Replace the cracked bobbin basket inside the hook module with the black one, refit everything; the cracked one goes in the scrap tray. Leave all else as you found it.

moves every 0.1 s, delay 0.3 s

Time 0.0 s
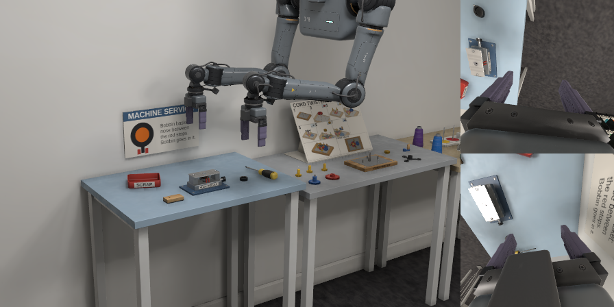C516 R462657899500600500446500584094e546609932 L519650811500600500554500416094e607608830

hold
B500501498
B502505494
B504510488
B506515481
B508519474
B510523468
B512528463
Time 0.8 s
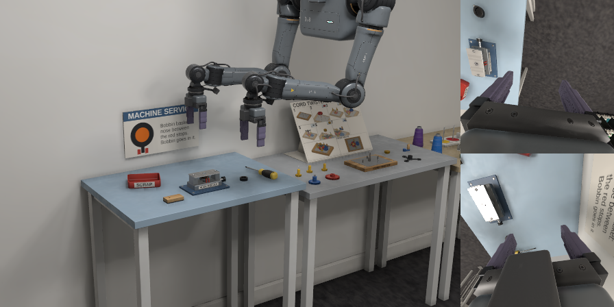C516 R463657899500600500447500585094e548609931 L518650810500600500553500415094e606608828

B513532458
B515536452
B517540447
B519543442
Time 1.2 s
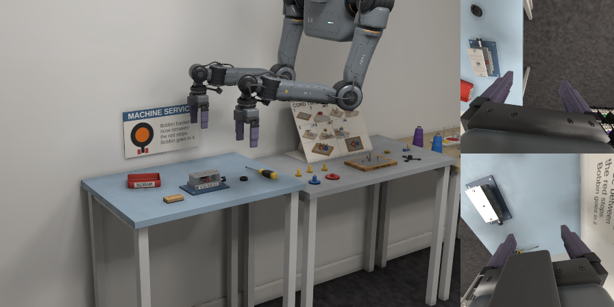C516 R466657902500600500456500590094e553609925 L512650808500600500544500410094e602608817

B521546437
B522549434
B523552430
B525554427
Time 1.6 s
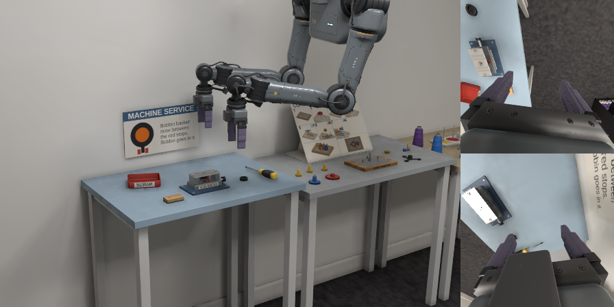C516 R472657904500600500471500596094e562609914 L503650804500600500529500404094e592608799

B526556424
B527558422
B527559420
B528560418
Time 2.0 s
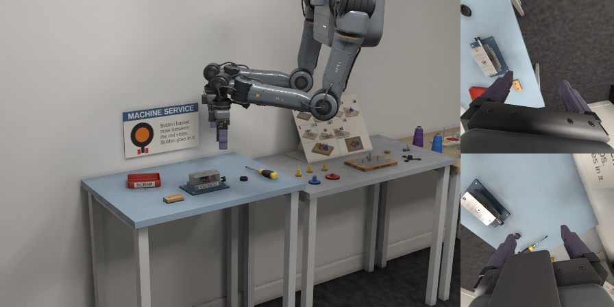C516 R481657907500600500492500600094e571609897 L489650803500600500508500400094e575608778

B529561417
B529561417
B528561417
B528560417
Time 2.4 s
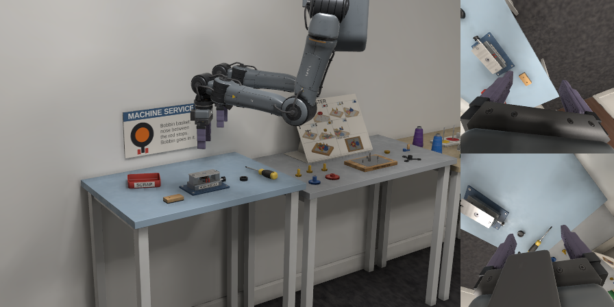C516 R491657908500600500517500599094e575609876 L473650805500600500483500401094e551608760

B528560419
B528559420
B527557422
B526556424
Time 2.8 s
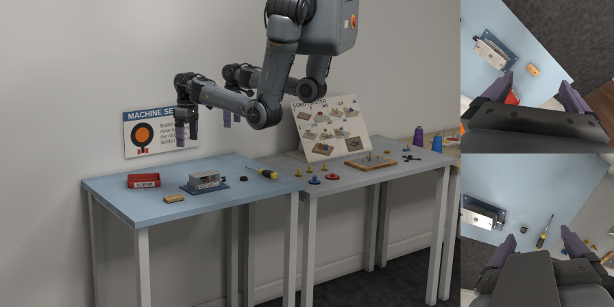C516 R503657905500600500544500590094e574609848 L456650812500600500456500410094e514608746

B524554427
B523551430
B522549434
B521546438
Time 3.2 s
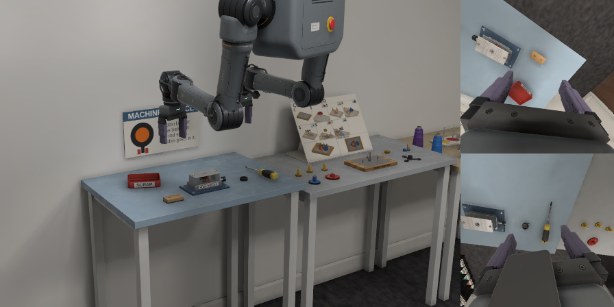C516 R510657902500600500562500578094e569609833 L445650820500600500438500422094e491608743

B519543443
B517539448
B515535452
B513531457
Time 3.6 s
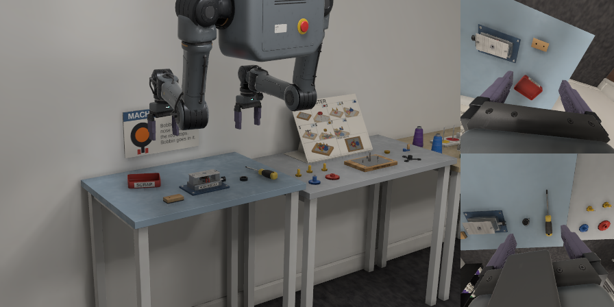C516 R517657895500600500578500562094e558609814 L435650831500600500422500438094e460608746

B511527463
B510524470
B508519476
B506514481
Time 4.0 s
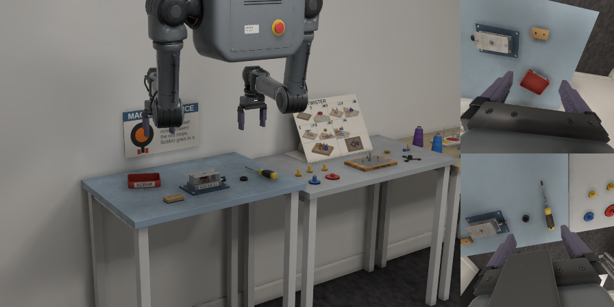C516 R521657892500600500586500551094e552609807 L431650838500600500414500449094e448608750

B503509487
B501505494
hold
hold
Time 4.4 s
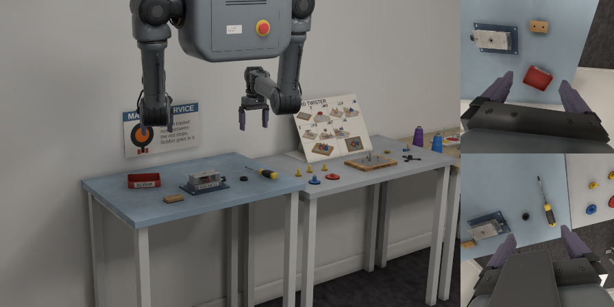C516 R522657889500600500590500544094e547609802 L429650843500600500410500456094e438608754

hold
hold
hold
L499499502501501500500
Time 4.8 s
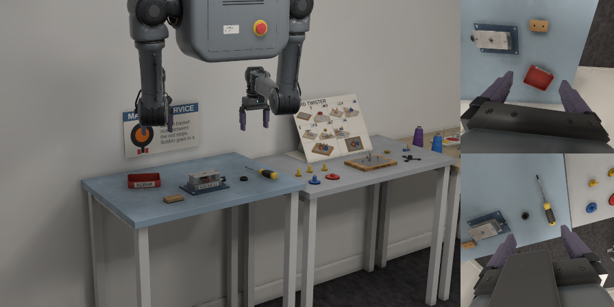C516 R523657889500600500590500544094e546609801 L429650843500600500410500456094e437608754

L497495508503504502500
L494488518508508506500
L491479530513514509500
L491470540518520512500
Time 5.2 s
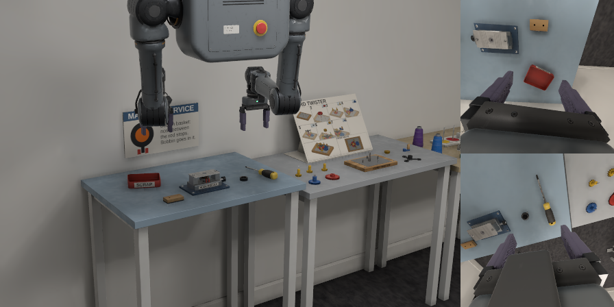C516 R523657889500600500590500544094e546609801 L428650844500600501409500458094e437608754

L495460549522526515500
L501452551524532518500
L511444551525537521500
L524441545526542524500e457485510
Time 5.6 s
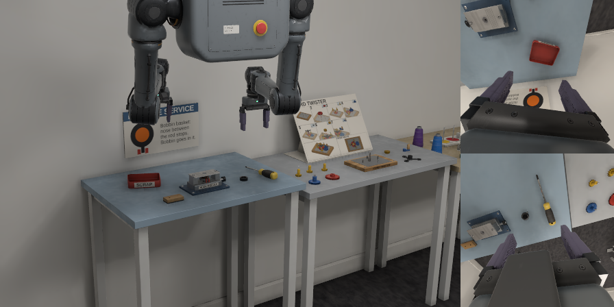C516 R523657889500600500590500543094e546609801 L425639859487596525402492481094e430607756

L537442535526547526500e455481508
L548449520523550527500e453477507
L554460503521551527500e451472506
L553475486518551527500e450468502
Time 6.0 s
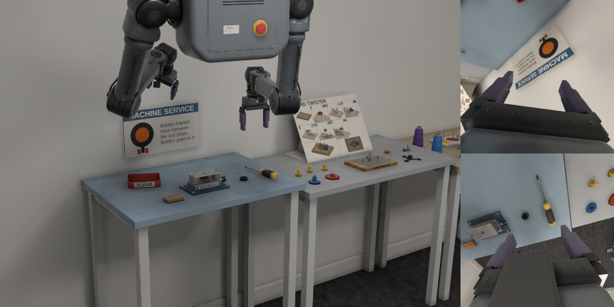C516 R523657889500600500590500543094e546609801 L434611881488569572420450534094e408599762

L544489470513549526500e451464499
L530500460509546523500e453460495
L514509453506542520500e455457491
L501515447502538518500e459457487
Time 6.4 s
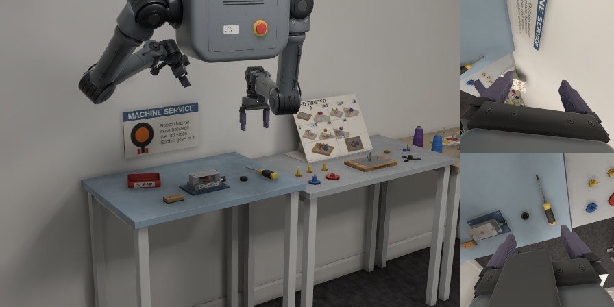C516 R523657888500600500590500543094e546609801 L454599879520551584478419554094e392589764

L492516445499534515500e465459485
L487515445496530512500e471461484
L484514447495525509500e477465483
L483511452494520507500e482471484
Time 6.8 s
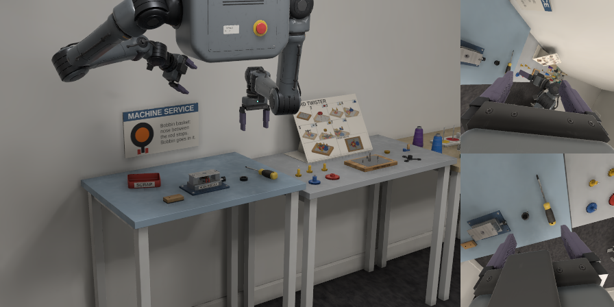C516 R523657889500600500590500544094e546609801 L459604855553558562539419543094e369567758

L484508459494516505500e487477486
L487505468495512503500e491482489
L491503478496508501500e494487492
L496501488498504500500
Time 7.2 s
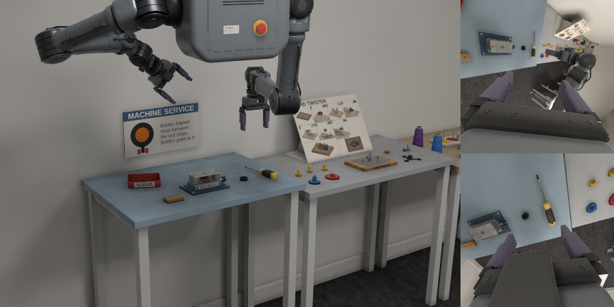C516 R523657888500600500590500543094e546609801 L453609836561568540559427534094e362556752

L498500496
hold
hold
hold
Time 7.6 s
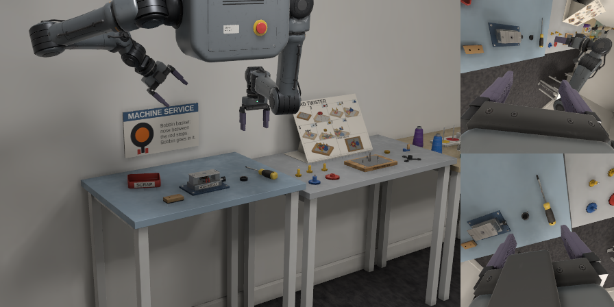C516 R523657889500600500590500543094e546609801 L450609827564570531563429531094e359551748

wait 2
R501499502501499499500
R503497506503496498500
R504495510506492497500
R505493515508488496500
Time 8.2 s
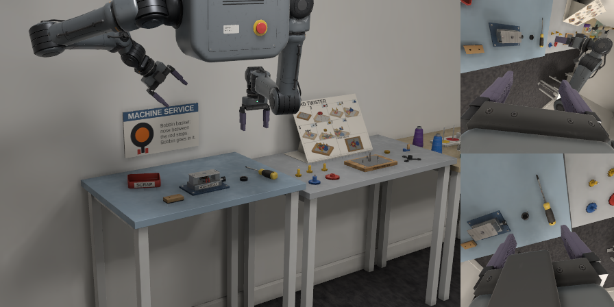C516 R523657889500600500590500544094e546609801 L449610827564570531563429531094e359551748

R506490519510484494500
R505486521512480493500
R502485521514476492500
R498485520514471490500
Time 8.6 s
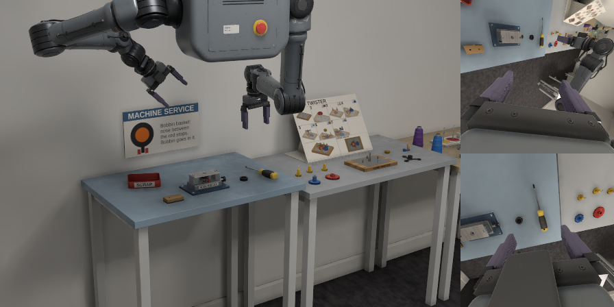C516 R525654894505599511582490556094e550609802 L449610827564570531563429531094e359551748

R493484517514467489500e533493510
R479482515514461490500e533490515
R459481514513456490500
R443481513512455490500
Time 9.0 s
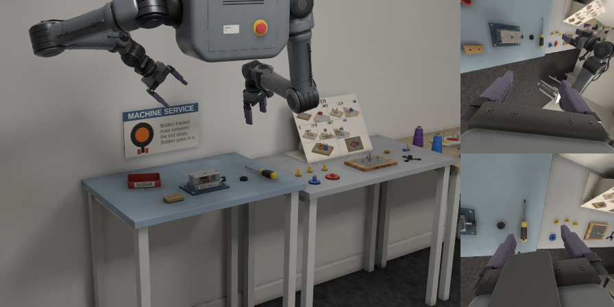C516 R525648903509593534551466579094e562607806 L449610827564570531563429531094e359551748

R440484507511455490500
R445490499510454488500
R454497491509454486500e513478534
R465505485508455485500e515474533
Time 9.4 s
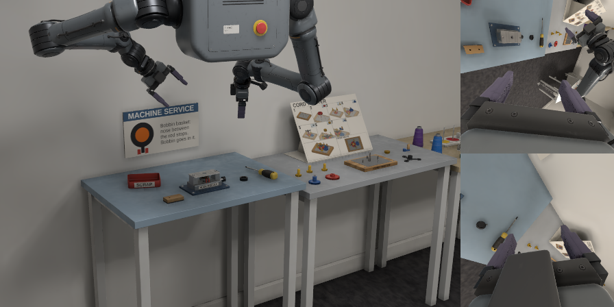C516 R505639908493584554488446583094e573601817 L449610827564570531563429531094e359551748

R479513480506457484500e515473530
R493520477503459482500e516472527
R508525476501461482500e516470525
R521528476499464482500e517469521
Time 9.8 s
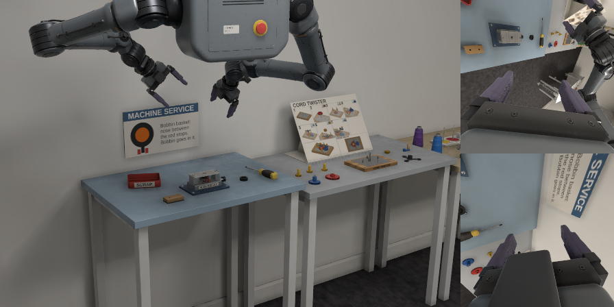C516 R487640903474581553428447545094e578592832 L449610827564570531563429531094e359551748

R534530476497467482500e517470517
R543528477495470482500e517471514
R551526478493474483500e516472511
R554522479492478485500e516473508
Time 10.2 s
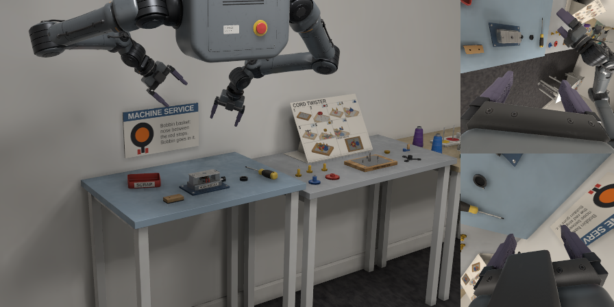C516 R493651892471588538404471495094e585579842 L450609827564570531563429531094e359551748

R555518480492481487500e515475506
R554515480491484488500e513479504
R551511482491487489500e512482502
R545507484492490491500e511484500
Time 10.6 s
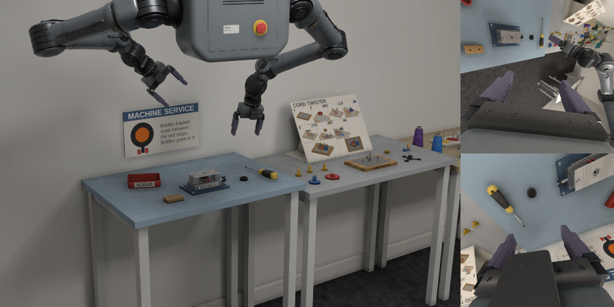C516 R516662883483597520409492460094e593566847 L449610827564570531563429531094e359551748

R538505486493492493500e509487499
R529503488494494495500e506490500
R521502492496496497500e505492500
R513501495498498498500
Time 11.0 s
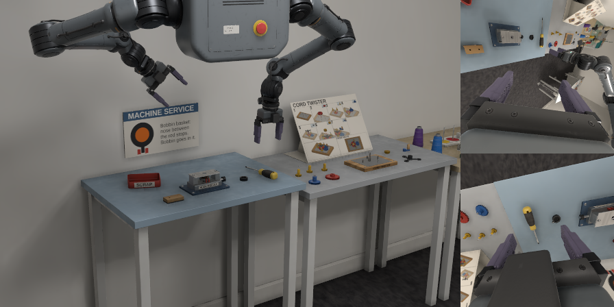C516 R538667875495600506417499444094e599558848 L450609827564570531563429531094e359551748

hold
L500500500
hold
hold
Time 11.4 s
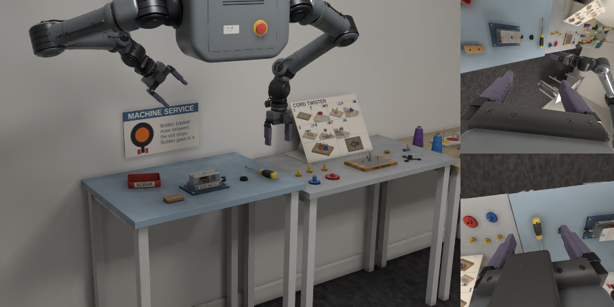C516 R546667872500600500420500439094e601554848 L450610827564570531563429531094e359551748

R500500500 B503500500
B513501499
B528503498
R498499503500500500500 B542505497
B549506496
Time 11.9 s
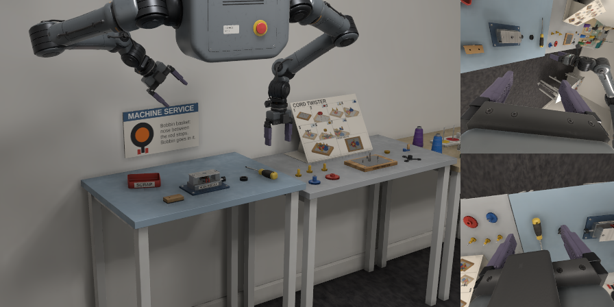C516 R546668872500600500420500439094e601554848 L449610827564570531563429531094e359551748

B550506495
B544505496
B532503498
B515502499
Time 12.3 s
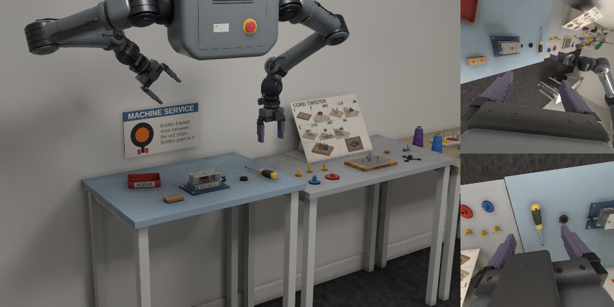C516 R537667889500600500420500440094e590554866 L440610845564570531564429530094e347551769

hold
hold
hold
hold
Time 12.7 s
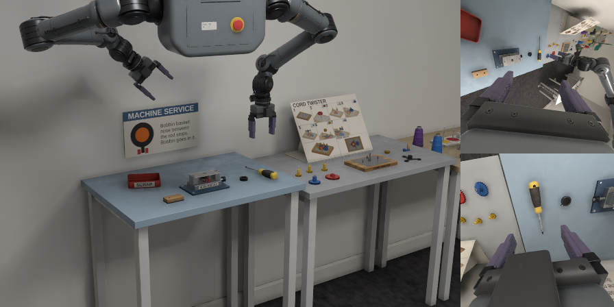C516 R531667899500600500419500441094e586554873 L434609856564570530564429530094e342551777

hold
hold
R500503500 L500503500
R500509500e500509500 L500509500e500509500
R500516500e501517500 L500516500e500517500
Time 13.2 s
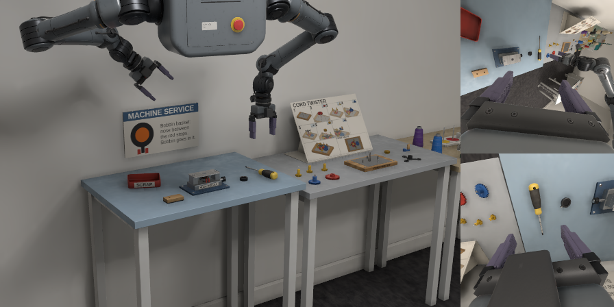C516 R532667898500600500419500441094e586554872 L434610854564570530564429530094e342551776

R500521499e500521500 L500521499e500522500
R500525500e498523500 L500525500e501523500
R500524500e498522500 L500524500e501521500
R500519500e500519500 L500519500e500518500
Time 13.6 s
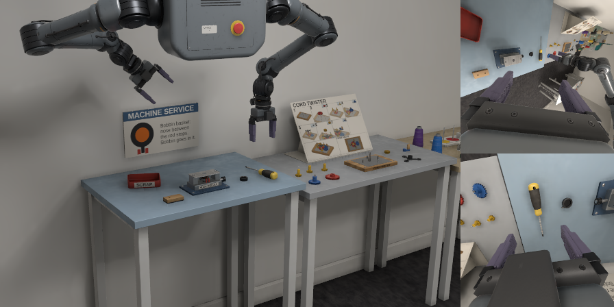C516 R532672898500600500419500441094e586558872 L434614854564570530564429530094e342555777

R500519500e500519500 L500519500e500519500
R500519500e500519500 L500519500e500520500
R501519500e500519500 L500519500e500519500
R500518500e500519500 L500518500e500519500
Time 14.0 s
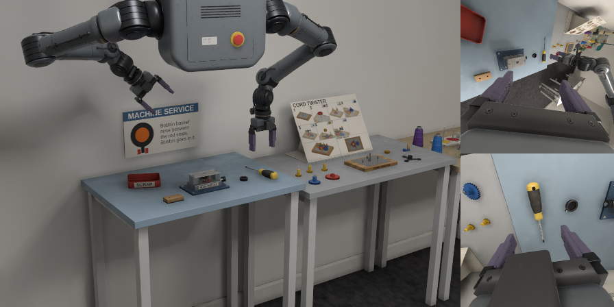C516 R531682898500600500419500441094e586568872 L434624854564570530564429530094e343564776

R500518500e500519500 L500518500e500519500
R500517500e501518500 L500517500e500518500
R500512500e502515500 L500512500e499515501
hold
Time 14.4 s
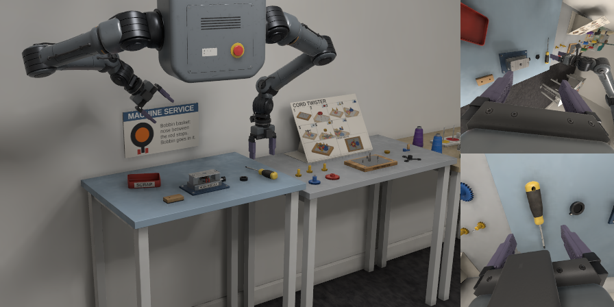C516 R532690898500600500419500441094e586576872 L434632854564570530564429530094e343573776

hold
R500500501
hold
hold
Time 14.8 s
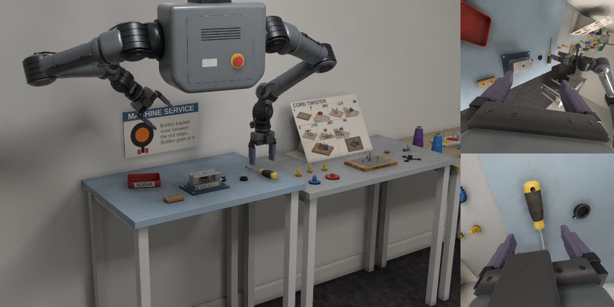C516 R532695898500600500419500441094e586582872 L434638854564570530564429530094e342579777

R499512496500500500460
R499524493
R499526494
R500521498
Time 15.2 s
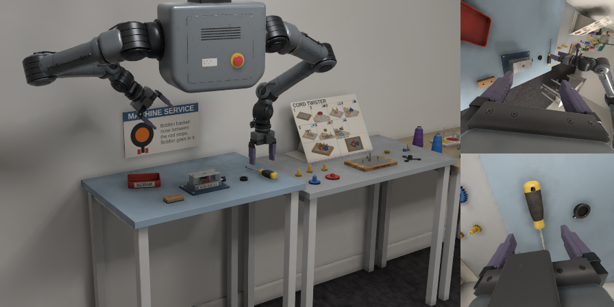C516 R532695898500600500419500441094e586582872 L434637854564570530564429530094e342579777

R500515500
R500511500
R500506500
hold
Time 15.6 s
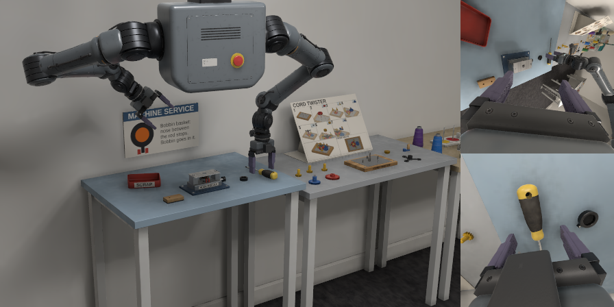C516 R531705896500600500419500441084e583587872 L434637854564570530564429530094e342579777

hold
R500500500500500500460 L500501500500500500462
R500500500500500500460
R500500500500500500460
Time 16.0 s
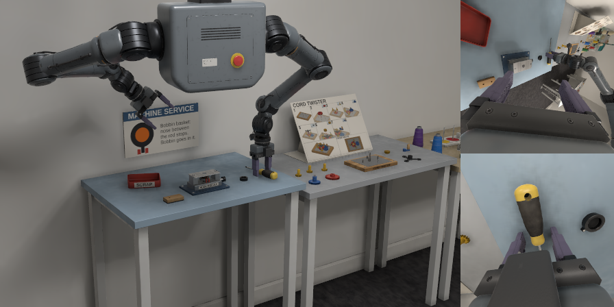C516 R531708896500600500419500441054e582589872 L434637854564570530564429530094e342579777

hold
hold
R500500500500500500460
R500500500500500500470
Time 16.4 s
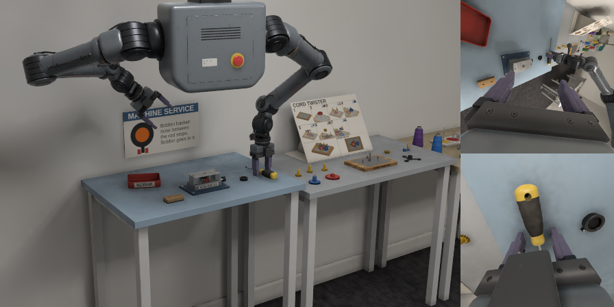C516 R531708896500600500419500441051e582589872 L434638854564570530564429530081e342579777

hold
R500497500
R500480500499503501500 L500501500
R499461500499507503500 L500502500
R497449500497516506500 L501502500
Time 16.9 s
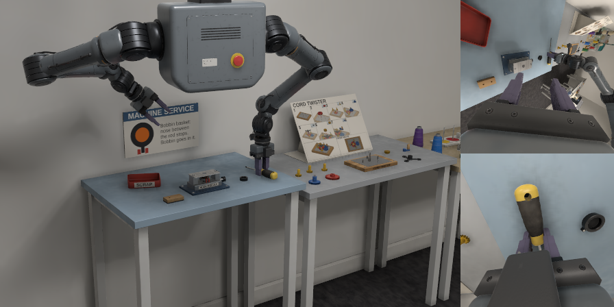C516 R531708896500600500419500441026e582589872 L434638854564570530564429530056e342579777

R492445496494524508500
R481447492492528509500
R471452489491528509500
R460462484489528509500
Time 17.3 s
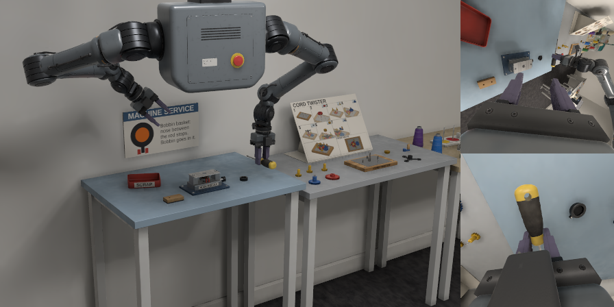C516 R531694895495600499412495452026e589581870 L434638854564570530564429530056e342579776

R452472481488528509500
R446482478487527508500
R444489477486527507500e484513511
R443493478486527506500e481515512
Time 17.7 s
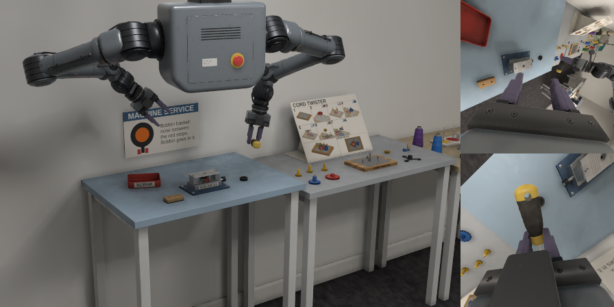C516 R519673890479597491402479494026e594574869 L435638854564570530564429530056e342579776

R444493478485526506500
R444493477483526506500
R444492477482526506500
R445493477481524505500
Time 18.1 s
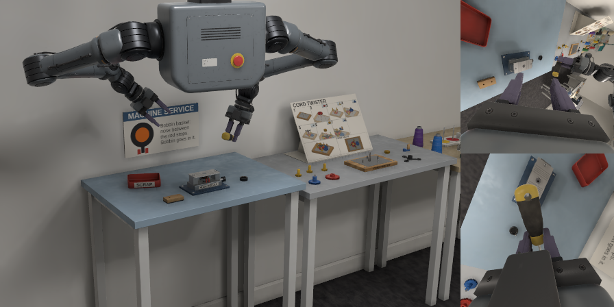C516 R494667880464592483412472539026e587580873 L435638854564570530564429530056e342579776

R445492479481523504500
R450493480482521503500
R458494483484517503500
R476496490490510502500
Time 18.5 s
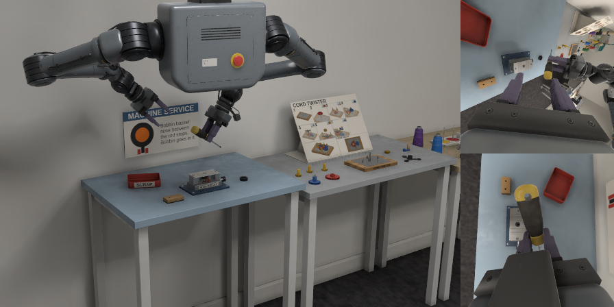C516 R470663870449582476436483575026e577590876 L435638854564570530564429530056e342579777

hold
hold
hold
R499500500 L511512505
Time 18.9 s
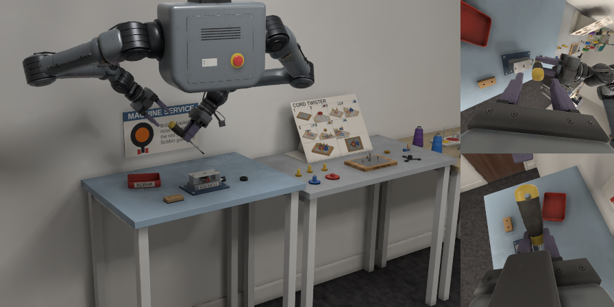C516 R452661862439574472458500591026e567599876 L434638854564570530564429530056e342579776

L524525511
L530530513500501500500
L528530512
L522525509
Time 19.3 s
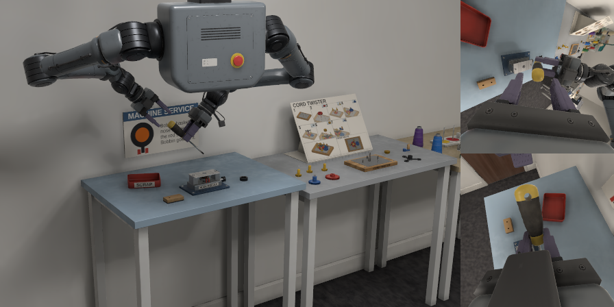C516 R452661862439574472458500591026e567599876 L436640855564571530564429530056e343581778

L515516507
L507508504
hold
hold
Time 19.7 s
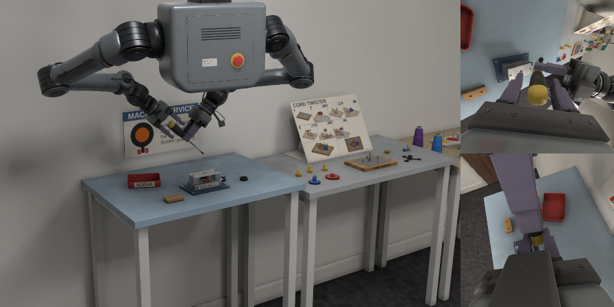C516 R452661862440575472458500591026e567599876 L449654861565571529564429529056e352592790

hold
L500500500500500500460
L500500500500500500460
L500500500500500500460
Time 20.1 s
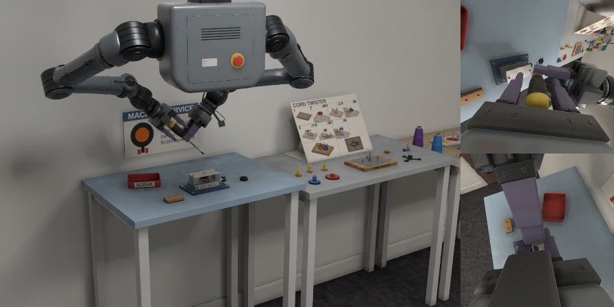C516 R452661862439575472458500591026e567599876 L450655862564571529564429529056e352592790

hold
L500500500500500500460
L500500500500500500462
R501500500499500500500
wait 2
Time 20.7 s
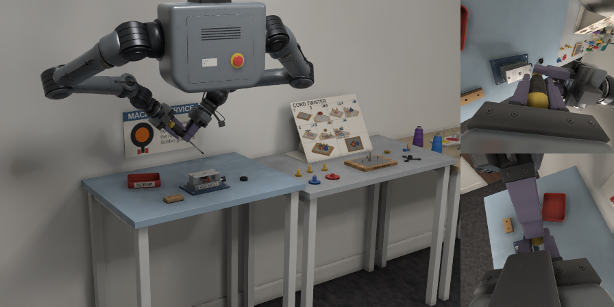C516 R452661862439575472458500591026e567599876 L450655862564571530564429530031e352592790

R500499500
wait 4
R500500500499499500528
hold
hold
R501500500499500500500
hold
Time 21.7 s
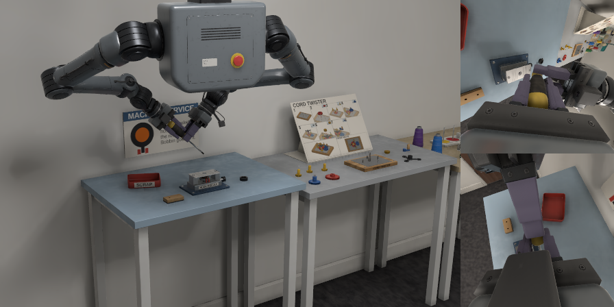C516 R452661862439575473458499591026e567599875 L450655862564571529564429530030e352592790

hold
hold
hold
R507493503499501499500
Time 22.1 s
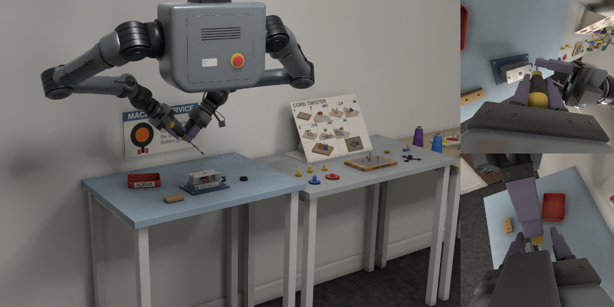C516 R452661862439574472458500591054e568599875 L450655861564571529564429529030e352592790

R520482508496505498500e518482502
R534483515490512494500
R544497519482519490500
R545514519478525488500 L504499499506508506500
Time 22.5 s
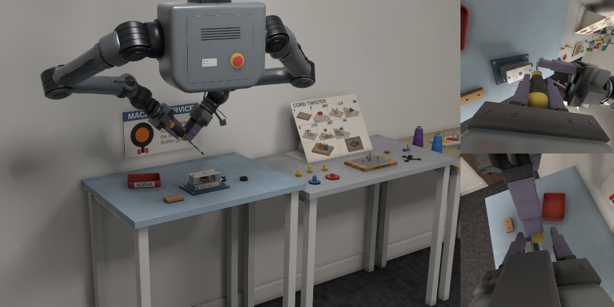C516 R456657864439574472461503592054e571595876 L450655861564571529564429529030e352592790

R543527518477527487500 L512497497516523516500
R542533518478527487500 L518494497523535522500
R542534519478527487500 L519494498525541524500e515479542
R541535518478527486500 L518495498524543524500
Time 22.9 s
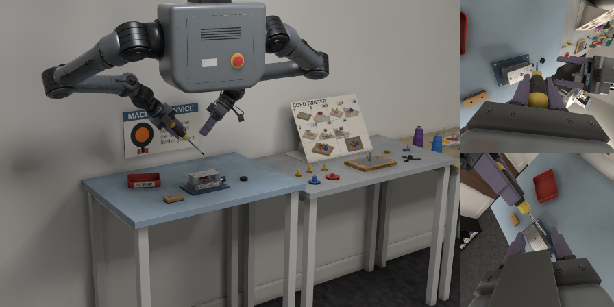C516 R473660872442576470493531595054e581590873 L451655861562573528572432518030e352592791

R541535517479527486500 L518495498521544523500
R539533516481526486500 L519496498519546522500
R536530515483524487500 L520497498517547521500
R524520511488517491500 L519498498515548520500
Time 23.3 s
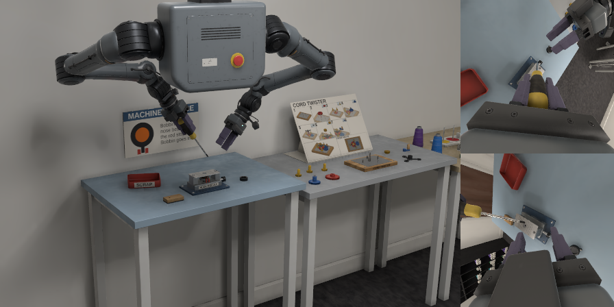C516 R491675880445577468538557572054e586589868 L460653860548585522579468448030e359584809

R511509505495507496500 L519498499513550520500
L520500500511550519500
R500500500500500500500 L520501500508551517500
L520503500506552516500
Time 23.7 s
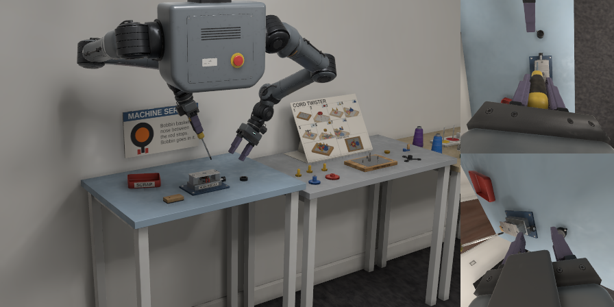C516 R504686886448579467566562543054e587591866 L468651859532594514525506403030e374573828

L519505501504552515500
L517507502501552514500
L515509504499551512500
L511508504498538509500
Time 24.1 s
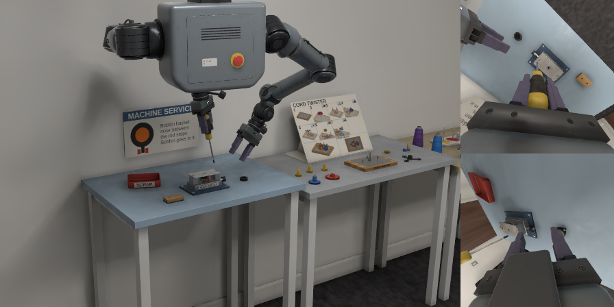C516 R504686886448579467566562542054e587591867 L477653860514599507446513417030e396561841

L505504502499518504500
hold
hold
hold
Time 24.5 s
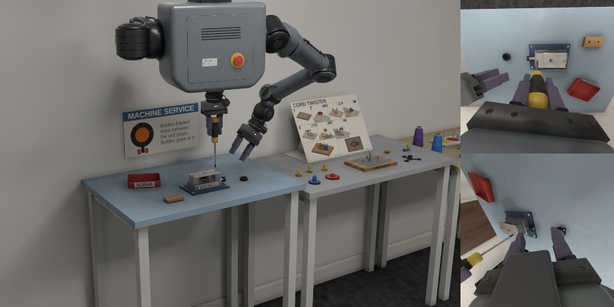C516 R504686886448579467566562542054e587591867 L483656861500600500406500466030e418555845

L500504500500498500500
L499509500500496500500
L500509499500494500500
L500505499500490500500
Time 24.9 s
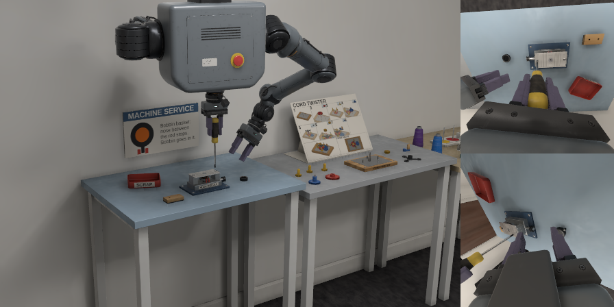C516 R504686886448579467566562543054e587591867 L483656861500600500406500466030e419554845

L499502500500473500500
L499501500500454500500
L500501500500445500500
L500501500500444500500
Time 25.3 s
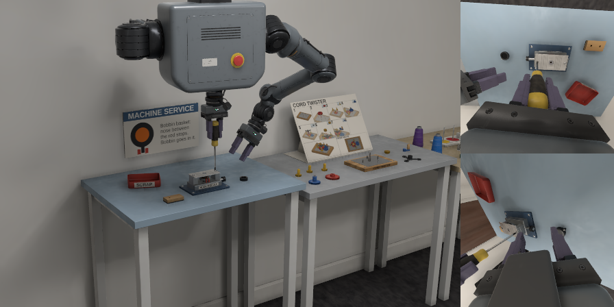C516 R504686886448579467566562543054e587591867 L483659861500600500416500446030e418559845

L500501500500444500500e498508499
L500501500500444500500e500502500
L500501500500444500500e500499500
L500501500501444500500
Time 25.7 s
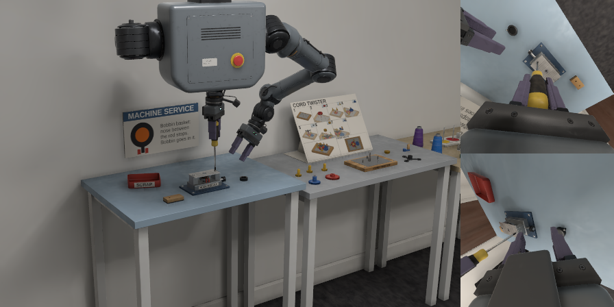C516 R504686886448579467566562542054e587591867 L483659861500600500474500403030e417564845

L500501500501444500500e500501500
L500501501500444500500e502498501
L500501501500445500500e500500500
L500501500501445501500e501498500
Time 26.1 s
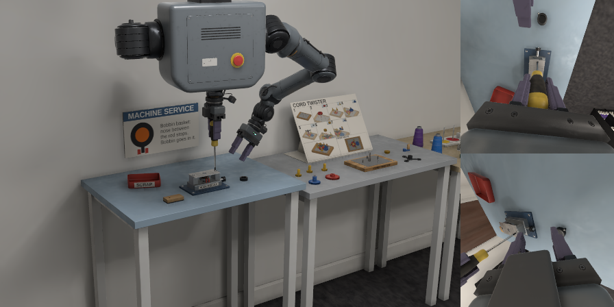C516 R504686886448579467566562543054e587591867 L483659861500600500556500417030e416565844

L500501501501444501500e502500500
L500501501501444501500e502501500
L500501501501445501500e499502499
L499501501501445501500e500497500
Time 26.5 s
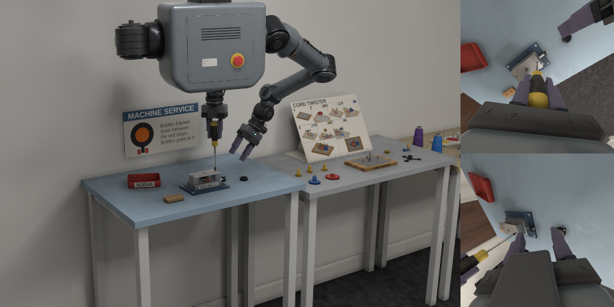C516 R504686886448579467566562542054e587591867 L483659861500600499599500487030e417564845

L499501502500444501500e501500500
L499501501500444501500e501499500
L499501501501444501500e501501500
L498501501501444501500e500500500
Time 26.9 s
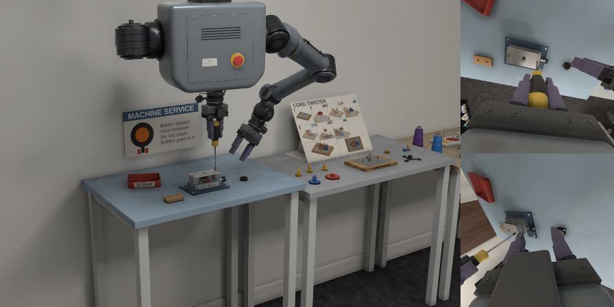C516 R504686886448579467566562542054e587591867 L483659861501600499575500566030e417565845

L498501501500444501500e500499500
L498501501500445501500e501499500
L499501500500445501500e504497501
L499501500500444501500e501500500
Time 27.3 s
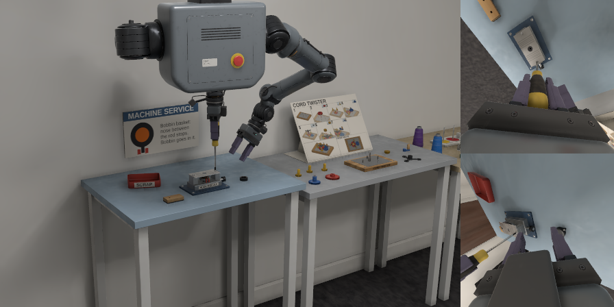C516 R504686886448579467566562542054e587592866 L483659861501600500499500600030e417565845

L499501500500444501500e501500500
L499501500500444501500e499503499
L499501499500445501500
L499500499500448501500e495525495
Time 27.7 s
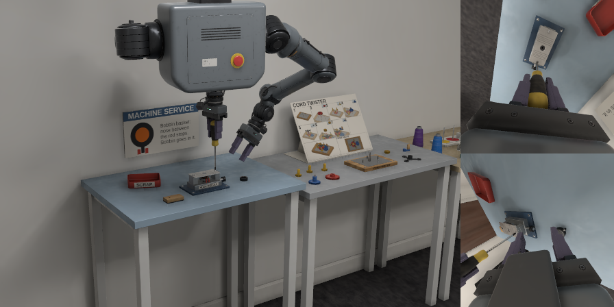C516 R504686886448579467566562542054e587591867 L483659861501600500418501557030e416564845

L499495500500468500500e495525495
L499490501499493500500e496507498
L501491501499523500500e503472505
L501496500500546500500e509456508
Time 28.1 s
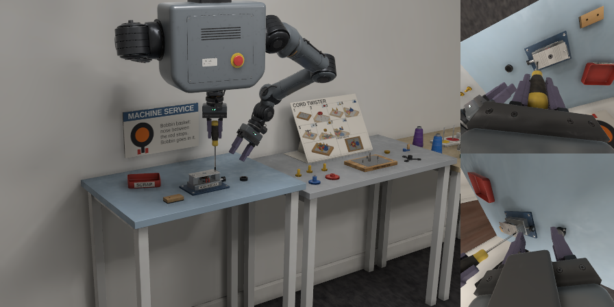C516 R504686886448579467566562542054e587591867 L483659861500600501400500493030e416570844

L499499500500555500500e508466505
L499500499500557500500
L500500500500558500500
L501500500500558500500
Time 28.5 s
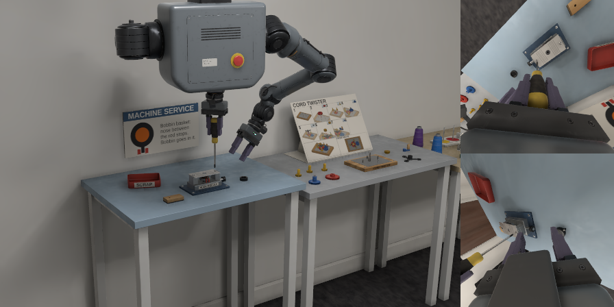C516 R504686886448579467566562542054e587592866 L483656861500600500411500546030e417559845

L501499500500557500500
L500499500500557500500
L499500500500557500500e502492500
L500500500500557500500e501497500
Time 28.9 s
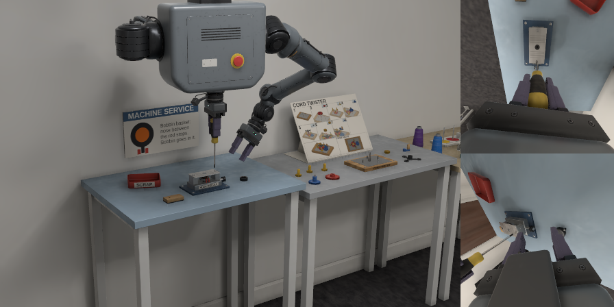C516 R504686886448579467566562542054e587592867 L483656861500600500469500595030e419554845

L500500500500557500500e501498500
L500499500500558500500e499502500
L500499500500557500500e500499500
L500500500500557500500e501498500
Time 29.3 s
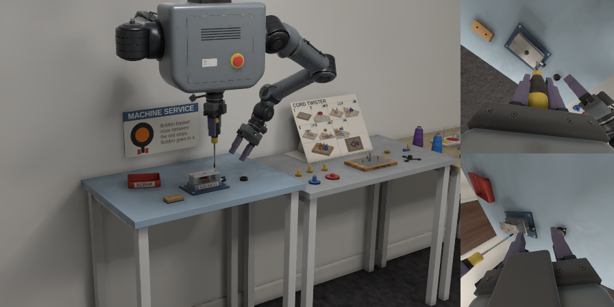C516 R504686886448579467566562543054e587591866 L483656861500600500553500585030e421550845

L500500499500558500500e500501500
L500500499500558500500e497501501
L499500500500557500500e499501500
L499500500500557500500e499500500
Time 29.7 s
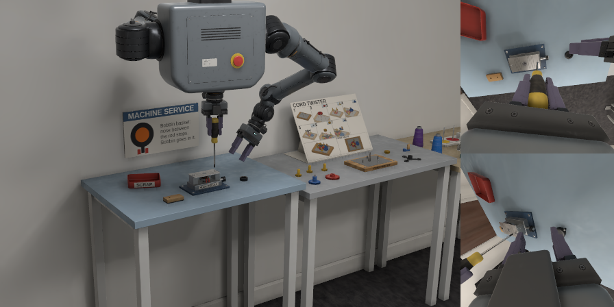C516 R504686886448579467566562543054e587591867 L483656861500600500600500502030e421550845

L499500500500558500500e499499500
L499499500500558500500e499499500
L500499500500558500500e500498500
L500500500500553500500e500499500
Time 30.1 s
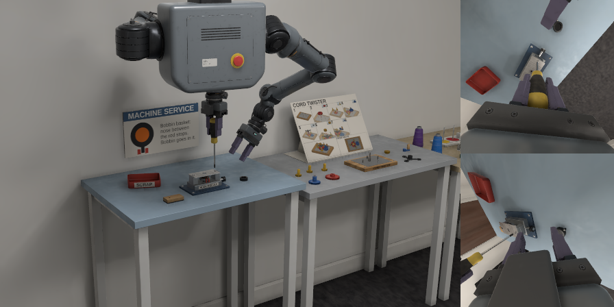C516 R504686886448579467566562542054e587592866 L483656861500600500573500432030e421550845

L500500500500533500500
hold
hold
hold
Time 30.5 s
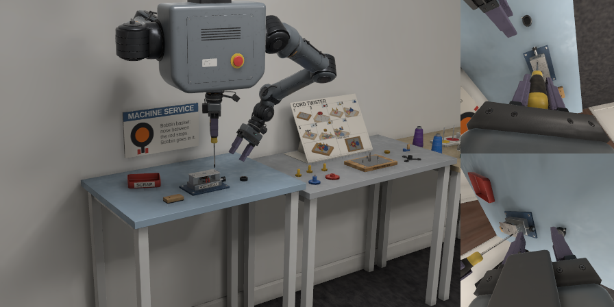C516 R504686886448579467566562542054e587592866 L482656861500600500502500400030e421550845

L501505500500501500500
L502509500e500512501
L502508500500497500500e498517501
L501505500500491500500e497514500
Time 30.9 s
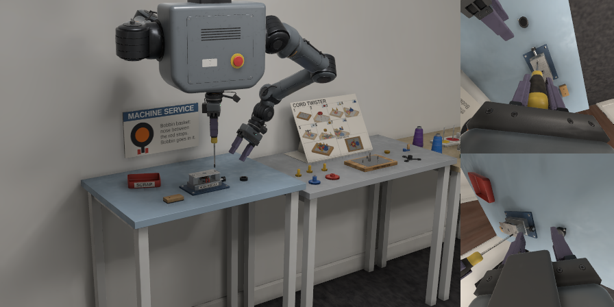C516 R504686886448579467566562542054e587592866 L482656861500600500497500400030e421549845

L500503500500473500500e494514499
L500502500500453499500
L500502501500445499500
L500502501500443500500e496514499
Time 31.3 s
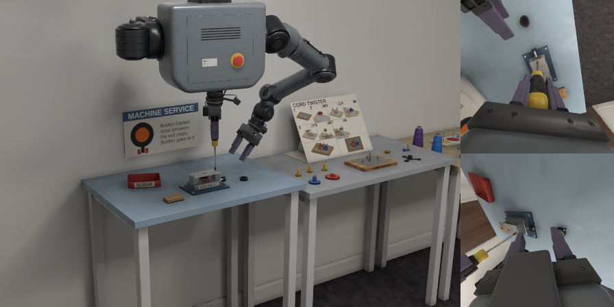C516 R504686886448579467566562543054e587591866 L483659861499600500508500400030e421555845

L500502500501443500500
L500502500501443500500
L500501501501443499500e497510499
L500501501500443500500e500499500
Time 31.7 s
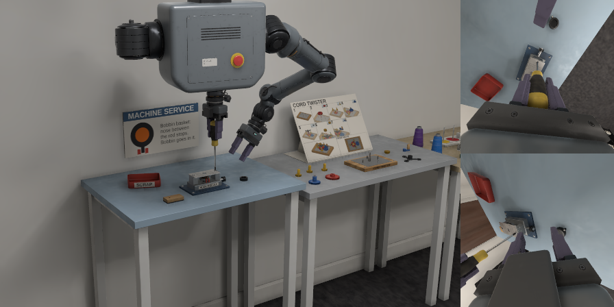C516 R504686886448579467566562542054e587591866 L483659861500600499579500439030e418561845

L500501501500443500500e500498500
L500501501501444500500e500500500
L500501501501443500500e502498501
L499501501501443501500e500499500
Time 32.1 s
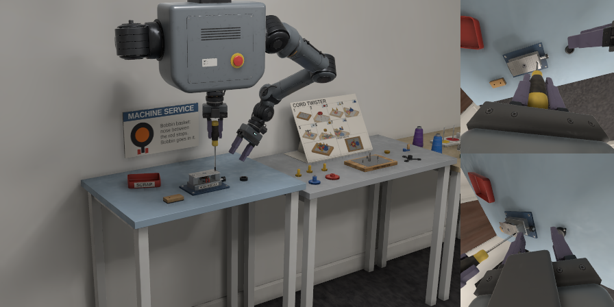C516 R504686886448579467566562543054e587591866 L483659861500600499598500520030e417565845

L499501501501444501500e501499500
L499501501501443500500e500502500
L499501501500443501500e501500500
L499501501500443501500e502501500
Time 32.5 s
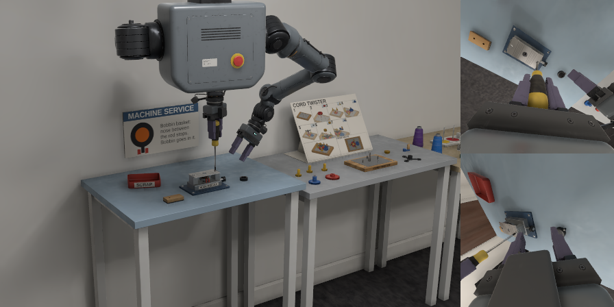C516 R504686886448579467566562542054e587592866 L483659861500600500549500587030e417565845

L499501500500444501500e501499500
L499501500500444501500e501497500
L499501500500444501500e501499500
L499501499500443501500
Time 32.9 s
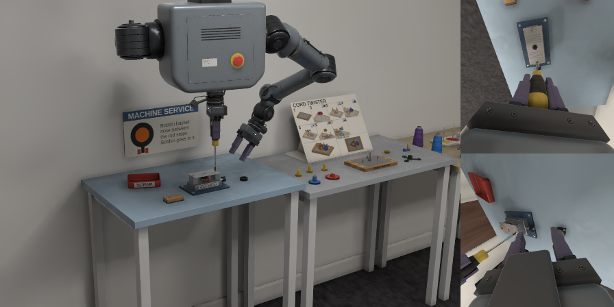C516 R504686886448579467566562542054e587592866 L483659861500600500465500594030e417565845

L499501499500444500500
L499500500500448500500e498505499
L499495500499467500500e500492501
L500490500500493500500e501488502
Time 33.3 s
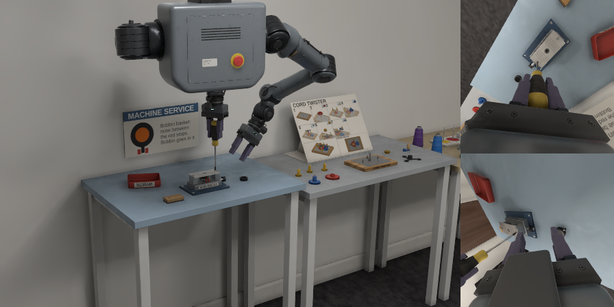C516 R504686886448579467566562542054e587592866 L483659861500600500406500535030e417566844

L500492500500523500500e501486502
L500497500500546500500e503486502
L500499500500556500500
L500499500500557500500
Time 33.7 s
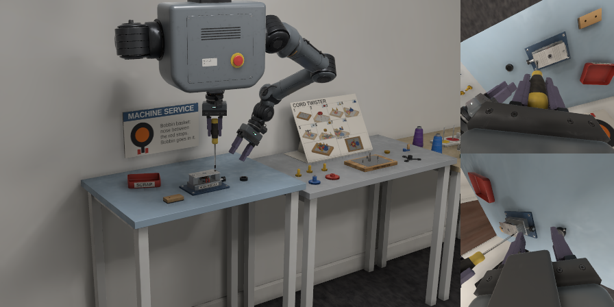C516 R504686886448579467566562543054e587591866 L483656861500600500400500503030e416565844

L500499500500557500500
L500500500500558500500
L500500500500558500500
L500500500500557500500
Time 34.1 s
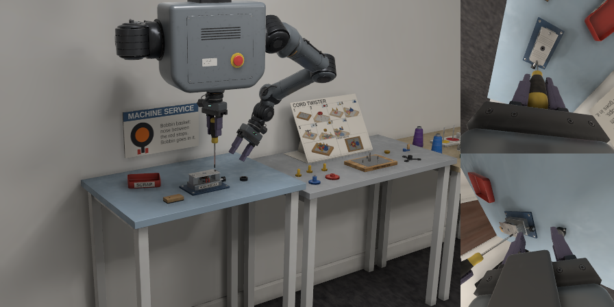C516 R504686886448579467566562543054e587591866 L483656861500600500435500576030e417559845

L500500500500557500500e505489500
L500499500500557500500
L500499500500557500500e501497500
L500500501500557500500e497502501
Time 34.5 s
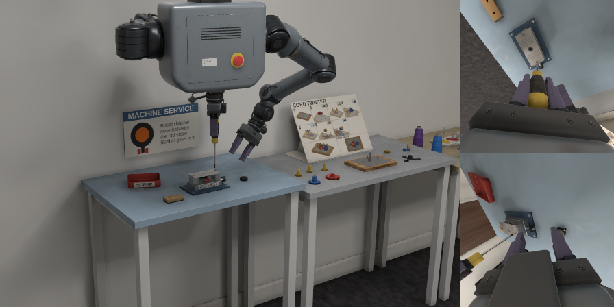C516 R504686886448579467566562542054e587591866 L483656861500600500518500598030e420552845

L500500500500558500500e500500500
L499500500500558500500e500498500
L500500500500557499500e498500500
L500500500500557499500e499498500
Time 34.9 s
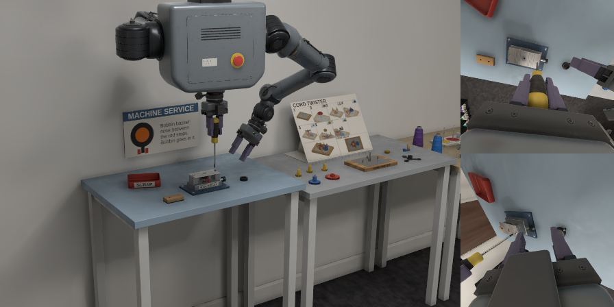C516 R504686886448579467566562542054e587592866 L483656861500600500592500539030e421550845

L500500500500558500500e501499500
L499499500500558500500e499500500
L500499500500557500500e500500500
L499500500500557500500e501498500
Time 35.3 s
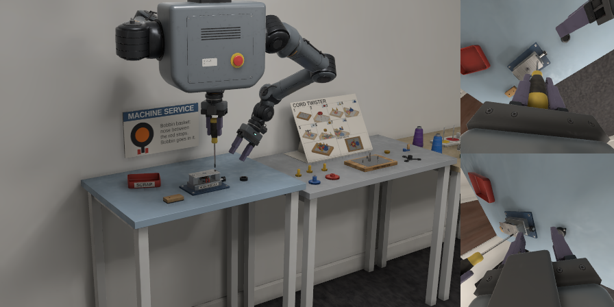C516 R504686886448579467566562543054e587591866 L483656861500600500593500464030e421549845

L500500500500558500500e500501500
L500500500500554500500
L500500500500533500500
hold
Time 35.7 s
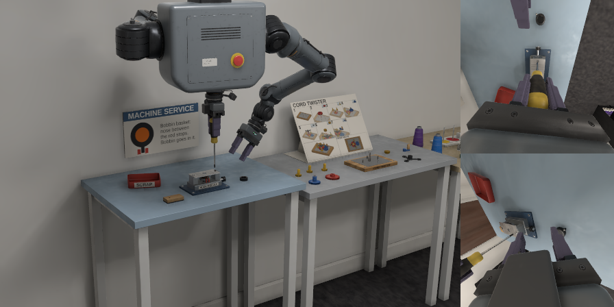C516 R504686886448579467566562543054e587591866 L482656861500600500531500405030e421549845

hold
L499500500500500500500
hold
L500500500
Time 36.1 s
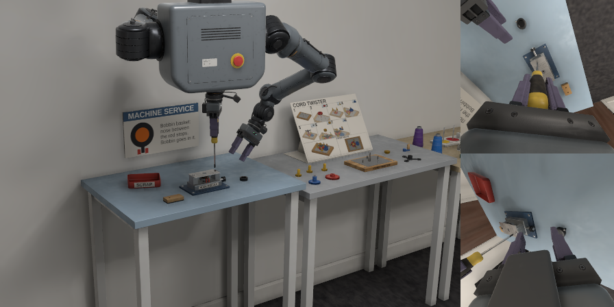C516 R504686886448579467566562542054e587592866 L482656861500600500491500400030e422547845

L501504500500501500500e497509501
L502507500e498514501
L502507500500497500500e498514501
L501505500500491500500e497514501
L500503499500472500500e494516500
L500501500500453499500
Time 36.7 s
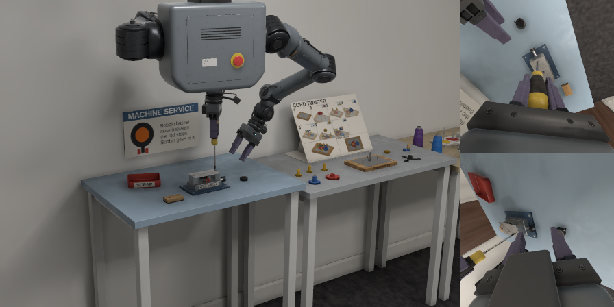C516 R504686886448579467566562543054e587591866 L483658861500600500490500401030e421551845

L500501500500445499500
L500501500500443500500e495514499
L500501500500443500500
L500501501500443500500
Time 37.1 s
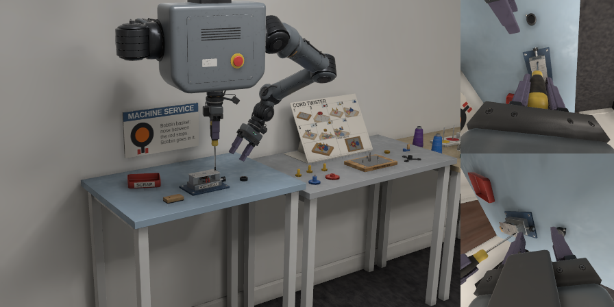C516 R504686886448579467566562543054e587592866 L483659861500600500531500405030e419557845

L500501501501443500500e496512498
L500501501501443500500e500499500
L500501501501443500500e499498500
L500501501501443500500e502498501
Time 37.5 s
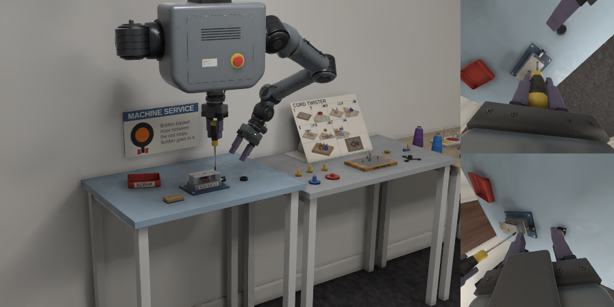C516 R504686886448579467566562542054e587591866 L483659861500600499596500472030e417565845

L500501501501443501500e501498500
L499501501501443501500e501500500
L499501501501443501500e501500500
L499501500501443501500e501500500
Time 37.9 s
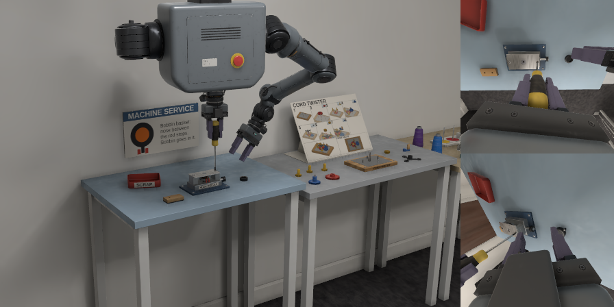C516 R504686886448579467566562542054e587592866 L483659861500600499583500556030e417564845

L499501500500443501500e501499500
L499501500500443501500e502500500
L499501500500443501500e502499500
L499501500500444501500e502501500
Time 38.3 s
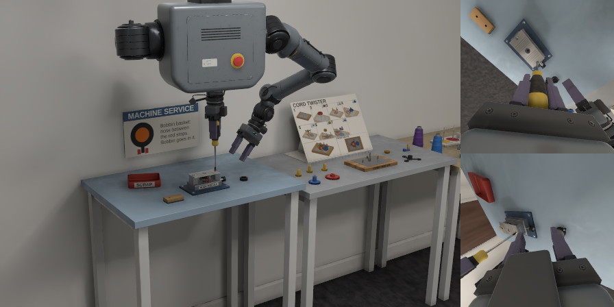C516 R504686886448579467566562542054e587592866 L483659861500600500510500599030e417564845

L499501500500443501500e501499500
L499501500500443501500
L499501499500443500500e497513498
L499500499500447500500
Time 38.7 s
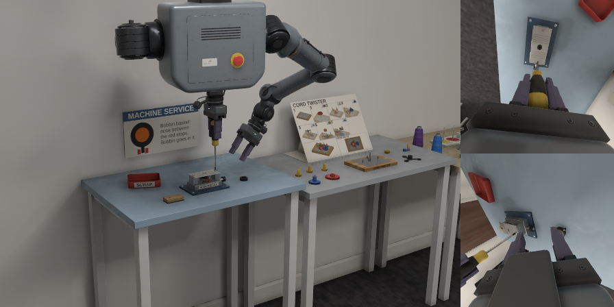C516 R504686886448579467566562543054e587592866 L483659861500600500439500579030e417565845

L499495500499468500500e499499500
L499490500499493500500e502483503
L500491500500523500500e502479503
L500497500500546500500e503483502
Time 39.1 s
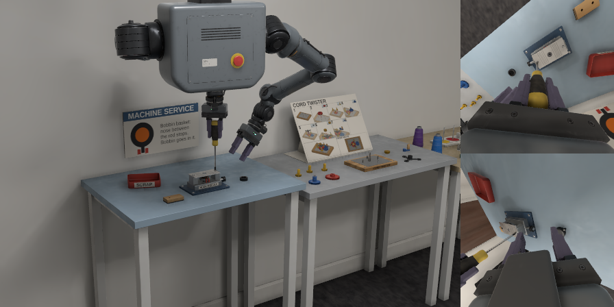C516 R504686886448579467566562542054e587592866 L483659861500600501400500506030e416569844

L500499500500556500500
L500499500500557500500
L500500500500557500500
L500500500500557500500
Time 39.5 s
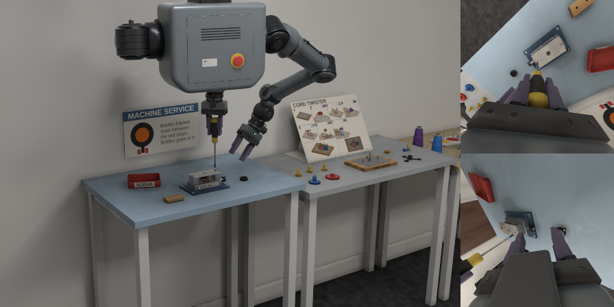C516 R504686886448579467566562542054e587591866 L483656861500600500405500533030e416561845

L500500500500557500500
L500500500500557500500
L500499500500558500500e504489500
L500499500500558500500e502494500
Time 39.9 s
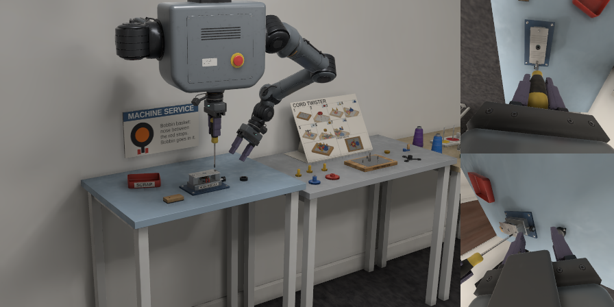C516 R504686886448579467566562542054e587591866 L483656861500600500465500594030e419555845

L500500500500557500500e501497500
L500500500500557500500e500501500
L500500500500557500500e501498500
L500499500500558500500e500499500
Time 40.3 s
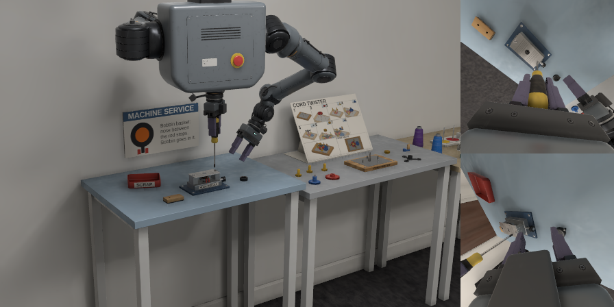C516 R504686886448579467566562542054e587592866 L483656861500600500550500587030e421550845

L500499500500558500500e496502501
L499500500500557499500
L499500501500557499500e499496500
L500500500500558500500e500502500
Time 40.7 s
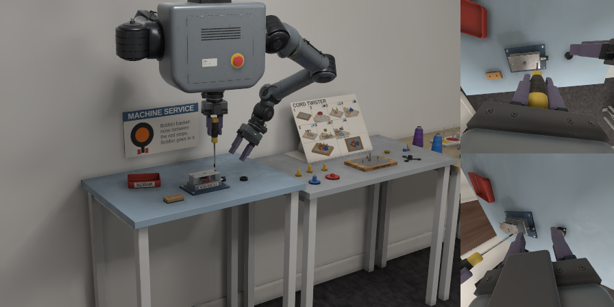C516 R504686886448579467566562543054e587592866 L483656861500600500599500517030e421549845

L500500500500558500500e501499500
L500500500500558500500e501499500
L500499500500557500500e500501500
L500500500500553500500e501499500
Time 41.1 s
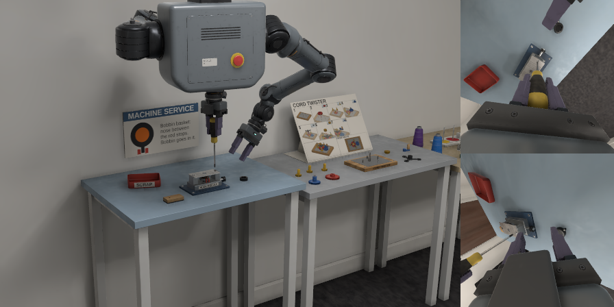C516 R504686886448579467566562543054e587591866 L483656861500600500576500435030e421549845

L500500500500533500500
L500500500500512500500e500501500
hold
hold
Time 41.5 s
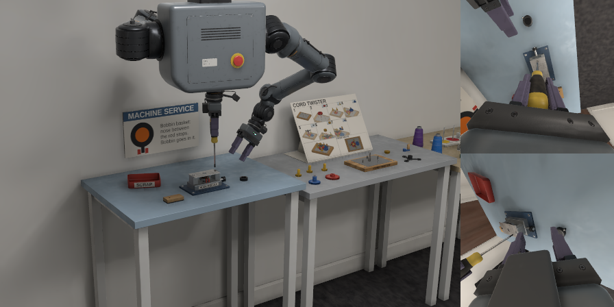C516 R504686886448579467566562543054e587592866 L483656861500600500500500400030e421549845

L501504500500498500500
L502508500500496500500e499513501
L502507499500495500500e497516501
Re500498502 L501505500500490500500e495514500
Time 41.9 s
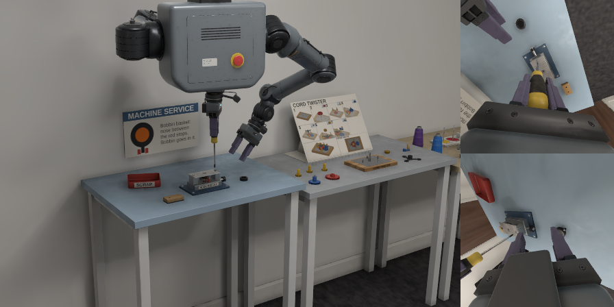C516 R504686886448579467566562543054e587591866 L483656861500600500490500401030e421549845

L500502500500472499500
L500501500500453499500
L500501500500445500500e495514499
L500501500500444500500
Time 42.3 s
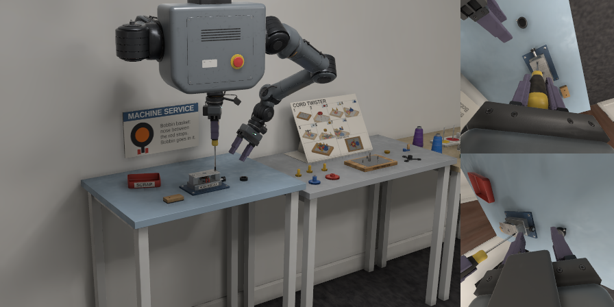C516 R504686886448579466566562542054e587591867 L483659861500600500499500400030e421555845

L500501500500443500500
L500501500500443500500e495515498
L500501500501443500500e497505499
L499501500500443500500e499500500
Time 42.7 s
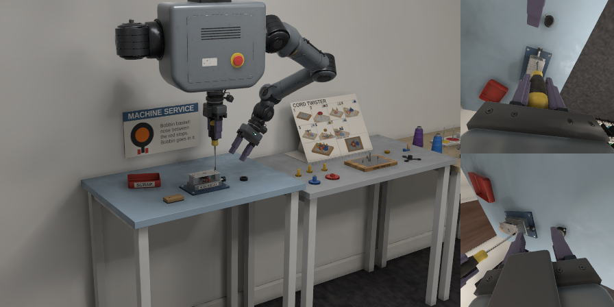C516 R504686886448579467566562543054e587591867 L483659861500600500577500436030e418563845

L499501501500444500500e499498500
L500501500500444500500e499499500
L500501500501443501500e501498500
L500501500500443501500e501498500
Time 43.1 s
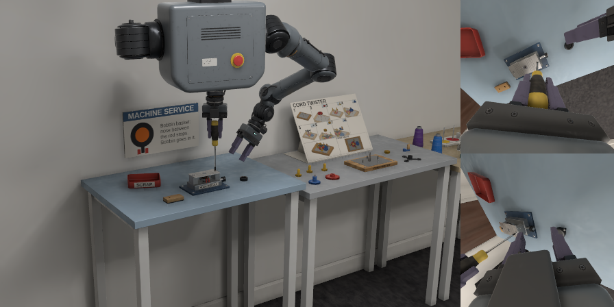C516 R504686886448579467566562542054e587591867 L483659861500600500600500508030e417564845

L499501500500443501500e501499500
L499501500500443501500e502502500
L499501500500443501500e502501500
L499501500500443501500e501498500
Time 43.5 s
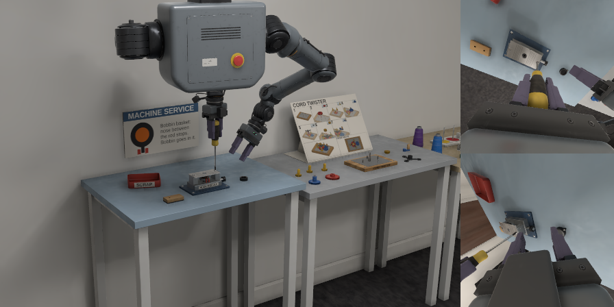C516 R504686886448579467566562542054e587591867 L483659861500600500559500581030e417564845

L499501500500443501500e502501500
L499501499500444501500e501498500
L499501499500444500500e500502500
L500501499499443500500
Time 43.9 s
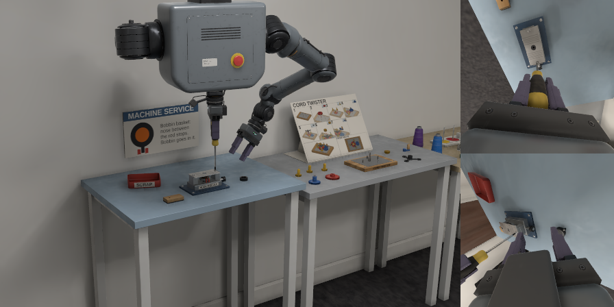C516 R504686886448579467566562543054e587591867 L483659861500600500476500597030e417564845

L500501500499443500500e500508499
L500500500499447500500e501501500
L500495499499467500500
L499489499500493500500
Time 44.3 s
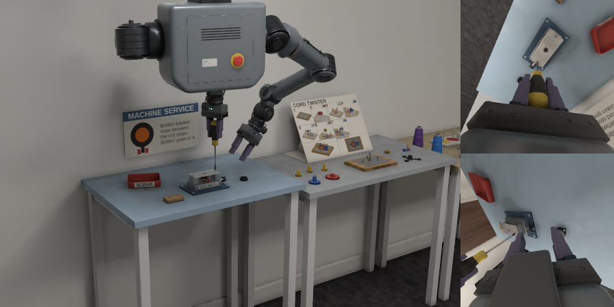C516 R504686886448579467566562542054e587591867 L483659861500600501410500544030e416566844

L496489498500520500500
L493493496500540500500
L491497494500549500500e493483501
L491498494500552500500e497481502
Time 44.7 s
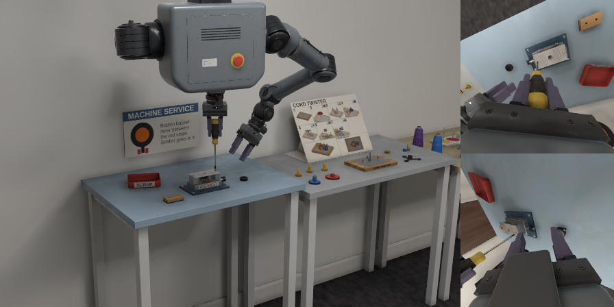C516 R504686886448579467566562542054e587591867 L483656861500600500400500497030e416566844

L491499495500553500500e496481501
L491499494500553500500
L491499495500552500500e494489500
L491500495500552500500
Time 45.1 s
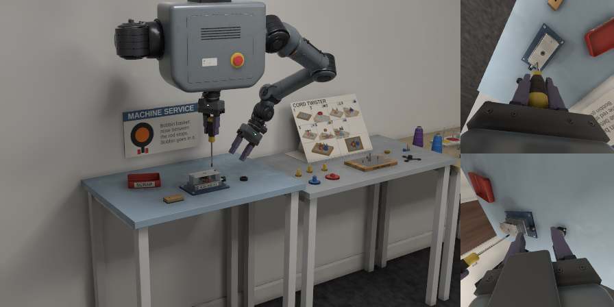C516 R504686886448579467566562543054e587591867 L480654858500600500421500562030e413558845

L491500494500553500500
L490500494500553501500
L491500495500553500500
L491500495500553500500e500481499
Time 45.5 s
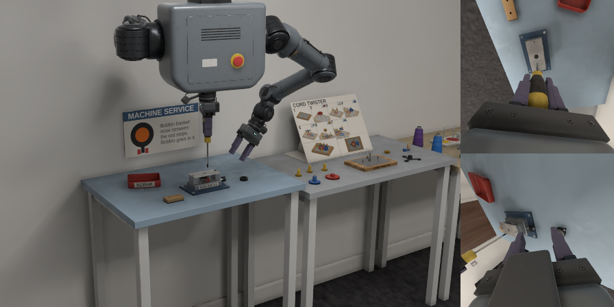C516 R504686886448579467566562542054e587591867 L476654856500600500490500600030e411553845

L491499494500553500500e502478498
L491499495500553500500e502481498
L491500494500553500500e503482497
L491500495500553500500e496491498
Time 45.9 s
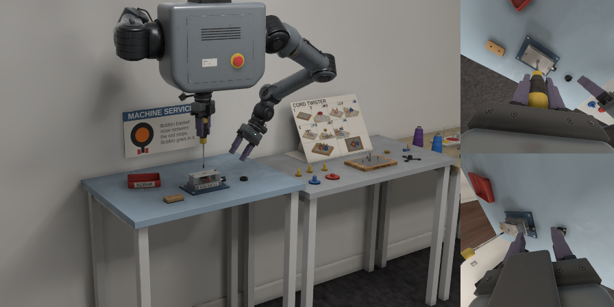C516 R504686886448579467566562542054e587591867 L471654853500600500566500575030e410545844

L491500494500553500500e495495498
L491499494500553500500e496492498
L490501495500553500500e493496498
L491502495499553500500e495497499
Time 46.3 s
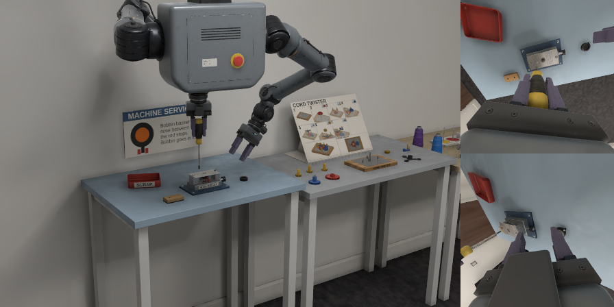C516 R504686886448579467566562542054e587591867 L467654850500600500600500493030e410538843

L492504495500551500500e494500499
L493505496500546500500e492506500
L496504497500529500500e493506500
Le497503500
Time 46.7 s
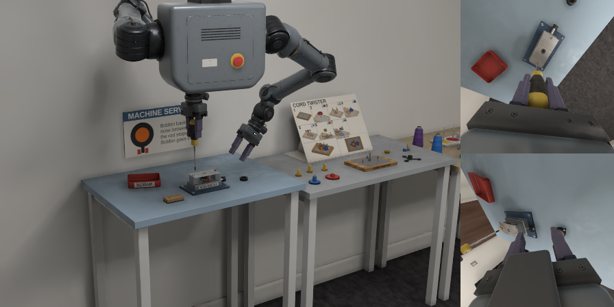C516 R504686886448579467566562542054e587591867 L463655848500600500572500430030e408536843

hold
hold
L500500500500521500500e498503500
L500501500500543500500e500500500
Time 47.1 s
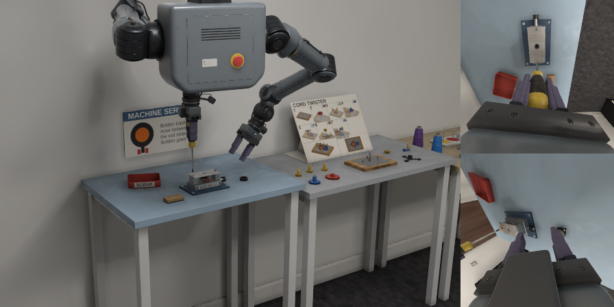C516 R504686886448579467566562542054e587591867 L462656847500600500534500406030e406538842

L501501500500550500500e499504501
L501501501500550500500
L501501501500550500500e500502500
L500501500500550500500e500501500
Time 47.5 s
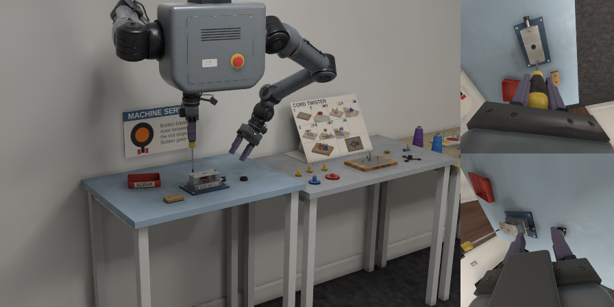C516 R504686886448579467566562542054e587591867 L462657847500600500493500400030e405539843

L500501499500550500500
L501501501500546500500
L500503500500529500500
L500504499
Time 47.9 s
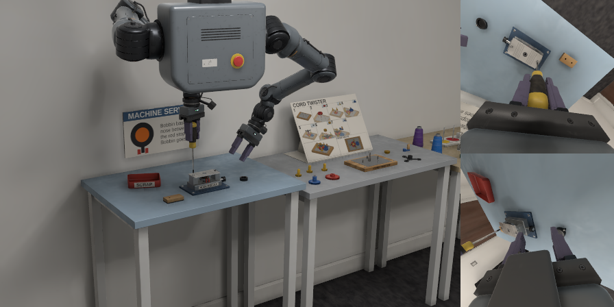C516 R504686886448579467566562542054e587591867 L462657847500600500433500426030e405539843

L500505499500498500500
L500504500500491500500
L500502500499473500500
L500501500499455500500
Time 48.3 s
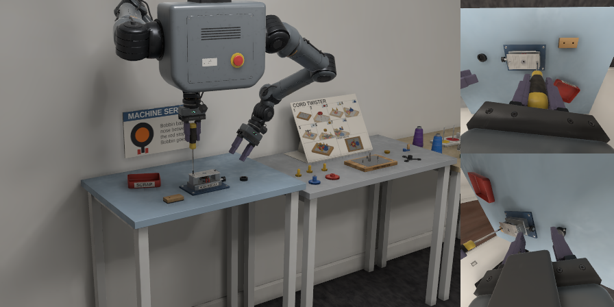C516 R504686886448579467566562542054e587591867 L462658847500600500407500463030e409537843

L500501499500447500500
L500501499500445500500
L500501500499445500500
L500501500499445499500
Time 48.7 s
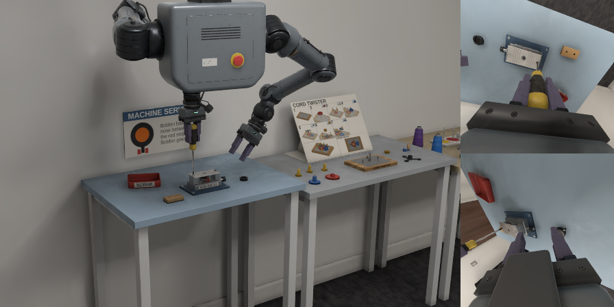C516 R504686886448579467566562543054e587591867 L462659847500600500428500430030e406541843

L500501500500445499500
L500501500500445500500
L500501500500445500500
L500501500500445500500e493514498
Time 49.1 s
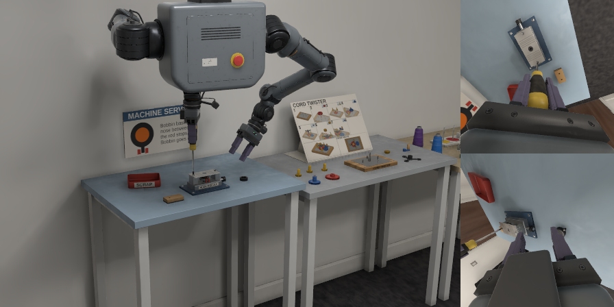C516 R504686886448579467566562543054e587591867 L462659847500600500504500400030e401549843

L499501500500445499500e494508498
L500501500500445500500
L500501500500445500500
L500501500500445500500e496512498
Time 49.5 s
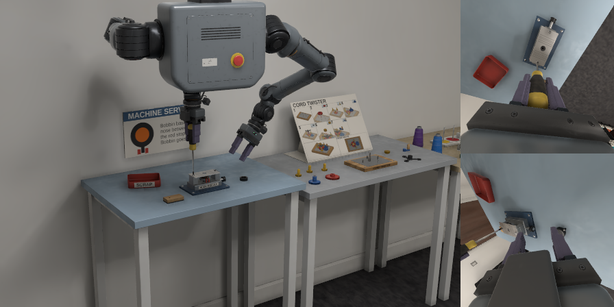C516 R504686886448579467566562542054e587591867 L462659847500600500577500436030e398556842

L499501500500446500500e500501500
L500501500500446500500e500501500
L500501500500446501500e500501500
L500501500500446501500e503499501
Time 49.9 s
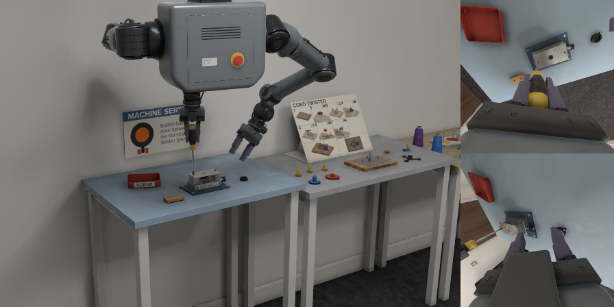C516 R504686886448579467566562542054e587591867 L462659847500600500599500514030e396560841

L499501500500446500500e501501500
L499501500500445500500e498504499
L499501500500445501500e502497501
L499501500500445501500e503499501
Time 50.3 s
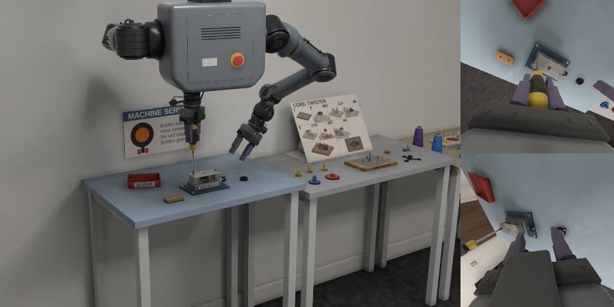C516 R504686886448579467566562543054e587591867 L462659847500600500557500582030e396560841

L499501500500446501500e500501500
L499501500500446501500e500501500
L499501500499445500500e501503500
L499501500499446501500
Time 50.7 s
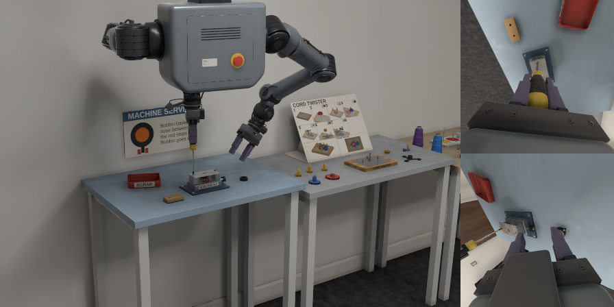C516 R504686886448579467566562542054e587591867 L462659847500600500476500597030e396560841

L499501499500450501500e500502500
L500501499500454500500e498509498
L499497500499466500500e494526494
L499491500499485500500e493527493
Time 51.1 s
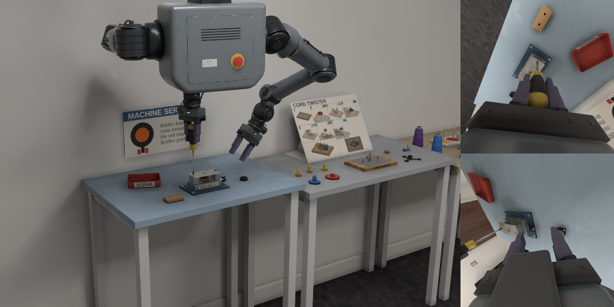C516 R504686886448579467566562542054e587591867 L462659847500600500408500540030e395562841

L500490500500510500500e497500499
L501495500500536500500e508463508
L500499500500552500500e510460508
L499499500500557500500
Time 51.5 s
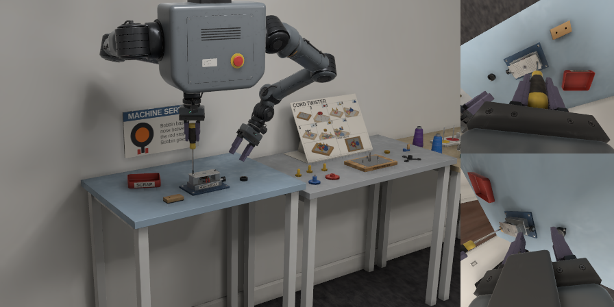C516 R504686886448579467566562542054e587591867 L462657847500600500400500501030e393570839

L500499499500558500500e507482503
L500500500500558500500
L500500501500557500500
L500499501500557500500
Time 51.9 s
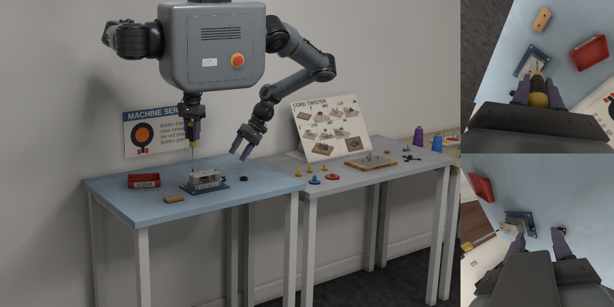C516 R504686886448579467566562543054e587591867 L462656847500600500424500565030e396557841

L500499500500558500500
L500500500500557500500
L500500500500557500500
L499500500500558500500
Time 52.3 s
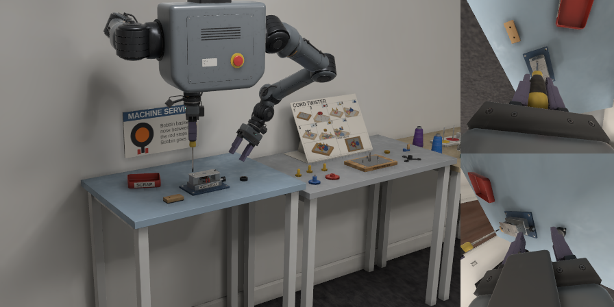C516 R504686886448579467566562542054e587591867 L462656847500600500502500600030e399550842

L500499500500557500500e509482500
L500499500500557500500
L500500500500558500500
L499500500500557499500
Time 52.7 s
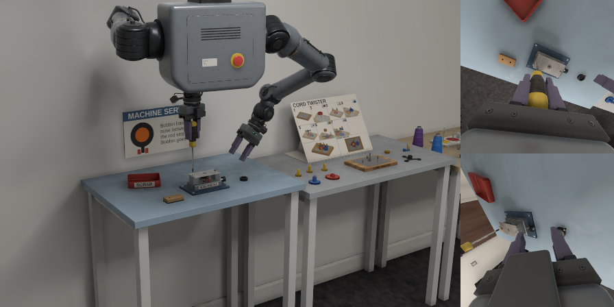C516 R504686886448579467566562542054e587591867 L462656847500600500578500562030e402544843

L499500500500557500500e505492500
L500499500500558500500e502497500
L500500500500558500500e500500500
L499500500500557500500e499500500
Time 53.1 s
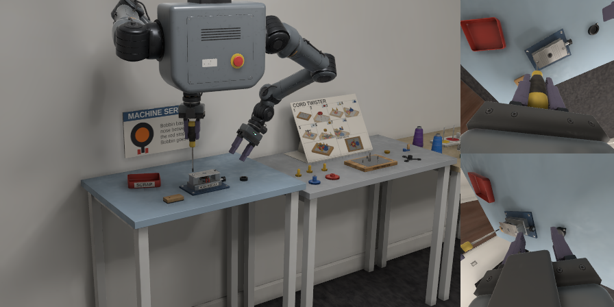C516 R504686886448579467566562542054e587591867 L462656847500600500598500480030e406537842

L500500500500557500500e500500500
L500500500500557500500e499501500
L500499500500544500500e498503500
L500499500500521500500
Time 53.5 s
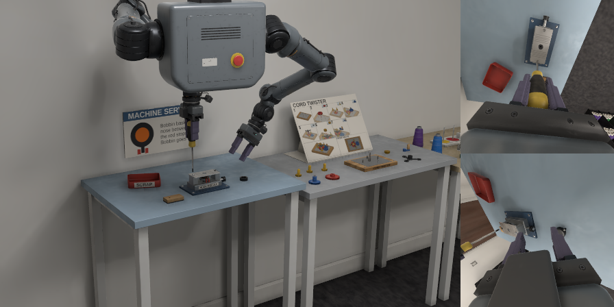C516 R504686886448579467566562542054e587591867 L462656847500600500546500411030e407537842

hold
L500500500500501500500
hold
hold
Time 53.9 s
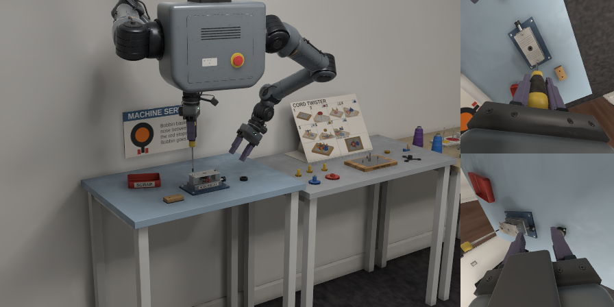C516 R504686886448579467566562543054e587591867 L462656847500600500486500401030e406537842

L501505500500501500500
L501509500500502500500e499513502
L501508500500499500500e495516501
L500505500500492500500e493515501
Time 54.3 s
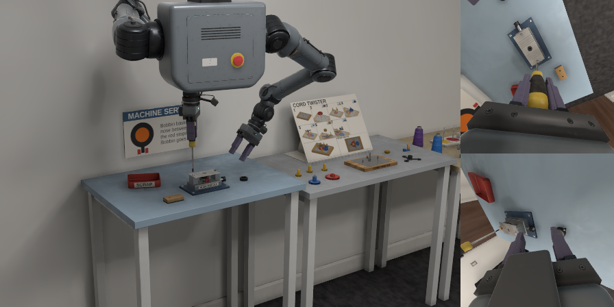C516 R504686886448579467566562542054e587591867 L462656847500600500485500401030e406537842

L500502500500472500500
L500502500500453500500
L500502500500445500500
L500502500500443500500
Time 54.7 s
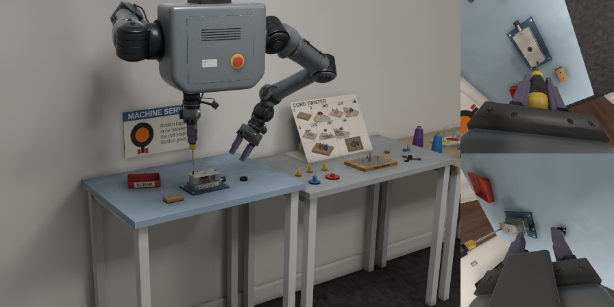C516 R504686886448579467566562542054e587591867 L462659847500600500489500401030e404543843

L500502500500442499500
L500502500500442499500e491516498
L500502500500443500500
L500502500500443500500e497510499
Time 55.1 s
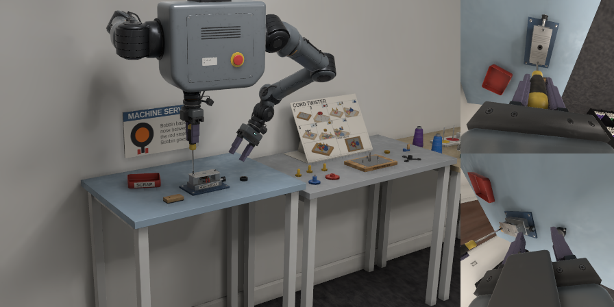C516 R504686886448579467566562542054e587591867 L462659847500600500562500422030e400551843

L500502500500443500500
L500502500500443500500
L500502500501443500500e497513498
L500502501500442500500e499506499
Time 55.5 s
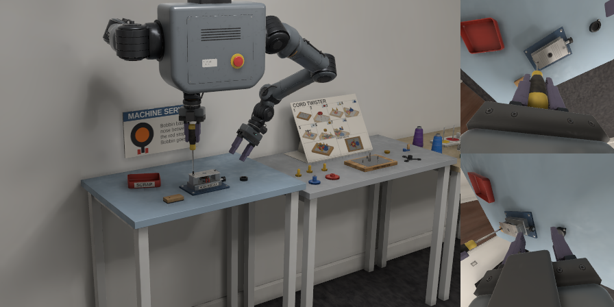C516 R504686886448579467566562542054e587591867 L462659847500600500600500498030e397556842

L499502501500442500500e500499500
L499502500500443500500e501501500
L500501500501443501500e502498501
L500501500500443501500e503499501
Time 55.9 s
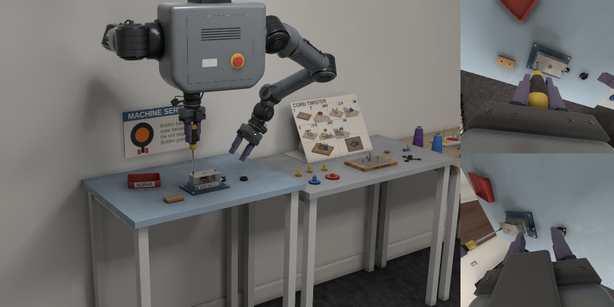C516 R504686886448579467566562543054e587591867 L462659847500600500566500575030e395561841

L499501500500443501500e503498501
L499501500500443500500e501501500
L499501500500443501500e501504500
L499501500500443501500e503499501
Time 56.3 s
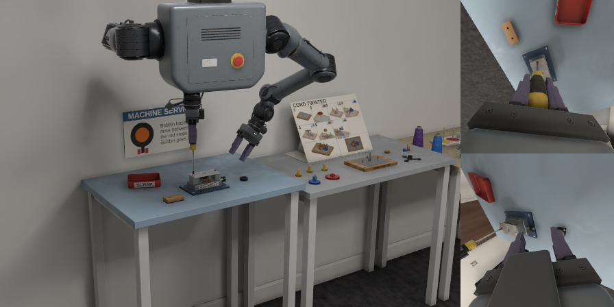C516 R504686886448579467566562542054e587591867 L462659847500600500475500597030e396560841

L499501500500443501500
L499500500500447500500e497510498
L499495500500467500500e497508498
L499490500500492500500e498501499
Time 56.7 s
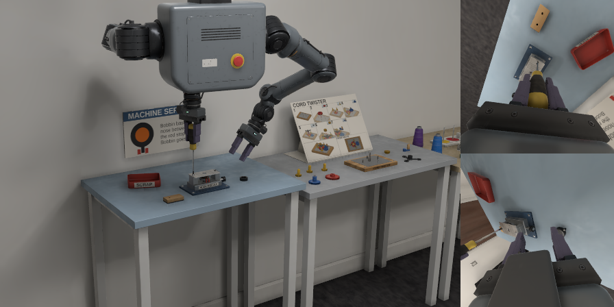C516 R504686886448579467566562542054e587591867 L462659847500600500415500552030e396560841

L500492500500523500500e503486502
L500497500500547500500e507478504
L500499500500555500500
L500500499499557500500
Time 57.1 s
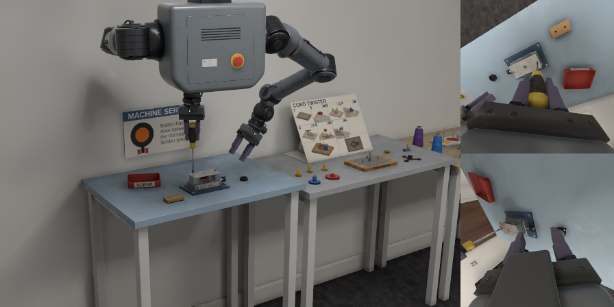C516 R504686886448579467566562542054e587591867 L462657847500600500400500506030e394563840

L500499500500557500500
L500500501500557500500
L500500500500557500500
L500500500500558500500
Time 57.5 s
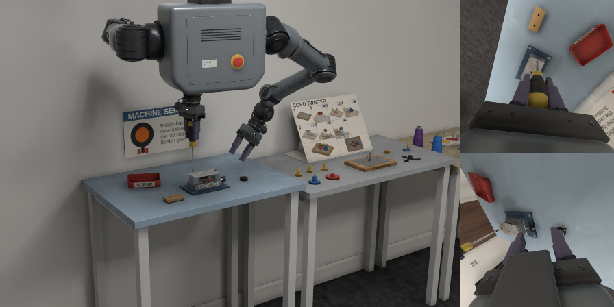C516 R504686886448579467566562542054e587591867 L462656847500600500442500582030e397554842

L500499500500558500500
L500499500500557500500e507483501
L500500500500557500500
L500500500500557500500e510482501
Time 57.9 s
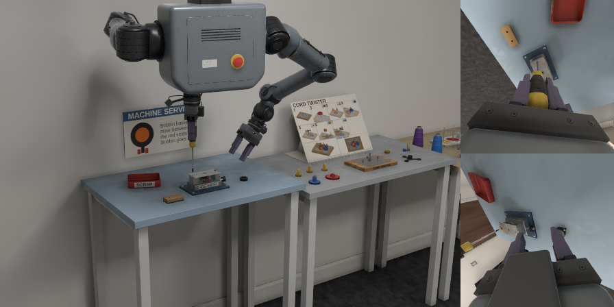C516 R504686886448579467566562542054e587591867 L462656847500600500515500599030e399550842

L500500500500557500500
L500500500500558499500
L500500500500558499500
L499499500500557500500e505492499
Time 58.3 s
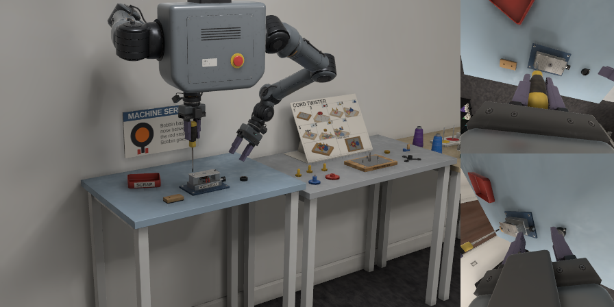C516 R504686886448579467566562542054e587591867 L462656847500600500586500551030e403542843

L500499500500557500500e502497499
L500499500500557500500e500500500
L499500501500558500500e500499500
L500501501500558500500e501499500
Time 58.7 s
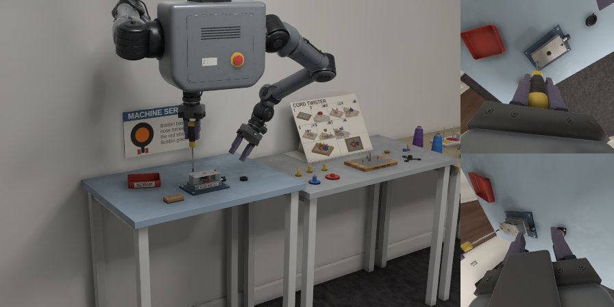C516 R504686886448579467566562542054e587591867 L462656847500600500594500466030e407537843

L500500500500557500500e498502500
L500499500500553500500
L499500500500533500500e501498500
hold
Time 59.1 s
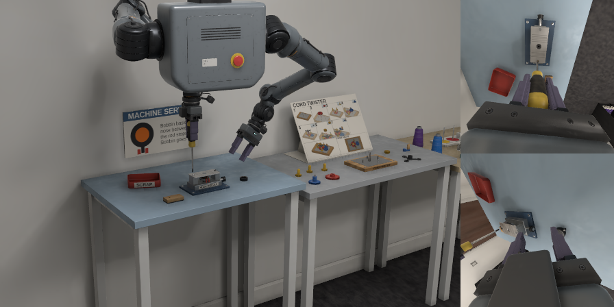C516 R504686886448579467566562542054e587591867 L462656847500600500534500406030e407537842

hold
L501499500500500500500
L501500500
L501504500
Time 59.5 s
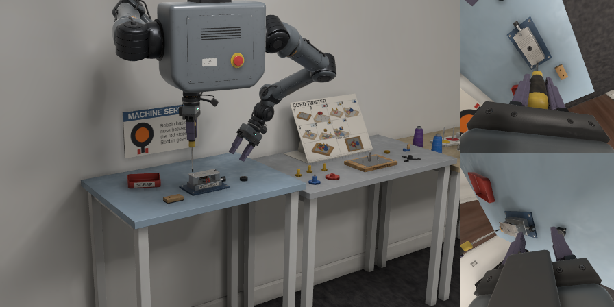C516 R504686886448579467566562543054e587591867 L461656847500600500483500401030e407536842

L501508500e497513502
L501507500500498500500e494516502
L500505500500491500500e493514501
L500503500500472500500
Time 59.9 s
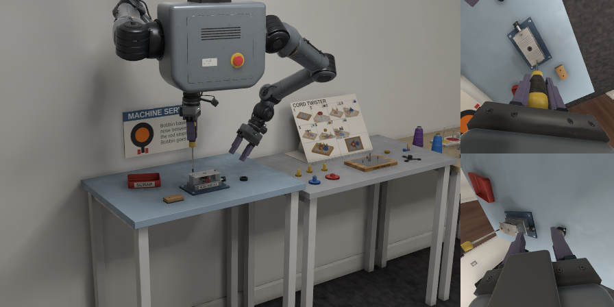C516 R504686886448579467566562542054e587591867 L462657847500600500483500401030e407537843

L500501499500453500500
L500501500500445500500
L500501500500443499500
L500501500500442499500
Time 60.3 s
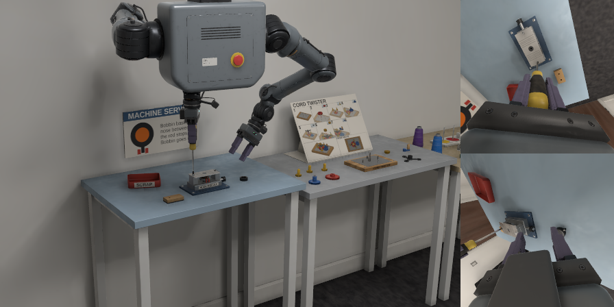C516 R504686886448579467566562543054e587591867 L462659847500600500504500400030e404544843

L500501500500443500500
L500501500500443500500e493516498
L500501500500443500500e497509499
L500501500500443500500
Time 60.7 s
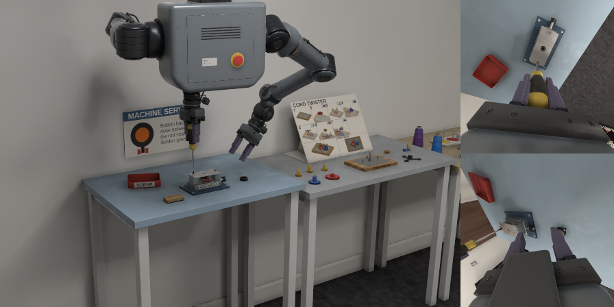C516 R504686886448579467566562542054e587591867 L462659847500600500578500437030e399552842

L500501500500442500500e495512498
L500501500500442500500
L500501500500443500500e496510498
L500501500500443500500e502497501
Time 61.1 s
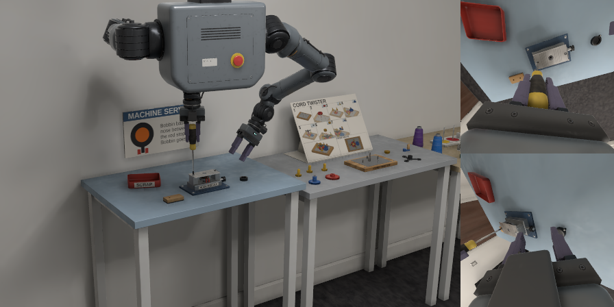C516 R504686886448579467566562542054e587591867 L462659847500600500596500530030e396559841

L500501500500443500500e502496501
L500501500500443501500e500501500
L500501500500443501500e501501500
L499501500500443500500e501501500
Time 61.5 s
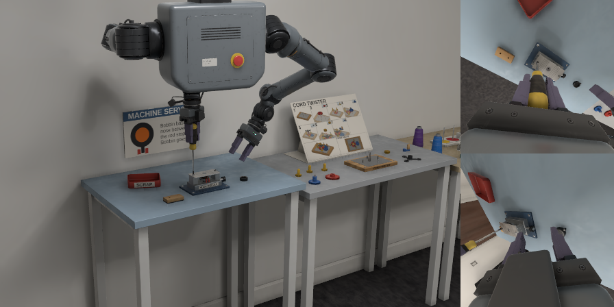C516 R504686886448579467566562542054e587591867 L462659847500600500549500587030e396560841

L499501500500443500500e502497501
L499501500500443500500
L500501500500443501500e500510499
L500501499500443501500e501502500
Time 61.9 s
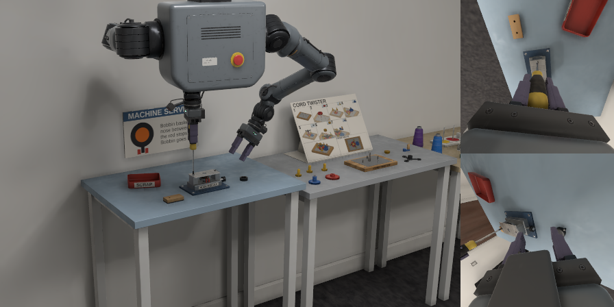C516 R504686886448579467566562543054e587591867 L462659847500600500464500593030e396560841

L499500500500447500500
L499495500499467500500
L500490500499493500500e497502499
L500491500500523500500e502487502
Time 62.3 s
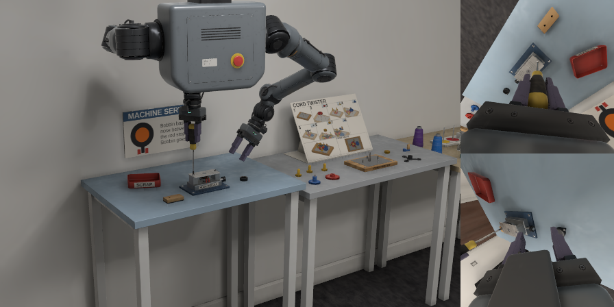C516 R504686886448579467566562543054e587591867 L462659847500600500405500532030e395561841

L500497500500546500500e507478504
L500499500500556500500
L500500500500557500500
L500499500500557500500
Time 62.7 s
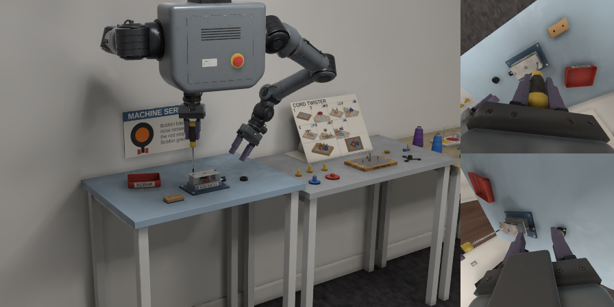C516 R504686886448579467566562542054e587591867 L462656847500600500402500520030e395561841

L500499500500557500500
L500500500500558500500
L500500500500558500500
L499500500500557500500
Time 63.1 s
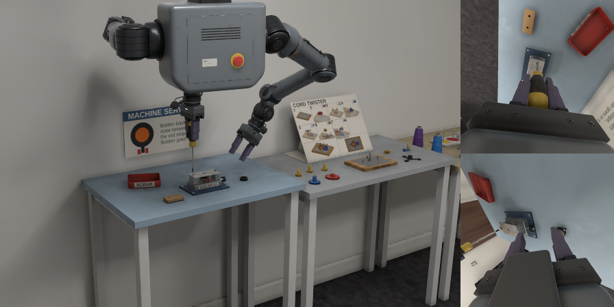C516 R504686886448579467566562542054e587591867 L462656847500600500451500587030e397554842

L499500500500557500500
L500499500500558500500e509483501
L500499500500558499500
L500500500500557500500e510481500
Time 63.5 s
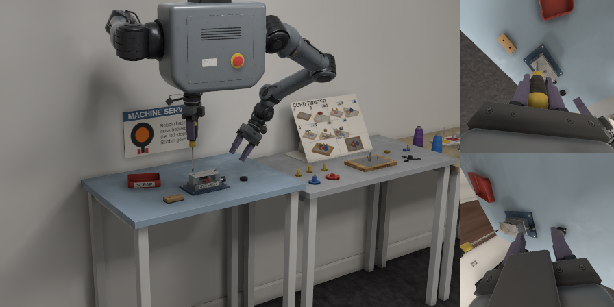C516 R504686886448579467566562542054e587591867 L462656847500600500536500593030e400548842

L500500500500557500500
L500499500500557500500
L499500501500557500500e505492499
L500500500500558500500e503495499
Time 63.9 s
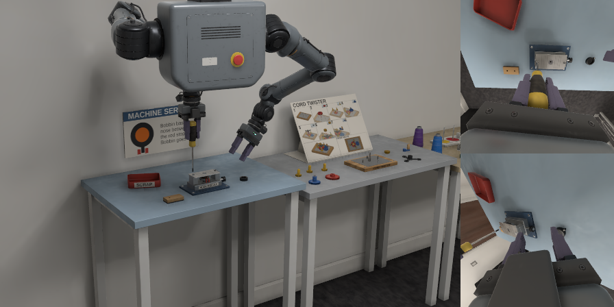C516 R504686886448579467566562543054e587591867 L462656847500600500595500531030e404540843

L500500500500558500500e499500500
L500499501500558500500e497501500
L500500501500557500500e498501500
L500500499500557500500e500499500
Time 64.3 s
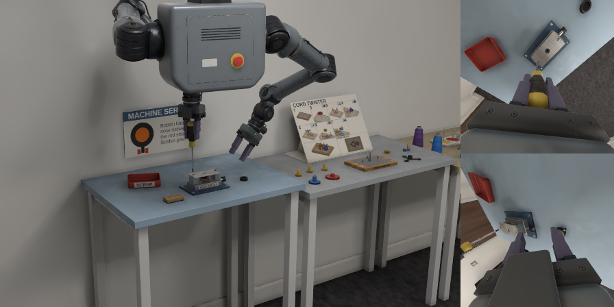C516 R504686886448579467566562542054e587591867 L462656847500600500585500447030e407536842

L500499499500553500500e500499500
L499500500500533500500
L500500500499512500500
hold
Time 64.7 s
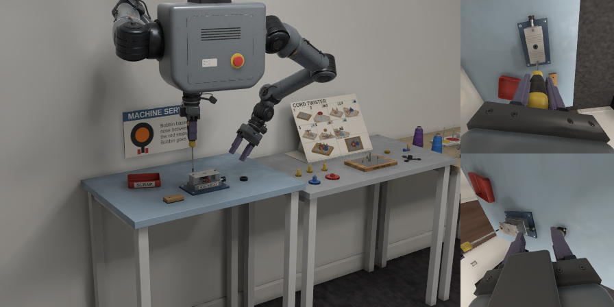C516 R504686886448579467566562542054e587591867 L462656847500600500513500401030e407536842

hold
L501504501e498507501
L502508500501499500500e497514502
L502508500501497500500e496516502
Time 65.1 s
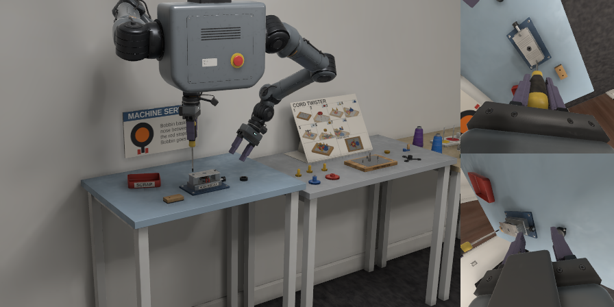C516 R504686886448579467566562542054e587591867 L462656847500600499483499402030e407536842

L500505500500491500500e494514501
L500503500500472500500
L500501500500452500500
L500501500500444499500
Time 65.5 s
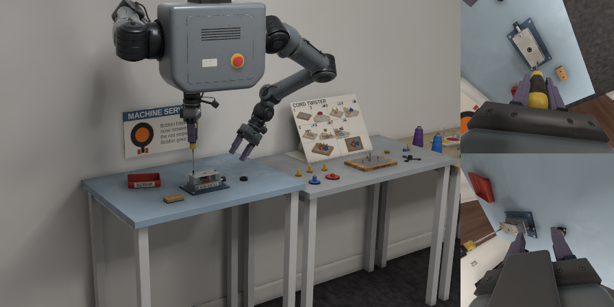C516 R504686886448579467566562542054e587591867 L462659847500600500486500401030e405542843

L500501500500443499500
L500501500500442500500
L500501500500442500500
L500501500500443500500e492513498
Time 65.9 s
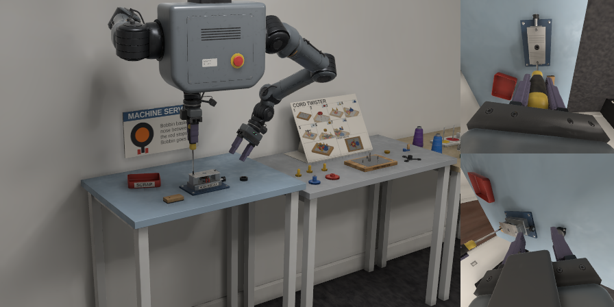C516 R504686886448579467566562542054e587591867 L462659847500600500545500410030e402548843

L500501500500443500500e497509499
L500501500500442500500
L500501500501442500500e495513498
L500501500500443500500
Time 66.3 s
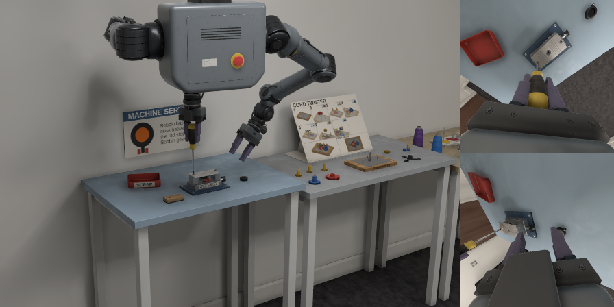C516 R504686886448579467566562542054e587591867 L462659847500600500599500488030e398556842

L500501501500443500500e496509498
L500501500500443500500e502495501
L500501500500443500500
L500501500501442500500e500500500
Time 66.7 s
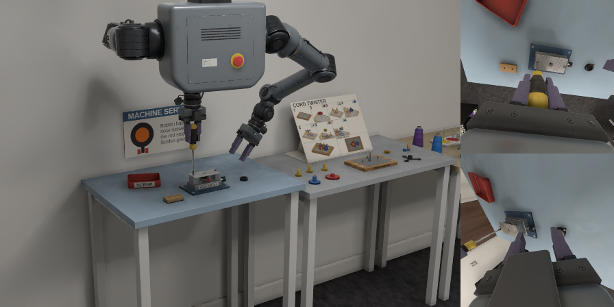C516 R504686886448579467566562542054e587591867 L462659847500600500580500561030e396560841

L500501500501442500500e500499500
L500501501500443500500e500500500
L500501500500443500500e500500500
L500501500500443500500e498505499
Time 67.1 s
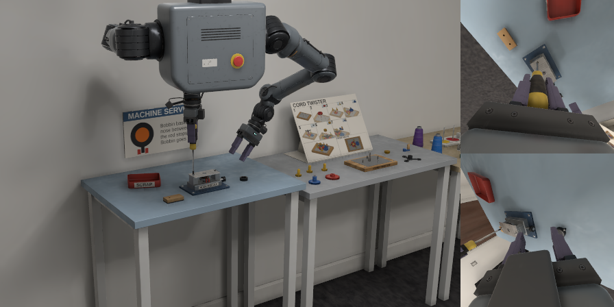C516 R504686886448579467566562542054e587591867 L462659847500600500504500600030e396560841

L500501500500443500500
L500501500500443500500
L499500500500446500500e493528493
L499495500500466500500e493529492
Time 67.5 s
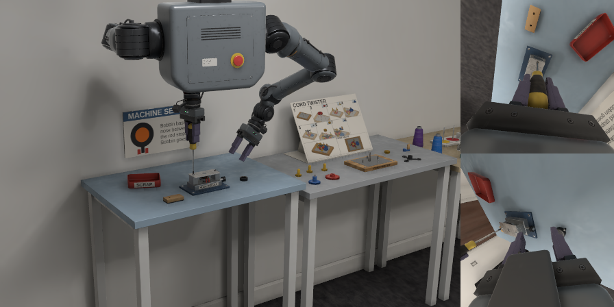C516 R504686886448579467566562543054e587591867 L462659847500600500426500567030e395561841

L499490500e496516495
L500492501e498506498
Le500501500
hold
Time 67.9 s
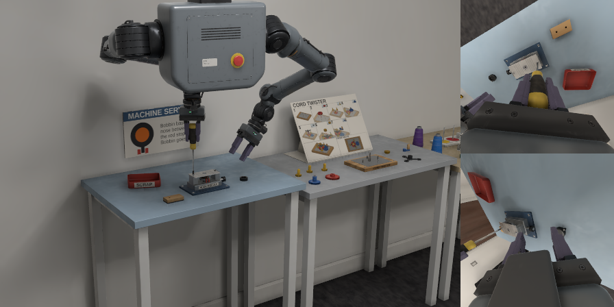C516 R504686886448579467566562542054e587591867 L462658847500600500400500501030e393571838

hold
hold
hold
hold
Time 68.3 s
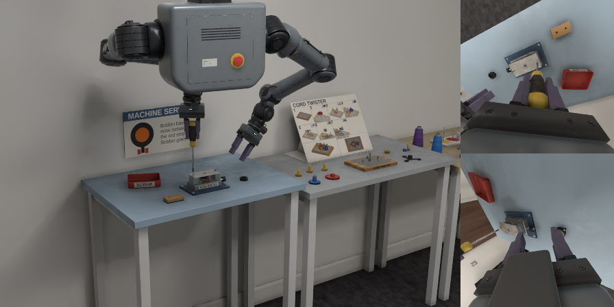C516 R504686886448579467566562542054e587591867 L462656847500600500400500500030e392573838

L500499499
hold
L500500500
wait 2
R495499495502501496464 L492483497500503500500e491484500
R490498489503502492500 L482469492500507500500e482467499
R484498484504503489500 L466476486500509500500e470456493
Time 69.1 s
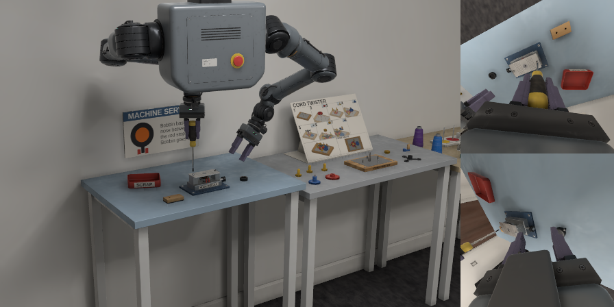C516 R504686886448579467566562542054e587591867 L462656847500600500400500500030e392573838

R482498480505504487500 L453492481499509500500e461451486
R476496472507506482500 L447498478499509500500
R471495466509507478500 L446500478500509500500
R469497464511508477500 L446502477500510500500e454485463
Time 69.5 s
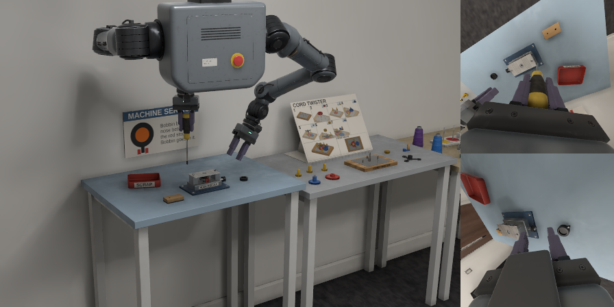C516 R501686882456585471574552543034e586591867 L454647844500600501400500509030e385560837

R470501467512508478500e431525526 L446501478500510500500
R478511478511506483500e434512526 L446500479500509501500
R489520489508504488500e451503518 L447501478499508501500
R498520495e474500508 L449502479
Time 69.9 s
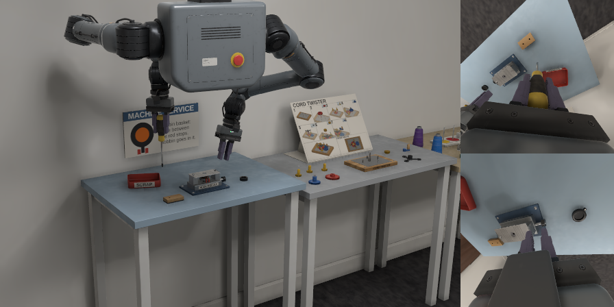C516 R489684867482598487589522539018e573600871 L431647833500600500403500524030e364550823

R500515499501501498500e491500503 L448502479500501500500
R501508500 L447501478e472508426
L446501478e479508424
L446502478
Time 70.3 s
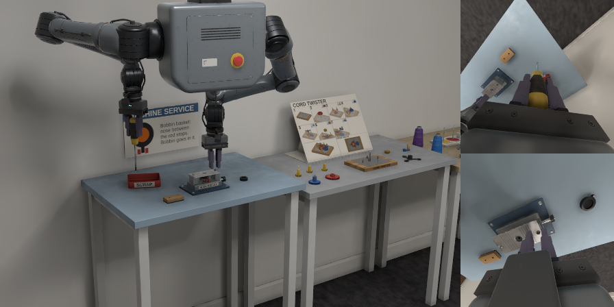C516 R483691861499600500594501534018e552603879 L407648824500600500406500534030e346548798

L447502479
L452501480
L460500483
L476500491
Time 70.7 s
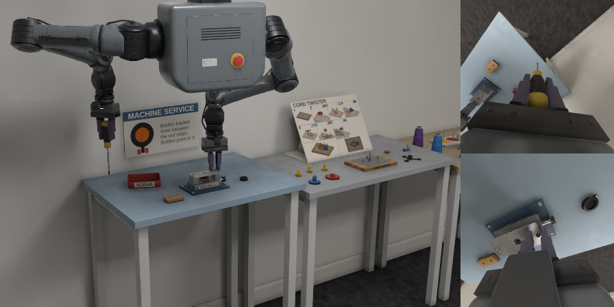C516 R483693861500600500594500534018e551603879 L384648814501600500406500534030e337550765

L492500498
hold
hold
hold
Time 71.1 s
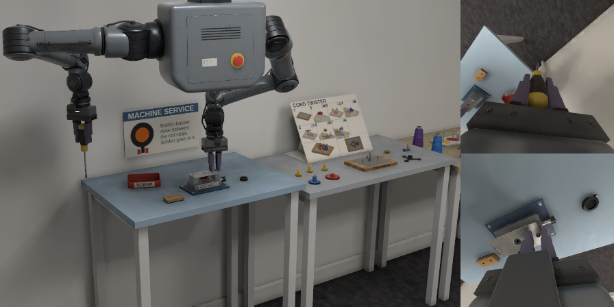C516 R483693861500600500594500534018e551603879 L367649806500600500406500534030e338553744

hold
L500500501
hold
hold
hold
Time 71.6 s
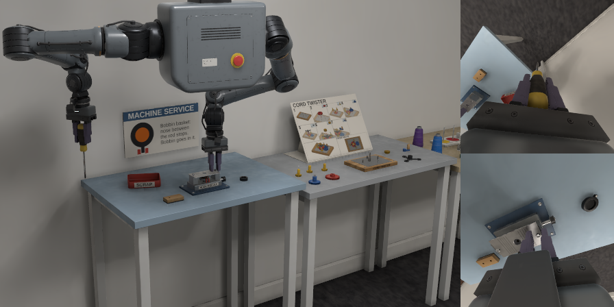C516 R483693861500600500594500534018e551603879 L367649806500600500406500534030e338553745

R500500500500500500482
hold
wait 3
R500500500
hold
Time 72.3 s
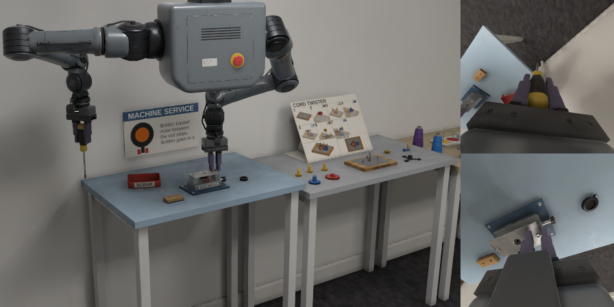C516 R483693861500600500594500534017e551603879 L367649807500600500406500534030e338553745

hold
R499500500499487500500
R499500500499463500500
R500500500500448500500
R500500499500444500500e495489509
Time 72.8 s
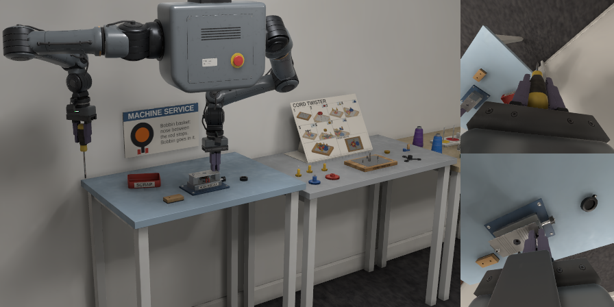C516 R483693861500600500593500536007e551603879 L367649807500600500406500534030e338553745

R499500499500443500500
R499500499500442500500
R499499499500443500500
R500499499500443500500e494488509
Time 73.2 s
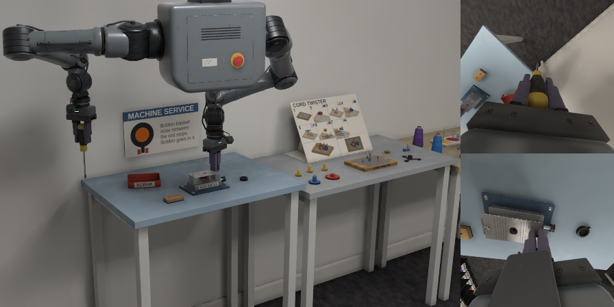C516 R483693861500600500551500586007e550600882 L367649807500600500406500534030e338553745

R500499499500442500500
R500499499500443500500
R500499499499443500500e493487508 L500500500
R500499499499443500500
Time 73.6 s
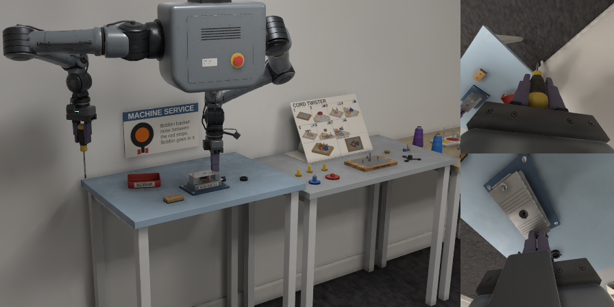C516 R483693861500600500466500594007e547595885 L367649807500600500406500534030e338553745

R500499499500443500500
R500499499500442500500
R500499499500442500500e490486507
R500499499500443500500
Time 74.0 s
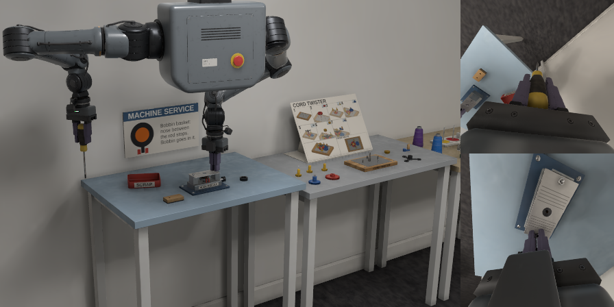C516 R483692861500600500406500534007e544590888 L367649807500600500406500534030e338553745

R500499499500443500500
R500499499500443500500e488485507
R500499499499443500500
R500499499499443500500
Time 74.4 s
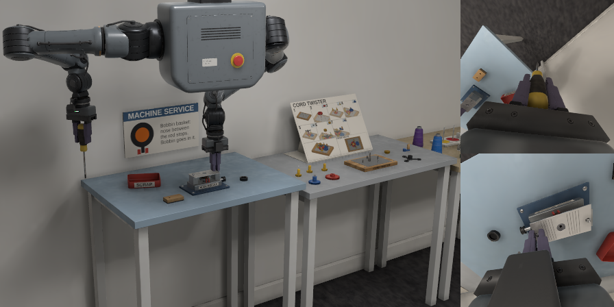C516 R483692861500600500414500449007e539585891 L367649807500600500406500534030e338553745

R500499500500443500500e495493502
R500499500500443500500e499498500
R500499500500443500500e500499500
R500499500500442500500e501500500
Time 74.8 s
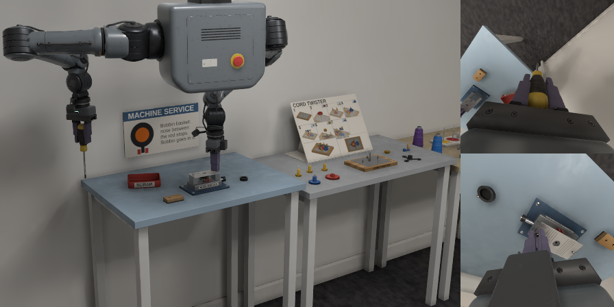C516 R483692861500600500483500401007e534579893 L367649807500600500406500534030e338554745

R500499500500442500500e499497501
R500498500500443500500
R500498500500456500500
R500499500500479500500
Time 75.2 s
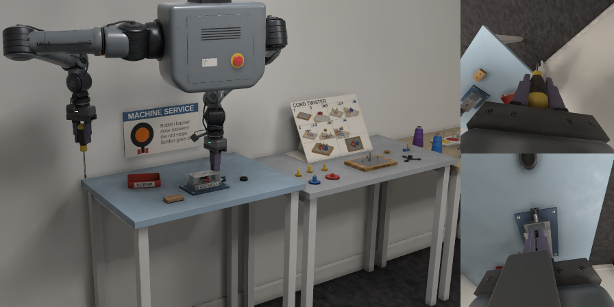C516 R483692861500600500565500424007e534578893 L367649807500600500406500534030e338553745

hold
hold
hold
R499492499500504500500
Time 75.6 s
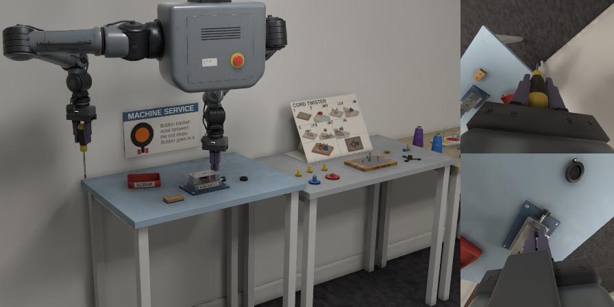C516 R483692861500600500597501477007e531575894 L367649807500600500406500534030e338553745

R497485496500510500500
R488486486500527500500
R480491475500544500500
R475495469500551500500
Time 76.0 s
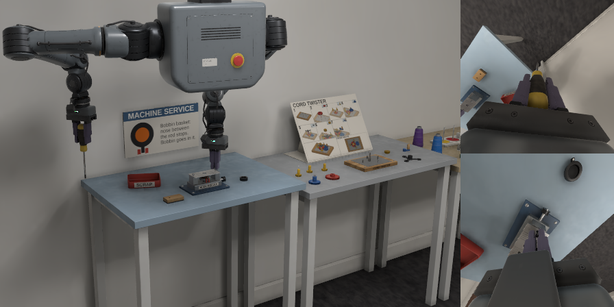C516 R483689860499600500596501473007e531574895 L367649807500600500406500534030e338553745

R474498468500553500500
R474500468500553500500
R474500467500554500500
R474500467500554500500e470523483
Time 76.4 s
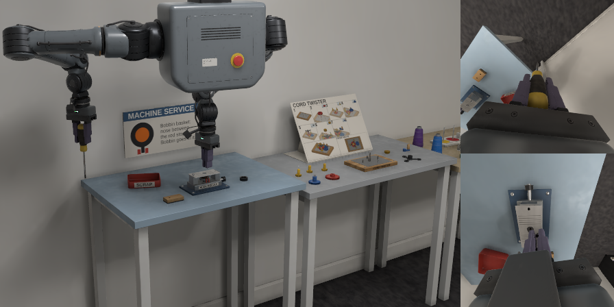C516 R474686849500600500559500420007e525580893 L367649807500600500406500534030e338553745

R474500468500553500500e470522481
R475501469500553500500e466514481
R476502469500552500500e458499483
R477508471500552500500e457495482
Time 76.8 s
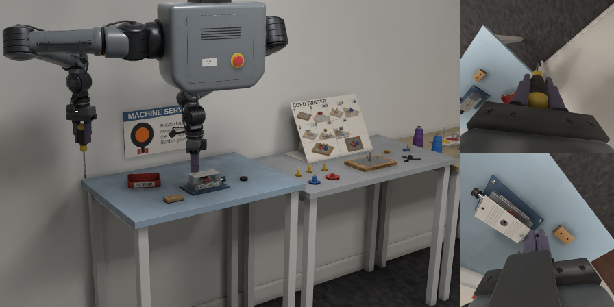C516 R463686835500600500482500402007e513591885 L367649807500600500406500534030e338553745

R479516474500552500500e471510478
R486525481500546500500
R493531490500536500500
R498522497500521501500
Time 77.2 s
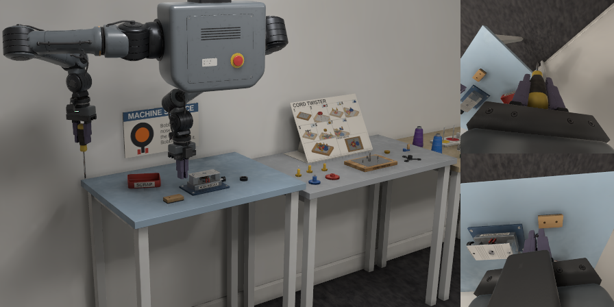C516 R453688821500600500417500444007e496593877 L366649807500600500406500534030e338553745

R500508500
R500501501500501500500
hold
R500500501
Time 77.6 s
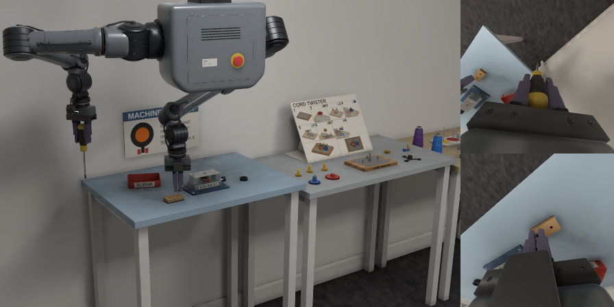C516 R450699817500600500401500485007e495603869 L367649807500600500406500534030e338553745

R498500507
R497500513
R498500511500501500500
hold
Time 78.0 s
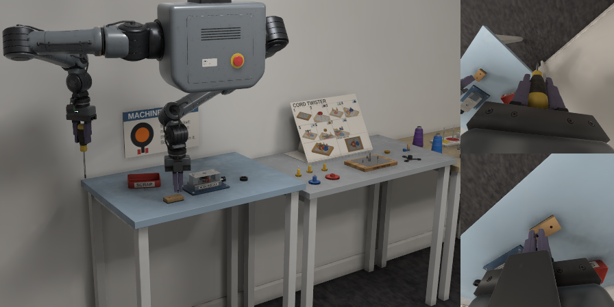C516 R450699817500600500401500485007e495603869 L367649807500600500406500534030e338553745

hold
hold
R499506499
R499511497
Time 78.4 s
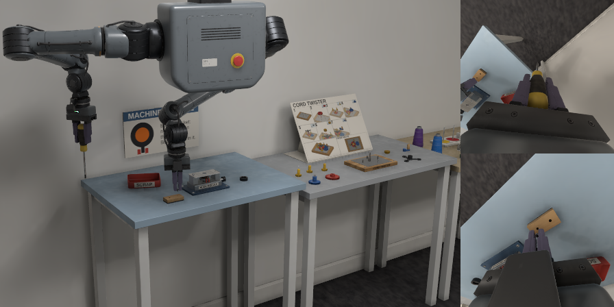C516 R449699821500600500401500486007e496602871 L367649807500600500406500534030e338553745

R499510497
R500508499
R501506501
R500505500
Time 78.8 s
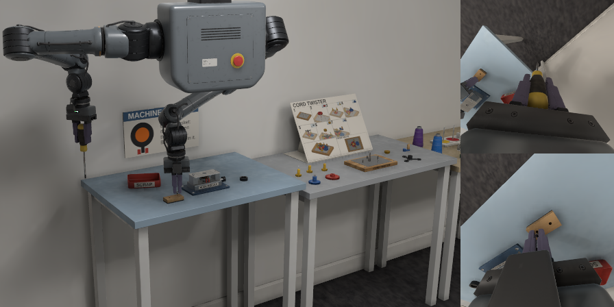C516 R449702820500600500401500486007e496603870 L367649807500600500406500534030e338553745

R500503500
hold
hold
R500500500500500500511
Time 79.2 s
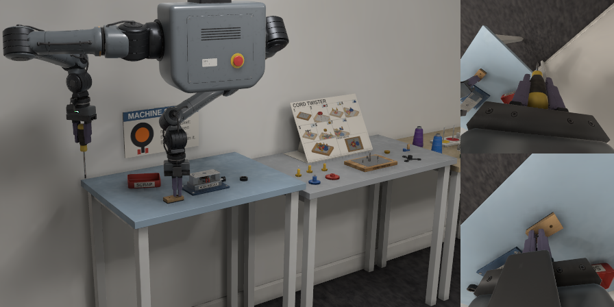C516 R449704820500600500401500486007e496604869 L367649807500600500406500534030e338553745

hold
hold
hold
hold
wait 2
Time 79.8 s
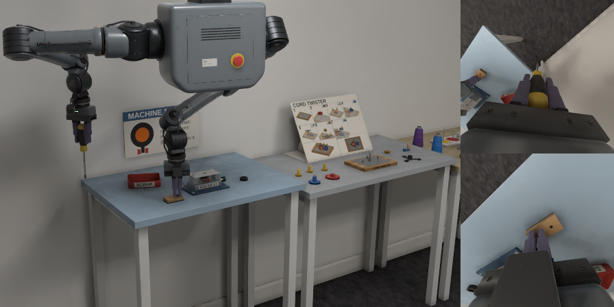C516 R449704820500600500401500486011e496605869 L367649807500600500406500534030e338553745

hold
R500486500500514500500
R500473501500530500500
R501471503500541500500e509500505
R503473505500548500500e506496507
R505476510500552500500e499481515
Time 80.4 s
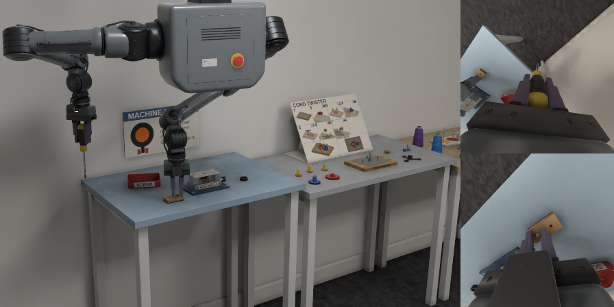C516 R449702820500600500400500495018e497605869 L367649807500600500406500534030e338553745

R508479516500554500500e494466522
R511485522500555499500e497461524
R513492524499555499500e506471520
R513497524500555500500e517484517
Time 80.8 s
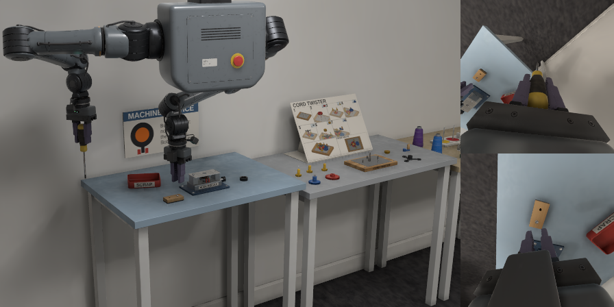C516 R450690822500600500420500560018e499601873 L367649806500600500406500534030e338553745

R514499525500554500500e526497512
R513501526500554500500e532505509
R513503526500554500500e533509506
R512508523500553500500e530511503
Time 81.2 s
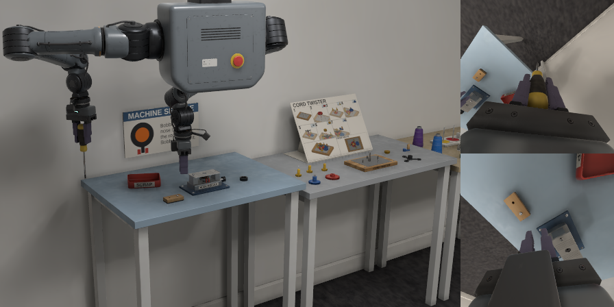C516 R455685833500600500492500600018e501589882 L367649807500600500406500534030e338554745

R510513519500550500500e526513500
R506515511500533500500
R502514504500514500500e509512495
R499509501e505509495
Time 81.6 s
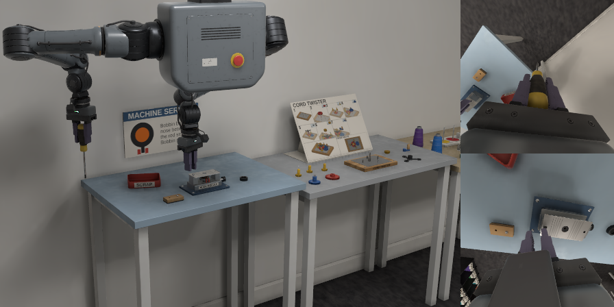C516 R461687844500600500568500574018e515592886 L367649807500600500406500534030e338553745

hold
hold
hold
R500500500500500500482
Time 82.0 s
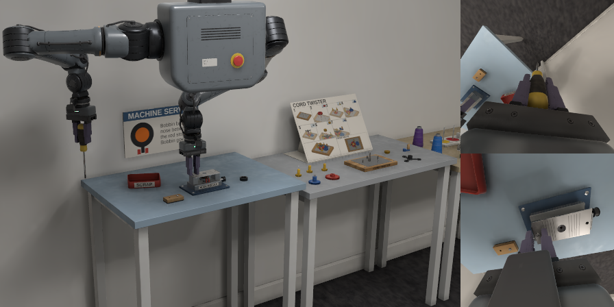C516 R462692847500600500587500549018e520597884 L367649807500600500406500534030e338553745

hold
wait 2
R500500499
hold
R500500499500497500500
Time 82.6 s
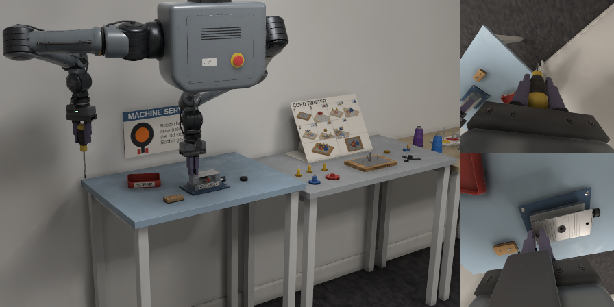C516 R462693847500600500587500549008e520597884 L367649807500600500406500534030e338553745

R500499499500477500500
R500499499500455500500
R500499499500445500500e489484507
R500499499500443500500
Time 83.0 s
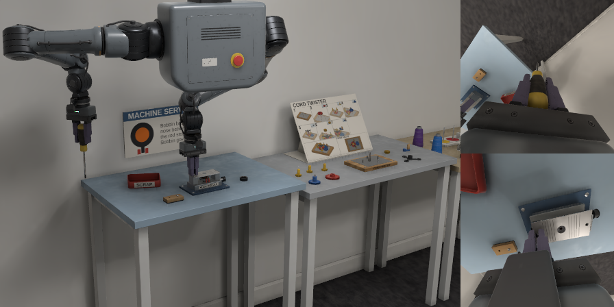C516 R462693847500600500584500555007e520597884 L367649807500600500406500534030e338553745

R500499499500442500500e486482506
R500499499500442500500
R500499499500442499500
R500499499500442499500e484481504
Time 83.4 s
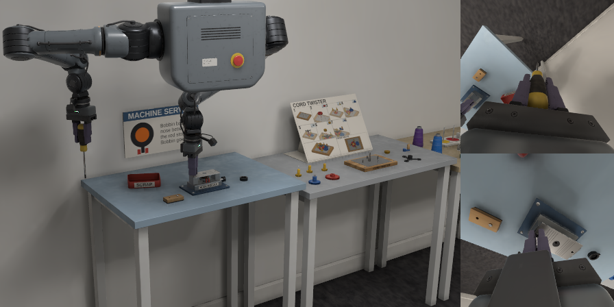C516 R462693847500600500516500599007e516591886 L367649807500600500406500534030e338553745

R500499499500442500500
R500499499500442500500e483480502
R500499499500442500500
R500499499500442500500e491489500
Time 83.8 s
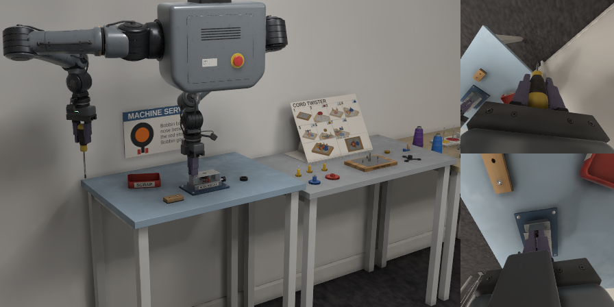C516 R462693847500600500433500574007e510584888 L367649807500600500406500534030e338553745

R501499499500443500500e499498500
R501499499500442500500e500499500
R501499499500442500500e499499500
R501499499500443500500e501501500
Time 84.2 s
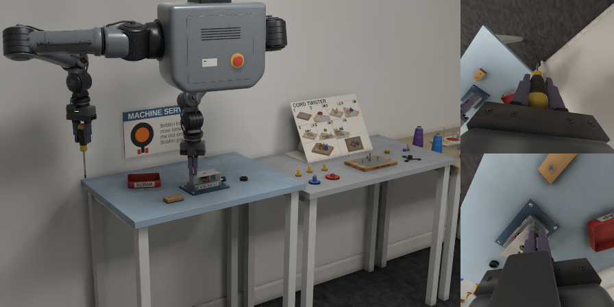C516 R462692847500600500400500495007e504577888 L367649807500600500406500534030e338553745

R501499499500442500500e501500500
R501499500500442499500e499498500
R501499500500442499500e498498500
R500499500500442500500e499497501
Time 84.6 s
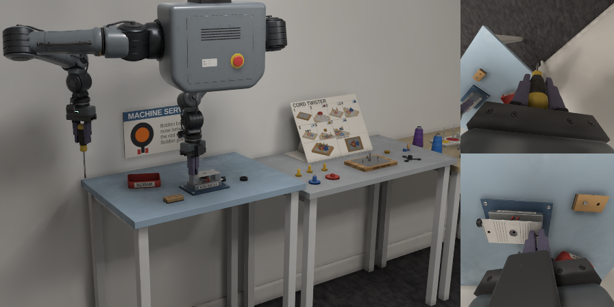C516 R462692847500600500440500420007e504577888 L367649807500600500406500534030e338554745

R500499500500442500500e500498501
R500499500500442500500e502501500
R500499500500443500500e501500500
R500499500500443499500e500500500
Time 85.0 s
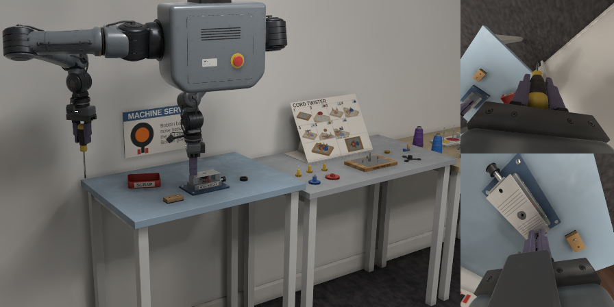C516 R462692847500600500525500403007e503576888 L367649807500600500406500534030e338553745

R500498500500442499500e501500501
R500497500500444500500
R500498500500464500500
R500499500500487500500
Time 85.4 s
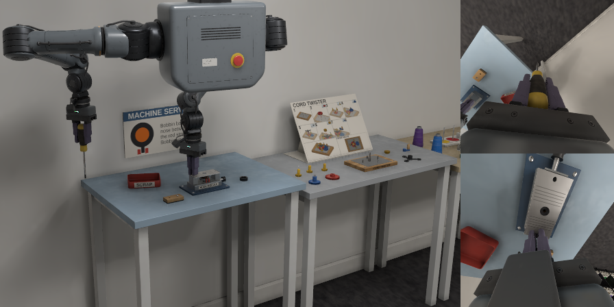C516 R462692847500600500590500457007e503576888 L367649807500600500406500534030e338553745

hold
hold
R499493500500501500500
R497485496500503500500
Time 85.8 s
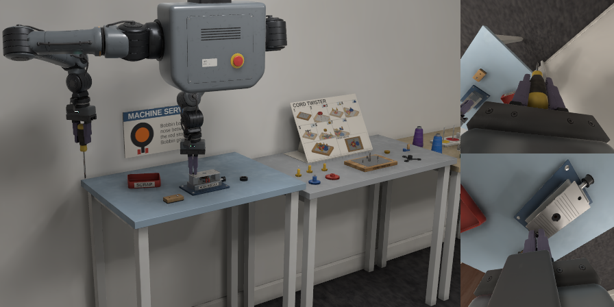C516 R462691847500600500600500500007e501573888 L367649807500600500406500534030e338553745

R488486483500508500500
R478491468500513500500
R471495457500516500500
R468499454500518500500
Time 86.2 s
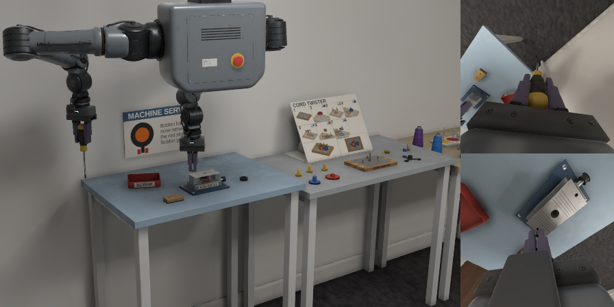C516 R461687846500600500600500496007e501572889 L367649807500600500406500534030e338553745

R468507454500518500500
R471515457500518500500e475534466
R481526471500515500500e492540472
R491534486500511500500e504538480
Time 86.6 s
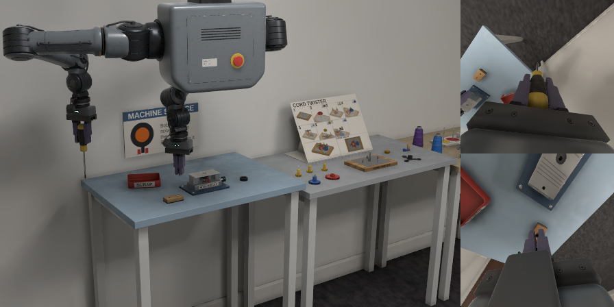C516 R447687824500600500595500468007e484581876 L367649807500600500406500534030e338553745

R498524497500506501500e506524489
R500508500
hold
hold
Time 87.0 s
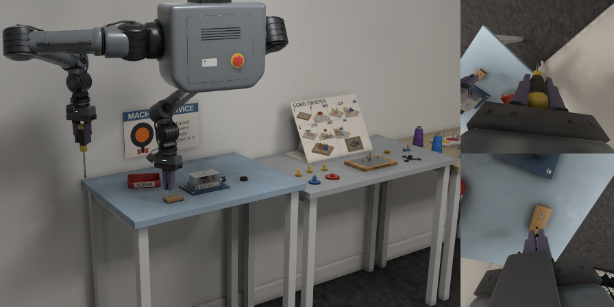C516 R442698816501600500588499452007e483594867 L367649807500600500406500534030e338553745

R500506501
R500512502e504511495
R500511501e507514495
R500508500e506511496
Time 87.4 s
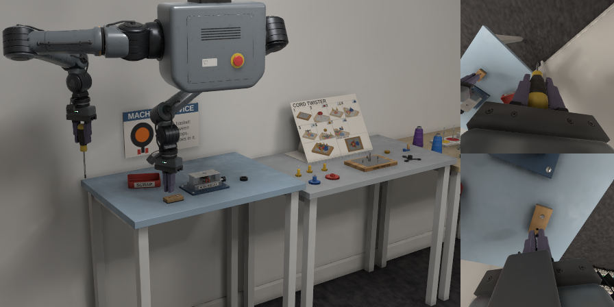C516 R442699816500600500588500452007e484595867 L367649807500600500406500534030e338553745

R500506500e503507497
R500505500
R500503500
hold
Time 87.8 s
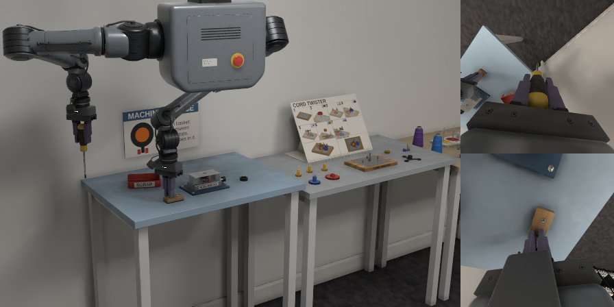C516 R442703816500600500588500452007e486600865 L367649807500600500406500534030e338553745

hold
R500500500500500500511
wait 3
R500500500
hold
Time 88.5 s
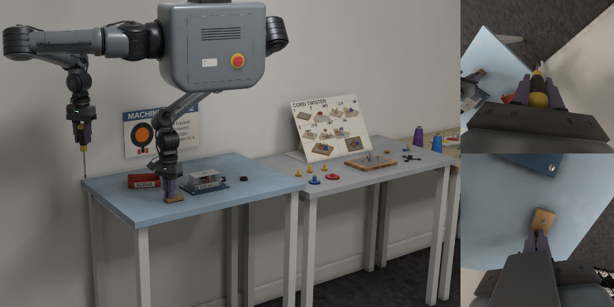C516 R442705816500600500588500452007e487601865 L367649807500600500406500534030e338553745

hold
hold
R500481500500503500540
R502462502500506500540
R509456512500509500540
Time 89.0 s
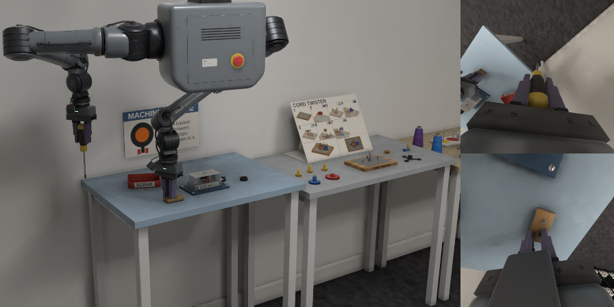C516 R442704816500600500588500452018e487601865 L367649807500600500406500534030e338553745

R518461522500512499540e512472528
R528475534500513499540e523472532
R534490541500513499536e539483532
R538498543500513499500
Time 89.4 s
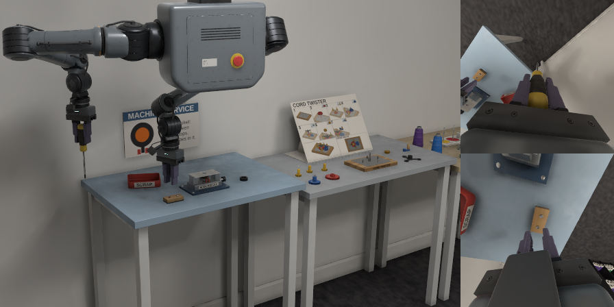C516 R444689819499600500582500443031e488596870 L366649807500600500406500534030e338553745

R538500543500512500500
R537502543500512500500
R535506541500512500500e553497512
R526514529500510500500e541505504
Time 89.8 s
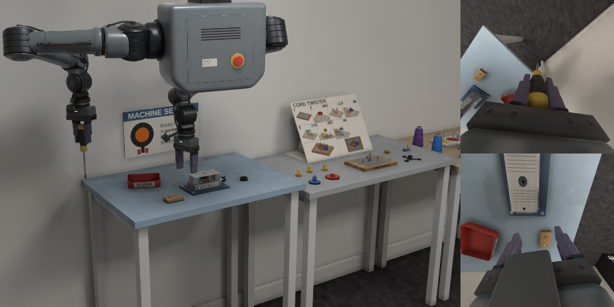C516 R461684840500600500567500426074e509586887 L367649807500600500406500534030e338553745

R516521517500508500500
R506520508
R502515503
R500507500
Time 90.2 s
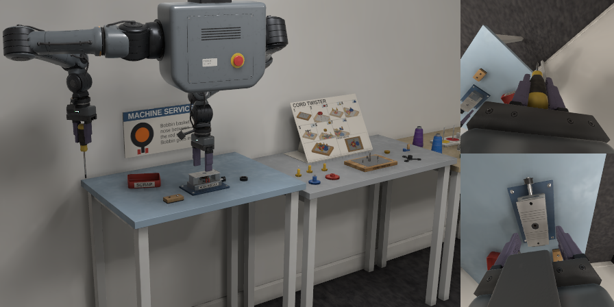C516 R472689853500600500556500417074e525586890 L367649807500600500406500534030e338553745

hold
R500500500
hold
R500500500500500500460
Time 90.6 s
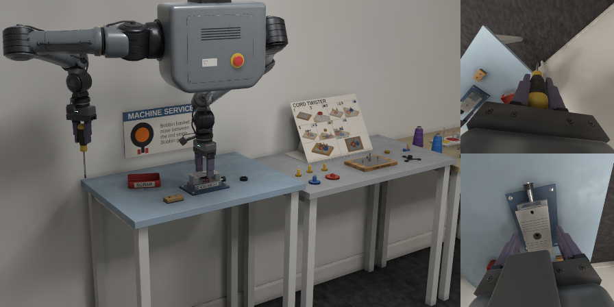C516 R473694854500600500554500416074e528589889 L367649807500600500406500534030e338553745

R499500500500500500460
R499500500500500500460
R500500500
R500500500500500500460
R500500500500500500460
R500499500500500500490
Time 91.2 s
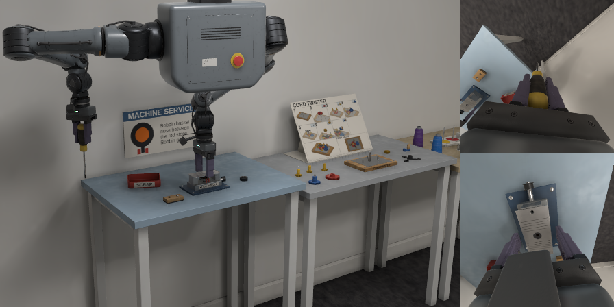C516 R473694854500600500555500416067e527589889 L367649807500600500406500534030e338553745

R499491502500500500490
R496483506500500500490
R486483521
R476488537
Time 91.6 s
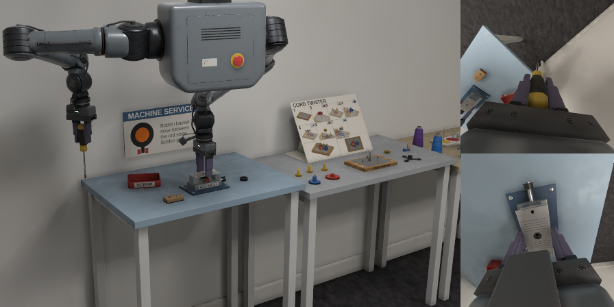C516 R473694854500600500555500416055e528589889 L367649807500600500406500534030e338553745

R471498546
R471510545
R479529532
R488543518
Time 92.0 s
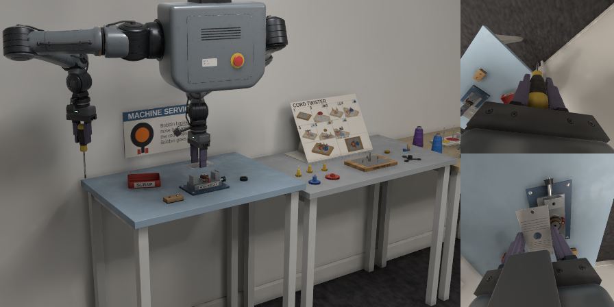C516 R465688865500600500555500416055e525583891 L367649807500600500406500534030e338553745

R496540507
R499528502
R501517500
R501511499
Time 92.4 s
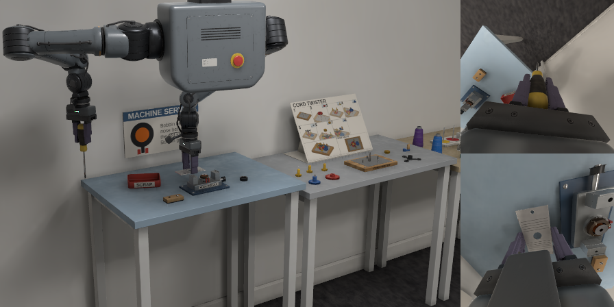C516 R457701878500600499555499416055e517588888 L367649807500600500406500534030e338553745

hold
R500501500
hold
hold
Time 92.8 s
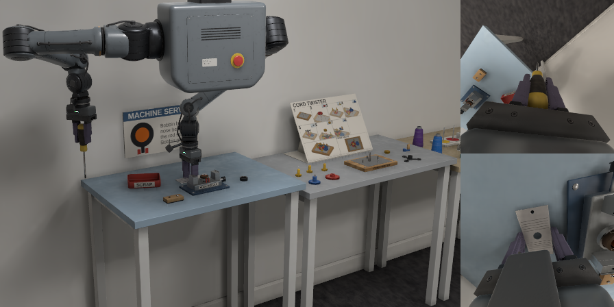C516 R457709878500600500555500416055e515593885 L367649807500600500406500534030e338553745

R500500500500500500520
hold
hold
hold
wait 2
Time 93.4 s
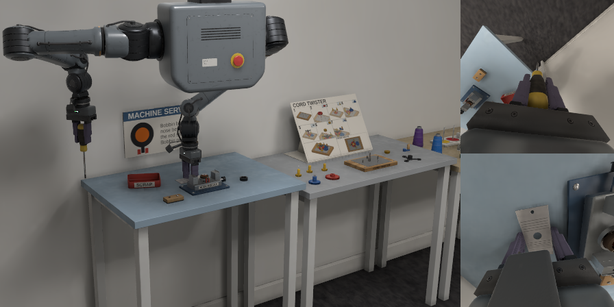C516 R457709878500600500555500416058e515593885 L367649807500600500406500534030e338553745

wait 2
R500479500500509500460
R501459497500519500460
R508453488500531499460
R516459474500541499500
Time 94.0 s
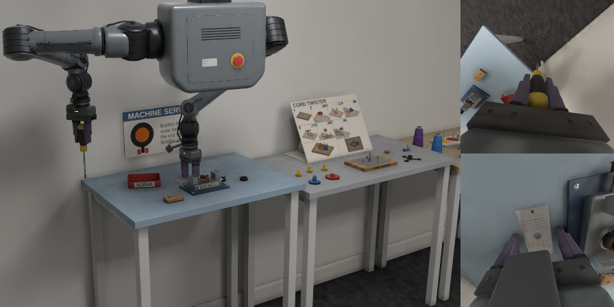C516 R457708878500600500553500415075e515593885 L367649807500600500406500534030e338553745

R524475461500545500500
R529492454500545500466
R527507458499540499500
R519515469499532499500
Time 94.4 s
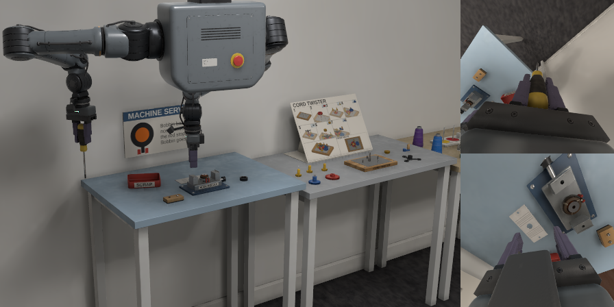C516 R462689870500600500504500400058e524588889 L367649807500600500406500534030e338553745

R510516484500518500500
R503514495500506500500
R501509499
R500503500500500500500
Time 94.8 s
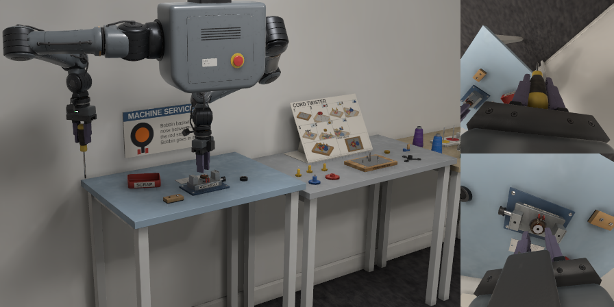C516 R472692854500600499452500412031e533596886 L367649807500600500406500534030e338553745

hold
hold
R499499500500500500468
hold
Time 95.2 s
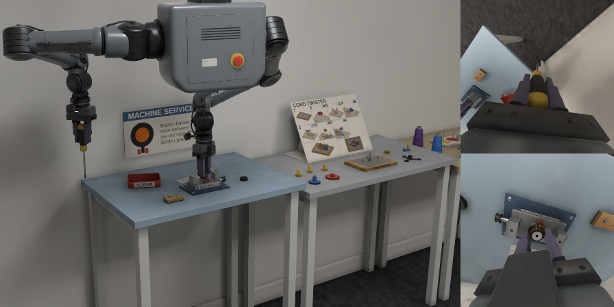C516 R473695854500600500450500414031e534598884 L367649807500600500406500534030e338553745

hold
hold
hold
hold
R500499500
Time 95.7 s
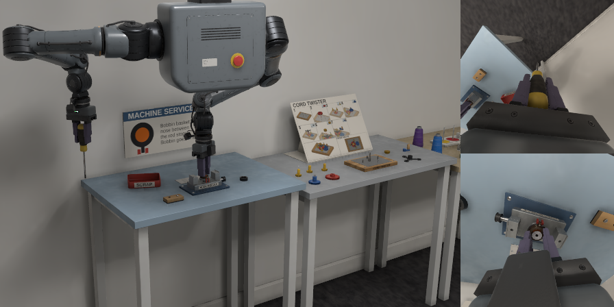C516 R472695854500600500450500414020e534598884 L367649807500600500406500534030e338553745

R500494500
R502488502500501500500e501491505
R514484508500505500500
R528484514500510500500
R542490522500514500500
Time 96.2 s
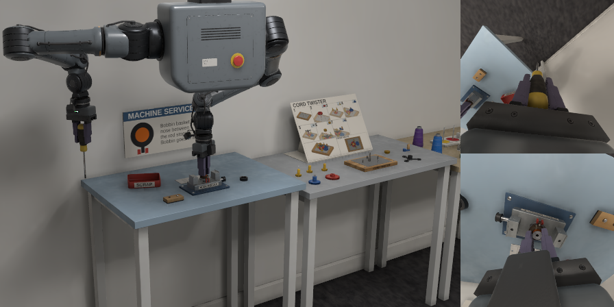C516 R472693854500600500450500414019e534597885 L367649807500600500406500534030e338553745

R551496527500517500500
R555499529500518500500
R554502529500517500500
R547508526500516500500
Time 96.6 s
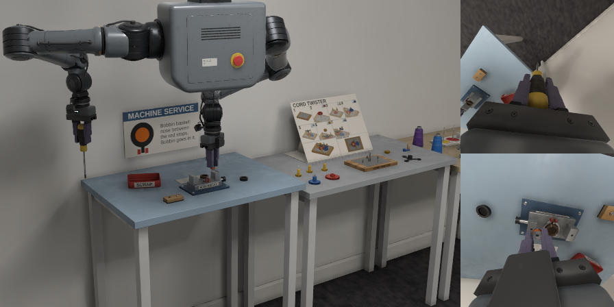C516 R484688860500600500438500421019e547592887 L367649807500600500406500534030e338553745

R537513520500513500500
R521510511500507500500
hold
hold
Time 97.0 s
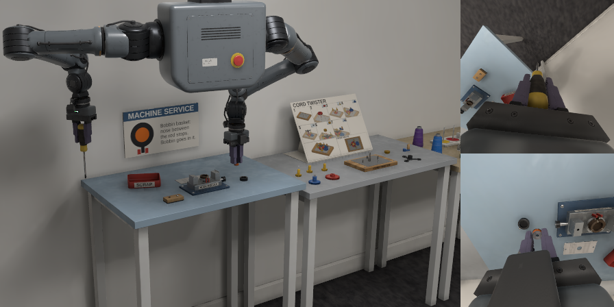C516 R507689873500600500420500440019e572585881 L367649807500600500406500534030e338553745

hold
hold
hold
R500517504
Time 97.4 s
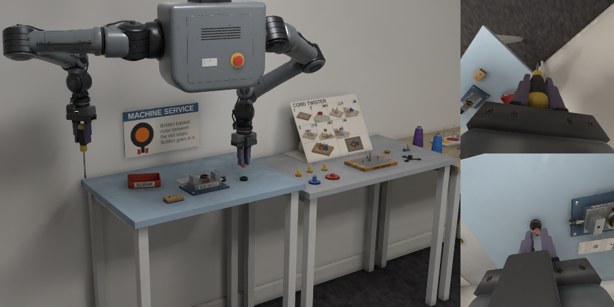C516 R512692876500600500416500446019e576584879 L367649807500600500406500534030e338553745

R501532507
R500529504
R500519502e493507501
R500511501
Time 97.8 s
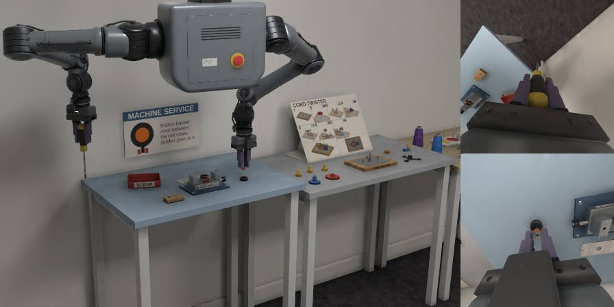C516 R512697877500600499416500445019e575585879 L367649807500600500406500534030e338553745

R500507501
hold
R500501500
hold
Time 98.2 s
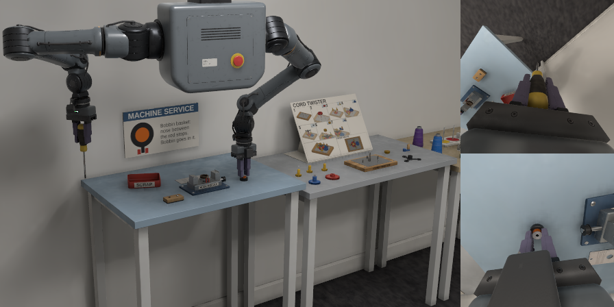C516 R512704878500600500416500445019e572589879 L367649807500600500406500534030e338553745

hold
R500500500500501500511
hold
R500500500500500500500
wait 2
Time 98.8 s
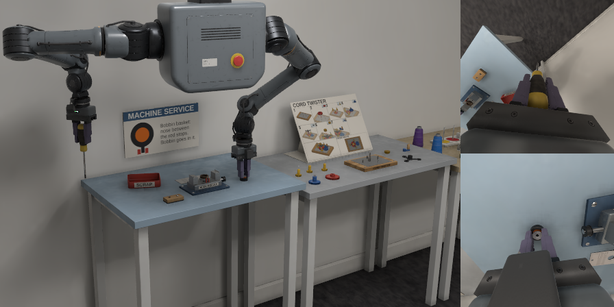C516 R512705878500600500416500446019e572590879 L367649807500600500406500534030e338553745

hold
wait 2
R498479499500500500516
R494458497
R480457490
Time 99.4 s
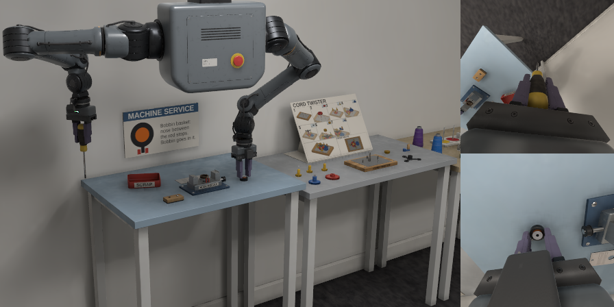C516 R512705878500600500416500446030e572590879 L367649807500600500406500534030e338553745

R464467479
R451482471e457511516
R447495469e444518514
R446500467e439521509
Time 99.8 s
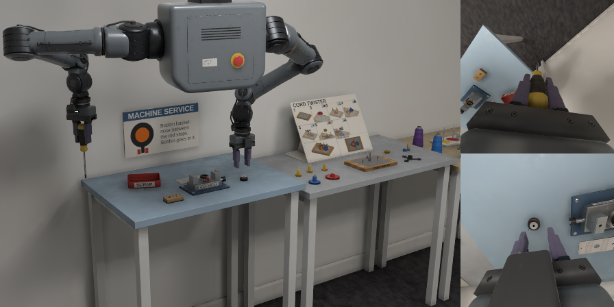C516 R508692876500600500416500446046e573585881 L367649807500600500406500534030e338553745

R447503468e437516506
R458513475e445510503
R472521484
R487521492
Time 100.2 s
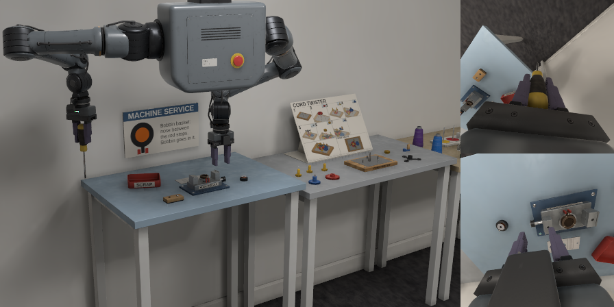C516 R486687862500600500416500446046e551592886 L367649807500600500406500534030e338553745

R497517497
R500509500
hold
hold
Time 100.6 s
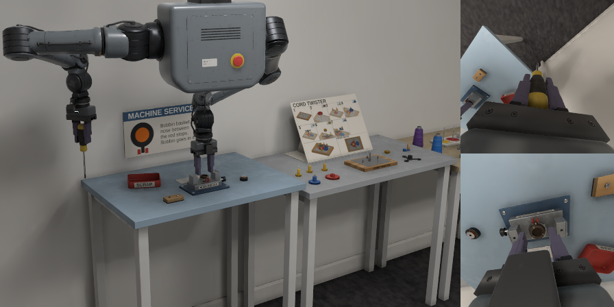C516 R472694854500600500416500446046e533597885 L367649807500600500406500534030e338553745

hold
R500500501500500500460
R500500501500500500460
R500500500500500500460
hold
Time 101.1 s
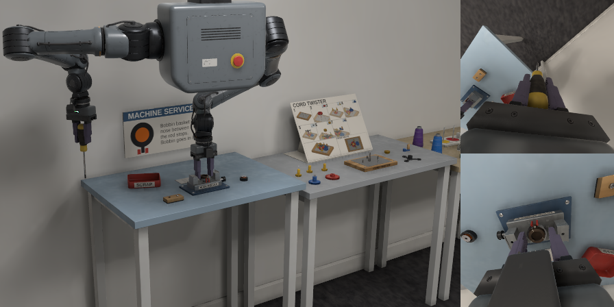C516 R472697854500600500416500446046e533598884 L367649807500600500406500534030e338553745

hold
R500500500500500500462
hold
hold
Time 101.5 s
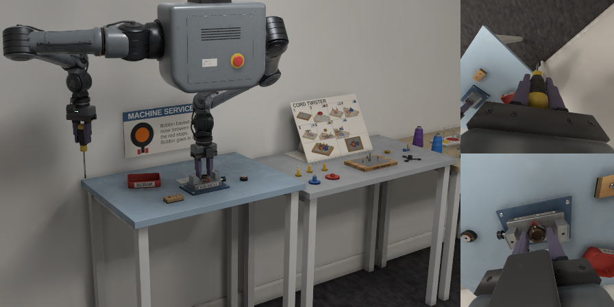C516 R473697854500600500416500446033e533598884 L367649807500600500406500534030e338553745

R500499500
R500495500
R499489500
R497482501500497500500
R492479501500493500500
R474483504500483500500
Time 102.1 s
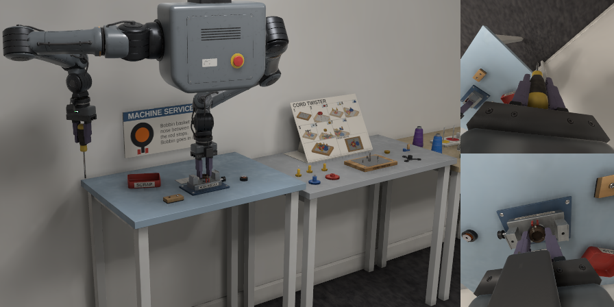C516 R473696854500600500416500446032e534598885 L367649807500600500406500534030e338553745

R455490507500474500500
R444495509500471500500
R444499509500470500500
R445500509500469500500
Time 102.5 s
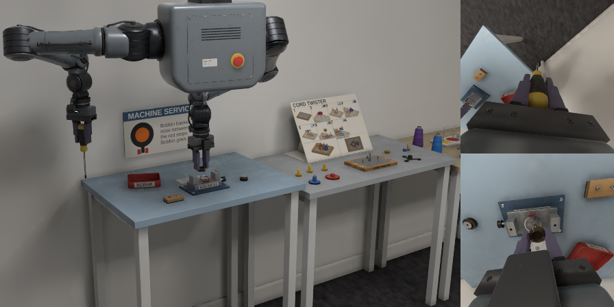C516 R467688855500600500424500435032e528594887 L367649807500600500406500534030e338553745

R444500509500469500500
R444500508501469501500
R446502508501470501500
R455510507500473500500
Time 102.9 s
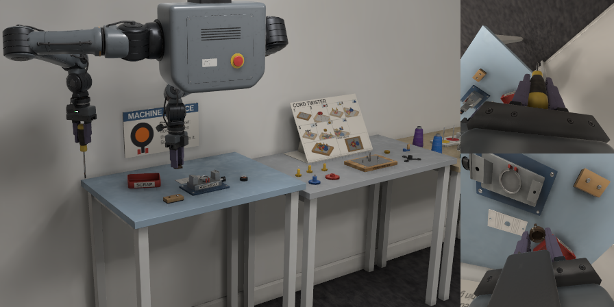C516 R443687858501600499461500408032e505590883 L367649807500600500406500534030e338553745

R466516506500477500500
R483512504500487501500
hold
R501501502
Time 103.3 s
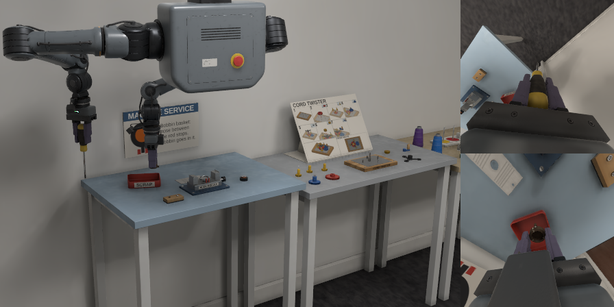C516 R419689861501600500505500400032e483586872 L367649807500600500406500534030e338553745

hold
hold
R502513505
R503526510
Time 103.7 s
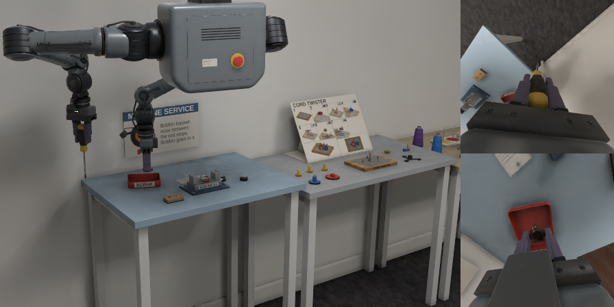C516 R415692862500600500517500401032e479587868 L367649807500600500406500534030e338553745

R503527507
R500522502
R500516500
R500511500
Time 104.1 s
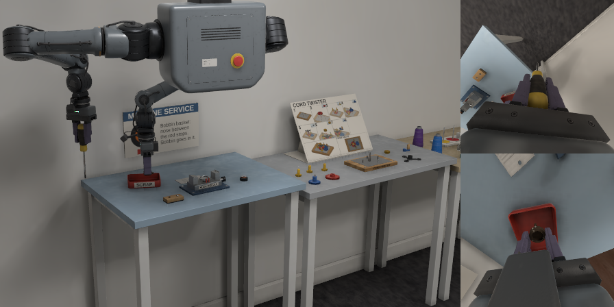C516 R416698864500600500517500401032e478590865 L367649807500600500406500534030e338553745

hold
R500501500
hold
R500500500
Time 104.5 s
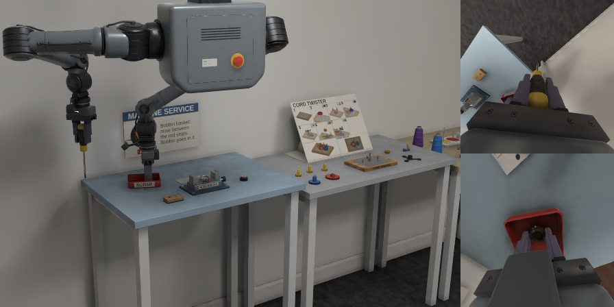C516 R416705865500600500517500401032e476594860 L367649807500600500406500534030e338553745

R500500500500500500510
R500500500500500500509
hold
hold
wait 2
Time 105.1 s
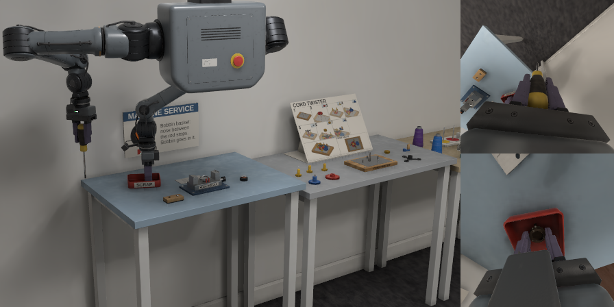C516 R416706865500600500517500401032e476594860 L367649807500600500406500534030e338553745

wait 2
R500485500500499500500
R503470500500497500500
R516462504500491500500e523481536
R531462504500484499500e536480541
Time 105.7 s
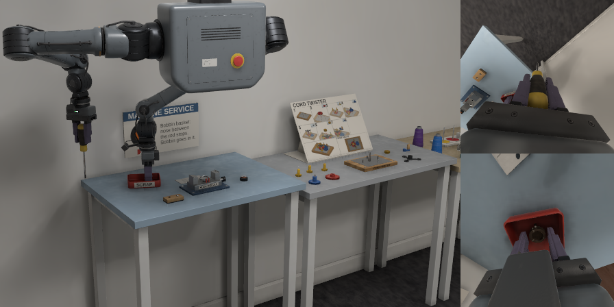C516 R416706865500600500517500401041e476594860 L367649807500600500406500534030e338553745

R546475506500481500500
R557491507500480500500
R562499507500480499500
R561500507499481500500
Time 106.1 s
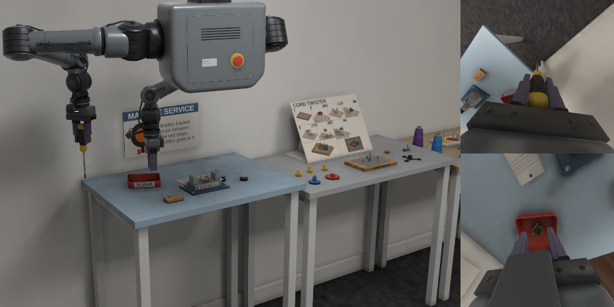C516 R423691866500600500530500405041e486586875 L367649807500600500406500534030e338553745

R561501507499481500500
R562501508500481499500
R561501507500481499500
R560500507500481500500
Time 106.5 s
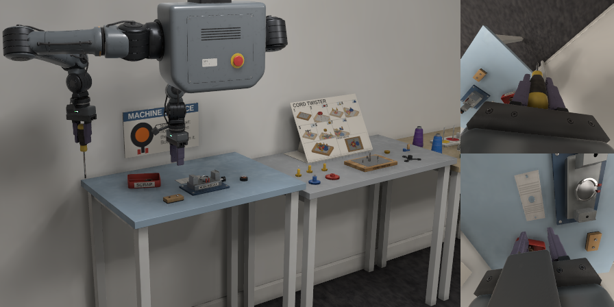C516 R448688869499600500557501418041e509580889 L367649807500600500406500534030e338553745

R560500507499481500500
R560500507499480499500
R560501507500480500500
R558503507500481500500
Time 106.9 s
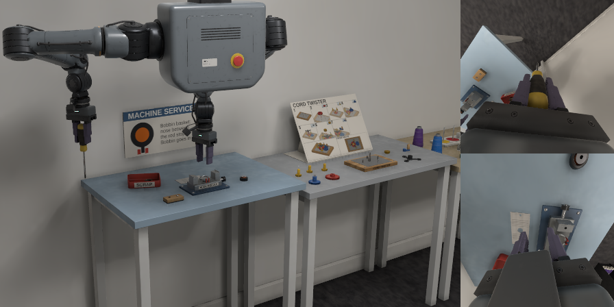C516 R476688873500600501579501438041e531575894 L367649807500600500406500534030e338553745

R546509506500485500500
R531516504500488500500e513494497
R520516502500491499500e488487506
R510508502500495500500e487488506
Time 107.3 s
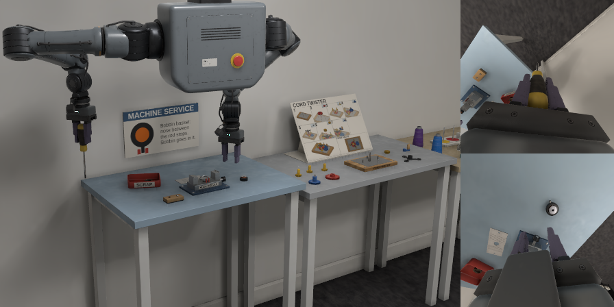C516 R502689877500600500593500464041e555569893 L367649807500600500406500534030e338553745

Re496495502
hold
hold
hold
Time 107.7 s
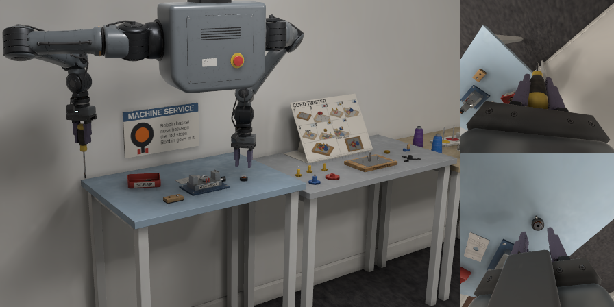C516 R512694878500600500597500477041e556565893 L366649807500600500406500534030e338553745

R499512500500501499509
R499524500
R498525499500501500500e488517500
R499519500e489512500
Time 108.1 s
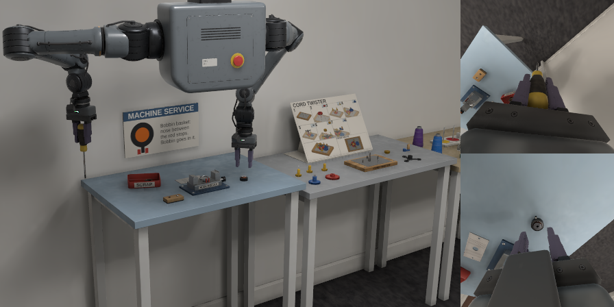C516 R512695878500600500597500477041e556564893 L367649807500600500406500534030e338553745

R500514500e491509500
R501510500e494506500
R501505500e497503500
Re499500500
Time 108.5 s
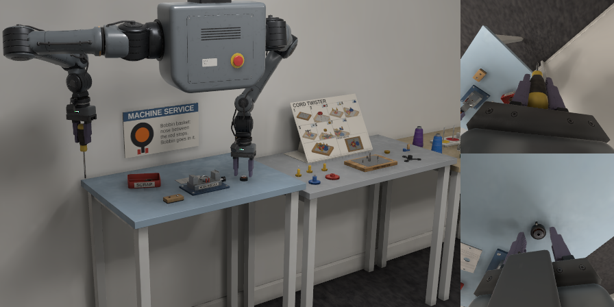C516 R512705878500600500597500476050e549572894 L367649807500600500406500534030e338553745

hold
hold
R500501500500500500460
R500500500500500500460
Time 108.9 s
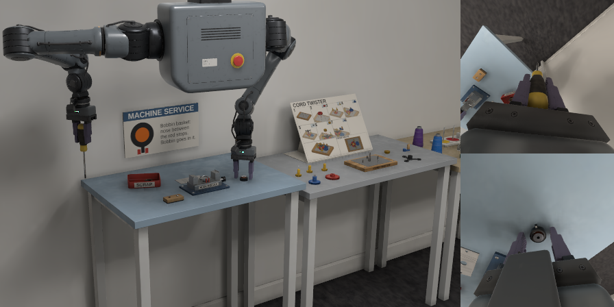C516 R512707878500600500597500476050e549573894 L367649807500600500406500534030e338553745

R500500500500500500460
R500500500
R500500500500500500460
R500500500500500500467
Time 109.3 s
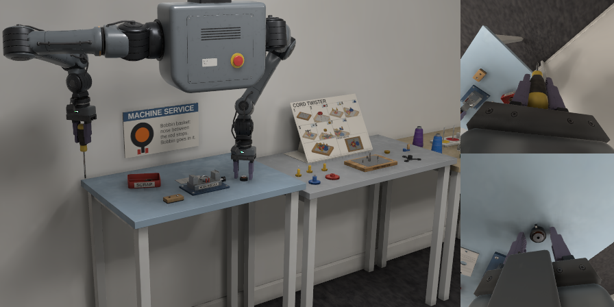C516 R512707878500600500597500476050e549573894 L367649807500600500406500534030e338553745

R500498500
R500487500
R499475499500504500500e519489498
R495467498500521500500e537497491
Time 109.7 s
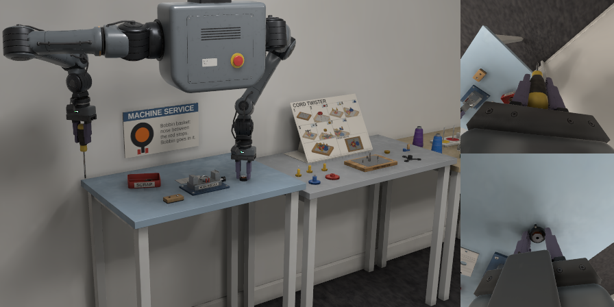C516 R512707878500600500597500476032e549573894 L367649807500600500406500534030e338553745

R491464494500539500500e541508485
R482471489500548500500e519511491
R472481484500551500500
R465491480500552500500
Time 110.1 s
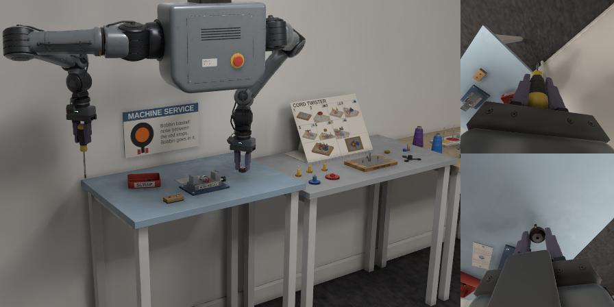C516 R510695877500600500589500455032e557570892 L367649807500600500406500534030e338553745

R464497479500553500500
R464500478500553500500
R465500479500553500500
R464500479500553500500
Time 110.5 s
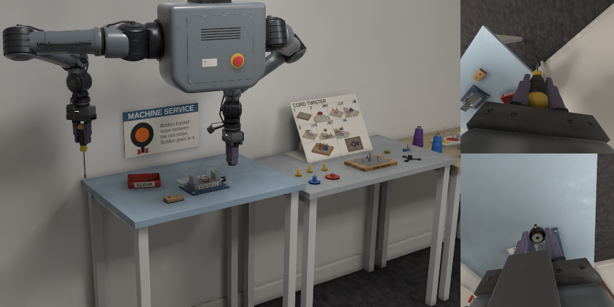C516 R498688869500600500532500405032e558576891 L367649807500600500406500534030e338553745

R465501479500552500500e463518497
R467504480500549500500e463515496
R471507483500544500500e470517493
R483505489500527500500
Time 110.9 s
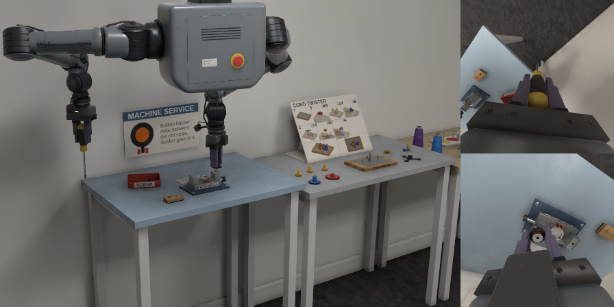C516 R482688860500600500454500411032e544586890 L367649807500600500406500534030e338553745

R495501496500509500500
hold
hold
R500508501
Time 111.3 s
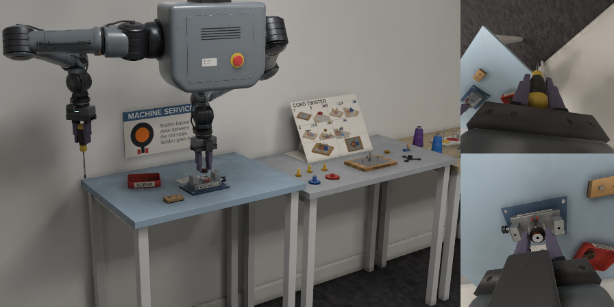C516 R472690853500600500416500446032e531592887 L367649807500600500406500534030e338553745

R501516502
R501515501
R500510500
R500506500
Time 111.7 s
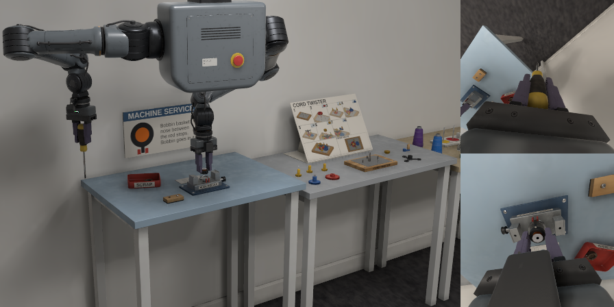C516 R473692854500600500416500446032e532593887 L367649807500600500406500534030e338553745

R500505500
hold
R500502501
hold
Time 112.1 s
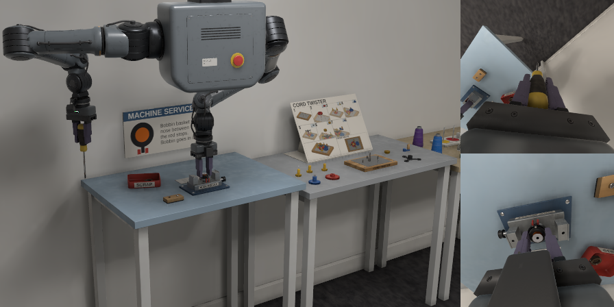C516 R473696854500600500416500446032e532595886 L367649807500600500406500534030e338553745

hold
R500500501500501500512
hold
hold
hold
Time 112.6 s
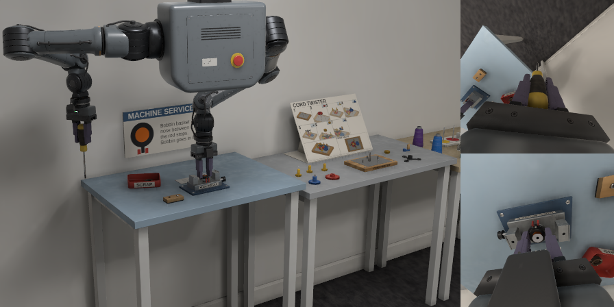C516 R473697854500600499416500446032e532596886 L367649807500600500406500534030e338553745

hold
hold
R500494499
R500484499
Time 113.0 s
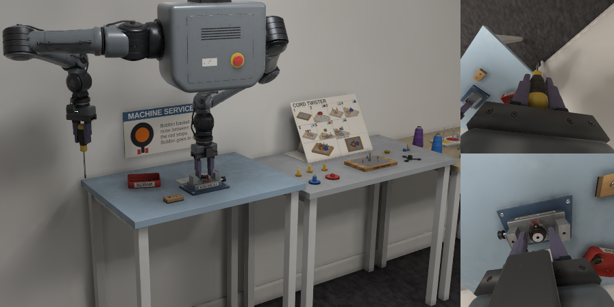C516 R473697854500600499416500446044e532596886 L367649807500600500406500534030e338553745

R500483501
R500491501
hold
hold
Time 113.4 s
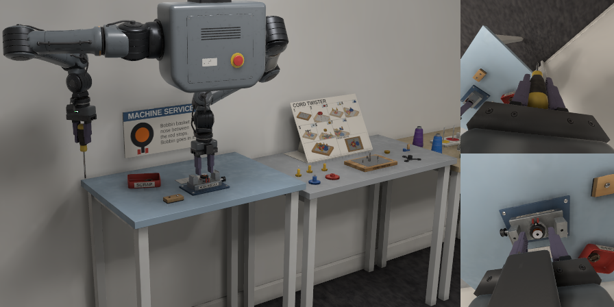C516 R473692854500600500416500446044e532594887 L367649807500600500406500534030e338553745

hold
R491497513500481500528
R483493526500462500500
R477494535501454501500
R477500535500450500500e478479508
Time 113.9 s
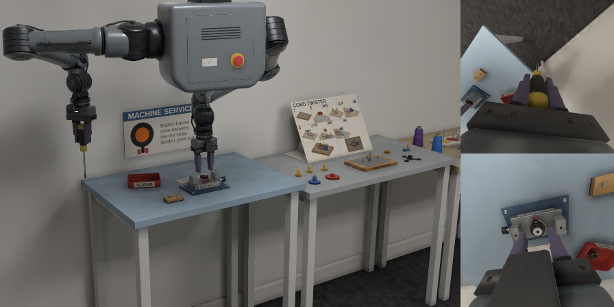C516 R473691854500600500416500446044e532593887 L367649807500600500406500534030e338553745

R478508534500448500500e474482505
R479516532500448500500
R486528522500449500500
R492535512500452501500
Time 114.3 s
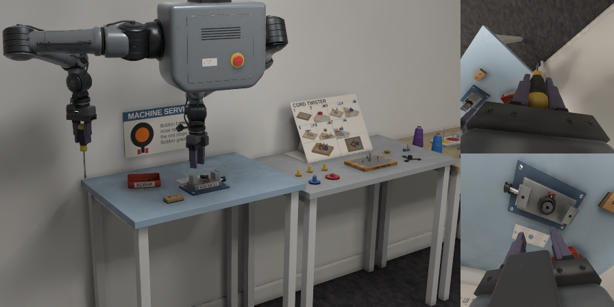C516 R464690867500600500467500406058e524585890 L367649807500600500406500534030e338553745

R498532504500467501500
R500523501500484500500
R500515500500494500500
R500510499
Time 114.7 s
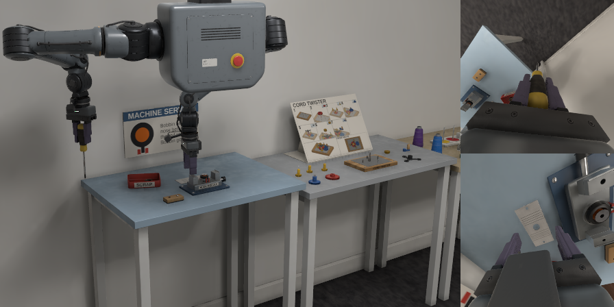C516 R457701878500600500542500409072e513584889 L367649807500600500406500534030e338553745

R500505499
hold
hold
R500502500500500500460
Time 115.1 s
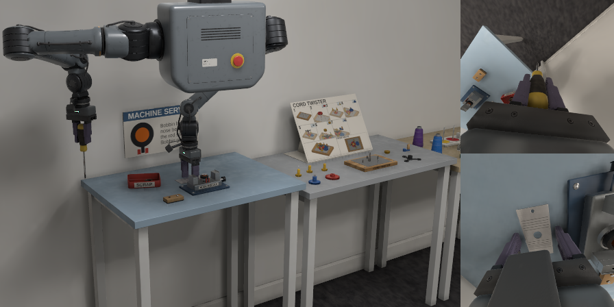C516 R457709878500600500555500416072e510587886 L367649807500600500406500534030e338553745

R500501500500500500460
R500501500500500500460
hold
R500502500500501500460
R500502500500501500490
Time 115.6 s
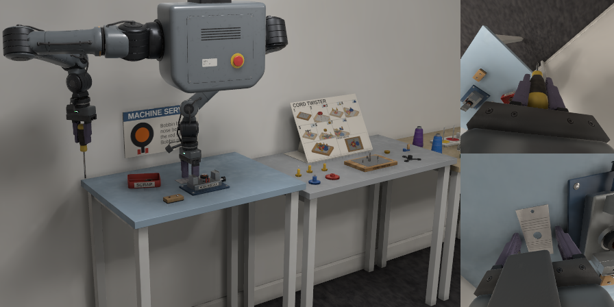C516 R457709878500600500555500416065e510587886 L367649807500600500406500534030e338553745

R500499500500500500490
R500488500500500500490
R501472499
R505457493
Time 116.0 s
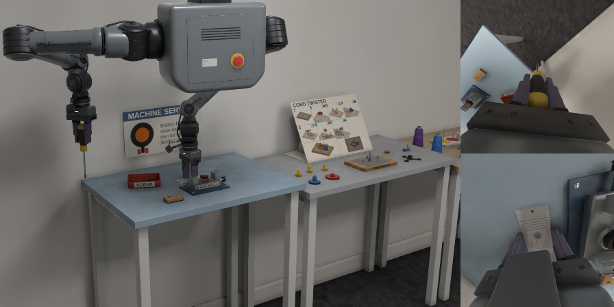C516 R457709878500600500555500416055e510587886 L367649807500600500406500534030e338553745

R511452482
R521467467
R528486455
R529501453
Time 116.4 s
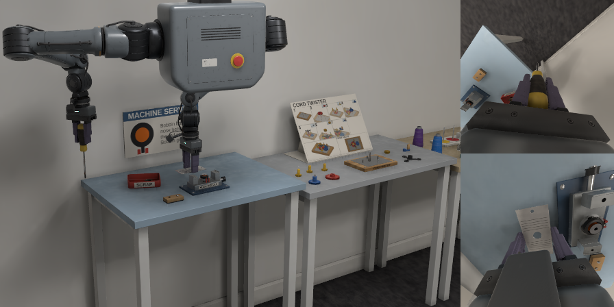C516 R459695875500600500554501416055e514581890 L367649807500600500406500534030e338553745

R524509461
R513507478
hold
R500500501
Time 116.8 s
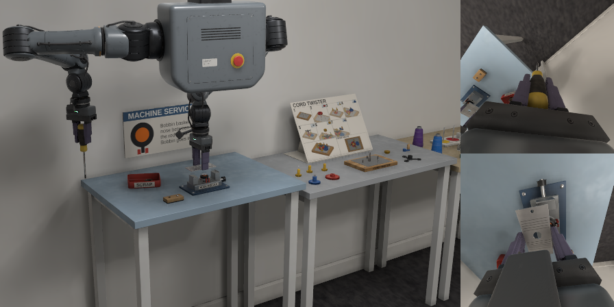C516 R470690857500600500555500416055e521578892 L367649807500600500406500534030e338553745

hold
hold
hold
R500504500
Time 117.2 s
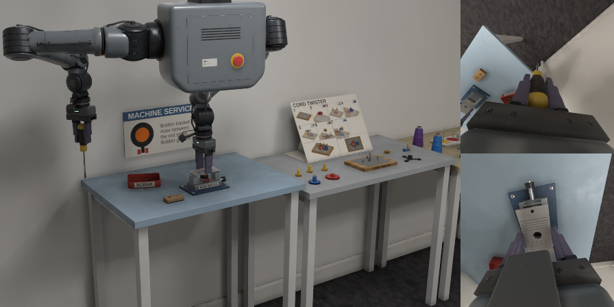C516 R472691854500600500554500416055e522580892 L367649807500600500406500534030e338553745

R500507499e497502499
R500507499
R499504501
R500502501
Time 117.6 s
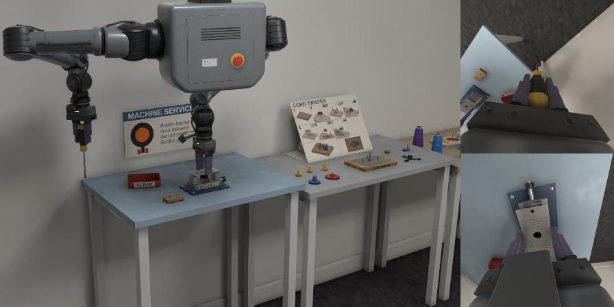C516 R473693854500600500555500416055e521581891 L367649807500600500406500534030e338553745

hold
hold
R501502501500500499520
hold
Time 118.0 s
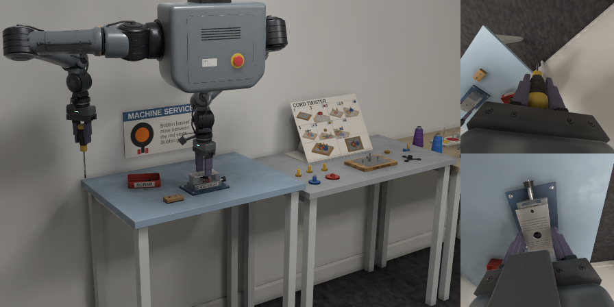C516 R472694854499600499555500416055e521581891 L367649807500600500406500534030e338553745

hold
hold
hold
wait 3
R491486490500495500460
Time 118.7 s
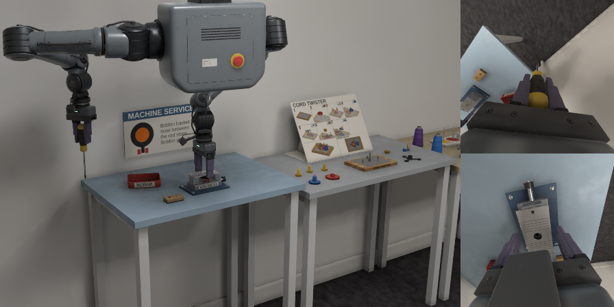C516 R472694854500600500555500416075e521582891 L367649807500600500406500534030e338553745

R481474478500489500460
R470480466501485500460
R463493456500483500500
R459499451500482500460
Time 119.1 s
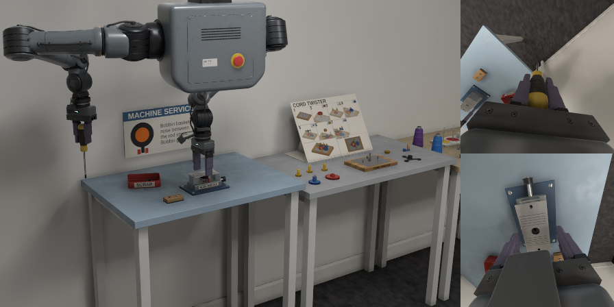C516 R469688849500600500561500421074e516580891 L367649807500600500406500534030e338553745

R459501452500482500472
R461509454500483500500
R465519459500483500500e462520463
R477530473500485501500e487534470
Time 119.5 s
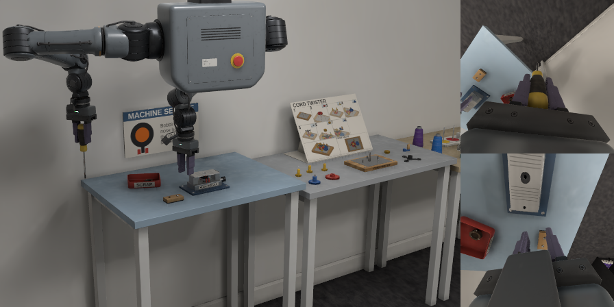C516 R454687831500600500578500438035e498582884 L367649807500600500406500534030e338553745

R490537488500487501500e504537479
R499532498500492500500e510528487
R500520500500496500500e510519492
R500509501e507511497
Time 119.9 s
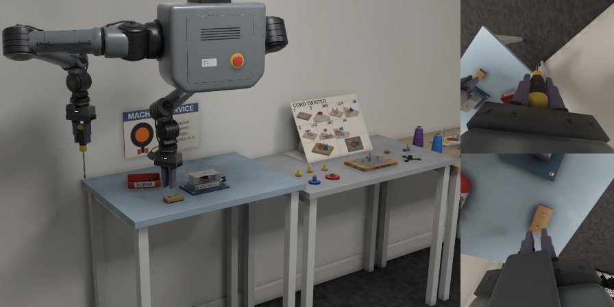C516 R441697816500600500591500458017e483592868 L366649806500600500406500534030e338553745

hold
hold
R500500501
R500500500500500500482
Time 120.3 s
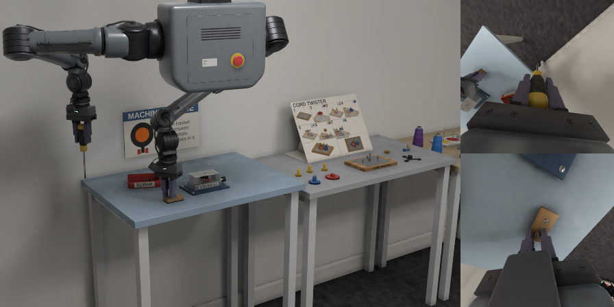C516 R441705816500600500593500464017e486601864 L367649807500600500406500534030e338553745

hold
R500500500
hold
hold
hold
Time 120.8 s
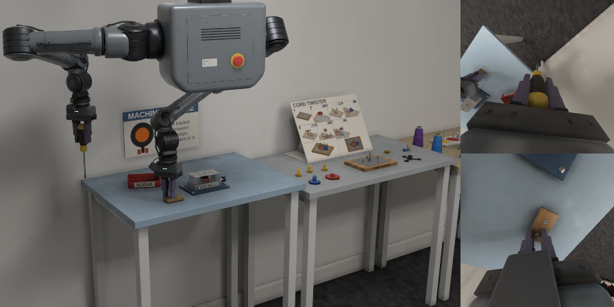C516 R441704816500600500593500464017e486601864 L367649807500600500406500534030e338553745

R500499500
R500491500500499500500
R500481501500497500500
R503468505500490500500
R508460512500484500500
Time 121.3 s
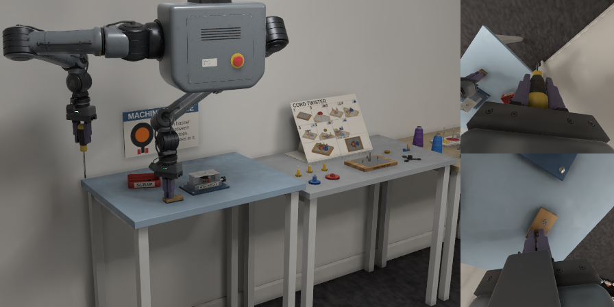C516 R441704816500600500593500464007e486601864 L367649807500600500406500534030e338553745

R518467526500480500500
R528481540500479500500
R533492547500479499500
R533500547500479499500
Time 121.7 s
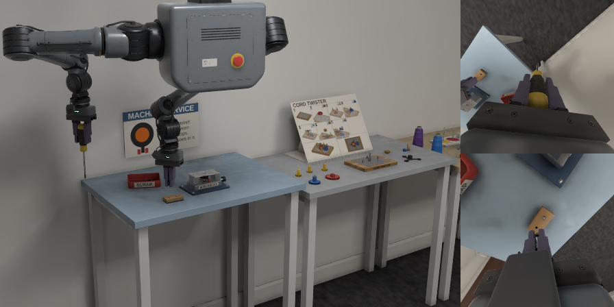C516 R443691819499600500597501478007e486593871 L367649807500600500406500534030e338553745

R528508540500481500500
R523512532500484500500
R513509518500490500500
hold
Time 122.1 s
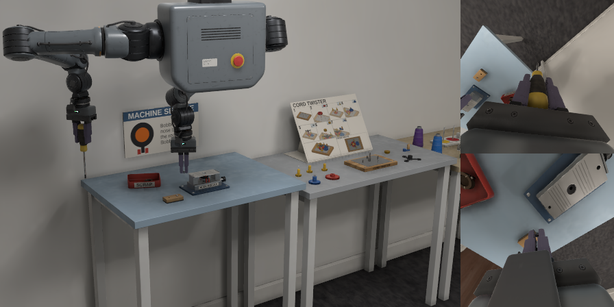C516 R456686838500600500599500510007e501582885 L367649807500600500406500534030e338553745

hold
hold
R499503501
R499506501
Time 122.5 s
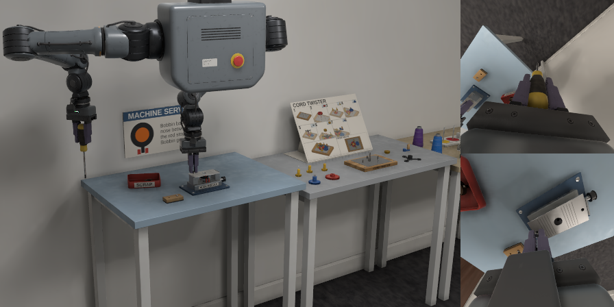C516 R462690847500600500597500525007e508580889 L367649807500600500406500534030e338553745

R500506500
R500505499
R501505499
hold
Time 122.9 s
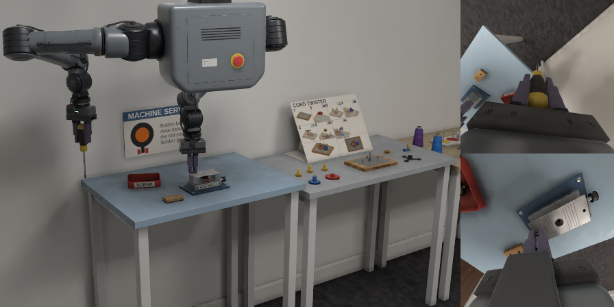C516 R462691847500600500597500525007e508581888 L367649807500600500406500534030e338553745

hold
R502501500
R502497500
hold
R499498500
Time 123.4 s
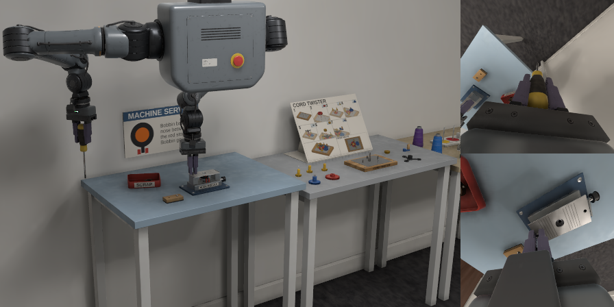C516 R462691847499600500597500525007e508581889 L367649807500600500406500534030e338554745

hold
hold
R500502500
R499504500
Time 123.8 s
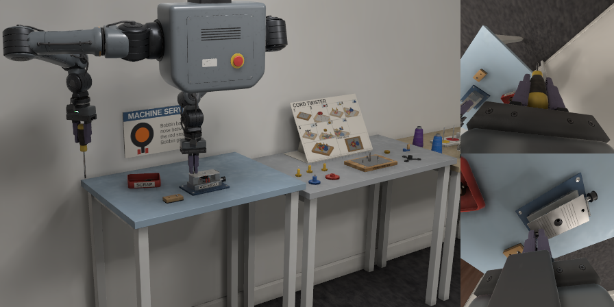C516 R462691847500600500597500525007e509580889 L367649807500600500406500534030e338554745

R499504500
R500503500
R501503499
hold
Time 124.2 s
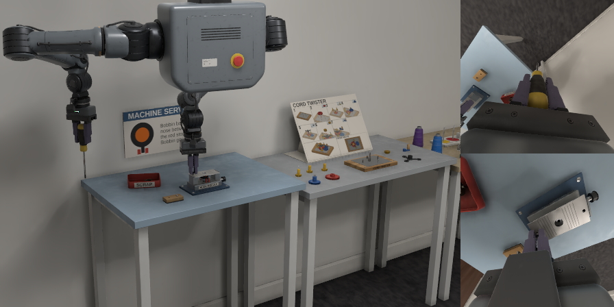C516 R462691847500600500597500525007e508581889 L367649807500600500406500534030e338553745

hold
hold
R500500499500523500500
R500500499500547500500
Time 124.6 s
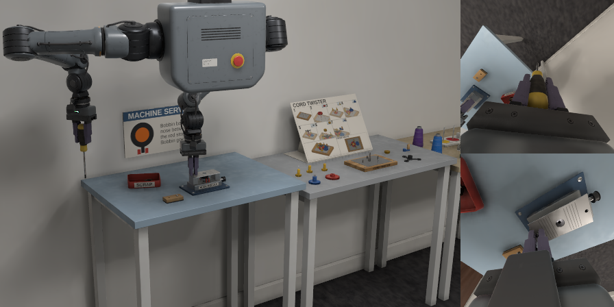C516 R462693847500600500597500525007e508582888 L367649807500600500406500534030e338553745

R500500499499554500500
R499500500499555500500
R499500500500555500500
R499500500500555500500
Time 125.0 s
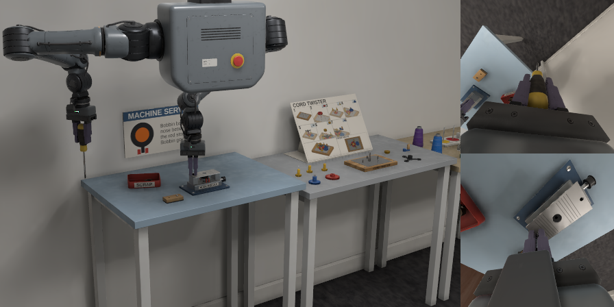C516 R462693847500600501598500481007e512587887 L367649807500600500406500534030e338553745

R499500500500555501500
R499500500500555501500
R499500500500555500500
R499500501500555500500
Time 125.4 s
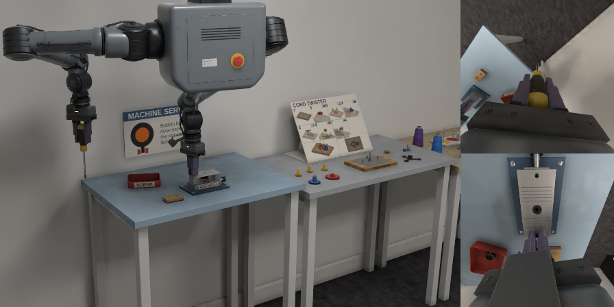C516 R462693847501600500560500420007e516592886 L367649807500600500406500534030e338553745

R499500501500555500500e505506497
R499500501500554500500
R500500501500554500500e501500500
R500500501501555500500e500497502
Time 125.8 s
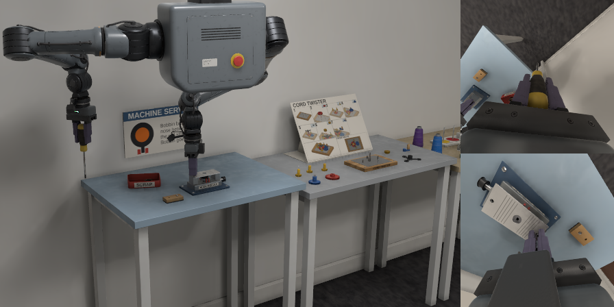C516 R462693847500600500480500402007e521599883 L367649807500600500406500534030e338553745

R500500501501555500500e499498501
R500500501501555500500e501501500
R500500501500554500500e500500500
R500500501500554500500e502501500
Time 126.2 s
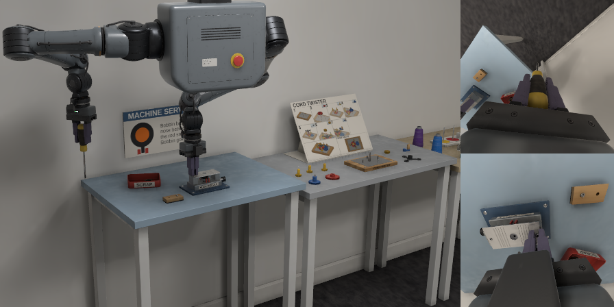C516 R462693847500600500414500449007e522599883 L367649807500600500406500534030e338553745

R500500501500555500500e501500500
R501500501500555500500e501501499
R501500500500555500500e500500500
R501500500500555500500e501502499
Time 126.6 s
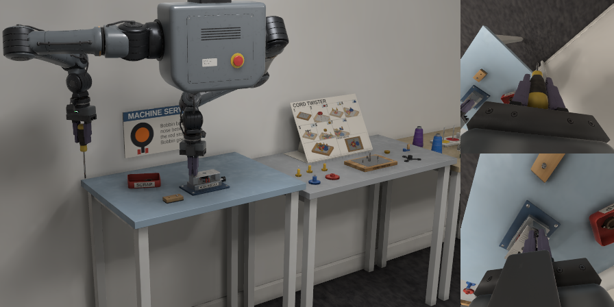C516 R462693847500600500404500529007e522599883 L367649807500600500406500534030e338553745

R501500500500555500500e500501499
R501500500500555500500e498498501
R501500500500554500500e499500500
R500500500500554499500e499501499
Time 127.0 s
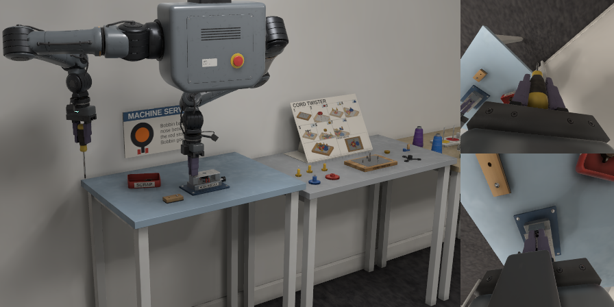C516 R462693847500600500458500591007e523600883 L367649807500600500406500534030e338553745

R500500500500555500500e500501499
R500500500500552500500
R500500500500540500500
R500500500500527500500
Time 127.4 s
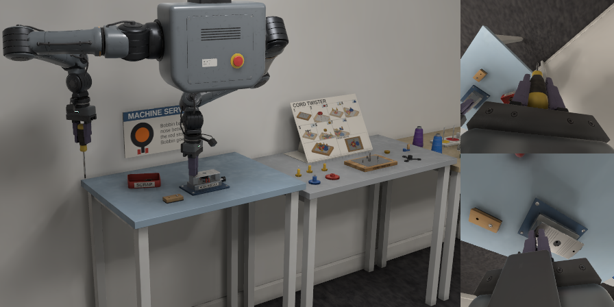C516 R462693847500600500539500592007e522600883 L367649807500600500406500534030e338553745

R500499500500520500500
R499498499499519500500e509516489
R499498499499517500500e517532475
R500499500500511501500e515527477
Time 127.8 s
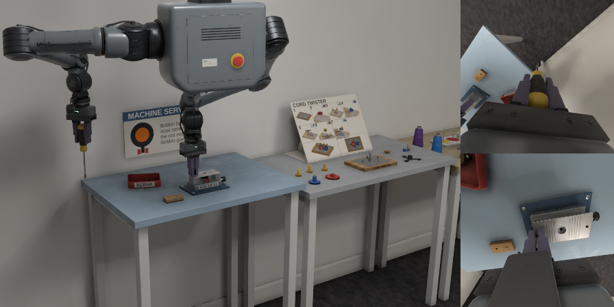C516 R462693847500600500585500552007e524603881 L367649807500600500406500534030e338553745

hold
hold
R500499500500500500510
hold
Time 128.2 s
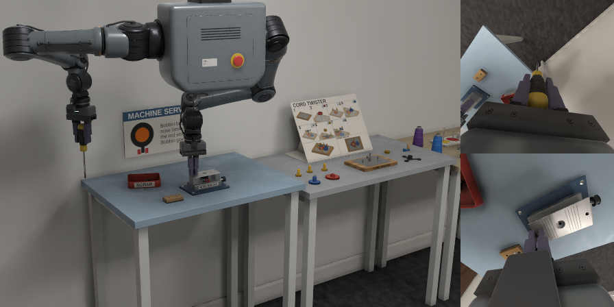C516 R462693847500600500595500530007e529612873 L367649807500600500406500534030e338553745

hold
hold
hold
hold
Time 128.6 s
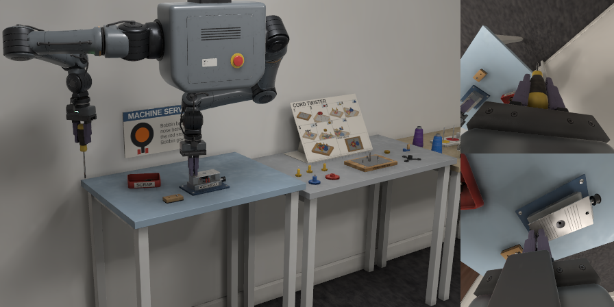C516 R462693847499600500596501529007e530613873 L367649807500600500406500534030e338553745

R497491495500476500500e486481516
R493483489500453500500e470459531
R489485485500446500500e457450530
R489492479500446499500e451454519
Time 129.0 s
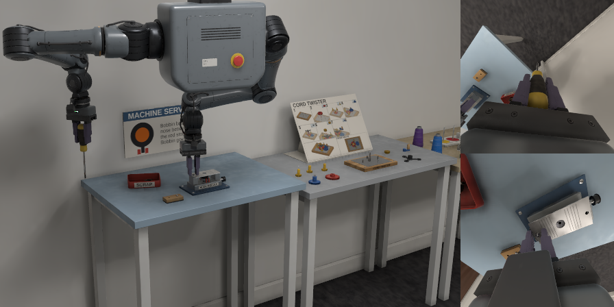C516 R462692847500600500594500534017e530613873 L367649807500600500406500534030e338553745

R489497476500446499500e453466506
R488499475500446500500e461480497
R487500476500446500500e466489491
R487502476500446499500e468493488
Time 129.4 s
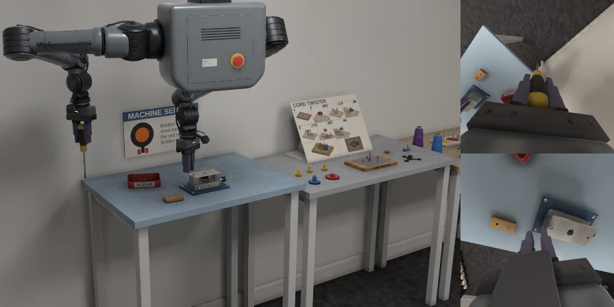C516 R458687839500600500539500592017e512594884 L367649807500600500406500534030e338553745

R487506477500446500500e473499486
R489511478499446500500
R492517483500446500500
R493522489500446500500e482504485
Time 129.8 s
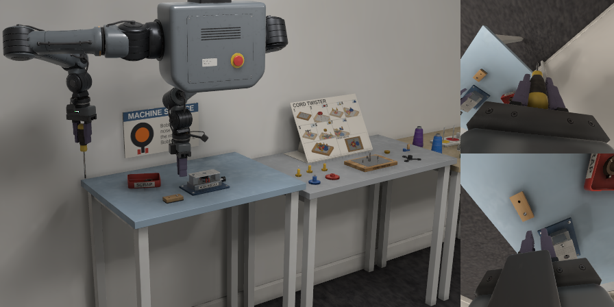C516 R451688827500600500449500586017e493588879 L366649807500600500406500534030e338553745

R496525493500446500500e491510488
R498526497500450500500e499515490
R500522500500463500500e504515493
R500515500500478500500e506513496
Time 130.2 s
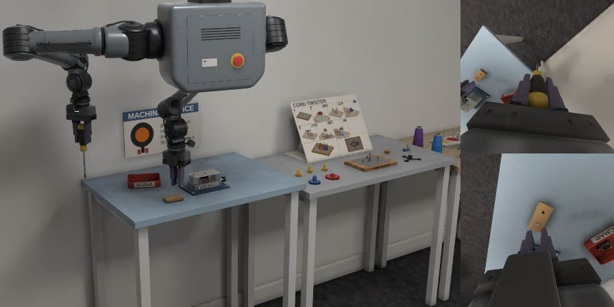C516 R449696821500600500405500530017e486588874 L367649807500600500406500534030e338553745

R500508500500490500500e505508498
hold
hold
hold
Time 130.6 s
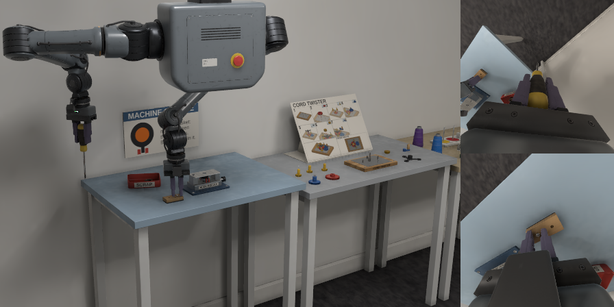C516 R449705821501600500402501482017e487595870 L367649807500600500406500534030e338553745

R500500500500500500482
hold
hold
hold
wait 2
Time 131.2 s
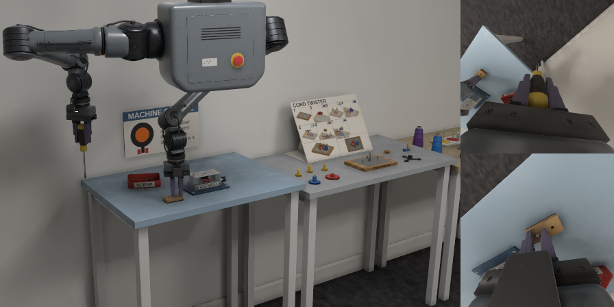C516 R448705821500600500402501482017e487595870 L367649807500600500406500534030e338553745

R500498500
R501490500500495500500
R501481501500487500500
R502471503500470500500e500482512
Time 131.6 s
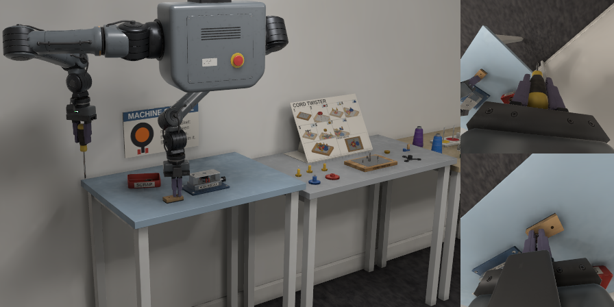C516 R448705821501600500402501482007e487595870 L367649807500600500406500534030e338553745

R505465506500454500500e500473516
R513469515500447500500
R519478523500445500500
R524488528500445500500
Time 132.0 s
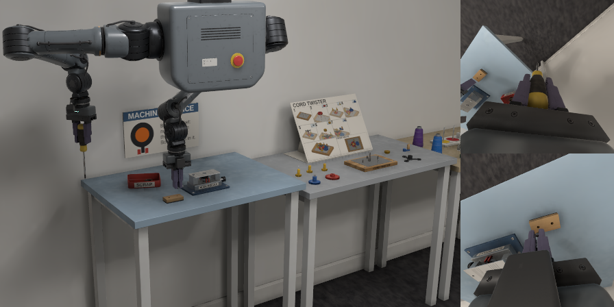C516 R449695822500600500413500450007e487590873 L367649807500600500406500534030e338553745

R527496529500444500500
R527499530500444499500e513470515
R527500530500445499500e511470512
R527500531499445500500e512470510
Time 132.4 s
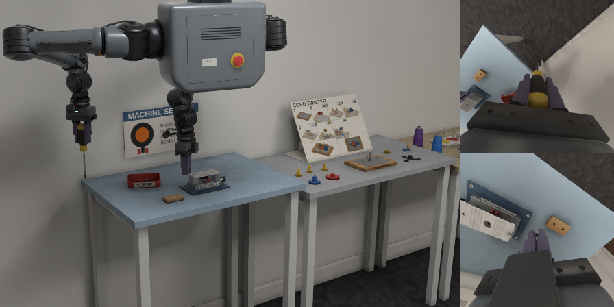C516 R458686832499600501480500402007e489574882 L367649807500600500406500534030e338553745

R527500531499445500500
R526500529500447500500e514478508
R525501527500449500500e528491513
R523507526500449500500e539505515 Le501500500
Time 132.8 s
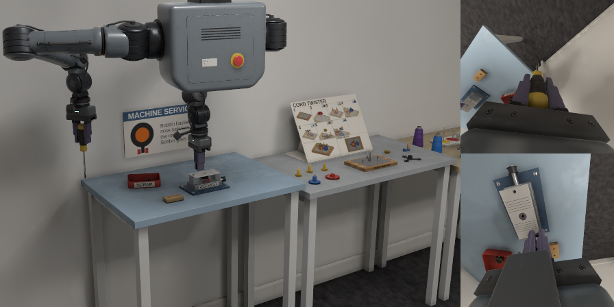C516 R470686846500600500560500420007e495561887 L367649807500600500406500534030e338553745

R522513524500451500500e539513512
R513510515500467500500e524510506
R505505505500487500500e510506502
R500501500
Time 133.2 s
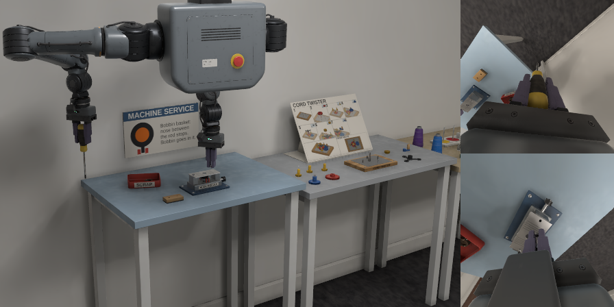C516 R482689859500600499600500494007e511558894 L367649807500600500406500534030e338553745

hold
hold
R500502500
R500505500e505509500
R500506500e509511501
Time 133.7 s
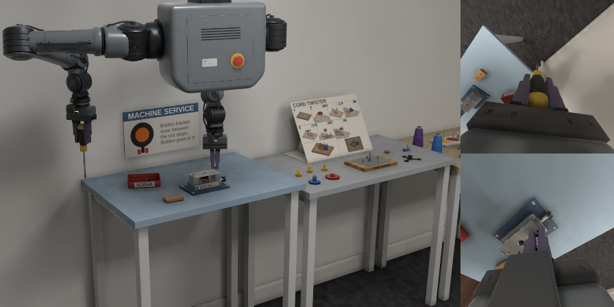C516 R483690861500600499600500506007e513560894 L367649807500600500406500534030e338553745

R500505500e507510500
R500503500e504508499
hold
hold
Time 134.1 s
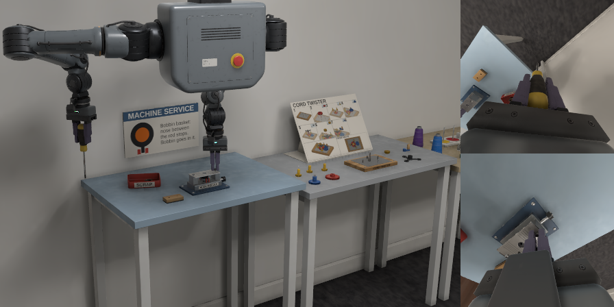C516 R483692860500600499600500506008e515563895 L367649807500600500406500534030e338553745

R499501500500523500500e526522500
R499501500500546500500e549540498
R499501500500554500500e542536495
R499501501500555500500
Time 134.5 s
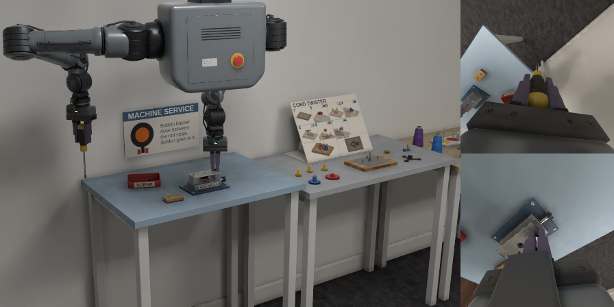C516 R483693860500600500600500501007e516564895 L367649807500600500406500534030e338553745

R499501501500555500500
R499501501501555500500
R499501501501555500500
R500501501500555500500
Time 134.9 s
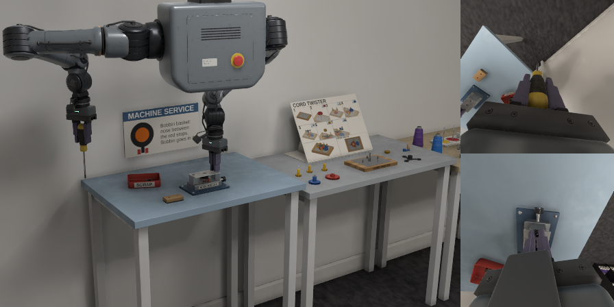C516 R483693861500600499569499428007e533578894 L367649807500600500406500534030e338553745

R500501501500555501500
R500501501501555500500
R500501500500555500500e507511494
R500501500500555500500
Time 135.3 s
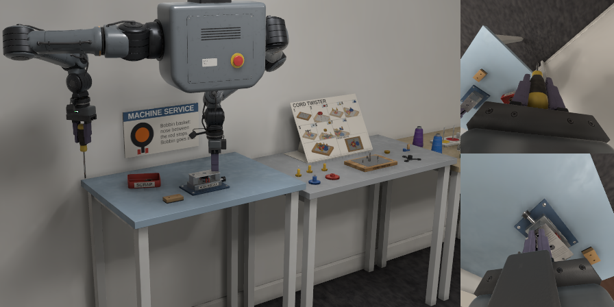C516 R483693861500600499493500400007e539584891 L367649807500600500406500534030e338553745

R500501500500555500500
R500501500500555500500
R500501500500555500500e505508495
R500501500500554500500
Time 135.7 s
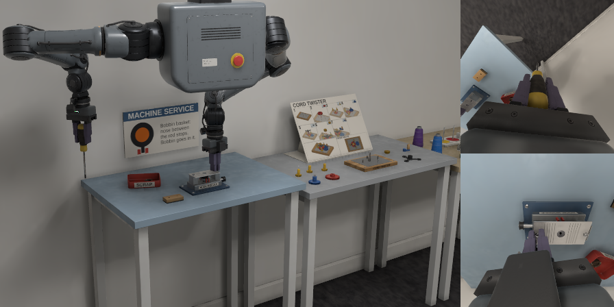C516 R483693861500600500421500439007e543589889 L367649807500600500406500534030e338553745

R500501500500554500500e504508495
R500501500500555500500
R500501500500555500500
R500501500500555500500
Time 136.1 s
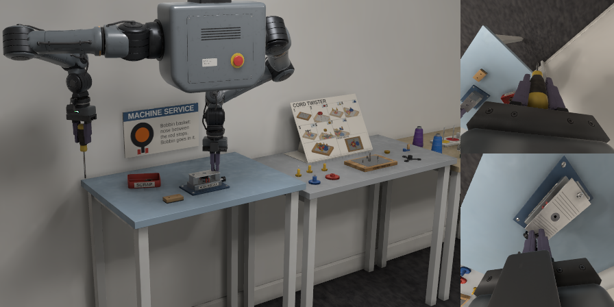C516 R483693861500600500404500528007e547594885 L367649807500600500406500534030e338553745

R499501500500555500500
R499501500500554500500e502509493
R499501500500554500500
R499501500500555500500
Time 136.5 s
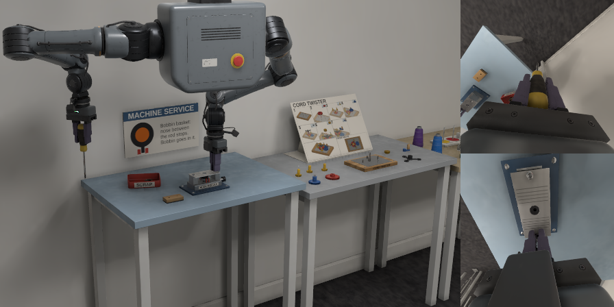C516 R483693861500600500457500590007e550599882 L367649807500600500406500534030e338553745

R499502500500555500500e501504497
R499502500500555500500e499500500
R499502500500554500500
R499501500500552500500
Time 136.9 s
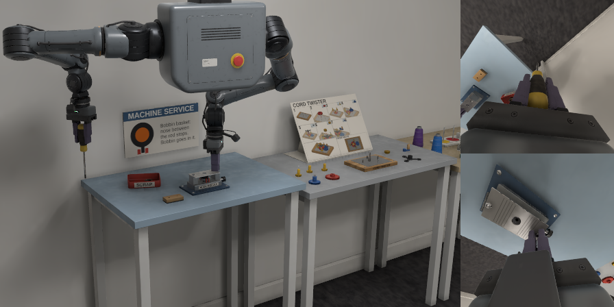C516 R483693861500600500538500592007e551602880 L367649807500600500406500534030e338553745

R499501500500541500500
R499500501500529500500
R499500501500523500500e501501499
R499499500501521500500e502505495
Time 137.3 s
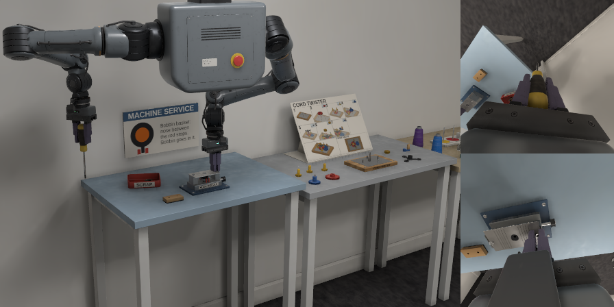C516 R483693861500600500588500547007e552604878 L367649807500600500406500534030e338553745

R499498500501519501500e506520480
R499498501500512501500e506520480
R499498501500504500500
hold
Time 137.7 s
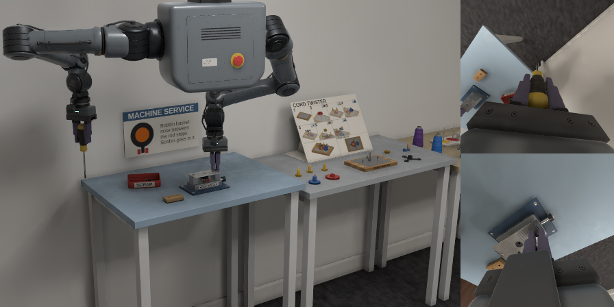C516 R483693861500600500599500513007e552606876 L367649807500600500406500534030e338553745

hold
R499498501500500500510
hold
hold
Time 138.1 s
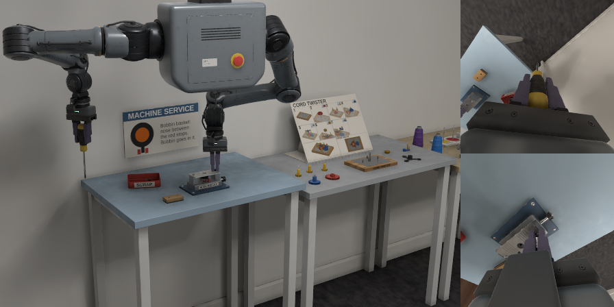C516 R483693861501600500600499506007e554612871 L367649807500600500406500534030e338553745

hold
hold
R501500499
hold
hold
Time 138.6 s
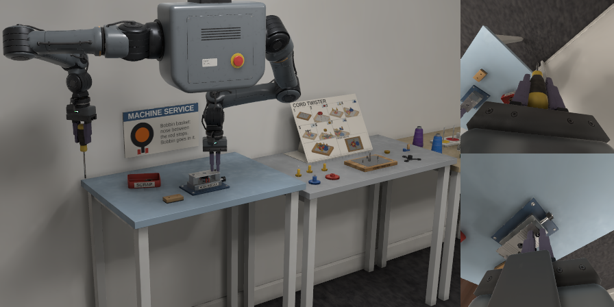C516 R483692861500600500600500506017e554611871 L367649807500600500406500534030e338553745

hold
R503485505496494507540e523483507 L520500508
R508473511492487515500e546468508 L542501517500499500500
R521478525491484519500e562465496 L555502524500498500500
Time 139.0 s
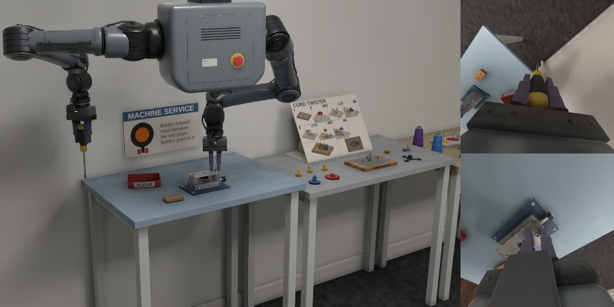C516 R483692861500600500600500506017e554611871 L367649807500600500406500534030e338553745

R527491532490482522500e563469484 L557501524500497500500
R530500536492482525500e552472482 L558501523500497499500
R531502539494483526500e535477488 L559501524500497499500
R529502536495485524500 L559501524
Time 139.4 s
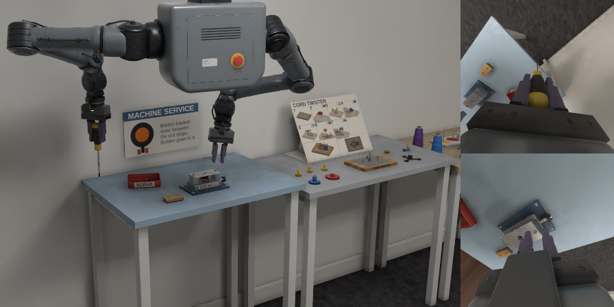C516 R487685866484598489596518520030e570601872 L382649813500600500405500533030e337551764

R525502531497488521500 L558501524500498500500e538502572
R515502517499493512500 L558501524500497500500e543503565
R504500505500498504500 L558501524500497499500e548505557
R499500500 L558501523500498499500
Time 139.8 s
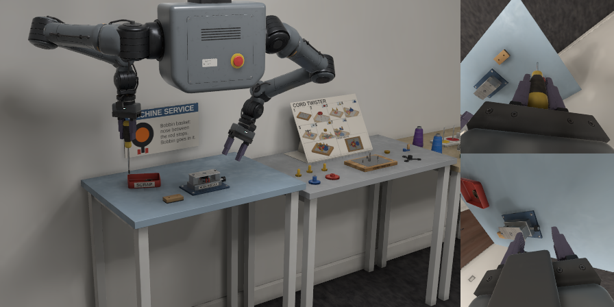C516 R500685882455584470575553539057e586592867 L407650824500600500404500529030e346551798

L558501524500498500500
L559501524500497500500
L557502523e557498532
L548509519501498500500e553494525
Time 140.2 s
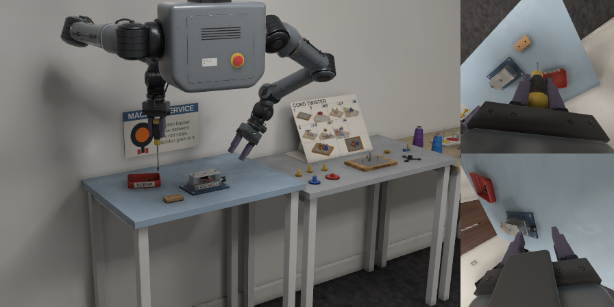C516 R503686886448579467566562543057e586591867 L436651836500600500403500525030e373554830

L536516516501498500500e540504515
L519512508e521506507
hold
L499499500
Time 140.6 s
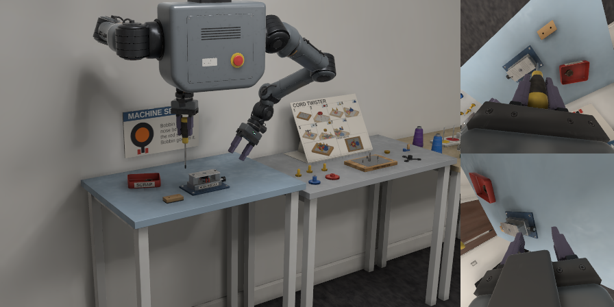C516 R504686886448579467566562543057e587591867 L457653845499600500402500521030e391554840

hold
L500501500
L499504500
L499507499
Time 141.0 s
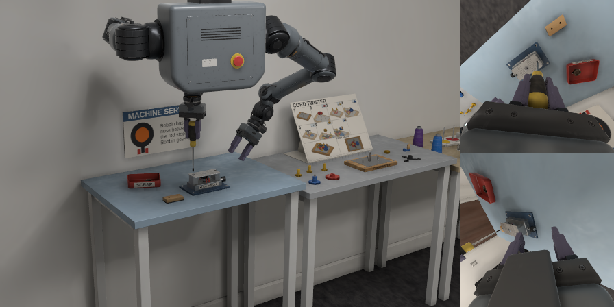C516 R503686886448579467566562543057e587591867 L462656847500600500402500521030e397555842

L499507499500503500500
L500505500500509500500
L500503500500528500500
L499501500500547500500e506487502
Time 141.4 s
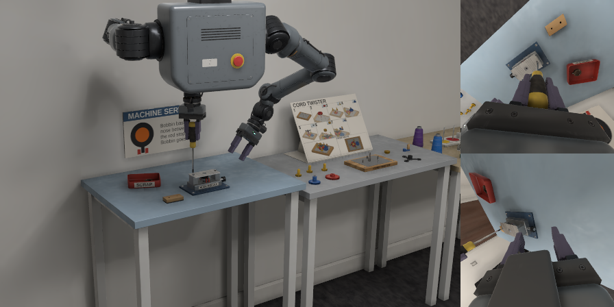C516 R504686886448579467566562543057e587591867 L462658847500600500402500521030e397557842

L499501499500556500500
L499501499500558501500e511482503
L500501499501558501500
L499501500500558501500
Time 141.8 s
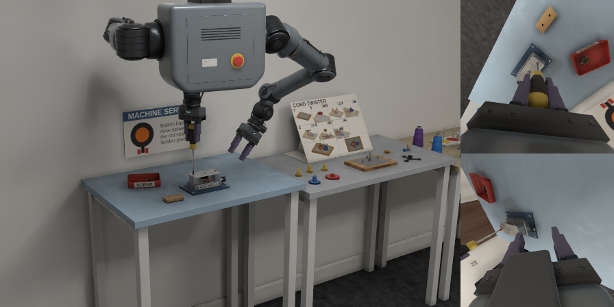C516 R504685886448579467566562543057e587591867 L462659847501600500419501558030e398554842

L499501500500557501500e512482501
L499501500501557501500
L499501500501558501500e507494501
R500499500 L499501500501558501500
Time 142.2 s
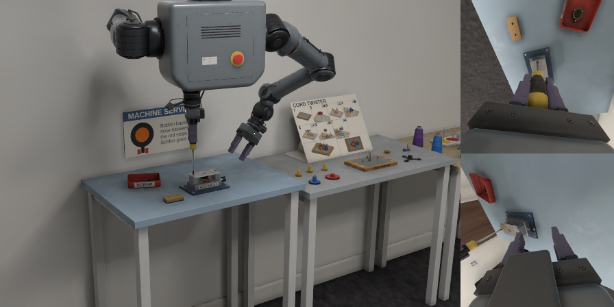C516 R504686886448579467566562543057e586590867 L462659847500600499494501600030e402547843

L499501501500557500500e501498500
L499501501500557500500e500501500
L499501501501558500500e501502500
L500501501501558500500e499502500
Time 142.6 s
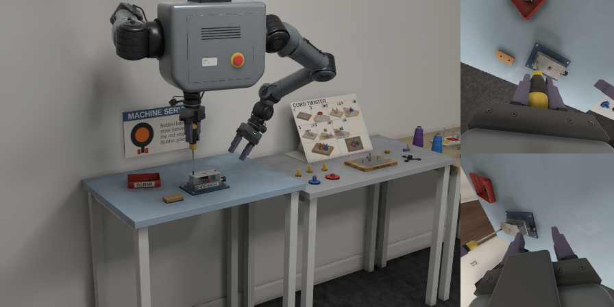C516 R504685886448579467566562543057e586590867 L462659847500600500573500568030e405542843

L500501501501557500500e502501500
L500501501501557500500e502500500
L500501501501558500500e502499500
L500501501501558500500e501502501
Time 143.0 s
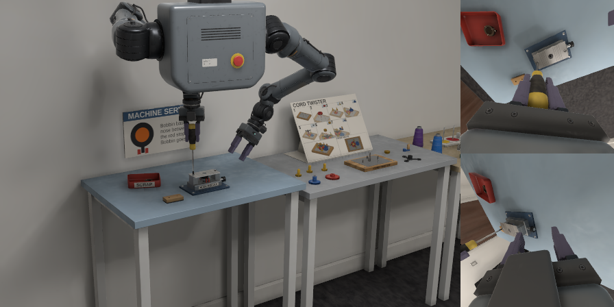C516 R504686886448579467566562543057e587591867 L462659847500600499599500487030e404543843

L500501501501558500500e502501501
L500501501500557500500e500503500
L500501500500557500500
L500501500501558500500e501500500
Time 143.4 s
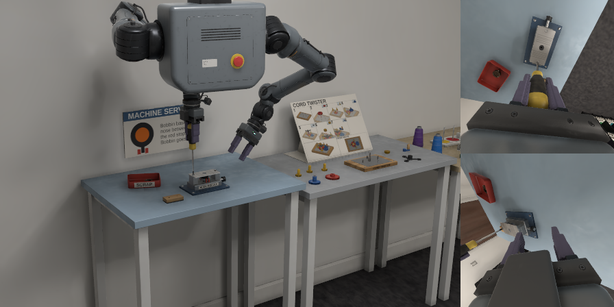C516 R504685886448579467566562543057e587591867 L462659847500600500553500415030e405542843

L501501500500558500500e500503501
L500501500500557500500e501502500
L500501500500558500500
L500500499500554500500
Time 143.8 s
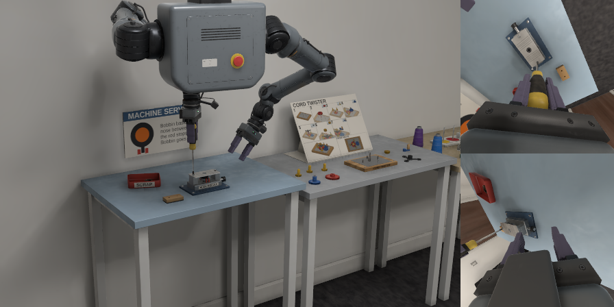C516 R504686886448579467566562543057e587591867 L462659847500600500468500405030e405542843

L500495499501533501500
L500490500500507501500
L500492501500477500500
L500497501500454500500
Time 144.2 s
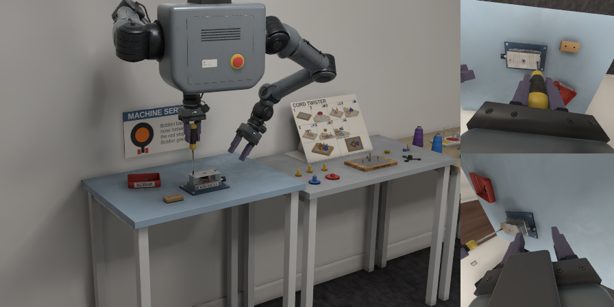C516 R503686886448579467566562543057e587591867 L462659848501600500407501463030e407539843

L500499500500444500500
L501499500500443500500
L500500501500443500500
L500500500500443500500
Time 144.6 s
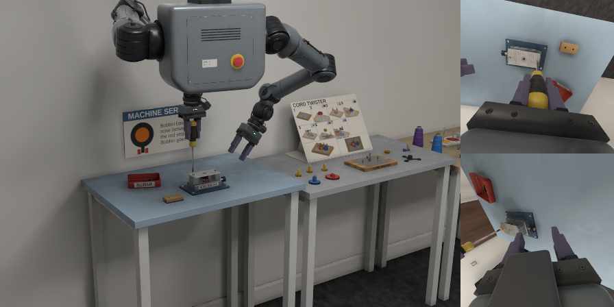C516 R503686886448579467566562543057e587591867 L462656848500600500428500431030e404541843

L500500500500443500500
L500500500501442500500
L500500500500442500500e494510499
L500500500500442500500
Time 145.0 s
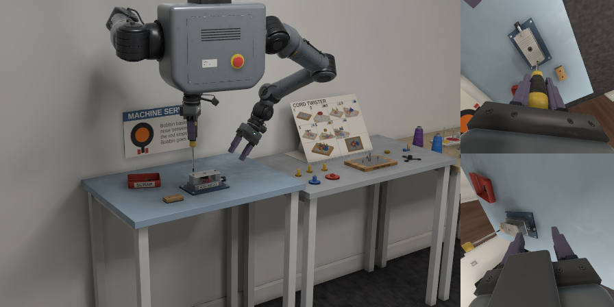C516 R504686886448579467566562543057e587591867 L462656848500600500496500400030e400547842

L500500500500443500500e496511499
L500500499500443500500
L500500500500443500500e498511499
L500500500500442500500e500502500
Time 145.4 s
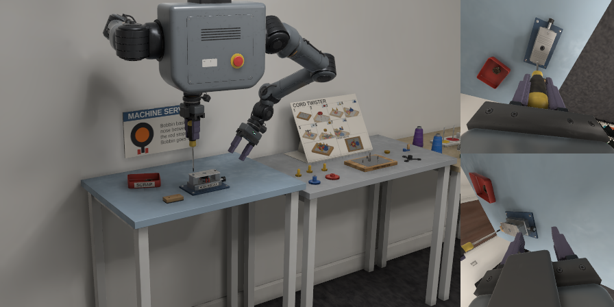C516 R503685886448579467566562543057e587591867 L462656848500600500575500433030e397553842

L501499500500442500500
L501500500500443500500e503497501
L500501500500443500500e503497501
L500499500500443500500e500499500
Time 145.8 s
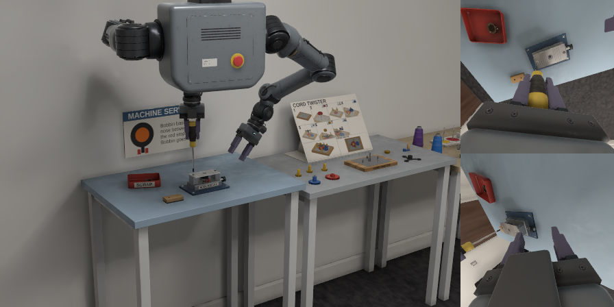C516 R504686886448579467566562543057e587591867 L462656847500600500599500515030e396557841

L500500499499442500500e500501500
L501500500500442500500e500502500
L501500500500442500500e503498501
L500499500500447500500
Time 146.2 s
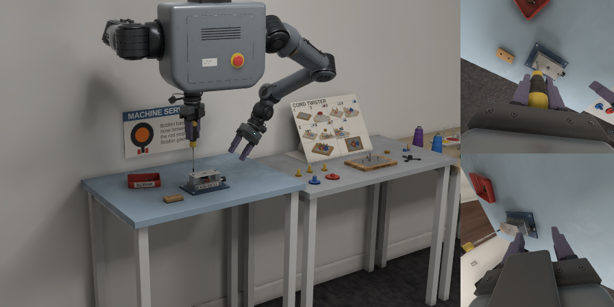C516 R504686886448579467566562543057e586591867 L462656847500600500552500586030e396557841

L500500500500467500500
L500500500
L500500500500498500500
hold
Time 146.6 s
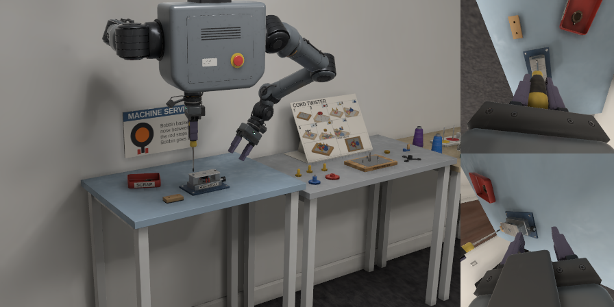C516 R504686886448579467566562543057e587591867 L463656847500600500469500595030e396557841

hold
L500504500
L499508499
L499507499500503500500
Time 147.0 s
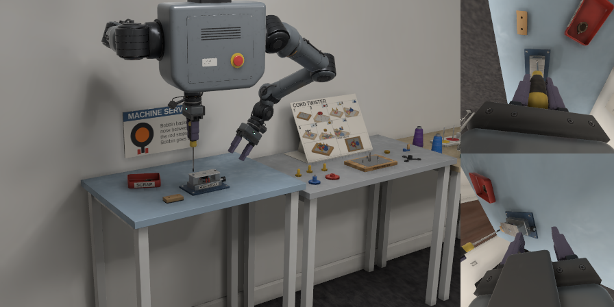C516 R504686886448579467566562543057e587591867 L462656847500600500459500591030e396559841

L500505500500509500500
L500503500500528500500e505492502
L499502500500547500500
L499502500500555500500
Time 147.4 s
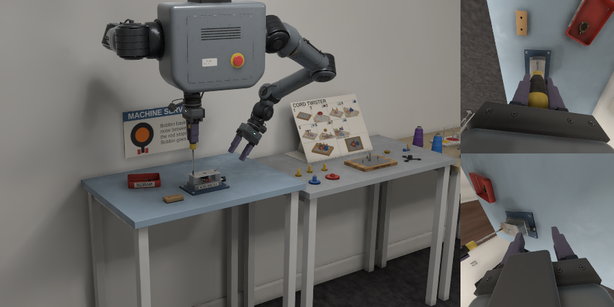C516 R504686886448579467566562543057e587591867 L462659847500600500461500592030e396560841

L499502500500556500500e508482503
L499502500501557500500
L500502500501557500500
L500502500501557500500
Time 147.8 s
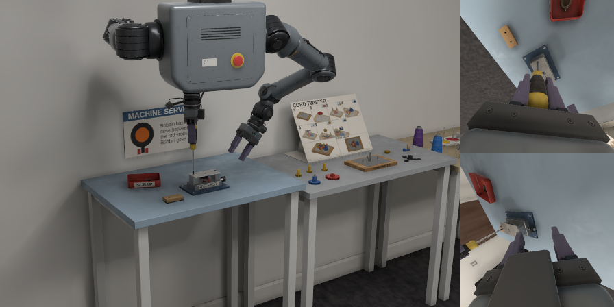C516 R503686886448579467566562543057e587591867 L462659847500600499520501598030e397555842

L500502500501557500500e512482501
L500502500501557500500
L500502500501557500500e507492501
L500502501501557500500
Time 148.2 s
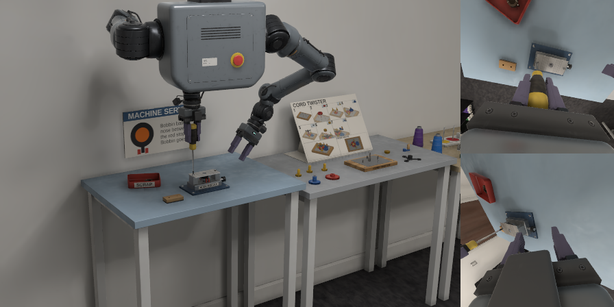C516 R503686886448579467566562543057e586591867 L462659847500600499588500548030e401548843

L500502501500557500500e501501500
L500502501501557500500e499503500
L500502500501557499500e498504500
L500502501500556499500
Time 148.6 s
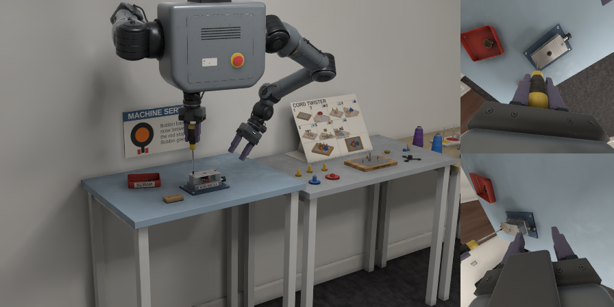C516 R503685886448579467566562543057e587591867 L462659847500600499593500464030e405542843

L501502501500556500500e501502500
L501502500501557500500e499505501
L501502500501557499500e499503500
L500502500500556499500e499504500
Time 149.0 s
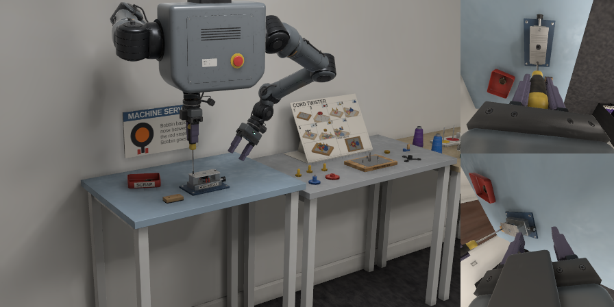C516 R503686886448579467566562543057e587591867 L462659848500600499533499406030e405542843

L501502500500556500500e501501500
L501502500500557500500
L500501500500553500500
L500496499501532499500
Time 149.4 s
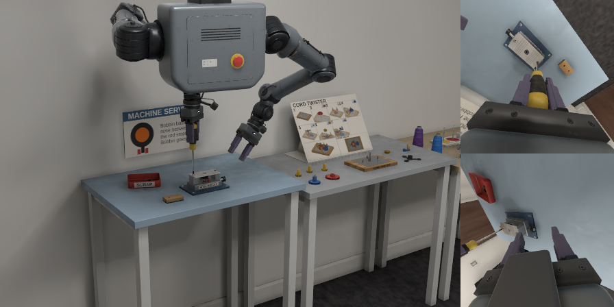C516 R503686886448579467566562543057e587591867 L462659848500600500450500413030e405543843

L500491499500507500500
L501492500500478500500
L501497501500454500500
L500499501500444500500
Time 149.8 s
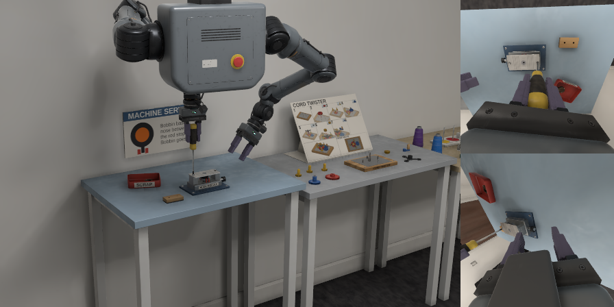C516 R504686886448579467566562543057e587591867 L462659847500600500406500467030e407539843

L499500501500442500500
L499500500500443500500
L500500500500443500500
L500500500500443500500
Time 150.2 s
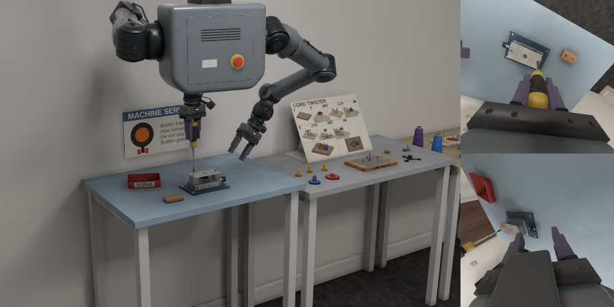C516 R504685886448579467566562543057e587591867 L463656848500600500447500415030e402544843

L500500500500442500500
Re499500500 L500500500500442500500e497509499
L500500500500443500500
L500500500500443500500e496509499
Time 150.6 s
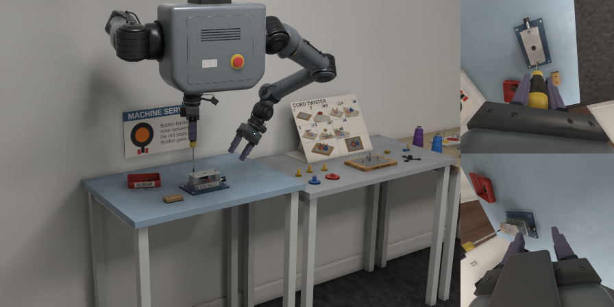C516 R504686886448579467566562543057e587591867 L462656848500600500521500402030e399550842

L500500499500443500500
L500499500500442501500e497508499
L500500500500442500500e501503500
L501500500500443500500e500502500
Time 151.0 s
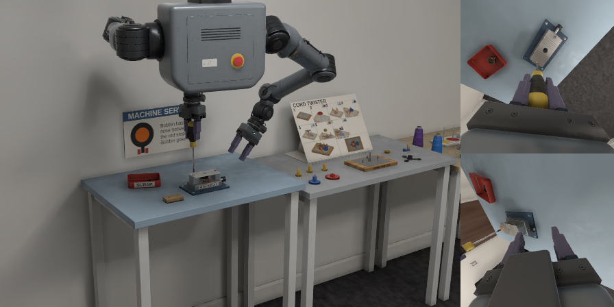C516 R504686886448579467566562543057e587591867 L462657848500600500589500454030e397555842

L501500499500443500500e503498501
L501500499500443500500
L500499500500443500500e500498500
L500500500500442500500e500499500
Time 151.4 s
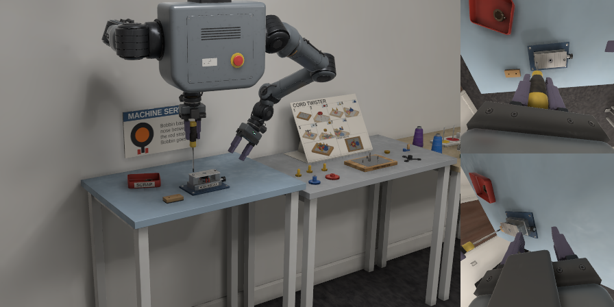C516 R504686886448579467566562543057e587591867 L462656848500600500592500540030e396558841

L501500500500442500500e503498501
L501500499499442500500e500500500
L500499500500447500500
L500500501500467500500e497505499
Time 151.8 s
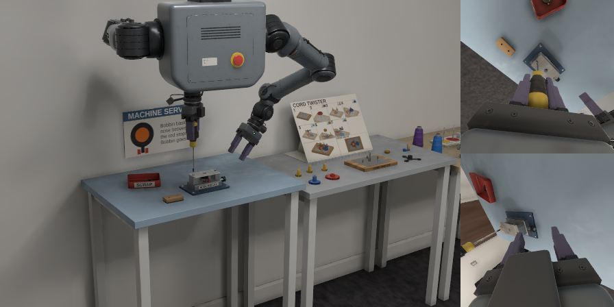C516 R503685886448579467566562543057e586591867 L462656847500600500528500596030e396557841

hold
L500499500500498500500
hold
L500500500
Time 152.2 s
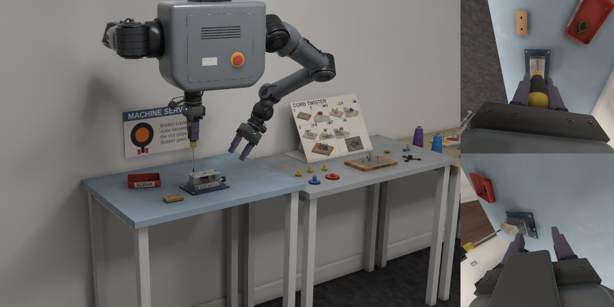C516 R504686886448579467566562543057e586591867 L463657847500600500458500591030e396559841

hold
hold
L500504499500502500500
L499508499500503500500
L499508499500504500500
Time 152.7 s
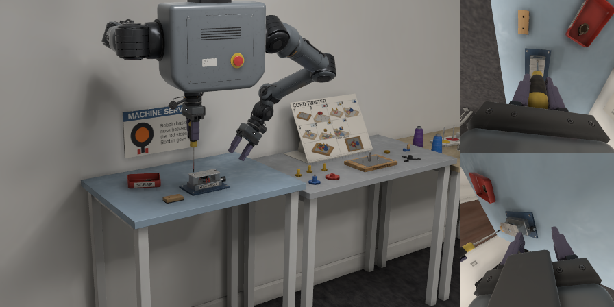C516 R504686886448579467566562543057e587591867 L463656847500600500456500590030e396559841

L499505500500510500500
L500503500500528500500
L500503500500547500500
L499503499500555500500e507483502
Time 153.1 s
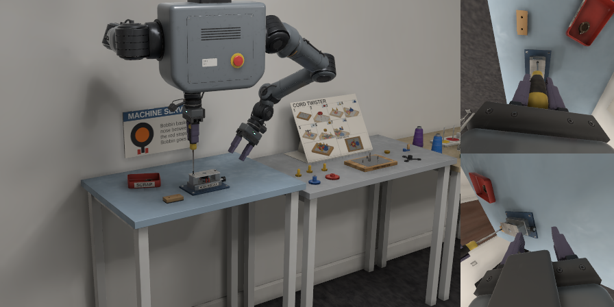C516 R504686886448579467566562543057e587591867 L462659847500600500460500591030e396560841

L499503499500557500500
L500503500501557500500
L500503500501557500500
L500503500500557500500e511482502
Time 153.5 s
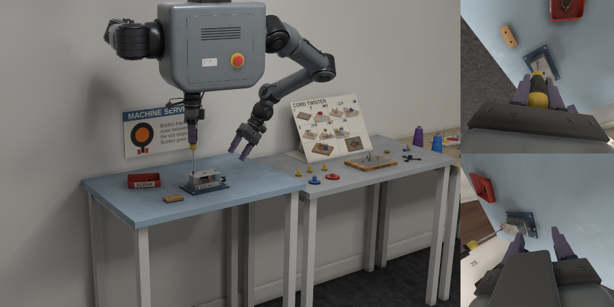C516 R503686886448579467566562543057e587591867 L462659847500600499519501598030e398555842

L500503500500557499500
L500503500501557499500
L500503500501558499500e505494500
L501503500501558500500
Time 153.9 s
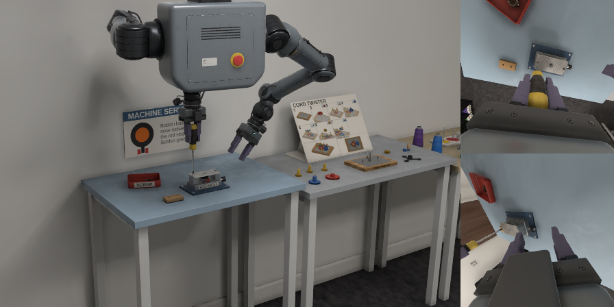C516 R503686886448579467566562543057e586591867 L462659847500600499587501549030e402548843

L501503500501557499500e501501500
L501503500500557499500e499503500
L501503501500557499500e498505500
L501503500500557499500e498505500
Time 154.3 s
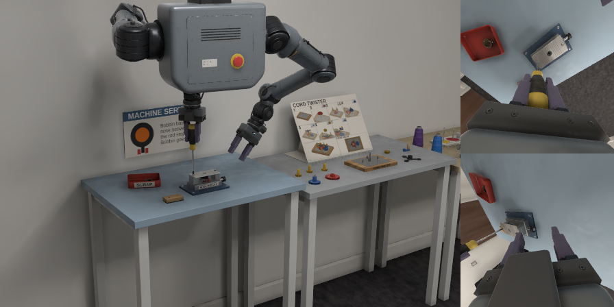C516 R503686886448579467566562543057e587591867 L462659847499600500594500465030e405542843

L501503500500557499500e499503501
L501503500500557499500e500501501
L501503500500557499500e499501500
L501503499500557499500e498504500
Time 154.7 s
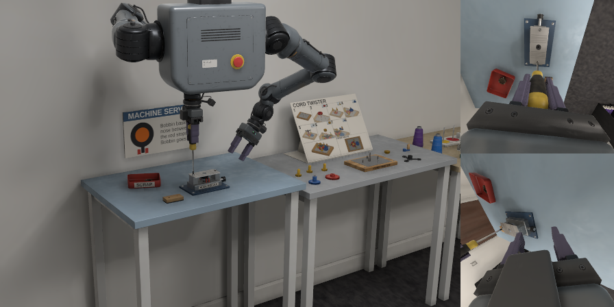C516 R503686886448579467566562543057e587591867 L462659848499600500534500406030e405543843

L501503499501557499500e501501500
L501503499500557499500
L501502499500553499500
L501497499500533500500
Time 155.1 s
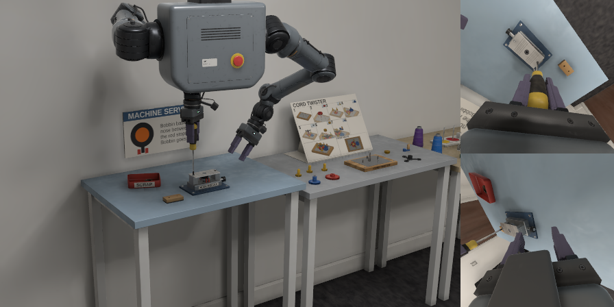C516 R503685886448579467566562543057e587591867 L462659848500600500441500419030e405543843

L501492499500508500500
L501492500500478500500
L500496501500454500500
L499500500500444500500
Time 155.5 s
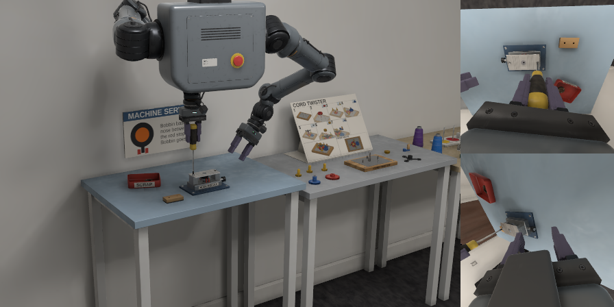C516 R504686886448579467566562543057e587591867 L462659847500600500406500467030e408539843

L499500500500443500500
L500500501500443500500
L500500501500443500500
L500500500500443500500
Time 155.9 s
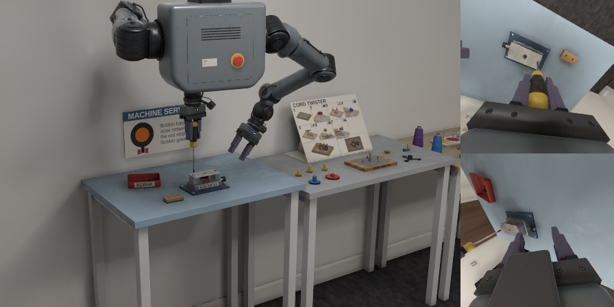C516 R504685886448579467566562543057e587591867 L463657847500600500438500421030e404542843

L500500500500443500500
L500500500500443500500e495511500
Re500499500 L500500500500442501500e498507499
L500500500500442501500
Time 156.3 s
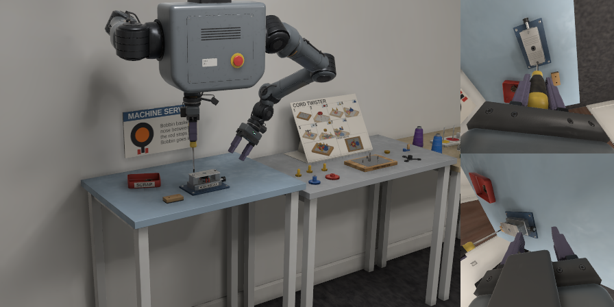C516 R504686886448579467566562543057e587591867 L462657847500600500521500402030e399550842

L500500499500443500500
L500500499501443500500e497506499
L500500500500442500500e500499500
L501500500500443500500e500501500
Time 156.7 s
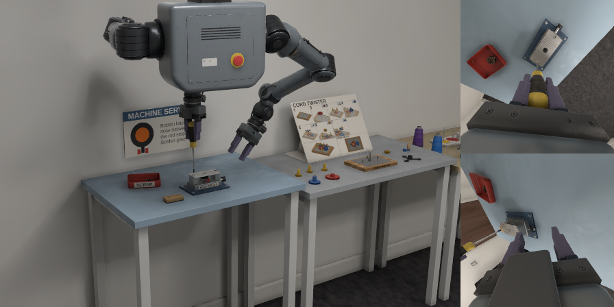C516 R504686886448579467566562543057e587591867 L462657848500600500589500454030e397556842

L500500500500443500500e503498501
L501500499500443500500
L501499500500442500500e500499500
L500500500500442500500e500499500
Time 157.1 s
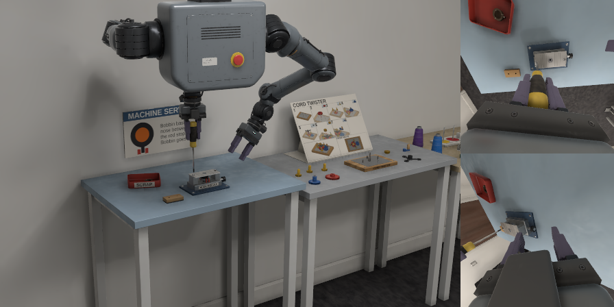C516 R503686886448579467566562543057e587591867 L462657847500600500587500549030e396557841

L500500500500443500500e503497501
L501500499499442500500e502498501
L501499500500446500500
L500499500500467500500
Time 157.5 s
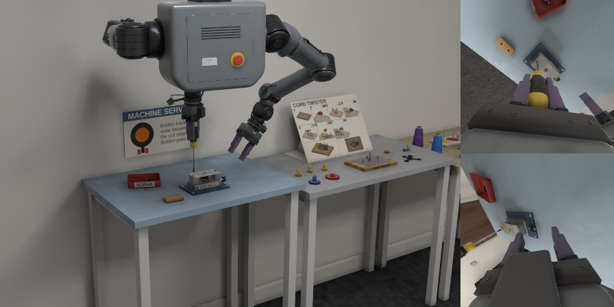C516 R504685886448579467566562543057e586590867 L463657847500600500528500596030e396558841

L500500500500489500500
hold
hold
L499504500500501500500
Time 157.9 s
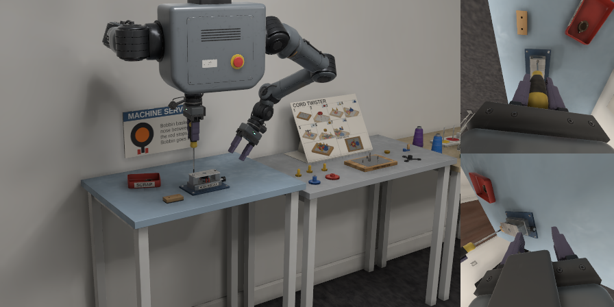C516 R504685886448579467566562543057e587591867 L463657847500600500458500591030e396559841

L498507500500502500500
L499507500500504500500
L500505500500509500500
L500503500500527500500
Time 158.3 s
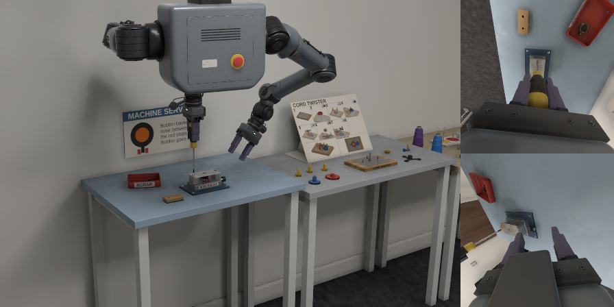C516 R504686886448579467566562543057e587591867 L463658847500600500457500590030e396560841

L499503500500545500500e505487502
L499503500500553499500
L499503500501554500500
L500503499501555500500e508483503
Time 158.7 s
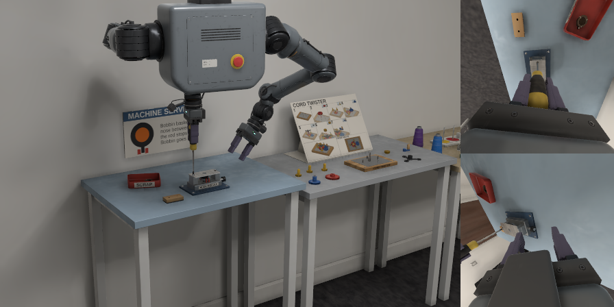C516 R503686886448579467566562543057e587591867 L463659847500600500477500597030e397559842

L500503500501555500500
L500503500501555500500
L500503500501555500500
L500503500501555500500e511484501
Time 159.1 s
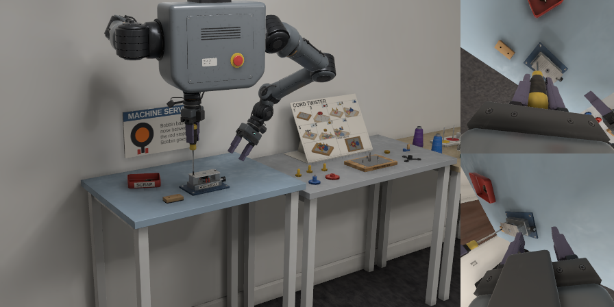C516 R503685886448579467566562543057e586591867 L462659847500600499563500578030e400550843

L500503500501555500500
L500503500501554500500e504496500
L500503501501554499500
L500503501500555499500e500502500
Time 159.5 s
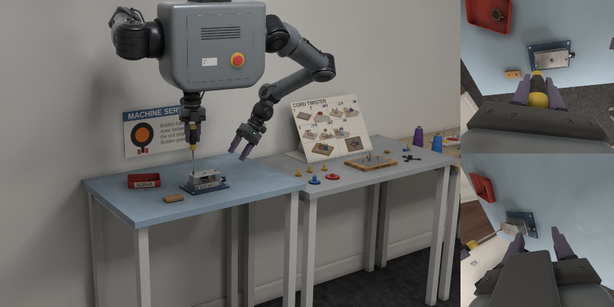C516 R503686886448579467566562543057e587591867 L462659847500600499600500505030e405543843

L501503501501555500500e497507501
L501503500501555500500e500504501
L501503500500555499500e498502500
L501503500500555499500e500501500
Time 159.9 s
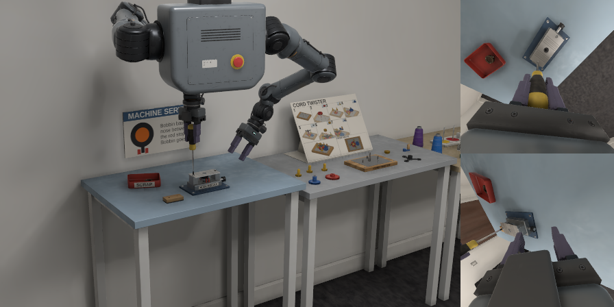C516 R503685886448579467566562543057e587591867 L462659847500600499579500438030e405543843

L501503500500555499500e500502500
L501503500500555499500e500502500
L501502499500551499500e496506500
L501497499501532499500
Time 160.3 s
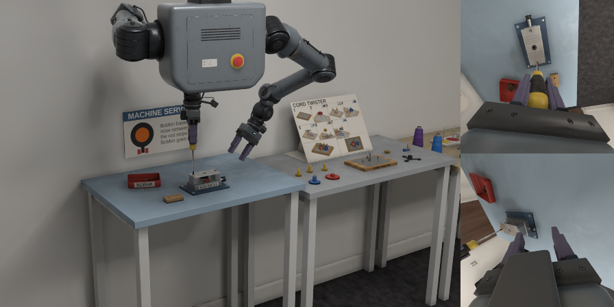C516 R503686886448579467566562543057e587591867 L462659847499600500507500400030e405543843

L501492500500508499500
L501491500499479500500
L499494500500456500500
L499500499500446500500
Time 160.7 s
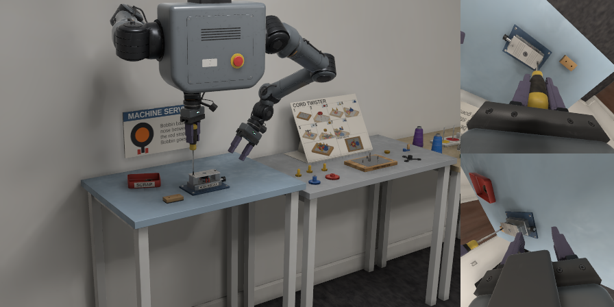C516 R504686886448579467566562543057e587591867 L462659847500600501443500418030e404544843

L499500499500445500500
L499500500500445500500
L499500500500444500500
L499500499500444500500e495511499
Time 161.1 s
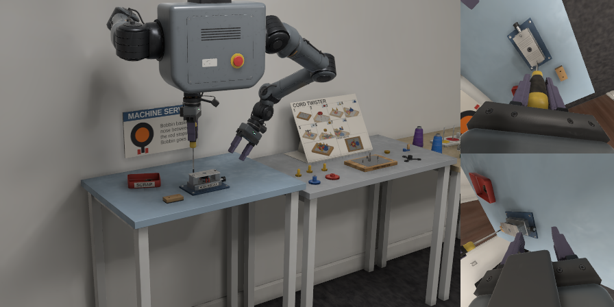C516 R504686886448579467566562543057e587591867 L462657847500600500494500400030e401547843

L500500499500448501500
L500500500500468500500
hold
L500500500500499500500
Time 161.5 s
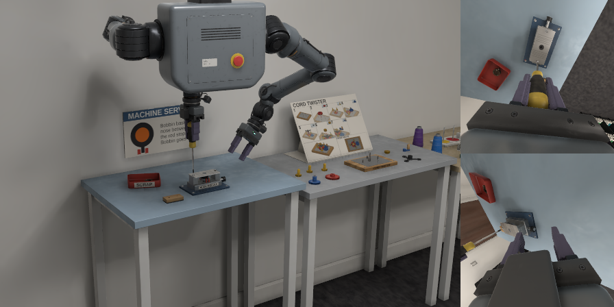C516 R504685886448579467566562543057e587591867 L462657847500600500571500430030e397554842

hold
hold
L500503500
L500506501500501500500
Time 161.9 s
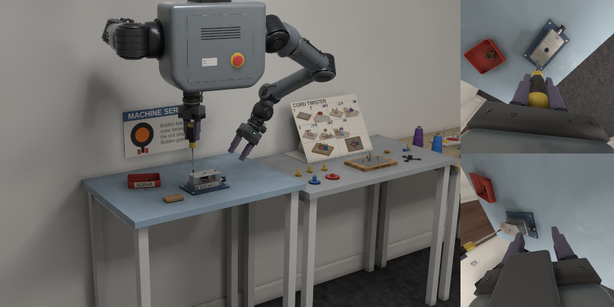C516 R503686886448579467566562543057e586591867 L462657847500600500588500452030e396556841

L500507501500504500500
L500505500500508500500
L501503500500523500500
L500502500500538500500e507487502
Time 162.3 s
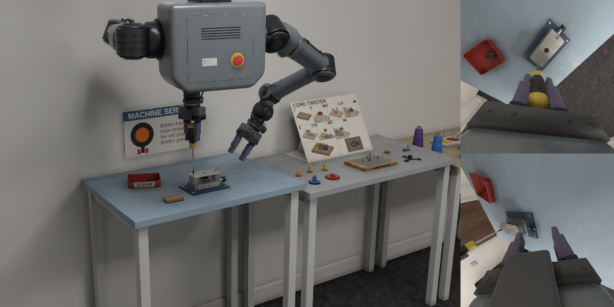C516 R504686886448579467566562543057e586591867 L462659847500600500587500451030e397557842

L500502500500544500500
L501502499501546499500
L501502499500546500500
L501502500500543500500
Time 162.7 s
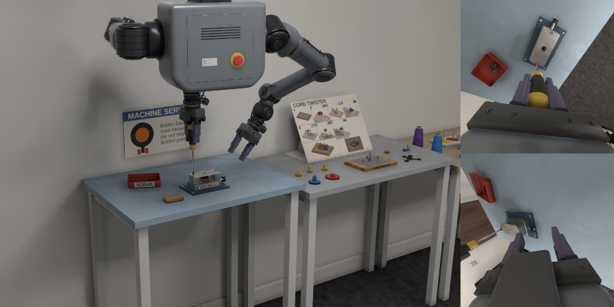C516 R503686886448579467566562543057e587591867 L462659847500600500567500426030e399554842

L500502499500528500500
L500502499500512499500
hold
hold
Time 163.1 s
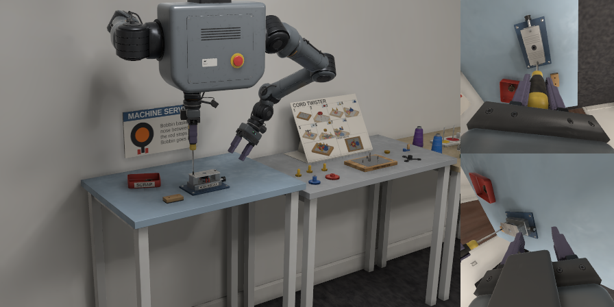C516 R504686886448579467566562543057e587591867 L462659847499600500509500400030e402549843

L500496499500498500500
L501490499500490500500
L503488502500472500500
L505490504500455500500
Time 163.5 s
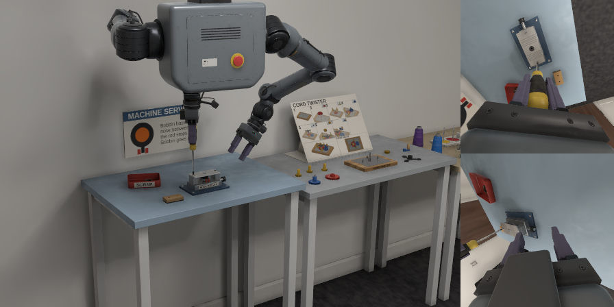C516 R503686886448579467566562543057e587591867 L462659847500600500501500400030e402548843

L508493505500447500500
Re500500500 L509497506500445500500e504512501
L510499506500445500500
L511499507500444500500
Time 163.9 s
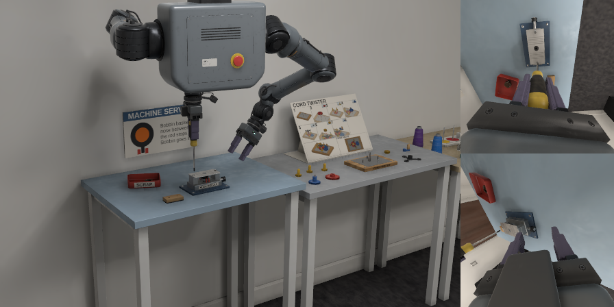C516 R504686886448579467566562543057e587591867 L464655848500600500549500413030e400551843

L511499506500444500500e510506503
L510500506500444500500e512501503
L509500507500444500500e509506502
L510500506500444500500e510502502
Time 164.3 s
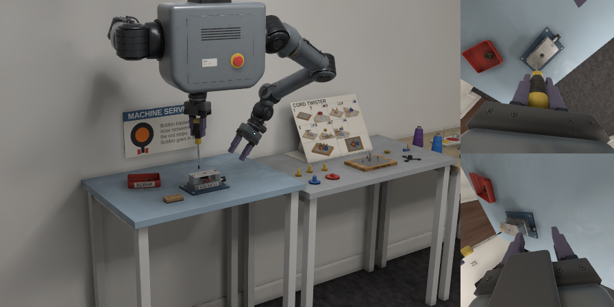C516 R504686886448579467566562543057e587591867 L468654851500600500595500470030e401555843

L510500506500444500500e511505502
L511499507500444500500e511501502
L511500506500444500500e512502502
L510500506500444500500e512501502
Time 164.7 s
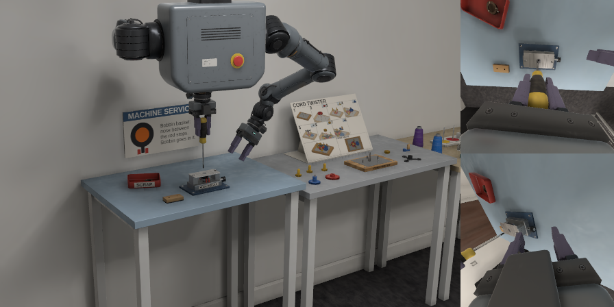C516 R503686886448579467566562543057e587591867 L472654854500600500585500552030e406556844

L510499507500444500500e510500501
L510500507500444500500e510505501
L511501506500444500500e511503501
L510502506500445500500e509508500
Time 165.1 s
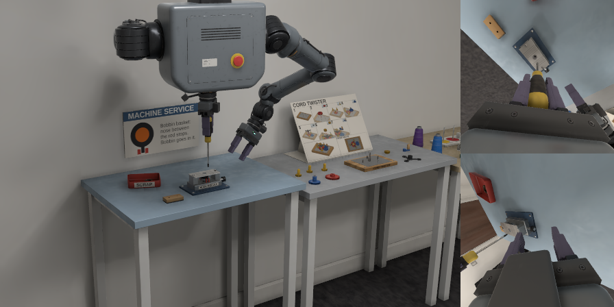C516 R504685886448579467566562543057e587591867 L477654857500600500516500599030e411557845

L509503506500446500500e509508500
L508506505500450500500e509504500
L505504503500470500500e505502500
L502501501500490500500
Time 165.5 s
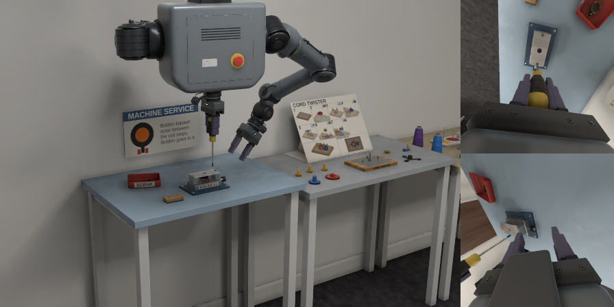C516 R504685886448579467566562543057e587591867 L482655860500600500428500570030e416560845

hold
hold
L500503499500498500500
L499507499501497500500
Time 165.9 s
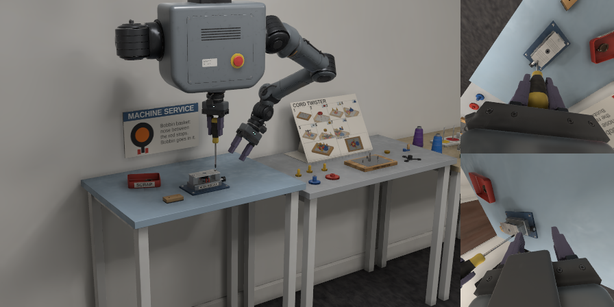C516 R504686886448579467566562543057e587591867 L484656861500600500408500539030e418561845

L499507499501501500500
L499505499500508500500
L500503500500527500500
L500502500500547500500e504486501
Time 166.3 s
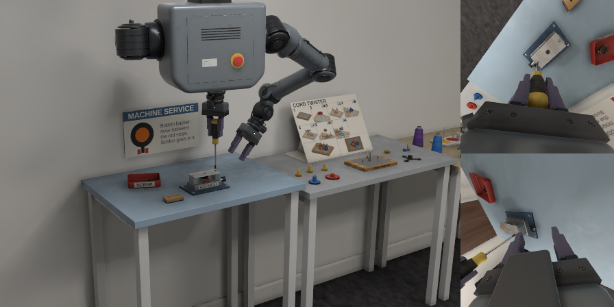C516 R504686886448579467566562543057e587591867 L484658861500600500407500536030e418562845

L500502500500555500500
L500502500500557500500e509480501
L500502499500557500500e506488501
L499502499501557500500
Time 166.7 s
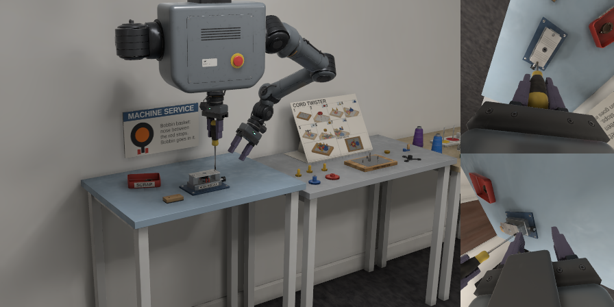C516 R503686886448579467566562543057e587591867 L483659861500600500428500570030e418559845

L499502499501557500500e501498500
L500502500500557500500e499506500
L500502501500557500500e500502501
L499502500500557500500e500501500
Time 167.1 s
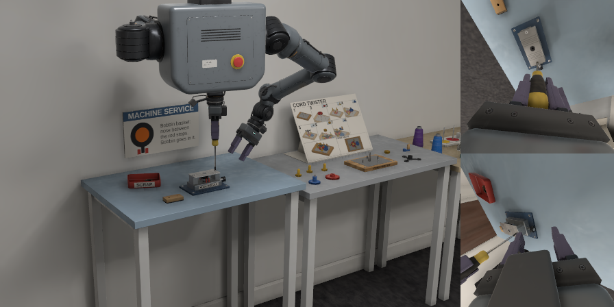C516 R504686886448579467566562543057e587592867 L483659861500600500506500600030e421553846

L500502500500557500500e501502500
L500502500500556500500e501500501
Re500500499 L499502500500557500500e499502500
L500502500500557500500e501502500
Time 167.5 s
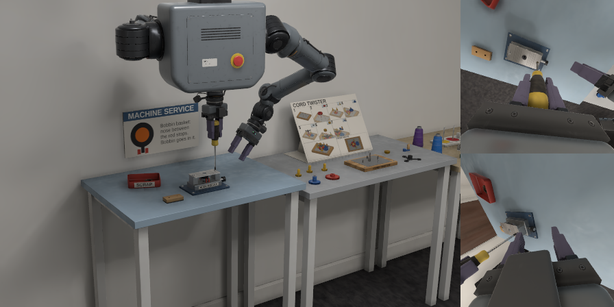C516 R503686886448579467566562543057e587591867 L483659861500600500580500559030e421554846

L500502501500557500500e502499501
L500502500500557500500e500502501
Re500498501 L500502500501556499500e498504500
L500502500501556499500e499499500
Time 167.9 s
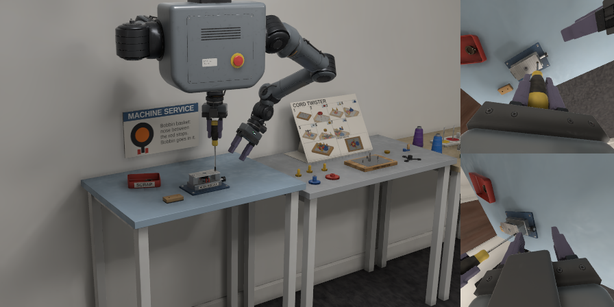C516 R504686886448579467566562543057e587591867 L483659861500600500595500467030e421553846

L500502501500557500500e501501500
L501502501500557500500e501503501
L500502500501556500500e500502501
L500502500501556500500e500503501
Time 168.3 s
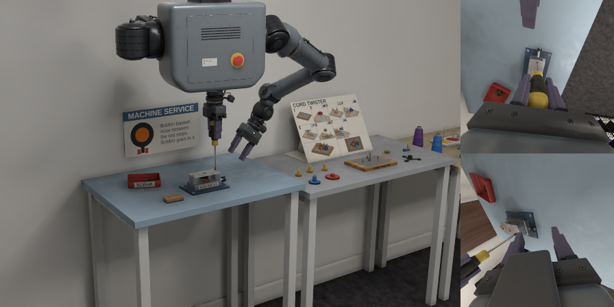C516 R503685886448579467566562543057e586590867 L483659861500600500546500411030e421553845

L500502500500557500500
L500502500500557500500
L500502499501556500500e510484499
L500501499501552500500
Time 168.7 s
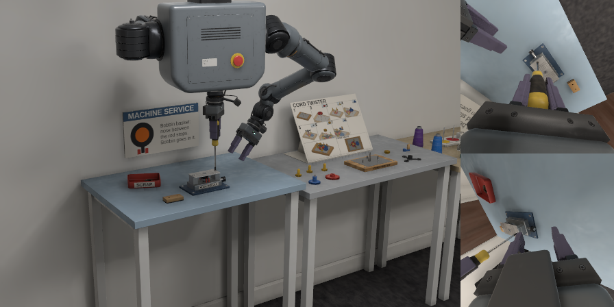C516 R504686886448579467566562543057e587591867 L483659861500600500463500407030e421554845

L500496500500533500500
L500491500500508500500
L500492500500477500500
L500497501500453500500
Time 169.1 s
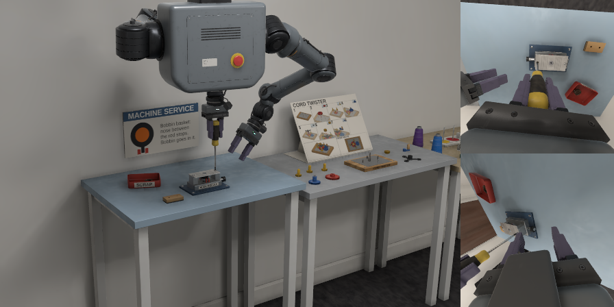C516 R504686886448579467566562543057e587591867 L483659861500600500406500466030e424547845

L501499501500444500500
L500500500500443500500
L500500500500443500500
L500500501500443500500
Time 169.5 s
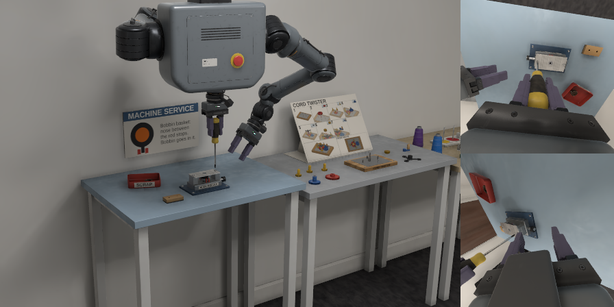C516 R503686886448579467566562543057e587591867 L483656861500600500418500442030e422548845

L500500501500443500500e496515500
L500500500500443500500
L499500500500442500500
L499500500500442500500e500506500
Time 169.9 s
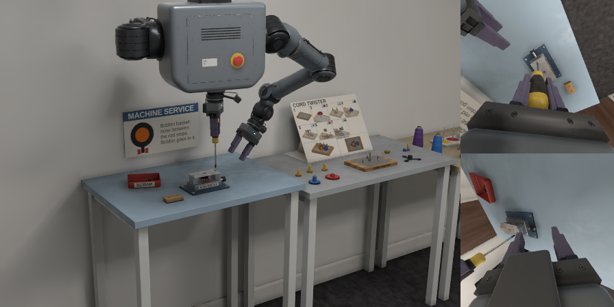C516 R504686886448579467566562543057e587591867 L483656861500600500492500400030e419556845

L500500499500443501500e502499500
L501499499500443500500e500498500
L501500499500443500500e501500500
L500500500500442500500e500500500
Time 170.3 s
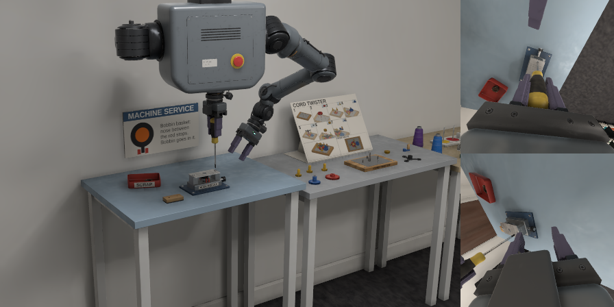C516 R503685886448579467566562543057e587591867 L483656861500600500572500431030e417562845

L500500500500442500500e500498500
L500500500500443500500e500501500
L501499500500443500500e500500500
L501500499500442500500e500502500
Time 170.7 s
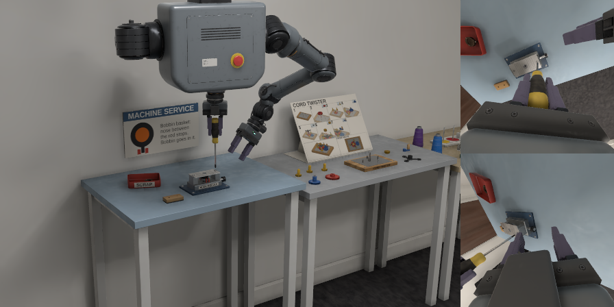C516 R504685886448579467566562543057e587591867 L483656861500600500599500511030e417562845

L500499500500442500500e500500500
L500500500500442500500e500500500
L500500500500443500500e500500500
L501500500500447500500e501499500
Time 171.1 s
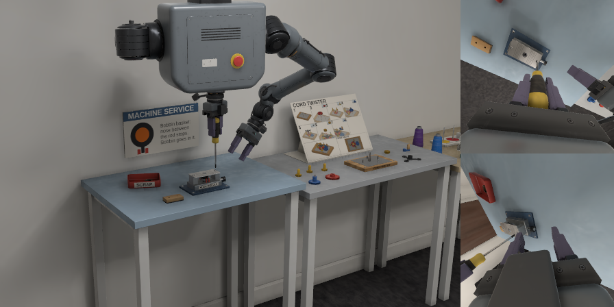C516 R504686886448579467566562543057e587591867 L484656861500600500555500584030e417562845

L501500500500467500500
L500500500500489500500
hold
hold
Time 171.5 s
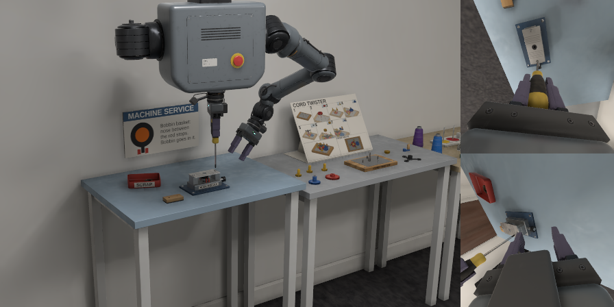C516 R504686886448579467566562543057e587591867 L484656861500600500472500596030e417562845

L500503500
L499507499
L499507499500503500500
L499505500500509500500
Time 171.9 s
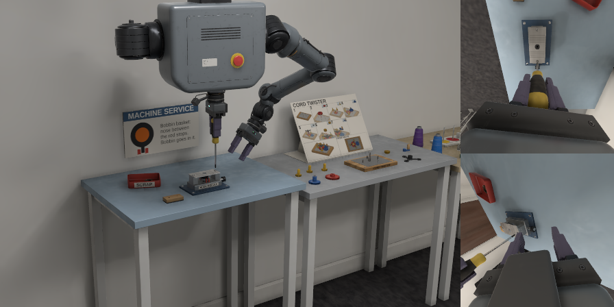C516 R504686886448579467566562543057e587591867 L484656861500600500463500593030e417562845

L500502500500528500500e503489501
L500501500500547500500
L500501500500555500500
L499501500500556500500e508481502
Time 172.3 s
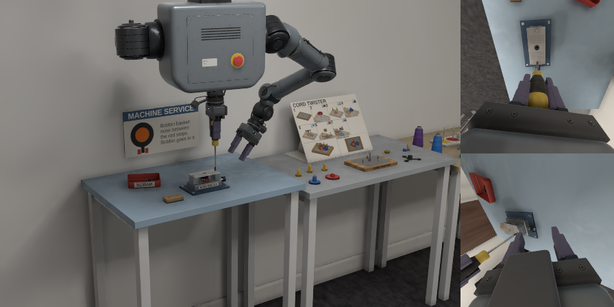C516 R503686886448579467566562543057e587591867 L483659861500600500469500595030e417563845

L499502500500557500500e506488501
L500502500500557500500e503496501
L500502500501556500500e501500501
L500502500501556500500e500503500
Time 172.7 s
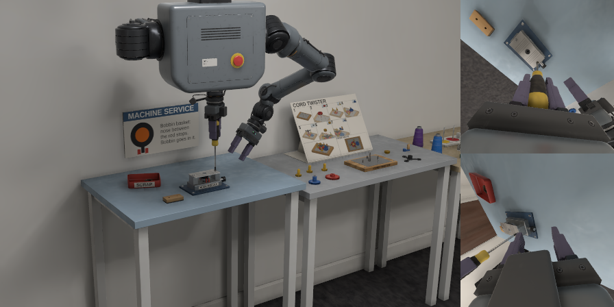C516 R503686886448579467566562543057e587591867 L483659861500600499545500589030e420555845

L499502500500556500500e501500501
L499502501500556500500e500501500
Re500501500 L500502500500557500500e498504500
L500502500500557500500e501500501
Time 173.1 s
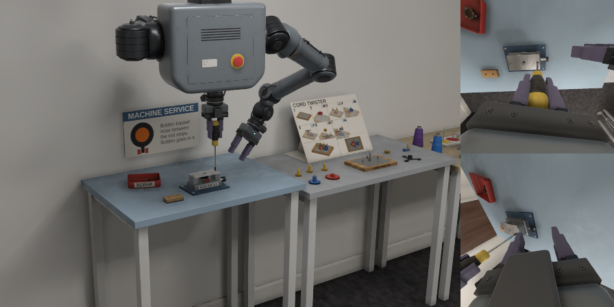C516 R504685886448579467566562543057e587591867 L483659861500600500597500523030e421554846

Re500501500 L500502500500556500500e500500500
L500502500500556500500e499503501
Re499498501 L500502500500557499500e499501500
L500502500500557499500e499501501
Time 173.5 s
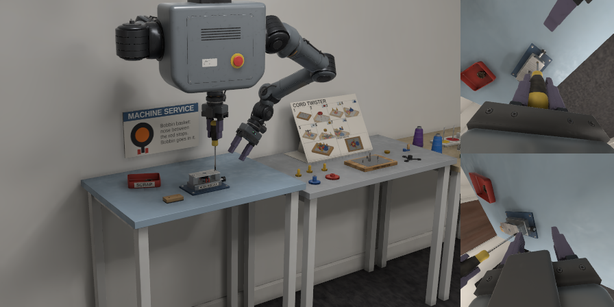C516 R504686886448579467566562543057e587591867 L483659861500600499574500433030e421554846

L500502500500556500500e501501501
L500502500500556500500e501501501
L500502499501556500500e499504501
L500502500500556500500
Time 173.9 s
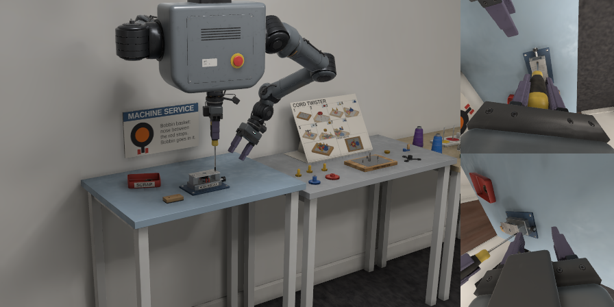C516 R503685886448579467566562543057e587590867 L483659861500600500507500400030e421553846

L500502500500557500500
L500501499500553500500
L500496499501532500500
L500491500500507500500
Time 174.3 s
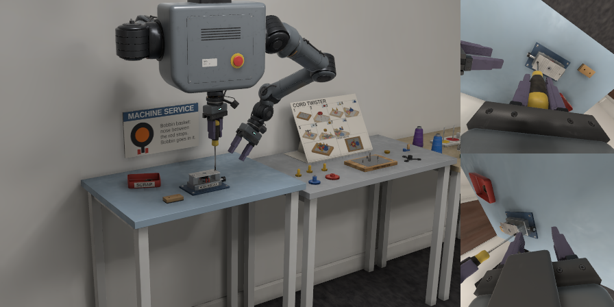C516 R503686886448579467566562543057e587591867 L483659861500600500429500429030e422553846

L500491501500477500500
L500496501500454500500
L501499500500444500500
L500500500500443500500
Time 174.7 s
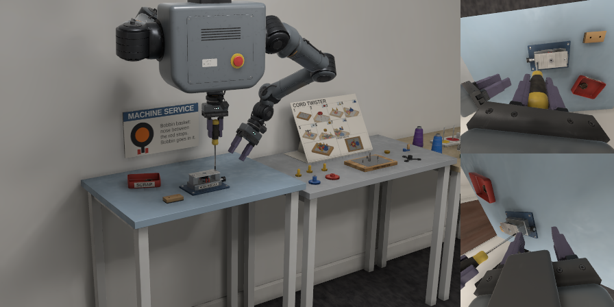C516 R504686886448579467566562543057e587591867 L483657861500600500404500471030e424547845

L500500500500443500500
L499500501500443500500
L500500500500443500500
L500500500500443500500
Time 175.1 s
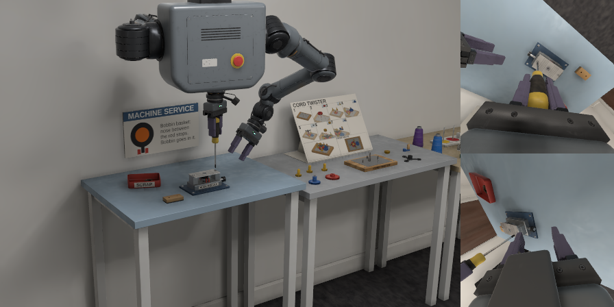C516 R504686886448579467566562543057e587591867 L484656861500600500453500412030e420554846

L500500500500442500500e500504500
L500500500500442500500e500500500
L500499500500443500500e500499500
L500500500500443500500e500499500
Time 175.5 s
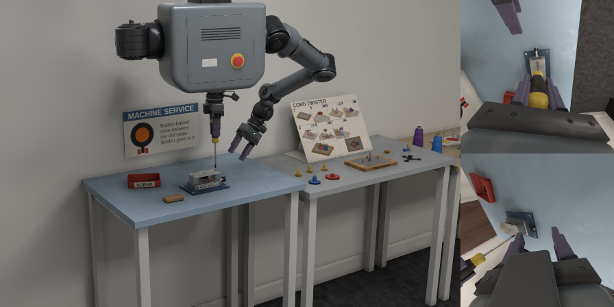C516 R504686886448579467566562543057e587591867 L483656861500600500538500407030e417562845

L500500500500443500500e500500500
L501500499500442500500e500498500
L501500500500442500500e501501500
L500500500500443500500e500501500
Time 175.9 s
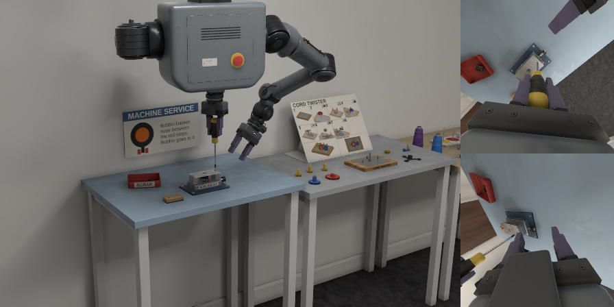C516 R503686886448579467566562543057e587591867 L483656861500600500595500470030e417561845

L500499500500443500500e500501500
L500499499500442500500e500498500
L501500500499442500500e501501500
L501500500499442500500e501500500
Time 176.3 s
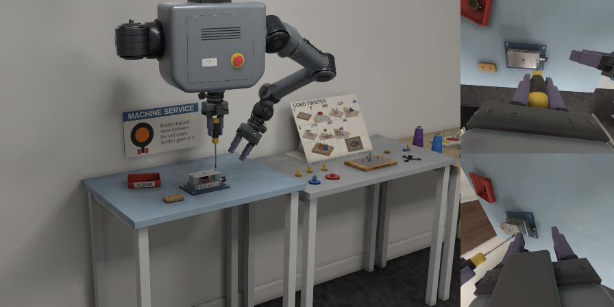C516 R504686886448579467566562543057e587591867 L483656861500600500584500554030e417562845

L501500500500443500500e500502500
L501500500500447500500e500499500
L500500500500467500500
L500499500500488500500
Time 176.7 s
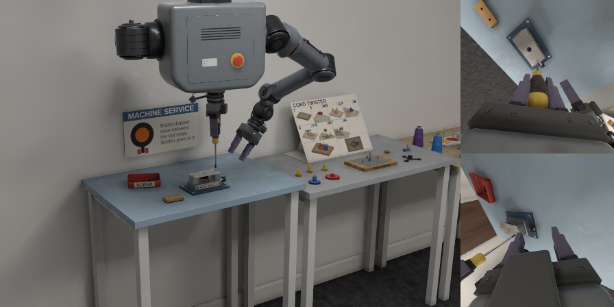C516 R504686886448579467566562543057e587591867 L484656861500600499511500599030e417562845

hold
hold
L499504500
L499508499
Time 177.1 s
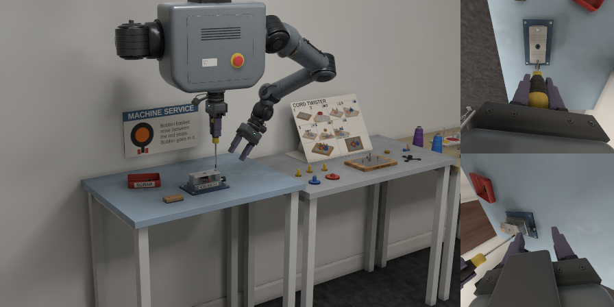C516 R504686886448579467566562543057e587591867 L484656861500600500460500592030e417562845

L499508499500503500500
L500505500500509500500
L500503500500528500500e504490501
L500502500500547500500
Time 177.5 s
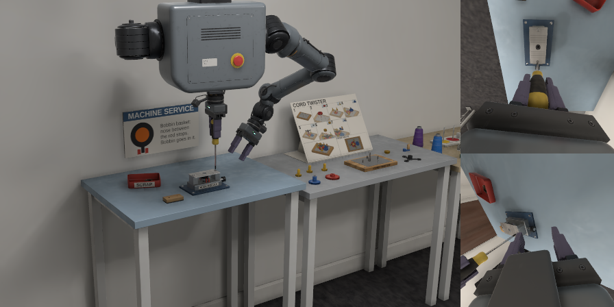C516 R504686886448579467566562543057e587591867 L483659860500600500461500592030e417563845

L500502499501556500500
L500502499501558500500
L500502500500558500500e506489500
L500502500500557500500e503494501
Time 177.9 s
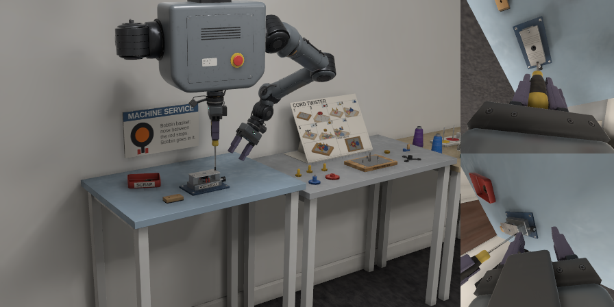C516 R503685886448579467566562543057e587591867 L483659861500600499500501600030e419559845

L500502500501557499500e499499500
L500502500501558499500e498502501
L500502501500558499500e499501501
L500502501500557500500e500502500
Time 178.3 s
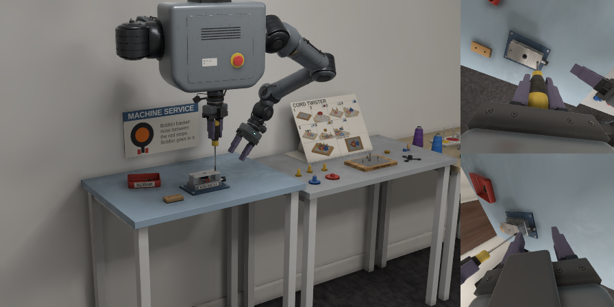C516 R504686886448579467566562543057e587591867 L483659861499600499583501556030e421554846

L501502500500557499500e500502501
L500502500500557499500e499501501
L501502500500557499500e499502500
L501502500500557499500e499503501
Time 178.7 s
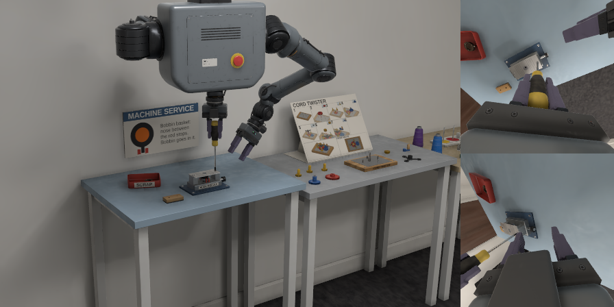C516 R503686886448579467566562543057e587591867 L483659861499600500598501482030e421554846

L501502500500557499500e500500501
L501502500500557499500e500500501
L501502500500557499500e499503501
L501502499500557499500e498503500
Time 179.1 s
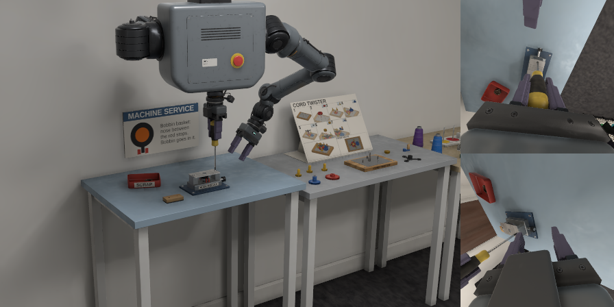C516 R503686886448579467566562543057e587591867 L483659861499600500550500413030e421554846

L501502499500557499500e499502501
L501502499500557499500
L501502499500557500500
L501501499500553500500
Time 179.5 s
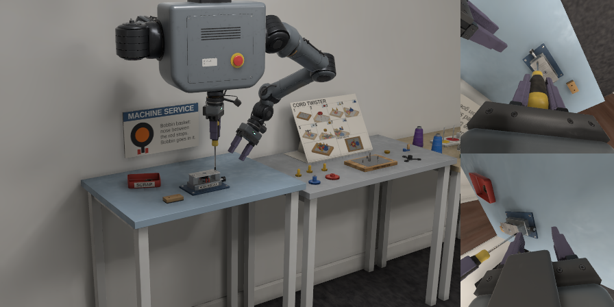C516 R503686886448579467566562543057e587591867 L483659861500600500466500406030e421554846

L501496499500533500500
L501491499500507500500
L500492500500477500500
L499497501500454500500
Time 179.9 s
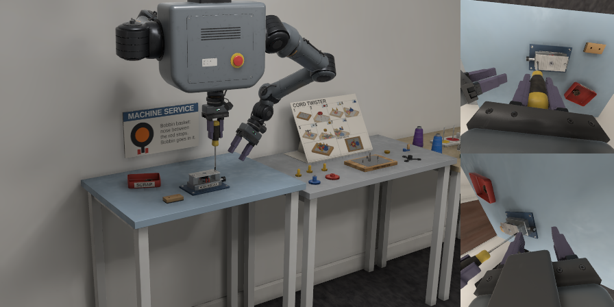C516 R504686886448579467566562543057e587591867 L484659861500600500407500464030e424548845

L500499501500444500500
L500500501500443500500
L500500500500443500500
L499500500500442500500
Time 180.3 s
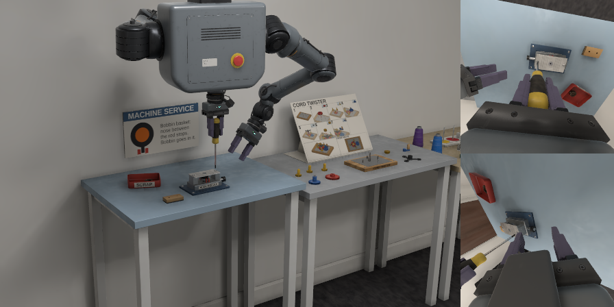C516 R504686886448579467566562543057e587591867 L484657861500600500420500440030e422549845

L499500501500443500500e494513499
L500500500500443500500
L500500500500442500500e496511499
L500500500500442500500e499505500
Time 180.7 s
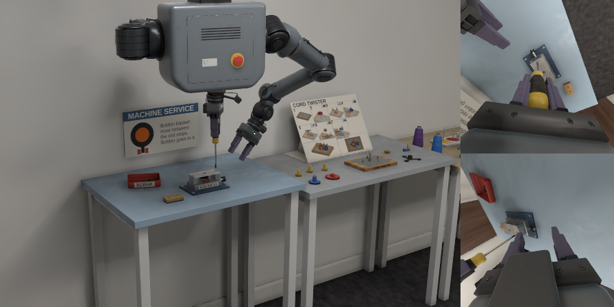C516 R504686886448579467566562543057e587591867 L483657861500600500495500400030e419558845

L500499500500443500500e502499501
L501499500500443500500e500500500
L500500499500443500500e500500500
L500500499500442500500e500501500
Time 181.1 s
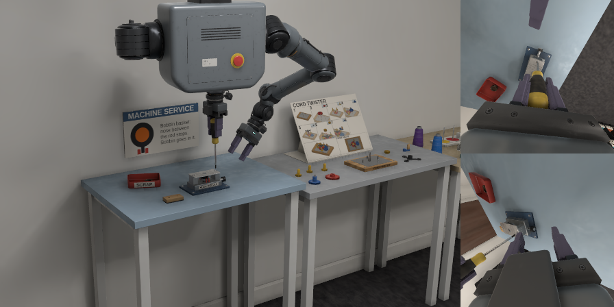C516 R504686886448579467566562543057e587591867 L483657861500600500574500433030e417562845

L500500500500442501500e502499500
L501500500500443500500e501501500
L501500500500443500500e500499500
L500500499500442500500e500499500
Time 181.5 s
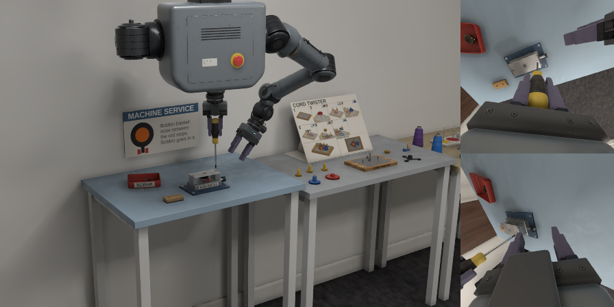C516 R504686886448579467566562543057e587591867 L483657861500600500599500514030e417562845

L501499500500442500500e501501500
L501500500500442500500e501498500
L500500500500442500500e500500500
L500500500500447500500e500499500
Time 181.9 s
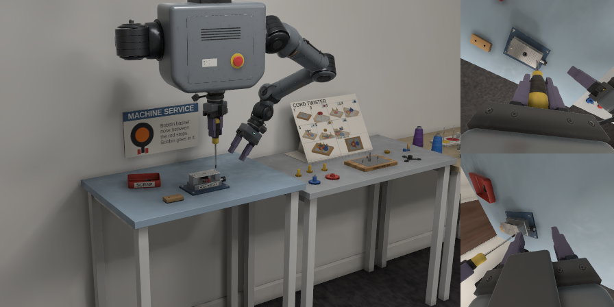C516 R503686886448579467566562543057e587591867 L484657861500600500552500585030e417562845

L500500500499467500500
hold
L500500500500498500500
hold
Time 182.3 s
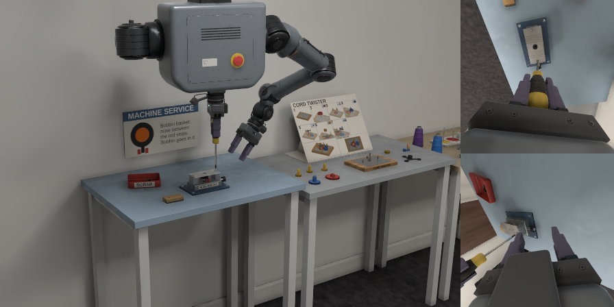C516 R503686886448579467566562543057e587591867 L484657861500600500470500595030e418562845

hold
L499503500500499500500
L498507500500498500500
L499507500500501500500e501500500
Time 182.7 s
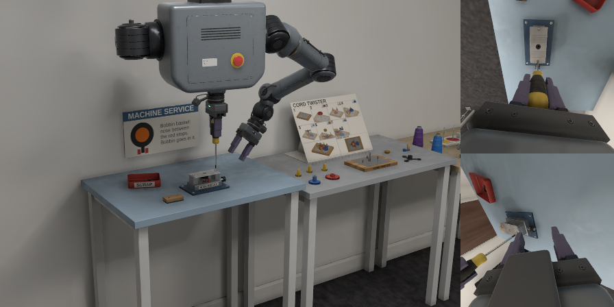C516 R504686886448579467566562543057e587591867 L484657861500600500460500592030e418562845

L500505500500509500500
L500502500500528500500
L500502499500546500500
L500502499501555500500e506482501
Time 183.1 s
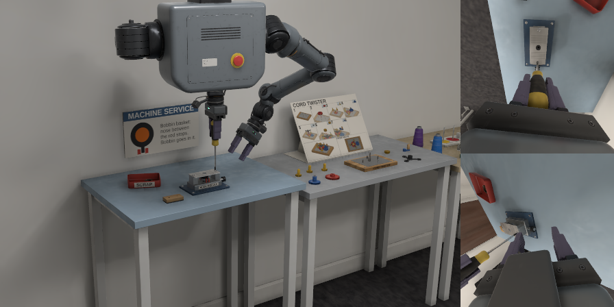C516 R503686886448579467566562543057e587591867 L483659861500600500460500591030e418563845

L500502499501557500500
Re500500500 L499502500500557500500e503491500
L499502500500557500500e500501500
L500502500500557500500
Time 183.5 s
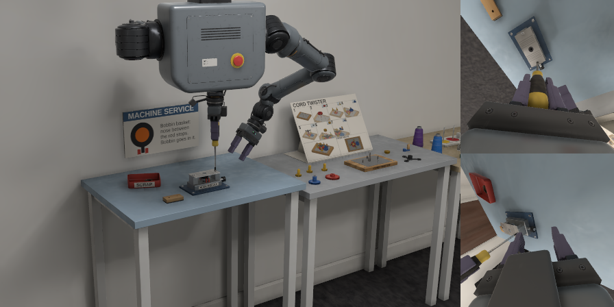C516 R503686886448579467566562543057e587591867 L483659861500600500519500598030e420557845

L500502500500557500500e501501500
L500502500500557499500e497506501
L500502500500557499500e499501501
L500502501500557499500e500500501
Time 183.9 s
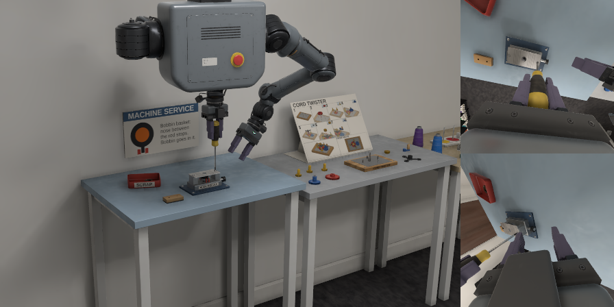C516 R503685886448579467566562543057e586590867 L483659861500600500587500549030e421554845

L500502500500557500500e501501500
L501502500500557499500e500501500
L500502500500557499500e498504501
L501502500500557499500e500501501
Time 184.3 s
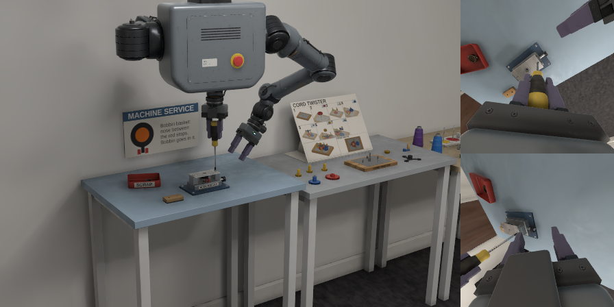C516 R503685886448579467566562543057e587591867 L483659861500600499594500466030e421554846

L501502500500557500500e502501500
L501502500500557500500e501503500
L500502499500557499500e499501501
L500502499500557499500e499501501
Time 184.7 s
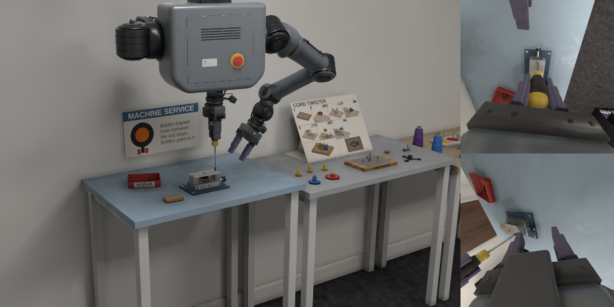C516 R503686886448579467566562543057e587591867 L483659861500600500535500406030e421554846

L501501500500553500500
L501496499500533500500
L500491499500508500500
L500490500500478500500
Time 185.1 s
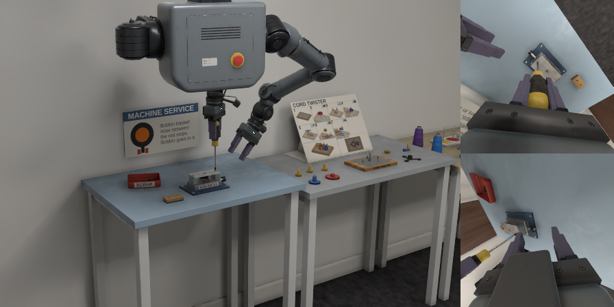C516 R503685886448579467566562543057e587591867 L483659861500600500451500413030e421554846

L500495501500455500500
L499500500500446500500
L499500499500445500500
L499500499500445500500e494513499
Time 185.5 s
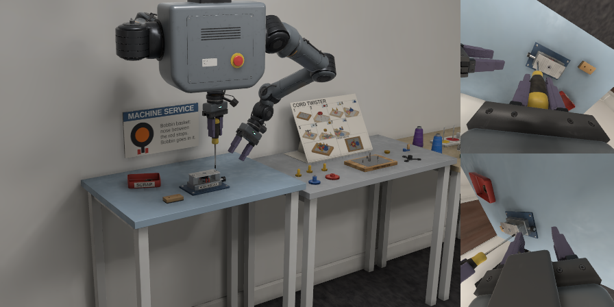C516 R504685886448579467566562543057e587591867 L483657861500600500440500420030e421552845

L499500500500445500500
L499500500500444500500e496511499
L499500500500448500500e499503500
L500500500500468500500
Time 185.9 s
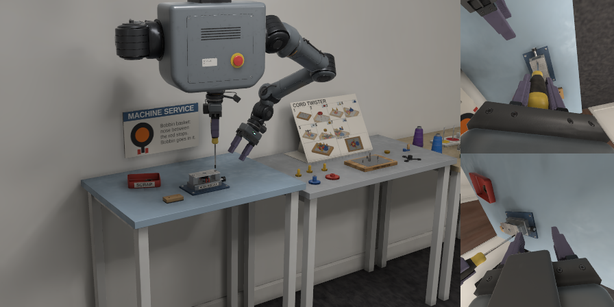C516 R504685886448579467566562543057e587591867 L483657861500600500518500402030e418559845

hold
L500500500500498500500
hold
hold
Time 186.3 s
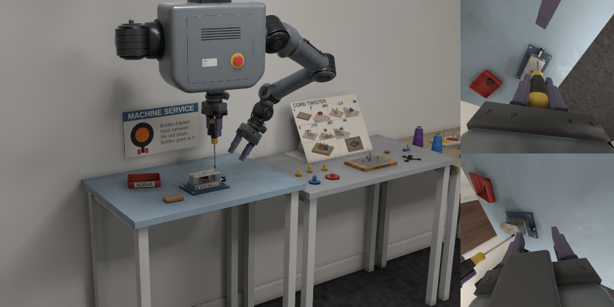C516 R503686886448579467566562543057e587591867 L483657861500600500577500437030e417562845

L500503500500501500500
L500507500500502500500
L501508500500504500500
L501505500500508500500
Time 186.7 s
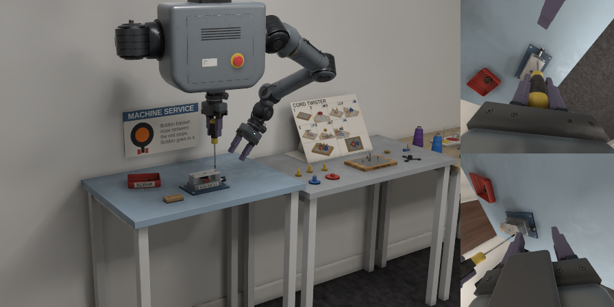C516 R504686886448579467566562543057e587591867 L483657861500600500579500438030e417562845

L500503500500523500500
L500502500500538500500
L500502499500544500500
L500502499500545500500
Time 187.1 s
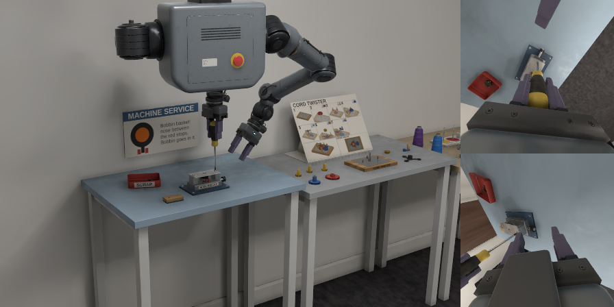C516 R504685886448579467566562543057e587591867 L483659861500600500574500433030e418563845

L500502499500546500500
L500502499500544500500
L500502499500528500500e503496501
L500502499500511500500
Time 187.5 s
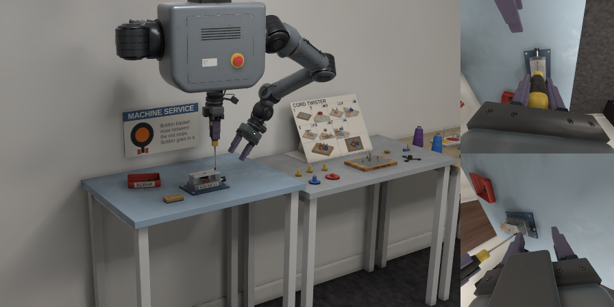C516 R503686886448579467566562543057e587591867 L483659861500600500523500403030e420557845

hold
hold
R509485504505493504500 L499496499500497500500
R517468508511486507500 L498489499500491499500
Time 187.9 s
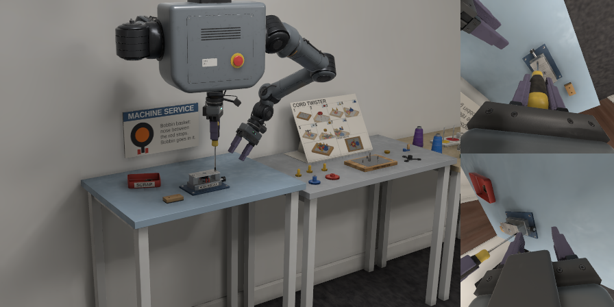C516 R504686886448579467566562543057e587591867 L483659861500600500483500401030e421554846

R519457510514482509500 L494483498501480495500
R512454506515480510500 L488481496502469490500
R490460495515479511500 L480484495501460485500
R468469486515479510500 L477487496500455482500
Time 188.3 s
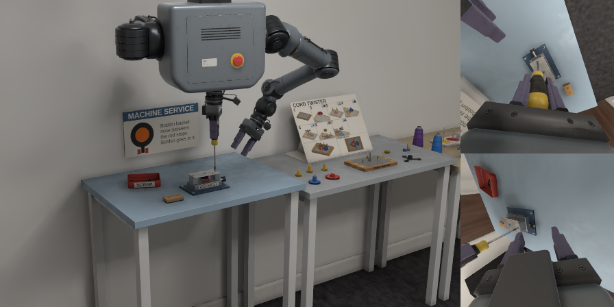C516 R507679888447579468558561554057e591586866 L483657861501600500489501401030e419553845

R455476481516479510500 L473491498497454480500
R454480479516479510500 L473496500494454478500
R454481479516480510500 L472501501491455477500
R453481479516480510500 L471505503489456476500
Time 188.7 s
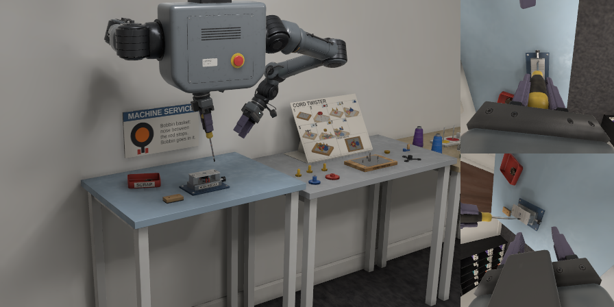C516 R504661887445578469527552581057e596577865 L475650859519598509545499411030e394557841

R453481480516480510500e480511515 L471507504486458475500
R453483480517480510500 L472509504484460474500
R454493480517480510500 L474510505482462473500e468525444
R455506479515482509500 L476510505481467474500
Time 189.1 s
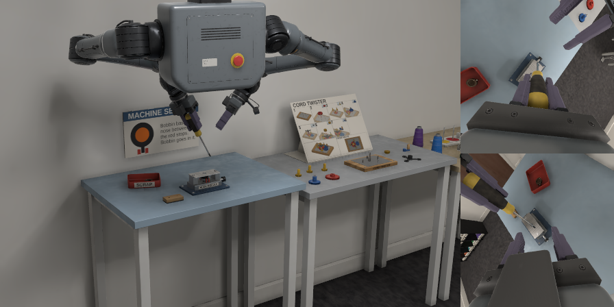C516 R483652877443576470492530595057e590582869 L463650859543588519586466462030e365571821

R460519483509489505500 L484507503488480484500
R469527486
R479525491501500500500
R487518494
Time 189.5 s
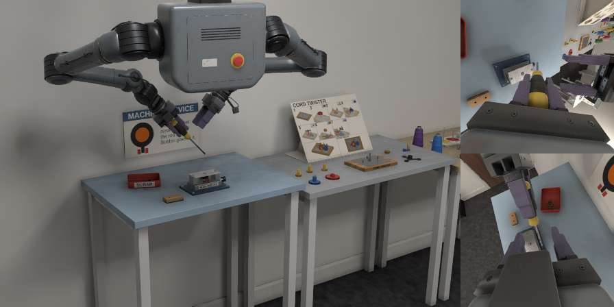C516 R463649868440575472460503592057e577590876 L451654861563573528569432524030e351583797

R494509497 L500500500
R498503499
hold
hold
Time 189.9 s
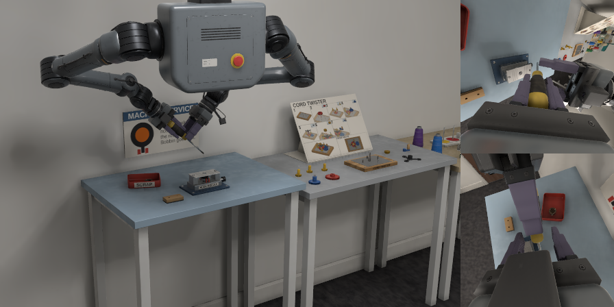C516 R452660863440575472457500590057e567598876 L450655861564571529564430530030e350584795

R500500500500500500460 L500499500500500499500
R501500500500500500460
R500500500500500500460
hold
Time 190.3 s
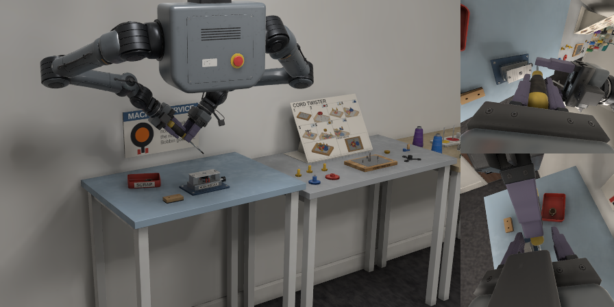C516 R452660862440575472458500591057e567599876 L450655861564571529565430530030e350584795

hold
hold
R501500500500500500460
R500500500500500500467 L500500500
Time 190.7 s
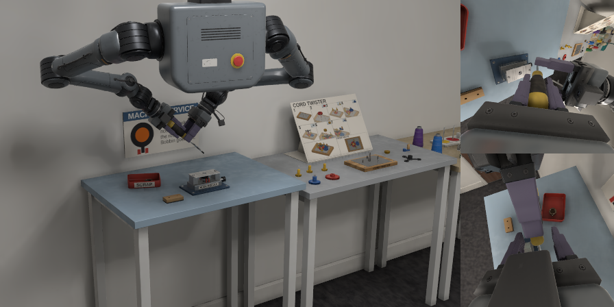C516 R452660862440575472458500591057e567599876 L450655861565571529564429530030e350584794

R500500501
hold
hold
hold
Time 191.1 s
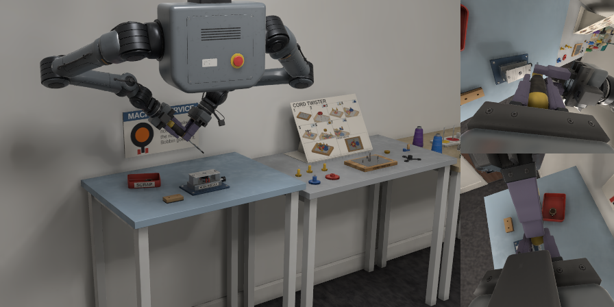C516 R452660862440575472457500590026e567599876 L450655861564571530564429530030e350584794

L500500499500500500528
hold
hold
hold
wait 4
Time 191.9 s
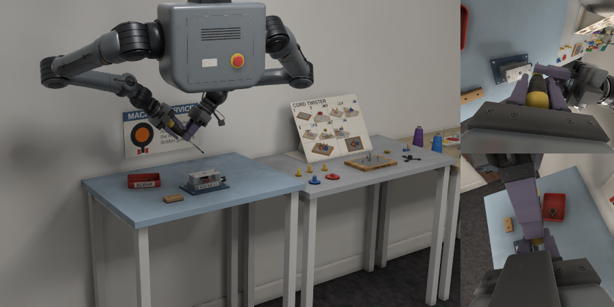C516 R452660863440575472457500591026e567599876 L450655861564571530564429530044e350584794

L494493498
L483481493
L473471489
L468466486
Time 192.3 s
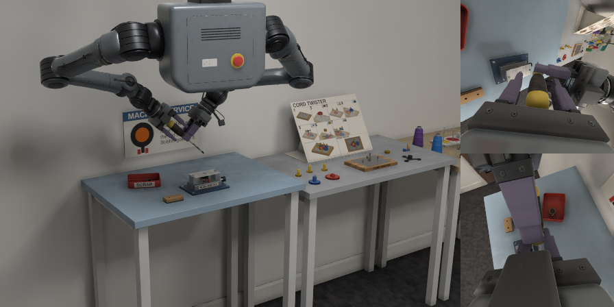C516 R452660863440575472458500591026e567599876 L450654861564571529564429530058e350584794

R511501504504495500500 L468466486
R530503513513487498500 L471468487
R546506520519480497500 L481478491
R554509523521475496500 L492490496
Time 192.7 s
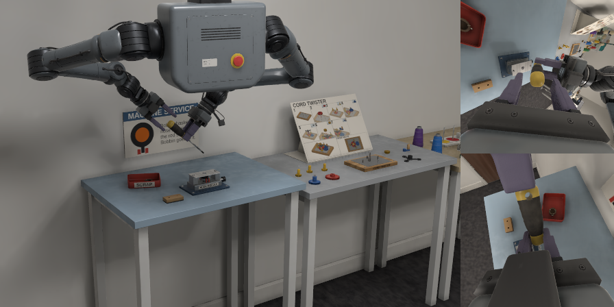C516 R452660863440575472457499590026e567599876 L437641856564571530564429530058e343576784

R558511523522472494500
R558512524521470494500
R558512524519470493500e520476496
R558512523518469493500
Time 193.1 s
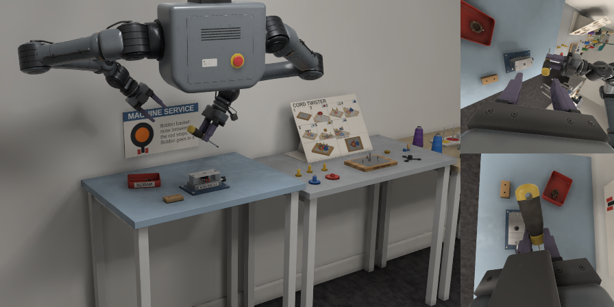C516 R473664872452585478430478568026e576591876 L430633852564571530564429530058e339569774

R558512523517468492500
R558513523515468491500
R556516523513467491500
R554522522512467490500
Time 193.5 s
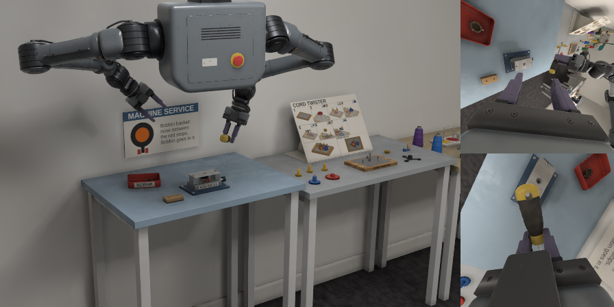C516 R498669883470594486406473521026e586581874 L431633852564571530564429530058e339569775

R545533519510467489500
R535545514508466489500
R521551509506474491500
R509552503504488495500
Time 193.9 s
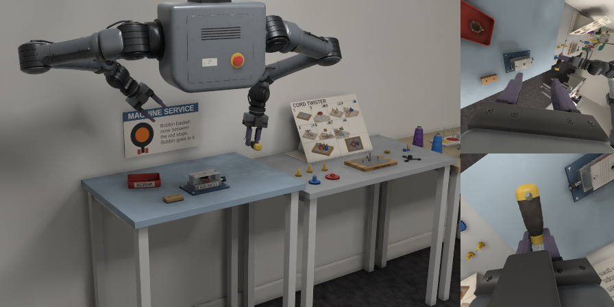C516 R525680894491600495408490462026e591577871 L431633852564570530564429530058e340569775

R502544501
R499530500e489513503
R499518500500500501500
R499512500
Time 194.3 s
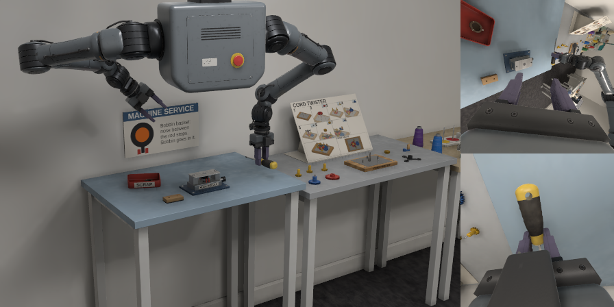C516 R531700896501600500419501441026e586584872 L431633852564571530564429530058e340569775

R499507499
R499502500
hold
R500500500
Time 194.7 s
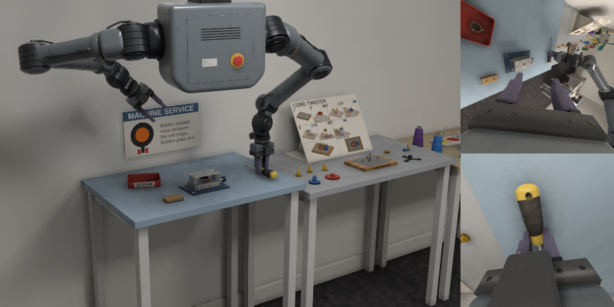C516 R531708896500600500419500441026e582589872 L431633852564571530564429530058e339569775

hold
R500500500500500500524
hold
hold
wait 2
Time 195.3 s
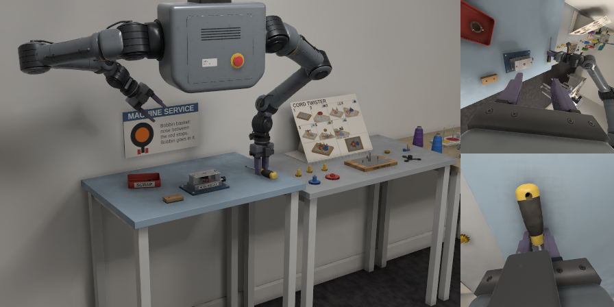C516 R531708896500600500419500441026e582589872 L431633852564571530564429530058e339569775

hold
R500489500
R500471500
R500456501
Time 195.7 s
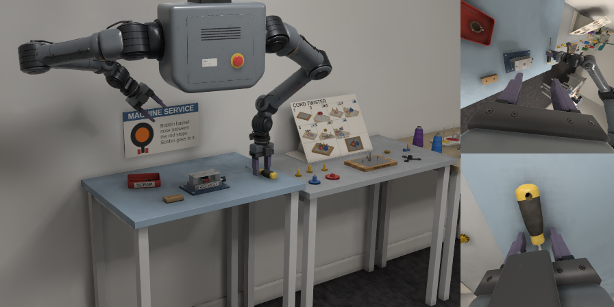C516 R531708896500600500419500441050e582589872 L431633852564571530564429530058e339569775

R500448500
R500447500
R500451500
R500466500
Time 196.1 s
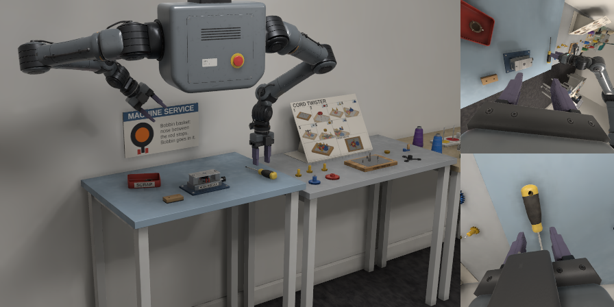C516 R531691896500600500419500441050e588581872 L431633852564570530564429530058e339569775

R500485500
R500497499
hold
hold
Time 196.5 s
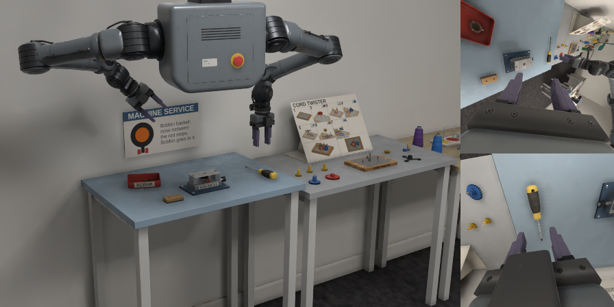C516 R531676896500600501419500441050e592574871 L431633852564570530564429530058e339569775

hold
hold
hold
hold
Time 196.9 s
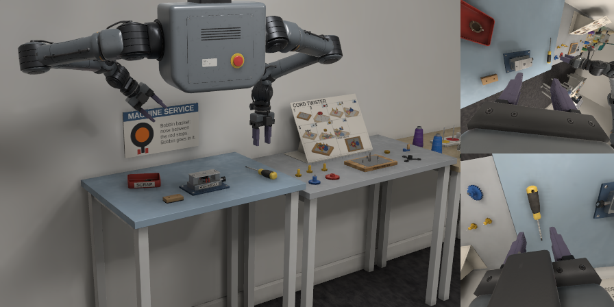C516 R531675896500600500419500441050e592574871 L431633852564571530564429530058e339569775

hold
hold
hold
hold
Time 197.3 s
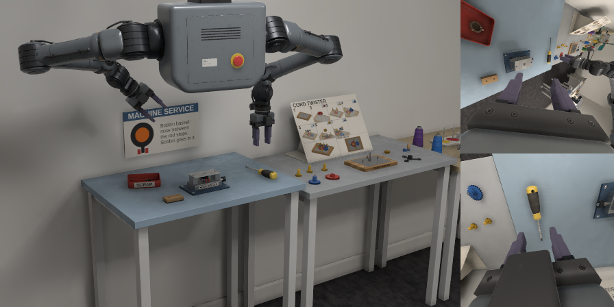C516 R531676896500600500419500441050e592574871 L431633852564571530564429530058e339569775

done
